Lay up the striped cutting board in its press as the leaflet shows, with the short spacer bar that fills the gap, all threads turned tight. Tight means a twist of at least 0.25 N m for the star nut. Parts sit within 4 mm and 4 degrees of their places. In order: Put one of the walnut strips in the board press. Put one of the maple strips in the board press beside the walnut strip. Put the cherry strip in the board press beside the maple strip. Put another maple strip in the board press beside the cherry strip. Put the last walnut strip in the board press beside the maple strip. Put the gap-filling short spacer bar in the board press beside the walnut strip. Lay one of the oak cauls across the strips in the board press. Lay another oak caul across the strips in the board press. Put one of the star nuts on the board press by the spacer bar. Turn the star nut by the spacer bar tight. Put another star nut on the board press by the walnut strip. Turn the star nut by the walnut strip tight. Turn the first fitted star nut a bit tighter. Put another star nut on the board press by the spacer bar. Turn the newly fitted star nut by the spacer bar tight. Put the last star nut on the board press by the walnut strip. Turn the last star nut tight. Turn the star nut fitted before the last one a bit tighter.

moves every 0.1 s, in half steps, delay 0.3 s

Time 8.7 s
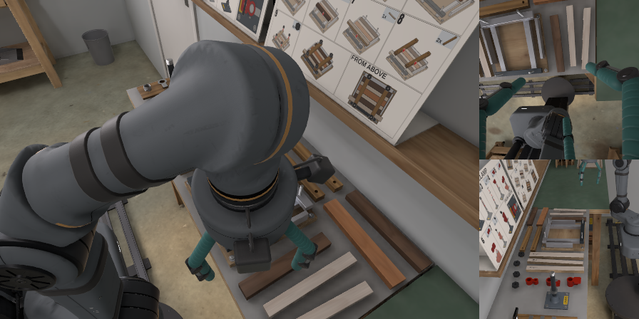C547 R505601302505599516591502460128e453562287

hold
R503500503505506504500
R510498509516518511500
R518498518527532522500
R524502526535544529460
R530518532535552529460e529504494
R537538538533556524460e503500511
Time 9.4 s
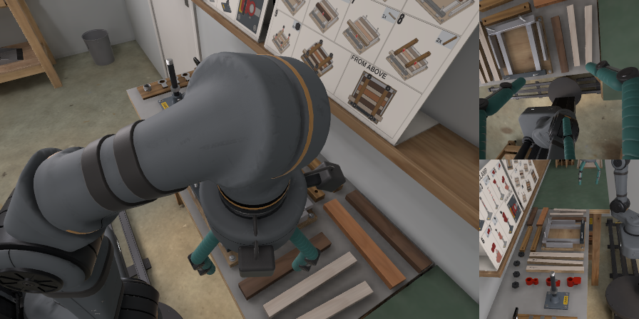C547 R506601303501597524587511452128e456562286

R540554541529556517460
R542576543515554504460
R540592543502552494460
R534600541490548485460
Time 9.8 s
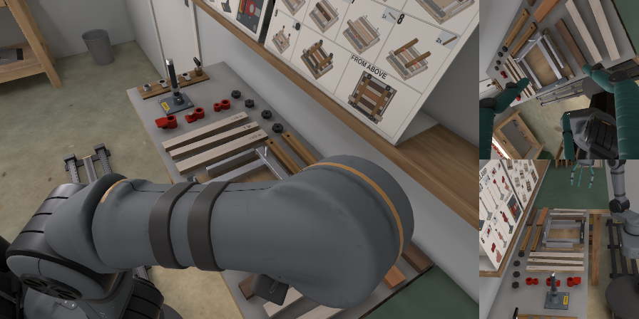C547 R513607310496587549557543430113e463563285

R528602533481544480467
R523596528477542479500
R520584525477536479500
R513564518480528482500
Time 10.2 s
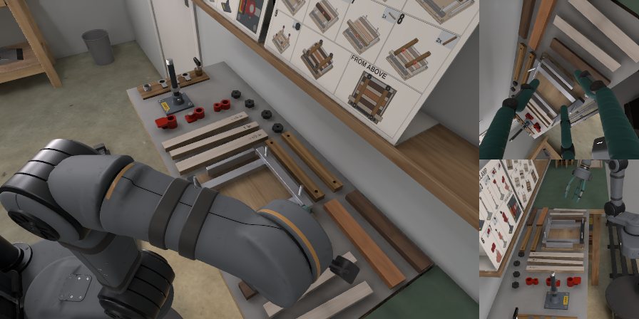C547 R522627319518586548529542414077e454562299

R507544512485520485500
R503520505
hold
R501500498498500499500
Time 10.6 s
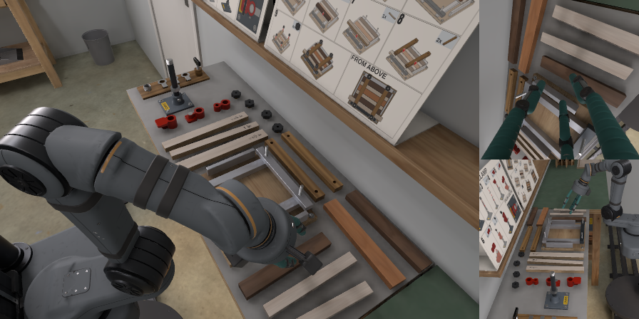C547 R526644324539587530511528405058e442563314

hold
hold
R504516499e510498509
R509532496499502498500e521496512
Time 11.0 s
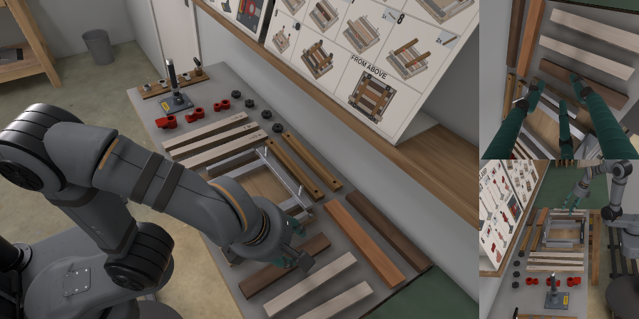C547 R526645324542587527509525404058e440563316

R513542498e527494508
R512544495499502498500e532496505
R506540495e527498506
R501534498e521500506
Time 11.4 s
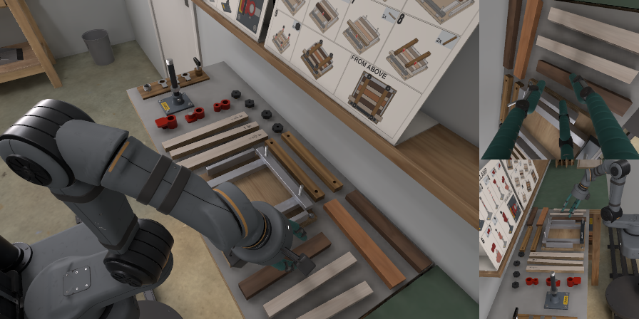C547 R528650324543586526509525403058e442563317

R500526500e517500505
R500518500e512500503
R500508500
hold
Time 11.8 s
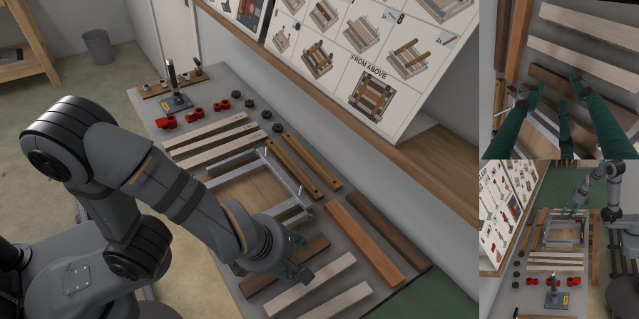C547 R529659323544586526509524403058e448562318

hold
R500500500500500500483
hold
hold
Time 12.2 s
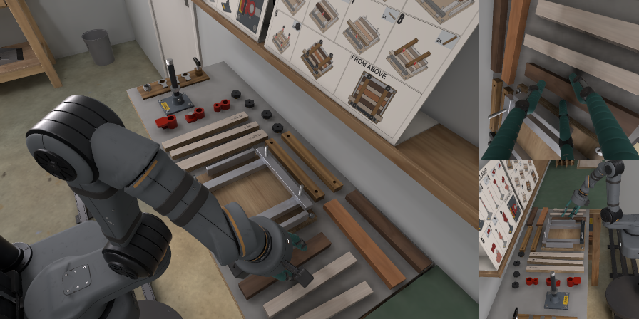C547 R529660323544586525508524403058e450562319

hold
hold
hold
hold
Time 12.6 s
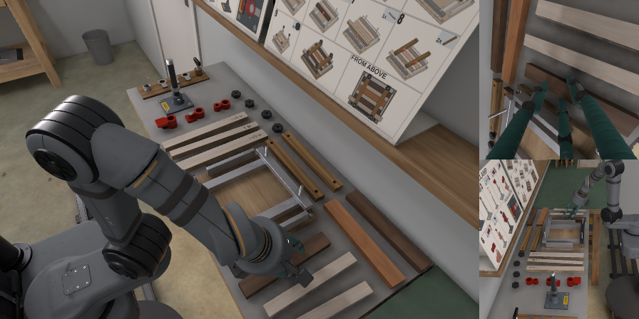C547 R529660323544586525508524403043e450562319

hold
R500478500500500500490
R497454503500496500500e476500518
R486440513503478497500e475500520
R474438526504460495500e479500507
R471448535504450495500e488500492
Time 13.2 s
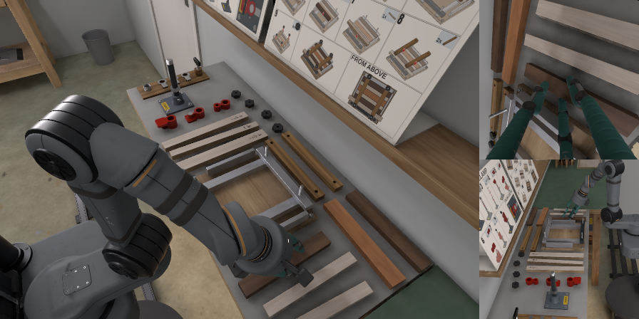C547 R529659323544586525508524403043e449562319

R469462543503446497500e502502486
R470476552502444499500
R473484559500444500500
R477492564500444500500
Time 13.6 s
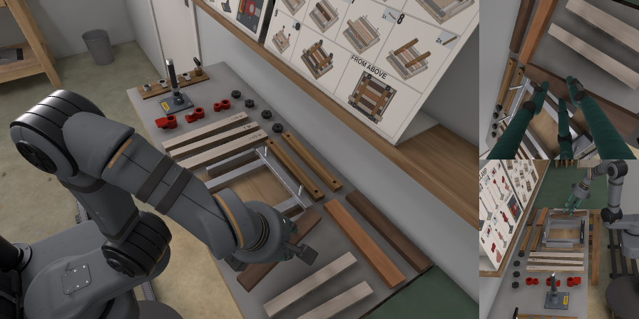C547 R524646328538585537534525409042e444562321

R480496569499444502500
R484500577499446502500
R489502580500446500500
R491502581500446500500
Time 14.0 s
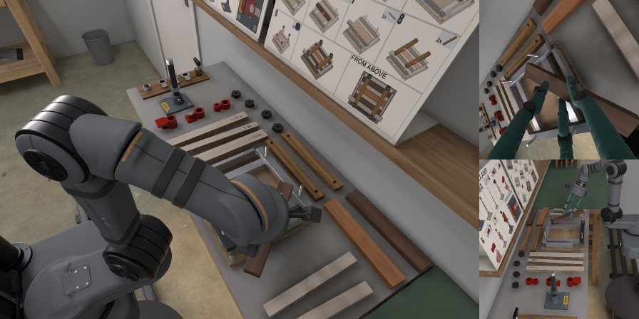C547 R518642341520585549568524431042e448562319

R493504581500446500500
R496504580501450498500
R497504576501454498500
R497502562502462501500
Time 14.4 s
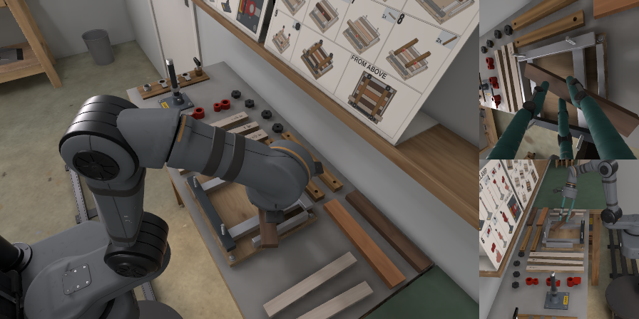C547 R515642359496586551591524465042e460563320

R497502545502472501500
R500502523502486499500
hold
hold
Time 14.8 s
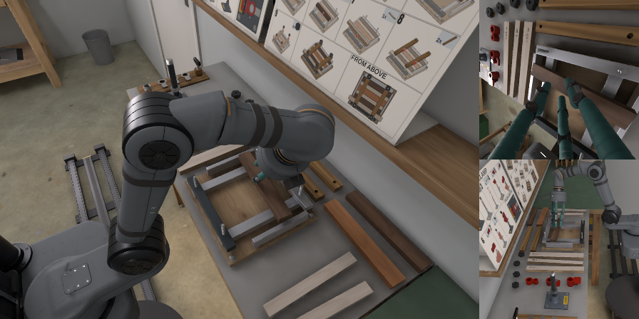C547 R514644375479587545597524499032e474567328

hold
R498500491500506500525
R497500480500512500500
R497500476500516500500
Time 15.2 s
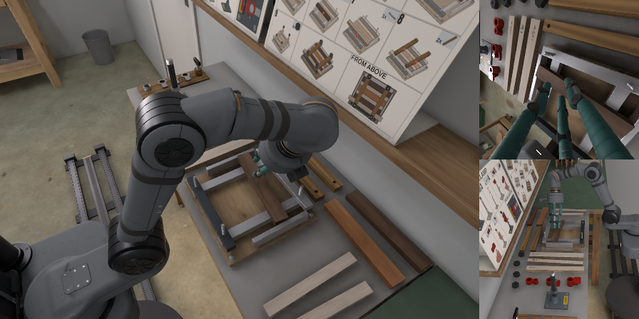C547 R514644378476586544597524506033e476568330

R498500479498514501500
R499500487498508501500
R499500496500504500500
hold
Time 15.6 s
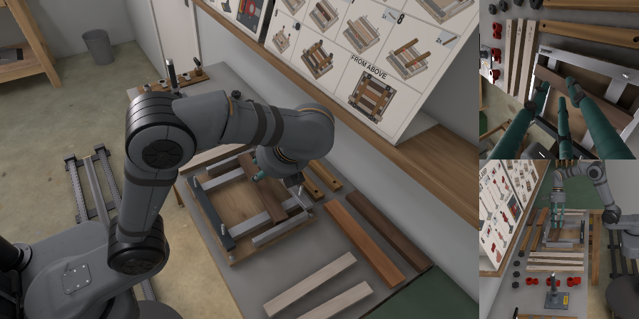C547 R514644375480586546597524498044e472567327

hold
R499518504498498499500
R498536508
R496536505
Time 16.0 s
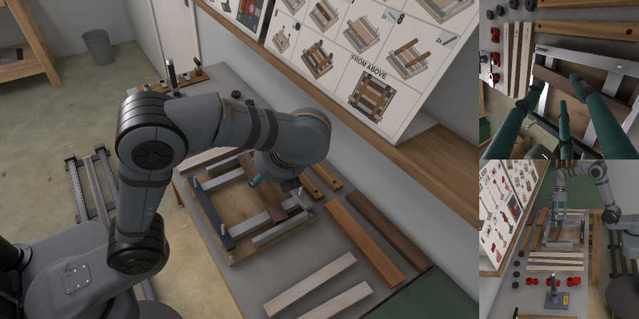C547 R513644373482586547597524494058e470566326

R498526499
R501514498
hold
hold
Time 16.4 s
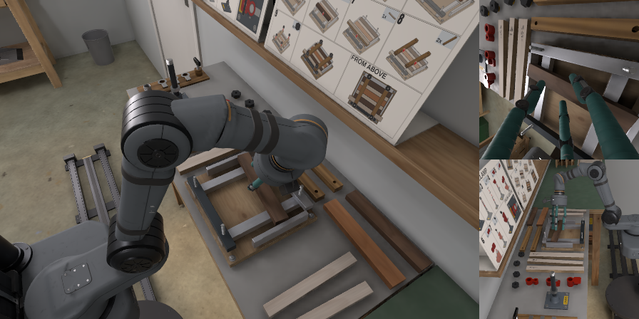C547 R513650374481587546597524495058e472567328

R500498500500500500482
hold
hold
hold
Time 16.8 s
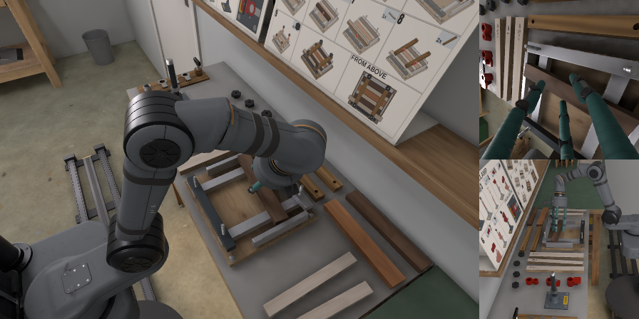C547 R513651374481587546597524495058e472567328

hold
hold
hold
hold
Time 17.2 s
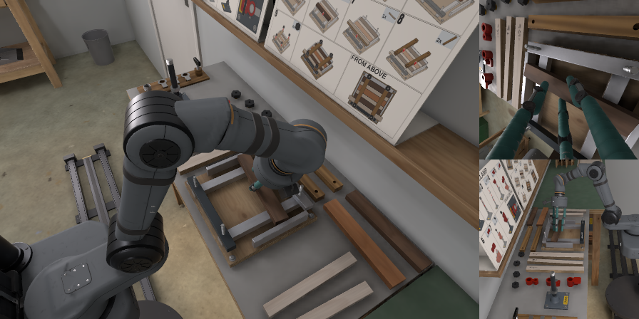C547 R513651374481587546597524495043e472567328

R503498503500494500490
R509496505500490500500
R514496508500490500500
R514500508500490500500
R510502507500490500500
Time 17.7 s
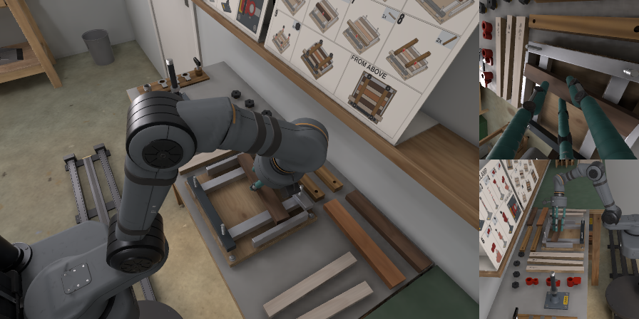C547 R514651374480587546597524497043e473567328

R509504505502492501510
R506504502502496499508
hold
hold
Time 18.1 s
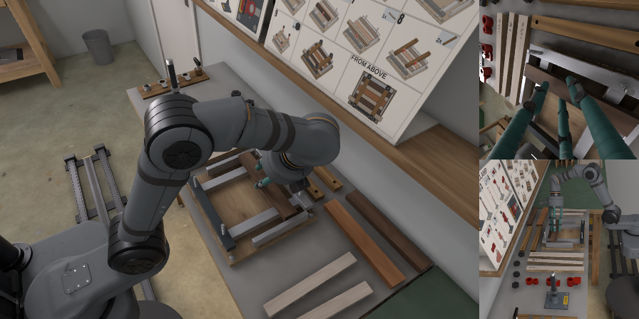C547 R516651376476587543597524505042e478570330

hold
R500498500504500493500
R498496499509500484500
R496492499512500479500
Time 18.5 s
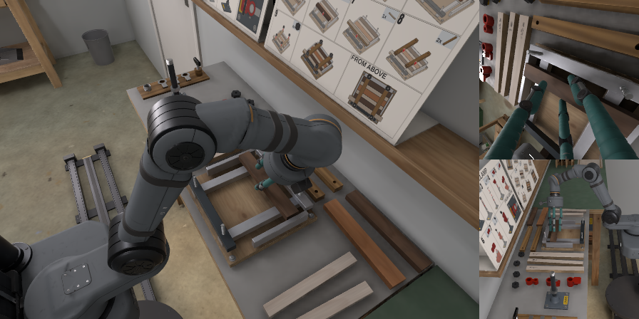C547 R517651376476587544597524506050e479570330

R496492499512500479500
R499496498512500481500
R502496501509500482500
R512496508506500487500
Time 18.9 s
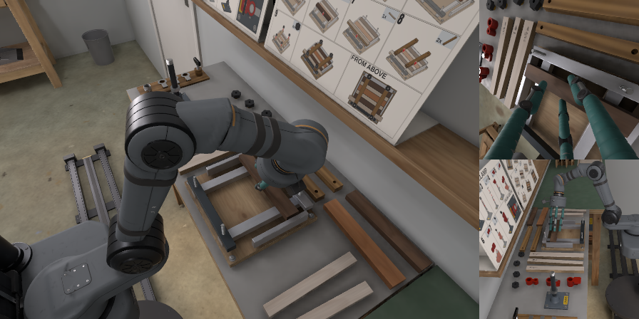C547 R516650376487585550599511508050e473567328

R521498514505500491500
R523500513
R518500509
R509500505
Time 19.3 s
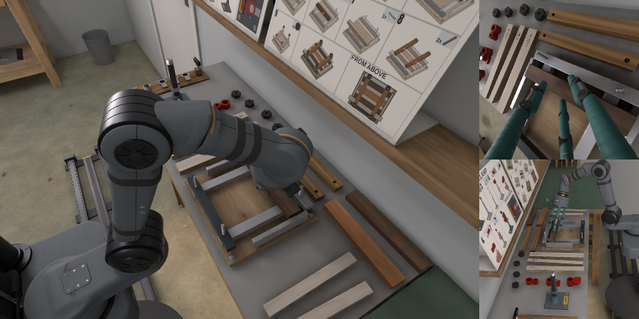C547 R518649377497583556600499508051e466565326

hold
hold
R499482498503502497500
R495466488502502494500
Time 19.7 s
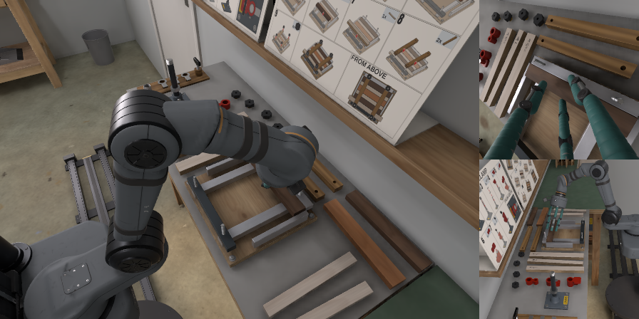C547 R521649378497583556600498508051e469566327

R504462466497498489500
R517470442494496484496
R527488422490492476500
R531504407487490473500
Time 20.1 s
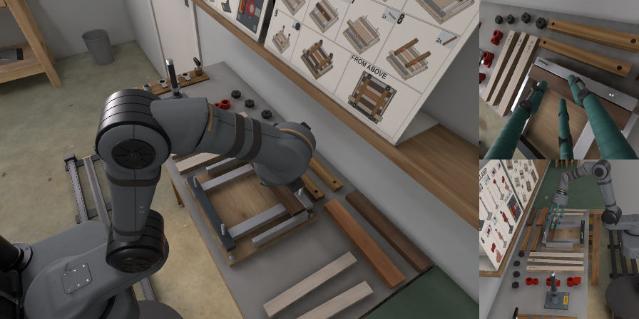C547 R520645376500583556600495507050e465565326

R533514401485490473500
R535518402483490472500
R534518404483488472500
R532516405481488472500
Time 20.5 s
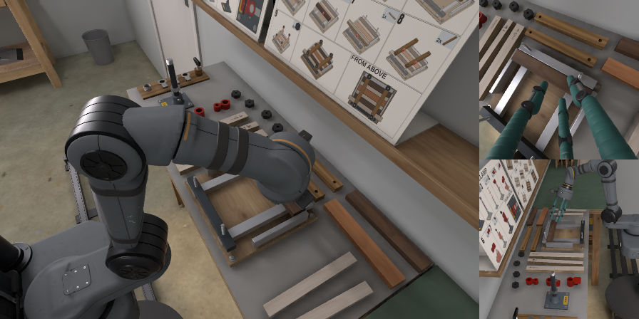C547 R526643358513586550596477514046e460563320

R532518403481490474500
R532520405481490474500
R531520407480490475500
R527516414481490478500
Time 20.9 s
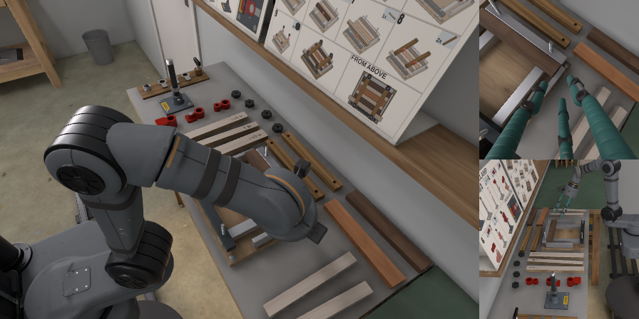C547 R533647336528587540587460527046e457562314

R522512431484492483500
R516510451487496486500
R509506476
hold
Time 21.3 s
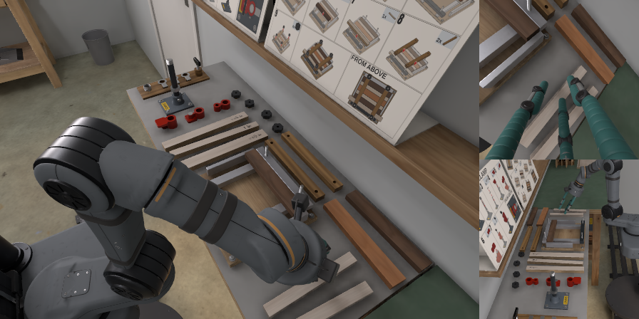C547 R540651316541586531577450540046e457562308

R500500500498500499500
hold
hold
R498516499498502501500
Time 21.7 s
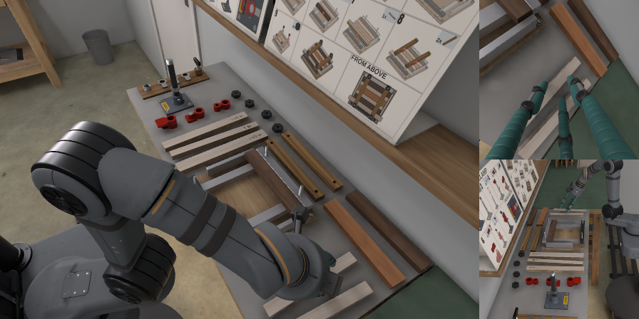C547 R542652311544585527574448543046e458562306

R496530499495504503500
R498534499
R498532499
R498526499
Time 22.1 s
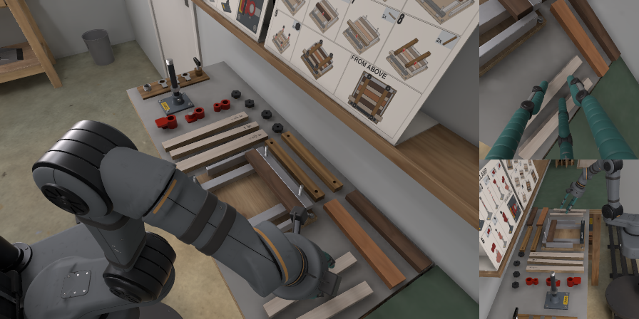C547 R541654311544586526574449543046e458562307

R500518500
hold
R500502500
hold
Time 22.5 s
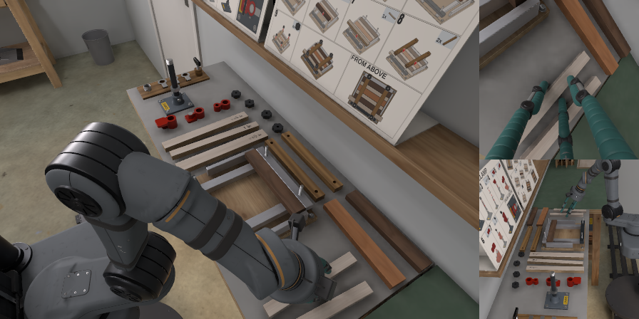C547 R541660311544586525575450543046e461563307

R499500502500500500483
hold
hold
hold
hold
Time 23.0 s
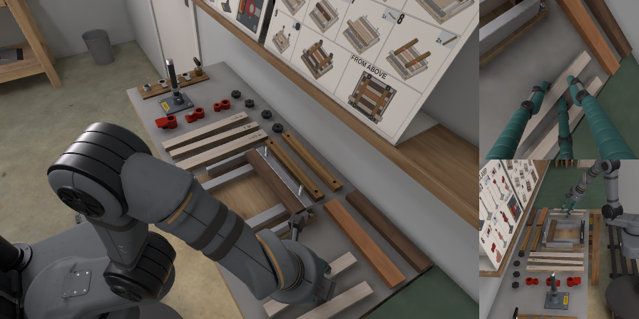C547 R541661311544586524575450543045e462563306

hold
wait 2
R500480500500500500490
R498460501500496500500
R483452516501482498500
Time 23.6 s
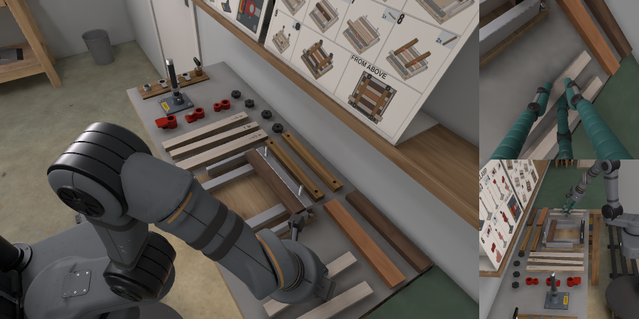C547 R541661311544586524575450543032e462563306

R468454532502466499500
R461458543505456497500
R457464548505452497500
R457472554504450499500
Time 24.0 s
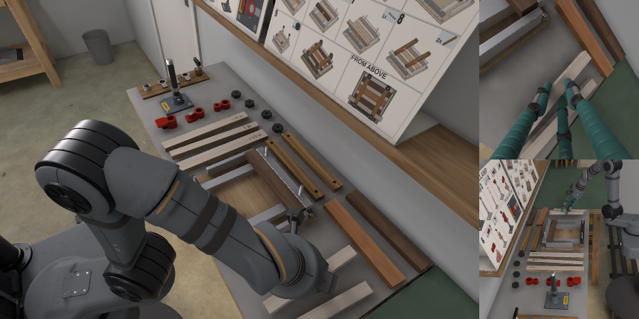C547 R539654313543586527572449547031e457562307

R457478556502448501500
R458484559502448499500
R462486560502450499500
R465490565500448500500
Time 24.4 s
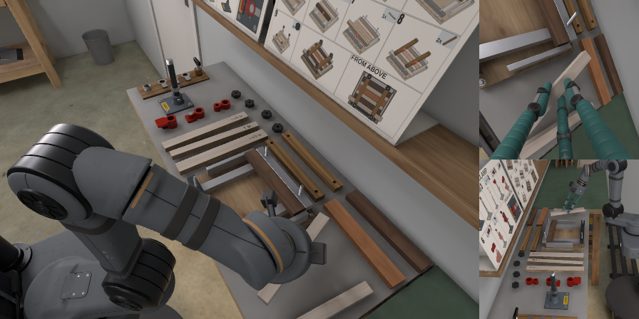C547 R530646323533585542551447568031e452562305

R465496569498448499500
R468500574500450500500
R470500575500452500500
R472502575498450499500
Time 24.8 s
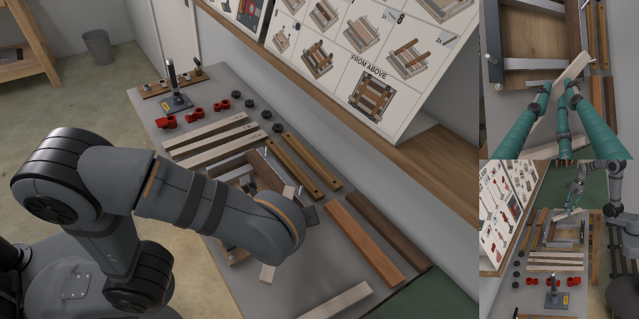C547 R522643337515585551521447582031e455562304

R474504576498450499500
R477504572500454500500
R479504567500458500500
R482504553500466500500
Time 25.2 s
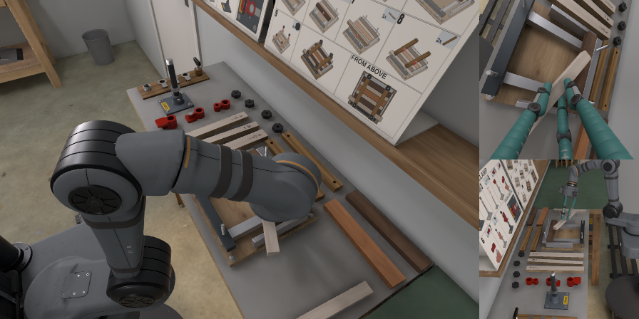C547 R515643353495586551488449585031e463563308

R486502540500476500500
R494500519502488501500
R498500506502496501500
hold
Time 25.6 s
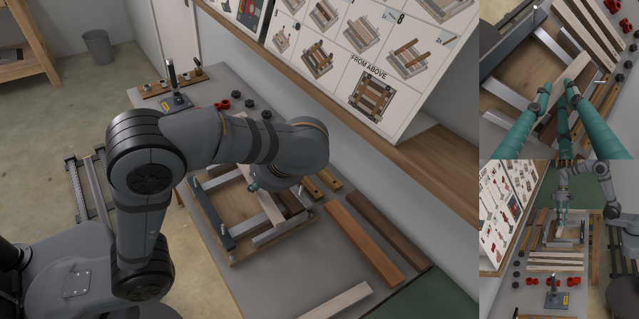C547 R510644368478587545461450578031e472565316

hold
hold
hold
R504510501497500497500
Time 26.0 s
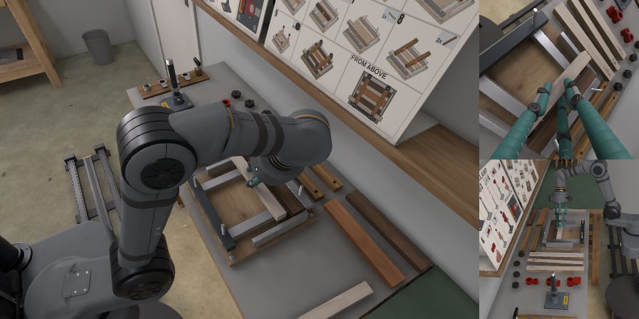C547 R509645371475586544457450575031e474566318

R507520504493500496500
R507522504495500496500
R504518501497502497500
R499510502
R496506505500500500500
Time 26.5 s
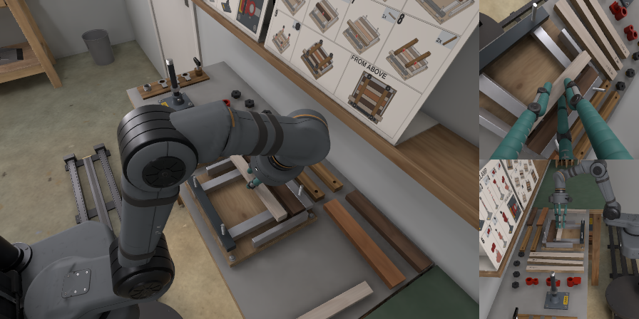C547 R510647371477588542456452576031e474566319

R499508504502500501500
R500510500505500504500
R501508498505500504500
R501506498504500501510
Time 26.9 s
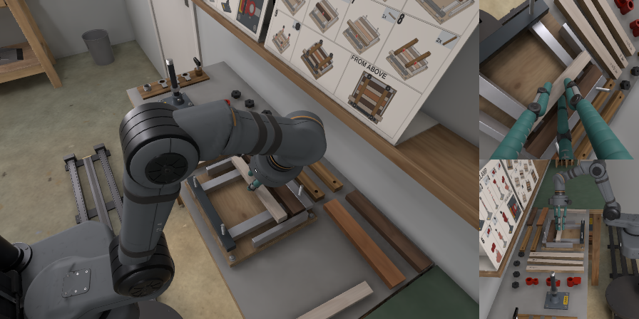C547 R510650372478589541456454577031e474566321

R501502498502500501508
R501500498
hold
R500500500501500498500
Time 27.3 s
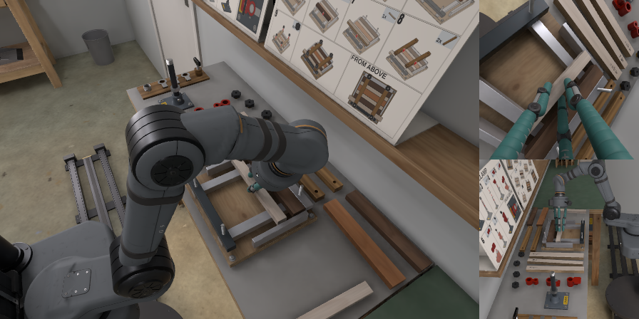C547 R510652372476587544457450575032e476567320

R498498499505500491500
R496496499509500482500
R496494499513500477500
R498494499516500473500
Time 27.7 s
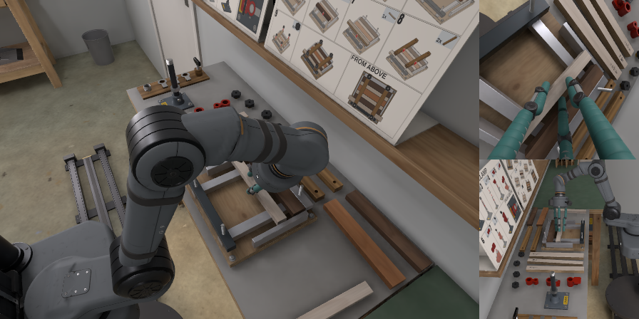C547 R511652372477587544457450575039e476567320

R499496498515500475500
R500496500512500479500
R511496505509500484500
R521498512506500487500
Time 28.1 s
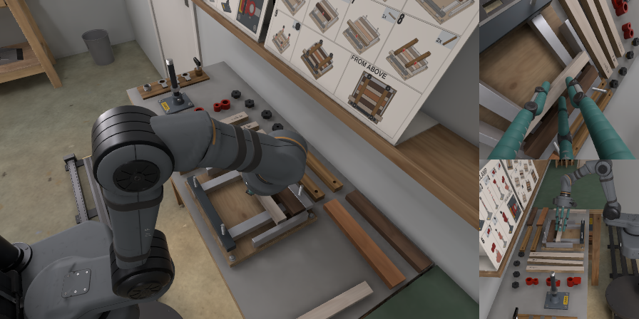C547 R510651372491585552449451570039e466564315

R523498513504500493500
R518500511
R510500507
R505500504
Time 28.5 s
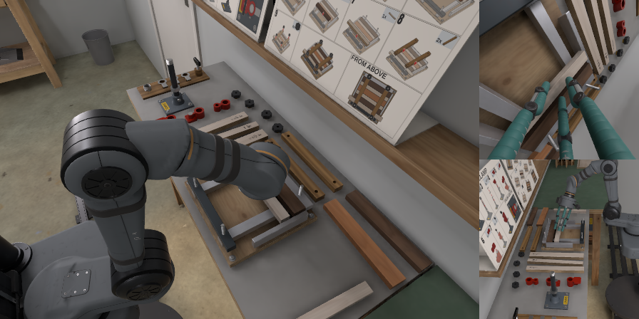C547 R512650373503581559442453567039e460563312

hold
hold
R501482498501500498500
R498466493499500496500
R514458481490498485500
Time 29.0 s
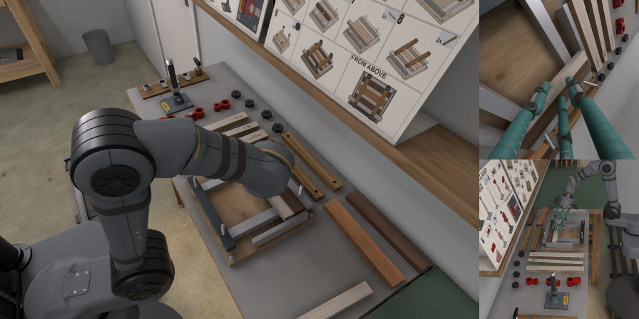C547 R514650374503581559442453566039e463563313

R536462471481494474524
R552478463470490466500
R563490456463490462500
R568494453459488463500
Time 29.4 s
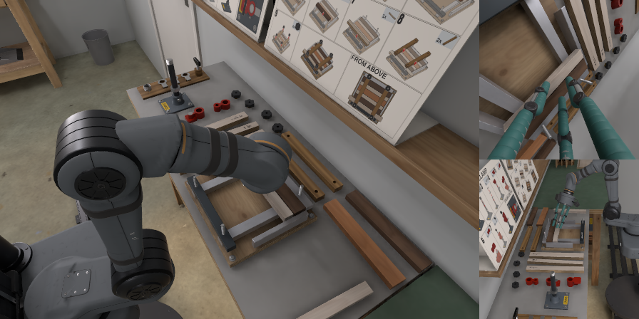C547 R515644372507582556439459567039e458562312

R568498451456488466500
R570502454453488468500
R571502456452488472500
R570506458449488475500
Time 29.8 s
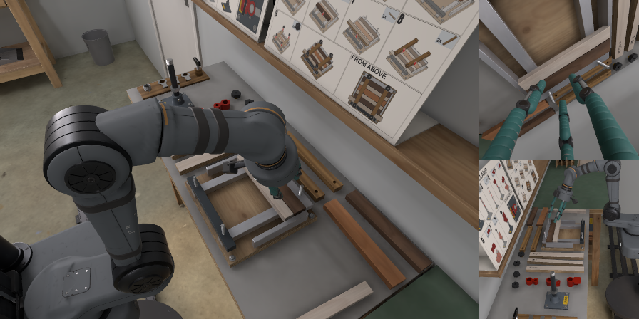C547 R528640362526590535427495568060e455562314

R572510459446488478500
R573514465447490482500
R574516467446492484500
R572520469444492486500
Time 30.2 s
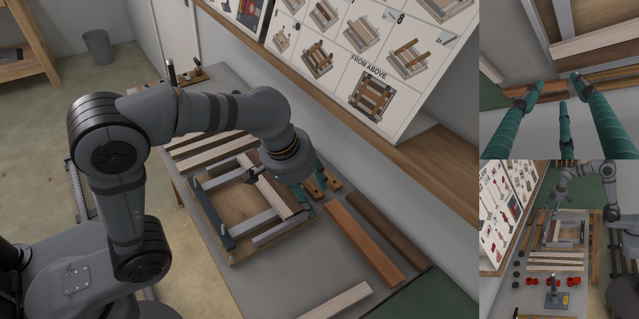C547 R543641352543590506423533555063e459563323

R569522470444492486500
R565524475447494489500
R559524477451496490500
R549520481459496492500
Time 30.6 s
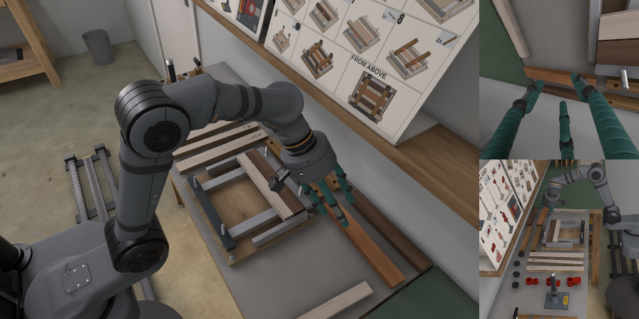C547 R559645345552581474425558531063e470568336

R535514487470496495500
R517508492484498497500
hold
R500500500499500498500
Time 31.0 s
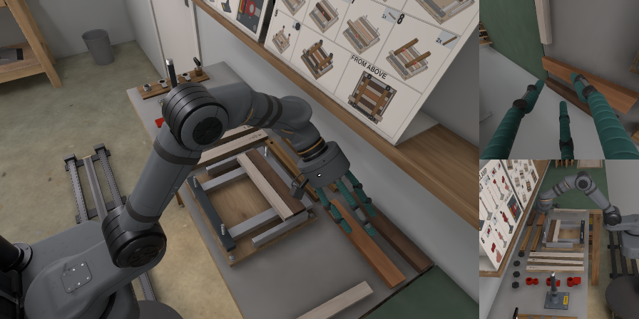C547 R572650340558564450428569505063e482577349

hold
hold
R499508496496502507500
R496518491489502516500
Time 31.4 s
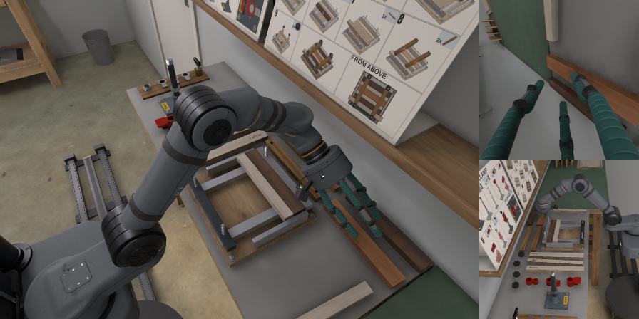C547 R574651339559560446429570500063e485580351

R499522489485502523500
R500520492481502528500
R501516496481502528500
R500514500485500525500
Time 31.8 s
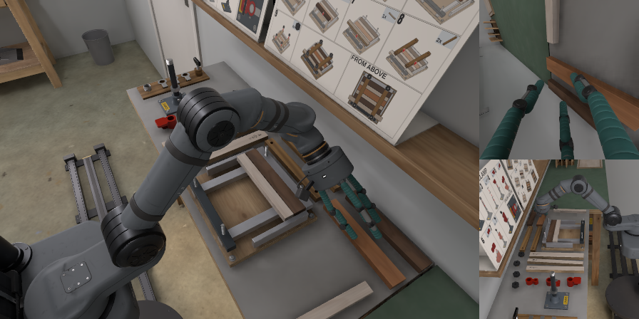C547 R573653338555561443425566497063e487582352

R499514502488500519500
R500514500491500516500
R502516501492500512500
R502514501494500507500
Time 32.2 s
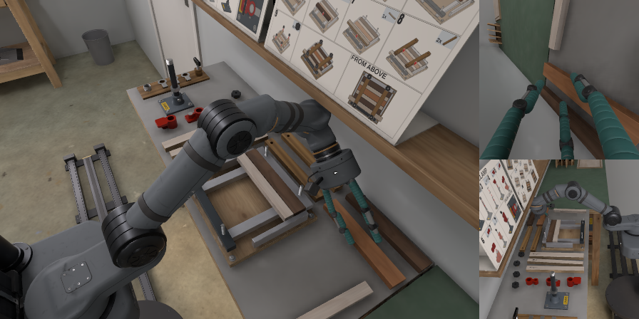C547 R573657337542563434413548491063e494592356

R500508500
hold
R500500500
R500500500500500500483
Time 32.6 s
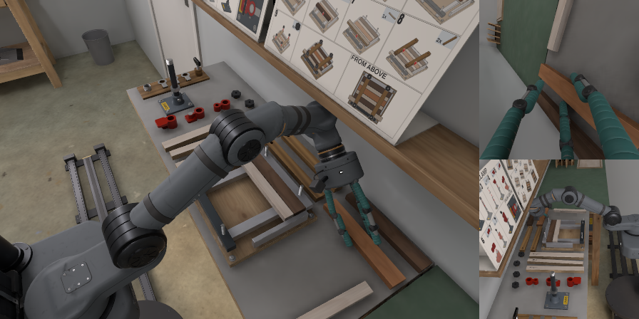C547 R573660337535563431409539489063e498599358

hold
R500500500
hold
hold
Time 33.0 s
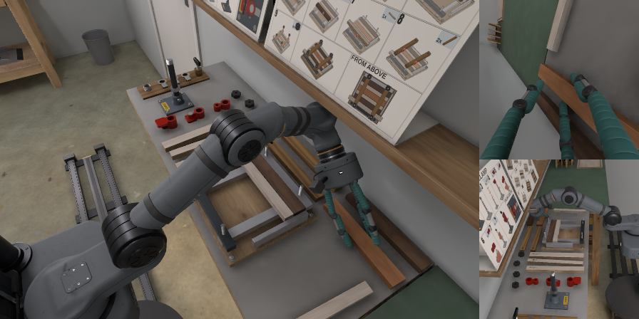C547 R573660337535562430409539488061e498599358

hold
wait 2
R502494501507500492490
R500486500512500481500
R499476498517500471500
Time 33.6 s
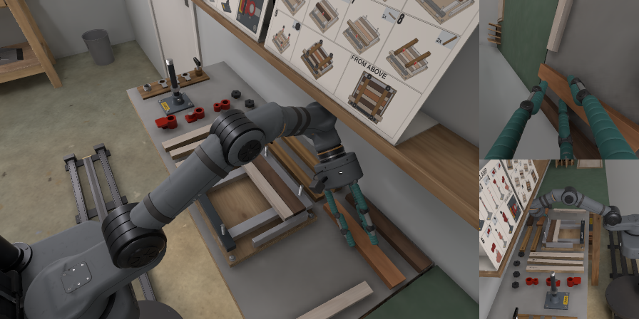C547 R573660337535562430409539488048e498599358

R493468502520498466500
R474452517515494471500
R453436534509492478500
R439430547501494490500
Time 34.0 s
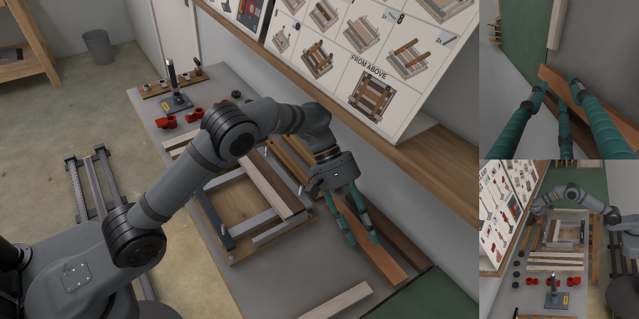C547 R574657337544562435415552492047e493590356

R434436548495496503500
R430444548494500513500
R423450549495504517500
R414466546494506519500
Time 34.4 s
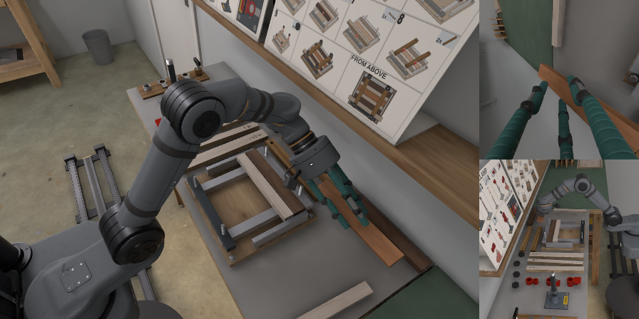C547 R565645343558558443426566492047e478577353

R407482542493504519500
R401502534491504516500
R399516527490502514500
R400526523490502514500
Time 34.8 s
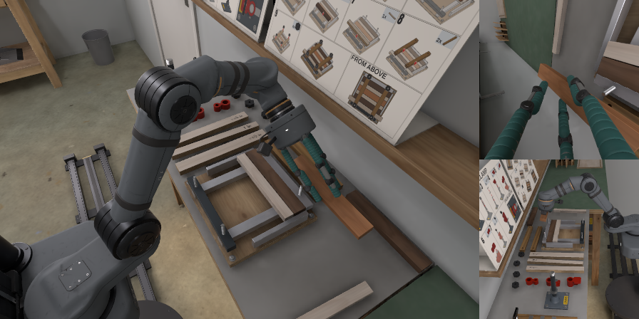C547 R548634354551563441419557490047e468574357

R400530523492502514500
R405530520492502512500
R410528518491502510500
R427524514493500508500
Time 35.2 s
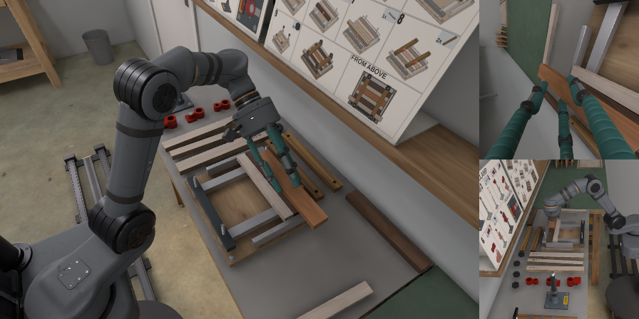C547 R526636360545563437413548487047e458572362

R449518510496500507500
R474510503
hold
R500500500
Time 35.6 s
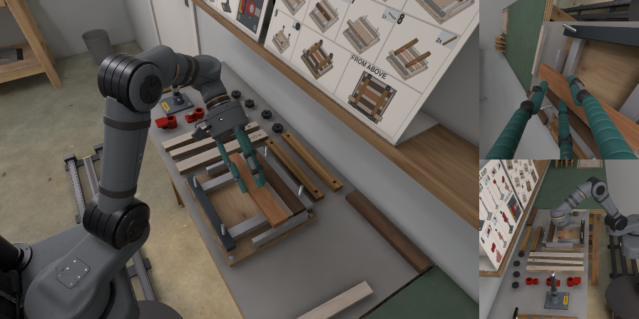C547 R507642364541562433410541484047e451572367

hold
R499500502
R498510506501500502500
R497518510505500506500
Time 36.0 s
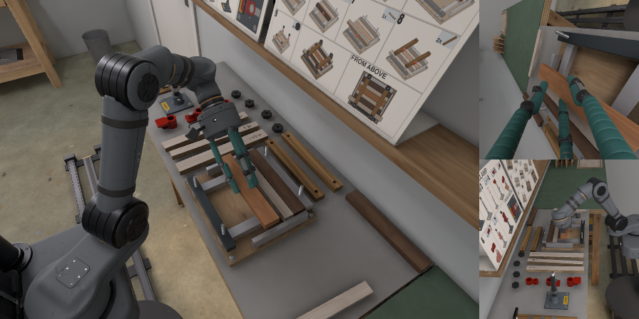C547 R504644365539563433409539484047e450572367

R500520508
R501518504504500501500
R501512498
R502506494
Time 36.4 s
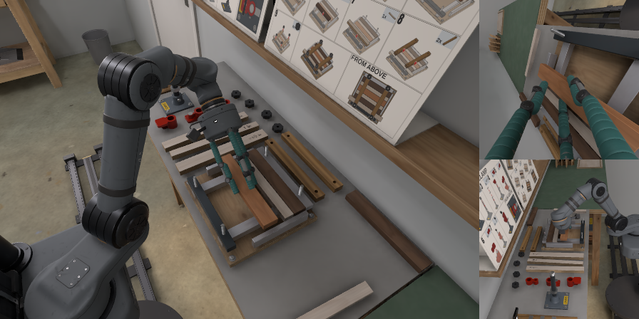C547 R503646366537565434408537485047e450573368

R501506496498500499500
R500510500494500498500
R499510504495500496500
R499506504497500497510
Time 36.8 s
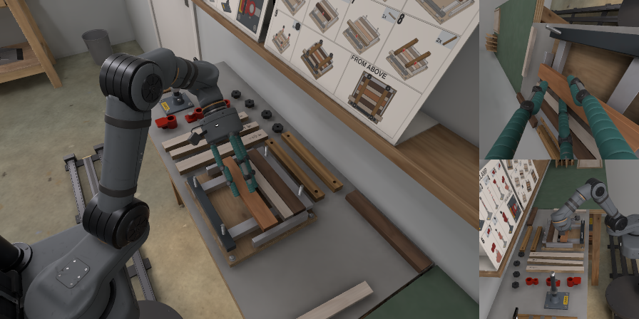C547 R504649366537566434408537486047e451573368

R499502502498500499508
hold
hold
R500500500501500498500
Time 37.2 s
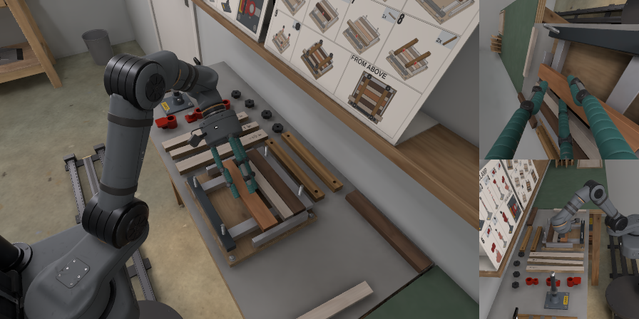C547 R504651366538562432409539484049e451575371

R499498498504500493500
R497496497510500486500
R496494499512500481500
R496494499512500479500
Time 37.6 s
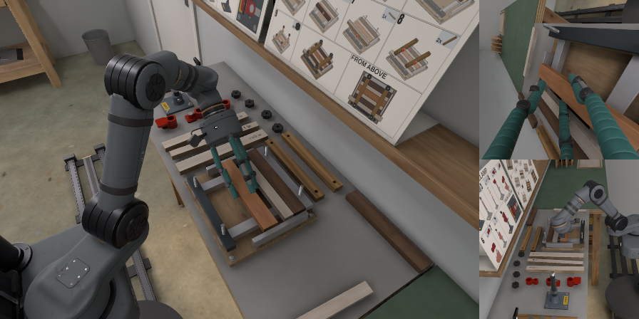C547 R504651366539562432410540485055e451575371

R500494500512500481500
R504494501509500484500
R514496508507500490500
R523500515504500493500
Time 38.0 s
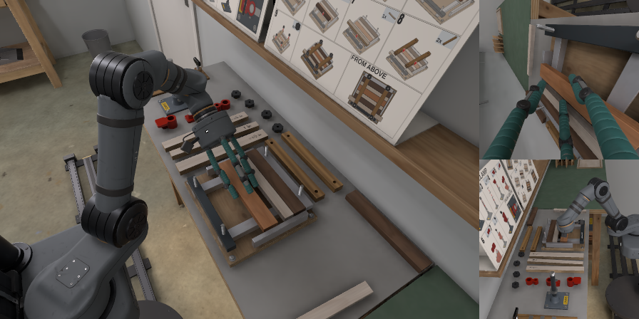C547 R503650366548562438416554489055e447572368

R521500512
R516500509
hold
R506500502
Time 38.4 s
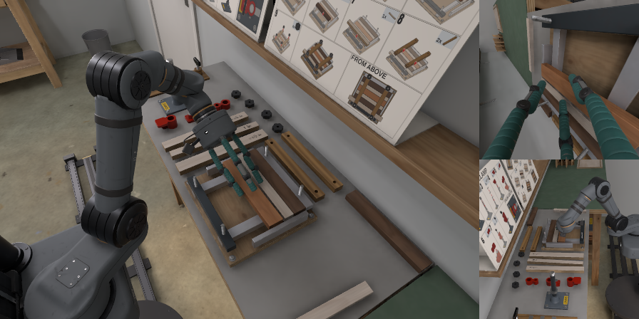C547 R506649368553561440421560491055e446571367

hold
hold
R499482498503498497500
R496464491506500495500
R508460471524512488500
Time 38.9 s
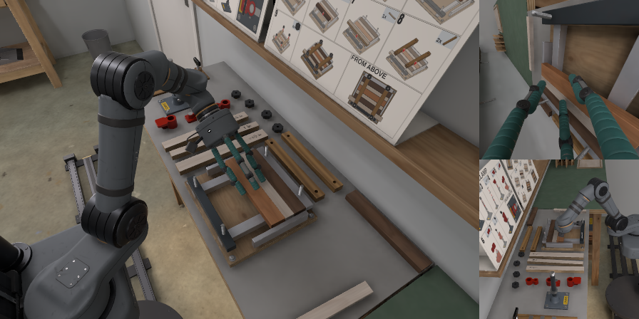C547 R507649369552561440420560491055e448572368

R523470448543526479492
R537486431558538473500
R538502426566548473500
R541510424569552476500
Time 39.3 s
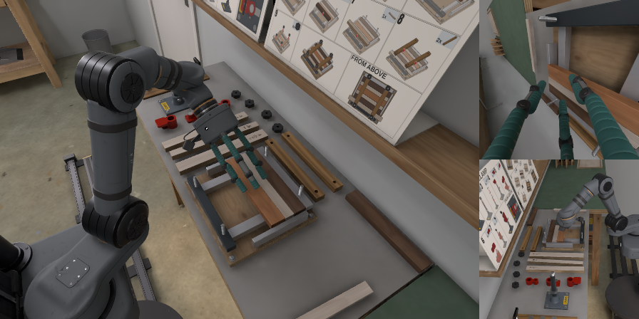C547 R509642364553565445425566505055e445568361

R541510422569556476500
R539510424568558480500
R538512426567558484500
R541514424566560488500
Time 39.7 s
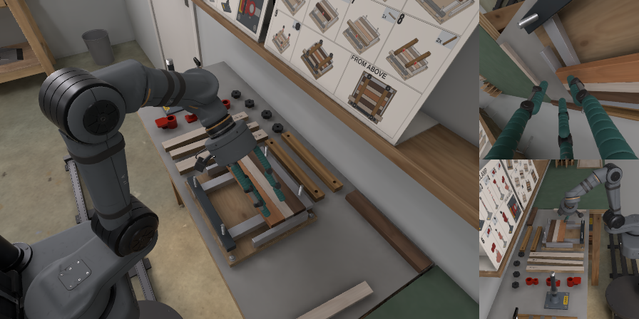C547 R518642348550578462451561562047e444563337

R541516424567564490500
R541516424565564492500
R540516426564566496500
R541516424565568500500
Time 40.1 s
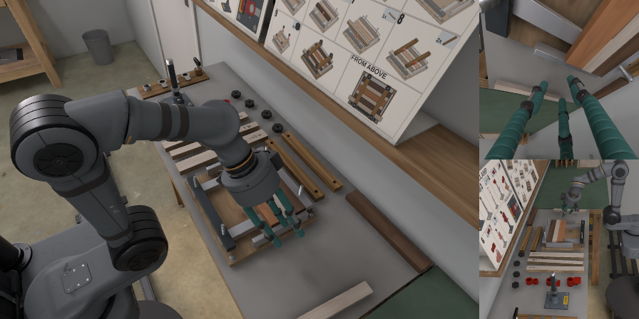C547 R527645330547587483496522598047e441562320

R541518424564566502500
R540516428561562505500
R535514435558558508500
R530512448548548508500
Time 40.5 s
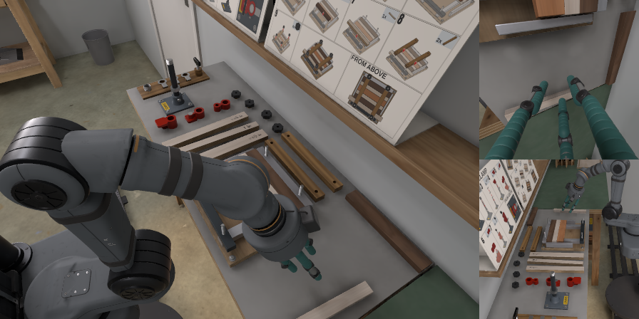C547 R536649313545589503546474585047e446563309

R521510462536534506500
R511506482520518504500
hold
hold
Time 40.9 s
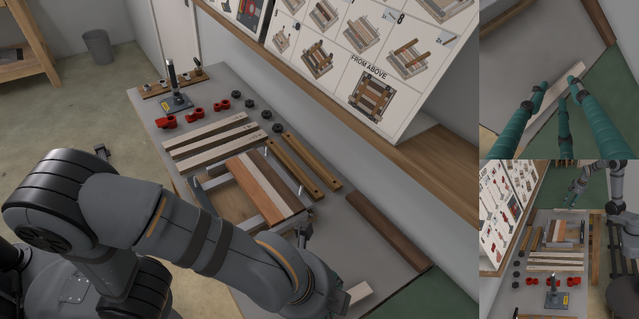C547 R543652299545587519576451543047e456562296

R499500502
R500502500
R499514496498500499500
R500526492
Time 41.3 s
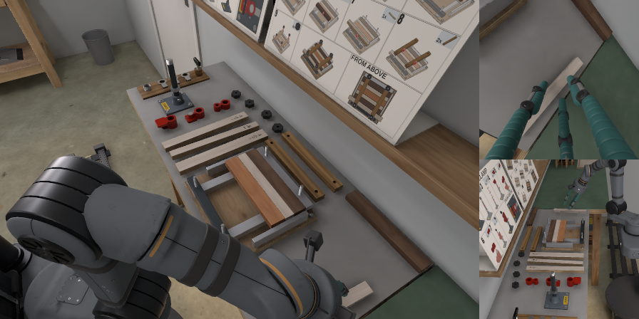C547 R544652297545586522578450537047e459562293

R500532494498498499500
R501530498
R500524500
R500516500
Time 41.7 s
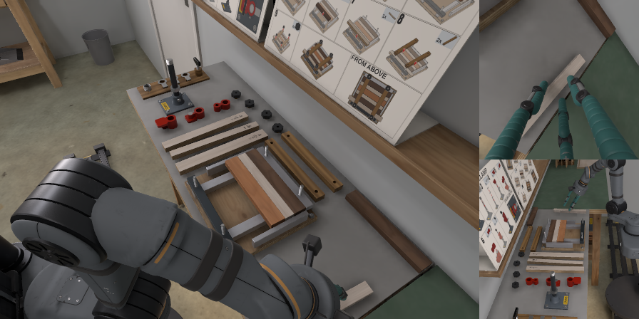C547 R544656296546586521578450538047e460563292

R499508498
hold
hold
R499500502500500500482
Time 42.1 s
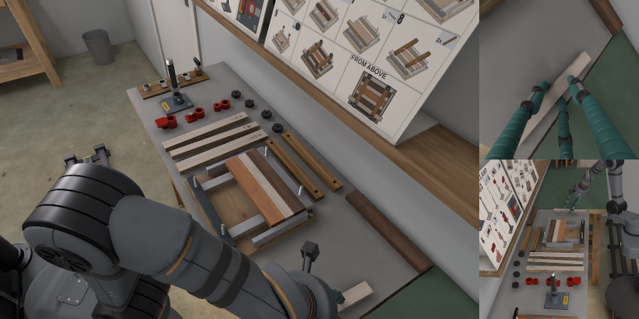C547 R544661296545587521578450538047e463563291

hold
hold
hold
hold
hold
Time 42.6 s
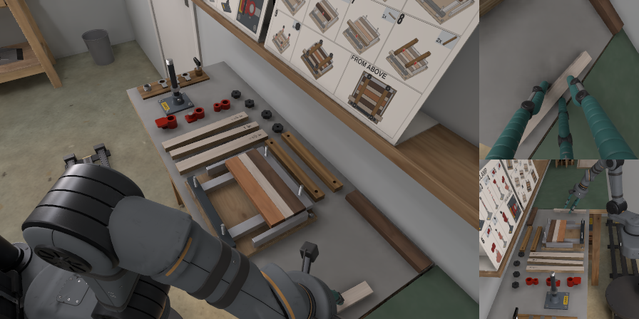C547 R544661296546586521578450538043e463563291

hold
hold
R502478501500500500490
R498458506500498500500
R480454527502482499500
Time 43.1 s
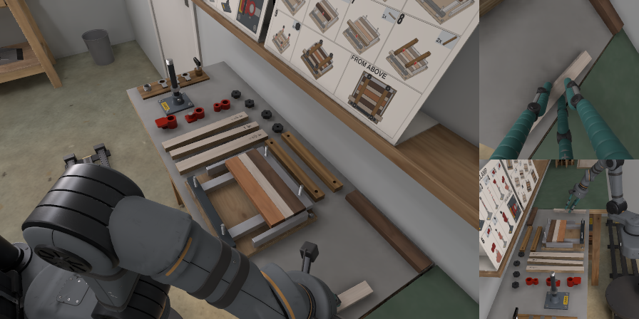C547 R544661296546586521578450538031e463563291

R462458552502464499500
R452466565504452499500
R447472574504448499500
R447474574504448499500
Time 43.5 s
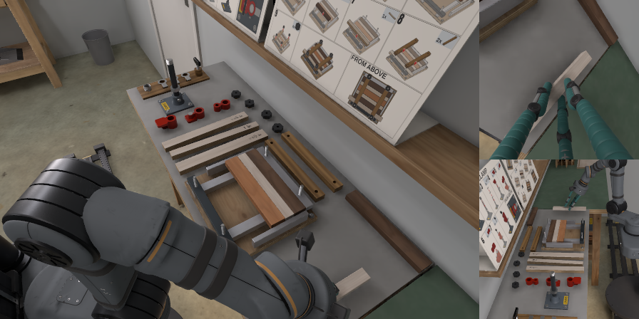C547 R541653300544586526573449545031e458562292

R445476574504446499500
R445482574504446499500
R445486574502446499500
R445488574502446499500
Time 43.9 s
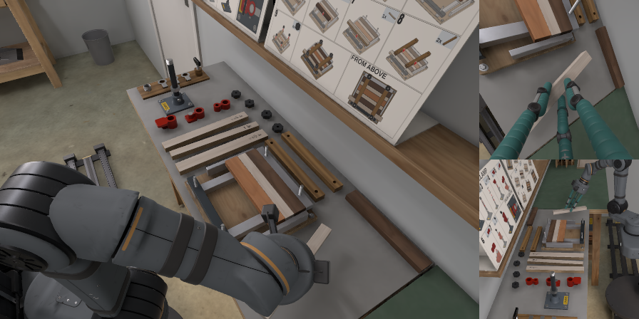C547 R530646316532585542550447569031e452562291

R443492573502446501500
R444496571500446500500
R445498574498448499500
R446500572498448499500
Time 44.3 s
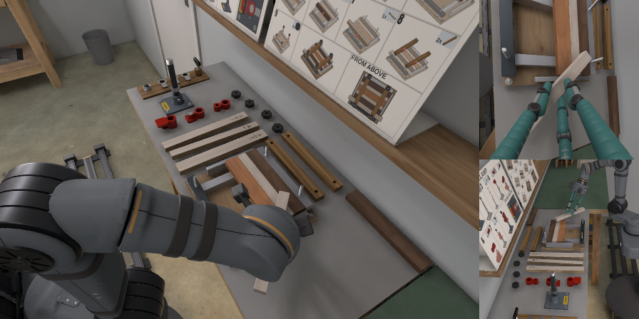C547 R518643333513584552519446582031e451562291

R445504569498448499500
R448504566500450500500
R453504561498454501500
R461504549498464501500
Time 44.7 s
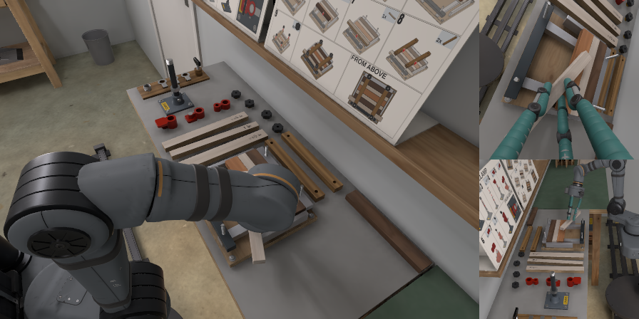C547 R506643349493586551484448584031e456562294

R471504535500474500500
R485500516502486501500
R496498505
hold
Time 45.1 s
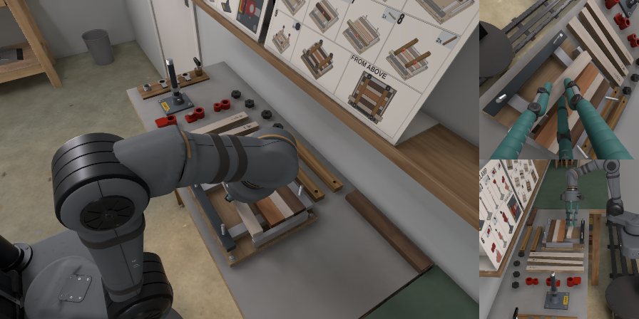C547 R496644361477587544458450576031e462563302

hold
hold
hold
hold
R504510501495500496500
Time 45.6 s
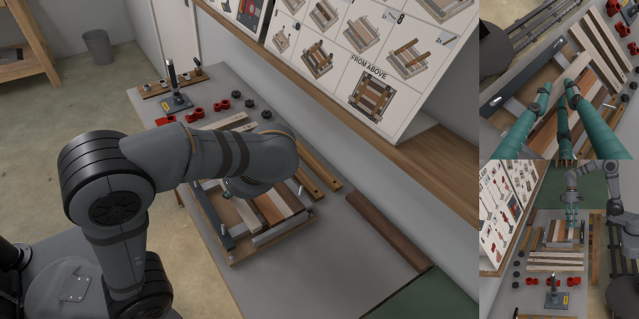C547 R495644363475586544456449574031e463563303

R510522503491500495500
R509524505
R505518504497502497500
R499510502
R494506505500500500500
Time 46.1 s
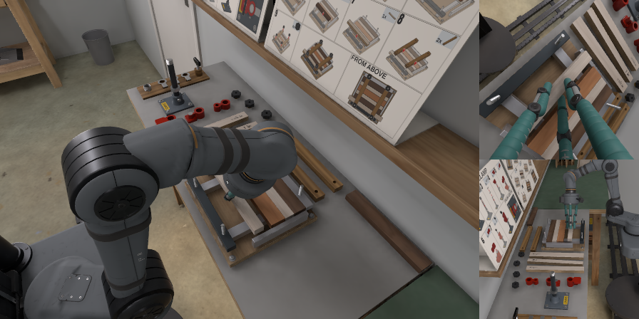C547 R496648363477588541455453576031e464563305

R497508503503500503500
R502510501505500504500
R502508499
R501506496502500501510
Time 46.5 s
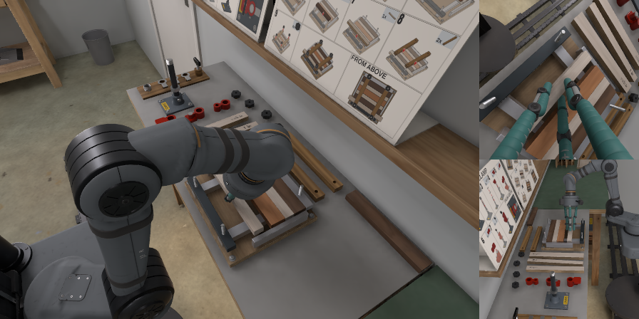C547 R496650364477589540455454576031e464563306

R501504498502500501508
hold
R500500500
R498498499501500498500
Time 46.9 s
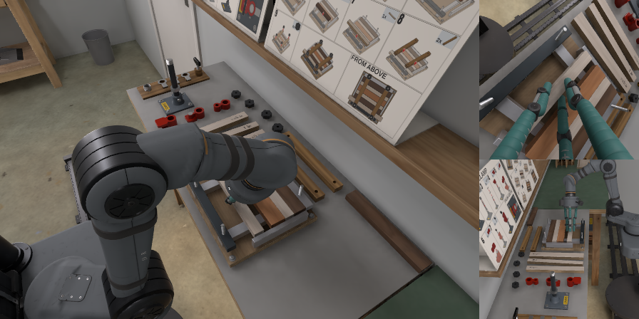C547 R496652364476587543456451575033e466564306

R498498499505500491500
R498498499509500482500
R496494499515500477500
R497492497516500473500
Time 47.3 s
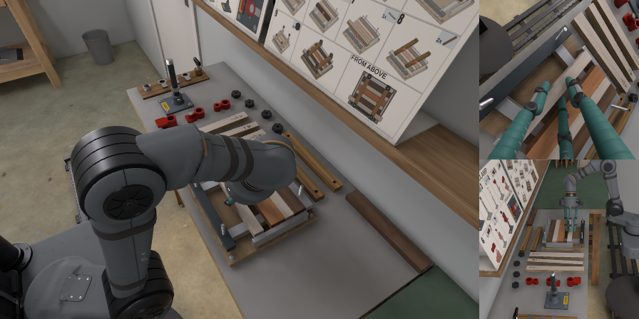C547 R496652364477587544455451575039e466564306

R499494498514500475500
R500496500512500479500
R510498507511500484500
R521498512507500490500
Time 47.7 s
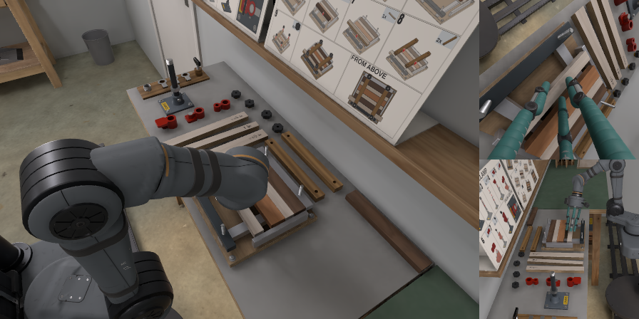C547 R496651363493585553446452569039e456562299

R523500513504500495500
R519500512501500496500
R510500507
hold
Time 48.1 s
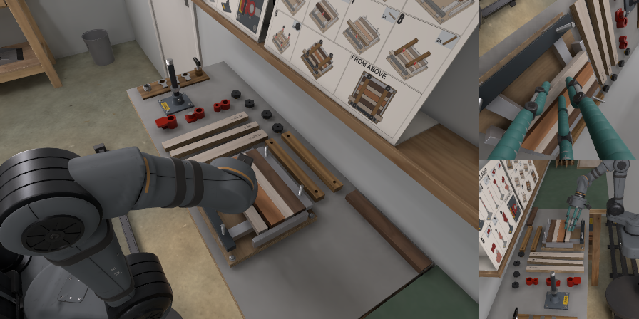C547 R498650365502581559441454566038e451562296

hold
R498484499
R499466496499498498500
R524458490492492485500
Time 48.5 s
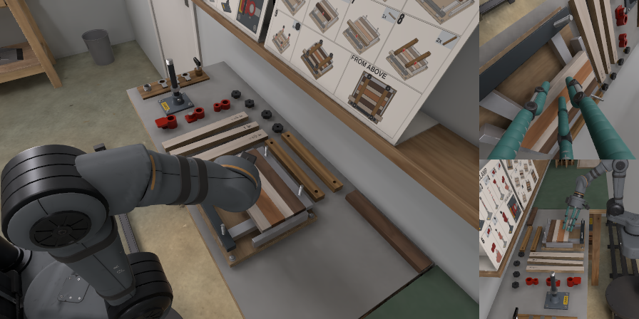C547 R500650366503581558441454566039e452562297

R556462485483488472525
R582476482472482461500
R598490476465478456500
R607498475461478455500
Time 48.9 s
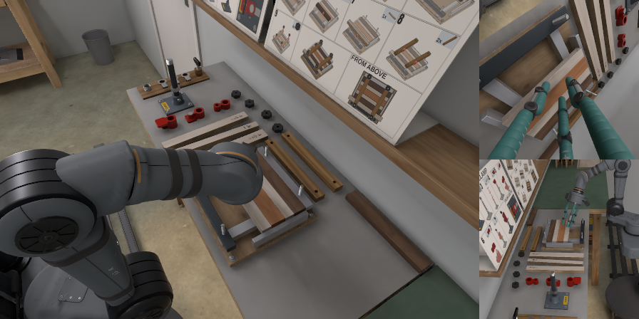C547 R503643364507583555435462566039e449562295

R608500473458476457500
R608500473454476458500
R605504474451476461500
R605506474448476464500
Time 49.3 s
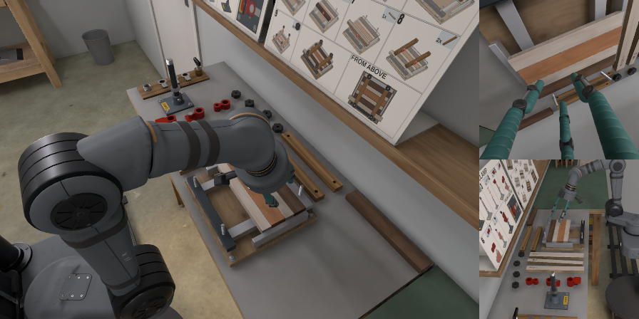C547 R525641359527590534419503558064e454562302

R606510472445476465500
R606514472442476469500
R603516474439478474500
R603516476438478478500
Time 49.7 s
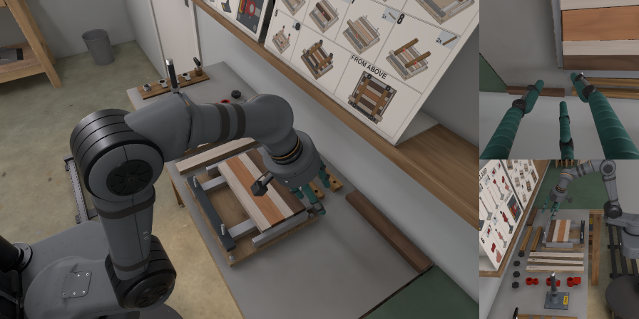C547 R548642353547588508416542533064e463563313

R603518476439480480500
R597518476440482485500
R589518480443486488500
R571514485453490490500
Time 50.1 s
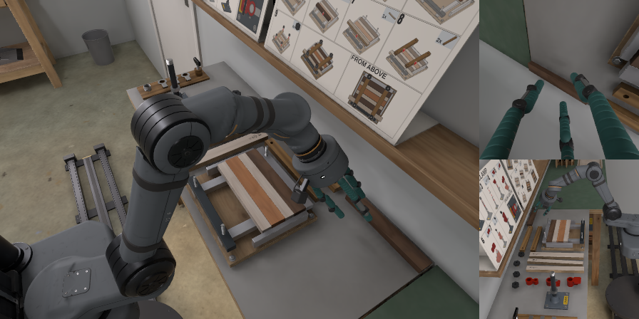C547 R570646347562576480422562493064e476569328

R551510488465492492500
R528504491481496494500
hold
hold
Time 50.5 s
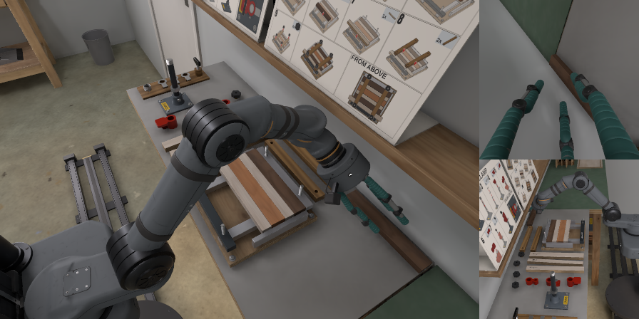C547 R587650343569560460428558463064e490580342

hold
R507516496494500507500
R513532491488502511500
R510536493487502515500
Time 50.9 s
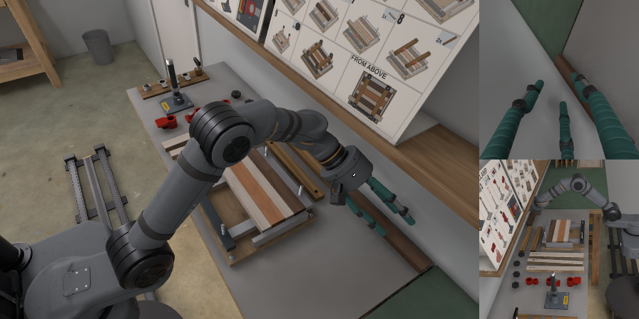C547 R589650342571557458429557459064e492583344

R505528497489500518500
R500520500489500516500
R498518501493500510500
R487512494496506505500
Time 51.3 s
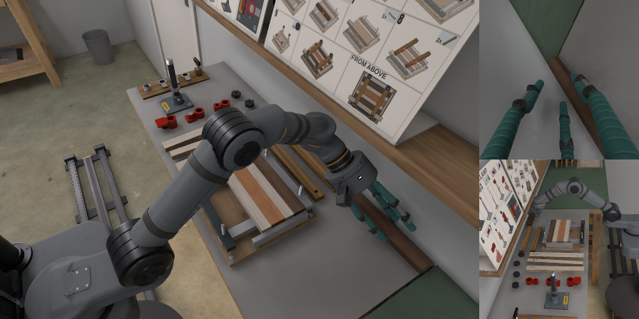C547 R591656341564560453424547455064e497588346

R473508486499514504500
R470502487500518500500
R470500489500520500500
R472500490500522500500
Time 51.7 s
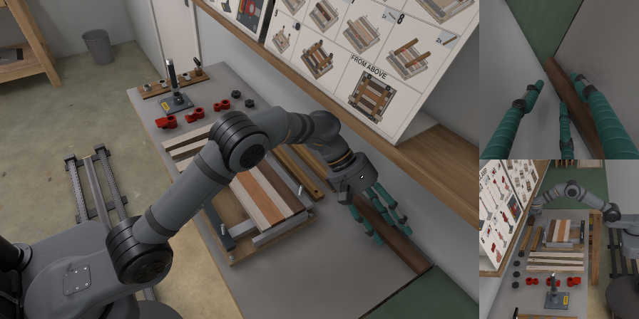C547 R589659340558562448419539456064e499592349

R474500490500522500494
R477500493498522499500
R479500494498520499500
R483500495500516500500
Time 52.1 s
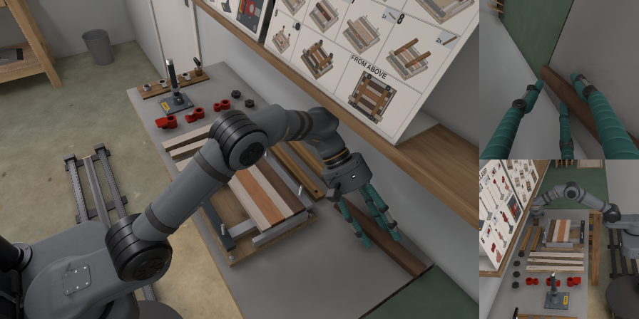C547 R583659338550563440413539470064e499594352

R487500496500512500500
R492500498500508500500
R498500499
hold
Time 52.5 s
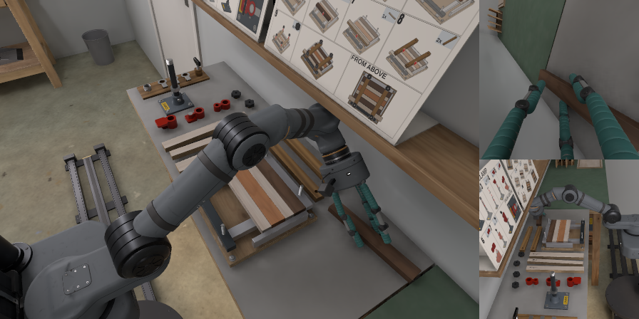C547 R579659337541563434410539482058e500598355

hold
R510500493500492500500
R520502487500484500500
R519504485500486500500
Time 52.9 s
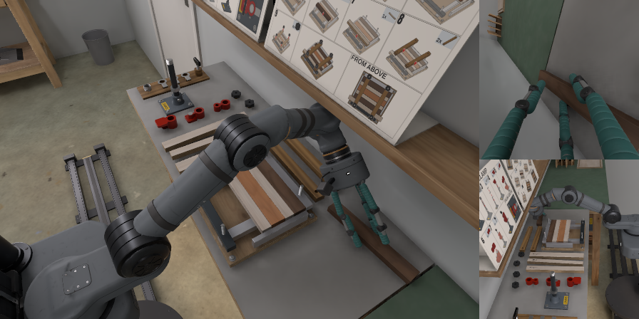C547 R578659336539563433409539484058e500599355

R515502490500490500500
R509502498500494500500
R502500499
hold
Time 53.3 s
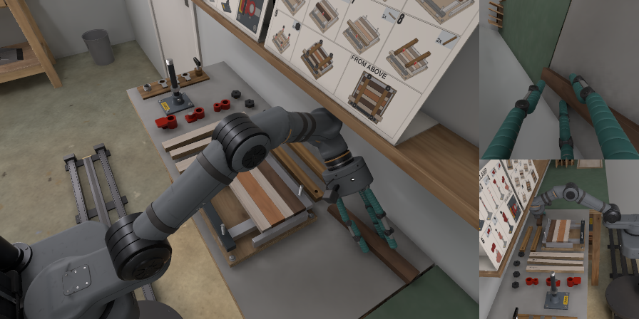C547 R582660334545562436411539476058e500596352

R500500500500500500483
hold
hold
hold
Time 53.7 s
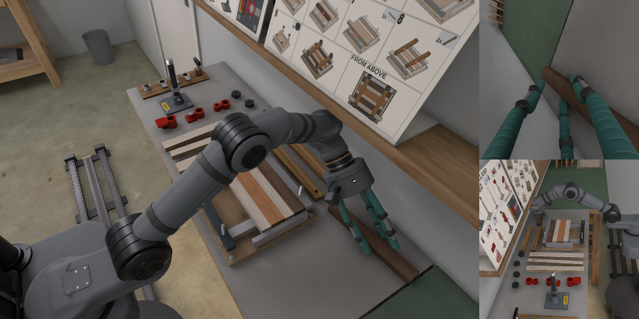C547 R582660334546562437412539474058e500595351

hold
hold
hold
hold
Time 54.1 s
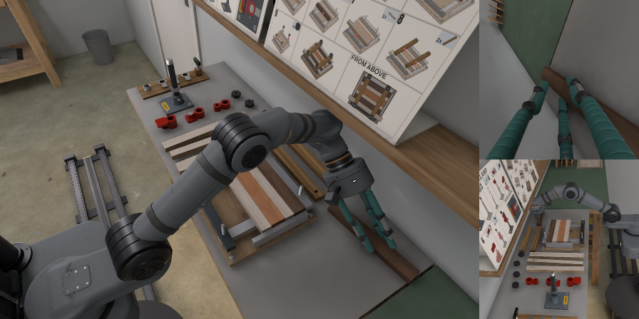C547 R582660334546562437412539474043e500595351

R500488500507500492490
R498474499511500482500
R492462500516500473500
R482456505520500468500
R458446515517500476500
R436438525514502487500
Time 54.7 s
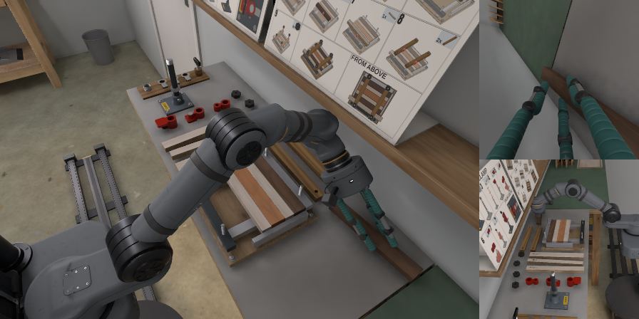C547 R582656334552561441416549476043e498591349

R424438532511506497500
R418444530507508506500
R412454531502510513500
R408462530501512517500
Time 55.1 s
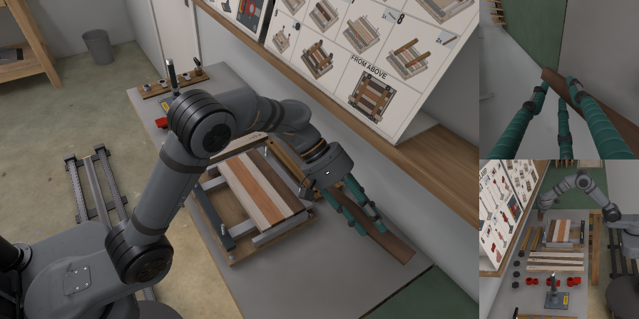C547 R572644338562559449425564483042e485577344

R404474528497512518500
R399488525495510517500
R396502520492508514500
R396510516490506514500
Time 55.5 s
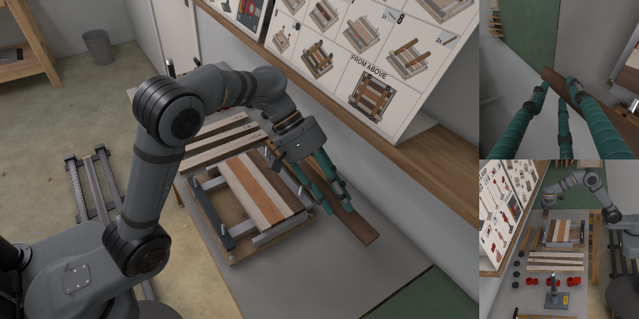C547 R552634344553566447419558490042e472571344

R396518516488502511500
R396522514488502511500e465494513
R397522512489502509500e467496513
R399524510491502510500
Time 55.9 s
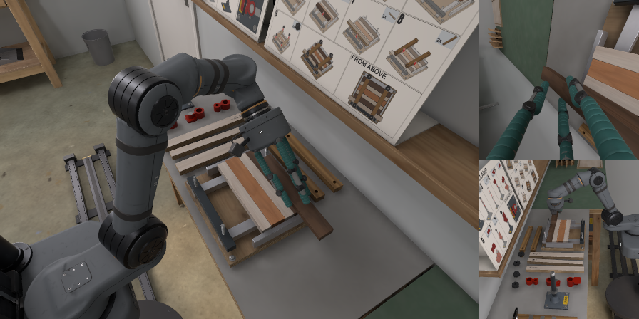C547 R530635349545567441414549490042e463568347

R403524511491502510500
R409522511491502508500
R426518510492502506500
R446514507494502507500
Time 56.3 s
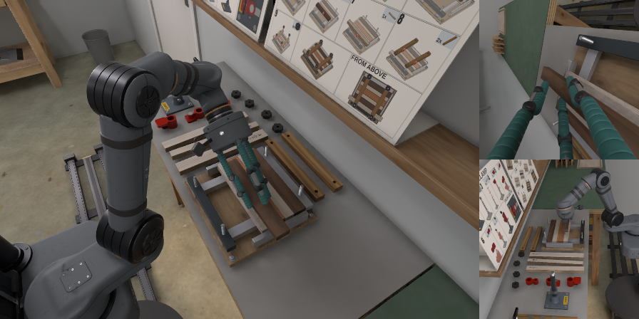C547 R508640351542564436411544486042e455567350

R470508502
hold
hold
R499498502500500500500
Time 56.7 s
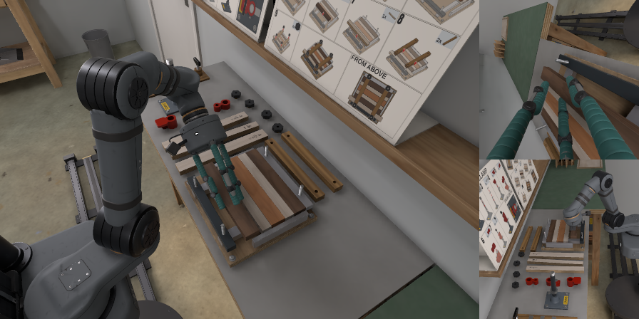C547 R494643353539562432409539484042e449567354

hold
R499502502
R500512506504500501500
R499520512507498504500
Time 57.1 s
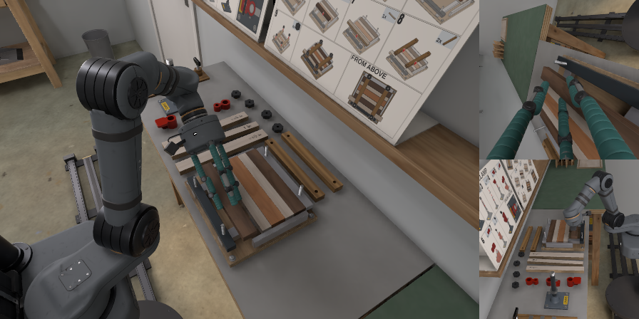C547 R493643353538563432409539485042e448567355

R497522512
R498518506503500503500
R500512500
R502508494
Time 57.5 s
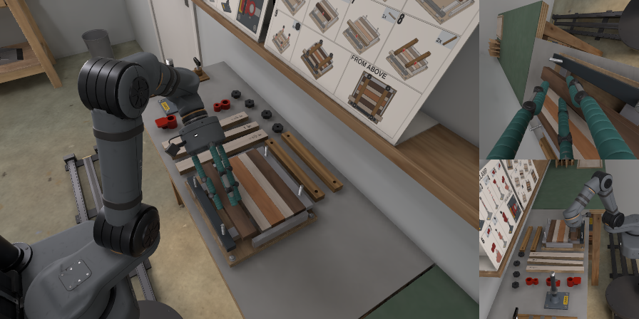C547 R493646355538565434409538485042e449567355

R501508496499500498500
R500508500497500497500
R499506504497500497500
R499506502497500497510
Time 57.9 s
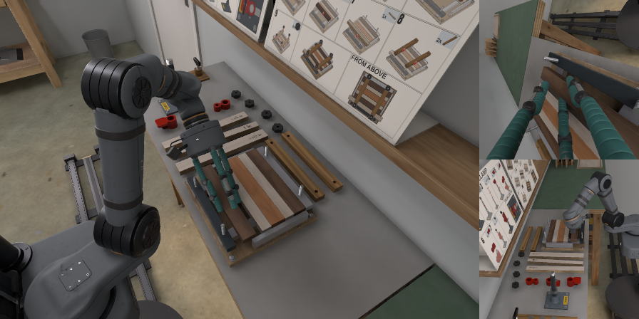C547 R493649354537566435408537486042e450568356

R499504502498500499505
R499500502500498500500
R498498499504500493500
R498496499508500486500
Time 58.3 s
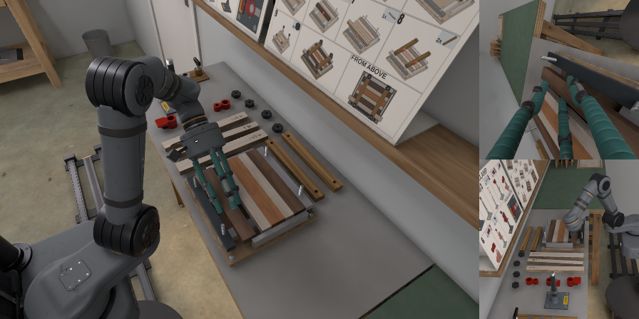C547 R493651355539563433409539485047e450569359

R499496498511500482500
R499494498512500481500
R498494499511500482500
R501496502509500484500
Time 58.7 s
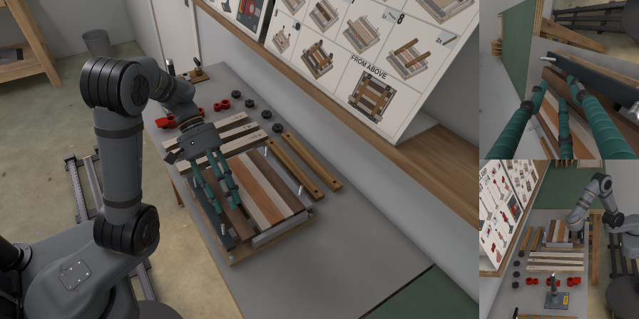C547 R493650355543563436412546486047e448568358

R508498507506500487500
R516498509505500491500
R518500509
R514500508
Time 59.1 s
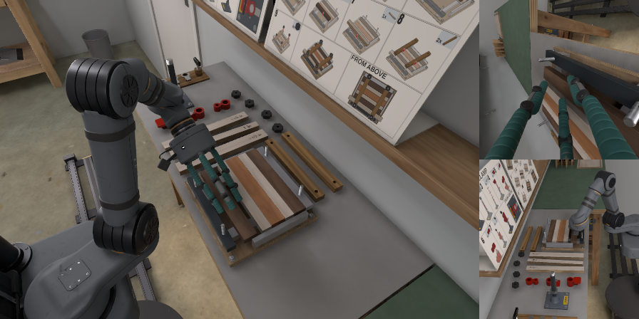C547 R493649355552561440419558490047e445566354

R509500505
hold
hold
R500482500
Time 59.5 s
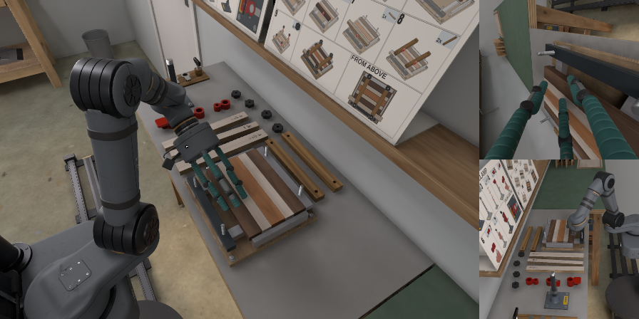C547 R496649356553561441421560491048e446567355

R494464500502496501500
R494460521502478515500
R495466546499460531506
R495482567498444541500
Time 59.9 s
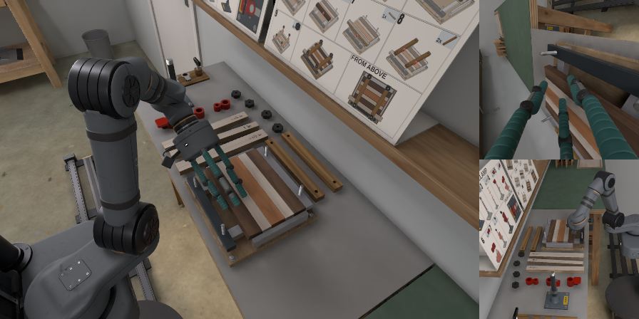C547 R495647356553561441420560491048e446567354

R496496580500430544500
R496502584499422539500
R494504586501416534500
R493504588501414525500
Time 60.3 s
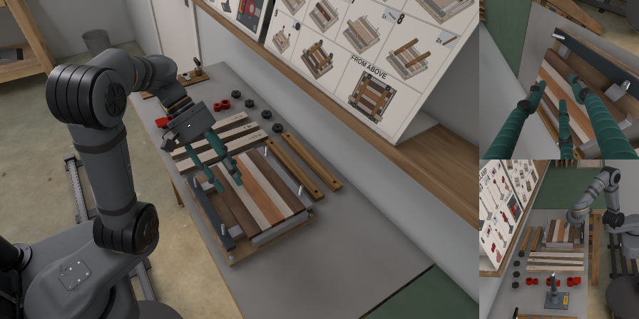C547 R494641368553575461416539462053e443564344

R493502588503412518500
R494502586505414512500
R494502577505420506500
R494502563504434499500
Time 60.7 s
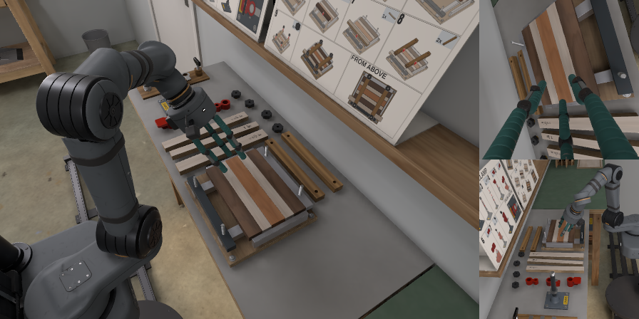C547 R493641387550587493449523417053e444563337

R495500546505452497500
R497500524504474499500
hold
hold
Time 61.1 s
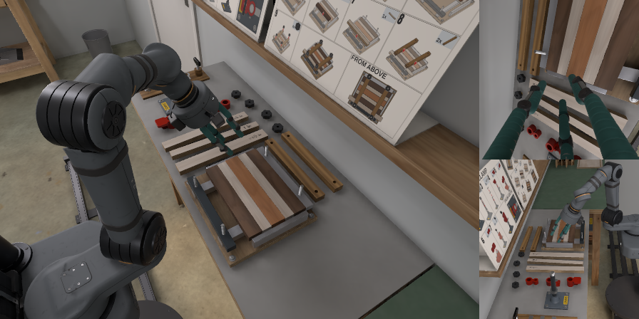C547 R492641403544587521500524403053e447563331

hold
B500501500
B500508500
B500522500
B500537500
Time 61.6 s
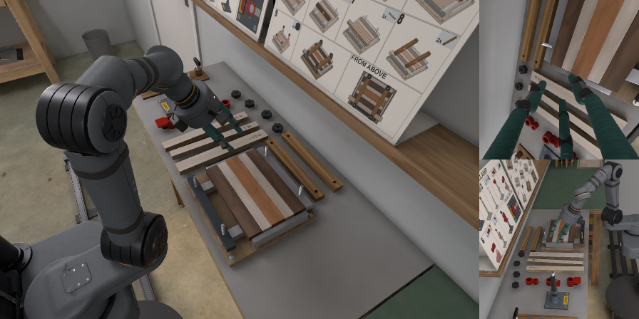C547 R492641404542587525507525403053e447562330

B501549500
B501555500
B500555500
B500551500
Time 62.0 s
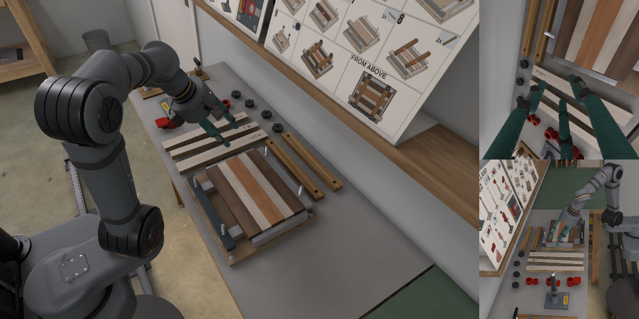C547 R487641411542587526507525404053e443562337

B500542500
B500529500
B501514500
hold
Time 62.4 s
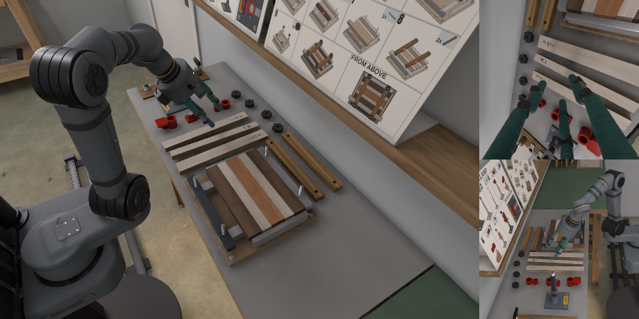C547 R475641433542587525507525403053e431562358

R503500497
hold
hold
hold
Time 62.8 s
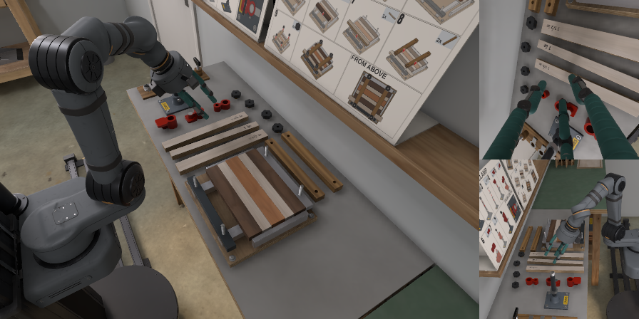C547 R471641440542587525506525403053e427562365

hold
R500520500
R502540501
R504554501501500498500
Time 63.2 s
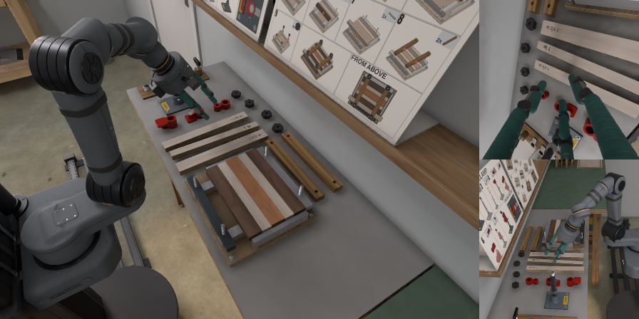C547 R471641440542587525506525403053e427562365

R504556501
R502550501
R501542498502498501500
R501532498
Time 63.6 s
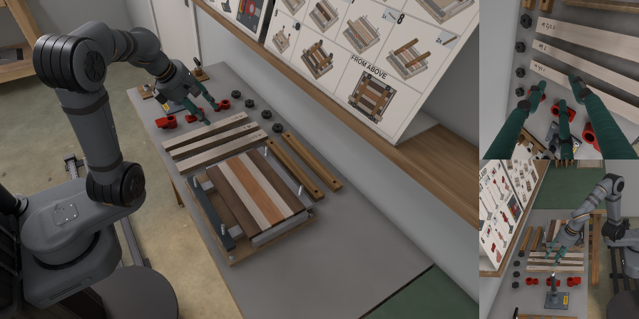C547 R472648440543587525506525403053e428563367

R498522499
hold
R500504500
hold
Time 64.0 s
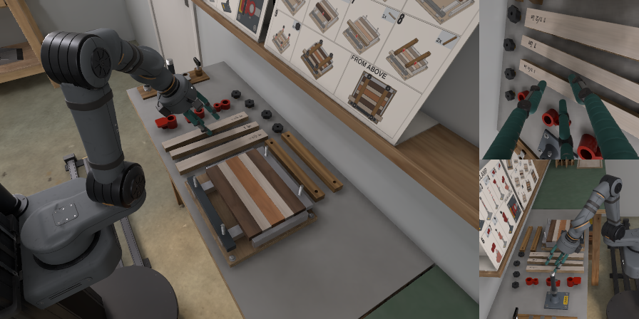C547 R472658440543586527507526404053e429563371

R500500500500500500482
hold
hold
hold
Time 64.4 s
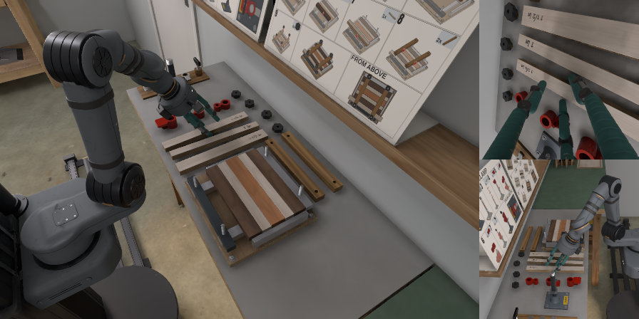C547 R472660440543586527507526404053e429564372

hold
hold
hold
hold
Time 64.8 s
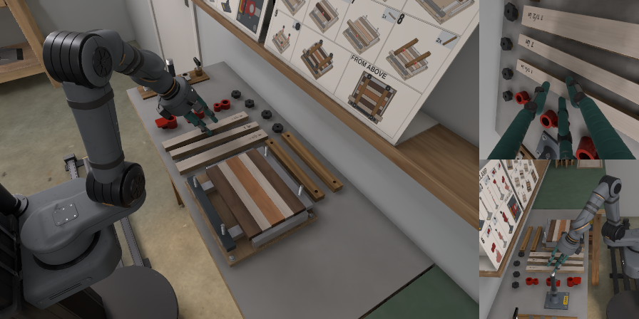C547 R472660440543586527507526404039e429564372

R502478499500500500490
R502458494500504500500
R503454470499520498500
R505458441499536496500
R507464425499548496500
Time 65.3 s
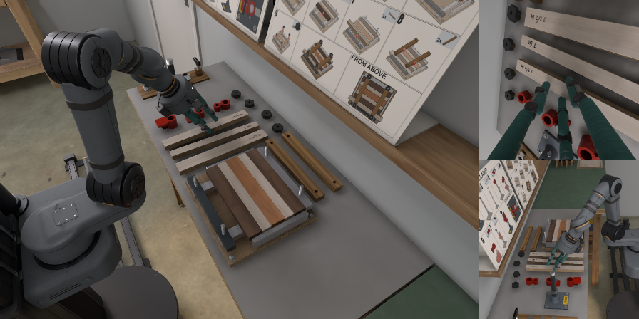C547 R472656440543586527507526404038e429563371

R509468417499552496500
R512474416499554498500
R512478414499554498500
R515480413499554498500
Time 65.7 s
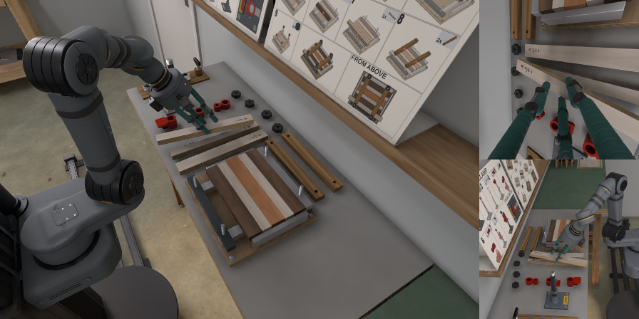C547 R473648427550585513480526406038e426562364

R517482413499552498500
R520484410499554496500
R524486409501554496500
R527490406501554498500
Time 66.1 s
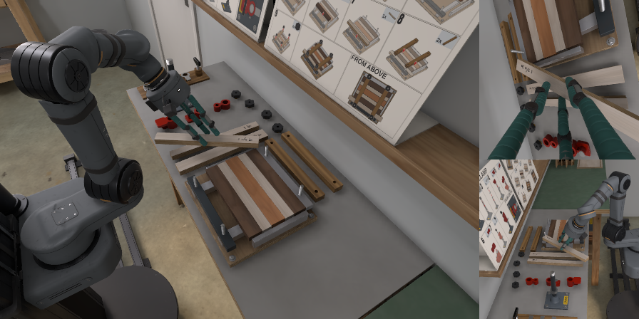C547 R476643408552585493446527421038e424562359

R528494402500554500500
R525500399500550500500
R522506396500548500500
R517508399501544502500
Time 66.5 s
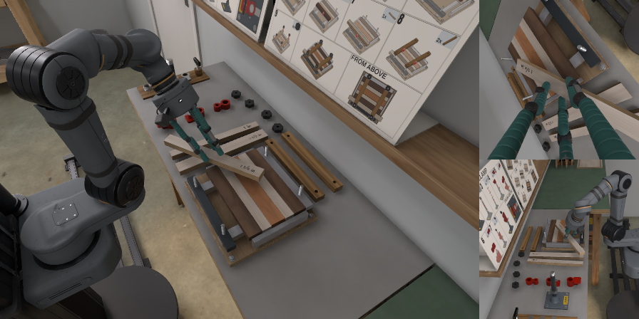C547 R481640388546585474419528449038e424562355

R514510408501540502500
R511508426501532502500
R507506448499522502500
R503502474498512499500
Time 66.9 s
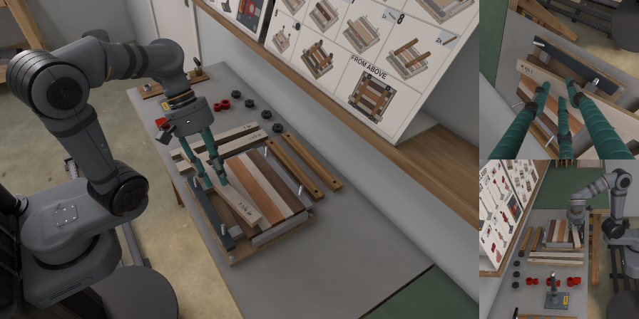C547 R486642365532586461406527481038e426562351

R500500492
R498500501500500500500
R499500502
hold
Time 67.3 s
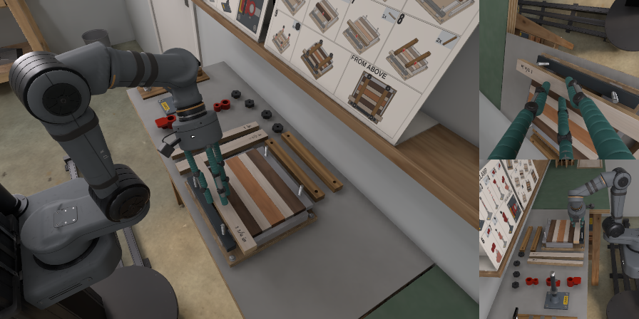C547 R487643355526586456404526495038e427562348

hold
hold
R500502500496500505500
R501506502495498511500
R501508502495500511500
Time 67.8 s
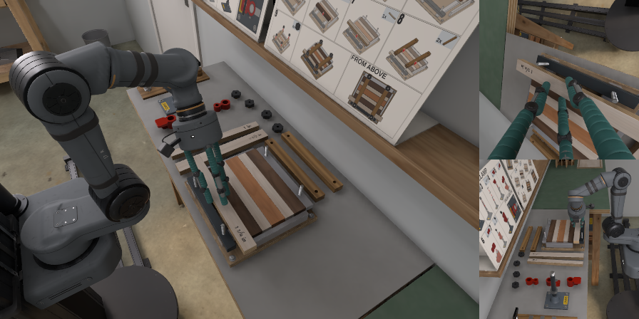C547 R487643355525586457404526495038e427562348

R500508500495500511500
R500510500495498509500
R502510501
R503506503499500502500
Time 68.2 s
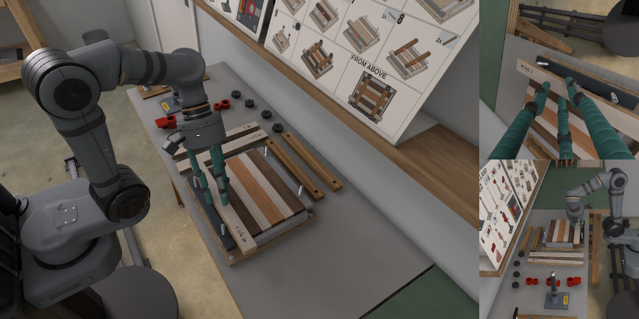C547 R488644356520586454402519494038e431562352

R501502502500500500500
R500502500504500493500
R498504499509500484500
R496506499510500486500
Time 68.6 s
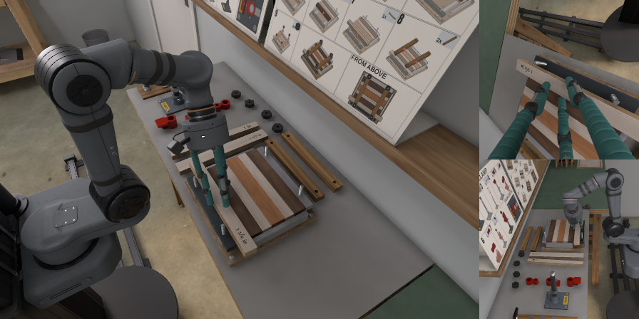C547 R488646356517586452401515493038e434562354

R496508499507500492500
hold
hold
hold
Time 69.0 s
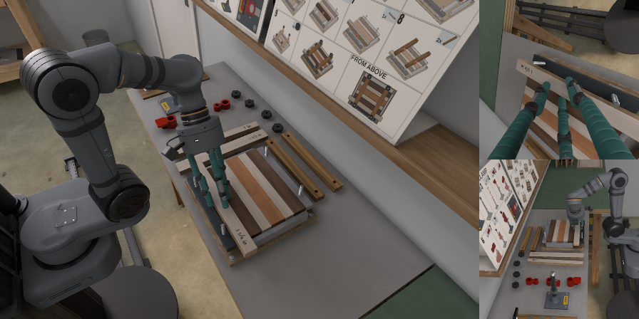C547 R487647356524587456403524494038e430562350

hold
R500502500500500500510
R500502500500500500505
hold
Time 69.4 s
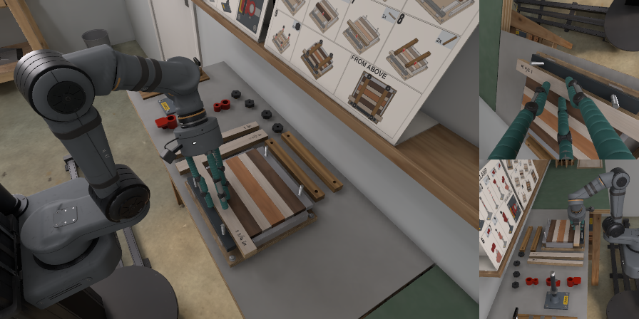C547 R487648356525587457403525494038e429562349

hold
hold
hold
R502478501
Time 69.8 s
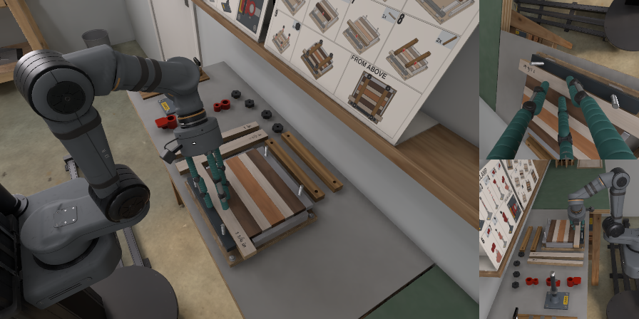C547 R487648356525587457403525494042e429562349

R507458504499500498500
R535460523491498489500
R569470543480498482508
R588480557476500476500
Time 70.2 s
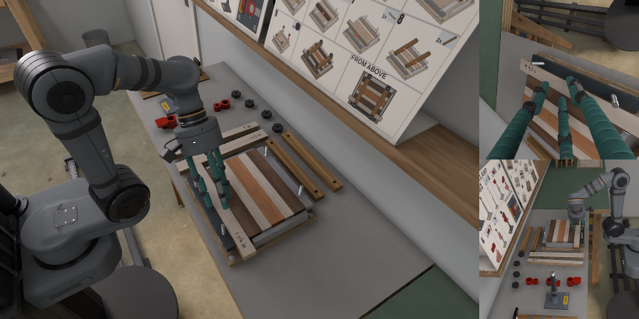C547 R488646356525587457403525494043e428562349

R593486560475498472500
R592488562475496472500
R594490565475496472500
R596494565477496472500
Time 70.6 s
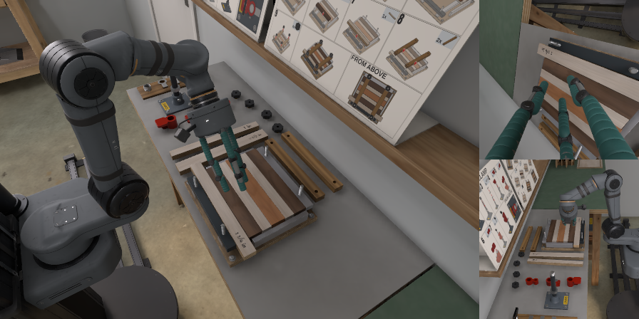C547 R500639364535578448407535490050e436563361

R593498567479496473500
R588504569480496475500
R583514572483498479500
R557538569494500492500
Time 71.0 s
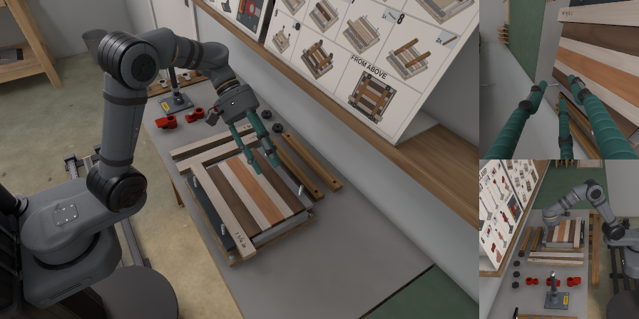C547 R521637377549559435415550481051e449571384

R528558560505502506500
R504558543511504514500
R492550527513504514500
R492528514510500509500
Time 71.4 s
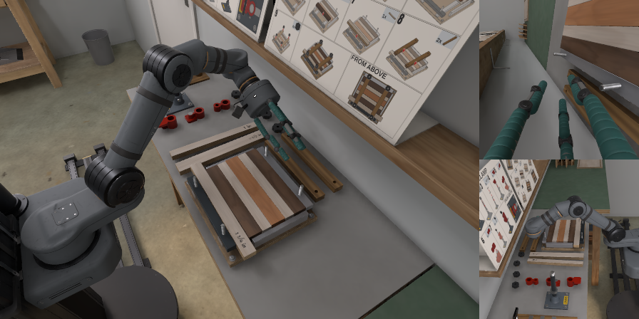C547 R537642392554546429421557476051e460588403

hold
hold
hold
R500502500
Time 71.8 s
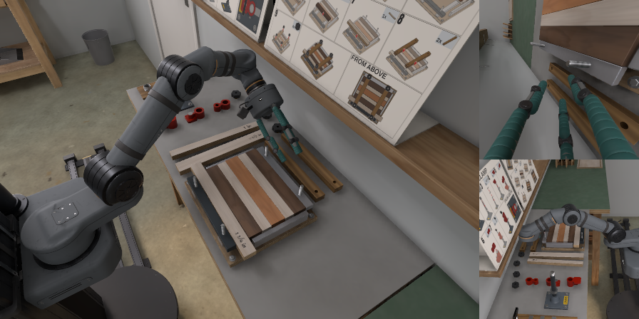C547 R537652399547555431416551483051e463595408

hold
R502506494496500505500
R506514487492502512500
R509526484492504514500
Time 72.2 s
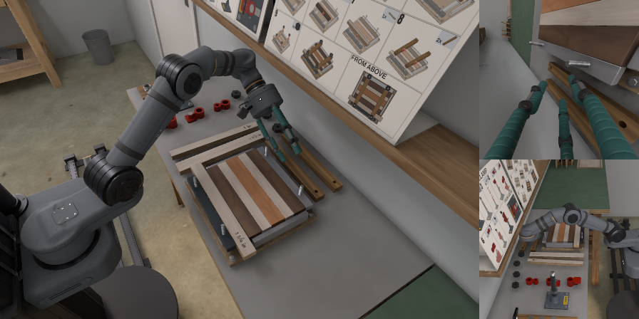C547 R536652399548556432416551483051e463594407

R505536489495502511500
R502534494
R501526498
R502516501500500500500
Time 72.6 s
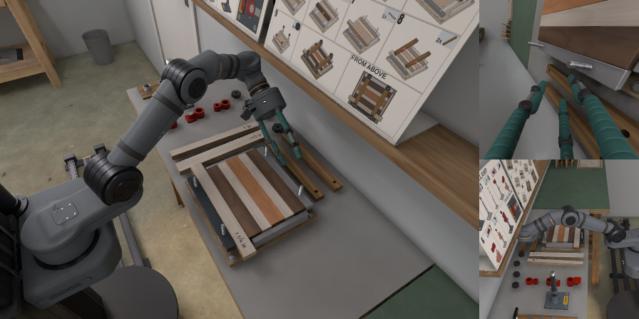C547 R537655397542556429412544482051e466599408

hold
hold
R498500499500500500483
hold
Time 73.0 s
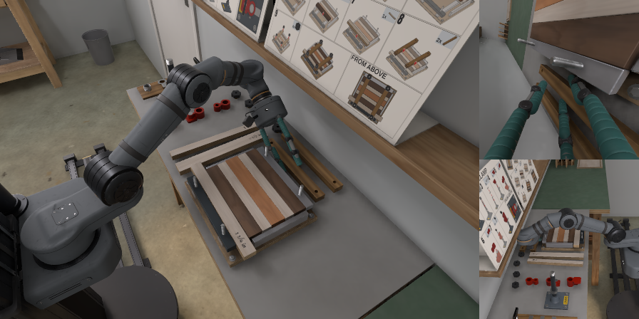C547 R538661396541556428411542482051e468602409

R500500500
hold
hold
hold
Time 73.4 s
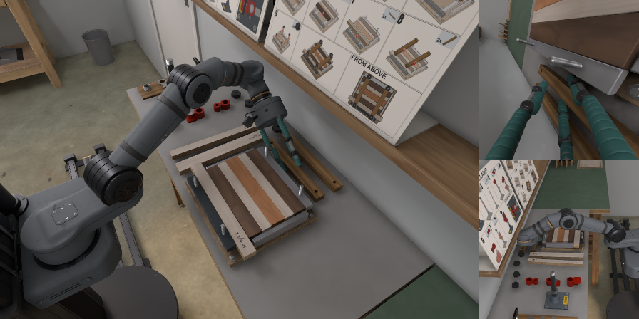C547 R538661396541556428411542482044e468602409

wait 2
R500478500500500500490
R499456502500496500500
R491440510500482494500
R482434520497466489500
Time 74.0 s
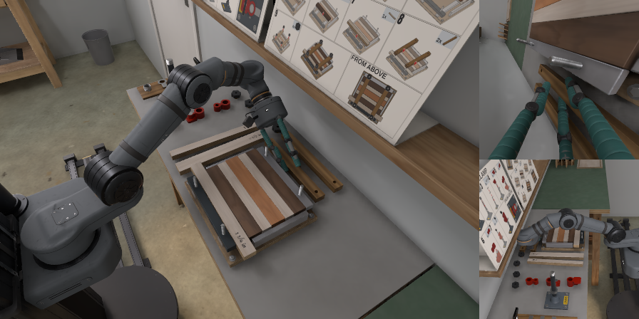C547 R538661396541556428411542482036e468602409

R473434521498456487500
R472440519498454487500
R468450511497454489500
R460458507496454491500
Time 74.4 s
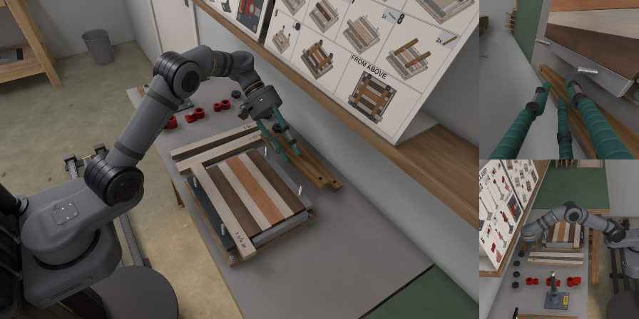C547 R536649398554553434417546469035e460589405

R456464500496452493500
R453472490497452495500
R451480484497452497500
R449486481495454496500
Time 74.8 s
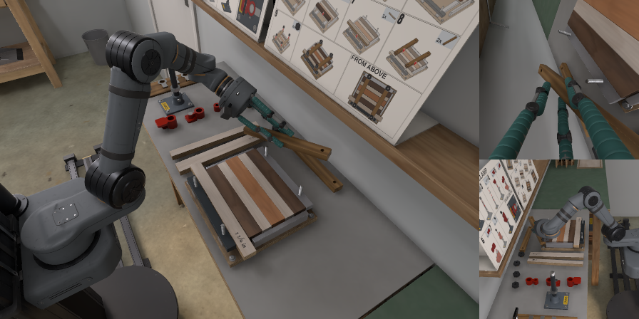C547 R529637402579545459439553440035e444572390

R459492482494466498500e477486406
R471498485495476503500e493496425
R479502488495480503500e495498438
R481502486496480501500e505500439
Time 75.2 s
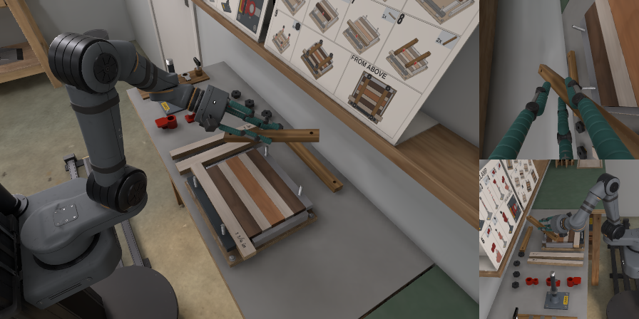C547 R518632400591540492469553421035e432563366

R475500485495478503500e515500427
R467502478492472506500e514500402
R456504473491466508500
R450506471490462512500
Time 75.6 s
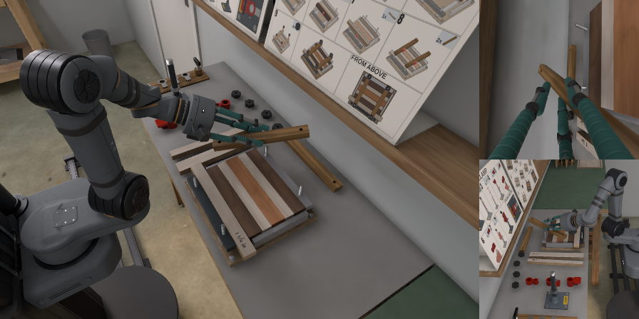C547 R511632397591540507484551415035e431562350

R448508470489460518500
R451508473491464518500
R460504480494472515500
R476502491495484511500
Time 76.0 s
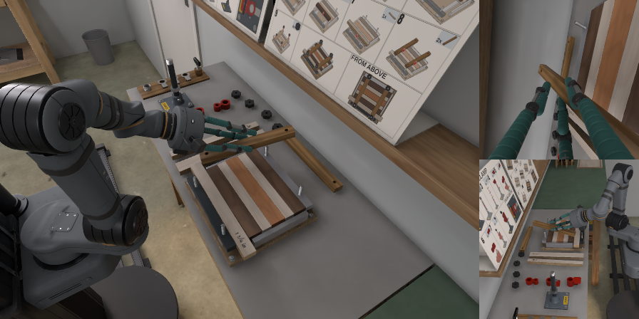C547 R502632392585546526504545411035e432562326

R492500498
R500500500499498502500
hold
hold
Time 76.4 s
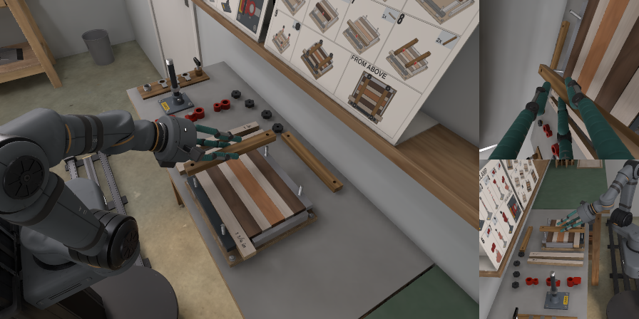C547 R493633387572556541518542411035e427564307

R502500499
R504506493501502498500
R504512487502502499500
R503514490502500499500
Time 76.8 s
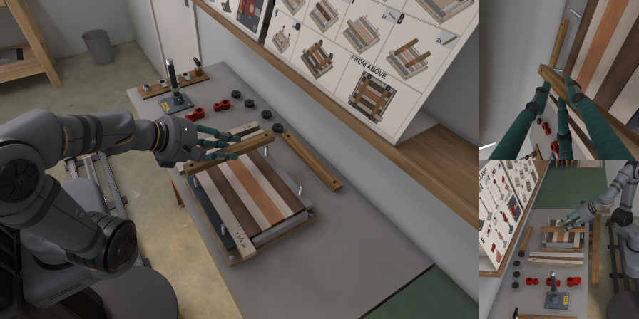C547 R493633387572556541519542411035e427564306

R500514492
R499510498
R498508499
R500508500
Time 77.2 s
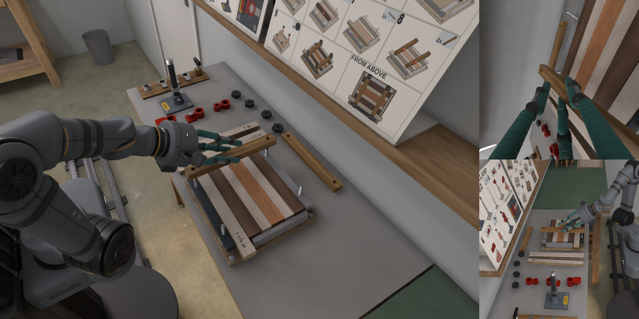C547 R494636385573555541518542411035e426563307

R500508500
hold
hold
hold
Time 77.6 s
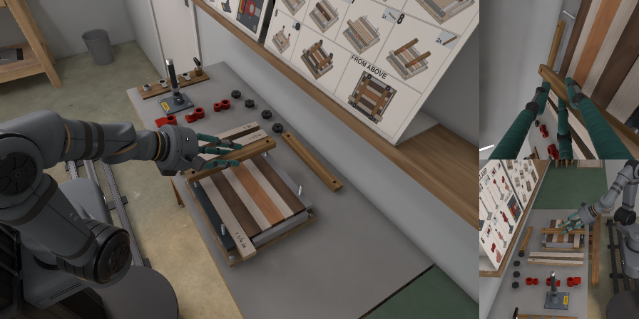C547 R494638385572555541518542411035e426563309

hold
R500500500
R500502500
R500510500
R500522500
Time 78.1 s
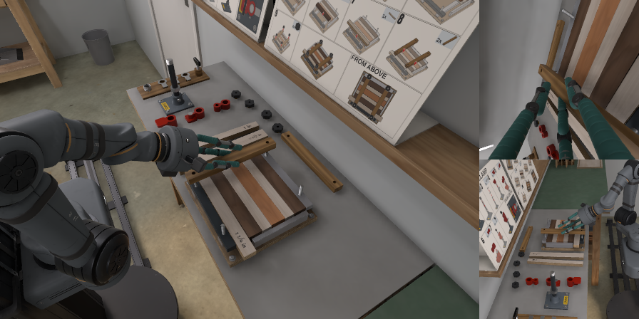C547 R494638385572555541518542411035e426562309

R500526500
R500526500
R498524499
R498518499500500500512
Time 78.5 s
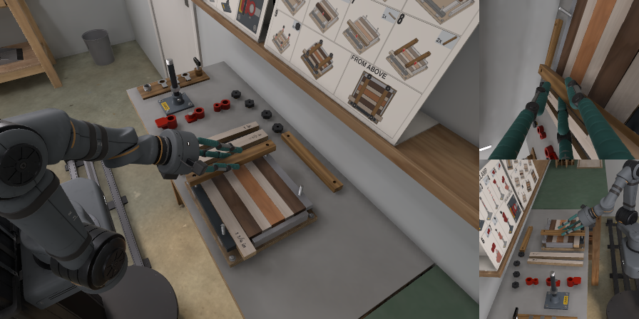C547 R494642385573555541518542411035e426562312

hold
R500502500
hold
hold
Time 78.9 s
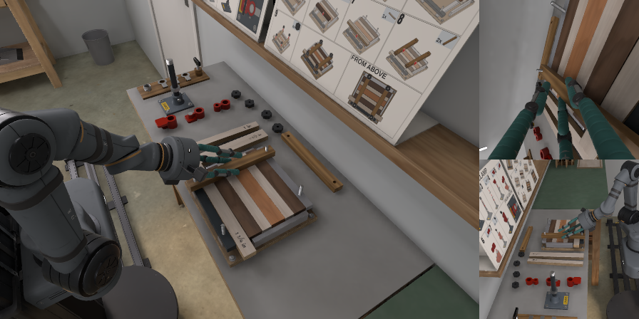C547 R494646385573555541518542411039e426562317

hold
hold
hold
R501500498
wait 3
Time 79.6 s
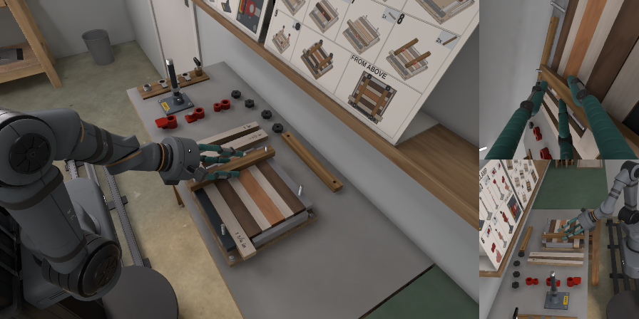C547 R494646385573555541518542411047e426562317

R502478501
R507458504499502502500e479500471
R532454513504516509500
R559460526506532514509
R579476537506544516500
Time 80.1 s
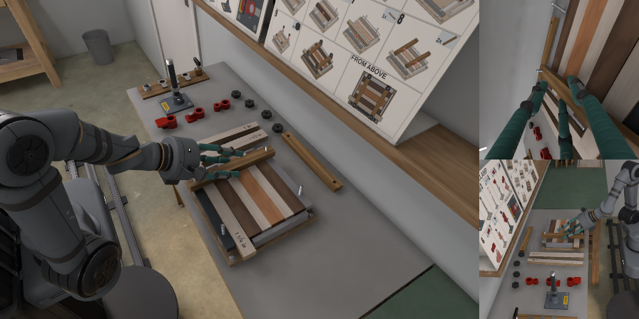C547 R494645385573555541518542411047e426562315

R586490535506552516500
R585498531504554514500
R585506529504554509500
R586514527503554505500
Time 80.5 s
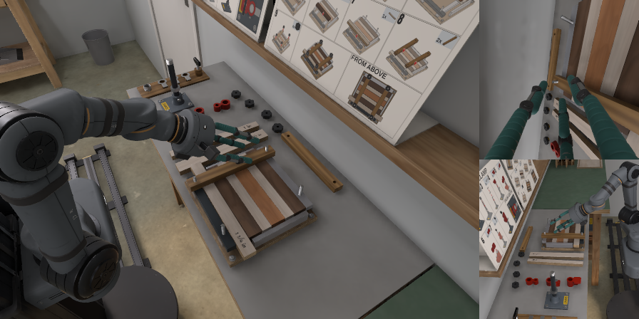C547 R506636390574561527495546411051e429563322

R585520523501554498500
R582530520498554493500
R578536518497552489500
R570538516499550483500
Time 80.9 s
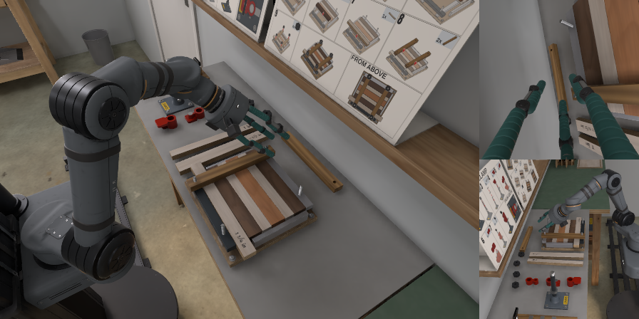C547 R525637396573568499456546423056e444569347

R563538512497544480500
R551532511497534480500
R538524507498524485500
R518510501499512489500
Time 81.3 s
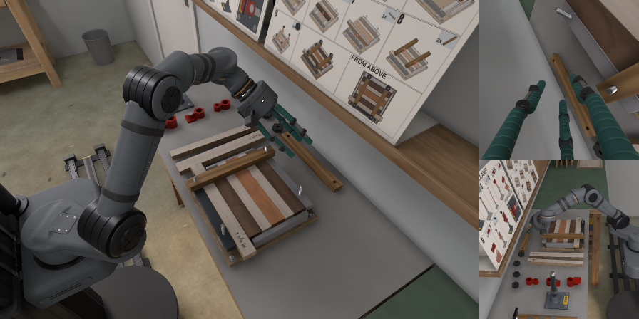C547 R542645400570565469431548446056e459583375

R504502499
R500498500
hold
R502502501
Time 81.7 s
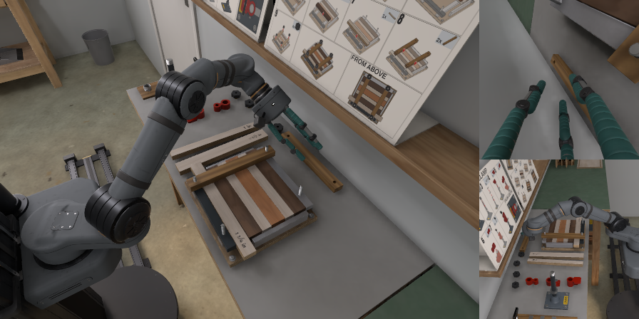C547 R550651402568558455426554459056e467594388

R513514498496500505500
R523526494493500510500
R520532497489500516500
R509528498489500516500
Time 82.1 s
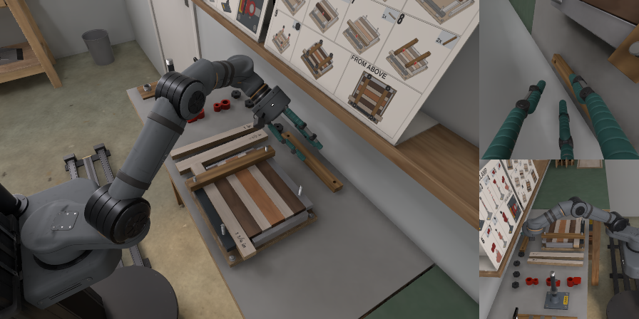C547 R550651402569557455427555458057e466595388

R502524501492498512500
R498522499495500509500
R489514495499506504500
R479504492500514500500
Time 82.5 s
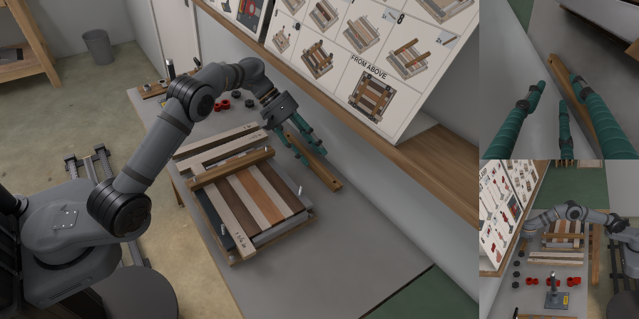C547 R554657401562561451422544455056e471600393

R474500490500518500500
R475500493500520500500
R476500491500522500500
R477500493500522500495
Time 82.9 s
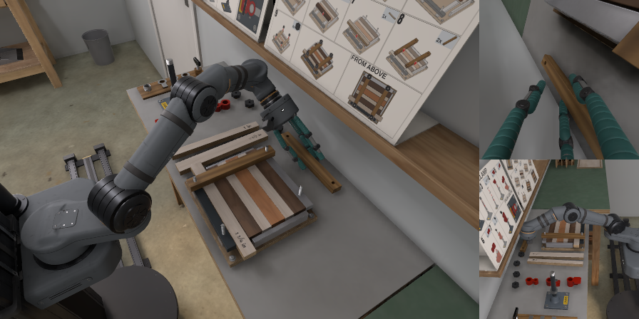C547 R551660400557562447418539459057e472602395

R479500494498522499500
R483500495498520499500
R487500496500516500500
R488500497500512500500
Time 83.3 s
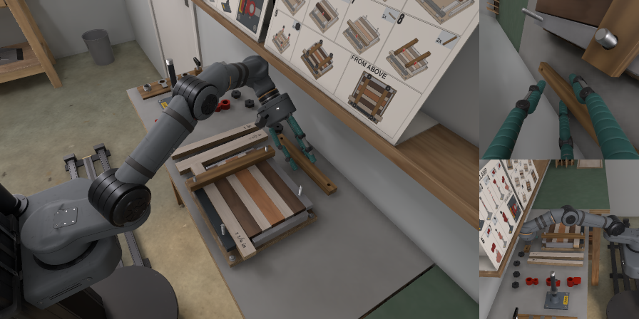C547 R546660398548563439412540472056e473604400

hold
R498500501498502499500
hold
hold
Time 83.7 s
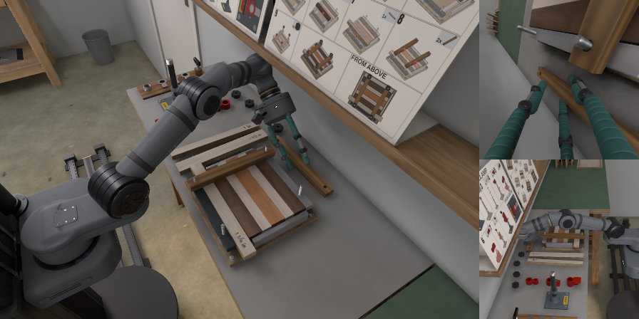C547 R543660397540563433410539483052e473608404

R505504504501498502500
R508508509501496502482
R506508508
hold
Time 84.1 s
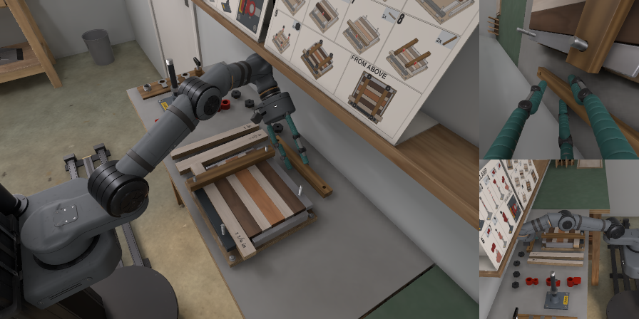C547 R542660397539562432410540484052e473608405

hold
hold
hold
hold
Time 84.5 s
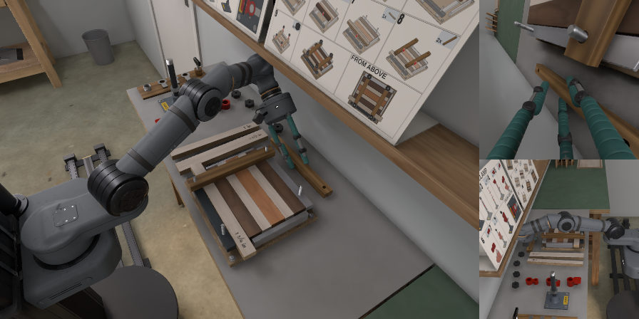C547 R543661399540563433409539483038e474610406

hold
R500486500504500493490
R501472498509500484500
R499468498516498473500
R494470500520494468500e470450439
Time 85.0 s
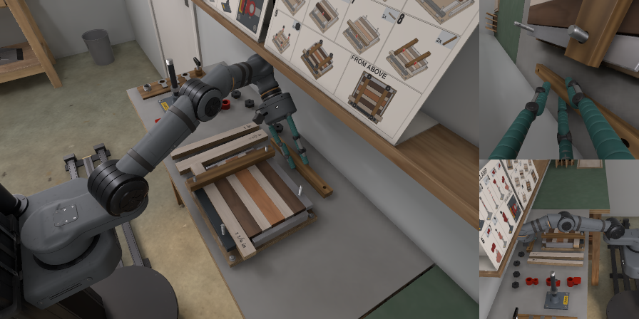C547 R544661399540563433410539483036e474610405

R477454502514482473500
R460434503505470483500
R448428508496460493500
R444434507487456502500
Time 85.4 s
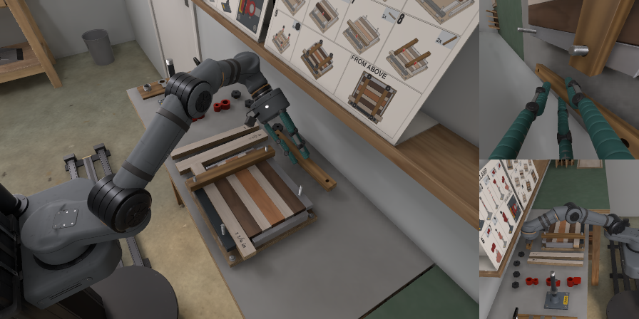C547 R543654399556560442421559485035e469600396

R443448502481456507500
R444458500481456509500
R442468498483454510500
R443478496485454508500
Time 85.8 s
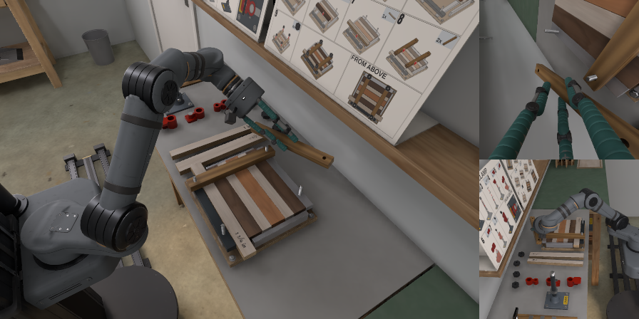C547 R532639400574555461433561458035e455583379

R444486492487454509500
R442492492489454509500
R440496491490454507500
R438500490490454507500
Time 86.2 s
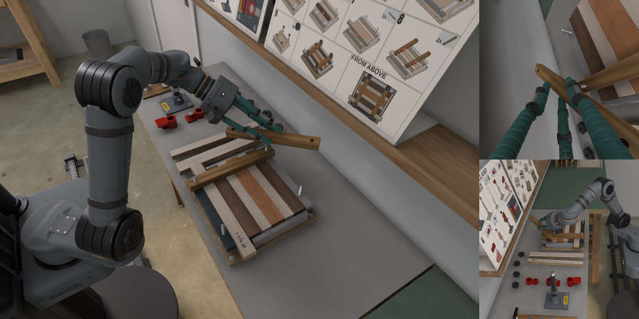C547 R519632399582555483451551429035e443572362

R438502490491452508500
R438506490493452508500
R438508490494454507500
R444506492494458507500
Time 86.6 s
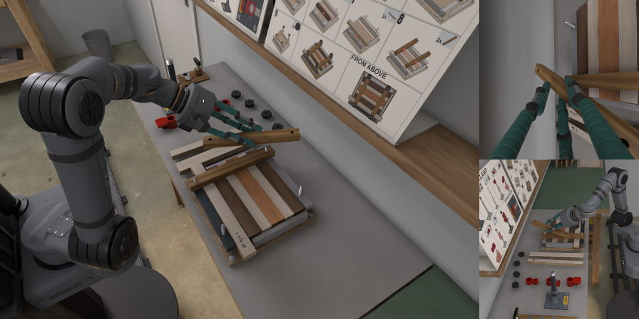C547 R505632397581558509478543413035e435565341

R456506494494466505500
R468504495497474503500
R484502499499486504500
hold
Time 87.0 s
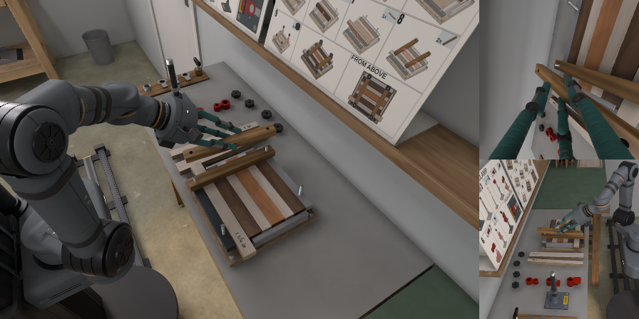C547 R492633395571562533508539408035e430562320

hold
hold
hold
B500496500
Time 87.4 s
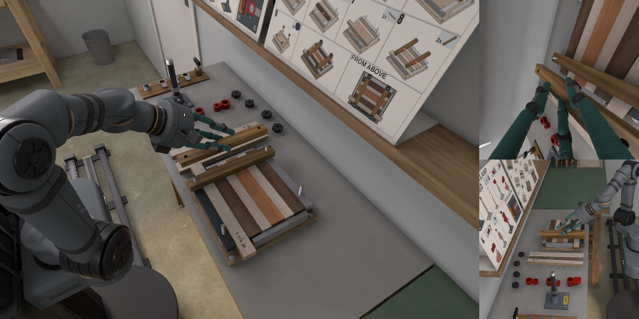C547 R489633395567563538515539409035e428562313

B499486500
B499472500
B500459500
B500449500
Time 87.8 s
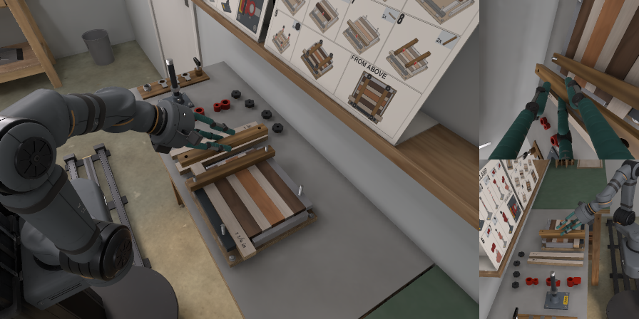C547 R489633394567563538515539409035e428562313

B500443500
B499442500
B499444500
B500451500
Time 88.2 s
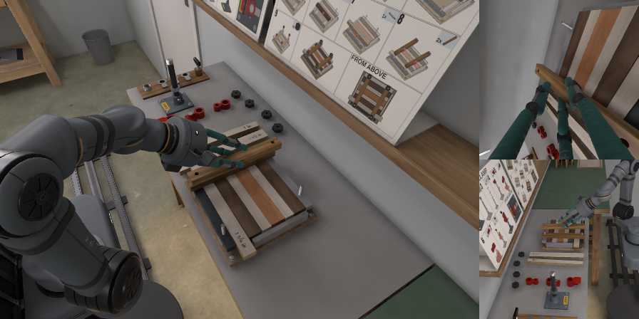C547 R499633377567563538515539409035e436562299

R499500502 B500461500
B500473500
B500487500
hold
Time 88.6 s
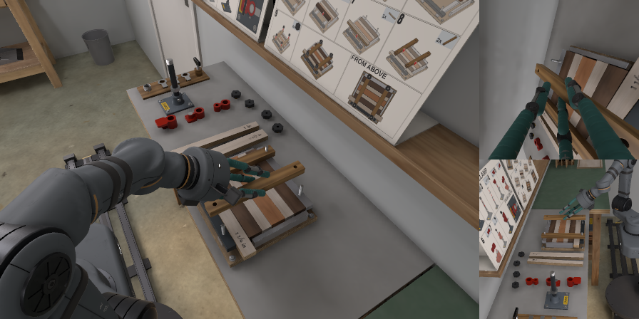C547 R511633356567563539515539409035e449562277

hold
hold
hold
hold
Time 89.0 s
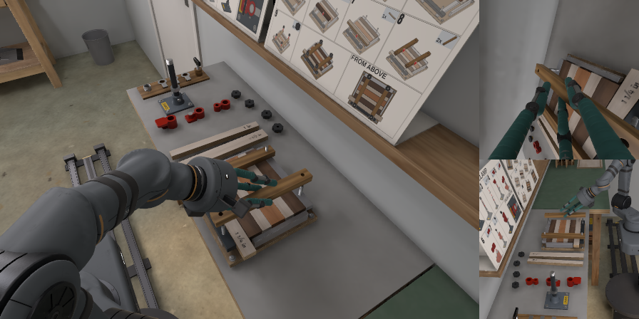C547 R513633352567563538515539409035e452562271

hold
R502506494
R506514487502500499500
R503516488
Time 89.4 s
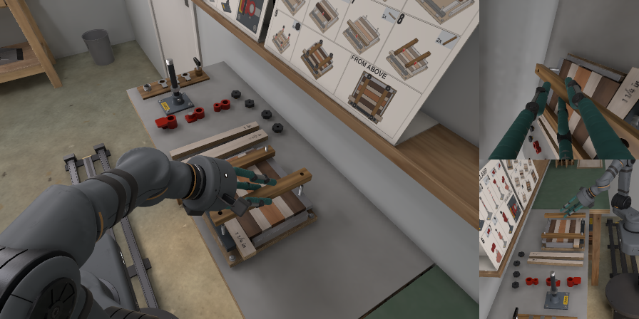C547 R513633352567563538515539409035e452562271

R500512494
R501510498e493500508
R500510500e491500510
R498506499500500500500e494500507
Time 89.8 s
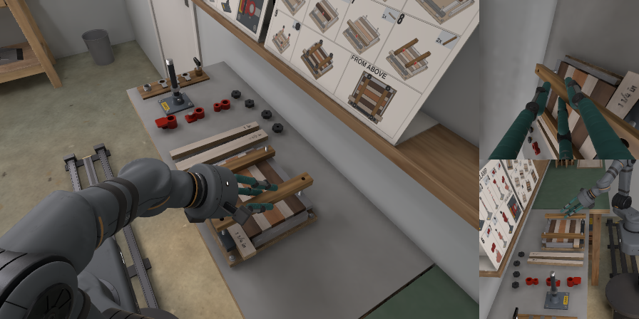C547 R514636350568562539516540410035e452562270

R500506500e496500505
hold
R500502500
hold
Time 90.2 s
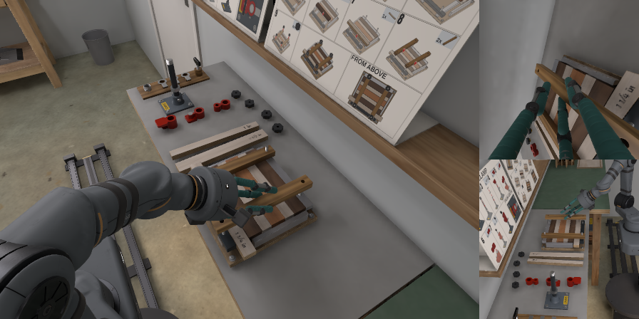C547 R514638350568563538515539409035e451562272

hold
hold
hold
R498498501
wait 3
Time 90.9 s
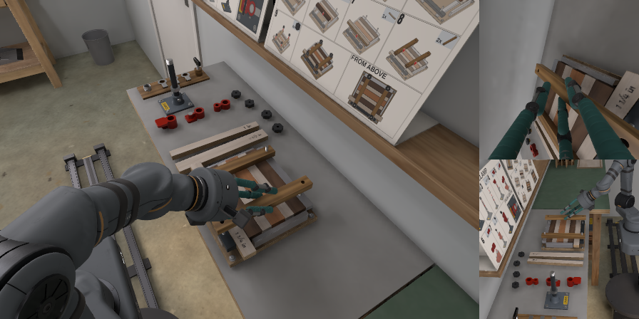C547 R514639350568563539515539409035e451562273

R500512500
R500524500
R500526500
R498526499
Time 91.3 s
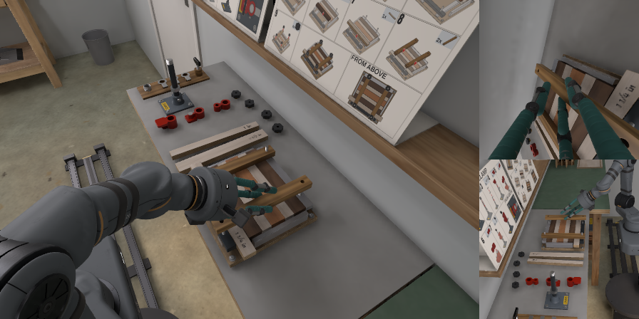C547 R514638350568563539515540409035e451562273

R498522499
R500518500500500500512
R500510500
hold
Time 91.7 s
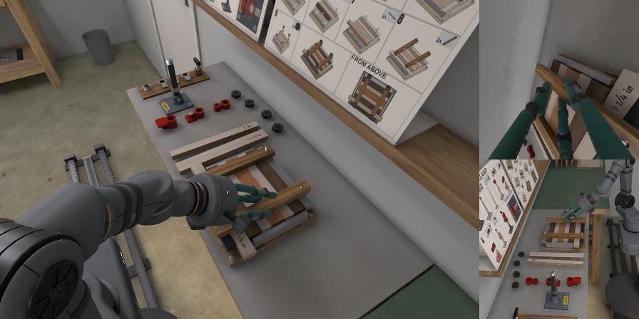C547 R514644350568563539515539409035e451563276

hold
hold
hold
R502480501
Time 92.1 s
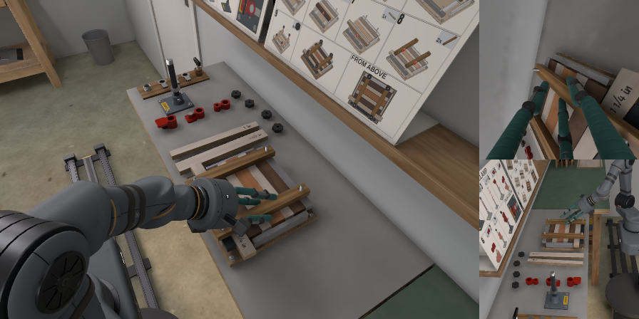C547 R514646351568563539515539409047e452563278

R503460505
R501456532498498501500
R503462563495496503512
R504474588493494504500
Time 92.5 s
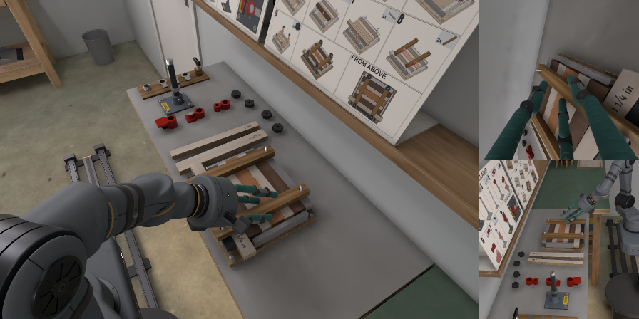C547 R514643351568563539515540409048e452563276

R503482599491494504500
R502488602491494504500
R503490605491492504500
R503492605493492502500
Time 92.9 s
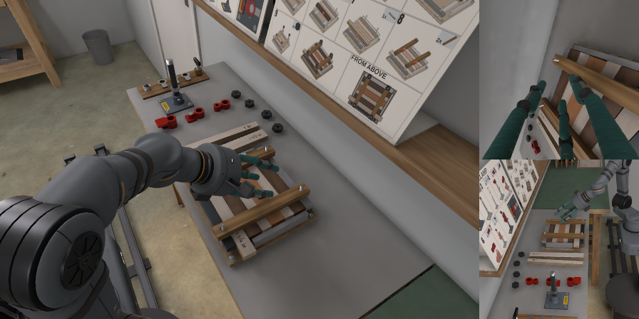C547 R515636365565566538517536408058e454563282

R503496605495492503500
R502500602494492505500
R502506602494492507500
R502512602494492505500
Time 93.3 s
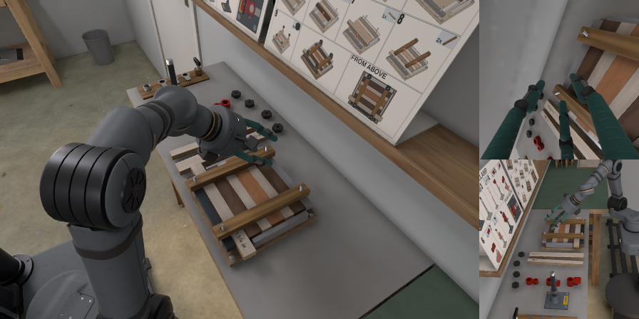C547 R515634389560571536521530407060e460565303

R502518602496492505500
R501524598498492508500
R501528598498492508500
R501532598498492508500
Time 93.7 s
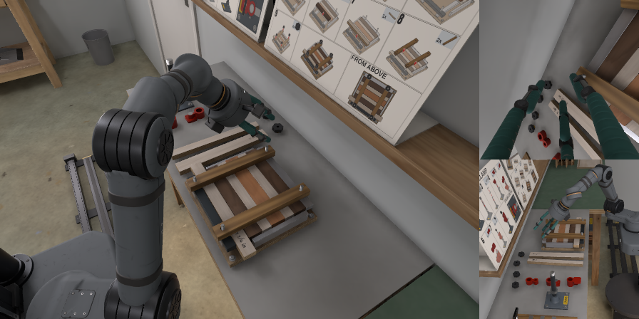C547 R515636412554577536524526407060e464570325

R499536598500492508500e514550589
R500536592500492508500e513554583
R501532584500494506500e509552578
R501526569501494504500
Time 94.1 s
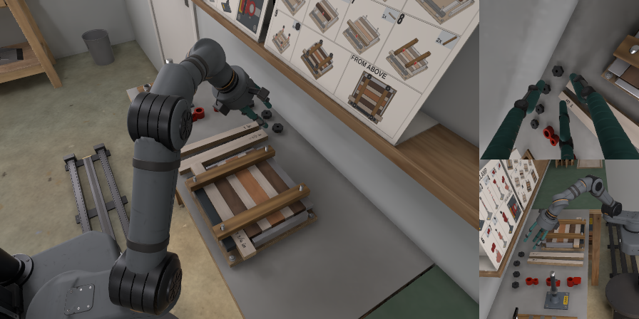C547 R515643433545582536528525407060e467579347

R500520550501496504500
R503510524
hold
hold
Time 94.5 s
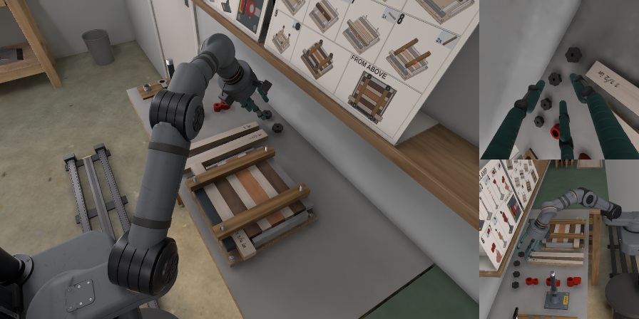C547 R515650450539585537531526408060e469590366

hold
hold
hold
B500504500
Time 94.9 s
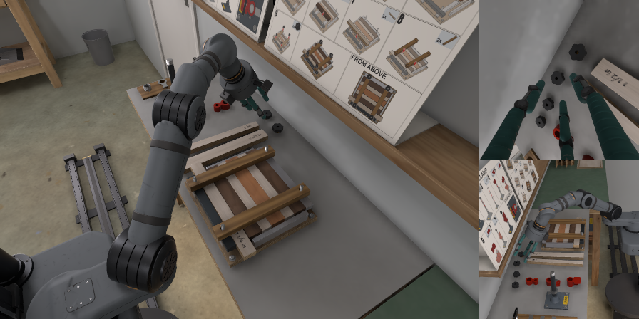C547 R515651452538585537531526409059e469592369

B500515500
B500529500
B500542500
R496502505 B500552500
R499502502500500500500 B501557501
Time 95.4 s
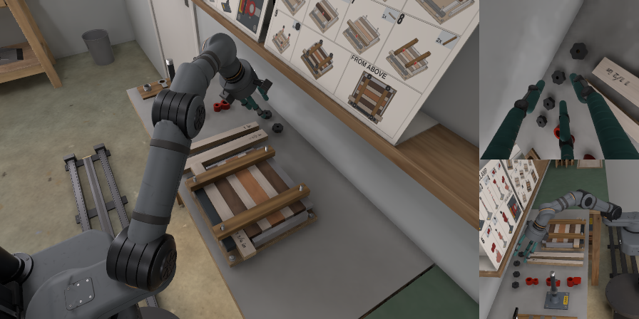C547 R514651454538584538531527409060e468592371

B501556501
R502500499 B500551500
B500542500
B500530500
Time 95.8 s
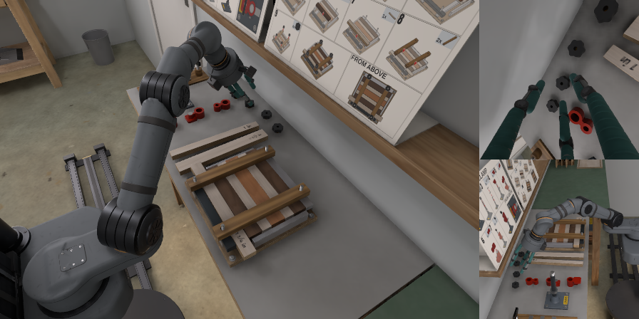C547 R503651473538584538531527409060e457592389

B500515500
hold
hold
hold
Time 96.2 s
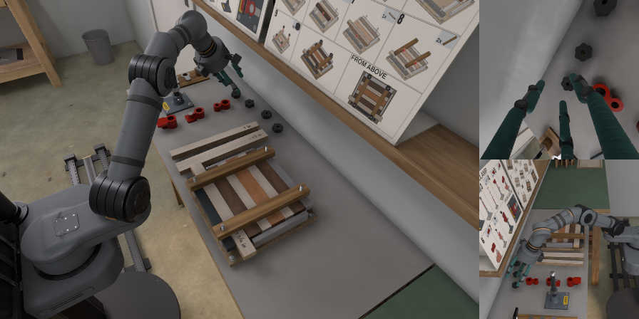C547 R493651490538585537531526409060e447592406

hold
hold
hold
R502502501
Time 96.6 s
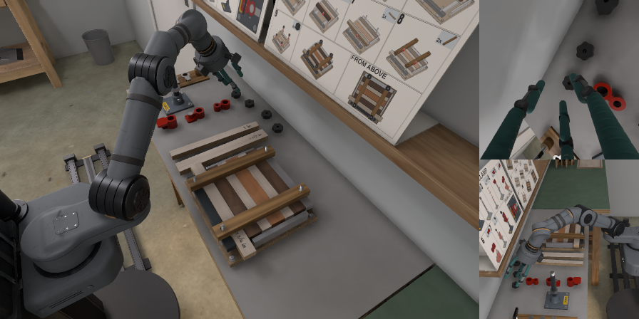C547 R493651490538584538531527409059e447592406

R510512501
R520524502
R518532501
R508534500
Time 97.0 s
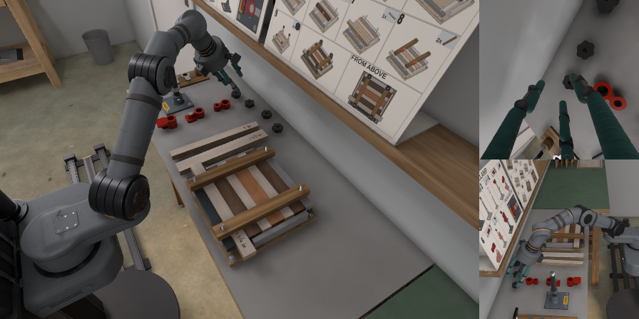C547 R493651491538584538531527409060e447592407

R502528501
R500520500
R500510500
hold
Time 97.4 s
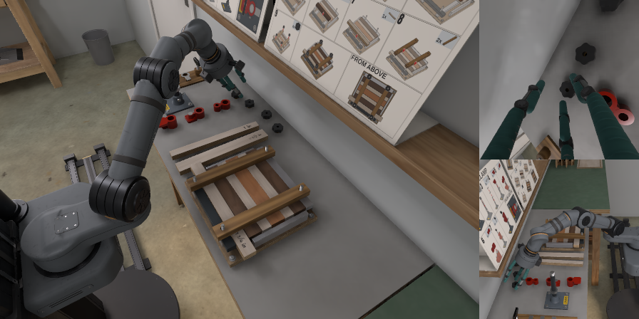C547 R496658491538585537531527409060e449595407

hold
R501500498502500501483
hold
R500500500500500500500
R499500502
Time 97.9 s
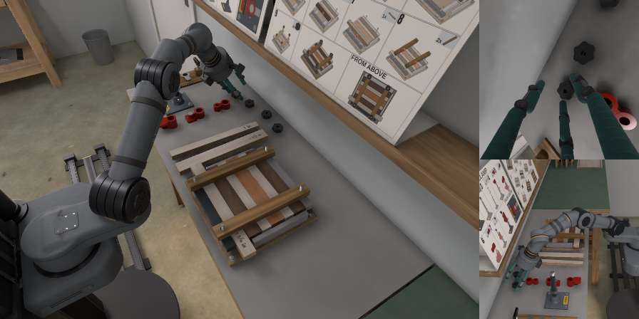C547 R496660491538584538531527409060e449596407

hold
hold
hold
hold
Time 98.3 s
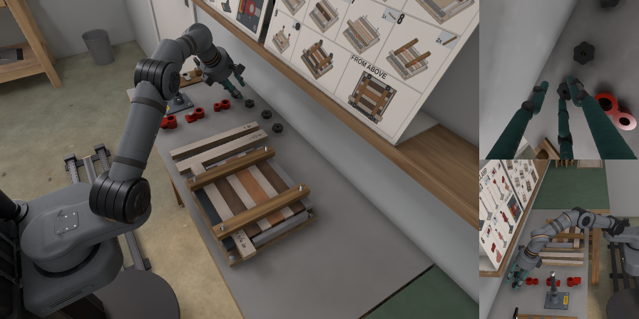C547 R496660491538584538531527409044e449596407

hold
hold
R501500498
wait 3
R500478500500500500490
R500458494
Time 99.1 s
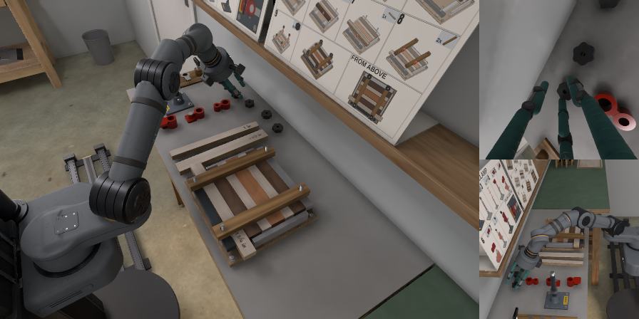C547 R496660491538584538531527409044e449596406

R495452461
R492456429500498500500
R490460405502498501500
R486468398
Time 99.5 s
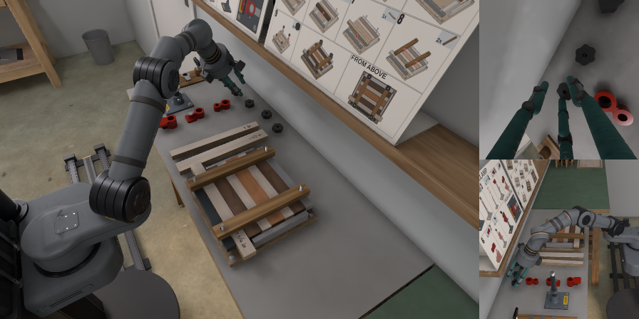C547 R496656490538584538531527409044e449593406

R484474397
R483478395
R481482392
R479486392
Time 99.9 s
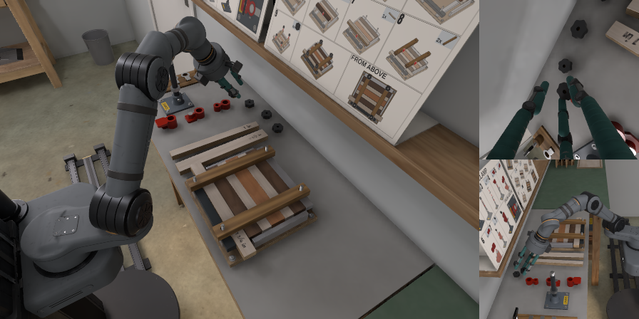C547 R494647472539583540532529410043e448581386

R479488394
R478490396497498503500
R479490394
R479490394
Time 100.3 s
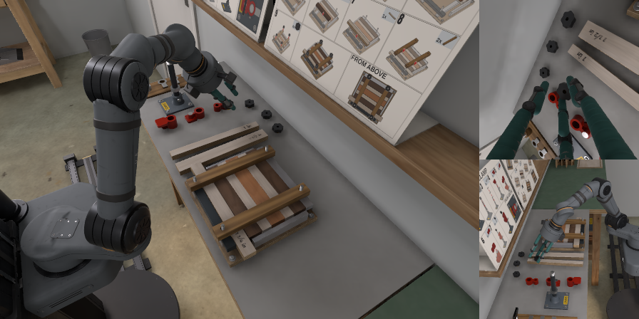C547 R490642448538583540532529410043e445571363

R476492395
R476492395
R477492393
R477494393497502503500
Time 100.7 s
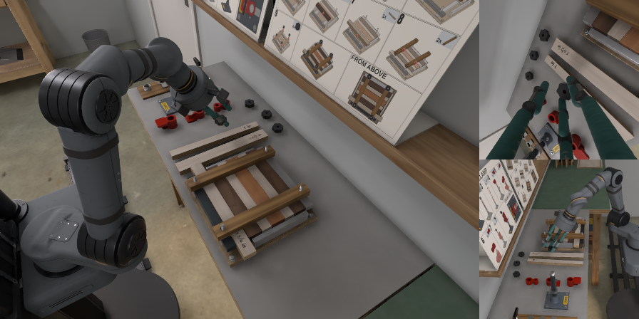C547 R485639425538583541533529410043e440565340

R476494395
R476494397496502501500e455500412
R477494400e444500419
R476492405e440500426
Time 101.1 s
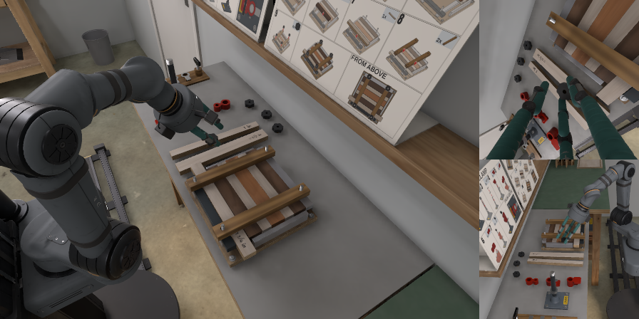C547 R480637402538584540532529410043e433562318

R483494424e447502439
R487498446e459502461
R493500473
R498500491
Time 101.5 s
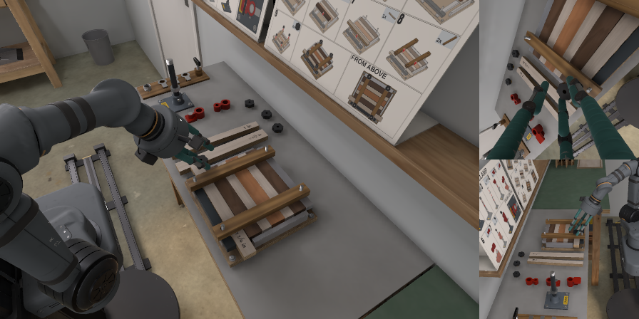C547 R475636380539584539532527409043e422562299

hold
hold
R495500503501502498500
R491502504
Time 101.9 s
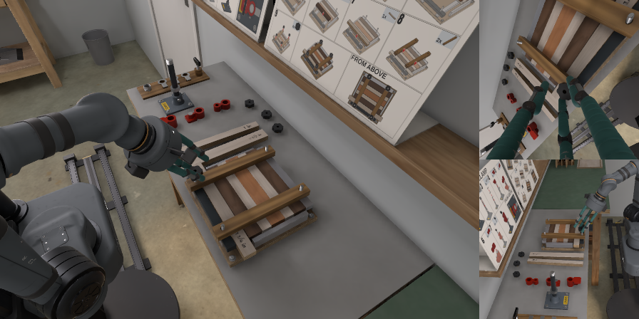C547 R473635372538584538531527409043e416563293

R491506502
R496506501502500501500
R500506500
R500506500
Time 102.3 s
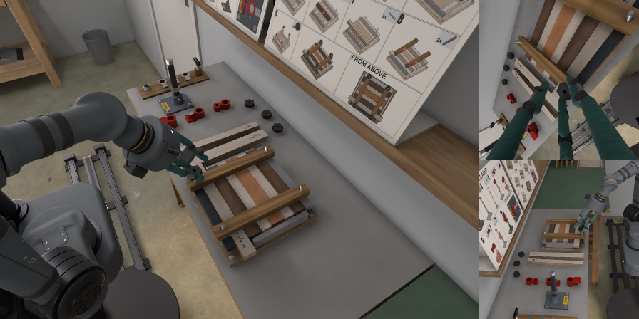C547 R472635372539584538531527409043e416563293

R500506500
R500504500
hold
hold
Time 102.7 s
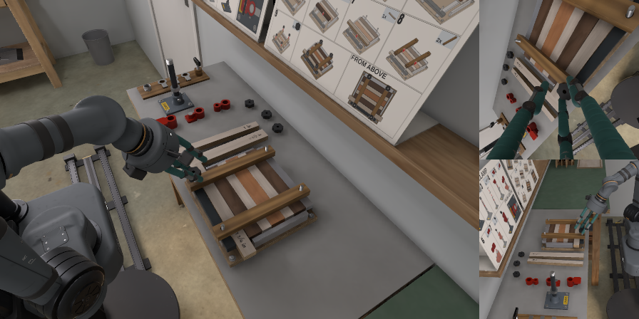C547 R471637373539584539531528409043e416563293

R500504500
R500508500
R500508500
R500506500500500500515
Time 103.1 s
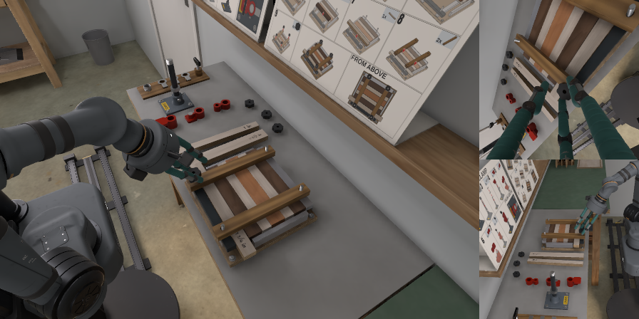C547 R471637373539584539531528409043e416563293

hold
hold
hold
hold
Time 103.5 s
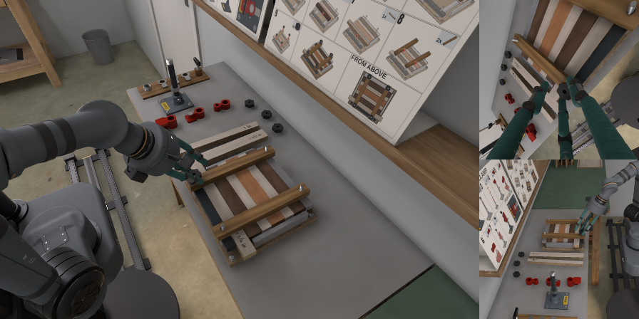C547 R471639373539584539531528409045e416563293

hold
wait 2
R501502498491500510500
R499504496480500519497
R496506499474502526497
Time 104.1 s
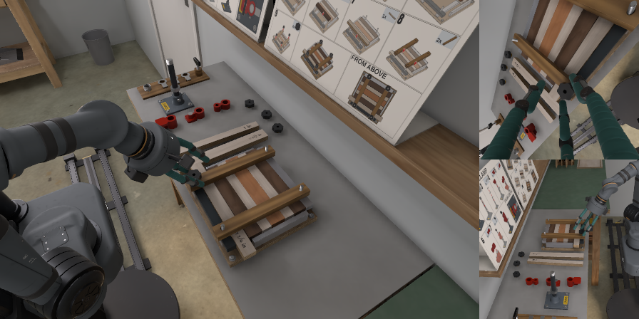C547 R471639373539584539531528409058e416563294

R494506498471502529500
R495508496470502531500
R497510497471504529500
R497510497472506525500
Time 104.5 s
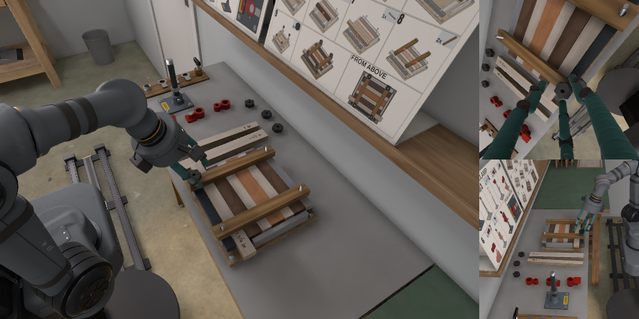C547 R471640372525593525527518405055e422562301

R497508497477508520500
R498504499486506513500
R498502499
hold
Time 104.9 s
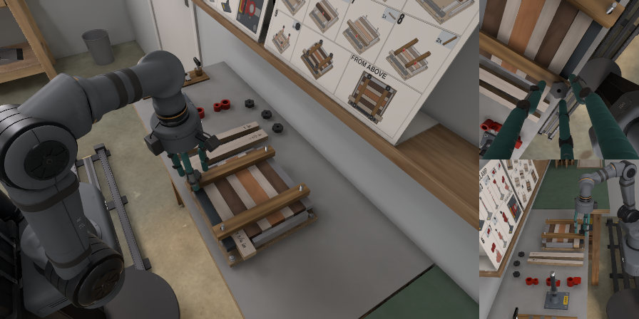C547 R470642371505600504521503402055e433563317

hold
R502504501502502501485
R502506501502504501481
R502504501502506501500
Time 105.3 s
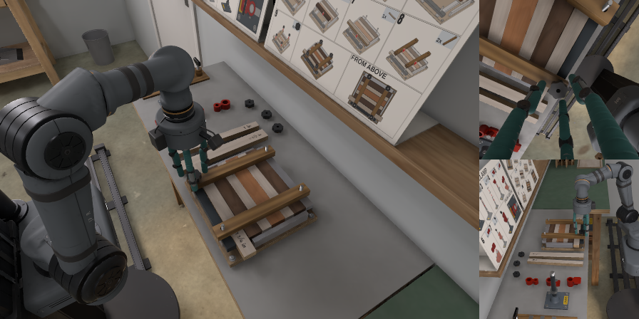C547 R470642371501600500519500402055e437564322

R502500501502506501482
R500500500500510500500
R500500500500522500500
R500500500500558500500
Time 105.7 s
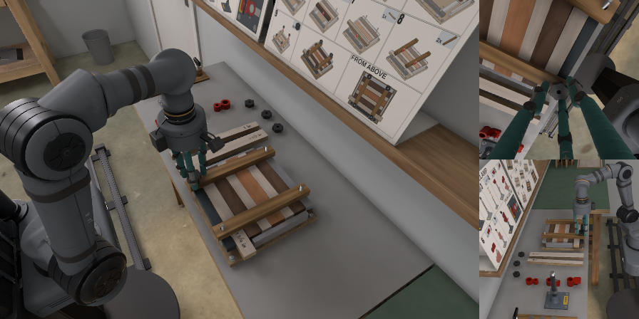C547 R470643371501600502516501401037e437564322

R500500500499596498500
R500500500499612498500
R500500500501614498500
R501500498499616498500
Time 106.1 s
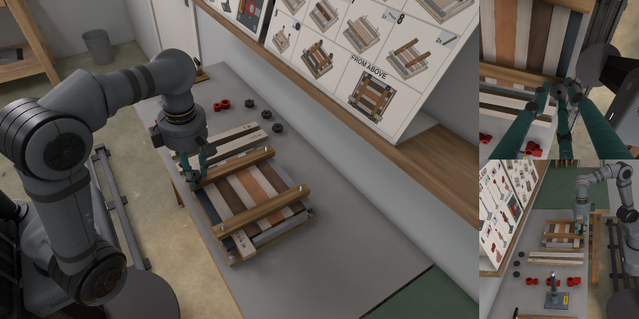C547 R470643371501600501483501402036e437564322

R501500498498614499500e499508504
R501500498499614498500
R501500498499616498500
R501498498498616499500
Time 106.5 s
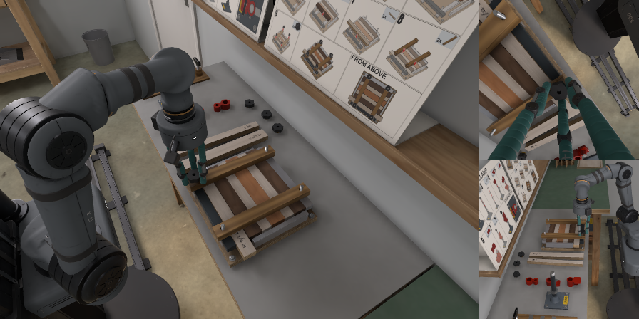C547 R470643371501600500413501451036e437564322

R501498498498614499500
R501498498498614499500
R499498498498616499500
R499498498498616499500e499510504
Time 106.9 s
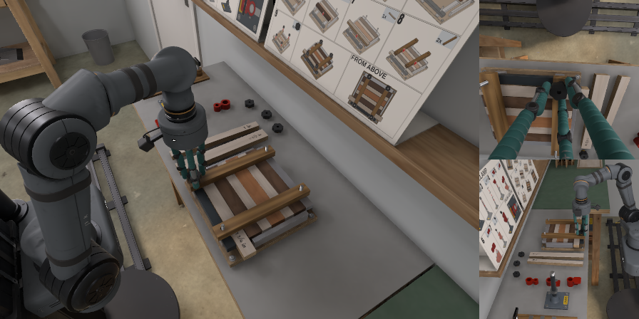C547 R470643371501600499407501536036e437565323

R498498499498616499500
R498498499498616499500
R498498499498616499500
R498498499498614499500
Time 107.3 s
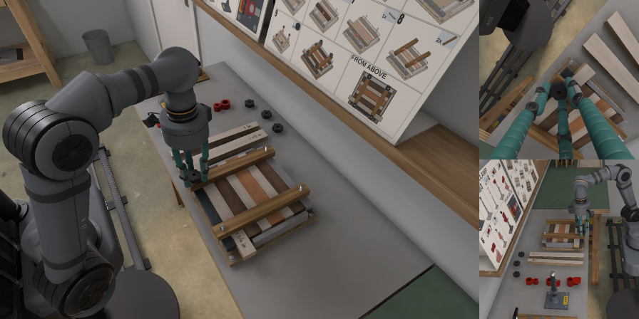C547 R470643371499600499469501595036e437567323

R498498499498614499500
R498498499498616499500e497510503
R498498499498614499500
R498498499498614499500
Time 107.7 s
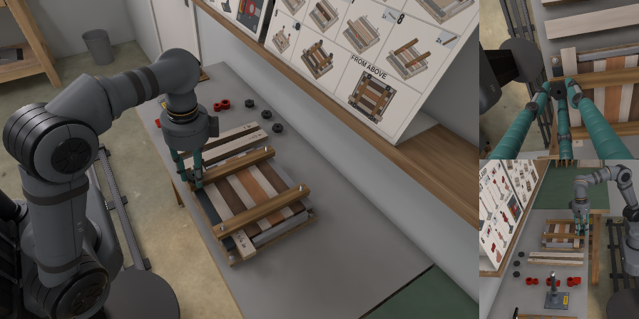C547 R470643371498600500554501584036e437568323

R498498499498614499500
R498498499498616499500
R500498500498614501500
R500498500498616501500
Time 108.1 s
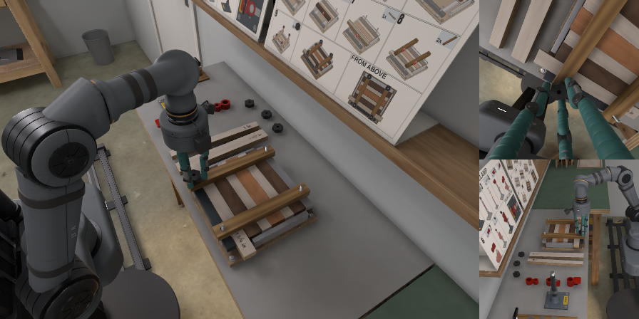C547 R470644371499600502599501511036e436569323

R500498500498604499510
R500498500498552499508
R500498500500492500500
R500502500499436502500
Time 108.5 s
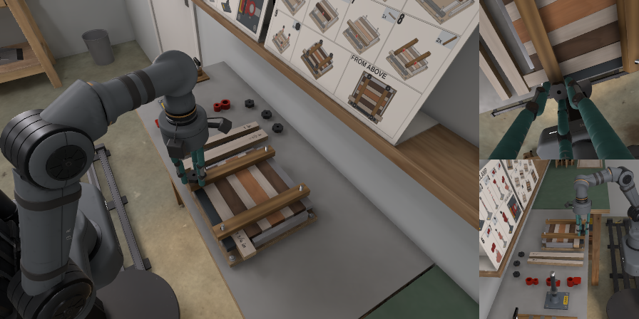C547 R470644371500600502573502431036e434570323

R498502499499398502500
R500500500500384500500
R500500500500384500500
R500500500500384500500
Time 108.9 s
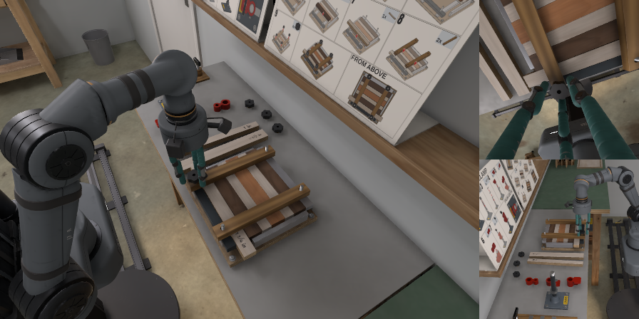C547 R470643371499600502584502446044e435570323

R500500500500384500500
R501500498499384502500
R501500498499384502500
R500500500500384500500
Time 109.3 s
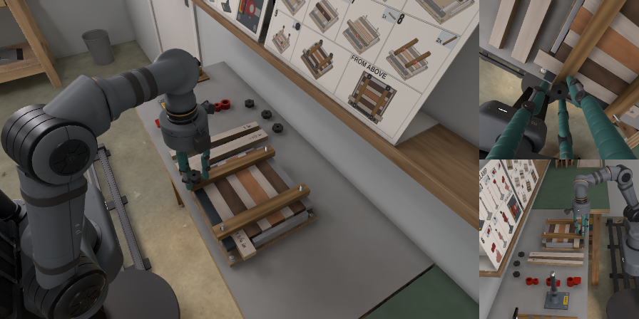C547 R470643371499600501595501532044e436568323

R500500500500384500500e499502504
R500500500499382502500
R500500500501382502500
R502500501501384502500
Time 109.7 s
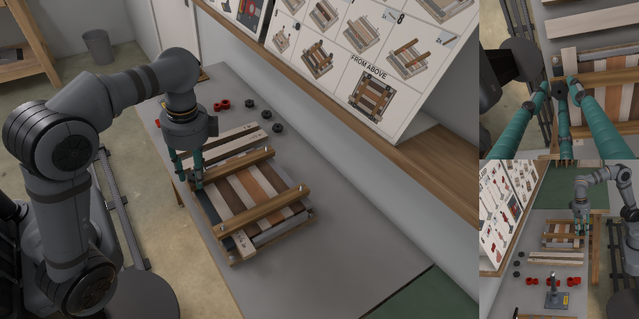C547 R470643371499600499535501594044e437566323

R500498500500384500500
R500500500500384500500
R500500500500384500500
R500500500499384502500
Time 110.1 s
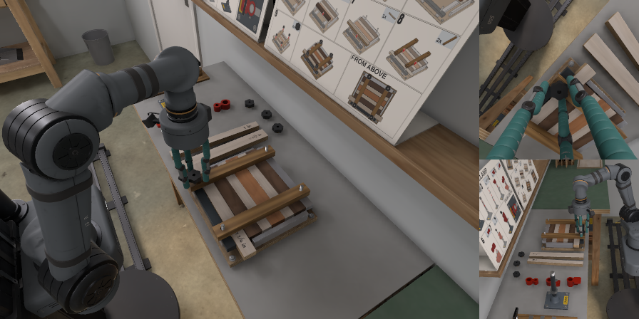C547 R470643371500600498448501585044e437566324

R500500500499384502500
R502500501500384500500
R500500500500384500500
R500498500500384500500
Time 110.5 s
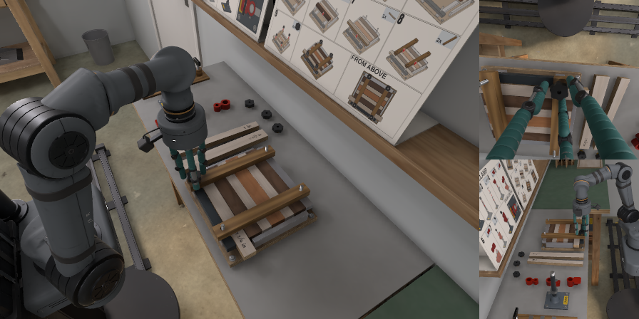C547 R470643371501600499401501513044e437565323

R500500500499384502500
R500500500499384502500
R500500500500384500500
R500500500500384500500
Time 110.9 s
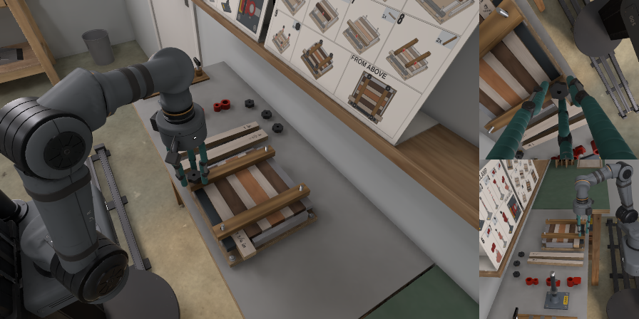C547 R470643371502600501429502430044e436564322

R498500499500390500500
R500500500500434500500
R500500500500478500500
hold
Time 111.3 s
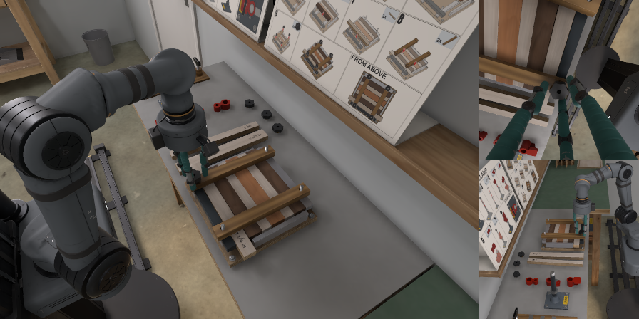C547 R470643371501600502509502400044e437563321

hold
R500500500498512499487
R500500500498530499500
R501500502500564500500
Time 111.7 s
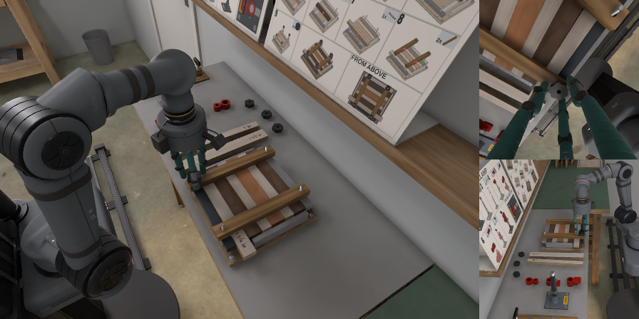C547 R470643371501600502528502404044e437563321

R500500500500598500500
R500500500500614500500
R500500500500614500500
R500500500498616499500
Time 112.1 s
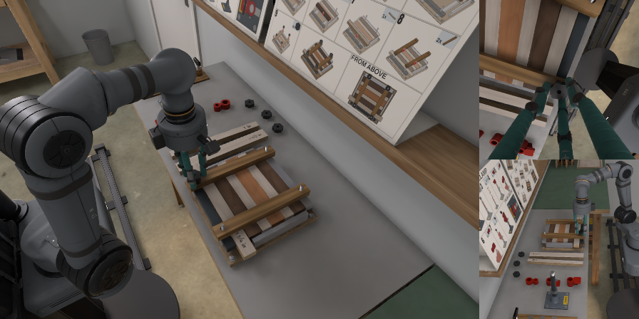C547 R470643371501600501492501400036e437563322

R500500500498616499500
R500500500499616498500
R500500500499614498500
R500500500498614499500
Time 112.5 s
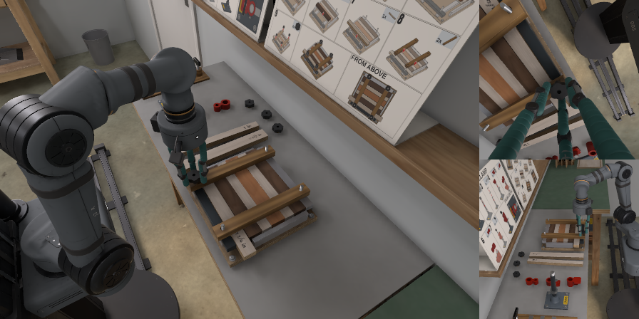C547 R470643371501600500418501443036e437563322

R500500500498614499500
R500500500499616498500
R500500500498616499500
R500498500498616499500
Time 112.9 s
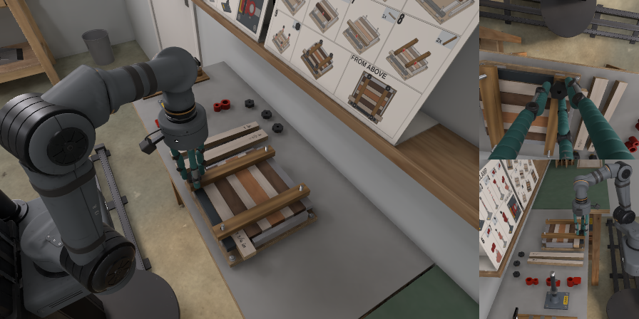C547 R470643371500600499404500527036e437563323

R500498500498614499500
R500498500498614499500
R500498500498614499500
R500498500498614499500
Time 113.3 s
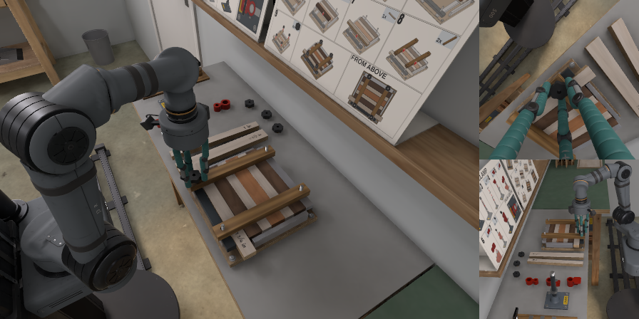C547 R470643371499600500461500592036e437563323

R499498502498616499500e504512499
R499498502498616499500
R498498501498614499500
R499498502498616499500
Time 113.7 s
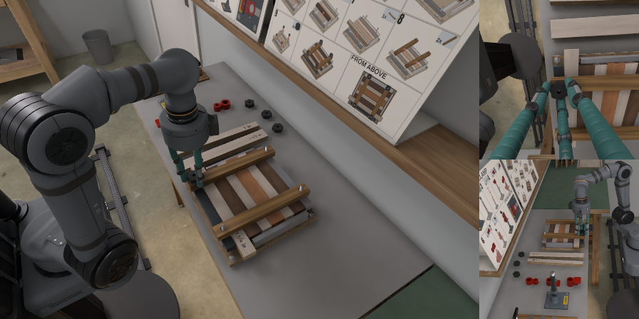C547 R470643371499600500546500589036e437563323

R499498502498616499500
R499498502500616500500
R499498502499616498500
R499498502499616498500
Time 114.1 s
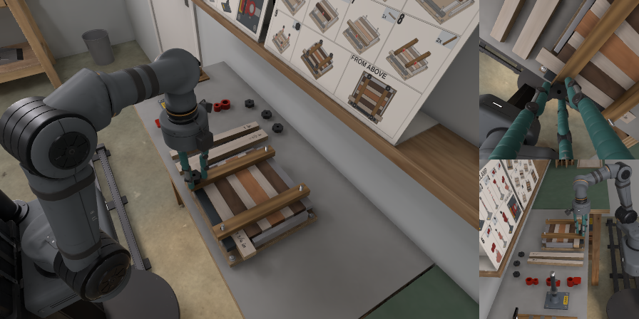C547 R470643371499600501598501521036e438564323

R499498502498604499510
R499498502500552500508
R499500502500490500500
R499502498500436500500
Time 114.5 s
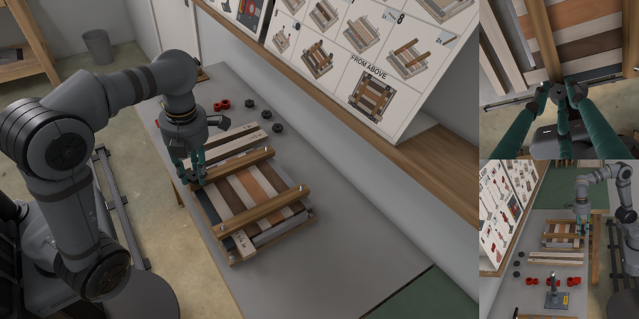C547 R470643371500600502579501438036e437564322

R501500498500402500500
R500500500500388500500
R500500500500386500500
R500500500500386500500
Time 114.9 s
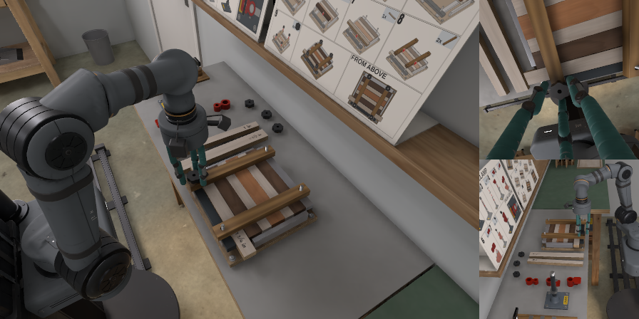C547 R470643371499600502589501454044e437564322

R500500500499386502500
R501500498499384502500
R500500500502384501500
R500500500502386501500
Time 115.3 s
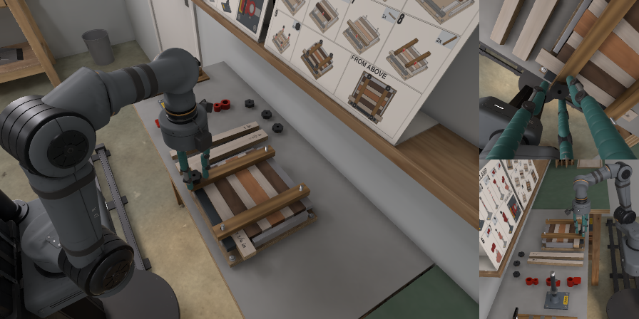C547 R470643371499600501592501539044e437564323

R500500500500386500500
R500500500499386502500
R500500500499386502500
R500500500500386500500
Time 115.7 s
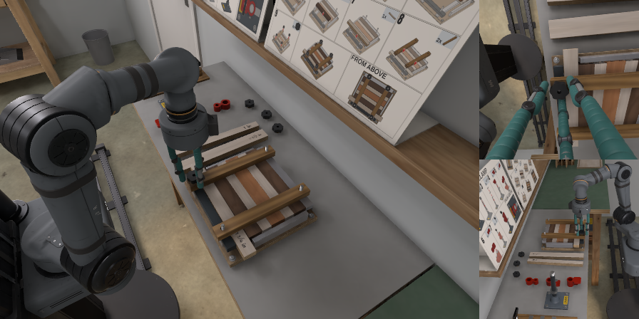C547 R470643371499600500528501596044e438564323

R500500500500386500500
R500498500499386502500
R501500498499386502500
R500500500502386501500
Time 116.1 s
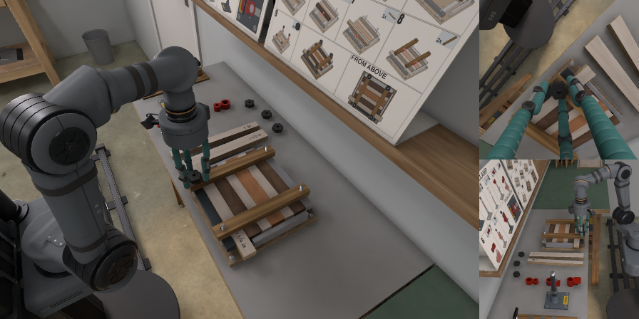C547 R470643371500600499444501583044e437564323

R500500500502386501500
R502500501499386502500
R502500501498384501500e502506499
R500500500500386500500
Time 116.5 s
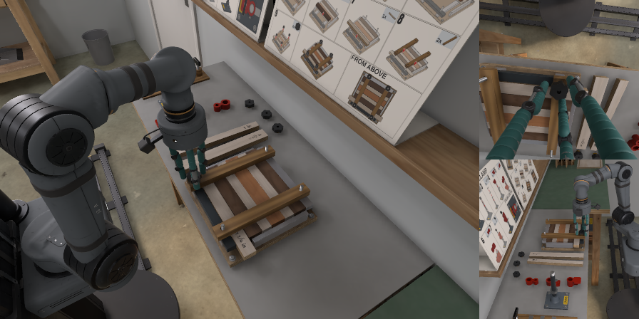C547 R470643371501600500400501509044e437563323

R499500498502386501500
R499500502502386501500
R499500502499386502500
R500498500499386502500
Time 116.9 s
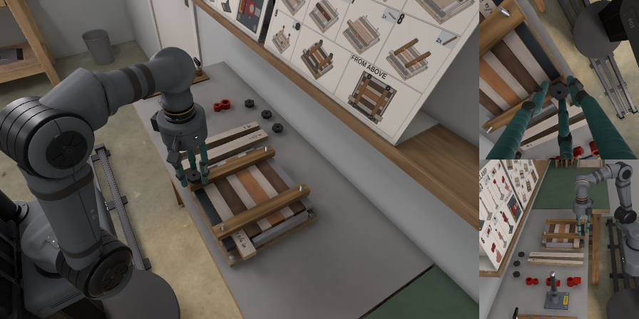C547 R470643371501600500430501429044e437564322

R500500500500394500500
R500500500500434500500
R500500500500478500500
hold
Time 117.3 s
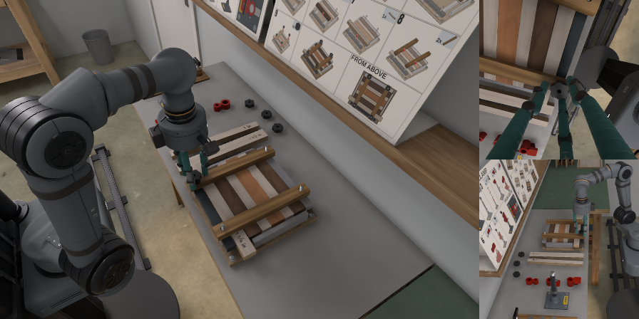C547 R470643371500600501509501400044e437564322

hold
R500500500501512498487
R500500500501530498500
R501500498500564500500
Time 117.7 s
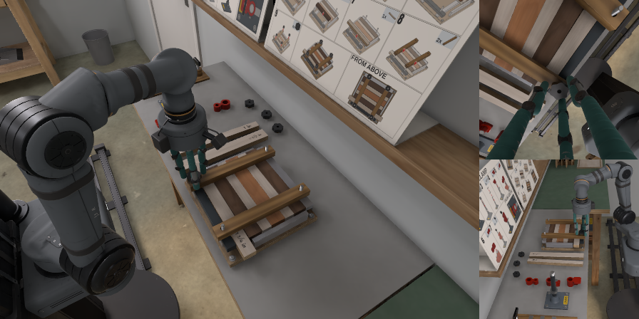C547 R470643371500600501528501404044e437564322

R501500498500598500500
R500500500500612500500
R500500500498616499500
R500500500498616499500
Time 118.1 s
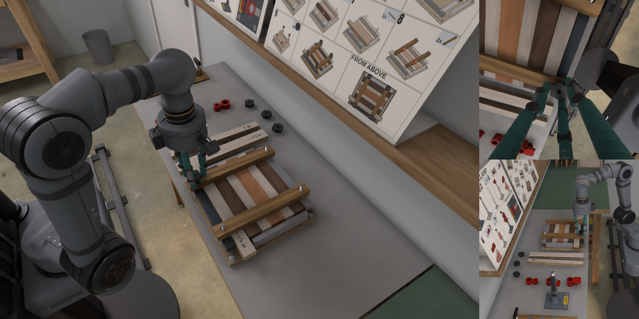C547 R470643371501600501492501400035e437564322

R500500500500614500500
R500500500501616498500
R500500500499616498500
R500500500498616499500
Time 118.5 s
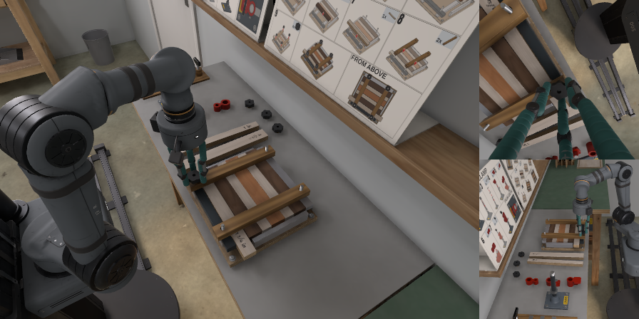C547 R470643371501600500418501442035e437564322

R501500498498614499500
R501500498498614499500
R500500500498616499500
R500500500498616499500
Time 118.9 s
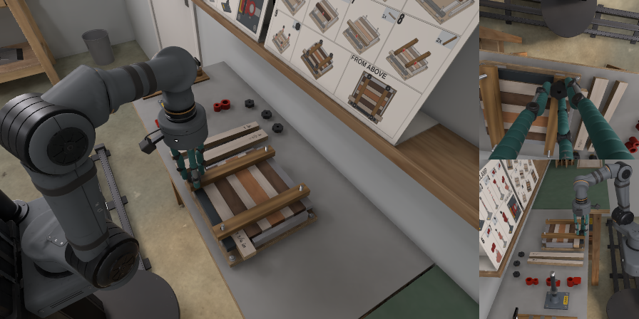C547 R470643371500600499404501527035e437563323

R498500499498614499500e504506499
R498500499498614499500
R498500499498616499500
R498500499498616499500
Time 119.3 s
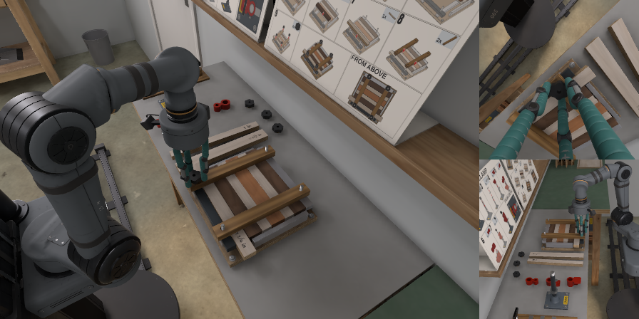C547 R470643371499600499460500592035e437563324

R498500499498614499500
R498500499498616499500
R498500499498614499500
R498500499498614499500
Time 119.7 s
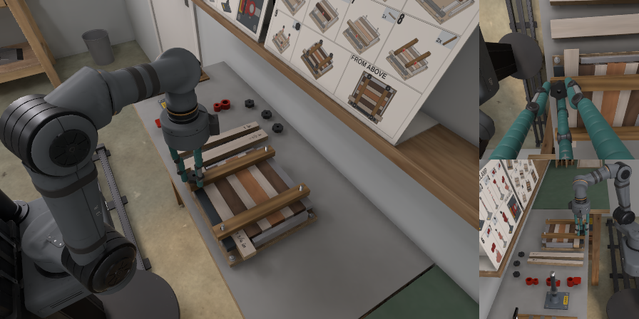C547 R470643371498600500545501589035e438564323

R498500499496614499500
R500500500496614499500
R500500500498614499500
R500500500498616499500
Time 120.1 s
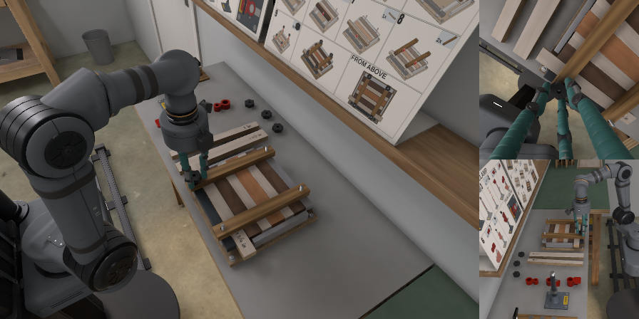C547 R470643371499600502598501521035e437564322

R500500500498604499510
hold
R500500500500492500500
R500500500500436500500
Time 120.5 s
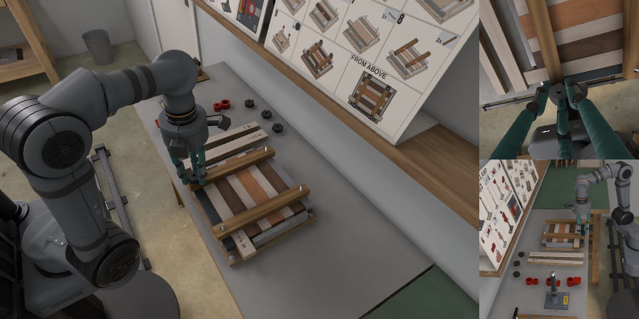C547 R470643371500600502579501439035e436563322

R500500500500400500500
R500500500499388502500
R500500500499386502500
R500500500500386500500
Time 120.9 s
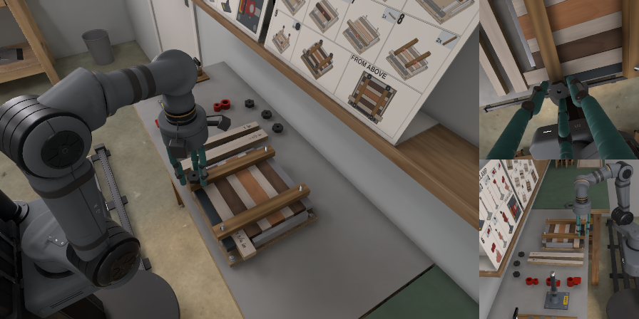C547 R470643371500600502589501455045e436563322

R500498500502384501500
R500498500502386501500
R500500500500386500500
R500500500499386502500
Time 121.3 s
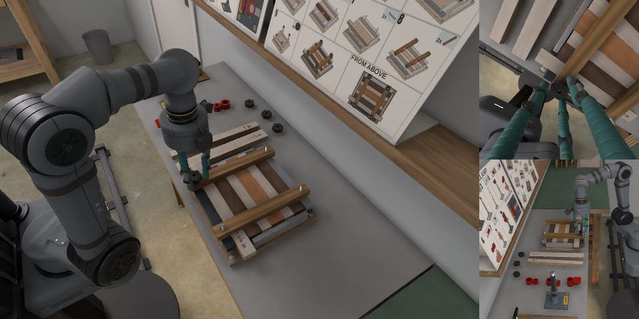C547 R470643371499600500592501540045e437564323

R500500500499386502500
R500500500500386500500
R498500499502386501500
R500500500499386502500
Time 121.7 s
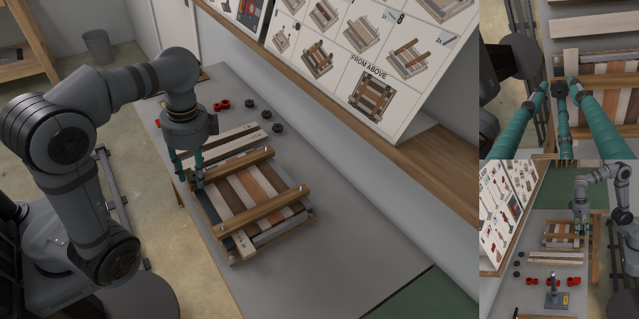C547 R470643371498600499528501596045e437564324

R502500499499386502500
R500500500499386502500
R500500500500386500500
R500500500502386501500
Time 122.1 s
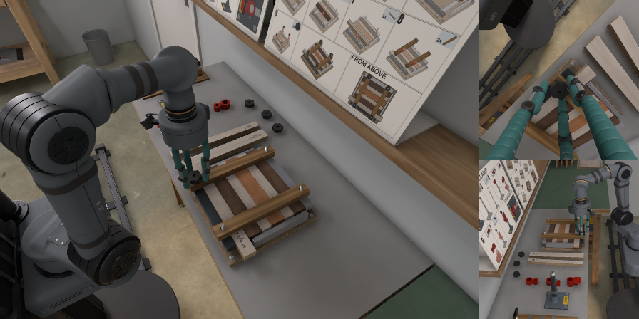C547 R470643371500600498444501583045e437564324

R500500500499386502500
R500500500499384502500
R499500502500384500500
R500500500500386500500
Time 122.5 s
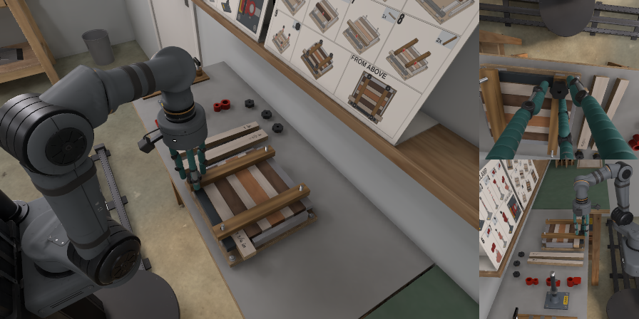C547 R470643371501600499400501510045e437563323

R500500500499388502500
R502500501499388502500
R500500500500386500500
R500500500502386501500
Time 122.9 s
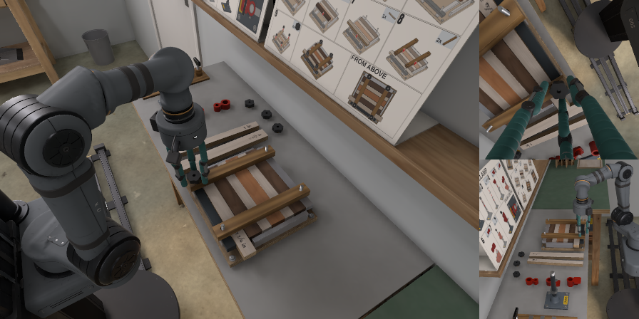C547 R470643371502600500430501429045e436563322

R500500500499396502500
R500500500500436500500
R500500500500478500500
hold
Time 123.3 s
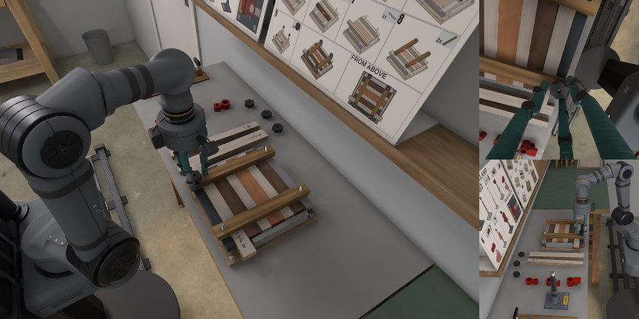C547 R470643371501600502509501400045e436563322

R500500500500500500500
hold
R500500500500502500486
R500500500500514500500
R500500500500532500500
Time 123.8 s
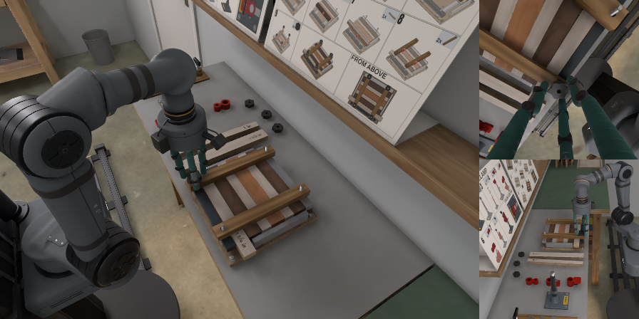C547 R470643371501600501528501404045e436563322

R500500500500568500500
R500500500500600500500
R500500500498614499500
R500500500498618499500
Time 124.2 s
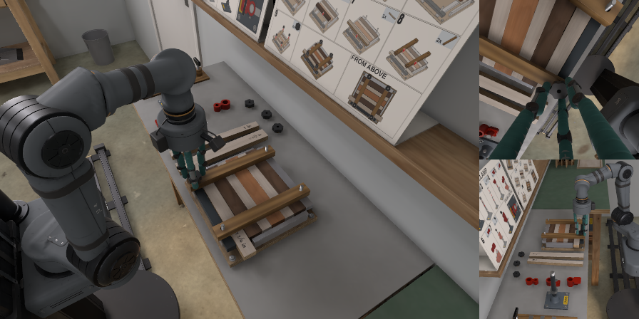C547 R470643371501600501516501401036e436563322

R500500500499618498500e504504499
R500500500499616498500
R500500500501616498500
R500500500501616498500
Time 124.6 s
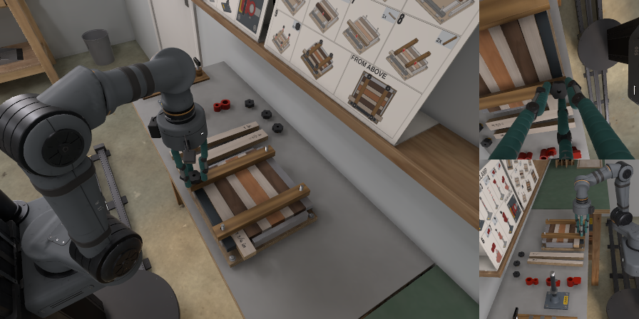C547 R470643371501600500438501422035e436563323

R500500500501616498500
R500500500501616498500
R500498500499616498500
R498498499499616498500
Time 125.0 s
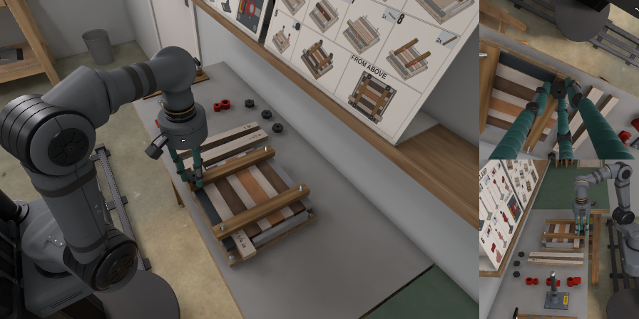C547 R470643371501600499400501500035e437564323

R498498499499618498500
R498498499498618499500
R498498499498616499500
R498498499498614499500
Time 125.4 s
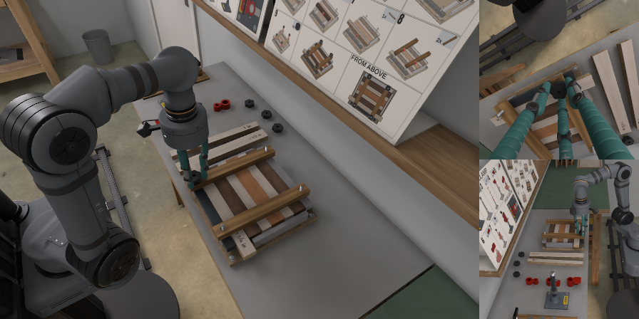C547 R470643371500600499437501578035e437564324

R498498499498616499500e503502497
R498498501498618499500
R498498501498616499500
R498498501498616499500
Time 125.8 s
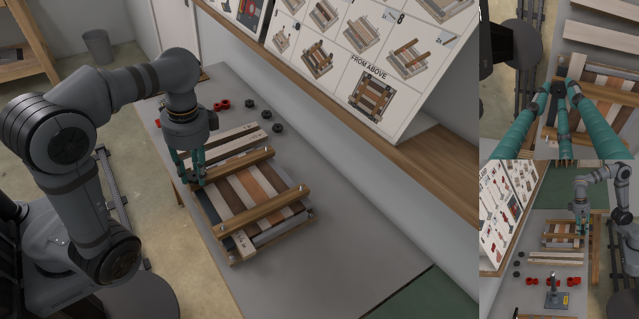C547 R470643371498600500521501598035e437564324

R498500501498616499500
R498500501498616499500
R498500501498616499500
R498500501498610499500
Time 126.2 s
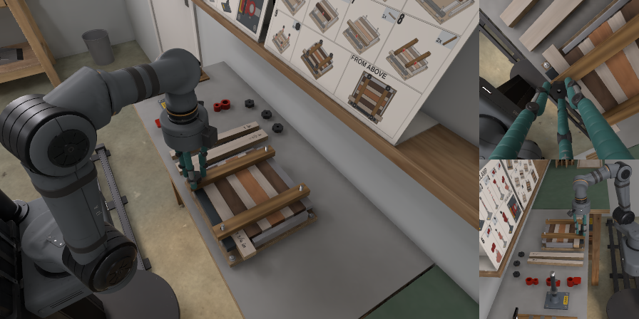C547 R470643371498600501590501544035e437564323

R499500502498576499500
R499500502498540499500
R499498502498524499500
R499498502500520500500
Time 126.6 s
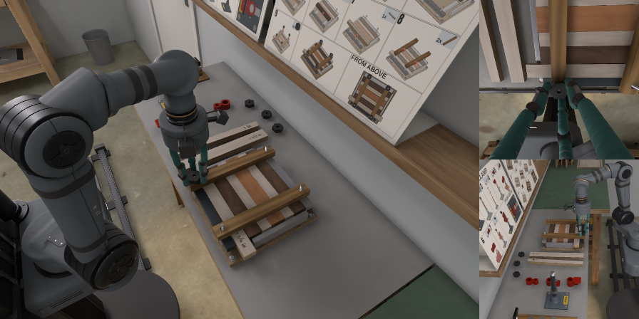C547 R470643371499600502591502459035e437563322

R499498502500520500500
R499498502500520500500
R499500502500520500500
R499500502500520500500
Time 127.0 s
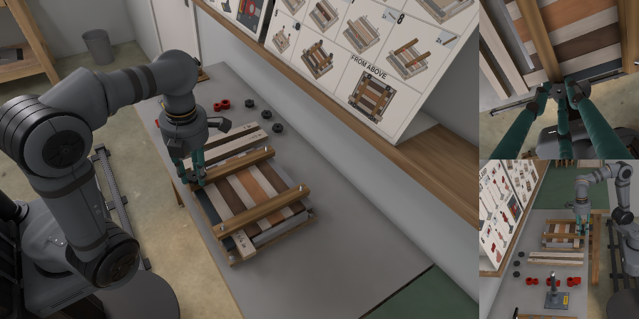C547 R470643371500600502579501438035e436563322

R499498502500522500500e503506497
R502498501500522500500
R500498500500518500519
R499498502500506500500
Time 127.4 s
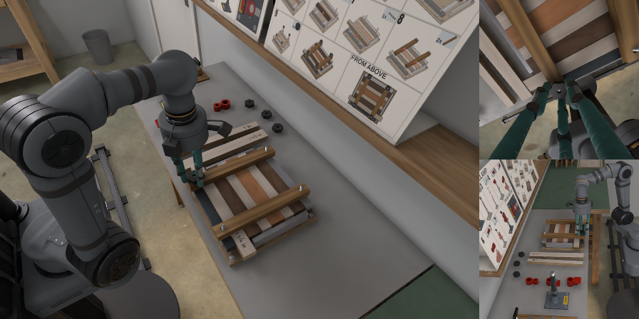C547 R470643371500600502568502427035e436563322

R499498502500494500500
R500500500500492500500
hold
hold
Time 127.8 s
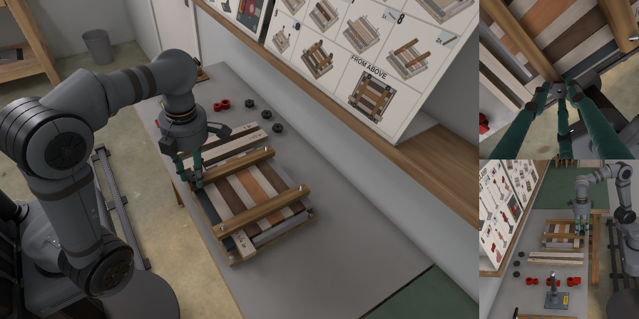C547 R470643371500600502559501419040e437564322

hold
hold
R500480500
R501460502501496498500
R513460514497472489500
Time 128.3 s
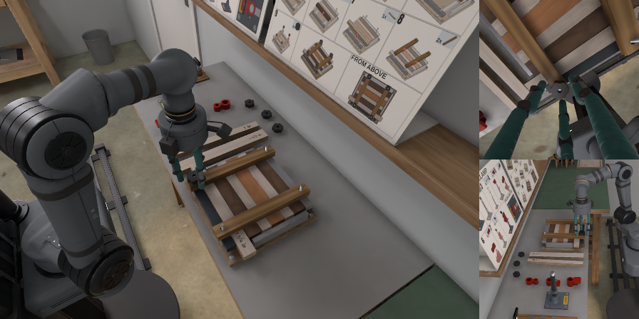C547 R470643371500600502561501421054e437564322

R526470526494446479506
R535482537488428476500
R538492540485420473500
R540498543481418474500
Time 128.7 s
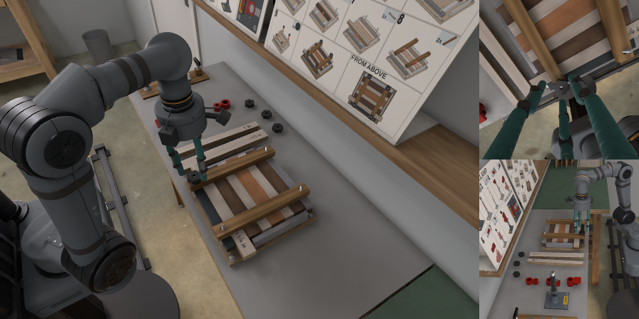C547 R472636373506600501572496431054e437564322

R540500543476418476500
R540504543471418479500
R540506543468418482500
R540506543465418486500
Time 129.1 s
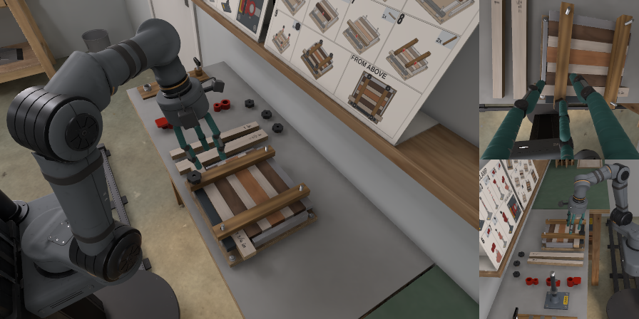C547 R480634382526597497596474486060e438564329

R539506545462420489500
R539510545460422493500
R539512545457420496500
R537512544455422497500
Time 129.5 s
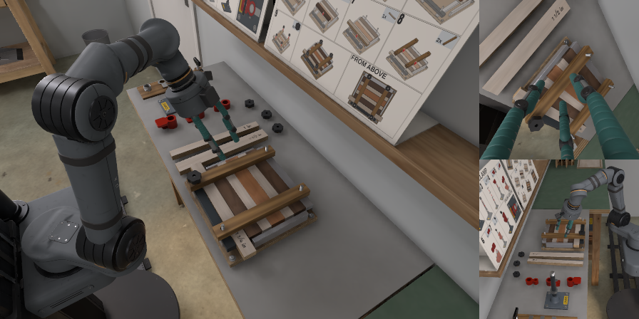C547 R489636392540591494579468552060e440565339

R535510544455424497500
R537512544454424499500
R539512545452422501500
R537514546452424501500
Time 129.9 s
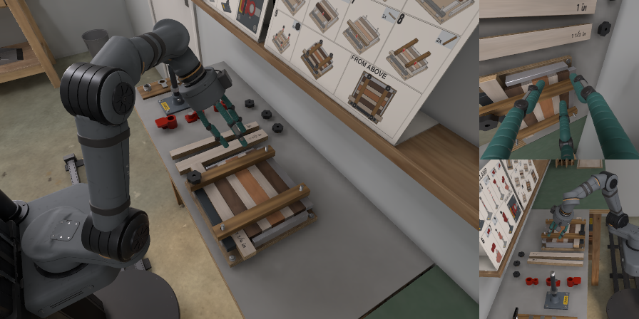C547 R498638402548587490533493594060e443568352

R537512546450426500500
R537512546449426502500
R537514544449426504500
R537514544447428503500
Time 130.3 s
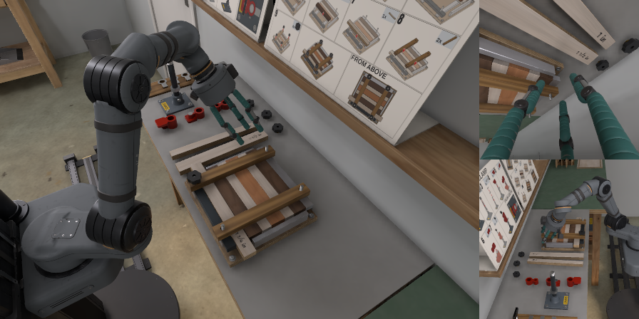C547 R506641412554583488475529593060e446571364

R535514544446428505500
R535514546446428505500
R537514546446428505500
R537514546444430505500
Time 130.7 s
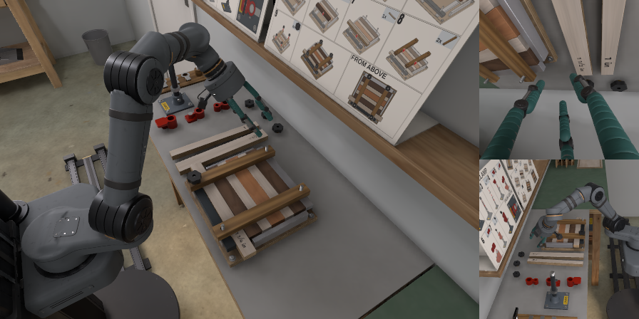C547 R514644422558580486433557547060e449576376

R535514546444432505500
R535512544446434505500
R532512541448438506500
R526510533457450504500
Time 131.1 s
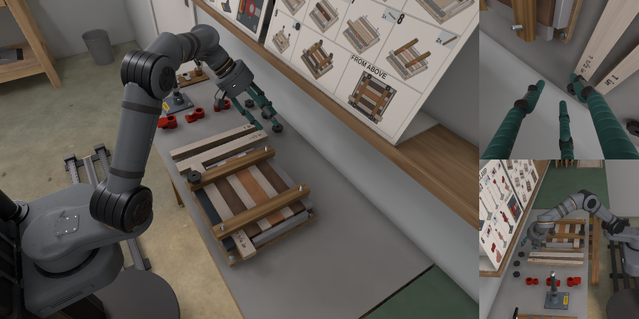C547 R522648432562577485422559480060e452581388

R520508525470464504500
R511504512485480502500
R503500503
hold
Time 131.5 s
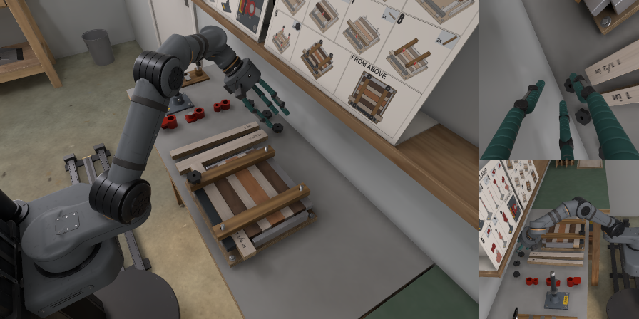C547 R529650440565574485439540432060e454587398

hold
R507516496501500498500e508510494
R514530494
R512536493499502502500
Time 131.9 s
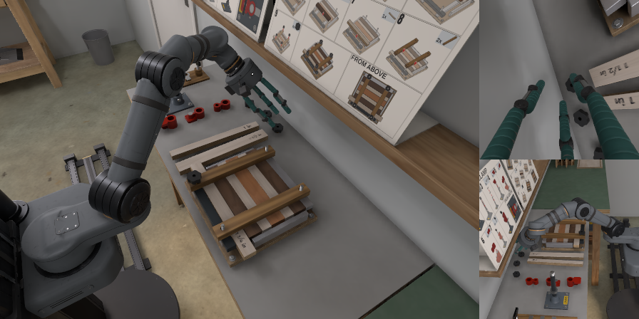C547 R530650441566574485442537427060e455588399

R504534499498500506500
R499526502498500506500
R500520500496500505500
hold
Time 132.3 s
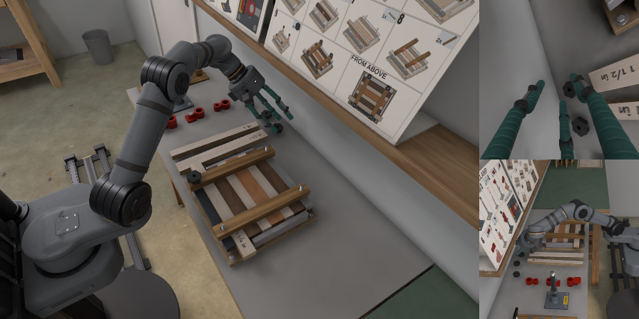C547 R532657439565574484442536427060e457591399

R500504500499500502500
hold
R501500498500500500482
hold
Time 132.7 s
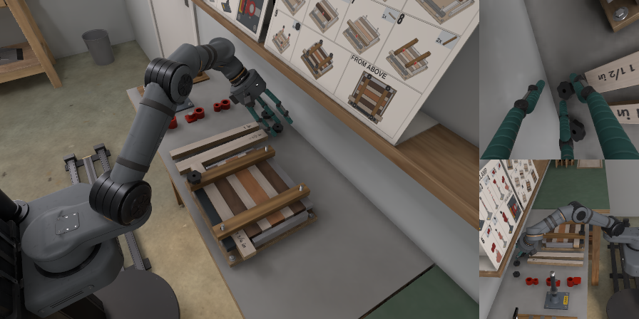C547 R532660440563576483441533426060e458593401

hold
hold
hold
hold
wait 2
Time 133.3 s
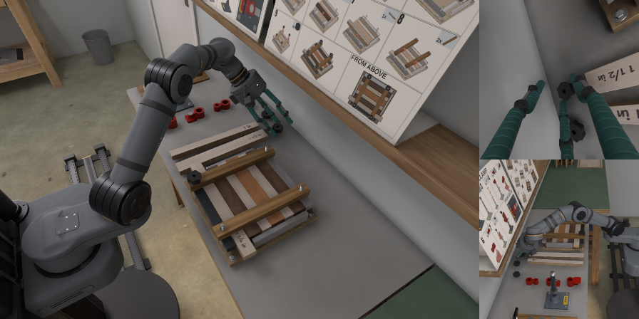C547 R532660439563576483441533426060e458593401

hold
hold
hold
hold
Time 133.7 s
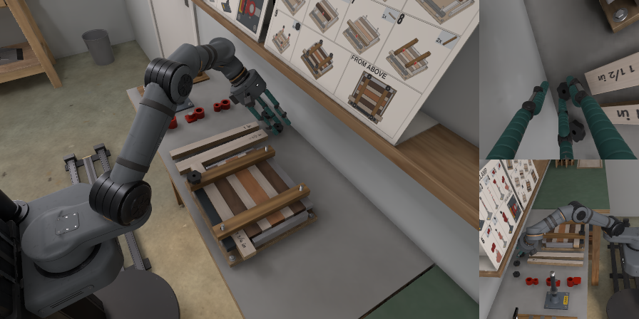C547 R532660439563576483441533426043e458593401

R500478500504500495490
R499456496507498492490
R492444471504488493490
R485444444501480498500
R480446425497474503500
R476448418496470507500
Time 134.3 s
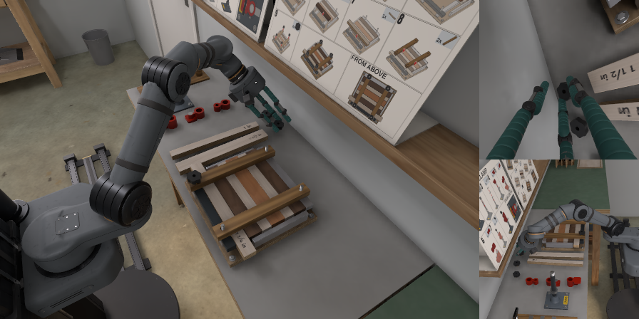C547 R532656439565574486442536427043e457590398

R475454414496468507500
R476458412496468507500
R475470414496470505500
R476480418497472503500
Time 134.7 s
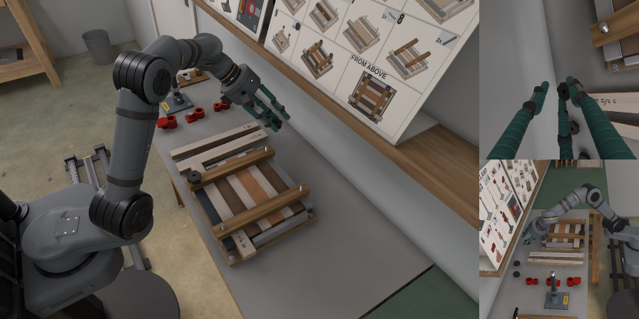C547 R528643425567574498458536416042e452575375

R480490434497478503500
R485496452499484504500
R493500475
R498500493499498502500
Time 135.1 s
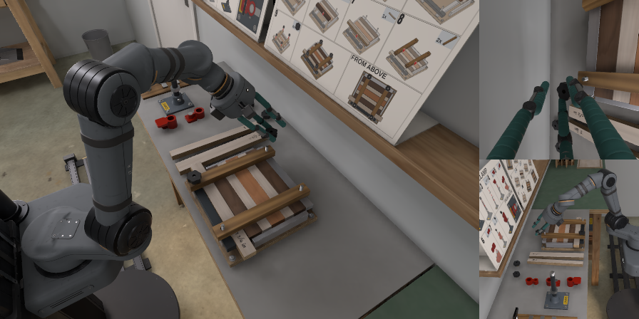C547 R522636405565575513479534408042e445566347

hold
R502500501
hold
R498502499501502498500
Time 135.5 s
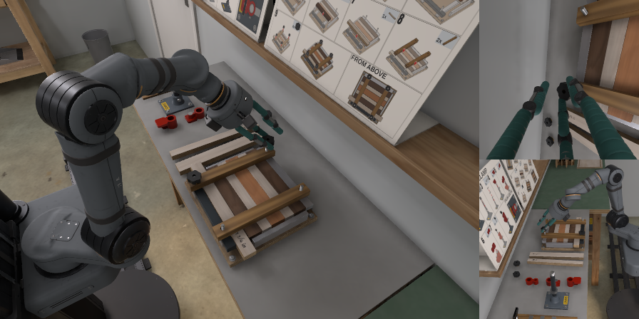C547 R520635399562576517486533407042e442564338

R498504499501504498500
R498504499
R500506500
R500506500
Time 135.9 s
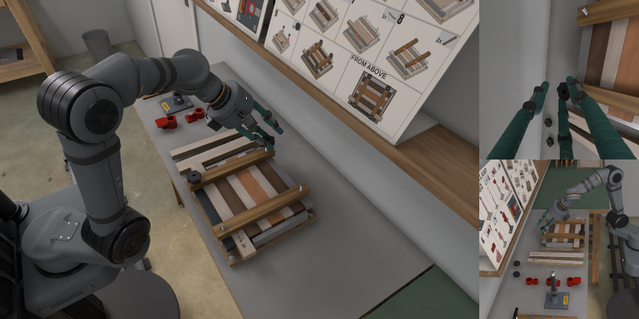C547 R520636399563576517485533407042e442564339

R500506500
R500506500
R500506500
hold
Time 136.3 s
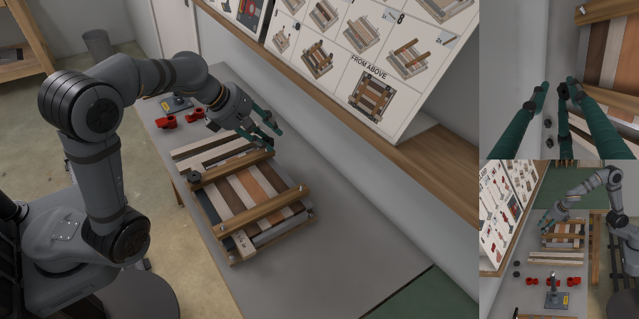C547 R520637399563576516484533407042e442564339

hold
R500504500
R500508500
R500508500
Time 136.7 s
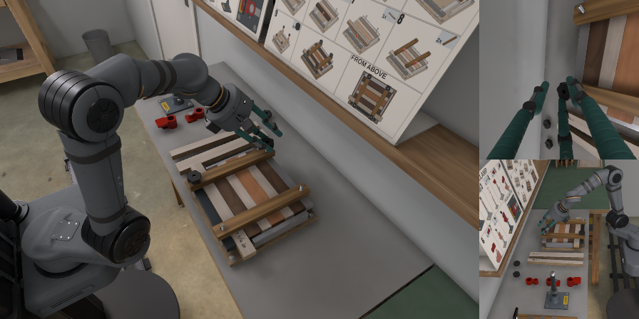C547 R520638399563576516484533407042e443564339

R500506500500500500516
hold
hold
hold
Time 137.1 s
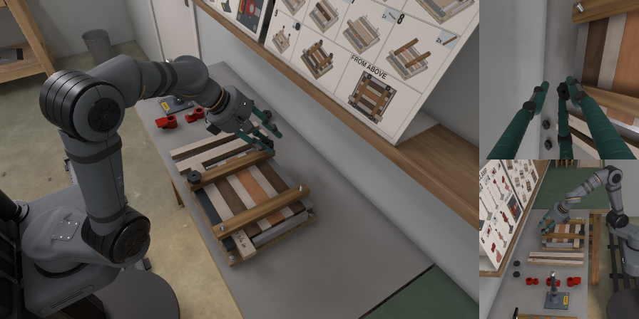C547 R520639399563576516484533407042e443564340

R500500500
hold
hold
hold
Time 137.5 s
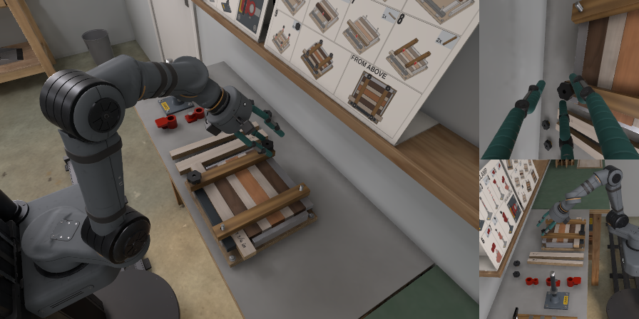C547 R520639399563576516484533407058e443564340

R501502498496502515500
R499504498491502531497
R496506501488498540500
R494508500489498545500
R495510503490498547500
R495510503488496547500
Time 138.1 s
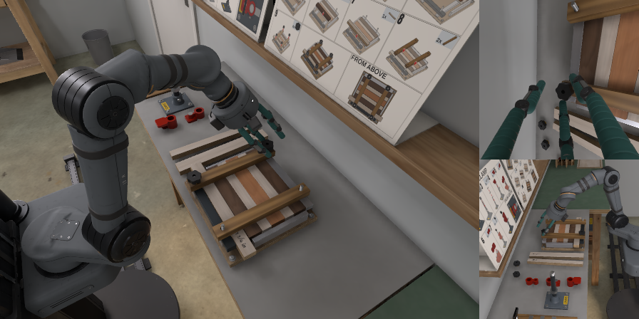C547 R519640398551585512479526406057e445565342

R496510501488490542500
R498510501490486533500
R500506500494490519500
hold
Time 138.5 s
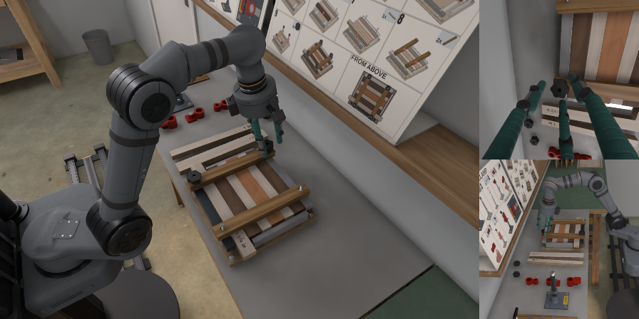C547 R518642399517598505475509404055e459571354

hold
hold
R503502497498502499485
R504504495498504501481
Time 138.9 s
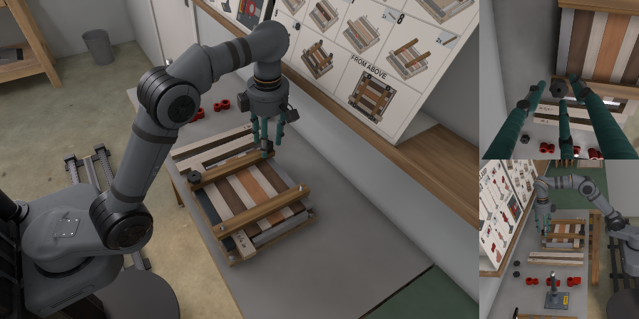C547 R518643399505600503480504402055e468576361

R501502496499506502500
R501500498499506502480
R500500500500510500500
R500500500500522500500
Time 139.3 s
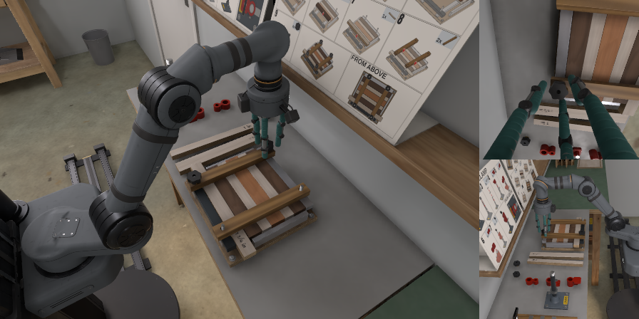C547 R518643398504600502478502402047e468577361

R500500500500560500500
R500500500502598501500
R501500498502612501506
R501500498502614501500
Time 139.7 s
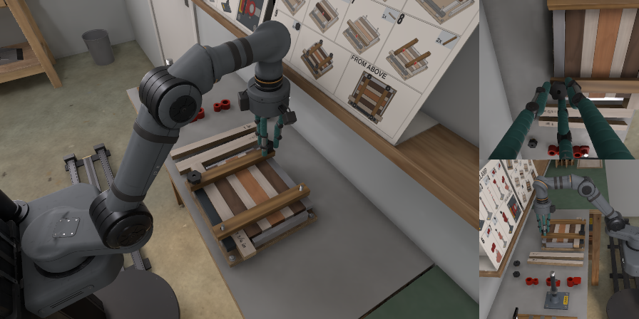C547 R518643398504600501463502407035e469577362

R501500498502616501500e504504501
R499500498504616501500
R499500498504616501500
R499500498504616501500
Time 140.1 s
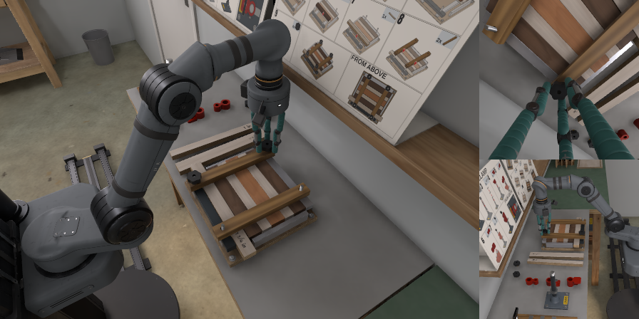C547 R518643398504600499406503467035e468577364

R499500498502618501500
R499500498502616501500
R499500498504616501500
R499500498504616501500
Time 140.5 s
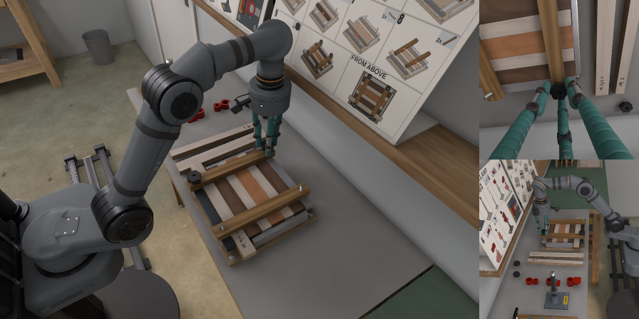C547 R518643398502600500415502553035e469577364

R499500498501616502500
R498500499501614502500
R500500500500490500500
R500500500499440498500
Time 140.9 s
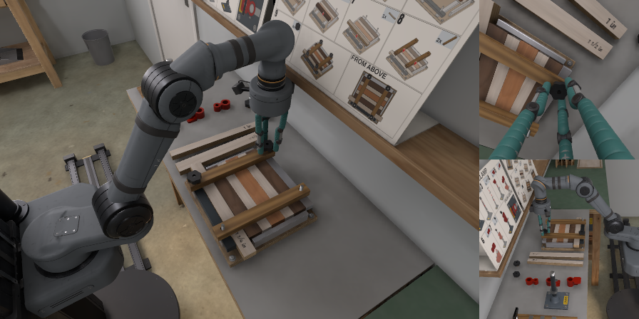C547 R519643398501600501488500599035e469576365

hold
hold
hold
R500500500500500500519
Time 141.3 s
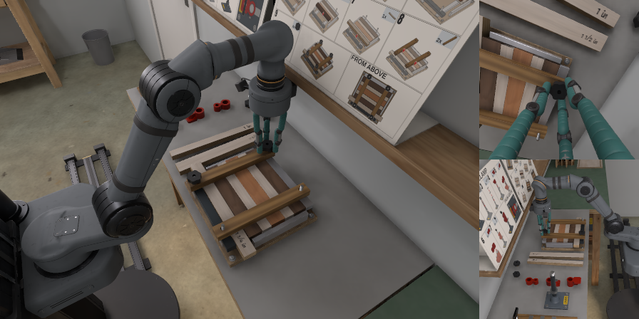C547 R519643398502600501495499600034e468576365

hold
hold
hold
hold
hold
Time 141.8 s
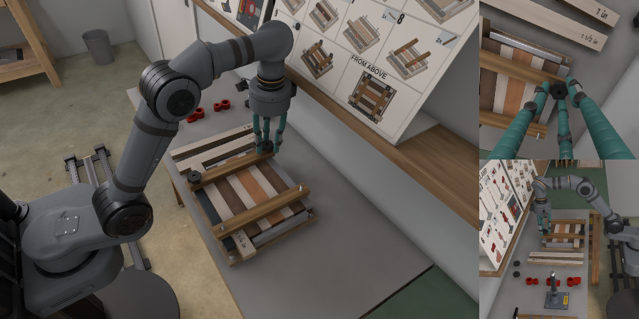C547 R519643398502600501495499600043e468576365

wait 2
R500500500501502498486
R500500500502504499477
R500498500502508499500
R500498500502518501500
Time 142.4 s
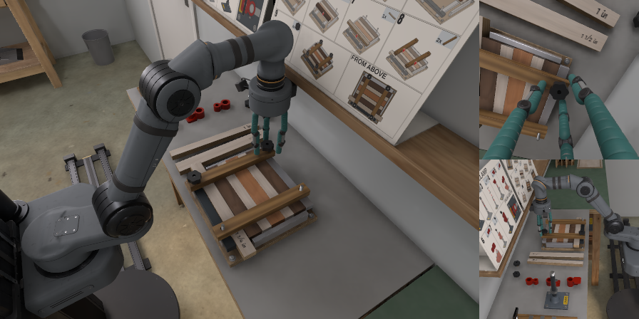C547 R519643398502600501495499600054e468576365

R500500500502540501500
R500500500500564500500
R500500500500574500500
R500500500502578501500
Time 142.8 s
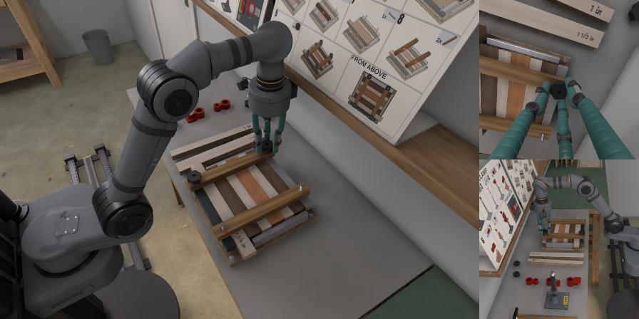C547 R519643398503600502507498600035e467575364

R500500500502578501500
R500500500502576501500
R500500500502576501500
R500500500502576501500
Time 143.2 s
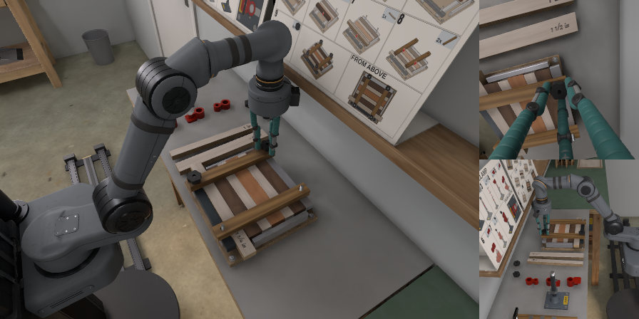C547 R519643398503600501560497580035e466575366

R500500500502576501500
R500500500502576501500
R500500500502578501500
R500500500502576501500
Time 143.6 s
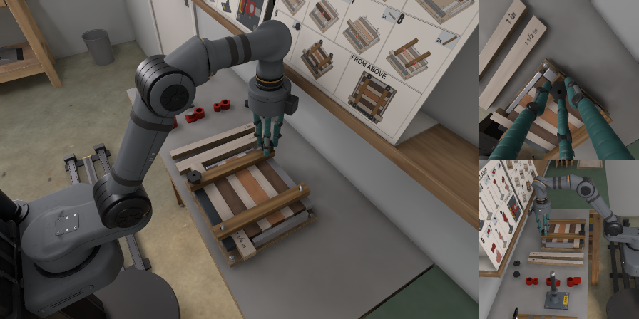C547 R519643398503600501594497534035e466575367

R500500500502576501500
R500500500502576501500
R500500500502576501500e499500498
R500500500502578501500
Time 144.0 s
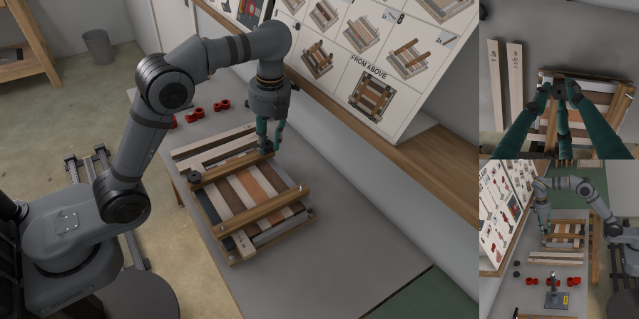C547 R519643398502600500597498476035e465575369

R500500500502578501500
R500500500502576501500
R500500500502576501500
R500500500502570501500
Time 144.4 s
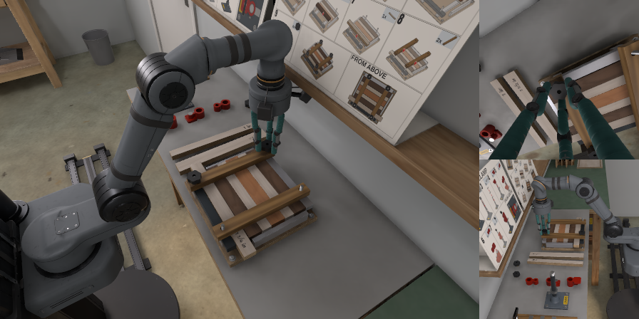C547 R519643398502600500566499425035e465575370

R500500500502544501500
hold
hold
hold
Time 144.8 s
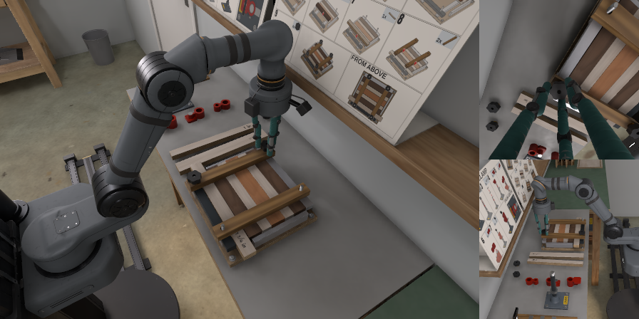C547 R519643398502600500519500402035e465575372

R500500500503486497511
R498502499504466495500
R498502499501434496500
R500500500499404498500
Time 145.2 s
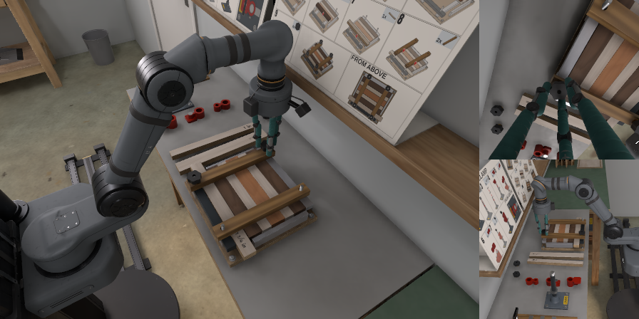C547 R519643398502600501518500402035e464575372

R502500501498392499500
R500500500498388499500
R500500500498388499500
R500498500498386499500
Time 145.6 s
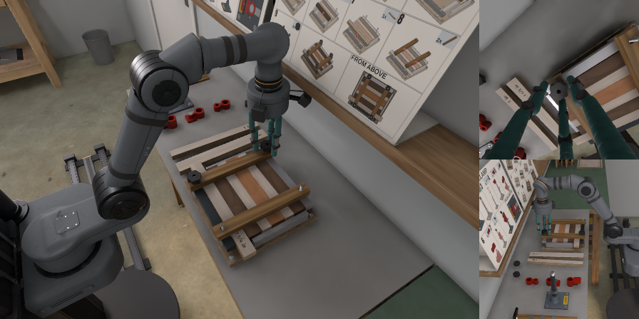C547 R518644398504600502569499427046e463573369

R500500500498388499500
R500500500498388499500
R500500500498388499500
R500500500498388499500
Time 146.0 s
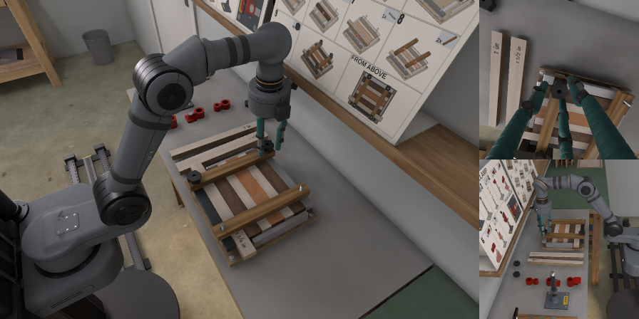C547 R518643398503600502600497506046e465574368

R501500498499388498500
R501500498499388498500
R500500500498388499500
R502500501498388499500
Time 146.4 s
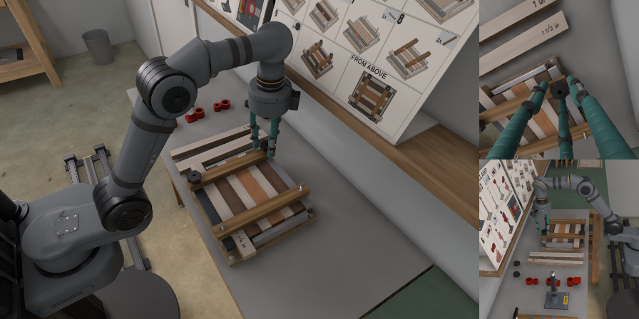C547 R518643398502600502561497579046e466575366

R500500500498388499500
R498500499498388499500
R500500500496388499500
R502500501496388499500
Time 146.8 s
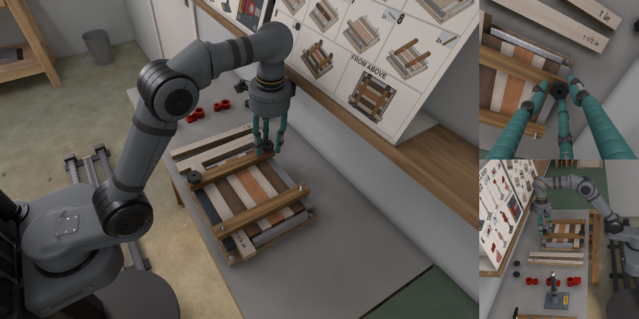C547 R519643398502600502479499598046e467575365

R500500500498388499500
R501500498498388499500
R500500500498388499500
R500502500496388499500
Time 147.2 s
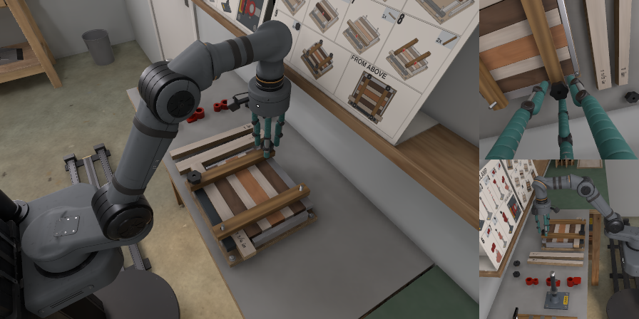C547 R518643398503600501412502548046e468576364

R500500500496388499500
R500500500498388499500
R500500500498388499500
R500500500499396498500
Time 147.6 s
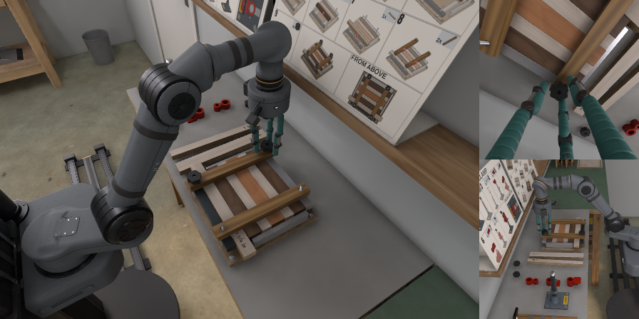C547 R518644398503600501407503464046e468576363

R499500502499436498500
R500500500500478500500
hold
hold
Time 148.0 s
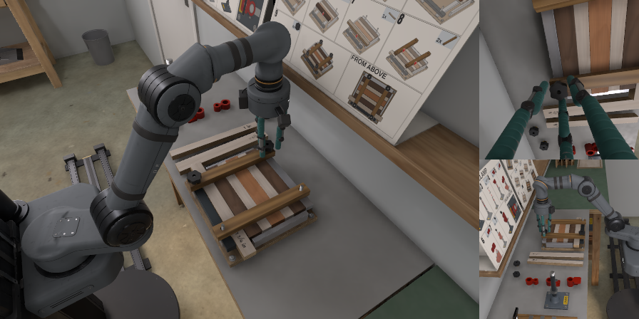C547 R518644398504600502460503408046e468576362

R500498500500512500485
R500498500499530502500
R500500500501564502500e506506502
R500502500502596501500
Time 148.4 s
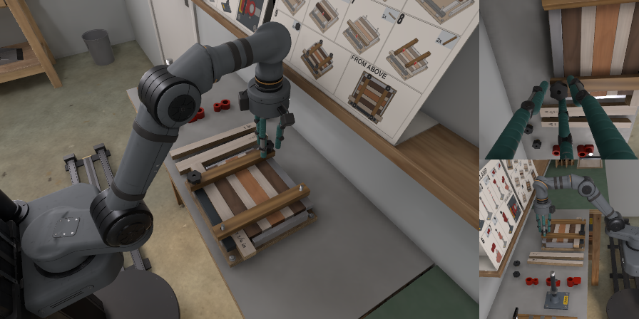C547 R518644398504600502463503407046e468576362

R500502500502610501500
R500502500501614502500
R500502500503612503500
R500502500504612501500
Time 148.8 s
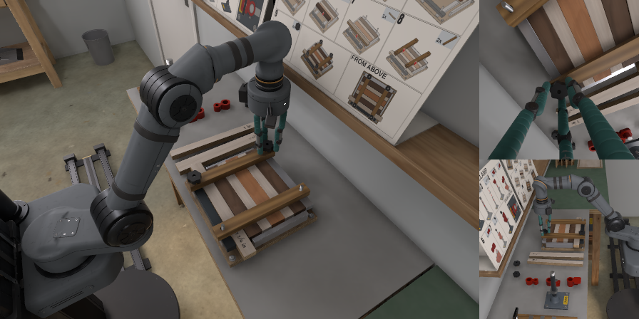C547 R518643398503600501419503441036e469577363

R500502500504614501500
R500502500504614501500
R500500500504614501500e500498494
R500500500504612501500
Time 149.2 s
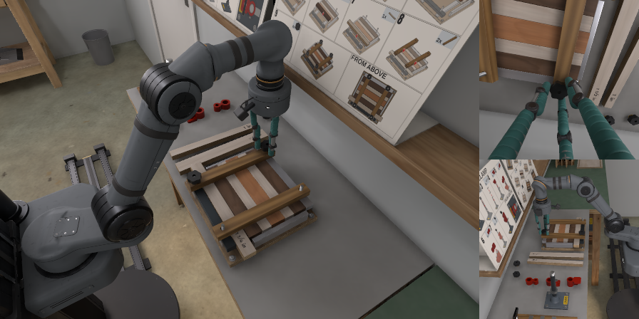C547 R518643398503600500403503524036e468577364

R500500500506612502500
R500500500504612501500
R500502500504612501500
R500502500504612501500
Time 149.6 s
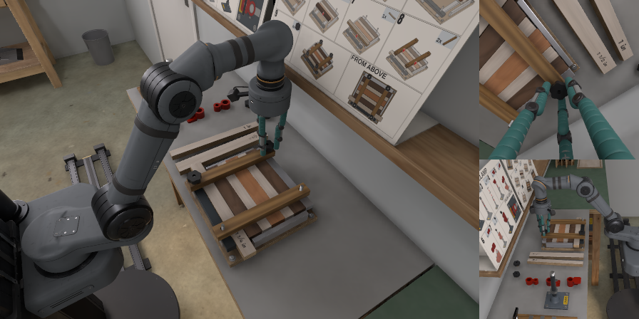C547 R519643398502600501456500590036e469576365

R500502500504614501500
R500502500504614501500
R500502500504614501500
R500502500504612501500
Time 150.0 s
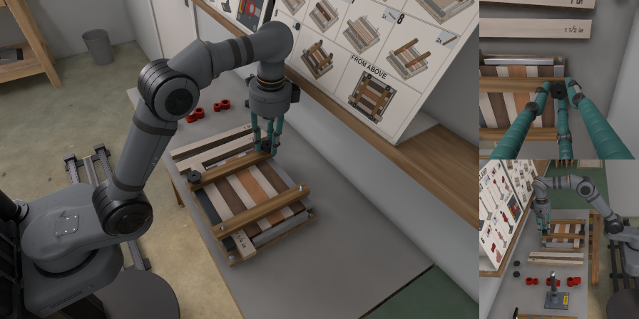C547 R519643398502600501539498592036e468575365

R500502500504612501500
R500502500504612501500
R500502500504614501500
R500502500504614501500
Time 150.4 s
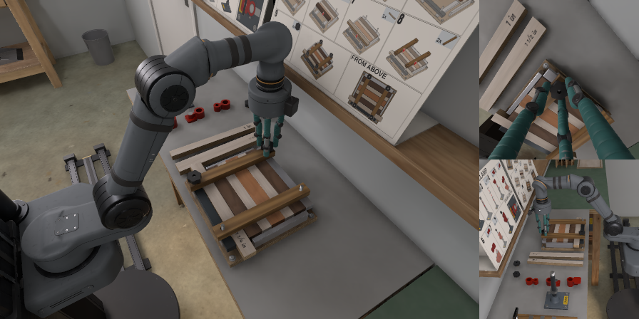C547 R519643398503600502596497529036e466574367

R500502500504612501500
R500502500504612501500e497500503
R500502500504614501500
R500502500504602501510
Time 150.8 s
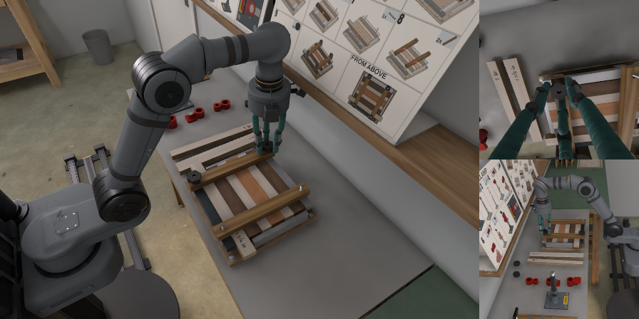C547 R519644398504600502584498446036e464574369

R500500500502550501508
R500500500502488501500
R500500500500432500500
R500500500498398499500
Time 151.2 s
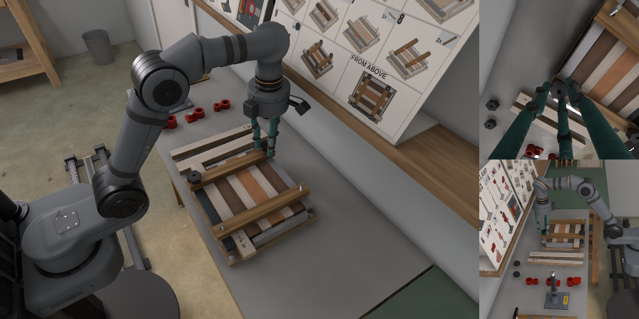C547 R518644398504600501522500403038e463574371

R499500502498384499500
R500500500499382498500
R502500499499384498500
R500498500498384499500
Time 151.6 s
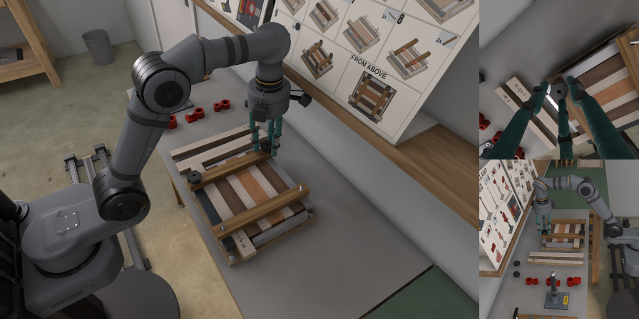C547 R518644398503600502571499429044e464574369

R500500500498384499500
R500500500499384498500
R500500500498382499500
R500500500498384499500
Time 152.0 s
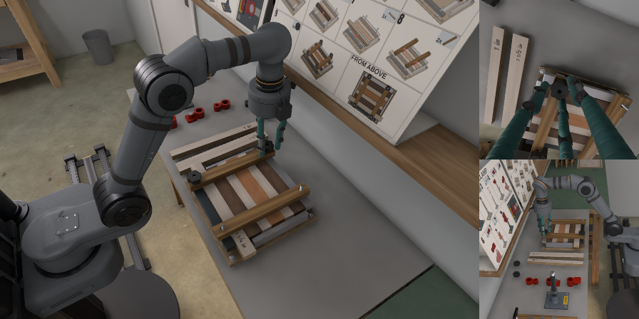C547 R518644398503600502599497511044e465574367

R502500501498384499500
R500498500498382499500
R500500500499384498500
R500500500499384498500
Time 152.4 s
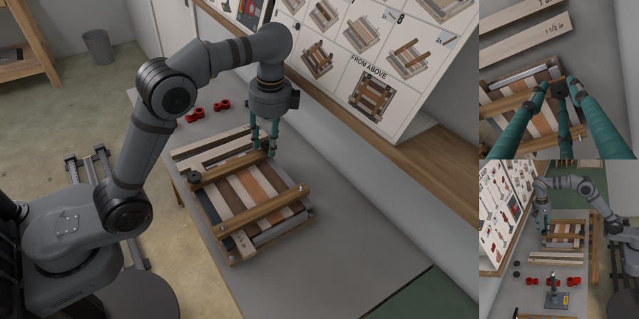C547 R518644398502600502553497585044e466575366

R500500500496384499500
R500500500496384499500
R500500500498384499500
R501500498498384499500
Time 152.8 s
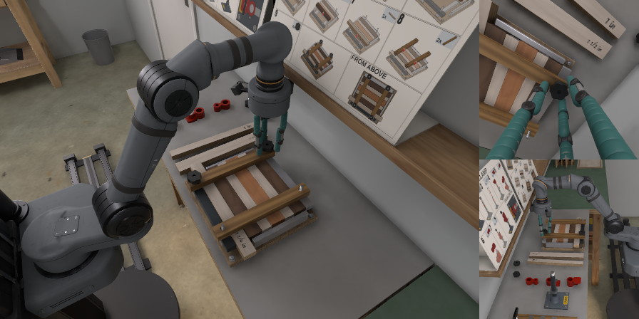C547 R518643398503600502467499594044e467575364

R501500498496384499500
R500500500496384499500
R500500500498384499500
R500500500498384499500
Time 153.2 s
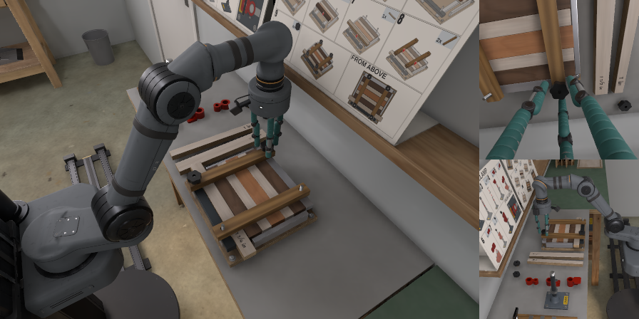C547 R518643398503600501406502533044e468576364

R500500500496384499500
R500500500496384499500
R500500500498384499500
R500500500498392499500
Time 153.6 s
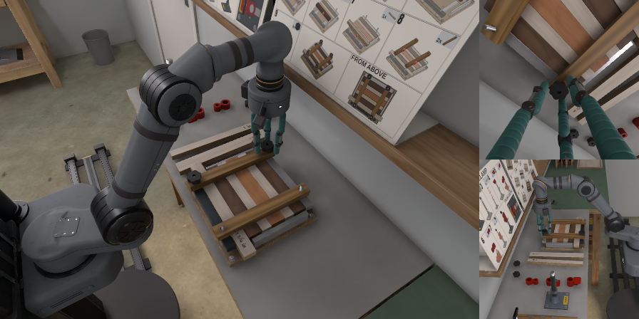C547 R518643398503600501415503447044e469577363

R500500500499434498500
R499500502500478500500
hold
R502500501500500500500
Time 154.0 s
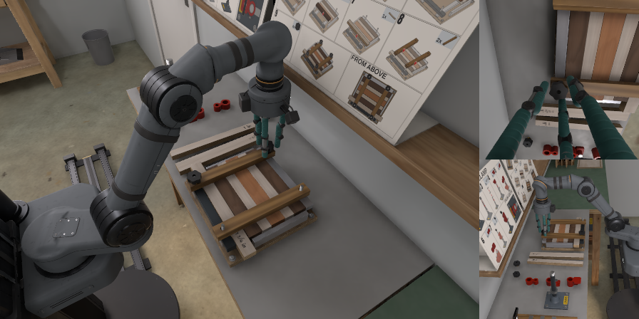C547 R519643398503600501481502402044e469577362

hold
R500500500500504500487
R500500500500518500500
R500500500502538499500
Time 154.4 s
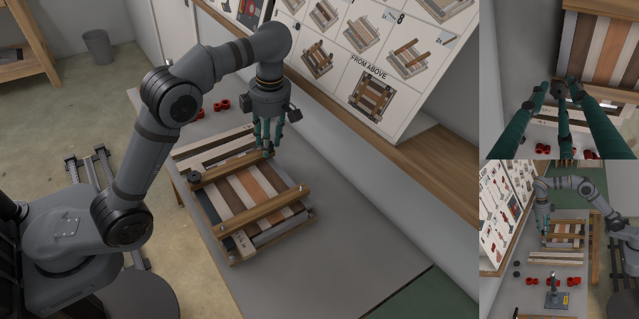C547 R519643398503600502485502401044e469577362

R500500500502572499500e500500494
R501500498502602501500
R501500498503614503500
R500500500503618503494
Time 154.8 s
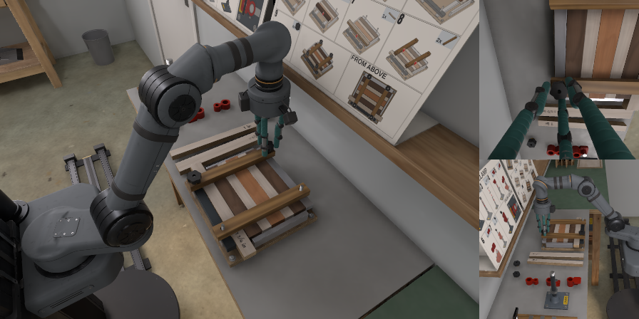C547 R519643398504600502463503407037e468576362

R500500500504618501500
R500500500504616501500
R500500500504618501500
R500500500504618501500
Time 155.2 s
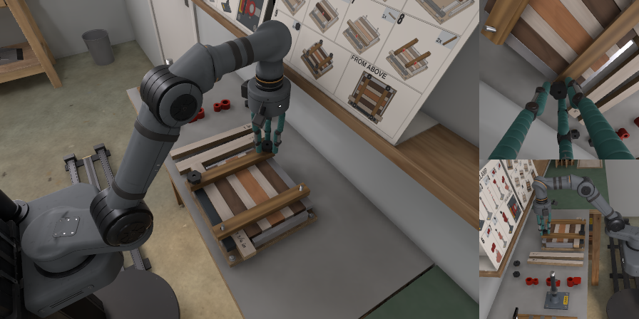C547 R519643398503600500405503468036e469577363

R500500500504616501500
R500500500504616501500
R500500500504616501500
R500500500504616501500
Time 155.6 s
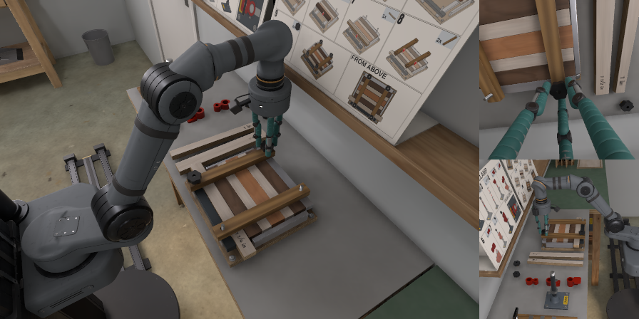C547 R519643398502600500416502554036e469576364

R500500500504618501500e495498494
R500500500504616499500
R500500500504616499500
R500500500504616501500
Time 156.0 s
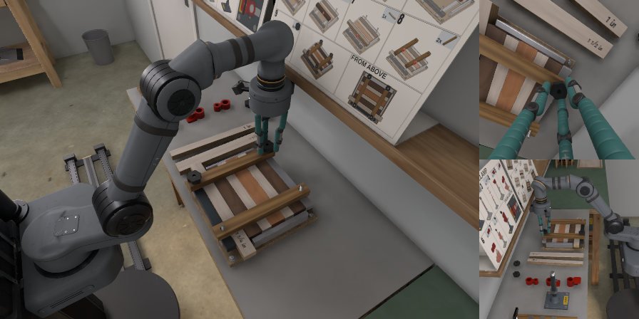C547 R519644398502600500490500599036e468576366

R500500500504618501500
R500500500504616501500
R500500500504616501500
R500500500504616501500
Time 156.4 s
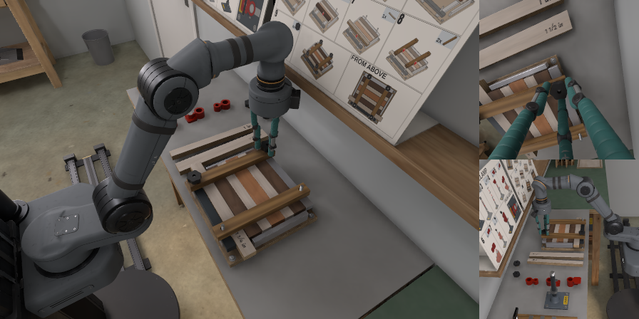C547 R519644398502600501571498570036e467575366

R500500500504616499500
R500500500504616499500
R500500500504616501500e493498502
R500500500504616501500
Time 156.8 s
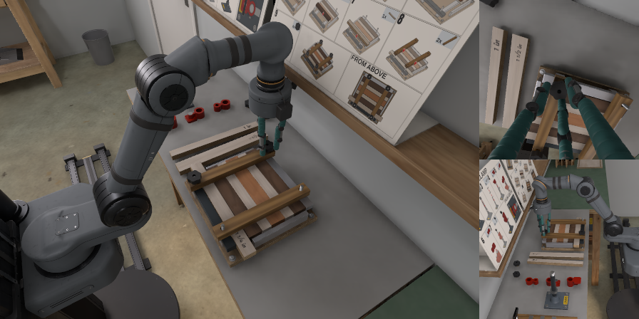C547 R519644398502600502599498488036e466574368

R500500500504618501500
R500502500503606503510
R500500500504550501508
R500500500502486501500
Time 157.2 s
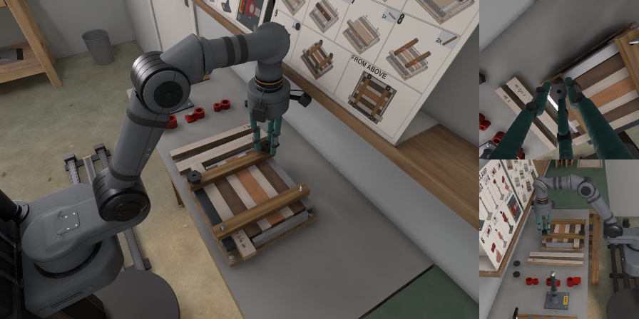C547 R519644398504600502553500415036e463574369

R500500500498432499500
R500500500498398499500
R500500500498384499500
R500500500499382498500
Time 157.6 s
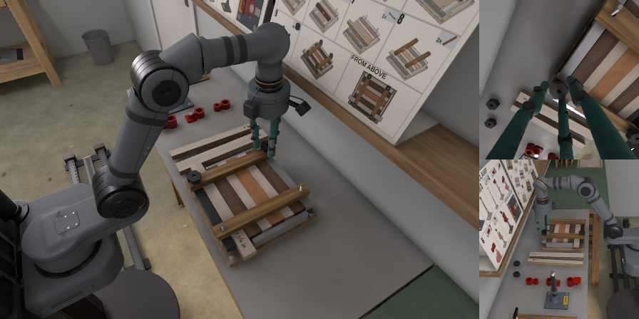C547 R519644398504600502534501406044e463574370

R500500500499384498500
R500500500498384499500
R500500500498384499500
R500500500498384499500
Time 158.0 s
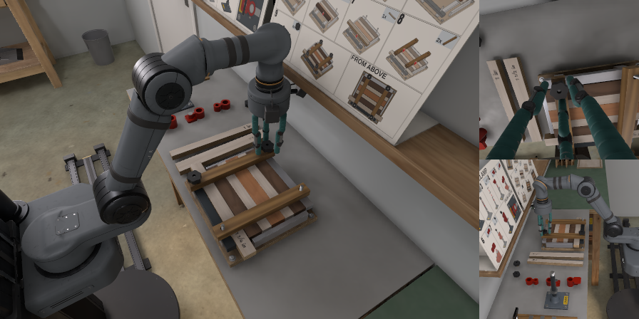C547 R518644398503600503594498466044e464574368

R500500500498384499500
R500500500498384499500
R501500498498384499500
R500500500499384498500
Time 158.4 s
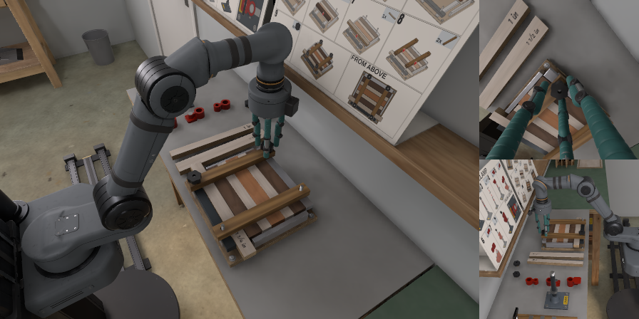C547 R518644398502600502585497552044e466575366

R500500500499384498500
R500498500498384499500
R502500501496384499500
R502500501496384499500
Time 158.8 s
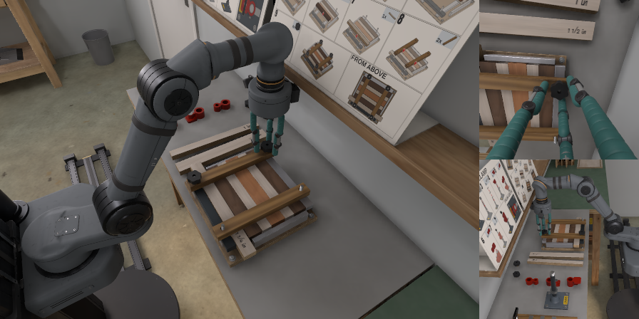C547 R518644398502600502513498599044e467575365

R500500500498384499500
R500500500498384499500
R501500498496384499500
R500500500496384499500
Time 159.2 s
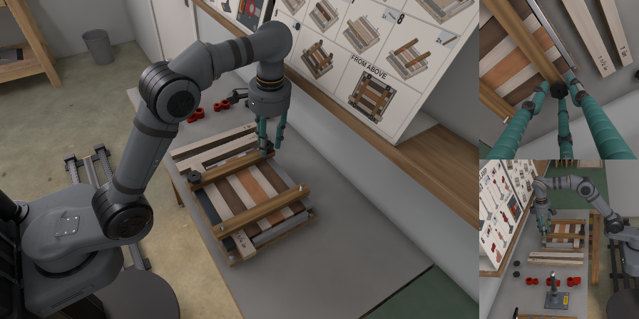C547 R518643398503600501430501572044e468576365

R500500500498384499500
R500500500498384499500
R500500500498384499500
R500500500498382499500
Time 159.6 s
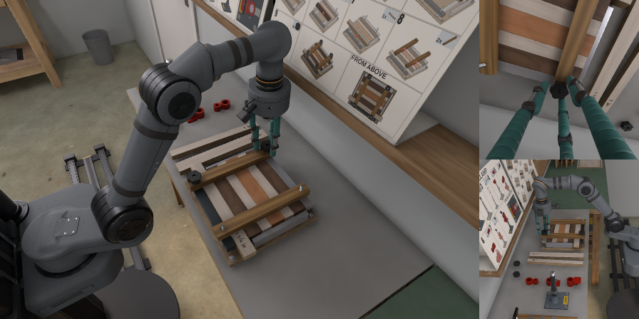C547 R519644398503600501401503490044e468576364

R500500500497382497500
R500500500497392497500
R500498500498434499500
R500500500500478500500
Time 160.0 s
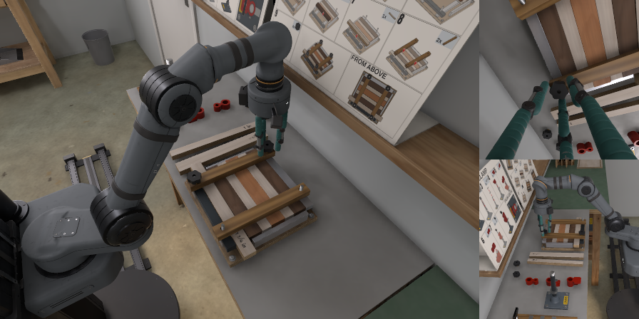C547 R519644398503600502445503416044e469577362

hold
hold
R500498500499516502487
R499498502501536502500
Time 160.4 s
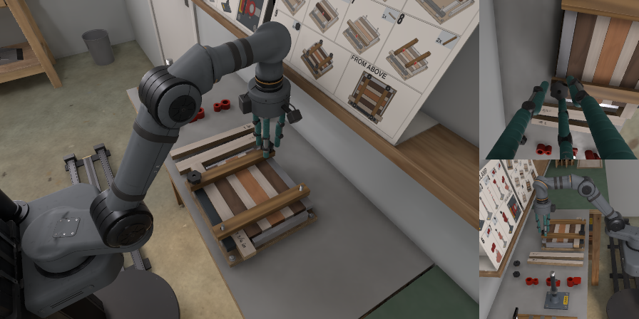C547 R519644398504600502484503401044e468577362

R499500502501570502500e505506497
R500500500502600501500
R500500500504614501500
R500500500504618501500
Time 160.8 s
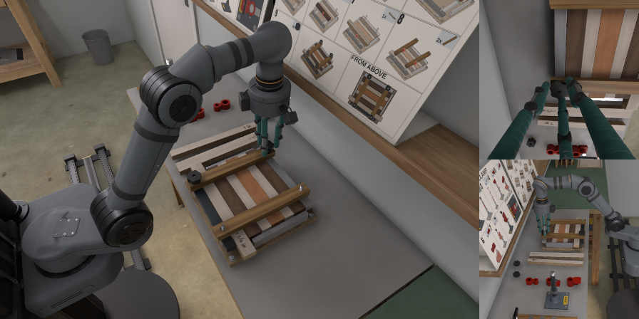C547 R518643398503600502464503407036e469577362

R500500500503618503500
R500500500503616503500
R500500500504616501500
R500500500504616501500
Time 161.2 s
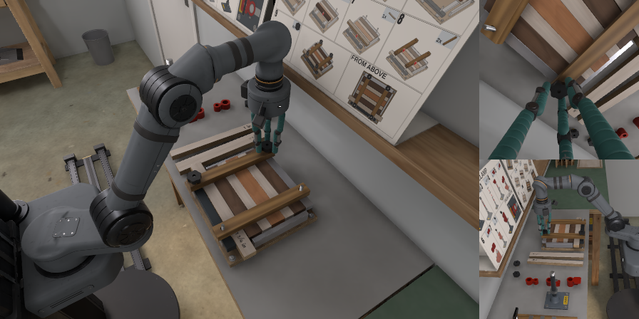C547 R518643398503600501406504467036e469577362

R500500500504616501500
R498502499504616501500
R498502499504616501500
R498502499504616501500
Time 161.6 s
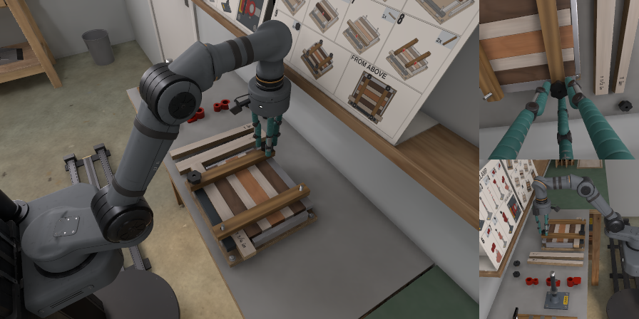C547 R518643398503600501415502553035e468576364

R498502499504616501500
R498502499504618501500
R498502499504618501500e497496497
R498502499504616501500
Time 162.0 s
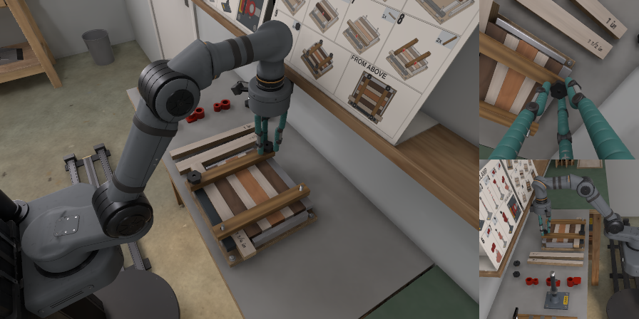C547 R519643398502600501488499599035e468576365

R498502499504616501500
R498502499504616501500
R498502499504616501500
R498502501504616501500
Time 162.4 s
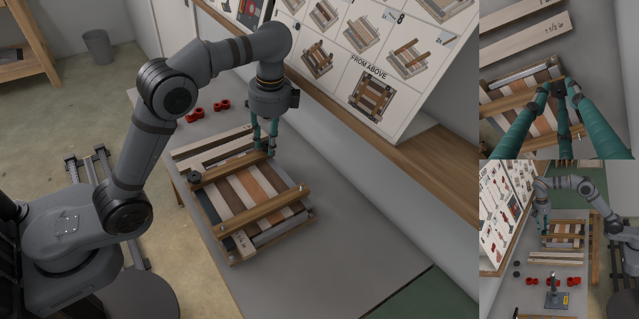C547 R519643398503600501570497571035e467575366

R498502501503616503500
R498502501503616503500
R498502501504618501500
R498502501504616501500
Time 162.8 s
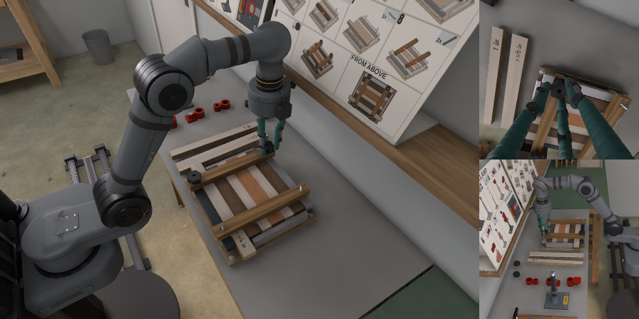C547 R519643398503600501599497489035e465574367

R498502501504616501500
R499502502504606501510
R499502502502554501509
R499500502502490501500
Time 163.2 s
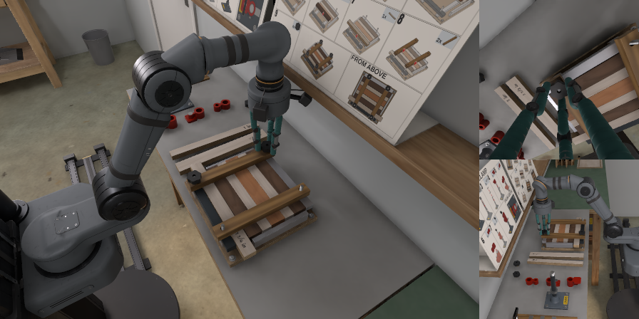C547 R519643398503600501554499416035e464574370

R500500500500436500500e506500485
R501500498498402499500
R501498498499388498500
R500498500499386498500
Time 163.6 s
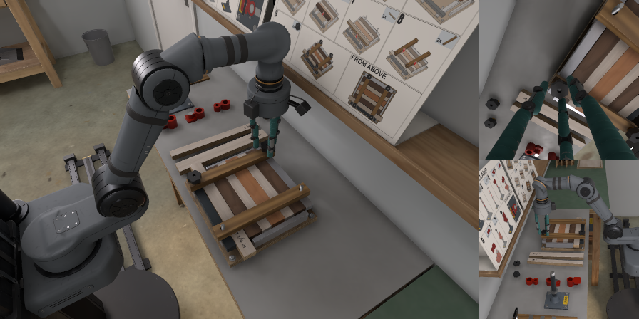C547 R518644398503600502533501406044e463574371

R500500500498386499500
R502500501498384499500
R502500501499386498500
R498500499498386499500
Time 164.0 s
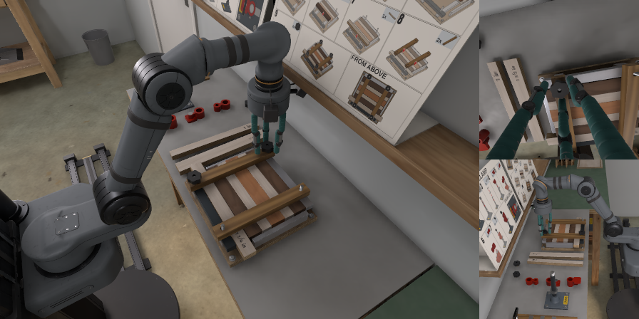C547 R518643398503600502593498464044e464574368

R498500499498388499500
R500500500498386499500
R500500500498386499500
R500500500499386498500
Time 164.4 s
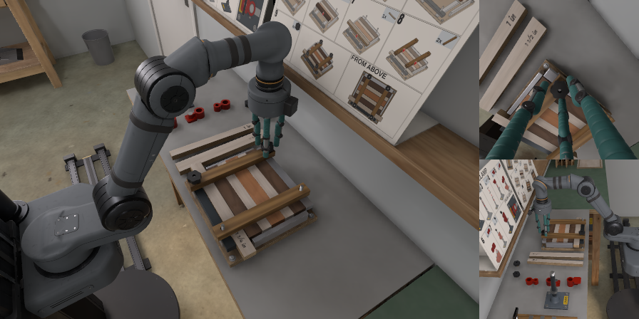C547 R518643398502600502587497549044e466574366

R500500500499386498500
R501500498498386499500
R500500500496386499500
R502500501496386499500
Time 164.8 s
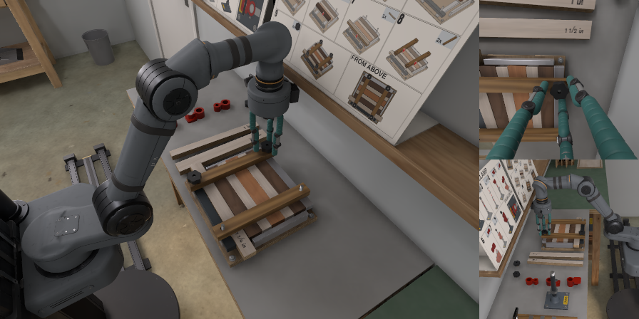C547 R518644398503600502518498598044e467575365

R500500500498384499500
R500500500498386499500
R500500500498386499500
R500500500496386499500
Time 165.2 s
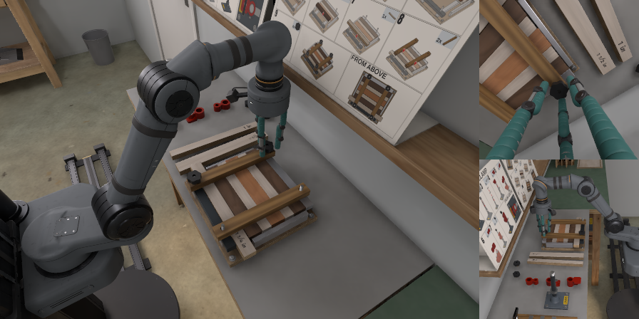C547 R518643398503600501436501577044e468576364

R500500500496388499500
R500500500498386499500
R500500500498386499500
R501500498499392498500
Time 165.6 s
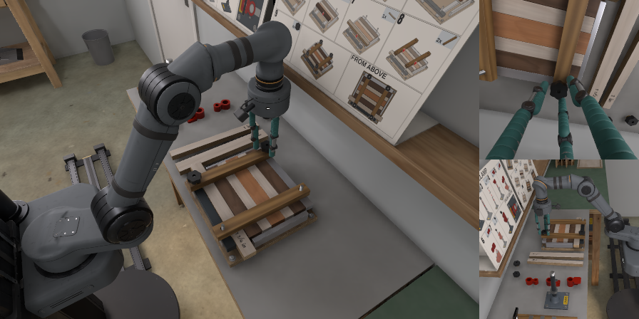C547 R518643398503600501400503500044e468576363

R500500500498434499500
hold
R502500501500498500500
R500500500
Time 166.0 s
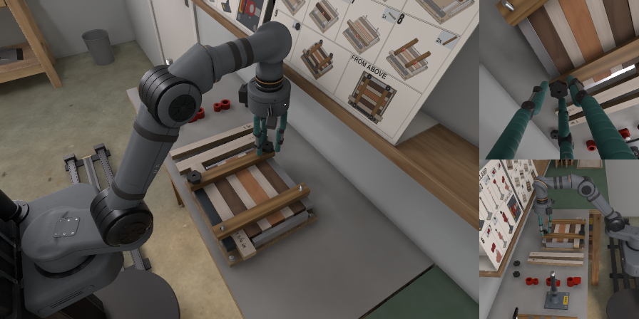C547 R518643398503600502431504427044e469576362

hold
R500500500500502500486
R500500500500504500500
R500502500500508500480
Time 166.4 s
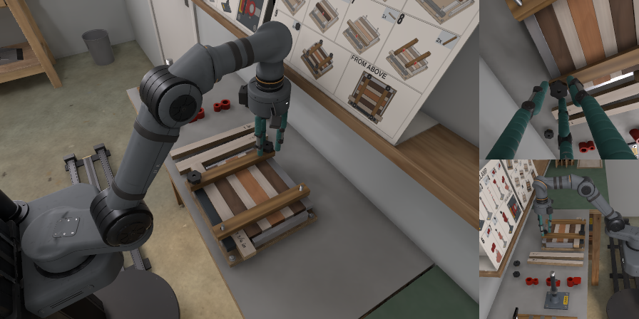C547 R518643398503600502434503425044e469577362

R500502500500510500500
R500502500500516500500
R500502500502546501500
R500502500502580501500e503502497
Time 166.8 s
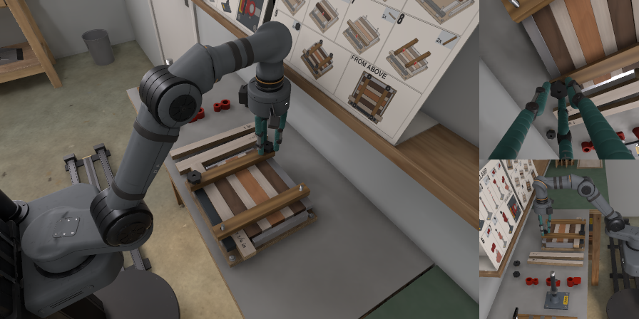C547 R518643398503600502431503428036e469577362

R500502500502596501500
R500502500504600501500
R500502500504600501500
R500502500504600501500
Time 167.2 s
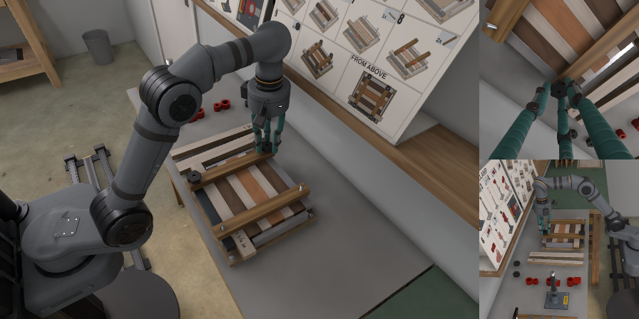C547 R518643398503600501407504463035e469577362

R500502500506600502500
R500502500506598500500
R500502500506600500500
R500502500506600502500
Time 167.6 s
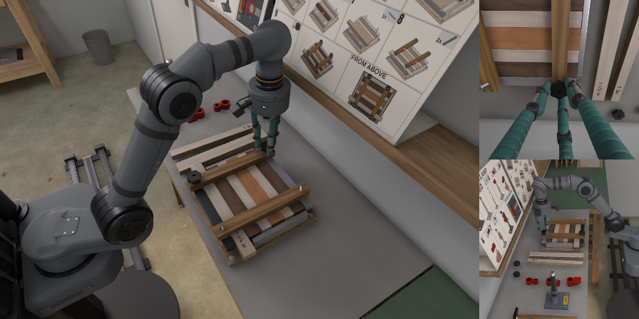C547 R518643398503600500407503538034e469577364

R500502500506600502500
R500502500504596499500
R498502499504582499500
R498502499504566501500
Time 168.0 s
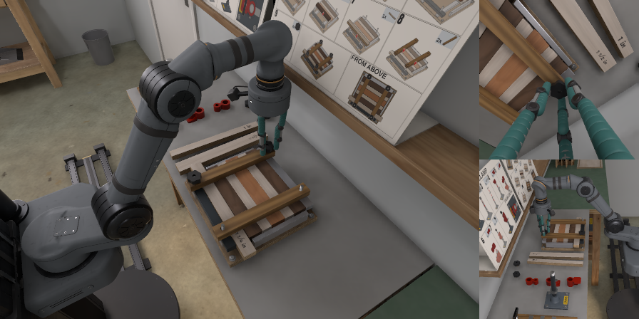C547 R518644398502600500459501591034e468576365

R500502500504558501500
R498502499504558501500
R498502499504558501500
R498502499504558501500
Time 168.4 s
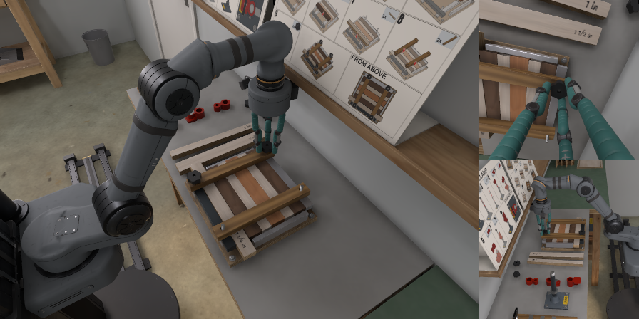C547 R519644398502600500516499599034e468575365

R498502499504558501500e500500494
R498502499504558501500
R498502499504558501500
R498502499504556501500
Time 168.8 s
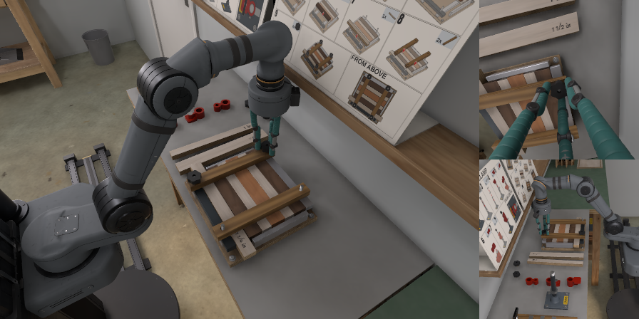C547 R519644398502600501556498583034e467575366

R498502499504542501500
R498502499504528501500
R498502499504522501500
R498502499504522501500
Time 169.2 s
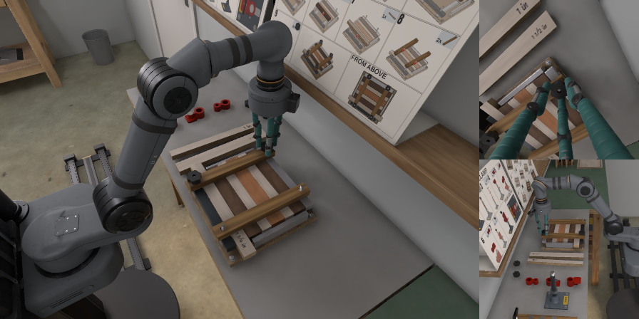C547 R519644398502600500584498553034e467575366

R498502499504520501500
R498502499504520501500
R498502499504522501500
R498502499504522501500
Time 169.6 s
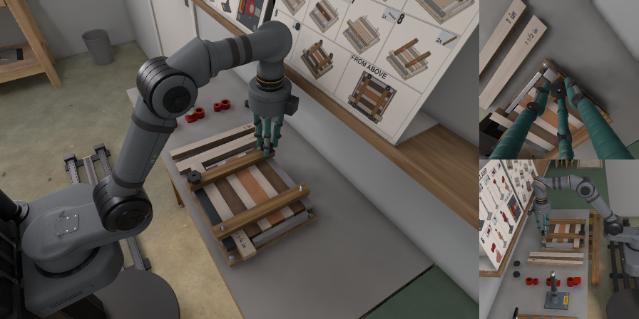C547 R519644398502600501592498539034e467575367

R498502499504522501500
R500500500500498500500
hold
hold
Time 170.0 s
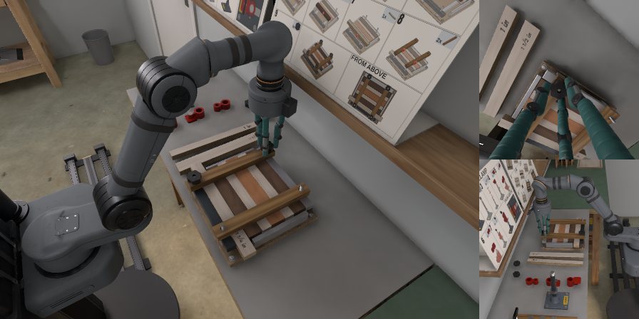C547 R519644398502600501596497526034e466575367

hold
hold
R500500500500522500500
R500500500500542500500
R500500500500534500500
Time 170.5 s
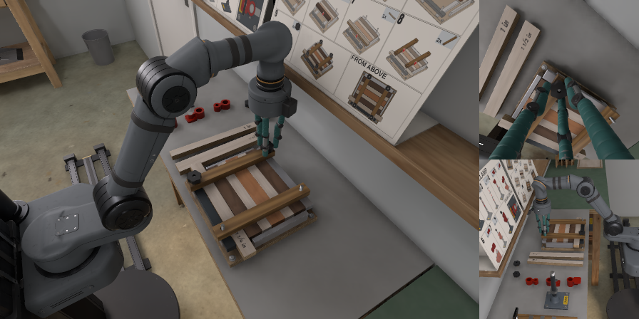C547 R519644398502600501596497528034e466575367

hold
hold
R500500500500518500500
R500500500500532500500
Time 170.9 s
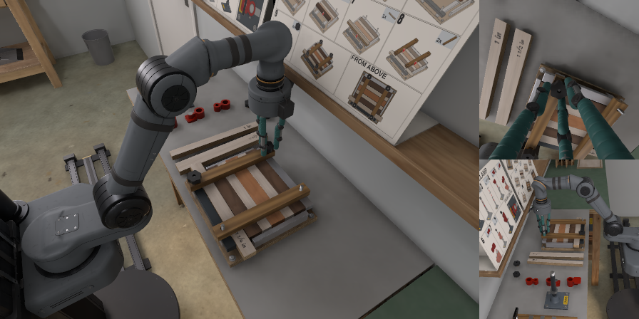C547 R519644398502600500600498509034e466575368

R500500500500524500500
hold
hold
R500500500500504500520
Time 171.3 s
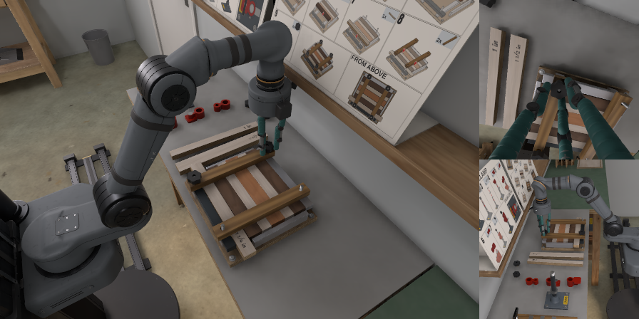C547 R519644398502600500600498496034e466575368

hold
hold
hold
hold
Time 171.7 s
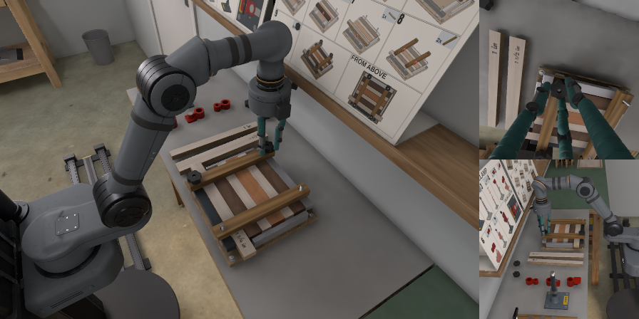C547 R519644398502600500600498494038e466575368

hold
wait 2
R500500500500462500504
R500500500500424500500
R501500498500404500500
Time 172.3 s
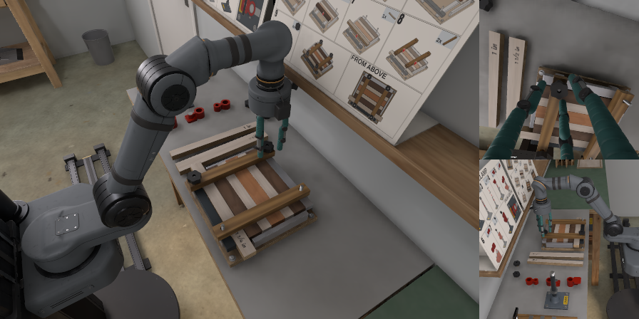C547 R519644398502600500600498493054e466575368

R500500500500396500500
R499500502500390500500
R500500500500388500500
R500500500500388500500
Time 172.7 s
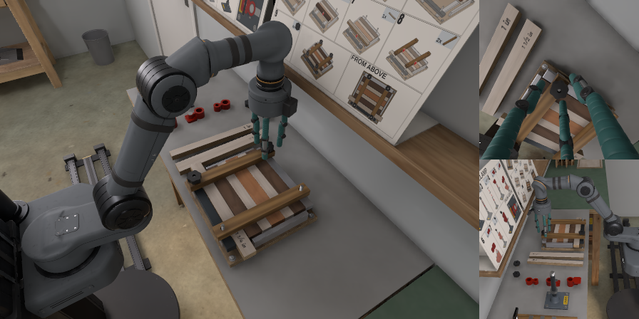C547 R519644398502600501592497540058e466575367

R500500500499388498500
R500500500499390498500
R498498499498390499500
R501500498498390499500
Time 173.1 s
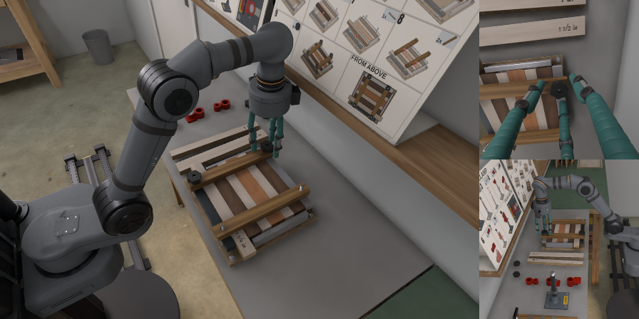C547 R519644398502600502530498595058e467575365

R500500500498388499500
R500500500498388499500
R500498500499390498500
R500492500498390493500
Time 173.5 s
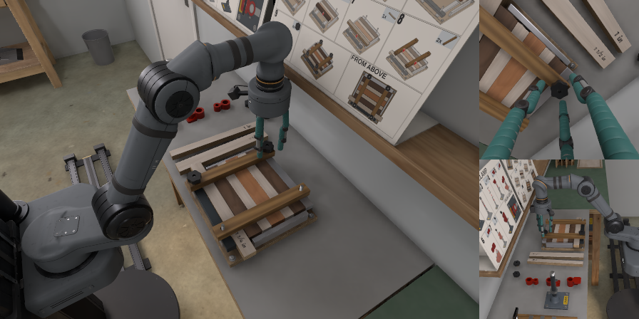C547 R518643398503600502448500585058e468576364

R495480496498390491500
R473464484498400491500
R449454468499410489500
R426464455496422493500
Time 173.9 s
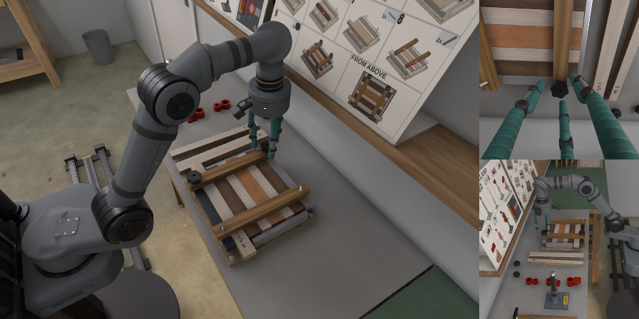C547 R519643398504600502401504516058e467575362

R411484447494434498500
R408498444491442504500e438478428
R406500443491444504500
R404502443492444506500
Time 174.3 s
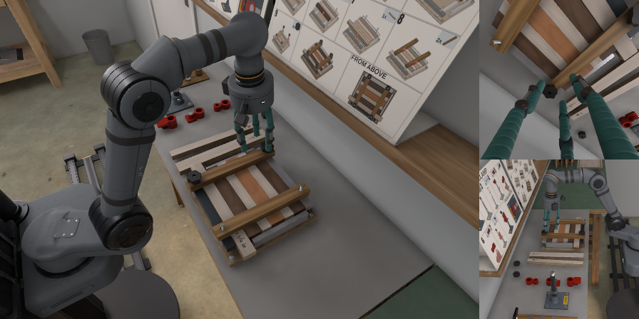C547 R508634392510599505415511448058e455568351

R406506445492442506500
R413514450491434508500
R422522452490428512500
R450536471491428510500e498500472
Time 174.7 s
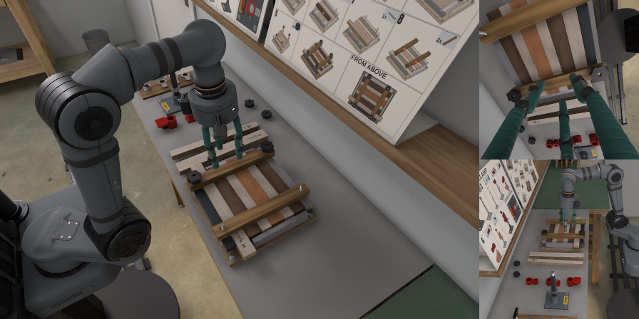C547 R487634380508600504447507416058e441564334

R481544488494436507500
R497530497496462505500
hold
hold
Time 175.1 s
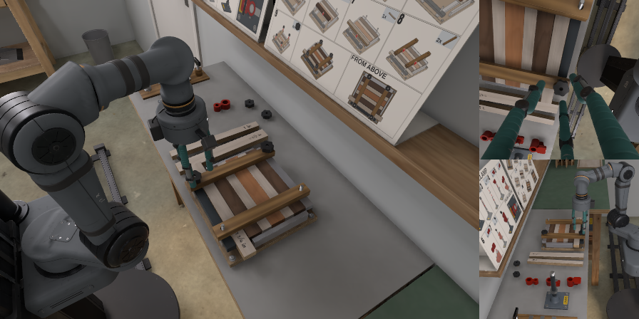C547 R471639370503600500497500400058e434563323

hold
R497500503504502501482
R495500509506504502472
R496500505504506501500
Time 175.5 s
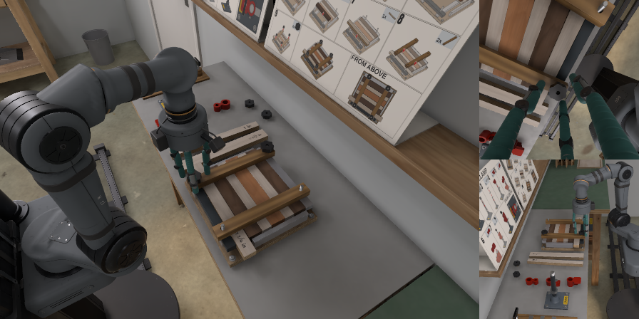C547 R471643370501600499514499401058e435563324

R499500502500506500470
R500500500500506500500
R500500500500514500500
R500500500501544498500
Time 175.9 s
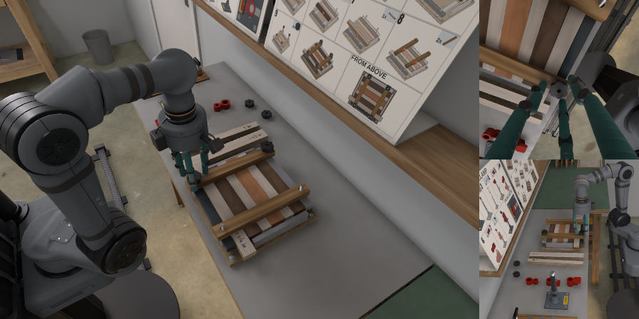C547 R470643371500600502512502401047e435563323

R500500500501576498500
R500500500498592499500
R500500500498594499500
R500500500498594499500
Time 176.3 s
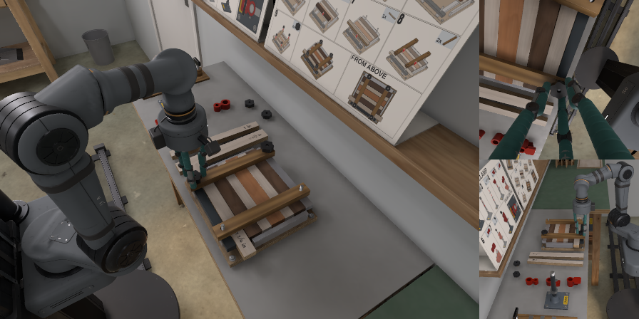C547 R470643371500600502495502400035e435563323

R500500500498592499500
R500500500498592499500e501500502
R500500500498592499500
R500500500498578499500
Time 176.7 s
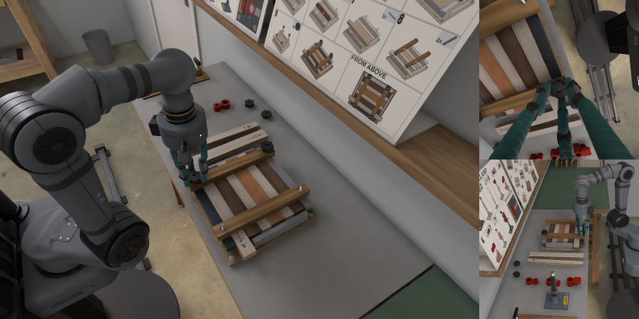C547 R470643371501600501431502428034e433563324

R500500500498564499500
R500500500498558499500
R500500500498558499500
R500500500498558499500
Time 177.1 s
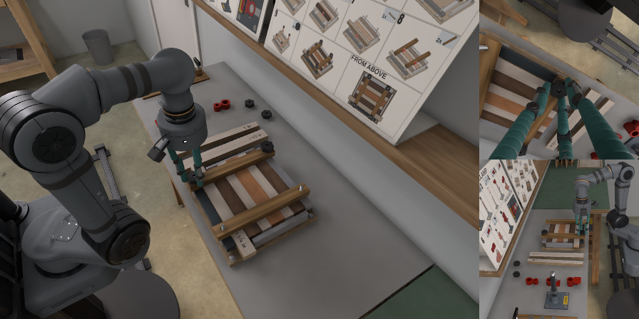C547 R470643371501600501401501485034e433563324

R500500500496558499500
R500500500496558499500
R500500500498556499500
R498500499498556499500
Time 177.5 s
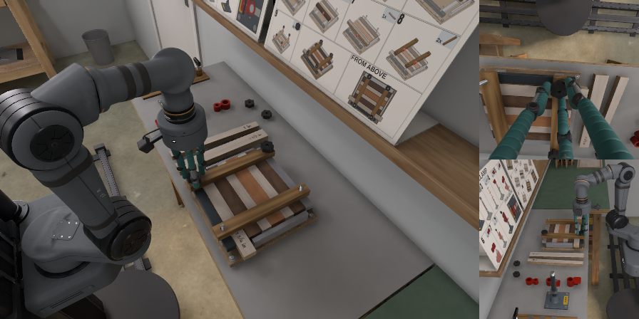C547 R470643371501600500404501529034e432563325

R498500499496558501500
R498500499498558501500
R498500499498558501500
R498500499498560501500
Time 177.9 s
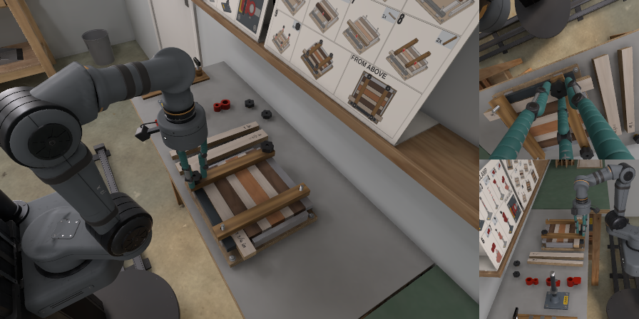C547 R470643371501600500425501566034e431564327

R498500499498560501500
R498500499498558501500
R498500499498558501500
R498500499498558501500
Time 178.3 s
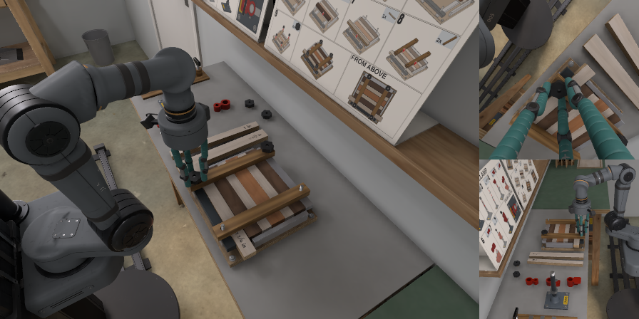C547 R470643371501600500461501592034e430564328

R498500499498560501500e502498509
R498500499498560501500
R498500499498560501500
R500500500500500500500
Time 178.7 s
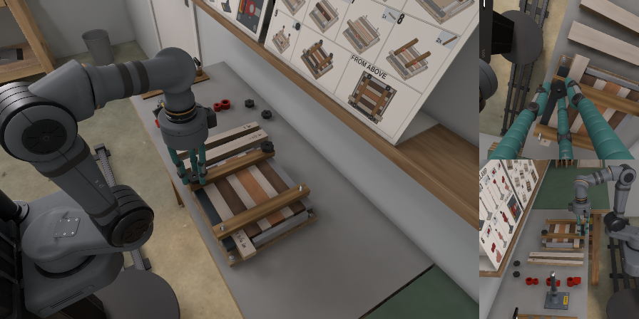C547 R470643371500600500503500600034e428564330

hold
hold
hold
hold
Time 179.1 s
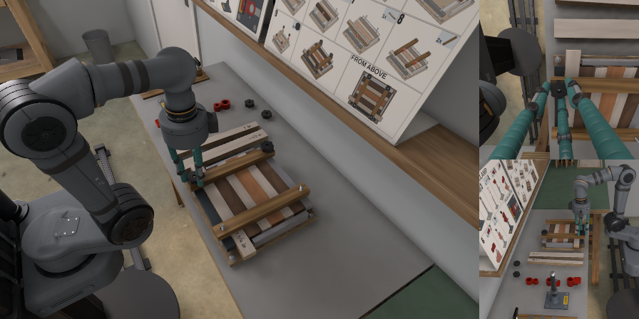C547 R470643371500600499525501597035e428564331

R500500500500502500500
R500500500500520500500
R500500500500540500500
R500500500500532500500
hold
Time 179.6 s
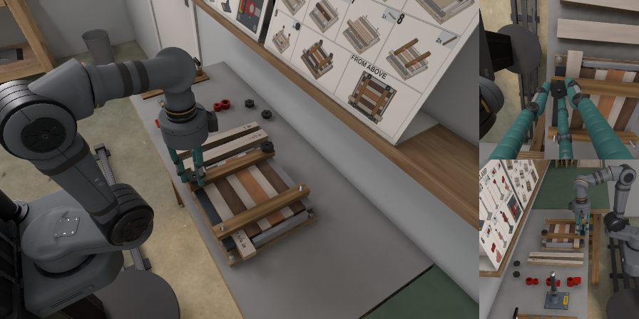C547 R470643371500600499524501597035e428564331

R500500500500514500500
hold
hold
hold
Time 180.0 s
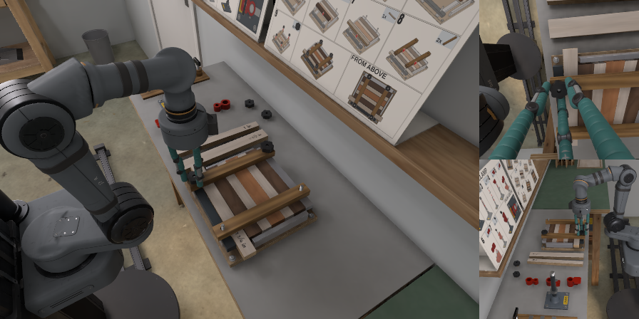C547 R470643371500600500538500592036e427564331

hold
R499500502
R498500501
hold
hold
R498500501500502500519
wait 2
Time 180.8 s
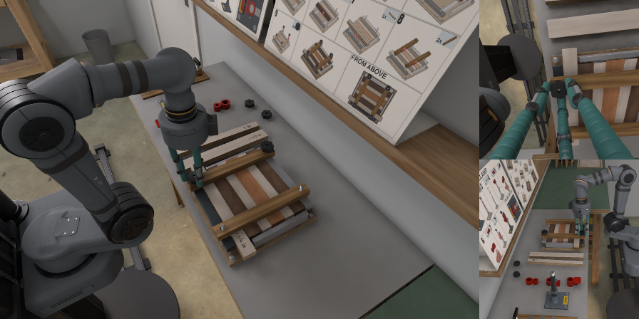C547 R470643371500600500540500592035e427564331

hold
hold
hold
hold
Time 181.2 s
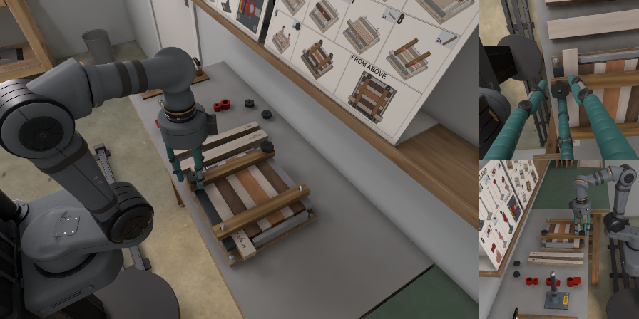C547 R470643371500600500540500591055e427564331

hold
R500478500
R502458507504502499500
R517462536514504496500
R530476567524506490505
R540492591531506488500
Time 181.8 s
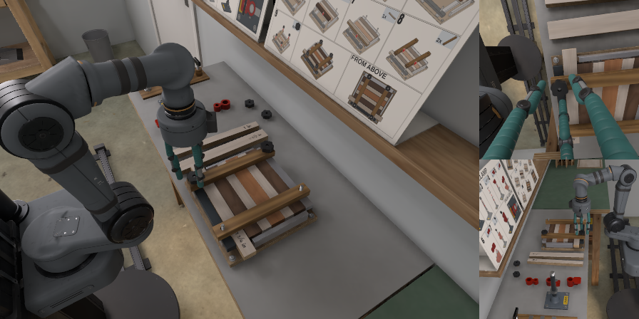C547 R470640372500600500541500591055e427564331

R544504600535508487500
R543510602533510487500
R540510605527510485500
R538512607523510486500
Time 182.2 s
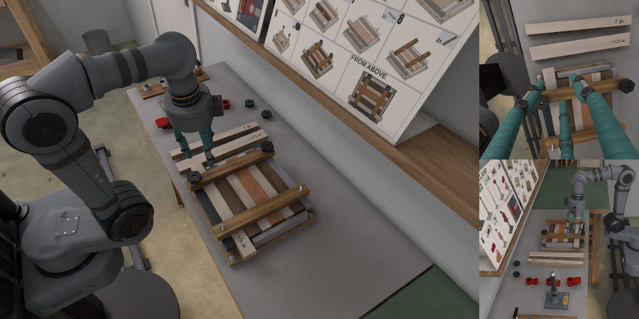C547 R477636387507598518544480588060e428564333

R536514604518510487500
R536516604516510488500
R534516604514510489500
R532516605511512491500
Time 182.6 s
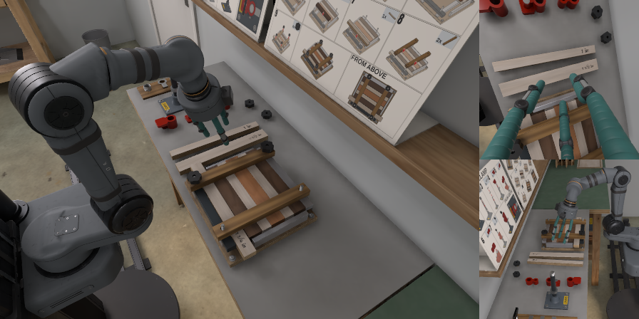C547 R486638410518592534548461579060e431563341

R532516605507512492500
R532518603504510493500
R532518603506510493500
R532520603506512493500
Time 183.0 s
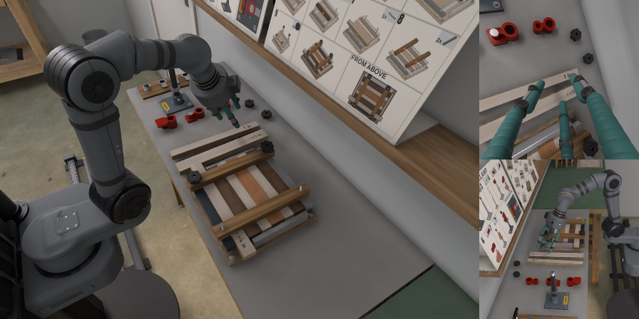C547 R493642433526588539552453571060e436563357

R530520603504512493500
R529518600504510493500
R528516591504510495500
R524514574504508495500
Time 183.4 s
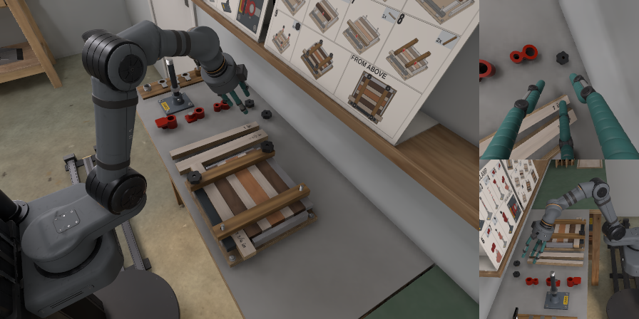C547 R500647455532586539556450566060e442568377

R517510557504506495500
R510504530
R504500509
hold
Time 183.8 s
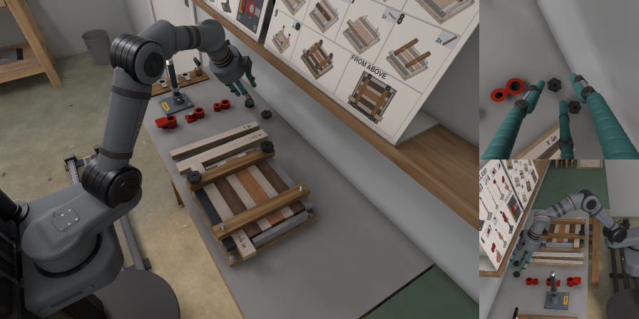C547 R506650473536585538559448561060e446577396

hold
R510514503502502499500
R516528501
R515536500
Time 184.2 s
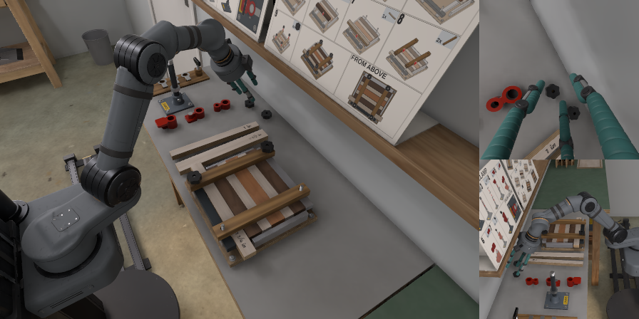C547 R506651476538584538559446560060e446579399

R506532500
R500526500
R498520499
R500510500
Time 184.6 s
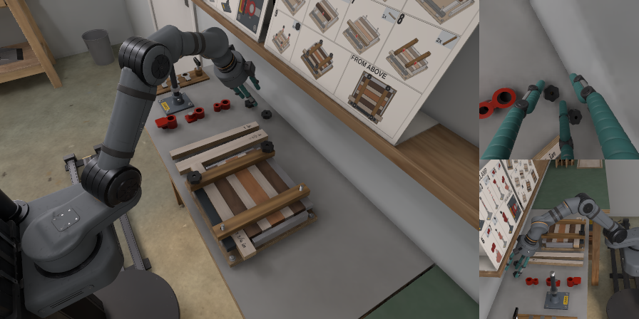C547 R509657476538584539559446559060e448580400

hold
hold
R500500500500500500483
R500500500
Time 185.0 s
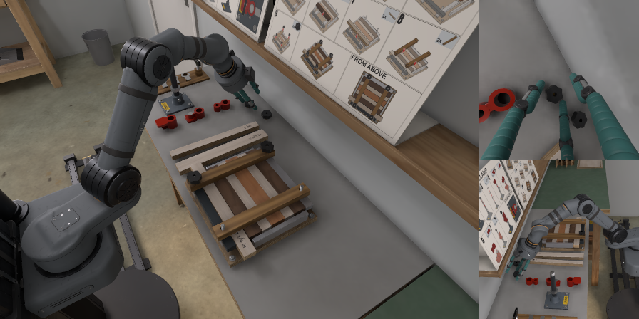C547 R509660476539584539559445559060e448581401

hold
hold
hold
hold
hold
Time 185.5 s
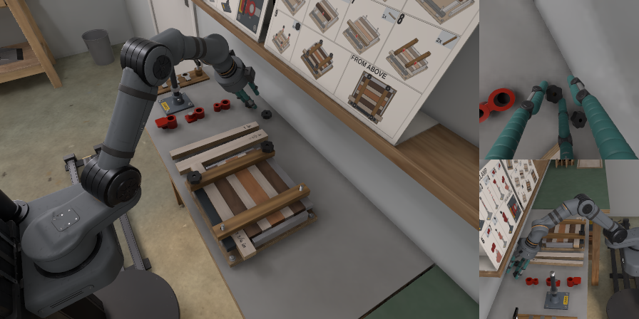C547 R509660476539584539559445559044e448581401

hold
R500478500500500500491
R500460494
R494456463499492502500
R491462431499484502500e503462424
R491468410499480502500e505458404
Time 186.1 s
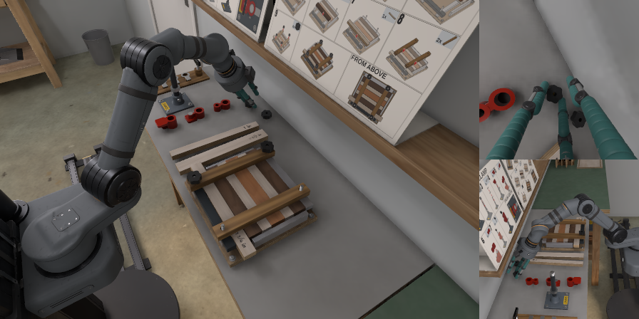C547 R509658476539584539559445559043e448580400

R489474401499478504500
R485478400499476504500
R485478400499476504500
R486480398497478503500
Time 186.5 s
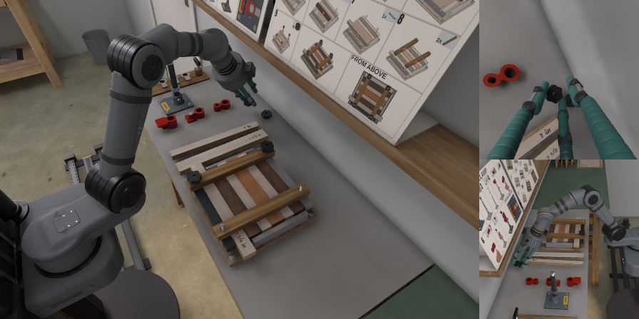C547 R508650463535584542553445565042e448573386

R486482398497476503500
R486484398499476504500
R486484398499476504500
R486484398499476504500
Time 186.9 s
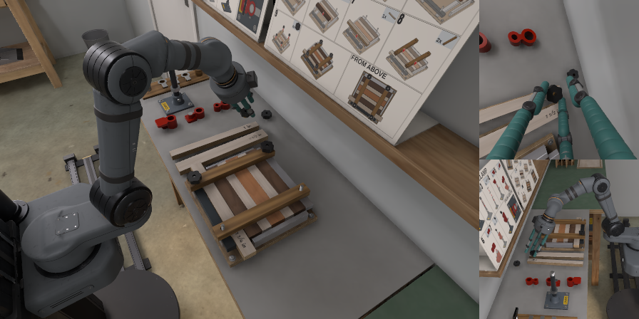C547 R505644441527584547542446573042e446566364

R486486398499478504500
R486488398499478502500
R486488398499476502500
R485490396499476502500
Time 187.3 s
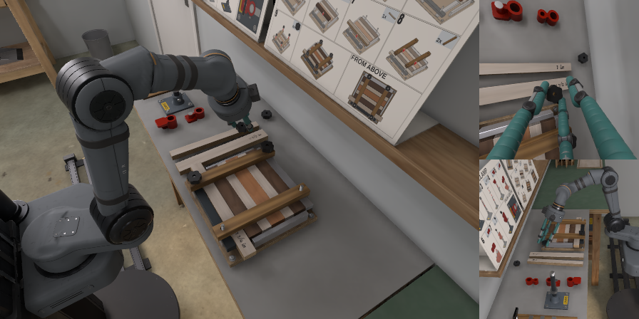C547 R502640419518584550528447580042e444564345

R486492398501478502500
R487492396501478502500
R487494396499476502500
R487496396499476502500
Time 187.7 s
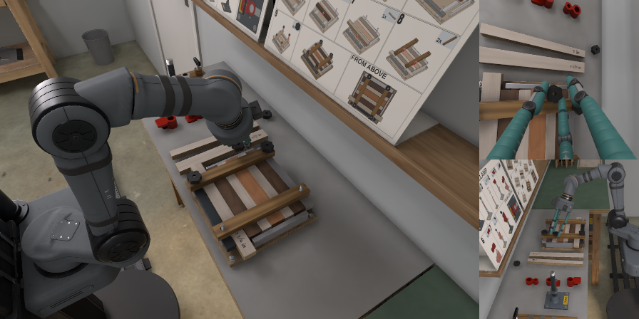C547 R499638396509584553514446583042e441563329

R486496398499478502500
R487496396499478502500
R486498398499478502500
R487498402500478500500
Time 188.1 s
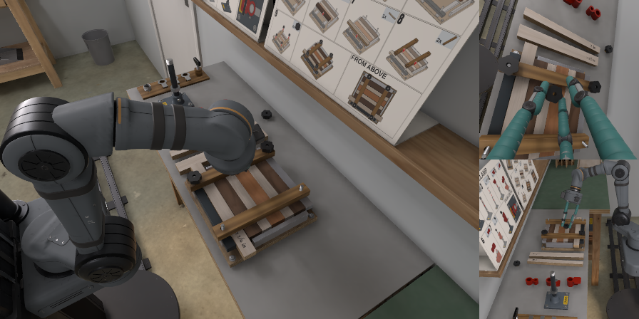C547 R496636373500584554500446584042e439563318

R488498407500480500500
R491500424499484502500
R493502446499488502500
R496502472
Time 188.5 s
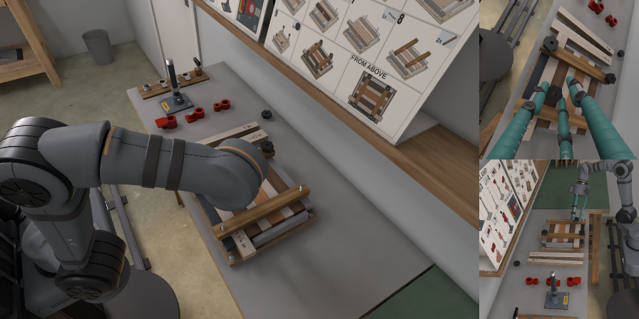C547 R492635351491584554486445583042e440564309

R499500489498496499500
R501500498498498499500
hold
hold
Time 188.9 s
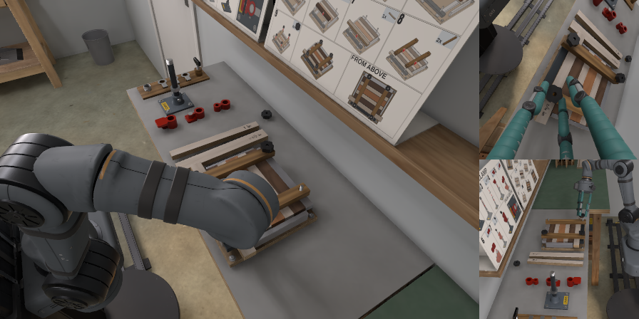C547 R491635338486584553479445581042e443565304

hold
hold
R497506497499500498500
R493512496
R495510496499500498500
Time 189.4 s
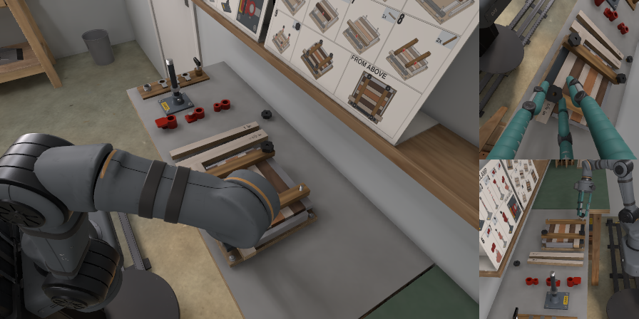C547 R491635338486584552479446581042e443565304

R498508499
R500506500
R500506500
R500506500
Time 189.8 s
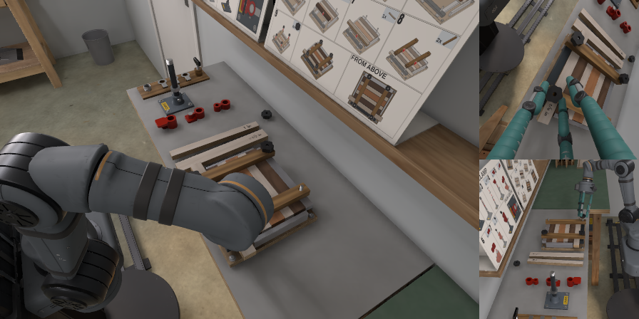C547 R490637338487585552478447582042e441565304

R500504500
R500502500
hold
hold
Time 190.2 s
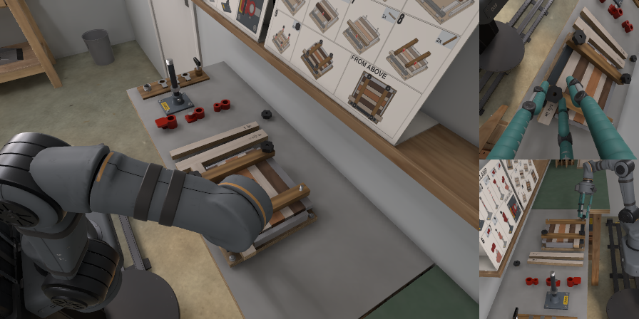C547 R490638338487585551477447582042e441565304

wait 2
R500504500
R500508500
R500508500
R500504500500500500516
R500502500
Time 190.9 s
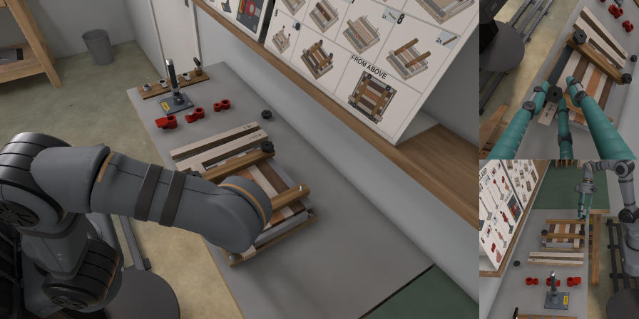C547 R490639338487585551477447582042e441565304

hold
hold
hold
hold
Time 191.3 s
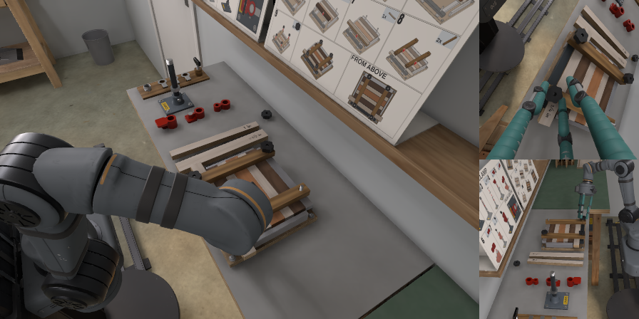C547 R490640337487585551478447582042e442565304

hold
hold
hold
hold
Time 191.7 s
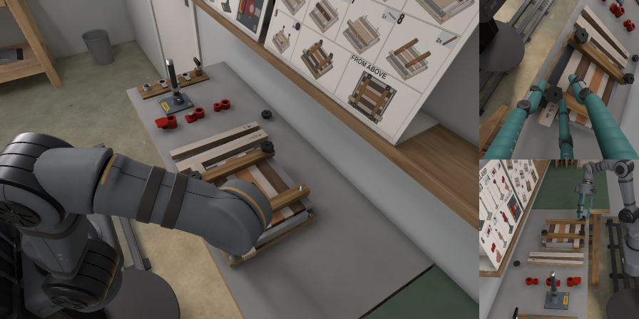C547 R490640338487585551478447582058e442565304

R501502498487498496500
R502504494472492490500
R502506494464480481497
R502508492459466476500
R502510492460440474500
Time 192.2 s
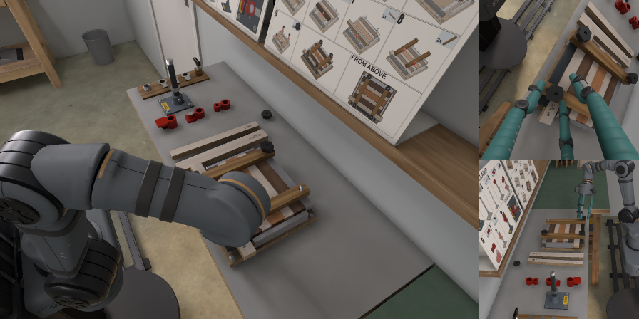C547 R490641337488588545475453585058e441565305

R502510492466416475500
R502508492475402480500
R502506494481396486500
R501504498489392495500
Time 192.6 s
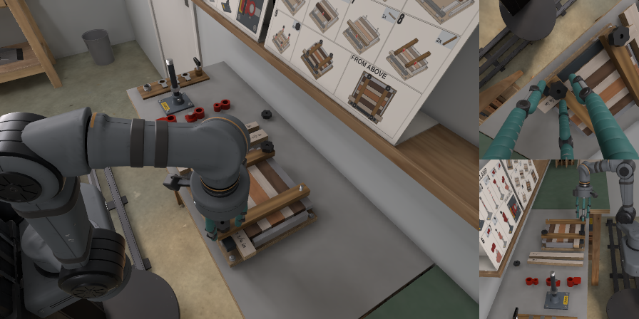C547 R490642336496599515439486578055e436563312

R500502500496392499500
R500500500502392501500
R498498499501392502500
R500500500501392502500
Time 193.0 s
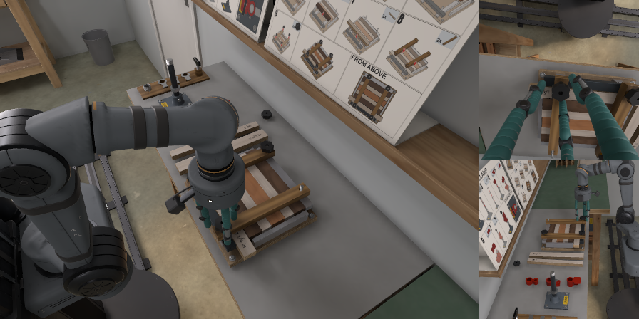C547 R491644335500600501400500510055e435563313

R502500501502392501500
R500500500500404500500
R498500499500422500500
R500500500502456501500
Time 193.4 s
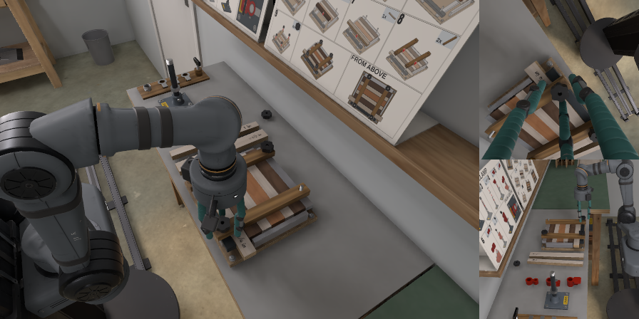C547 R491643335499600501426500433055e437564313

R500500500500484500500
R500500500500498500500
hold
R500500500501502498485
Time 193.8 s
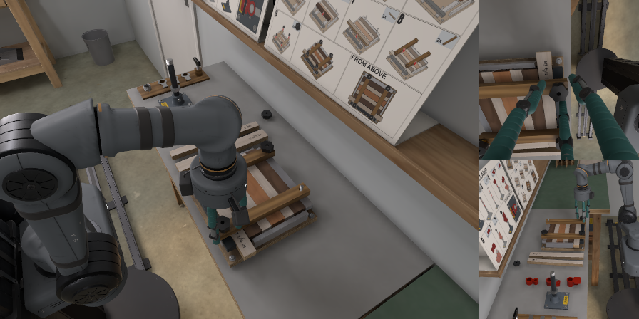C547 R491643335499600500465500406055e437564312

R499500502501504496500
R498498506501504496482
R498498506501504498500
R499500502500506500490
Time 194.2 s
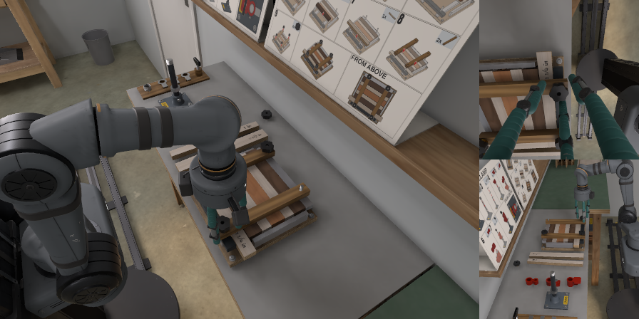C547 R490643335499600501465500406052e437564312

R500500500500510500500
R500500500500522500500
R500500500500560500500
R500500500498598499500e501500498
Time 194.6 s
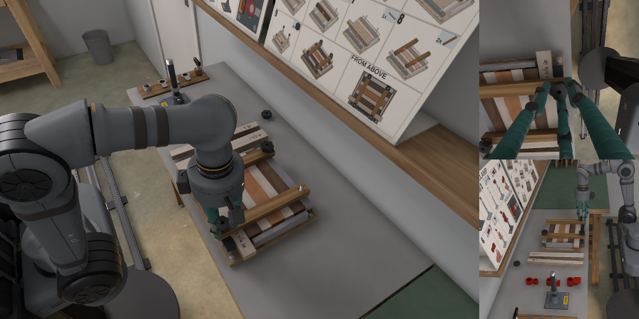C547 R490643336501600501461501408036e436563312

R500500500498614499500
R500500500500616500500
R500500500498616499500
R500500500498616499500
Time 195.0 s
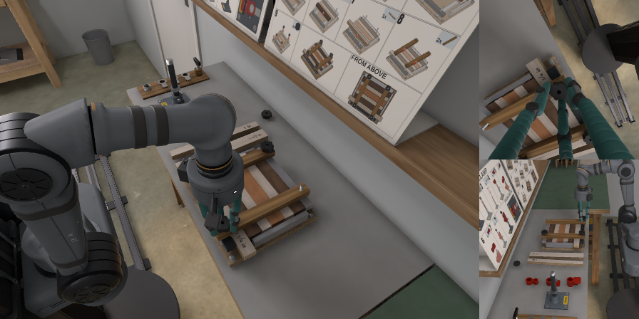C547 R490643336501600500419501442035e436563312

R500500500498618499500
R500500500498616499500
R500500500498616499500
R498500499498616499500
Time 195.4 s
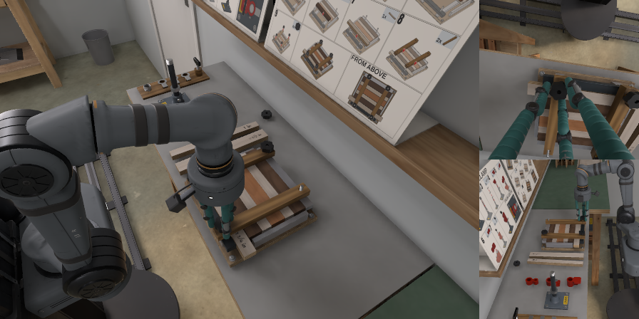C547 R490643336501600499404501527035e436563313

R498500499498616499500
R498500499498616501500
R498500501498616501500e502500509
R498500501498616501500
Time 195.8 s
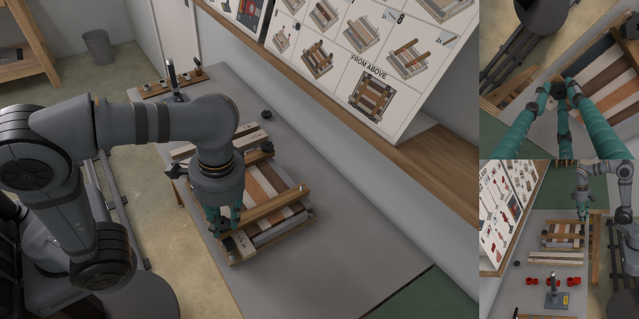C547 R490643336500600500460500592035e435563315

R498500501498616501500
R498500501498618501500
R498500501498618501500
R498500501498616501500
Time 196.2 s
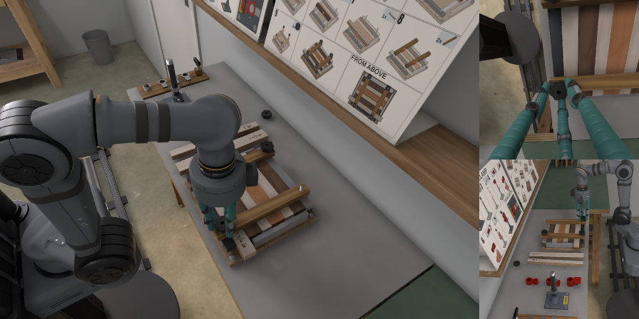C547 R490643336499600500547500588035e435563318

R498500501498616501500
R497500503498618501500e497500516
R497500503498618501500
R497500503499616502500
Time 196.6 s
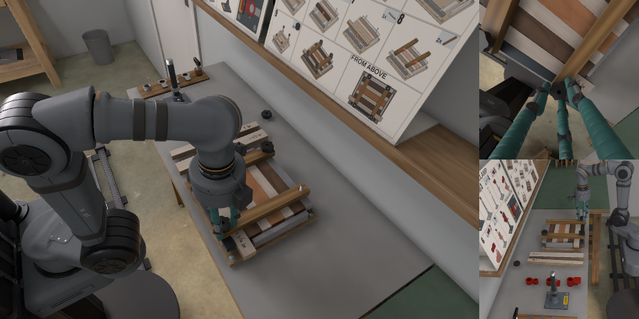C547 R490643336499600501598500519035e434563322

R499500504499616502500
R499500504499616502500
R499500504499616502500
R499500504499606502510e500500523
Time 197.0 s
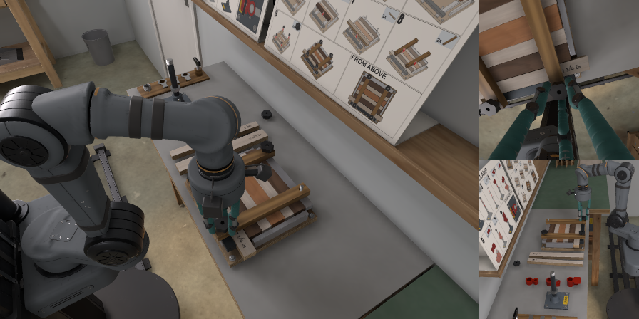C547 R490643336500600502576501435035e432563326

R499500504499550502509
R499500504499486502500
R500500500499432502500
R501500498500398500500
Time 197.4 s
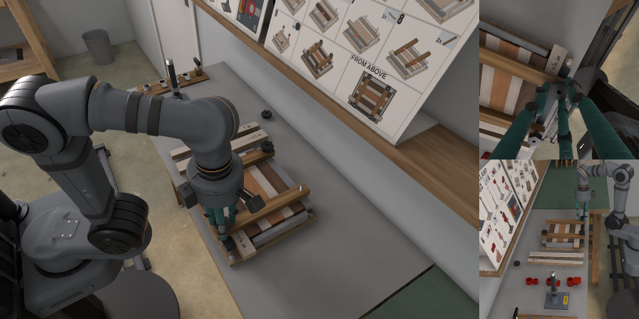C547 R490643336501600502506501400040e430563331

R501500498502384501500
R500500500502384501500
R500500500502384501500e509500469
R500500500502384501500
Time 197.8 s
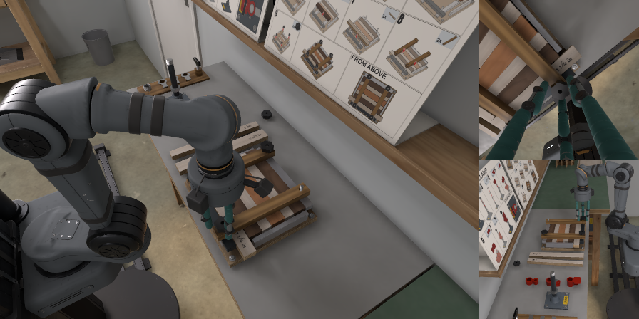C547 R490643336500600501559501419044e431563329

R501500498502384501500
R500500500502384501500
R500498500502384501500
R501498498502384501500
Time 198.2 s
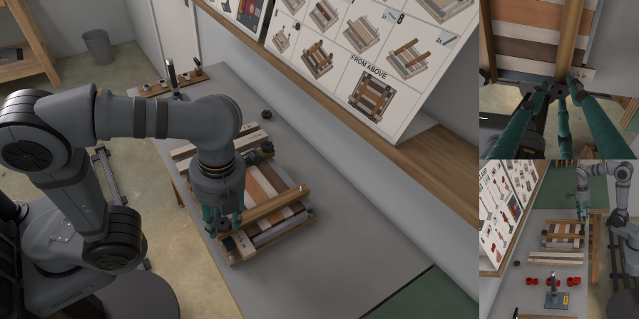C547 R490643336499600500600501496044e433563323

R501500498502384501500
R500500500502384501500
R500500500502384501500
R500500500502384501500
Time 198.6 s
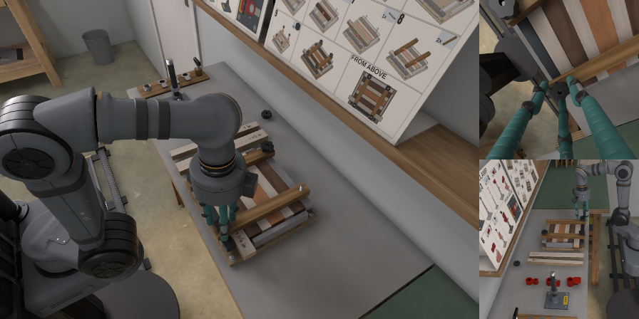C547 R490643336499600499566502575044e435563320

R501500498502384501500
R501500498502384501500
R500500500500384500500
R499500502500384500500
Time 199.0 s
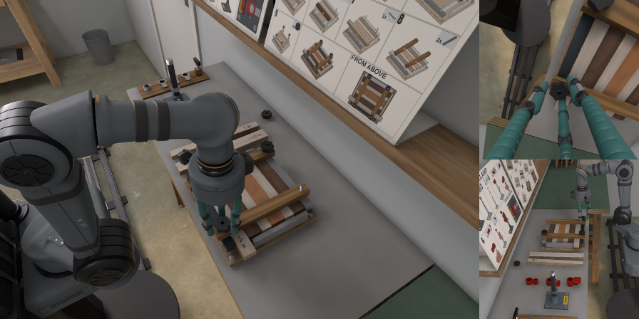C547 R490643336500600499482501598044e435563317

R500500500501382502500
R501500498501384502500
R500500500502386501500
R499500502500384500500
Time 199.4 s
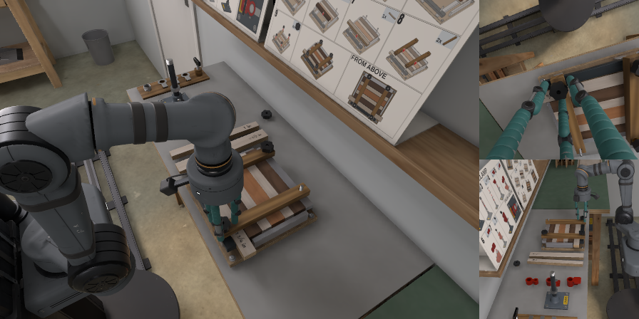C547 R490643336501600499412502547044e435563315

R500500500500384500500
R502500501502384501500
R500500500502384501500
R500500500500394500500
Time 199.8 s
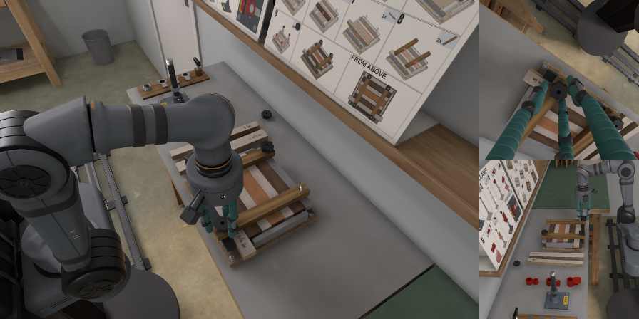C547 R490643336502600500408501460044e435563313

R500498500500434500500
R500500500500476500500
hold
R500500500
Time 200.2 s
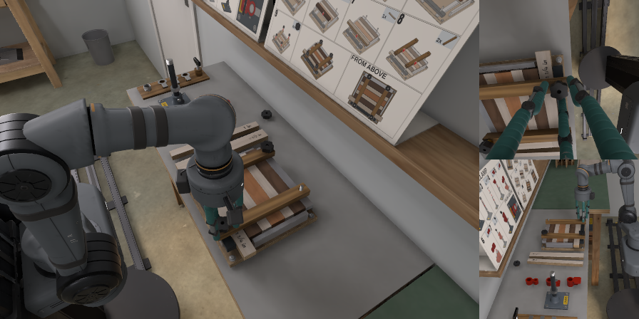C547 R490643336501600501466501406044e436563312

R500500500500504500487
R500500500500514500500
R501500498498530501500
R501498498498564501500
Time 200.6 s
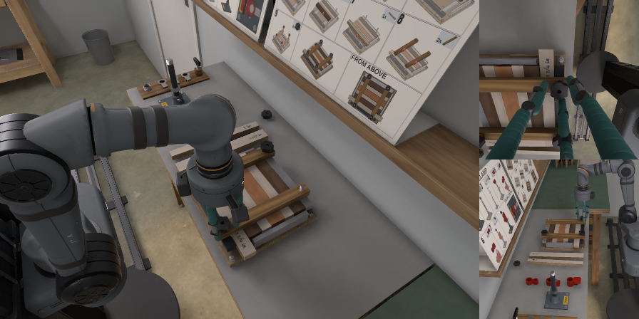C547 R490643336501600501470501405044e436563312

R500500500500598500500e501500498
R500500500501614498500
R500500500498618499496
R500500500498616499500
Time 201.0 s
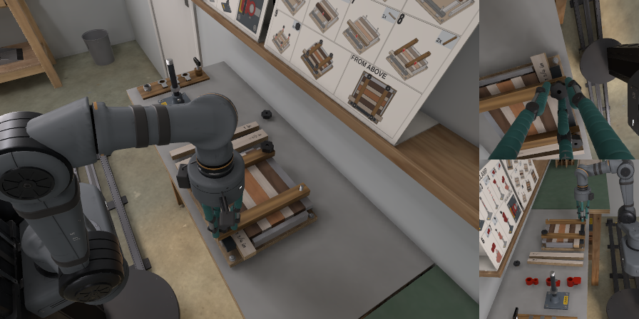C547 R490643336501600500437500422035e436563312

R500500500498616499500
R500500500498616499500
R500500500498616499500
R500500500498616499500
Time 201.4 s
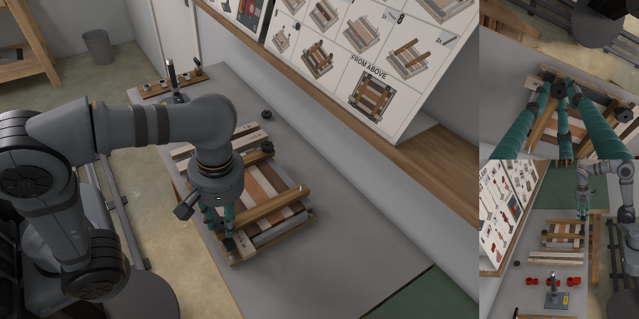C547 R490643336501600500400501501035e436563313

R500500500498616499500e501500504
R500500500498616499500
R498500499498616499500
R500500500498618499500
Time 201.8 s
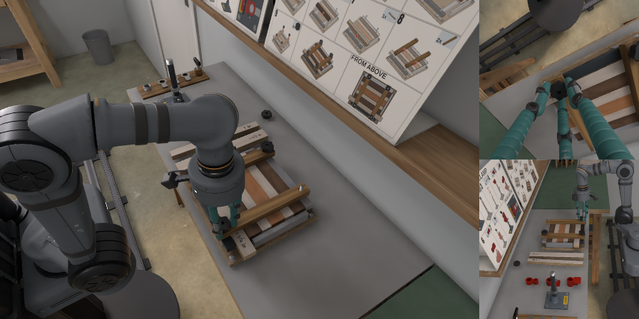C547 R490643336500600500438500578035e435563315

R498500499498618499500
R498500499498616499500
R498500501498616501500
R498500501498616501500
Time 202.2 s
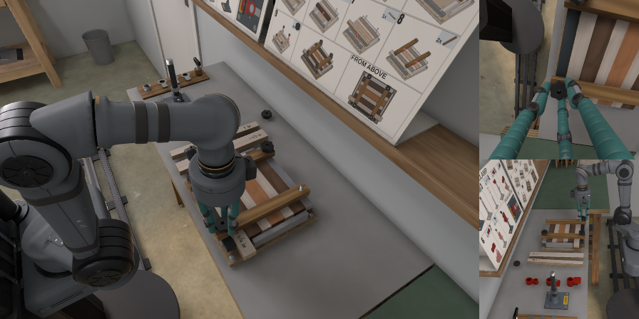C547 R490643336500600500523500597035e435563317

R498500501498618501500e496500513
R498500501498616499500
R499500502498616499500
R499500502498618501500
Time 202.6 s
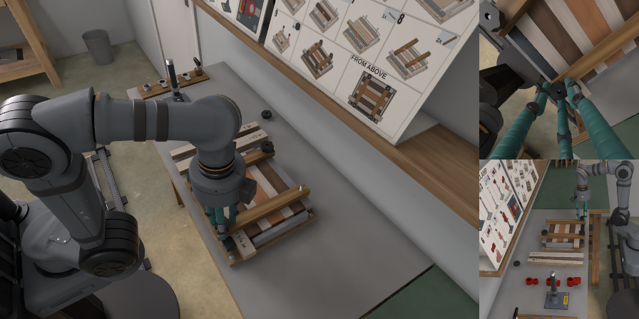C547 R490643336499600501590500543035e434563320

R499500502498616501500
R499500502498616501500
R499500502498616501500e496500522
R499500504498616501500
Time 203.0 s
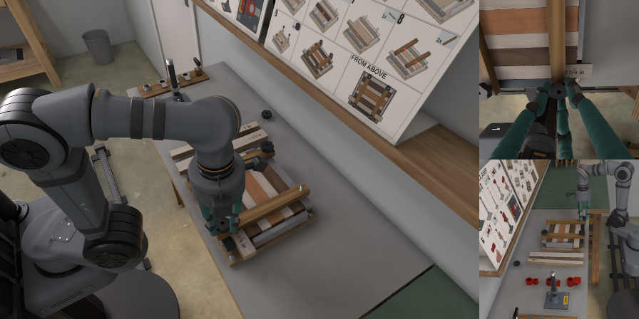C547 R490643336500600501590500456035e432563324

R499500504499604502510
R499500504499550502509
R499500502499486502500
R501500498500432500500
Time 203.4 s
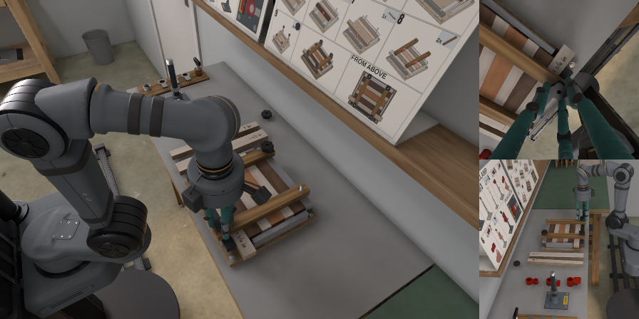C547 R490643336501600501523501403035e431563330

R501500498500398500500
R500500500500386500500e505500468
R500500500502384501500
R501498498502384501500
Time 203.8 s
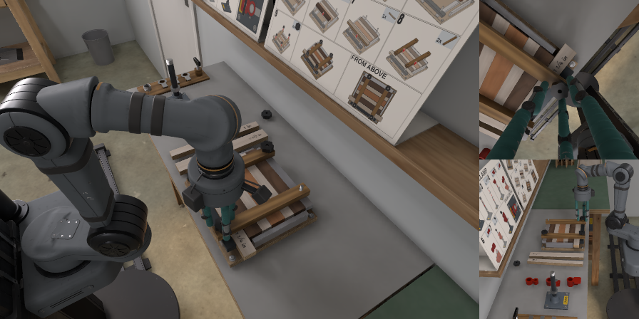C547 R490643336500600501543501410044e431563330

R500498500502382501500
R500500500502384501500
R501500498502384501500
R501500498502386501500
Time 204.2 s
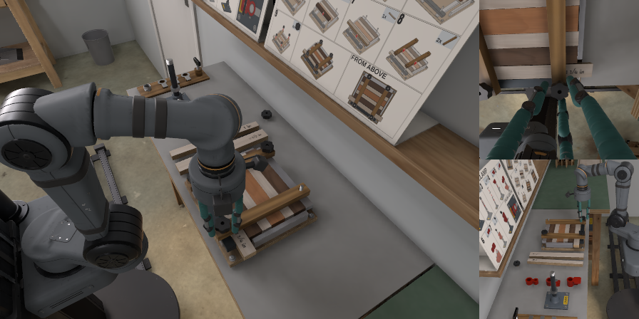C547 R490643336499600500597501477044e433563324

R500500500502386501500
R500500500502384501500
R500500500502384501500
R500500500502384501500
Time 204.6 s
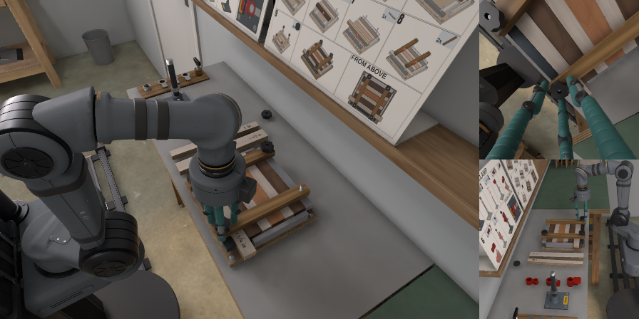C547 R490643336499600499579501562044e434563320

R500500500502384501500
R500500500501386502500
R500500500501384502500
R501500498502384501500
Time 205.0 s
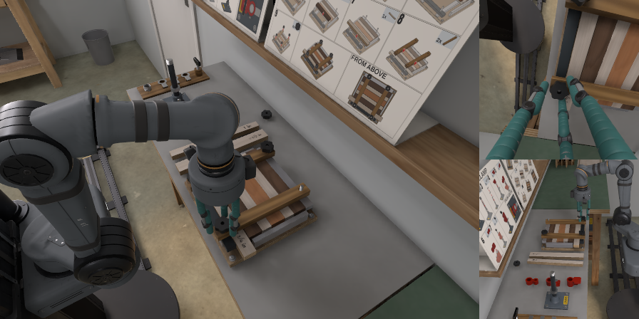C547 R490643336500600499500501600044e435563317

R501498498502384501500
R500498500502384501500
R502500501500384500500
R500500500500384500500
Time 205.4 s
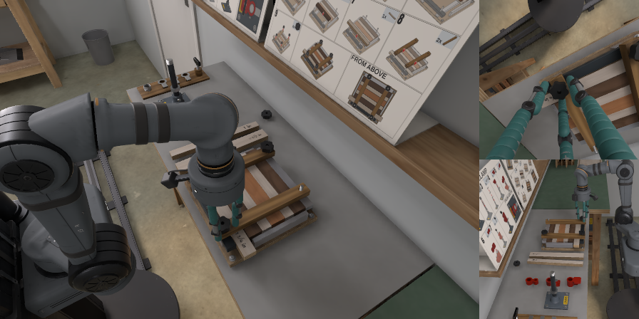C547 R490643336500600499422501563044e435563315

R500500500502384501500
R500500500502382501500
R500500500500384500500
R499500502500384500500
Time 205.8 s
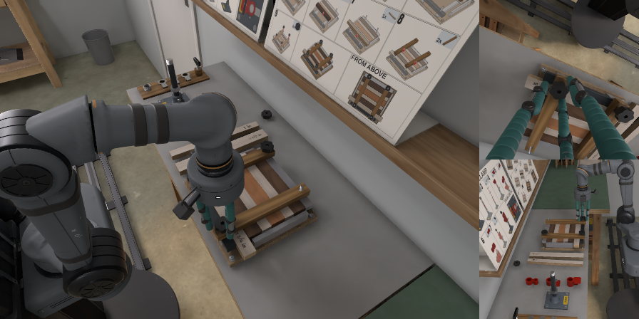C547 R490643336501600499402501479044e436563313

R500500500500392500500
R500500500500434500500
R500500500500478500500
hold
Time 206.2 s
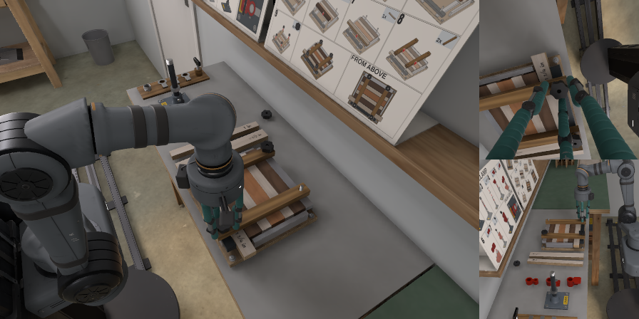C547 R490643336501600500455501411044e436563312

hold
R500500500500516500487
R500500500500538500500
R500500500500570500500
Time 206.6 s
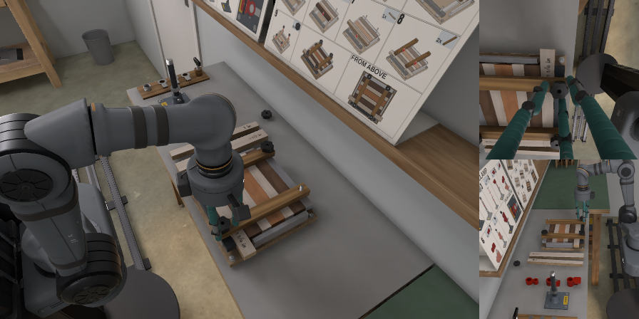C547 R490643336501600500473501404044e436564312

R500500500500600500500e502500499
R500500500500614500500
R500500500500616500500
R500500500500618500500
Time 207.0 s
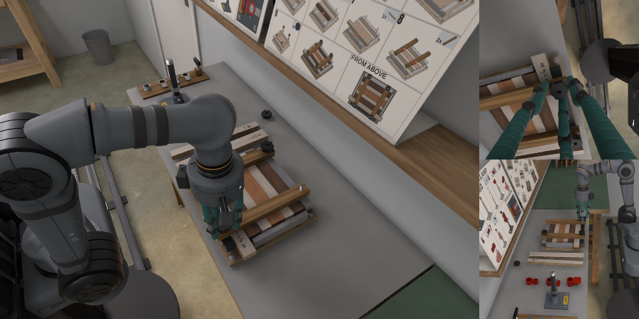C547 R490643336501600500437501422042e436563312

R500500500500616500500
R500500500500616500500
R500500500498616499500
R500500500498616499500
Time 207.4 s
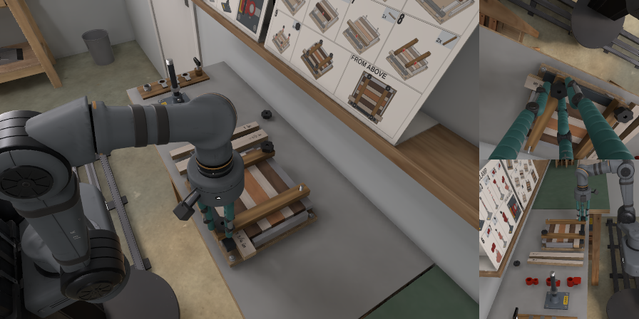C547 R490643336501600500400501500035e436563313

R500500500498618499500
R500500500498616499500e501500504
R500500500498616499500
R498500499498616499500
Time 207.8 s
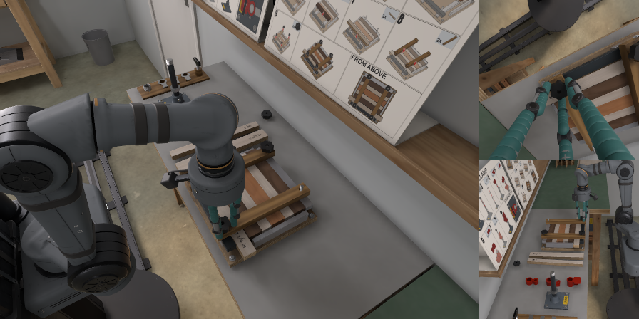C547 R490643336500600500438500578035e435563315

R498500499498618499500
R498500499498616499500
R498500499498614501500
R498500499498616501500
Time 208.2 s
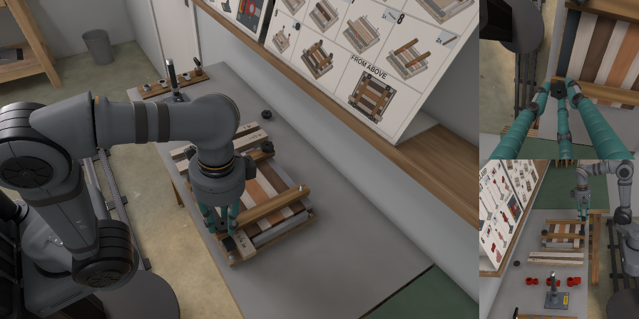C547 R490643336500600500523500597035e435563316

R498500499498616501500
R498500501498616501500e498500514
R498500501498618501500
R498500501498616501500
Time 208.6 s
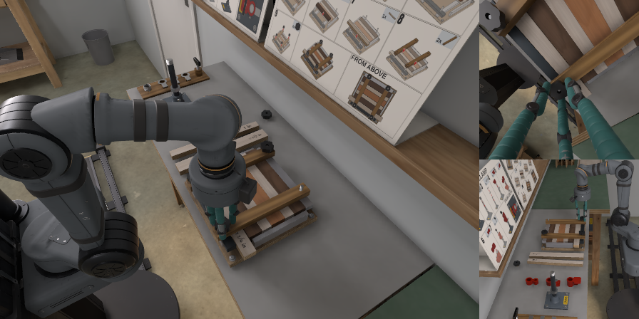C547 R490643336499600501590500544035e434563320

R499500502498616501500
R499500502498616501500
R499500502498616501500e498500522
R499500502498616501500
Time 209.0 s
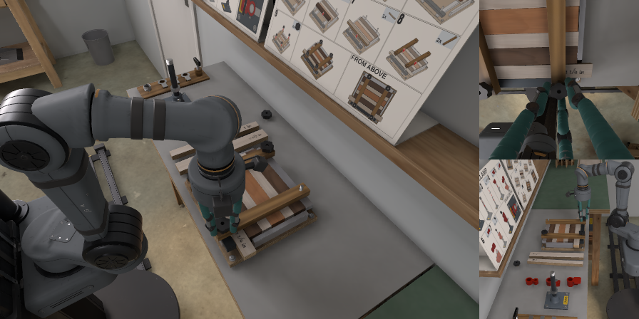C547 R490643336500600501590501457035e433563324

R499500502498604501510
R499500502499550502509
R499500502499486502500
R501500498500432500500
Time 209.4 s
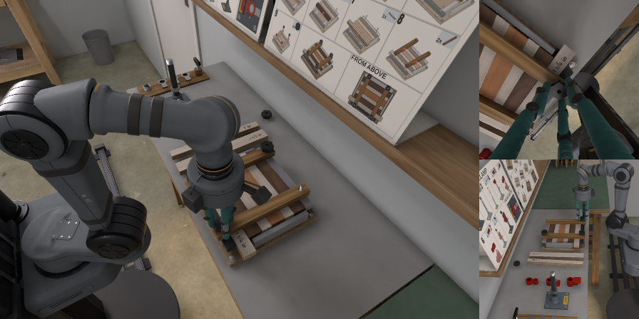C547 R490643336501600501524501403035e431563329

R500500500500398500500
R500500500500386500500e508500471
R501500498502384501500
R501500498502384501500
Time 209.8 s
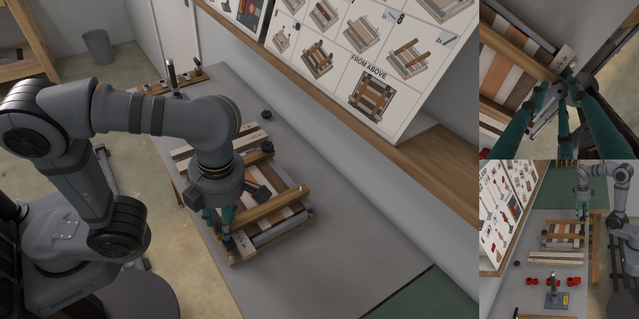C547 R490643336500600501544501410044e431563329

R500500500502384501500
R500500500502384501500
R501500498502384501500
R501500498502384501500
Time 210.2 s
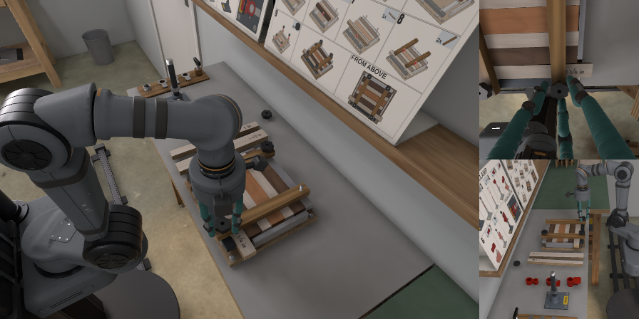C547 R490643336499600500597501478044e433563324

R500500500502384501500
R500500500502384501500
R500498500502384501500
R500498500502384501500
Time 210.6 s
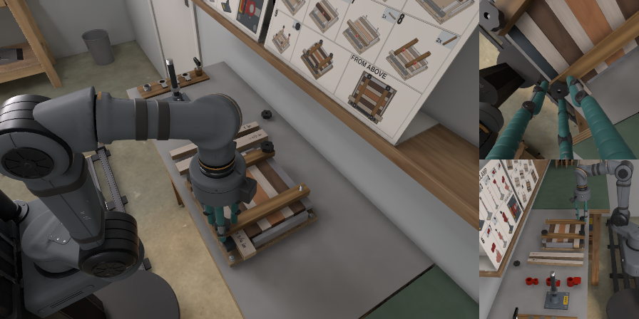C547 R490643336499600499578501562044e434563320

R500500500502384501500
R500500500502384501500
R500500500502384501500
R500500500502384501500
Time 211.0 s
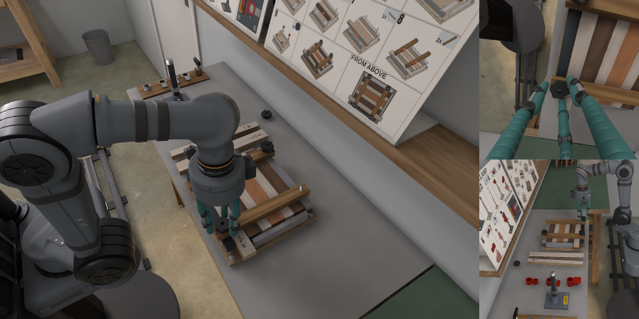C547 R490643336500600499500501600044e435563317

R500500500500384500500
R500500500500384500500
R500500500501384502500
R500500500501384502500
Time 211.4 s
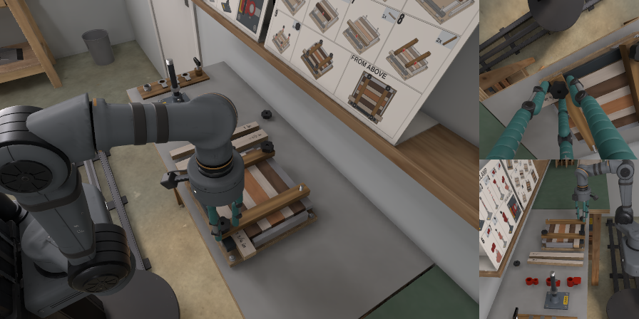C547 R490643336501600499422501563044e435563315

R500500500500384500500
R500500500500384500500
R500500500502384501500
R500500500502384501500
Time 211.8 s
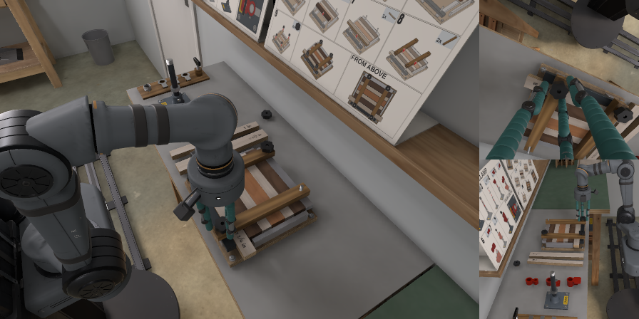C547 R490643336501600500402501478044e436563313

R500500500500392500500
R500500500500434500500
R500500500500476500500
hold
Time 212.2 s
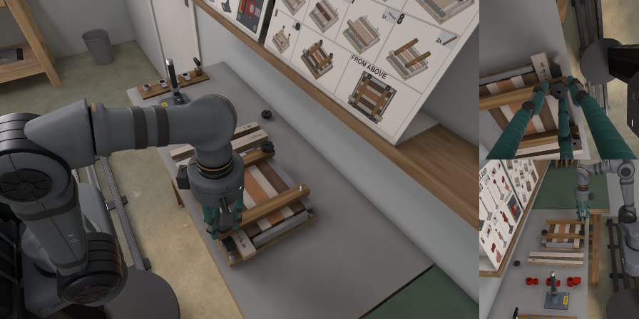C547 R490643336501600501455501411044e436563312

hold
R502500501500520500487
R502500501500542500500
R500500500500572500500e501502496
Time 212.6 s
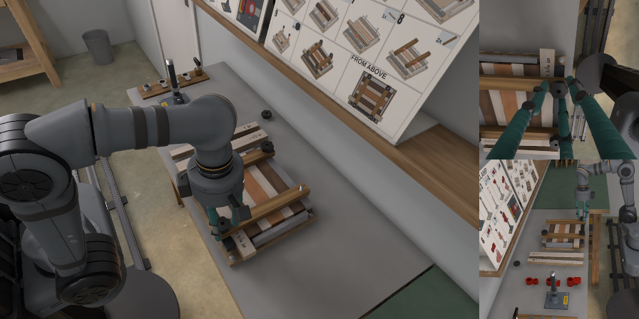C547 R490643336501600501474501403044e436564312

R500500500498602499500
R500500500498616499500
R500500500498618499500
R500500500498618499500
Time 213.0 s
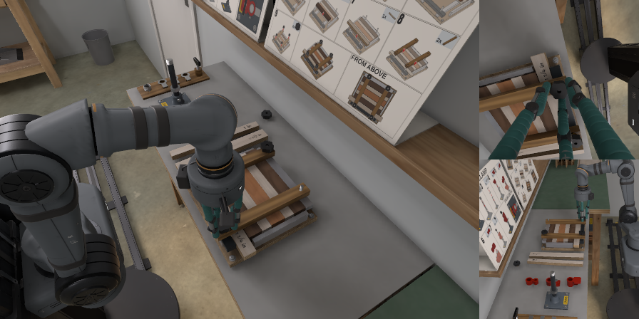C547 R490643336501600501437501422036e436564311

R500500500498616499500
R500500500498616499500
R500500500498616499500
R500500500498616499500
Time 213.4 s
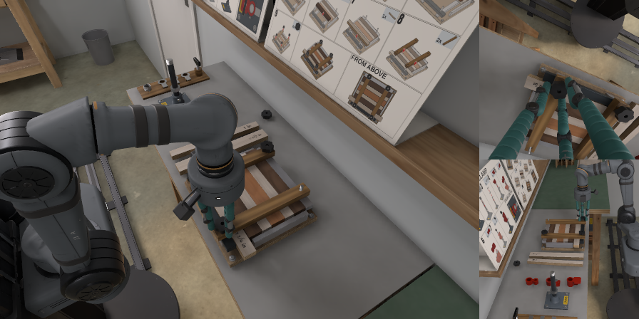C547 R490643336500600500400500502035e436563313

R500500500498616499500
R500500500498616499500e503500505
R500500500498618499500
R500500500498618499500
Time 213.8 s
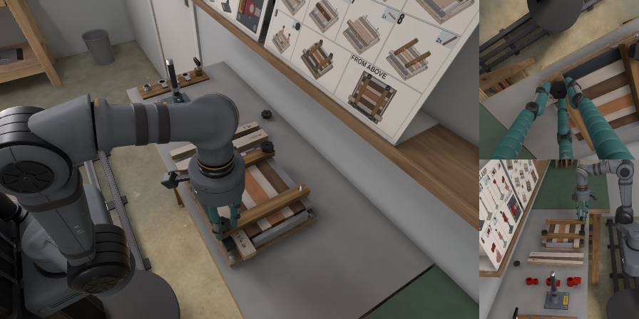C547 R490643336500600500438500579035e436563315

R500500500498616501500
R500500500498616501500
R500500500498618501500
R499500502498616501500
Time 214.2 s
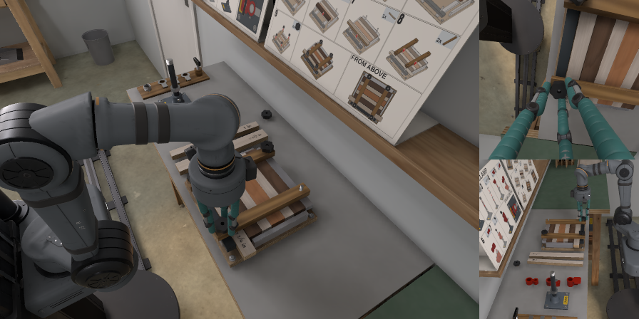C547 R490643336499600500523500597035e435563316

R499500502498616501500e497500512
R499500502498616501500
R499500502498616501500
R499500502498616501500
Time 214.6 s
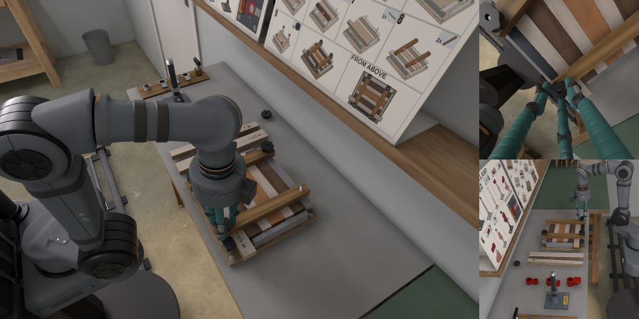C547 R490643336499600501591500543035e434563320

R499500502498616501500
R499500502498618501500
R499500502498616501500e498500522
R499500502498616501500
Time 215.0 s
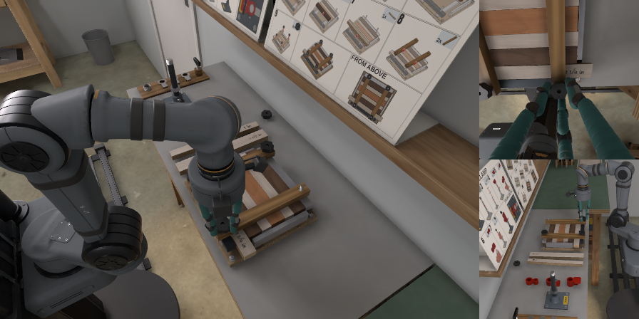C547 R490643336500600502590501456035e433563323

R499500502499608502519
R499500502499562502500
R499500502499512502500
hold
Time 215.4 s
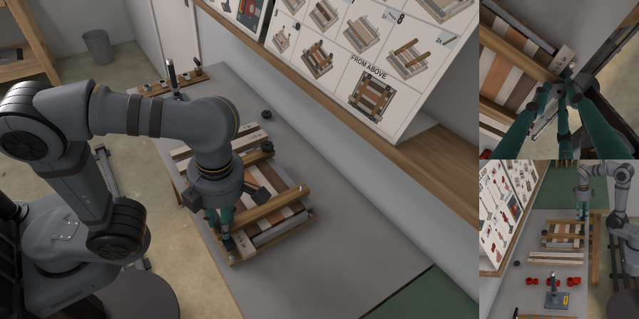C547 R490643336501600501522501403035e431563328

R500500500
hold
hold
hold
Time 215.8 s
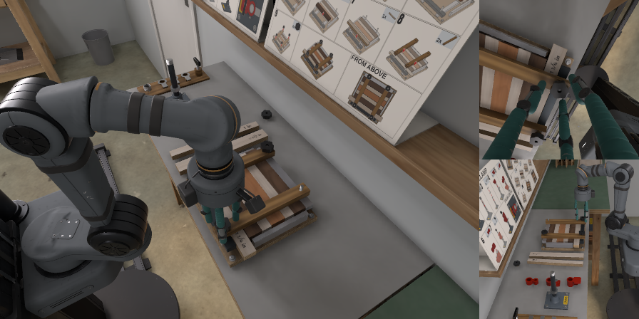C547 R490643336501600501508501400054e431563331

hold
R500478500
R501458504499494498500
R508456523498470493500
R512466543498442487506
R517478557494422484500e488502492
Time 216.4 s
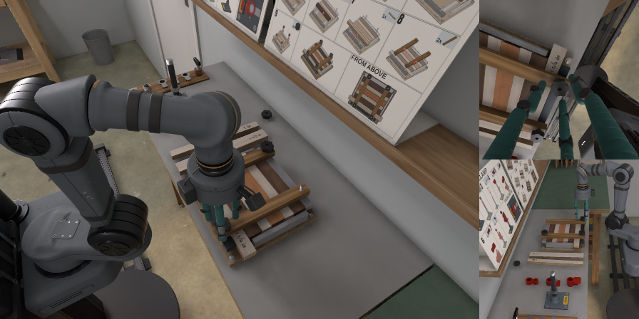C547 R490640336501600501509501400054e431563330

R517486563493414481500
R520490566489412480500
R518492566487412482500
R518494568484412483500
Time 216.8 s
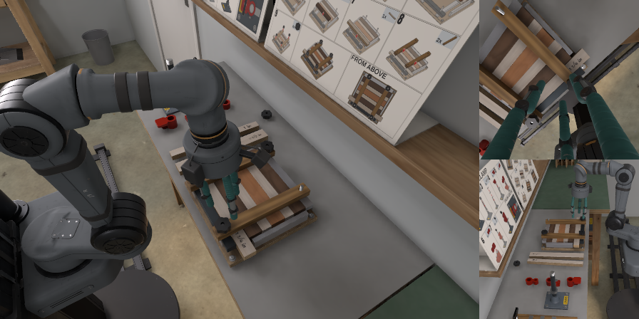C547 R493633346511599500552494415060e428563330

R518496566482412484500
R518500566477414487500
R518500566475414486500
R518500568474414488500
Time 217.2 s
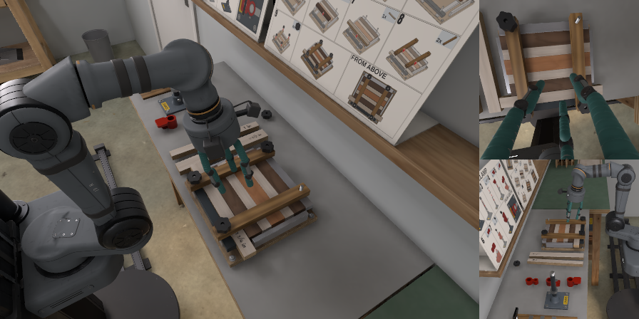C547 R497632361525597500592477469060e428564331

R516502567471414492500
R518504568471416494500
R518506568469416493500
R516506567467416492500
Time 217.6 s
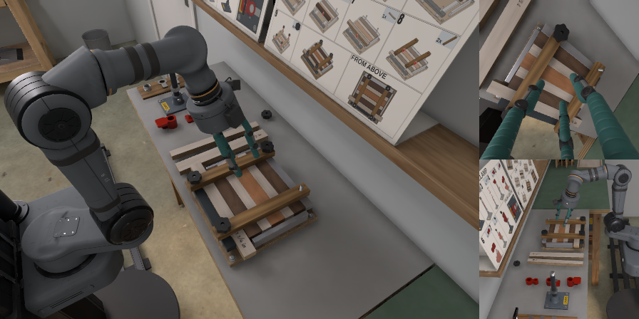C547 R501632376534594499587469538060e432563335

R516506567467416492500
R518508568466418494500
R518510568464418494500
R518510568462418493500
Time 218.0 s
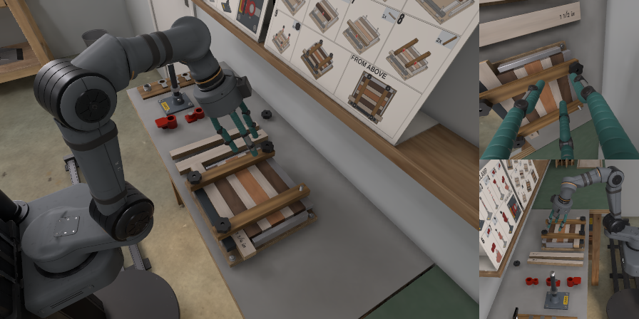C547 R505633391539592498543483589060e438563345

R515510569460418493500
R518512568459418492500
R518514568459420492500
R516514567459420492500
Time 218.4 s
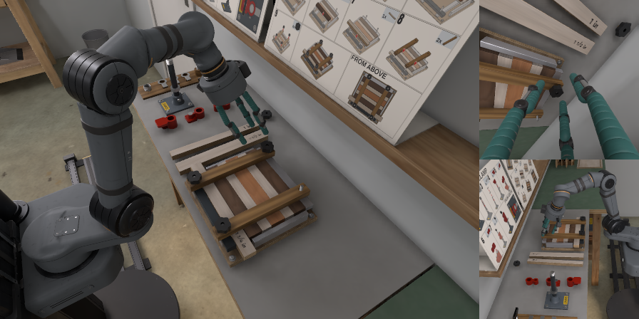C547 R509635406544590498482511598060e443565357

R516516567457420492500
R518518568455420491500
R518520568454422493500
R517520570452424492500
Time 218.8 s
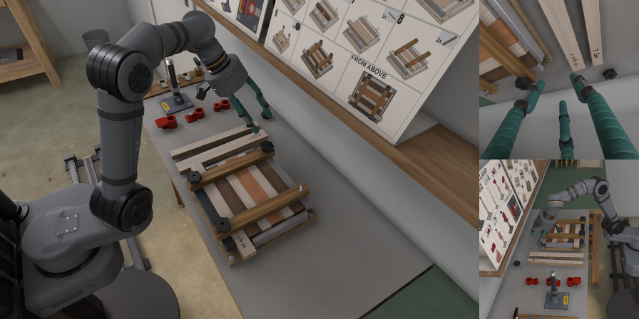C547 R512639422550586498432541561060e446569370

R515520569453424490500
R515522569451424490500
R516522565449426489500
R516522567449428489500
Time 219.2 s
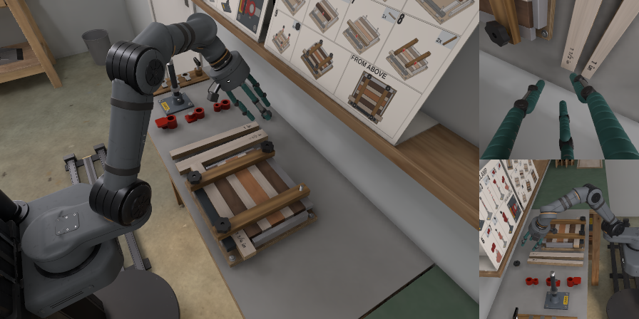C547 R516643437556583499417556495060e448574383

R515520563453436490500
R513516550460448493500
R510512536471460494500
R505506518485478496500
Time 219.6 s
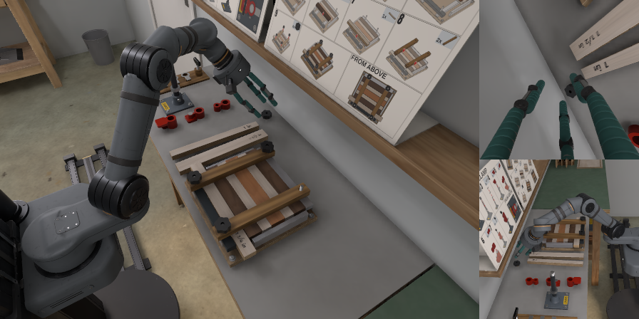C547 R519648452562578500442546433060e449582397

hold
R500498500
hold
R502502501
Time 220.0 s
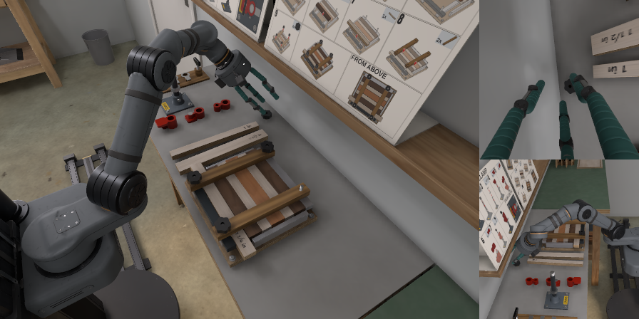C547 R521651458565576501462533414060e449587404

R510514501
R516526501
R513534500499500502500
R504534499
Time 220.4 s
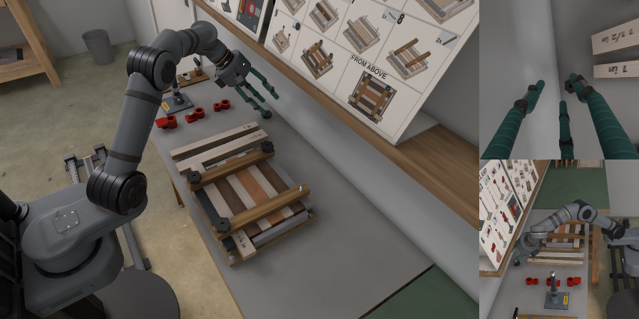C547 R521651458565576501462534414060e449587404

R502526501500500500500
R500520500
hold
hold
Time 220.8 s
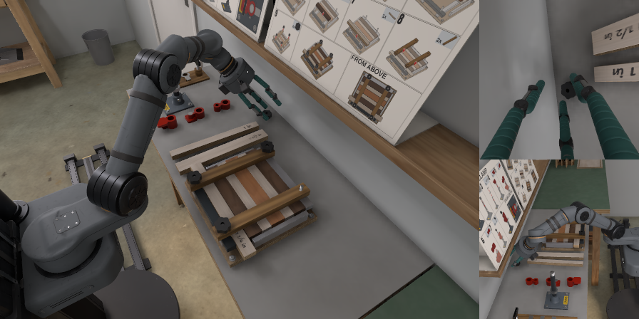C547 R524658458564577500461533414060e451590405

R500500500
R500502500500500500482
hold
hold
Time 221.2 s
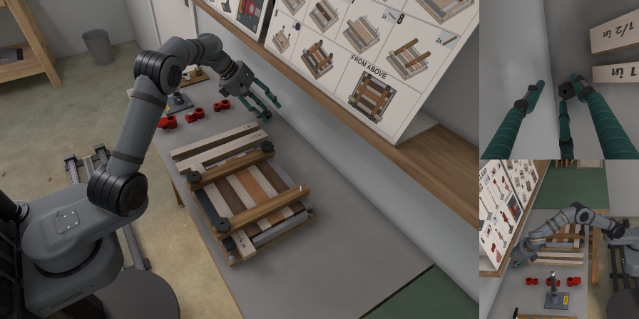C547 R524660458565576501462533414060e451590406

hold
hold
hold
hold
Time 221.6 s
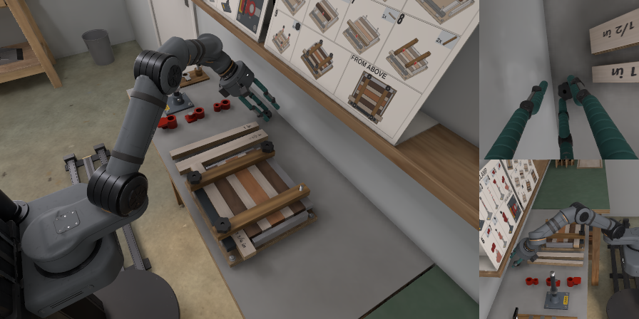C547 R524660458565576500462533414044e451590406

hold
R500478500500500500490
R500458494500502500500
R507452462500506500500
R514460429500512500500
R521466406499514502500
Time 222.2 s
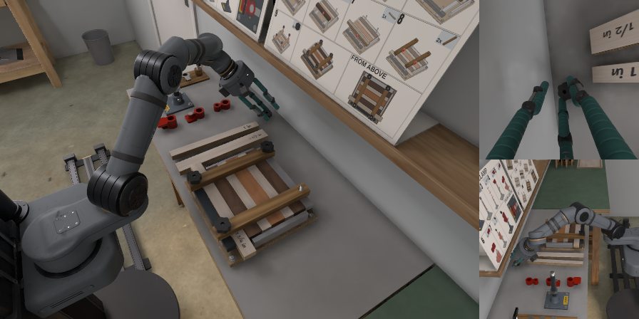C547 R524658458565576500461533414044e451590406

R521470400498516501500e512468437
R519474399498518501500
R520476397499518502500
R520476395499518502500
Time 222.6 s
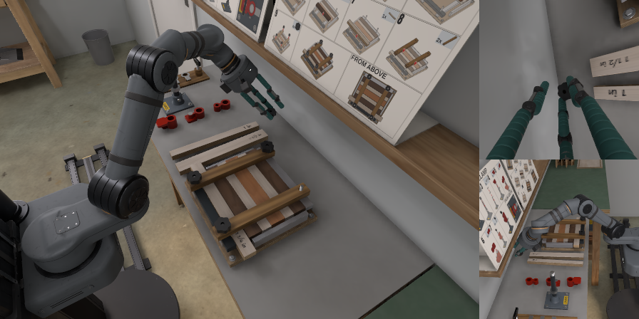C547 R527649445564576496456533417043e451582396

R520478395498518499500
R518480397498518499500
R518482397498518499500
R516482394498518501500
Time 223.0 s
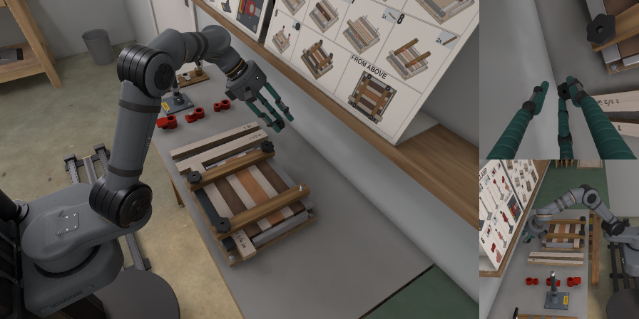C547 R531643422563577488445533423043e453575382

R516484394499518502500
R516488394500518500500
R516490394500516500500
R516490401500516500500
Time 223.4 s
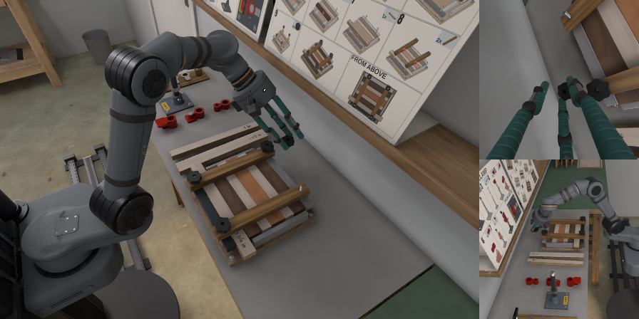C547 R535639399561576479436533431043e453571369

R514490408500516500500
R511494426498512499500
R508496444498508499500
R504496472
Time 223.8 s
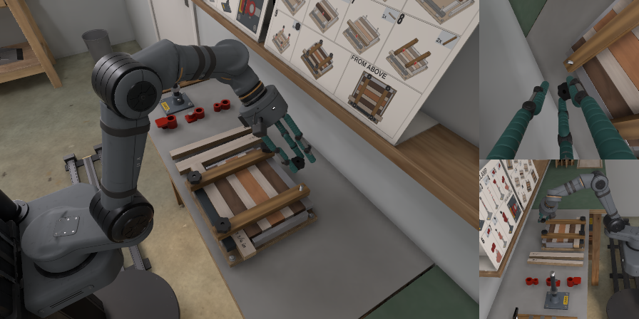C547 R539636375558577473428533440043e453567356

R500498492499502502500
hold
R499502502
hold
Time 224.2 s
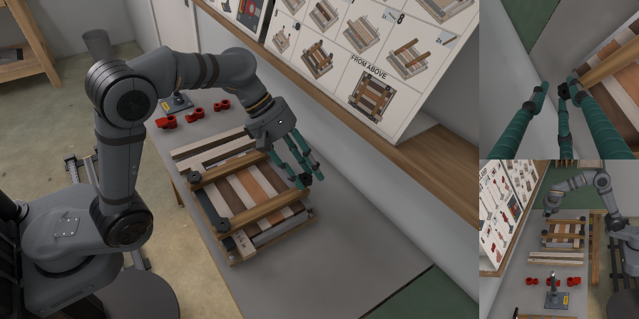C547 R540635363557576469424533444043e453567351

R496504499499500498500
R494508500
R496508501
R498508501
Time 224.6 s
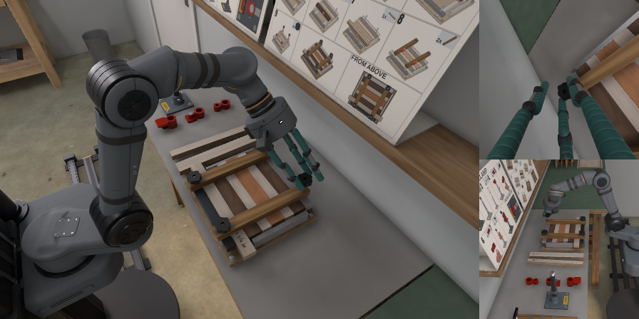C547 R540635363556577468423533444043e453567351

R500508500
R500506500
R500504500
R500504500
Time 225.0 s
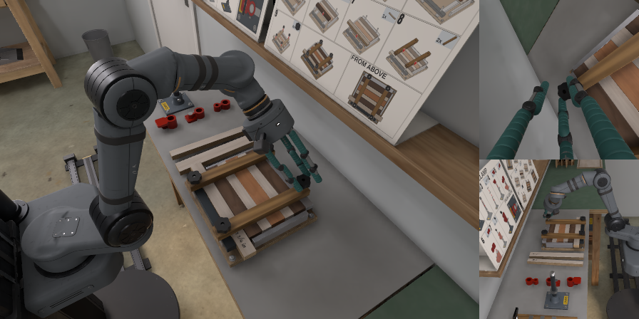C547 R539637363557576467424533444043e453567351

hold
hold
hold
R500502500
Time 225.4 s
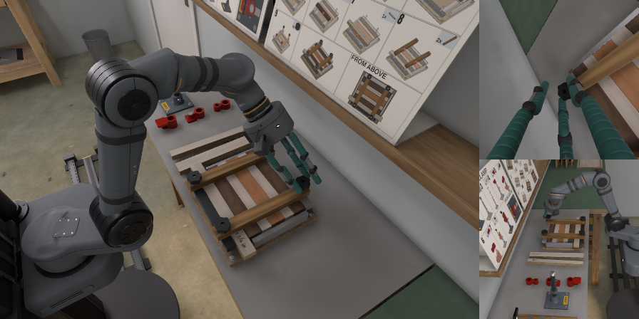C547 R539638363557576467424533444043e453567351

R500506500
R500508500
R500506500500500500515
R500504500
hold
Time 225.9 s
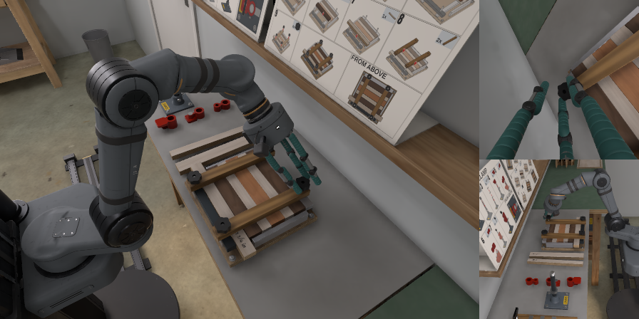C547 R540639363557576467424533444043e453567351

hold
hold
hold
R498502499507500510500
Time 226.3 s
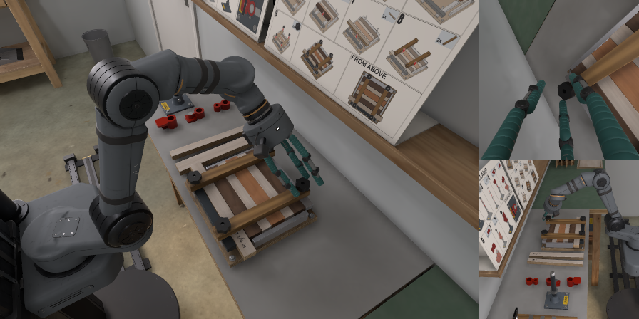C547 R540640363557576467424533444058e453567351

R496504501512498522500
R498504499516496530500
R498506501519494535500
R497508503520490537500
R497508503520484537500
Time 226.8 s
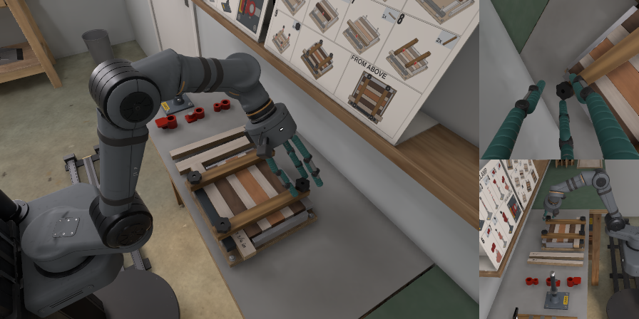C547 R539640363550582471422529445058e455567350

R496510505518474537500
R497510503517466534500
R499508502512454529500
R500506500508448521500
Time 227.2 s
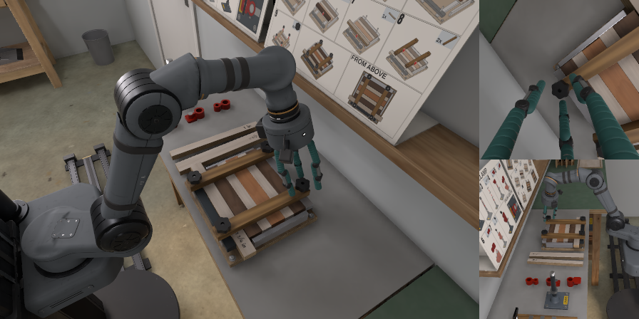C547 R538641363527595487420515442058e465571347

R498504501503466511500
hold
R500500500
hold
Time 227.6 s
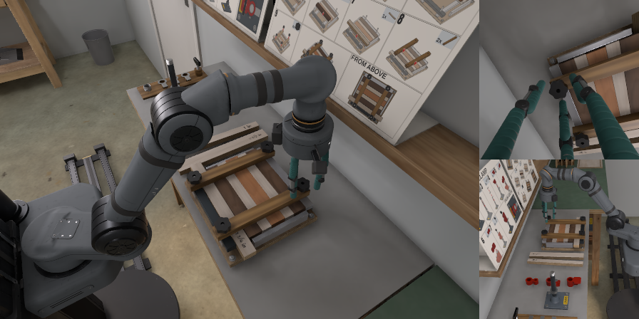C547 R538643364507600502440505420058e477578345

R502502499500500500482
R503502497499502502500
R504500495499504504479
R503500497499504502500
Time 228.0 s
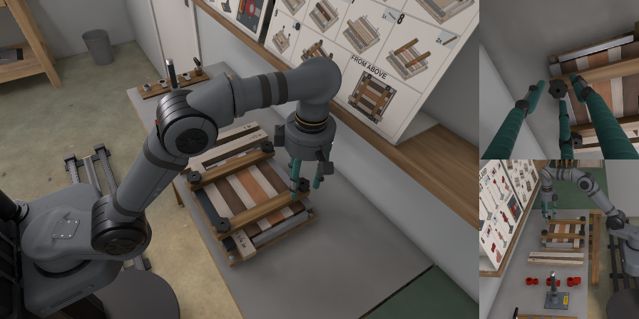C547 R538643364505600502444505417058e478578345

R502500499500506500486
R500500500500510500500
R502500501500522500500
R502500501502560501500
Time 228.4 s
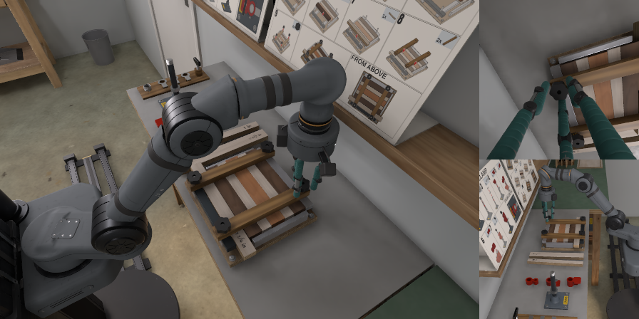C547 R538644363503600502442503418037e480580346

R502500501502596501500
R502500501502614501500
R502500501504618501500
R502500501504616501500
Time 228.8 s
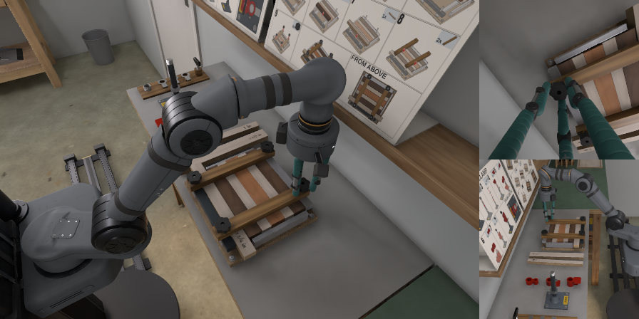C547 R538644363504600501425504434036e480580346

R500500500504616501500
R500500500504616501500
R500500500506616502500
R502500501506616502500
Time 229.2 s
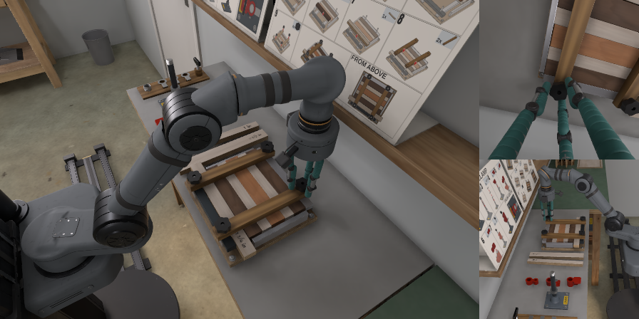C547 R538644363503600500401503516035e480579348

R502500501504616501500
R502500501504614501500
R502500501504614501500
R502500501504616501500
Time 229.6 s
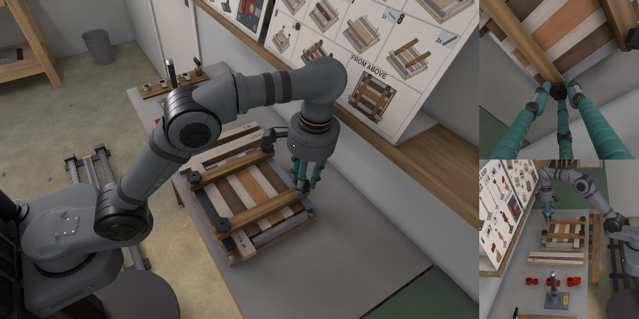C547 R538644363502600501451500587036e480580350

R502500501504616501500
R502500501504616501500
R502500501504616501500
R502500501504614501500
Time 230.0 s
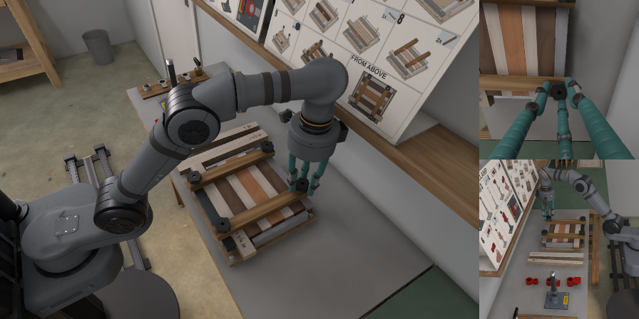C547 R538644363502600501536498593035e479580352

R502500501504616501500
R502500501504614501500
R502500501504614501500
R502500501504616501500
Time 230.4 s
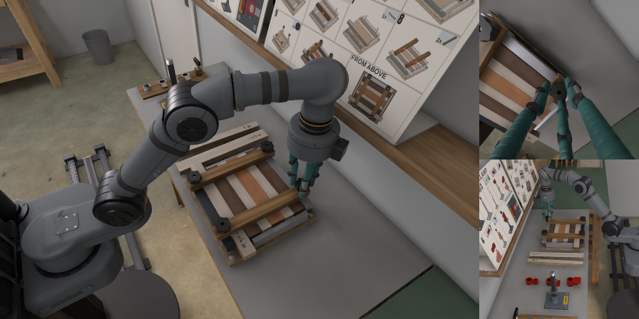C547 R538644363503600502595497530035e479580355

R502500501504616501500
R502500501504614501500
R502500501504616501500
R502500501504616501500
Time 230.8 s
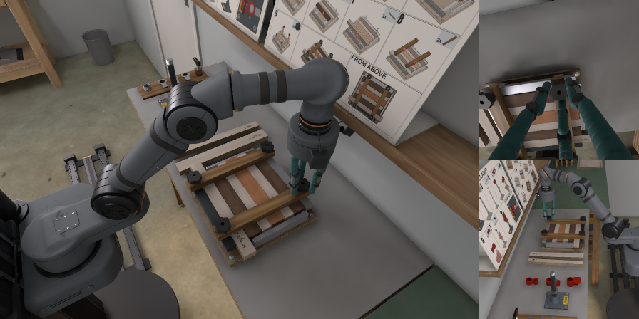C547 R538644363503600502583499445035e478582357

R502500501504604501510
R501500502502550501509
R501500502500486500500
R499500502500432500500
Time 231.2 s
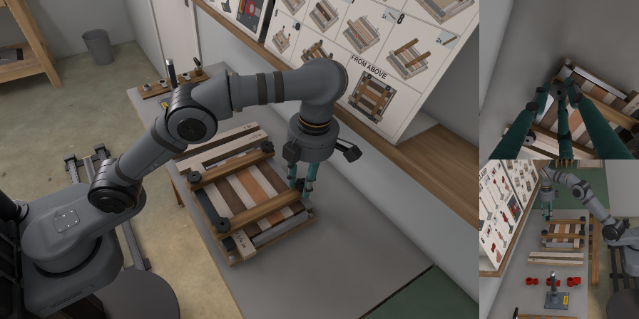C547 R538644363504600502510501401035e478585360

R500500500498398499500
R501500498499386498500
R500500500499384498500
R500498500499382498500
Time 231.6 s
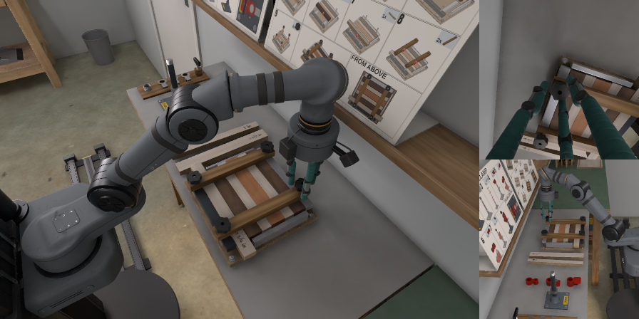C547 R538644363504600502511502401044e478585359

R500500500498384499500
R501500498498384499500
R500500500499384498500
R498500499499384498500
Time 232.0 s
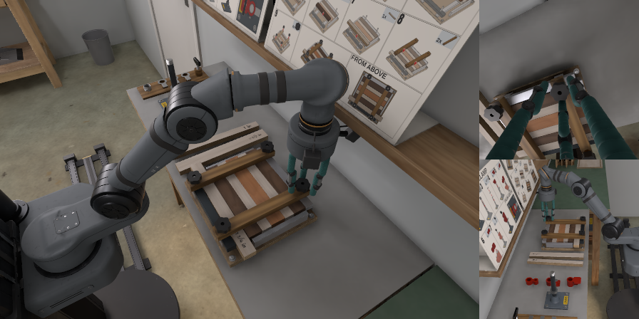C547 R538644363503600503584499446044e478582357

R498498499499382498500
R501498498499384498500
R501500498499384498500
R500502500498384499500
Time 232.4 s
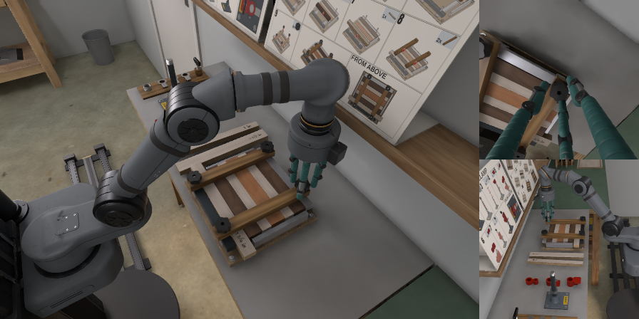C547 R538644363502600502595497532044e479580354

R500500500498384499500
R500500500498384499500
R500500500498384499500
R500500500499386498500
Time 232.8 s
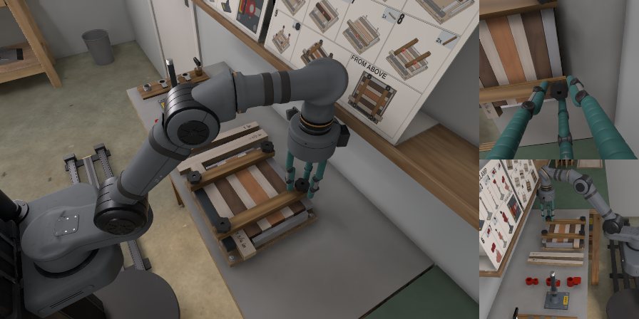C547 R538644363502600502534498594044e479580351

R500500500499386498500
R500500500498384499500
R500500500498384499500
R500500500498384499500
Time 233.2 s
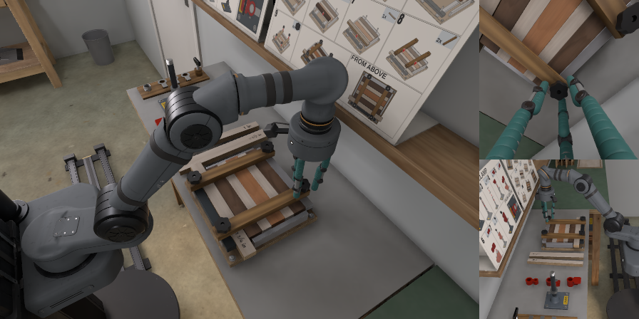C547 R539644363503600501448500586044e480579349

R500500500499384498500
R500500500499384498500
R501500498497382497500
R500500500496384499500
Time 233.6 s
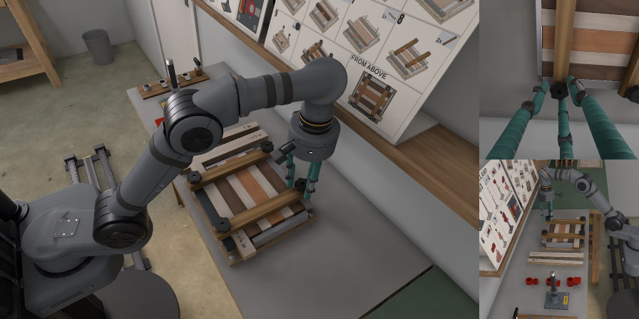C547 R538644363503600501401503513044e480580347

R499500502498392499500
R500500500498434499500
R501500498500478500500
hold
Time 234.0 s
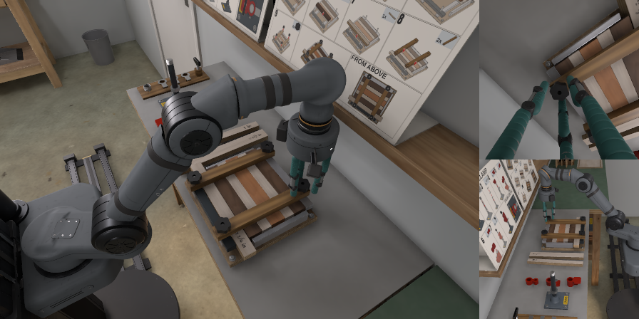C547 R538644363504600501428503431044e480580346

hold
R500498500500522500487
R498496501500548500500
R498498501500578500500
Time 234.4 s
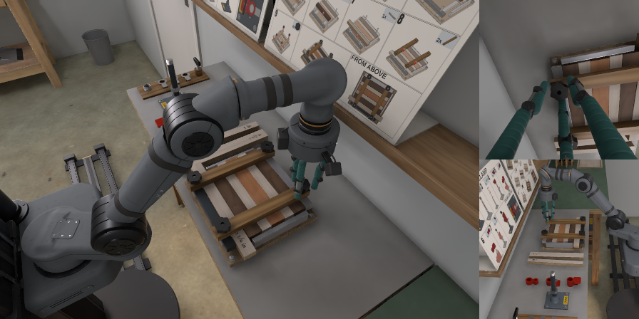C547 R538644363503600502452503412044e480580345

R500500500501604502500
R500500500501616502500
R500500500502618501500
R500500500504616501495
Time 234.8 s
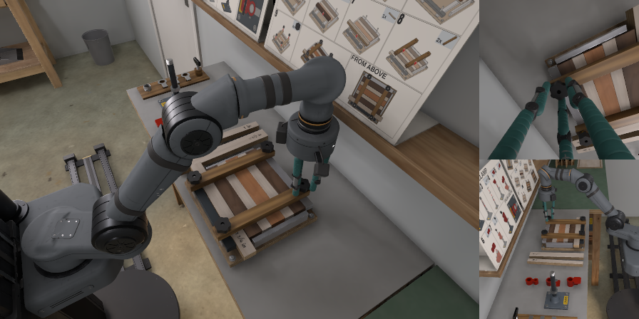C547 R538643363504600501425503434036e480580346

R500500500503616503500
R500500500503616503500
R500500500504618501500
R500500500504616501500
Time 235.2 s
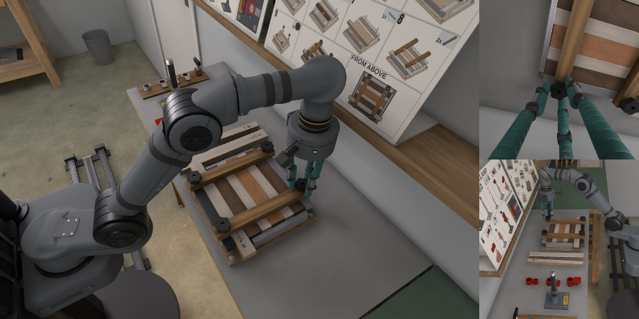C547 R538643363503600500401503517035e480580348

R500500500504616501500
R499500502504618501500
R499500502504618501500
R499500502504616501500
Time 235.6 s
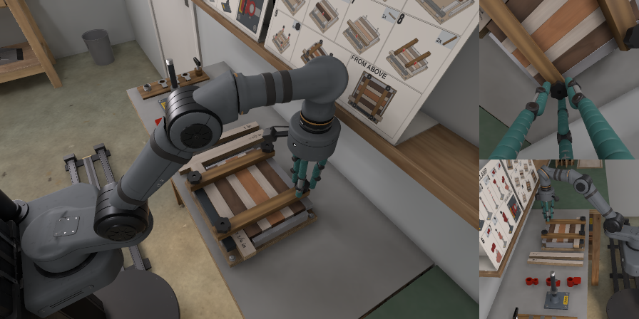C547 R538643363502600501451500587035e480580350

R499500502504614501500
R499500502504614501500
R499500502506616502500
R499500502506618502500
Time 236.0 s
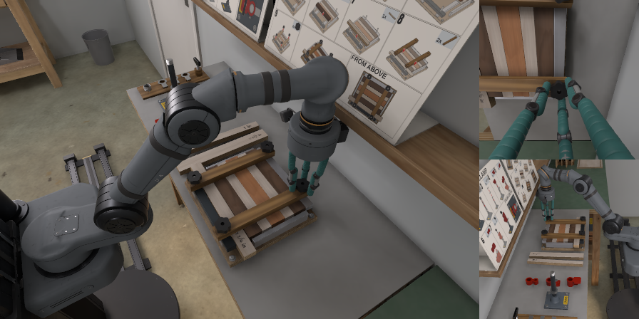C547 R538643363502600501539498592035e479580352

R499500502504616501500
R501500502504616501500
R501500502504618501500
R501500502504616501500
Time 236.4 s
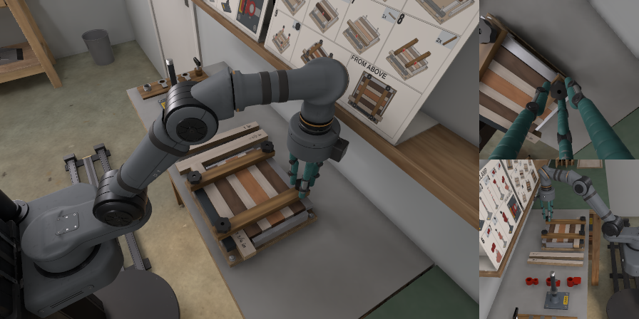C547 R538644363503600502596497527035e478580355

R501500502504616501500
R501500502504616501500
R501500502503616503500
R501500502503616503500
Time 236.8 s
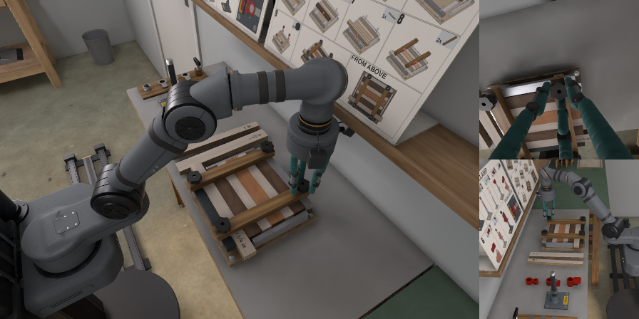C547 R538644363504600502582498442035e478582357

R501500502504604501510
R501500502502550501509
R501500502502488501500
R501500498500432500500
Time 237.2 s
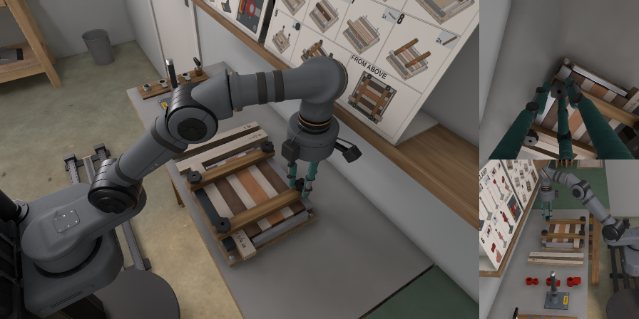C547 R538644363504600501506501400035e478585360

R499500498499398498500
R501500498499386498500
R500498500499384498500
R500498500499384498500
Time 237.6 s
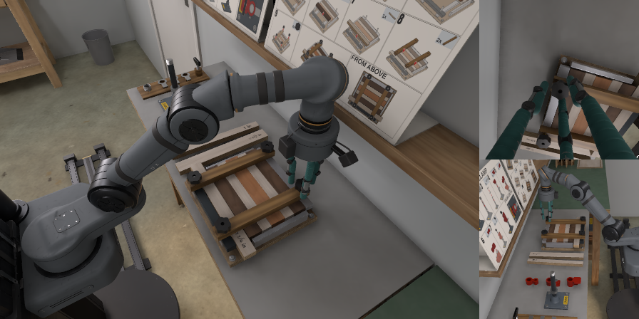C547 R538644363503600501507501400044e479585360

R500500500499384498500
R500500500499384498500
R501500498498384499500
R501500498498384499500
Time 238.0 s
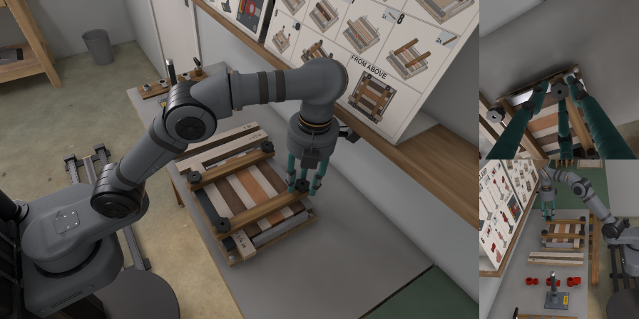C547 R538644363503600502582499442044e478582357

R500500500499384498500
R500500500499384498500
R500498500499384498500
R500500500498384499500
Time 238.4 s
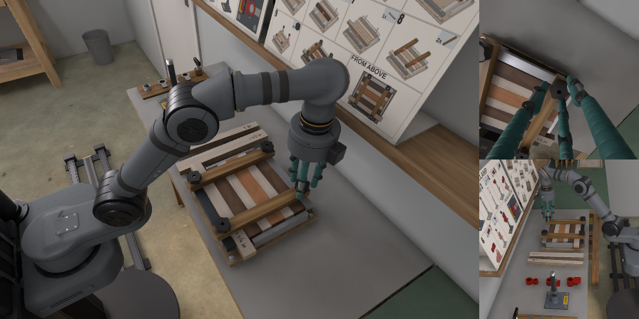C547 R538644363502600502596497528044e479580354

R498500499498384499500
R500500500499384498500
R501500498499384498500
R501500498498384499500
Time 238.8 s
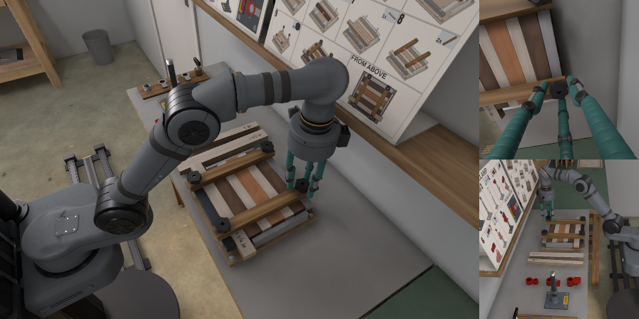C547 R538643363502600502538497592044e479580351

R500500500498384499500
R500500500498384499500
R500500500499384498500
R500500500499384498500
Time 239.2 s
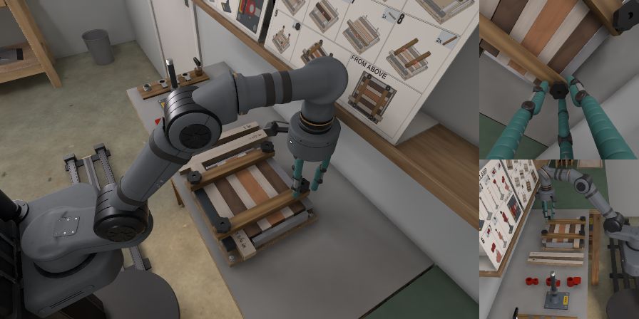C547 R538643363502600501452500588044e480580349

R500500500496384499500
R500500500496382499500
R500500500498384499500
R500500500499384498500
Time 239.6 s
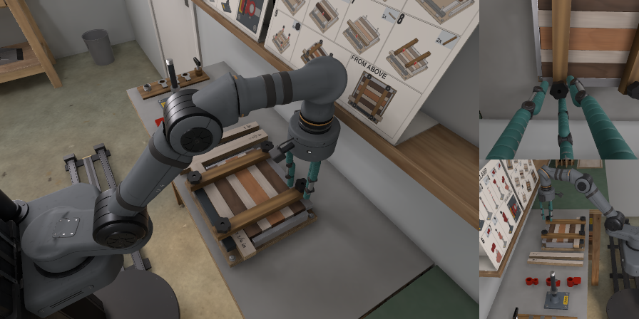C547 R538643363503600501402503518044e480580347

R500500500499390498500
R500500500498434499500
R500500500500478500500
hold
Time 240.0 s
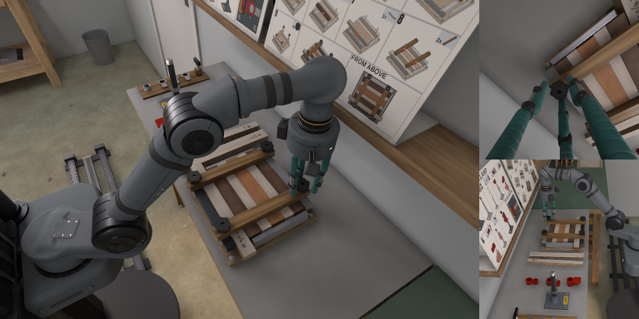C547 R538643363503600501425503434044e480580346

hold
R500500500499518502487
R500500500499540502500
R500500500499572502500
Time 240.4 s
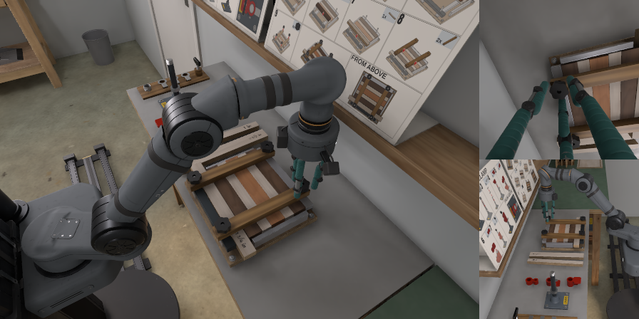C547 R538643363504600502449503414044e480580345

R501500498502602501500
R500500500502614501500
R500500500503616503500
R500500500503618503495
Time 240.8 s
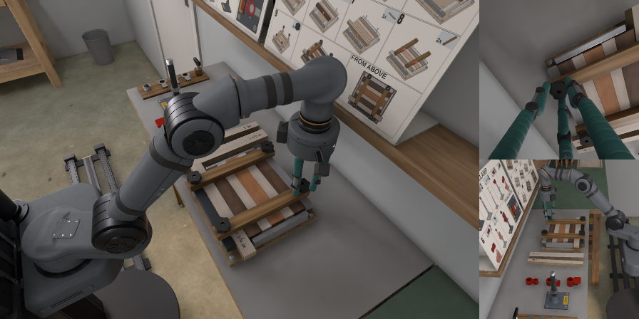C547 R538643363503600501425502434036e480580347

R500500500504616501500
R500500500504616501500
R500500500504618501500
R500500500504616501500
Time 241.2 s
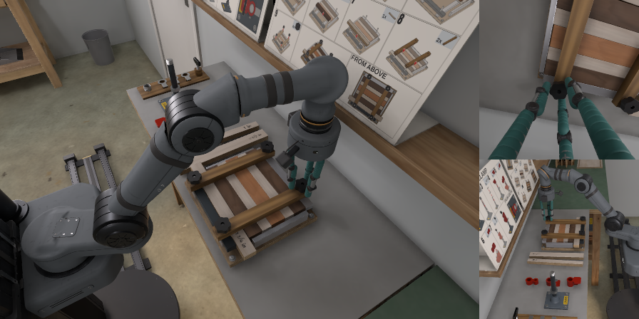C547 R538643363502600501402502517035e480580348

R500500500504616501500e499500498
R500500500504618501500
R500500500506616502500
R500500500504616501500
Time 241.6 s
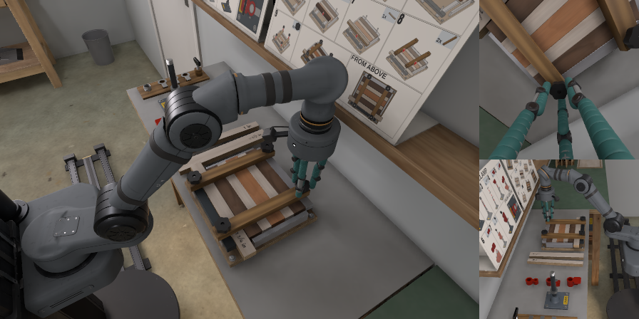C547 R538643363502600501451500587035e480580350

R499500502503616503500
R499500502503616503500
R499500502504618501500
R500500500504616501500
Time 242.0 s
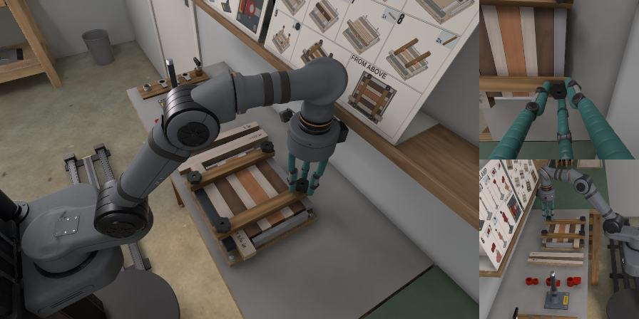C547 R538643363503600502539497592035e479579351

R500500500504616501500
R500500500504616501500
R499500502504616501500
R499500502504618501500
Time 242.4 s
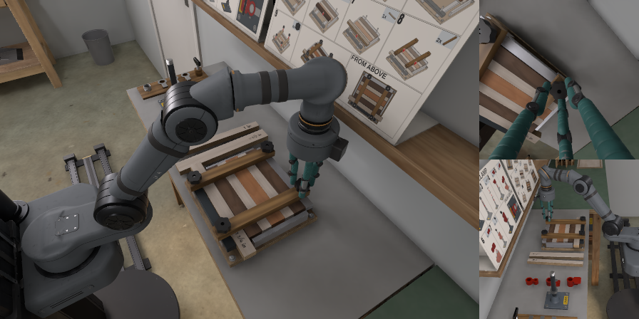C547 R538643363503600502596497528035e478580354

R499500502504616501500
R500500500504616501500
R500500500504616501500
R499500502503616503500
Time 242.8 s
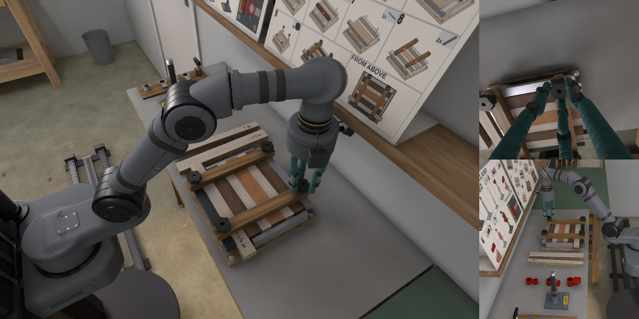C547 R538643363504600501581498442035e478581356

R499500502503606503510
R499500502502552501509
R500500500500488500500
R501502498500432500500
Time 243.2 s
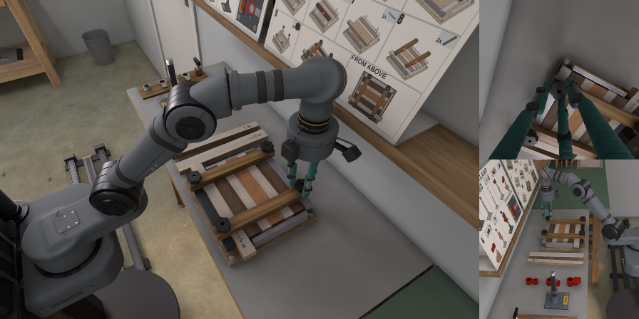C547 R538644363504600501506500400035e478584359

R502502499498396499500
R500500500499384498500
R498498501499384498500
R500498500499384498500
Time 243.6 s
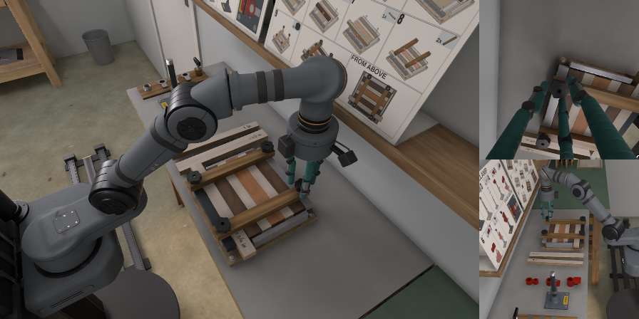C547 R538644363503600501506501400044e478584359

R501500498498384499500
R501500498498384499500
R500500500499384498500
R499500502499382498500
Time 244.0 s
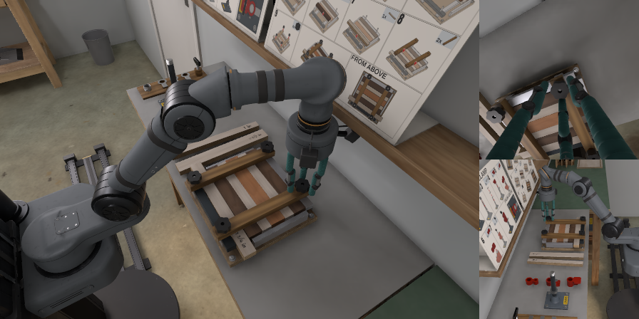C547 R538644363504600502581498442044e477581356

R500500500499386498500
R501500498499384498500
R501498498498384499500
R500500500498384499500
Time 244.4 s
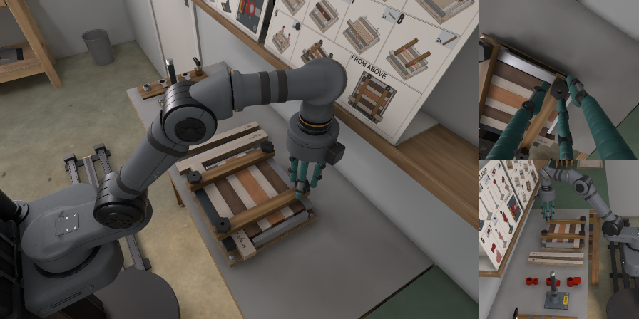C547 R538644363503600502596496528044e478579353

R500500500499384498500
R498500499499382498500
R500500500498384499500
R502500501498386499500
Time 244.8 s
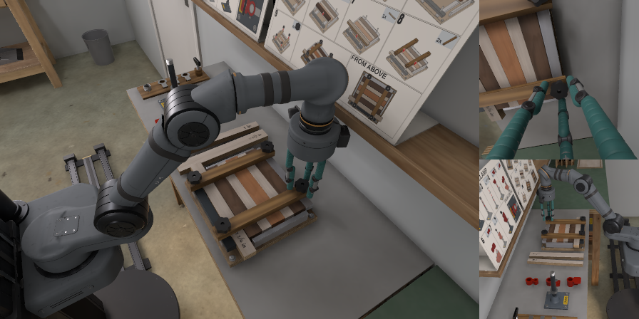C547 R538644363502600502539497592044e479579350

R500500500498384499500
R498500499498384499500
R500500500499384498500
R500500500499384498500
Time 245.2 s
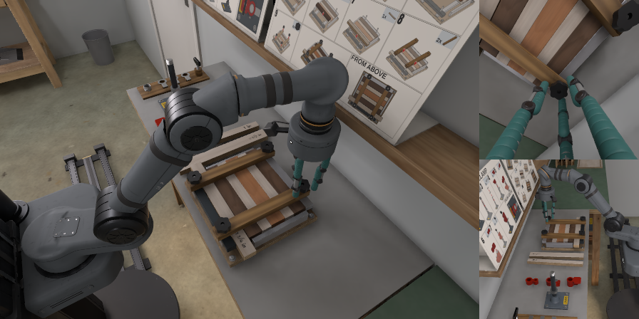C547 R538643363502600502452499588044e480580348

R500500500496382499500
R501500498496384499500
R500500500498384499500
R500500500499384498500
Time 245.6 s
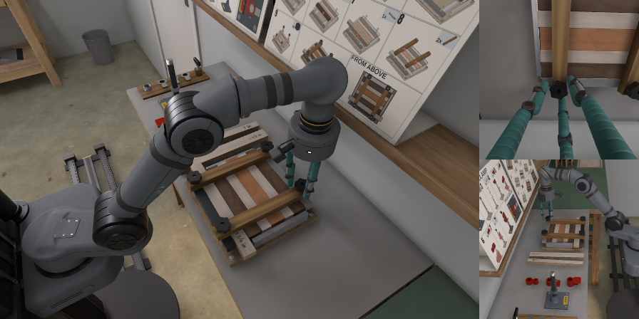C547 R538643363502600502402502517044e480580347

R500500500499392498500
R500500500498434499500
hold
R500500500500498500500
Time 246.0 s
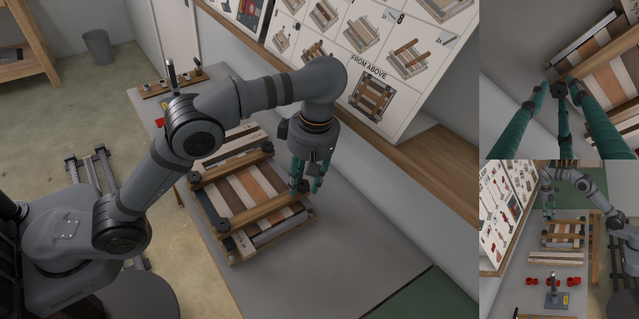C547 R538643363503600501425503434044e480581346

hold
R500500500500502500487
R500500500500516500500
R500500500502536501500
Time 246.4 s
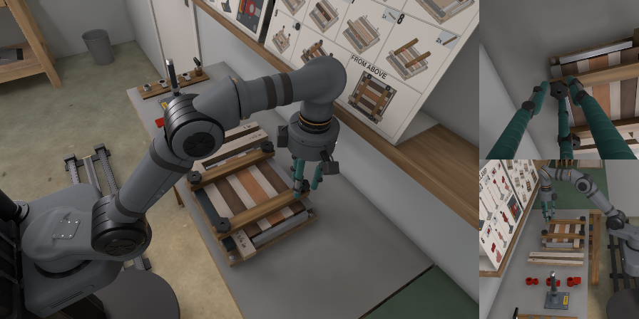C547 R538643363503600501448502415044e480581346

R500500500502570501500
R500500500502602501500
R500500500501614502500
R500500500503616503500
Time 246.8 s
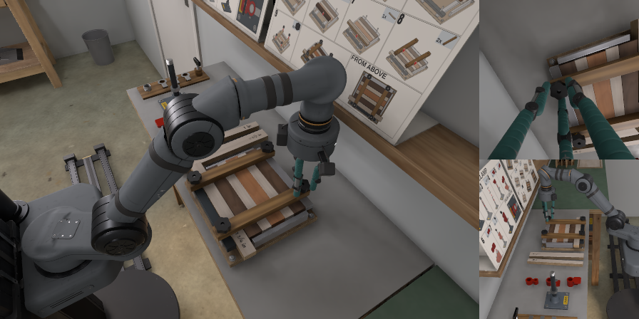C547 R538643363503600501437503422036e480580346

R500500500504618501500
R500500500504616501500
R500500500504616501500
R500500500504616501500
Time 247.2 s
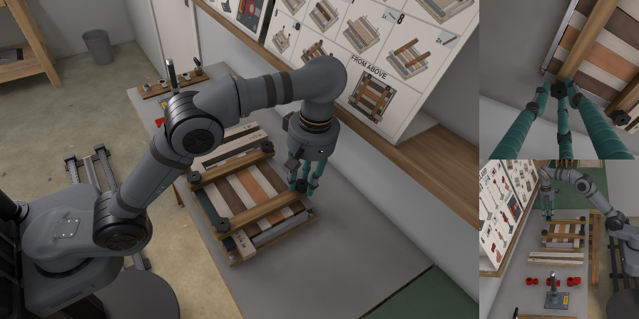C547 R538643363502600501400502494035e480580347

R500500500504616501500
R500500500504616501500
R500500500504616501500
R500500500504616501500
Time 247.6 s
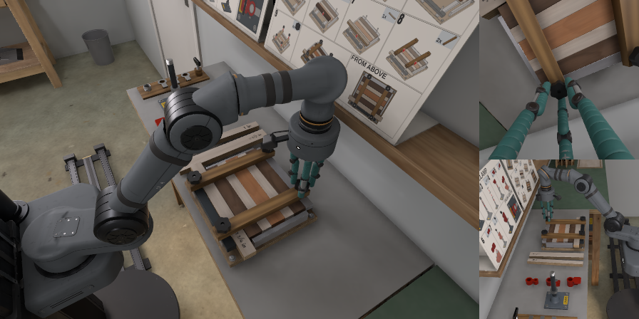C547 R538643363502600501433501575035e480580349

R500500500504616501500
R499500502504618501500
R499500502503616503500
R499500502503616503500
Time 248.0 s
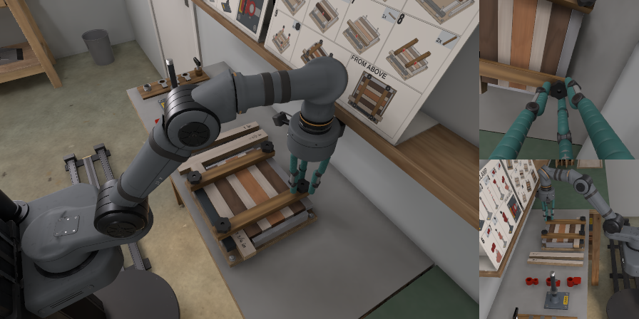C547 R538643363503600502517498599035e479580351

R499500502504618501500
R499500502504618501500e494498505
R499500502504616501500
R499500502504616501500
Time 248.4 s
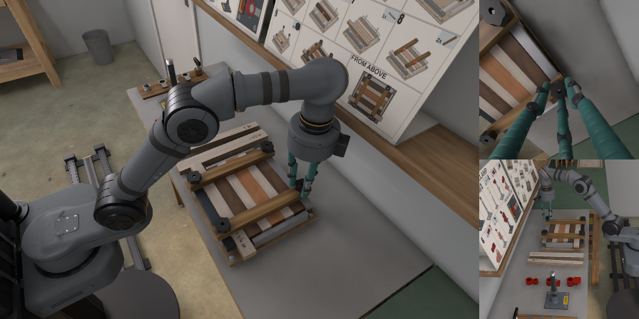C547 R538644363502600502587497549035e479580354

R499500502504616501500
R499500502503616503500
R499500502503616503500
R499500502504618501500
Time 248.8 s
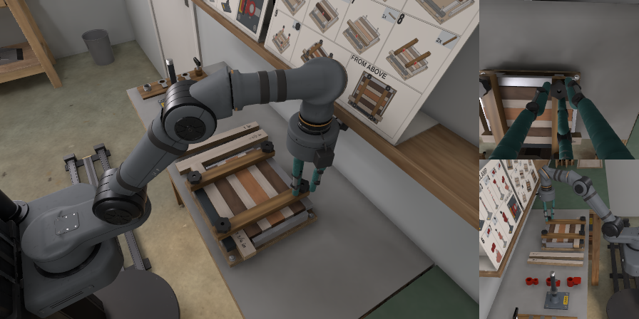C547 R538644363503600502592497462035e478580356

R499500502504616501500
R499500502503604503510
R499500502501552502509
R499500502500492500500
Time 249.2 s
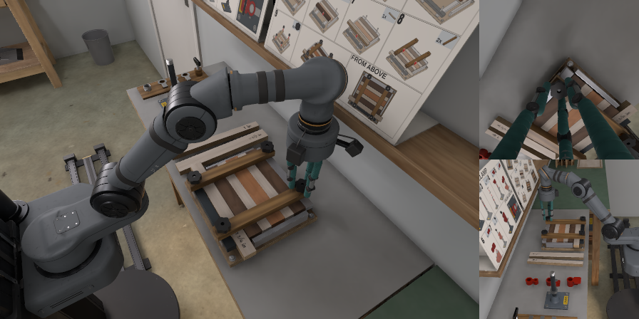C547 R538644363504600501527500404035e478583358

R501500498501438498500
R501500498499400498500
R501500498499386498500
R500500500498384499500
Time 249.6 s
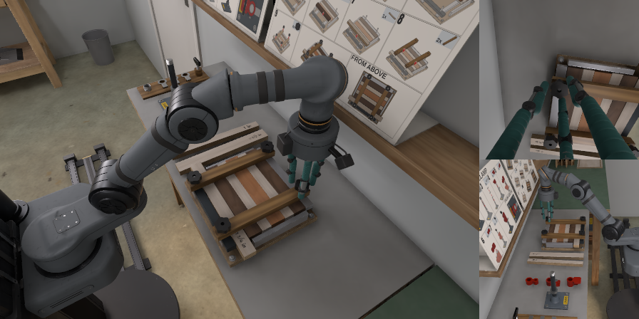C547 R538644363503600501487501401044e478584359

R501498498498386499500
R500500500499386498500
R500500500499386498500
R500498500499384498500
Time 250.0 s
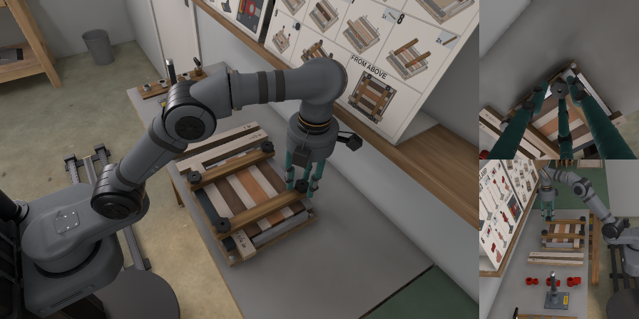C547 R538644363503600502564499423044e478581357

R500500500499384498500
R500500500499386498500
R500500500498386499500
R501500498498386499500
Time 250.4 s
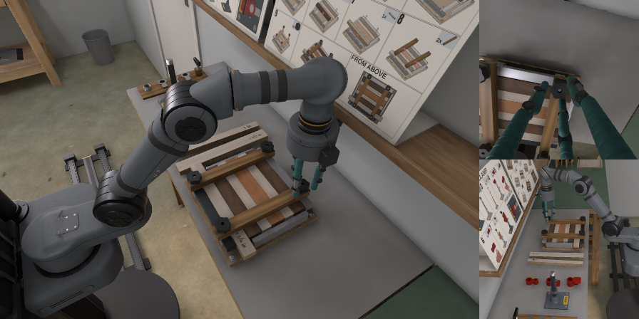C547 R538643363503600502600497502044e478580354

R501500498499386498500
R500498500499386498500
R500498500499384498500
R500502500498386499500
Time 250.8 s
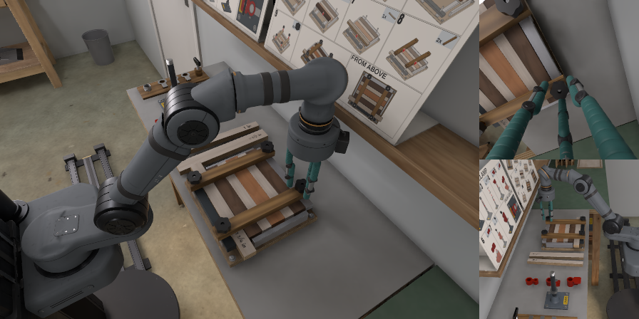C547 R538644363502600502562497578044e479579351

R500500500498386499500
R500500500498386499500
R500500500498386499500
R500500500499384498500
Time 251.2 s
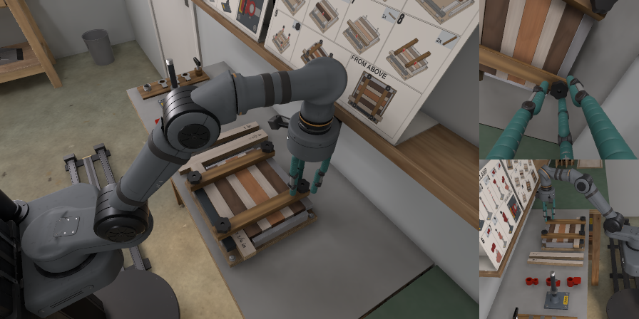C547 R538643363502600502479499598044e479579349

R500500500499386498500
R500500500496394499500
R501500498498434499500
R500500500500478500500
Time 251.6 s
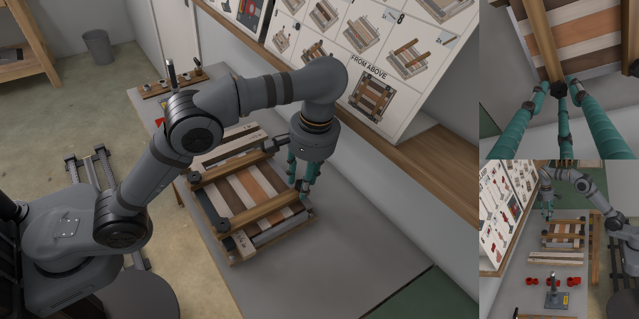C547 R538643363502600502411501545044e480580347

hold
R500500500500500500500
hold
R500502500500502500486
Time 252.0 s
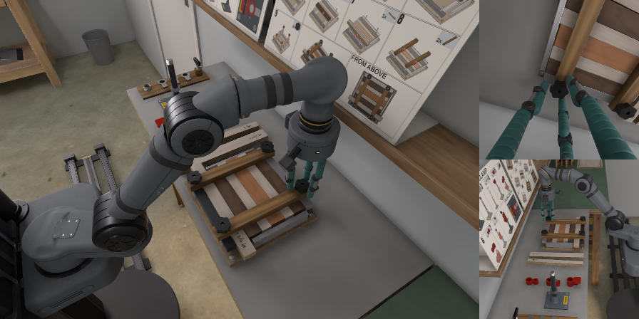C547 R538643363503600501400503496044e480580346

R500502500500504500500
R502502501501506498480
R502502501501510498500
R502502501500516500500
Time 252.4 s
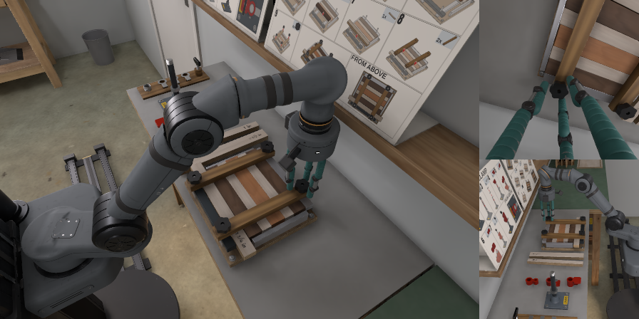C547 R538644363503600501400503496043e480580347

R502502501500546500500
R502502501502580501500
R502502501501596502500
R502502501501598502500
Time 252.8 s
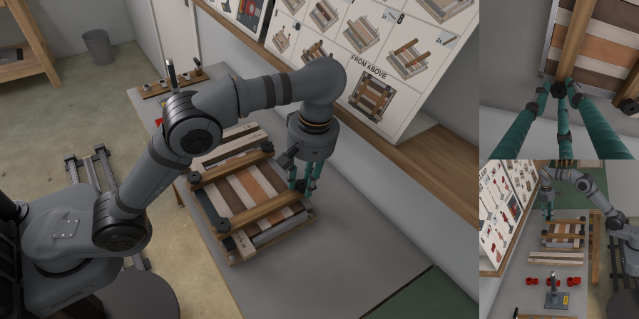C547 R538644363503600501400503509035e480580347

R500502500504598501500
R500502500504598501500
R500502500504598501500
R499502502506598502500
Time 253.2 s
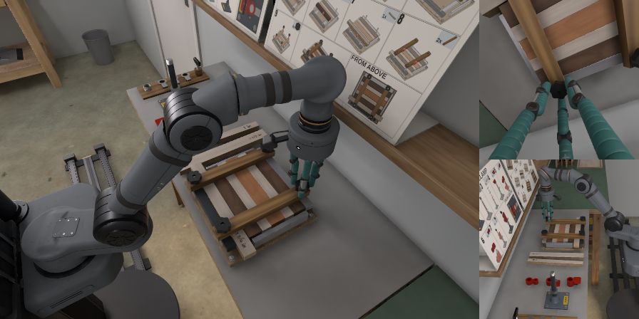C547 R538644363503600500431502572034e480580349

R499502502506598502500
R499502502506594502500
R499502502504580499500
R499502502504566499500
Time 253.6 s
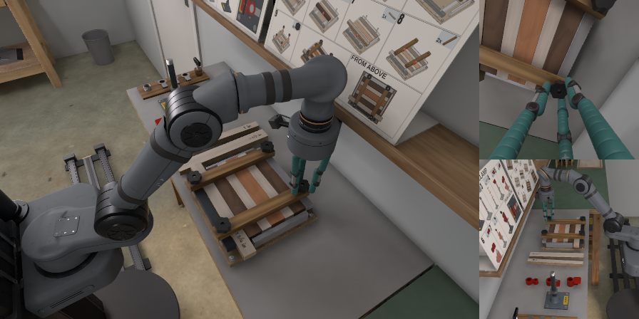C547 R538644363502600500500500600034e480580351

R499502502504558501500
R499502502504556501500
R499502502504556499500
R499502502504556499500
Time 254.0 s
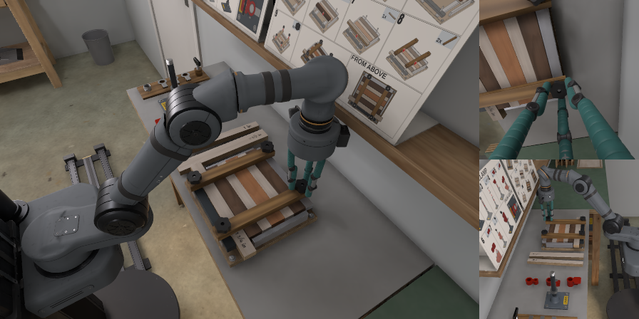C547 R538644363502600500554499584034e480580352

R501502502504556499500
R501502502504554499500
R501502502504540499500
R501502502504526499500
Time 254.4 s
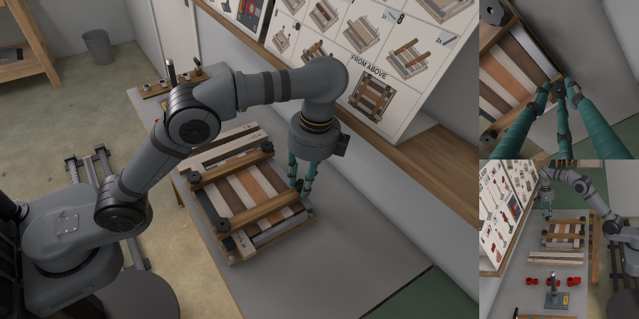C547 R538644363502600500585498553034e479580353

R501502502504520499500
R501502502504520501500
R501502502504520501500
R501502502504518499500
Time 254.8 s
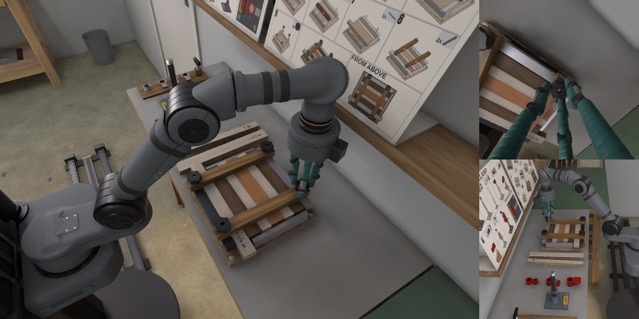C547 R538644363502600501596498529034e479580354

R501502502504518499500
R501502502502520501500
R501502502502520501500
R501502502502520501500
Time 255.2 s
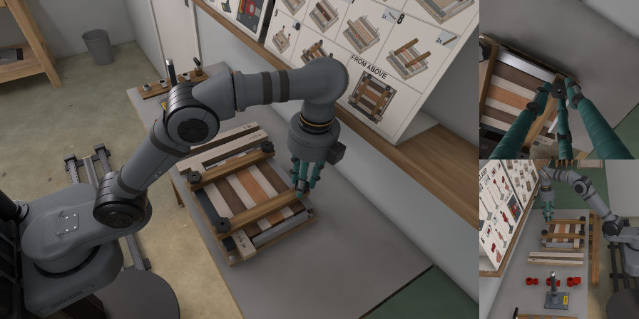C547 R538644363502600501599498514034e479580354

R501502502504520501500
R501502502504518501500
R501502502504520501500
R501502502504520501500
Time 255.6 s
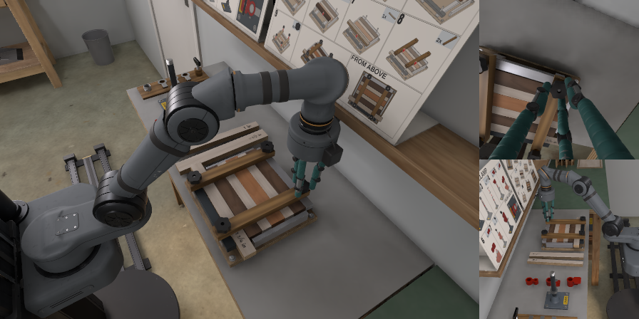C547 R538644363502600501600498500034e479581355

R501502502504520499500
R501502502504520499500
R501500502504520501500
R501500502504520501500
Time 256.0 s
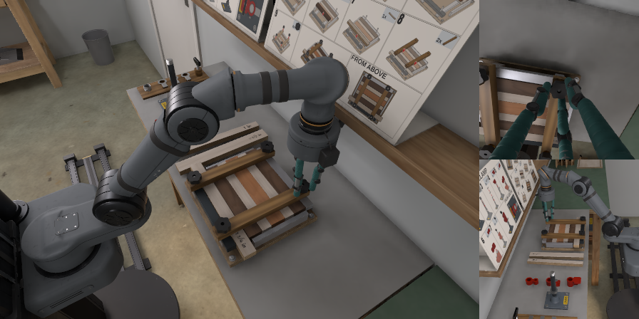C547 R538644363502600501599498486034e479581355

R501500502502520501500
R501500502502520501500
R501500502504522499500
R501500502504522499500
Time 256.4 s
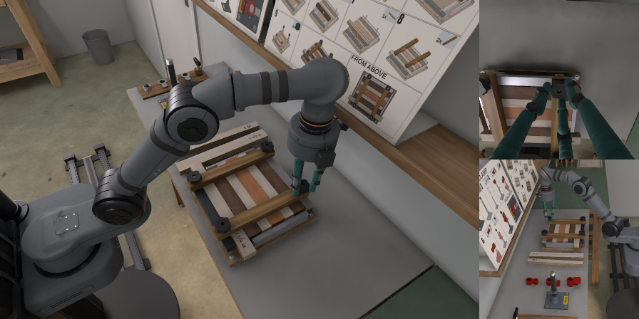C547 R538644363502600501596498472034e479581355

R500500500500492500500
hold
hold
hold
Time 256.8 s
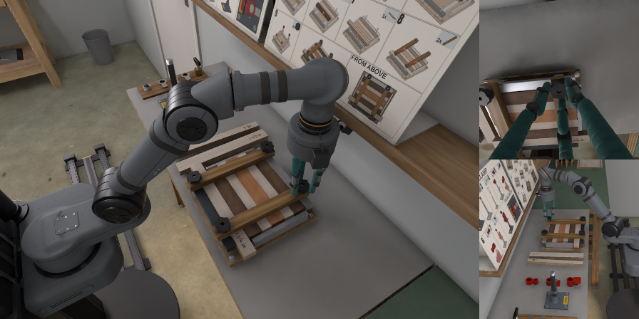C547 R538644363503600501592498461034e478581356

hold
R500500500499524502500
R500500500499546502500
R500500500500536500500
hold
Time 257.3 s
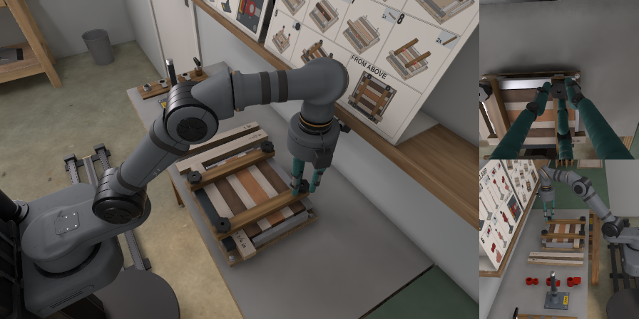C547 R538644363503600502594498466034e478581356

R500500500500506500500
hold
R500500500500504500520
hold
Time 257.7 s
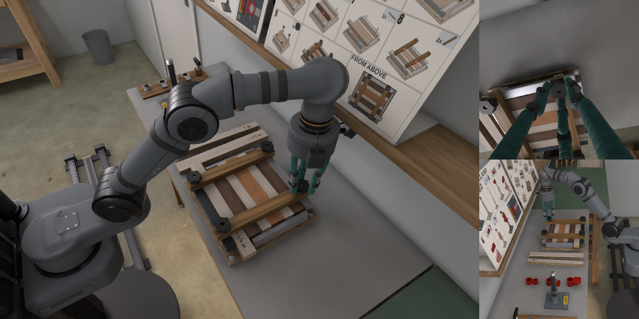C547 R538644363502600501585499447034e479582356

hold
hold
hold
hold
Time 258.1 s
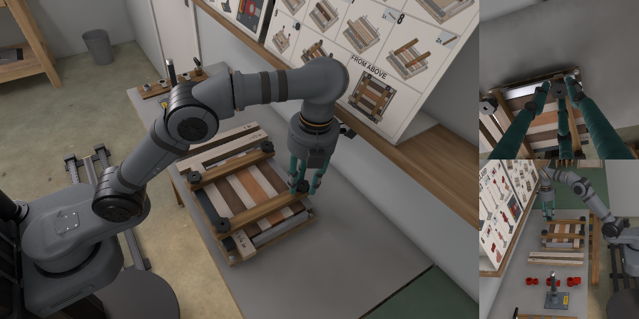C547 R538644363502600501584499446042e479582356

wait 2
R500500500500464500504
R500500500500426500500
R500500500499406498500
R500500500499394498500
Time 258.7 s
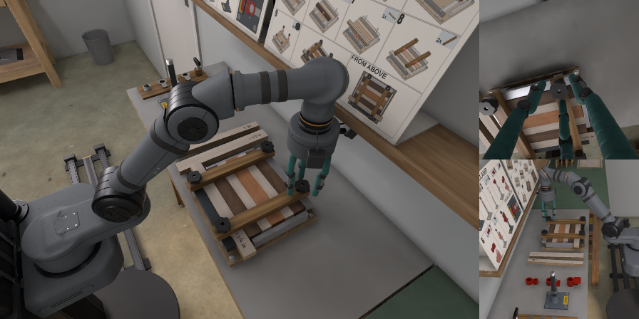C547 R538644363502600501584499446054e479582356

R500500500499390498500
R501500498501390498500
R500500500501390498500
R500500500499390498500
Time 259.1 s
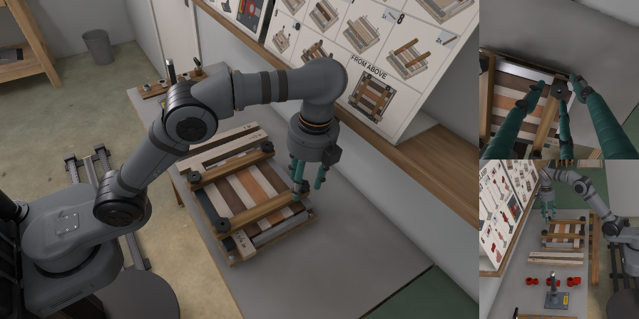C547 R538644363503600501599497511058e478580354

R500500500498390499500
R500500500498390499500
R500500500499390498500
R500500500499388498500
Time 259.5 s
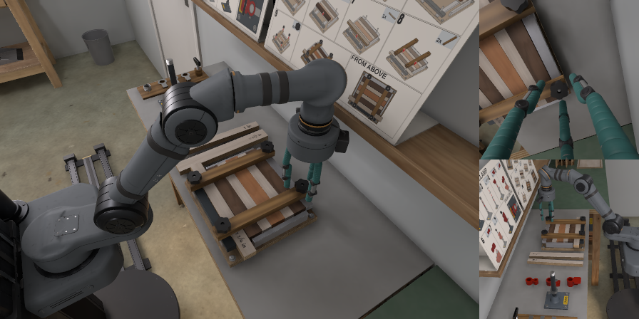C547 R538644363503600502557496582058e478579351

R500500500499388498500
R500500500498390499500
R498500499498390499500
R500500500499390498500
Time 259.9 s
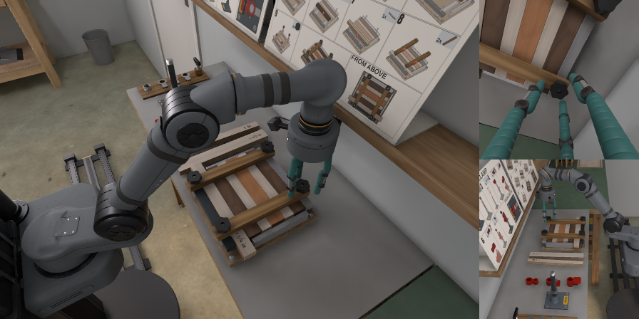C547 R538644363503600502476498597058e479579349

R500496500499390496500
R497488497498392493500
R479466488499408489500
R457448475501426488500
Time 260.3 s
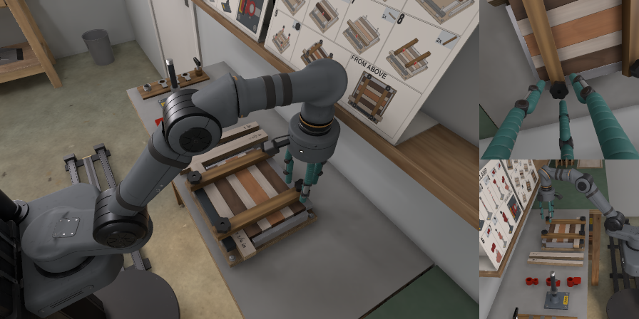C547 R538644363503600503411501546058e480579347

R433458460500444492500
R415482450496458499500
R407496448495464503500
R406498445494466505500
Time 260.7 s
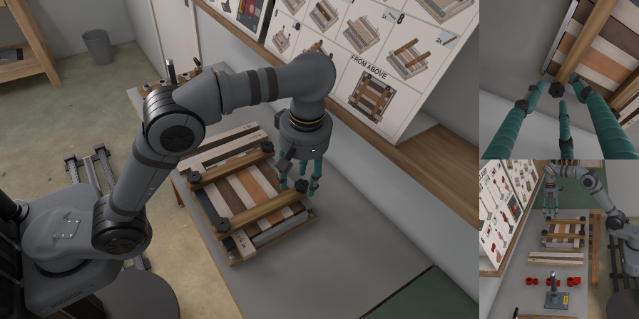C547 R534637360508600505403509477058e471573341

R404500445494466507500
R406504445494466507500
R407508446493462508500
R413514450493460510500
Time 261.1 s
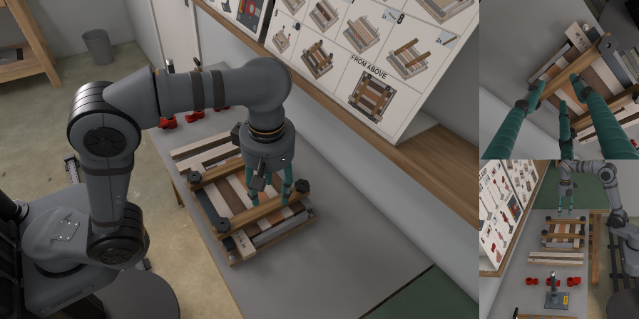C547 R514634349509600504415510448058e451565330

R443534467495454511500
R475550484495454511500e511500478
R493538496496472507500
R498514499499490504500
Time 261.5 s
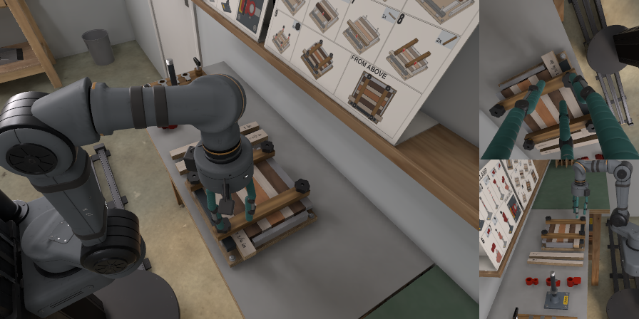C547 R494636337504600502434504425058e433563321

hold
hold
R501500498
hold
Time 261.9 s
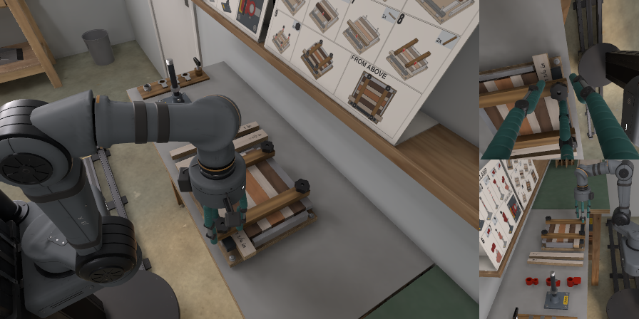C547 R490643335499600499453499412058e435563318

hold
R501500498
hold
hold
hold
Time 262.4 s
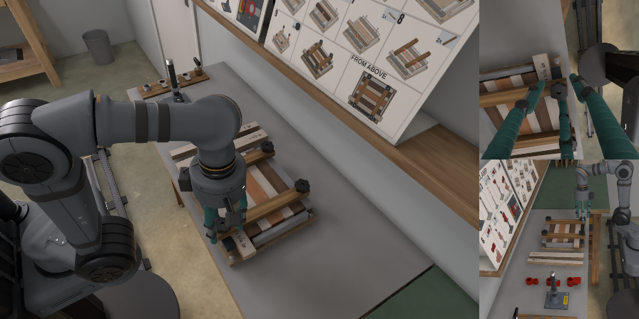C547 R490643335499600500452499412058e435563318

R499498504501502498482
R498498508501504496472
R498500506501504496500
R499500502501504498471
R500500500500506500500
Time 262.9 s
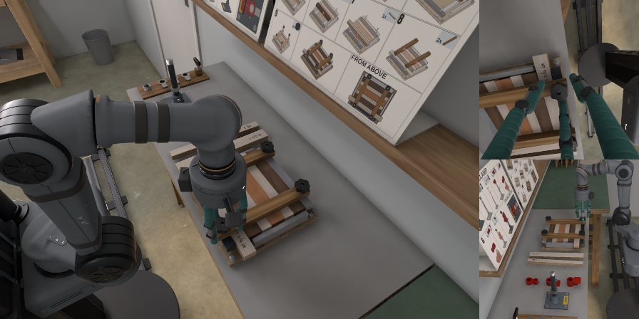C547 R491643335500600500452500412058e434563318

R500500500500516500500
R500500500500548500500e502500501
R500500500500582500500
R500500500498598499500
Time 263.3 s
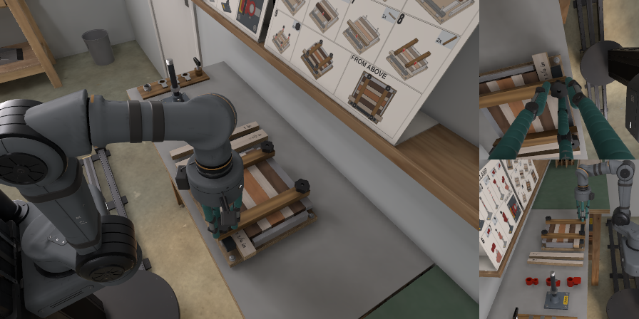C547 R490643336501600500448501414036e433563318

R500500500498600499500
R500500500498600499500
R500500500498596499500
R499500502498582501500
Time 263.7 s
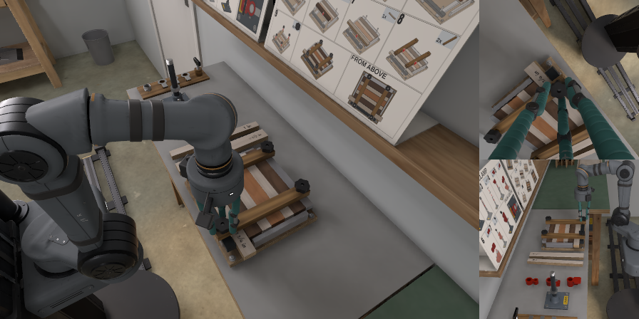C547 R490643336501600500412501453035e433563319

R499500502498566501500
R499500502498560501500
R499500502498560501500
R499500502498560501500
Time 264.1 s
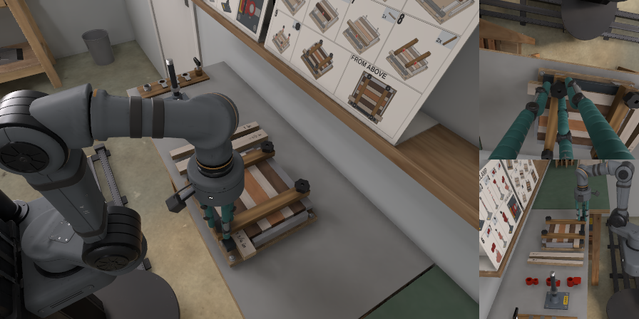C547 R490643336501600499402501522035e432563323

R499500502498558501500
R499500502498558501500
R499500502498560501500
R499500502498560501500
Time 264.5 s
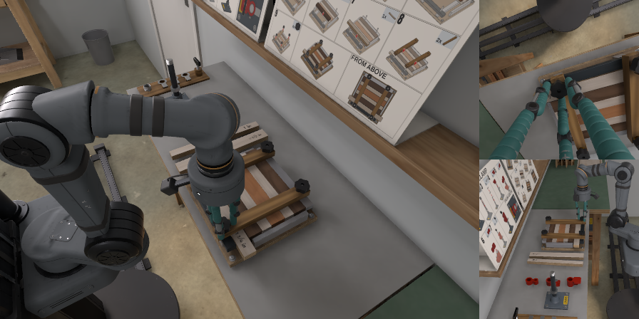C547 R490643336501600499422501563035e432563326

R499500502498560501500
R499500502498560501500
R499500502498560501500
R499500502499558502500
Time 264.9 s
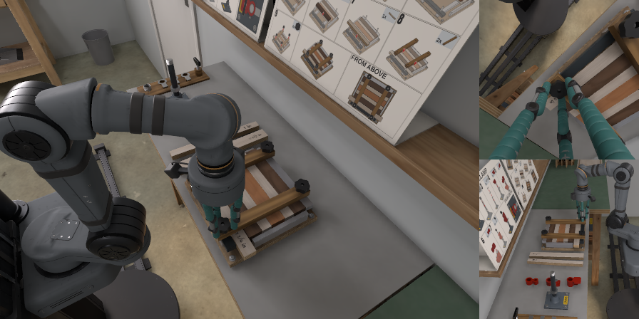C547 R490643336500600500457501590035e432563329

R499500504499560502500
R499500504499560502500
R499500504499560502500
R499500504499560502500
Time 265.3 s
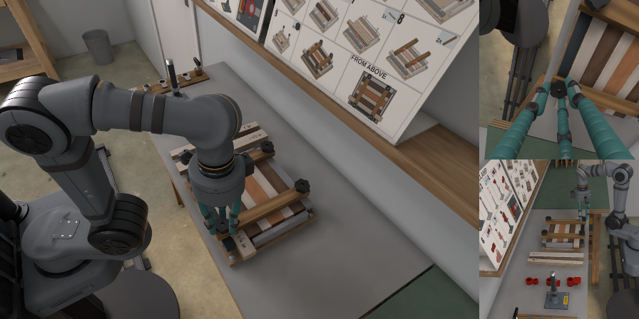C547 R490643336500600500501500600035e432563331

R499500504499562502500
R499500504499562502500
R499500504499562502500
R499500504499560502500
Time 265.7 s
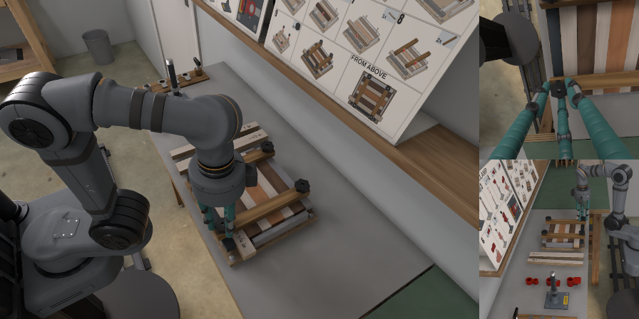C547 R490643336500600500544500590035e431563335

R499500504499558502500
R499500504499546502500
R500500500500494500500
hold
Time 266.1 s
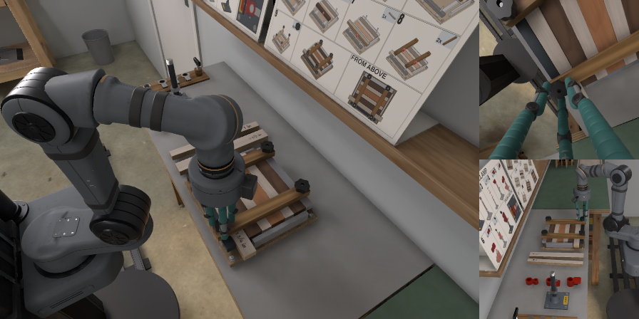C547 R490643335500600500579500562035e431563338

R500500500
hold
hold
R500500500500524500500
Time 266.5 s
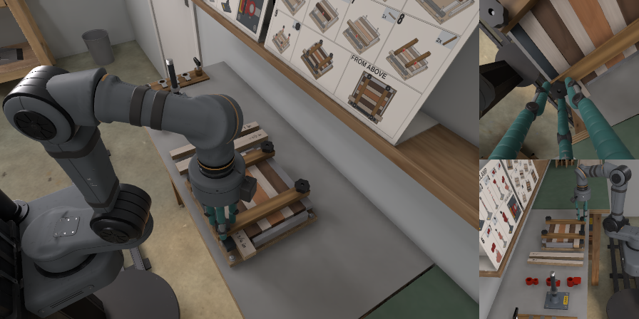C547 R490643336500600500582500558036e431563338

R500500500500546500500
R500500500500538500500
hold
hold
R500500500498504499519
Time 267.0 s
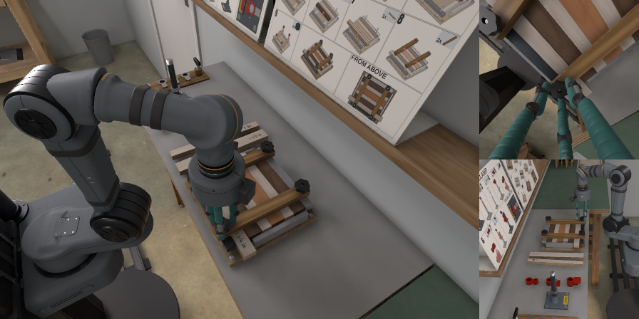C547 R490643336500600500589500545036e431563339

hold
hold
R500500500
hold
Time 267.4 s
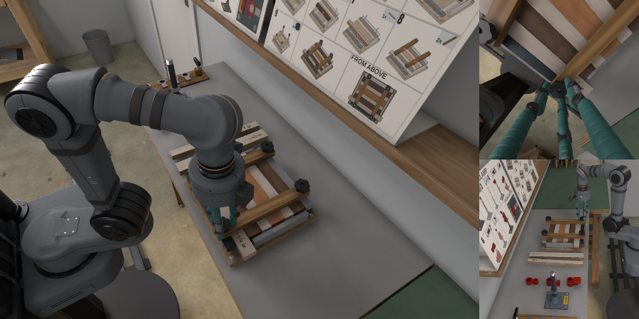C547 R490643335500600500592500539036e431563339

hold
hold
hold
R500482500
R502464501500498500500
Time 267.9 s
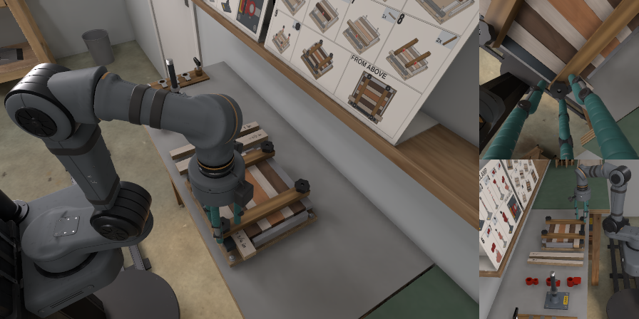C547 R490643335500600499593500538054e431563340

R506450500496492493500
R515442500489484486536
R520438504485466481500
R523438507485450481500
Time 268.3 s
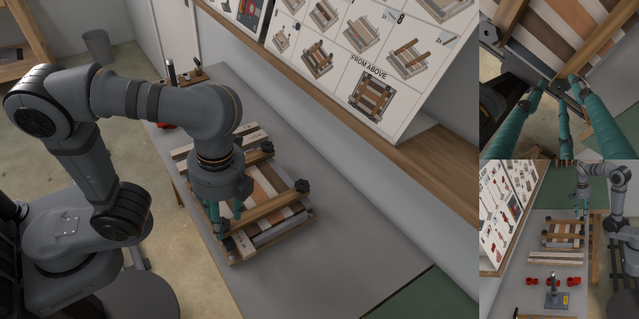C547 R491638336501600499592499539054e431563339

R511440505493440490500
R499444504502438501500
R496456501507450506500
R496468501507462506500
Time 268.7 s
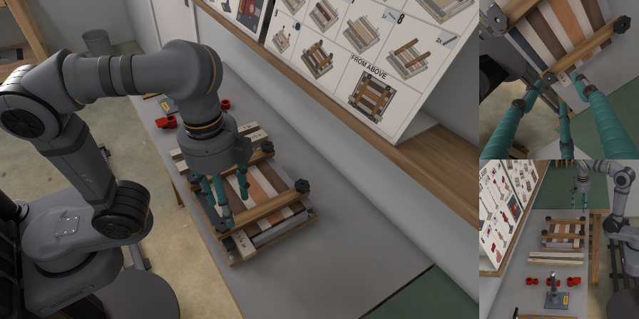C547 R495624337516598492576493565070e425564340

R496486501505480504500
R498496501
hold
hold
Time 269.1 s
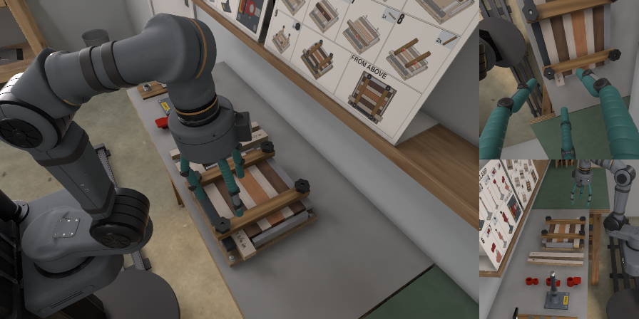C547 R493615337515599500549492587090e427563335

R501502498500500500500
hold
R500500500
hold
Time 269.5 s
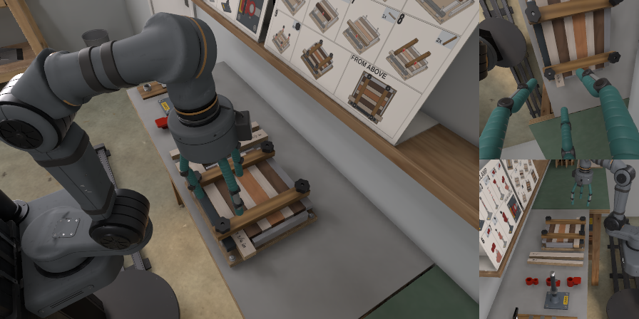C547 R493615337515599501549491587090e427563334

hold
hold
hold
hold
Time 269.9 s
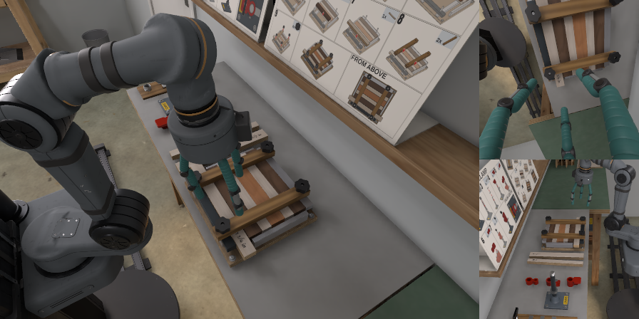C547 R493615337515599501549491587090e427563334

hold
hold
hold
hold
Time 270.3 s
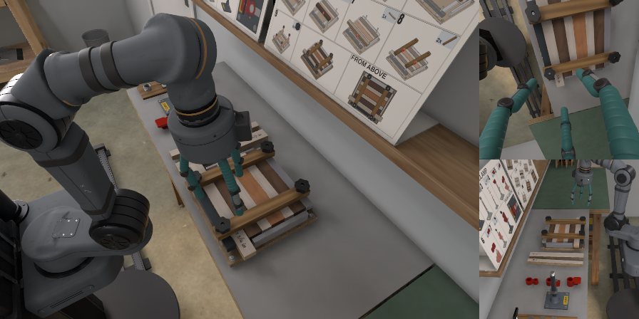C547 R493615337515599501549491587090e427563334

done
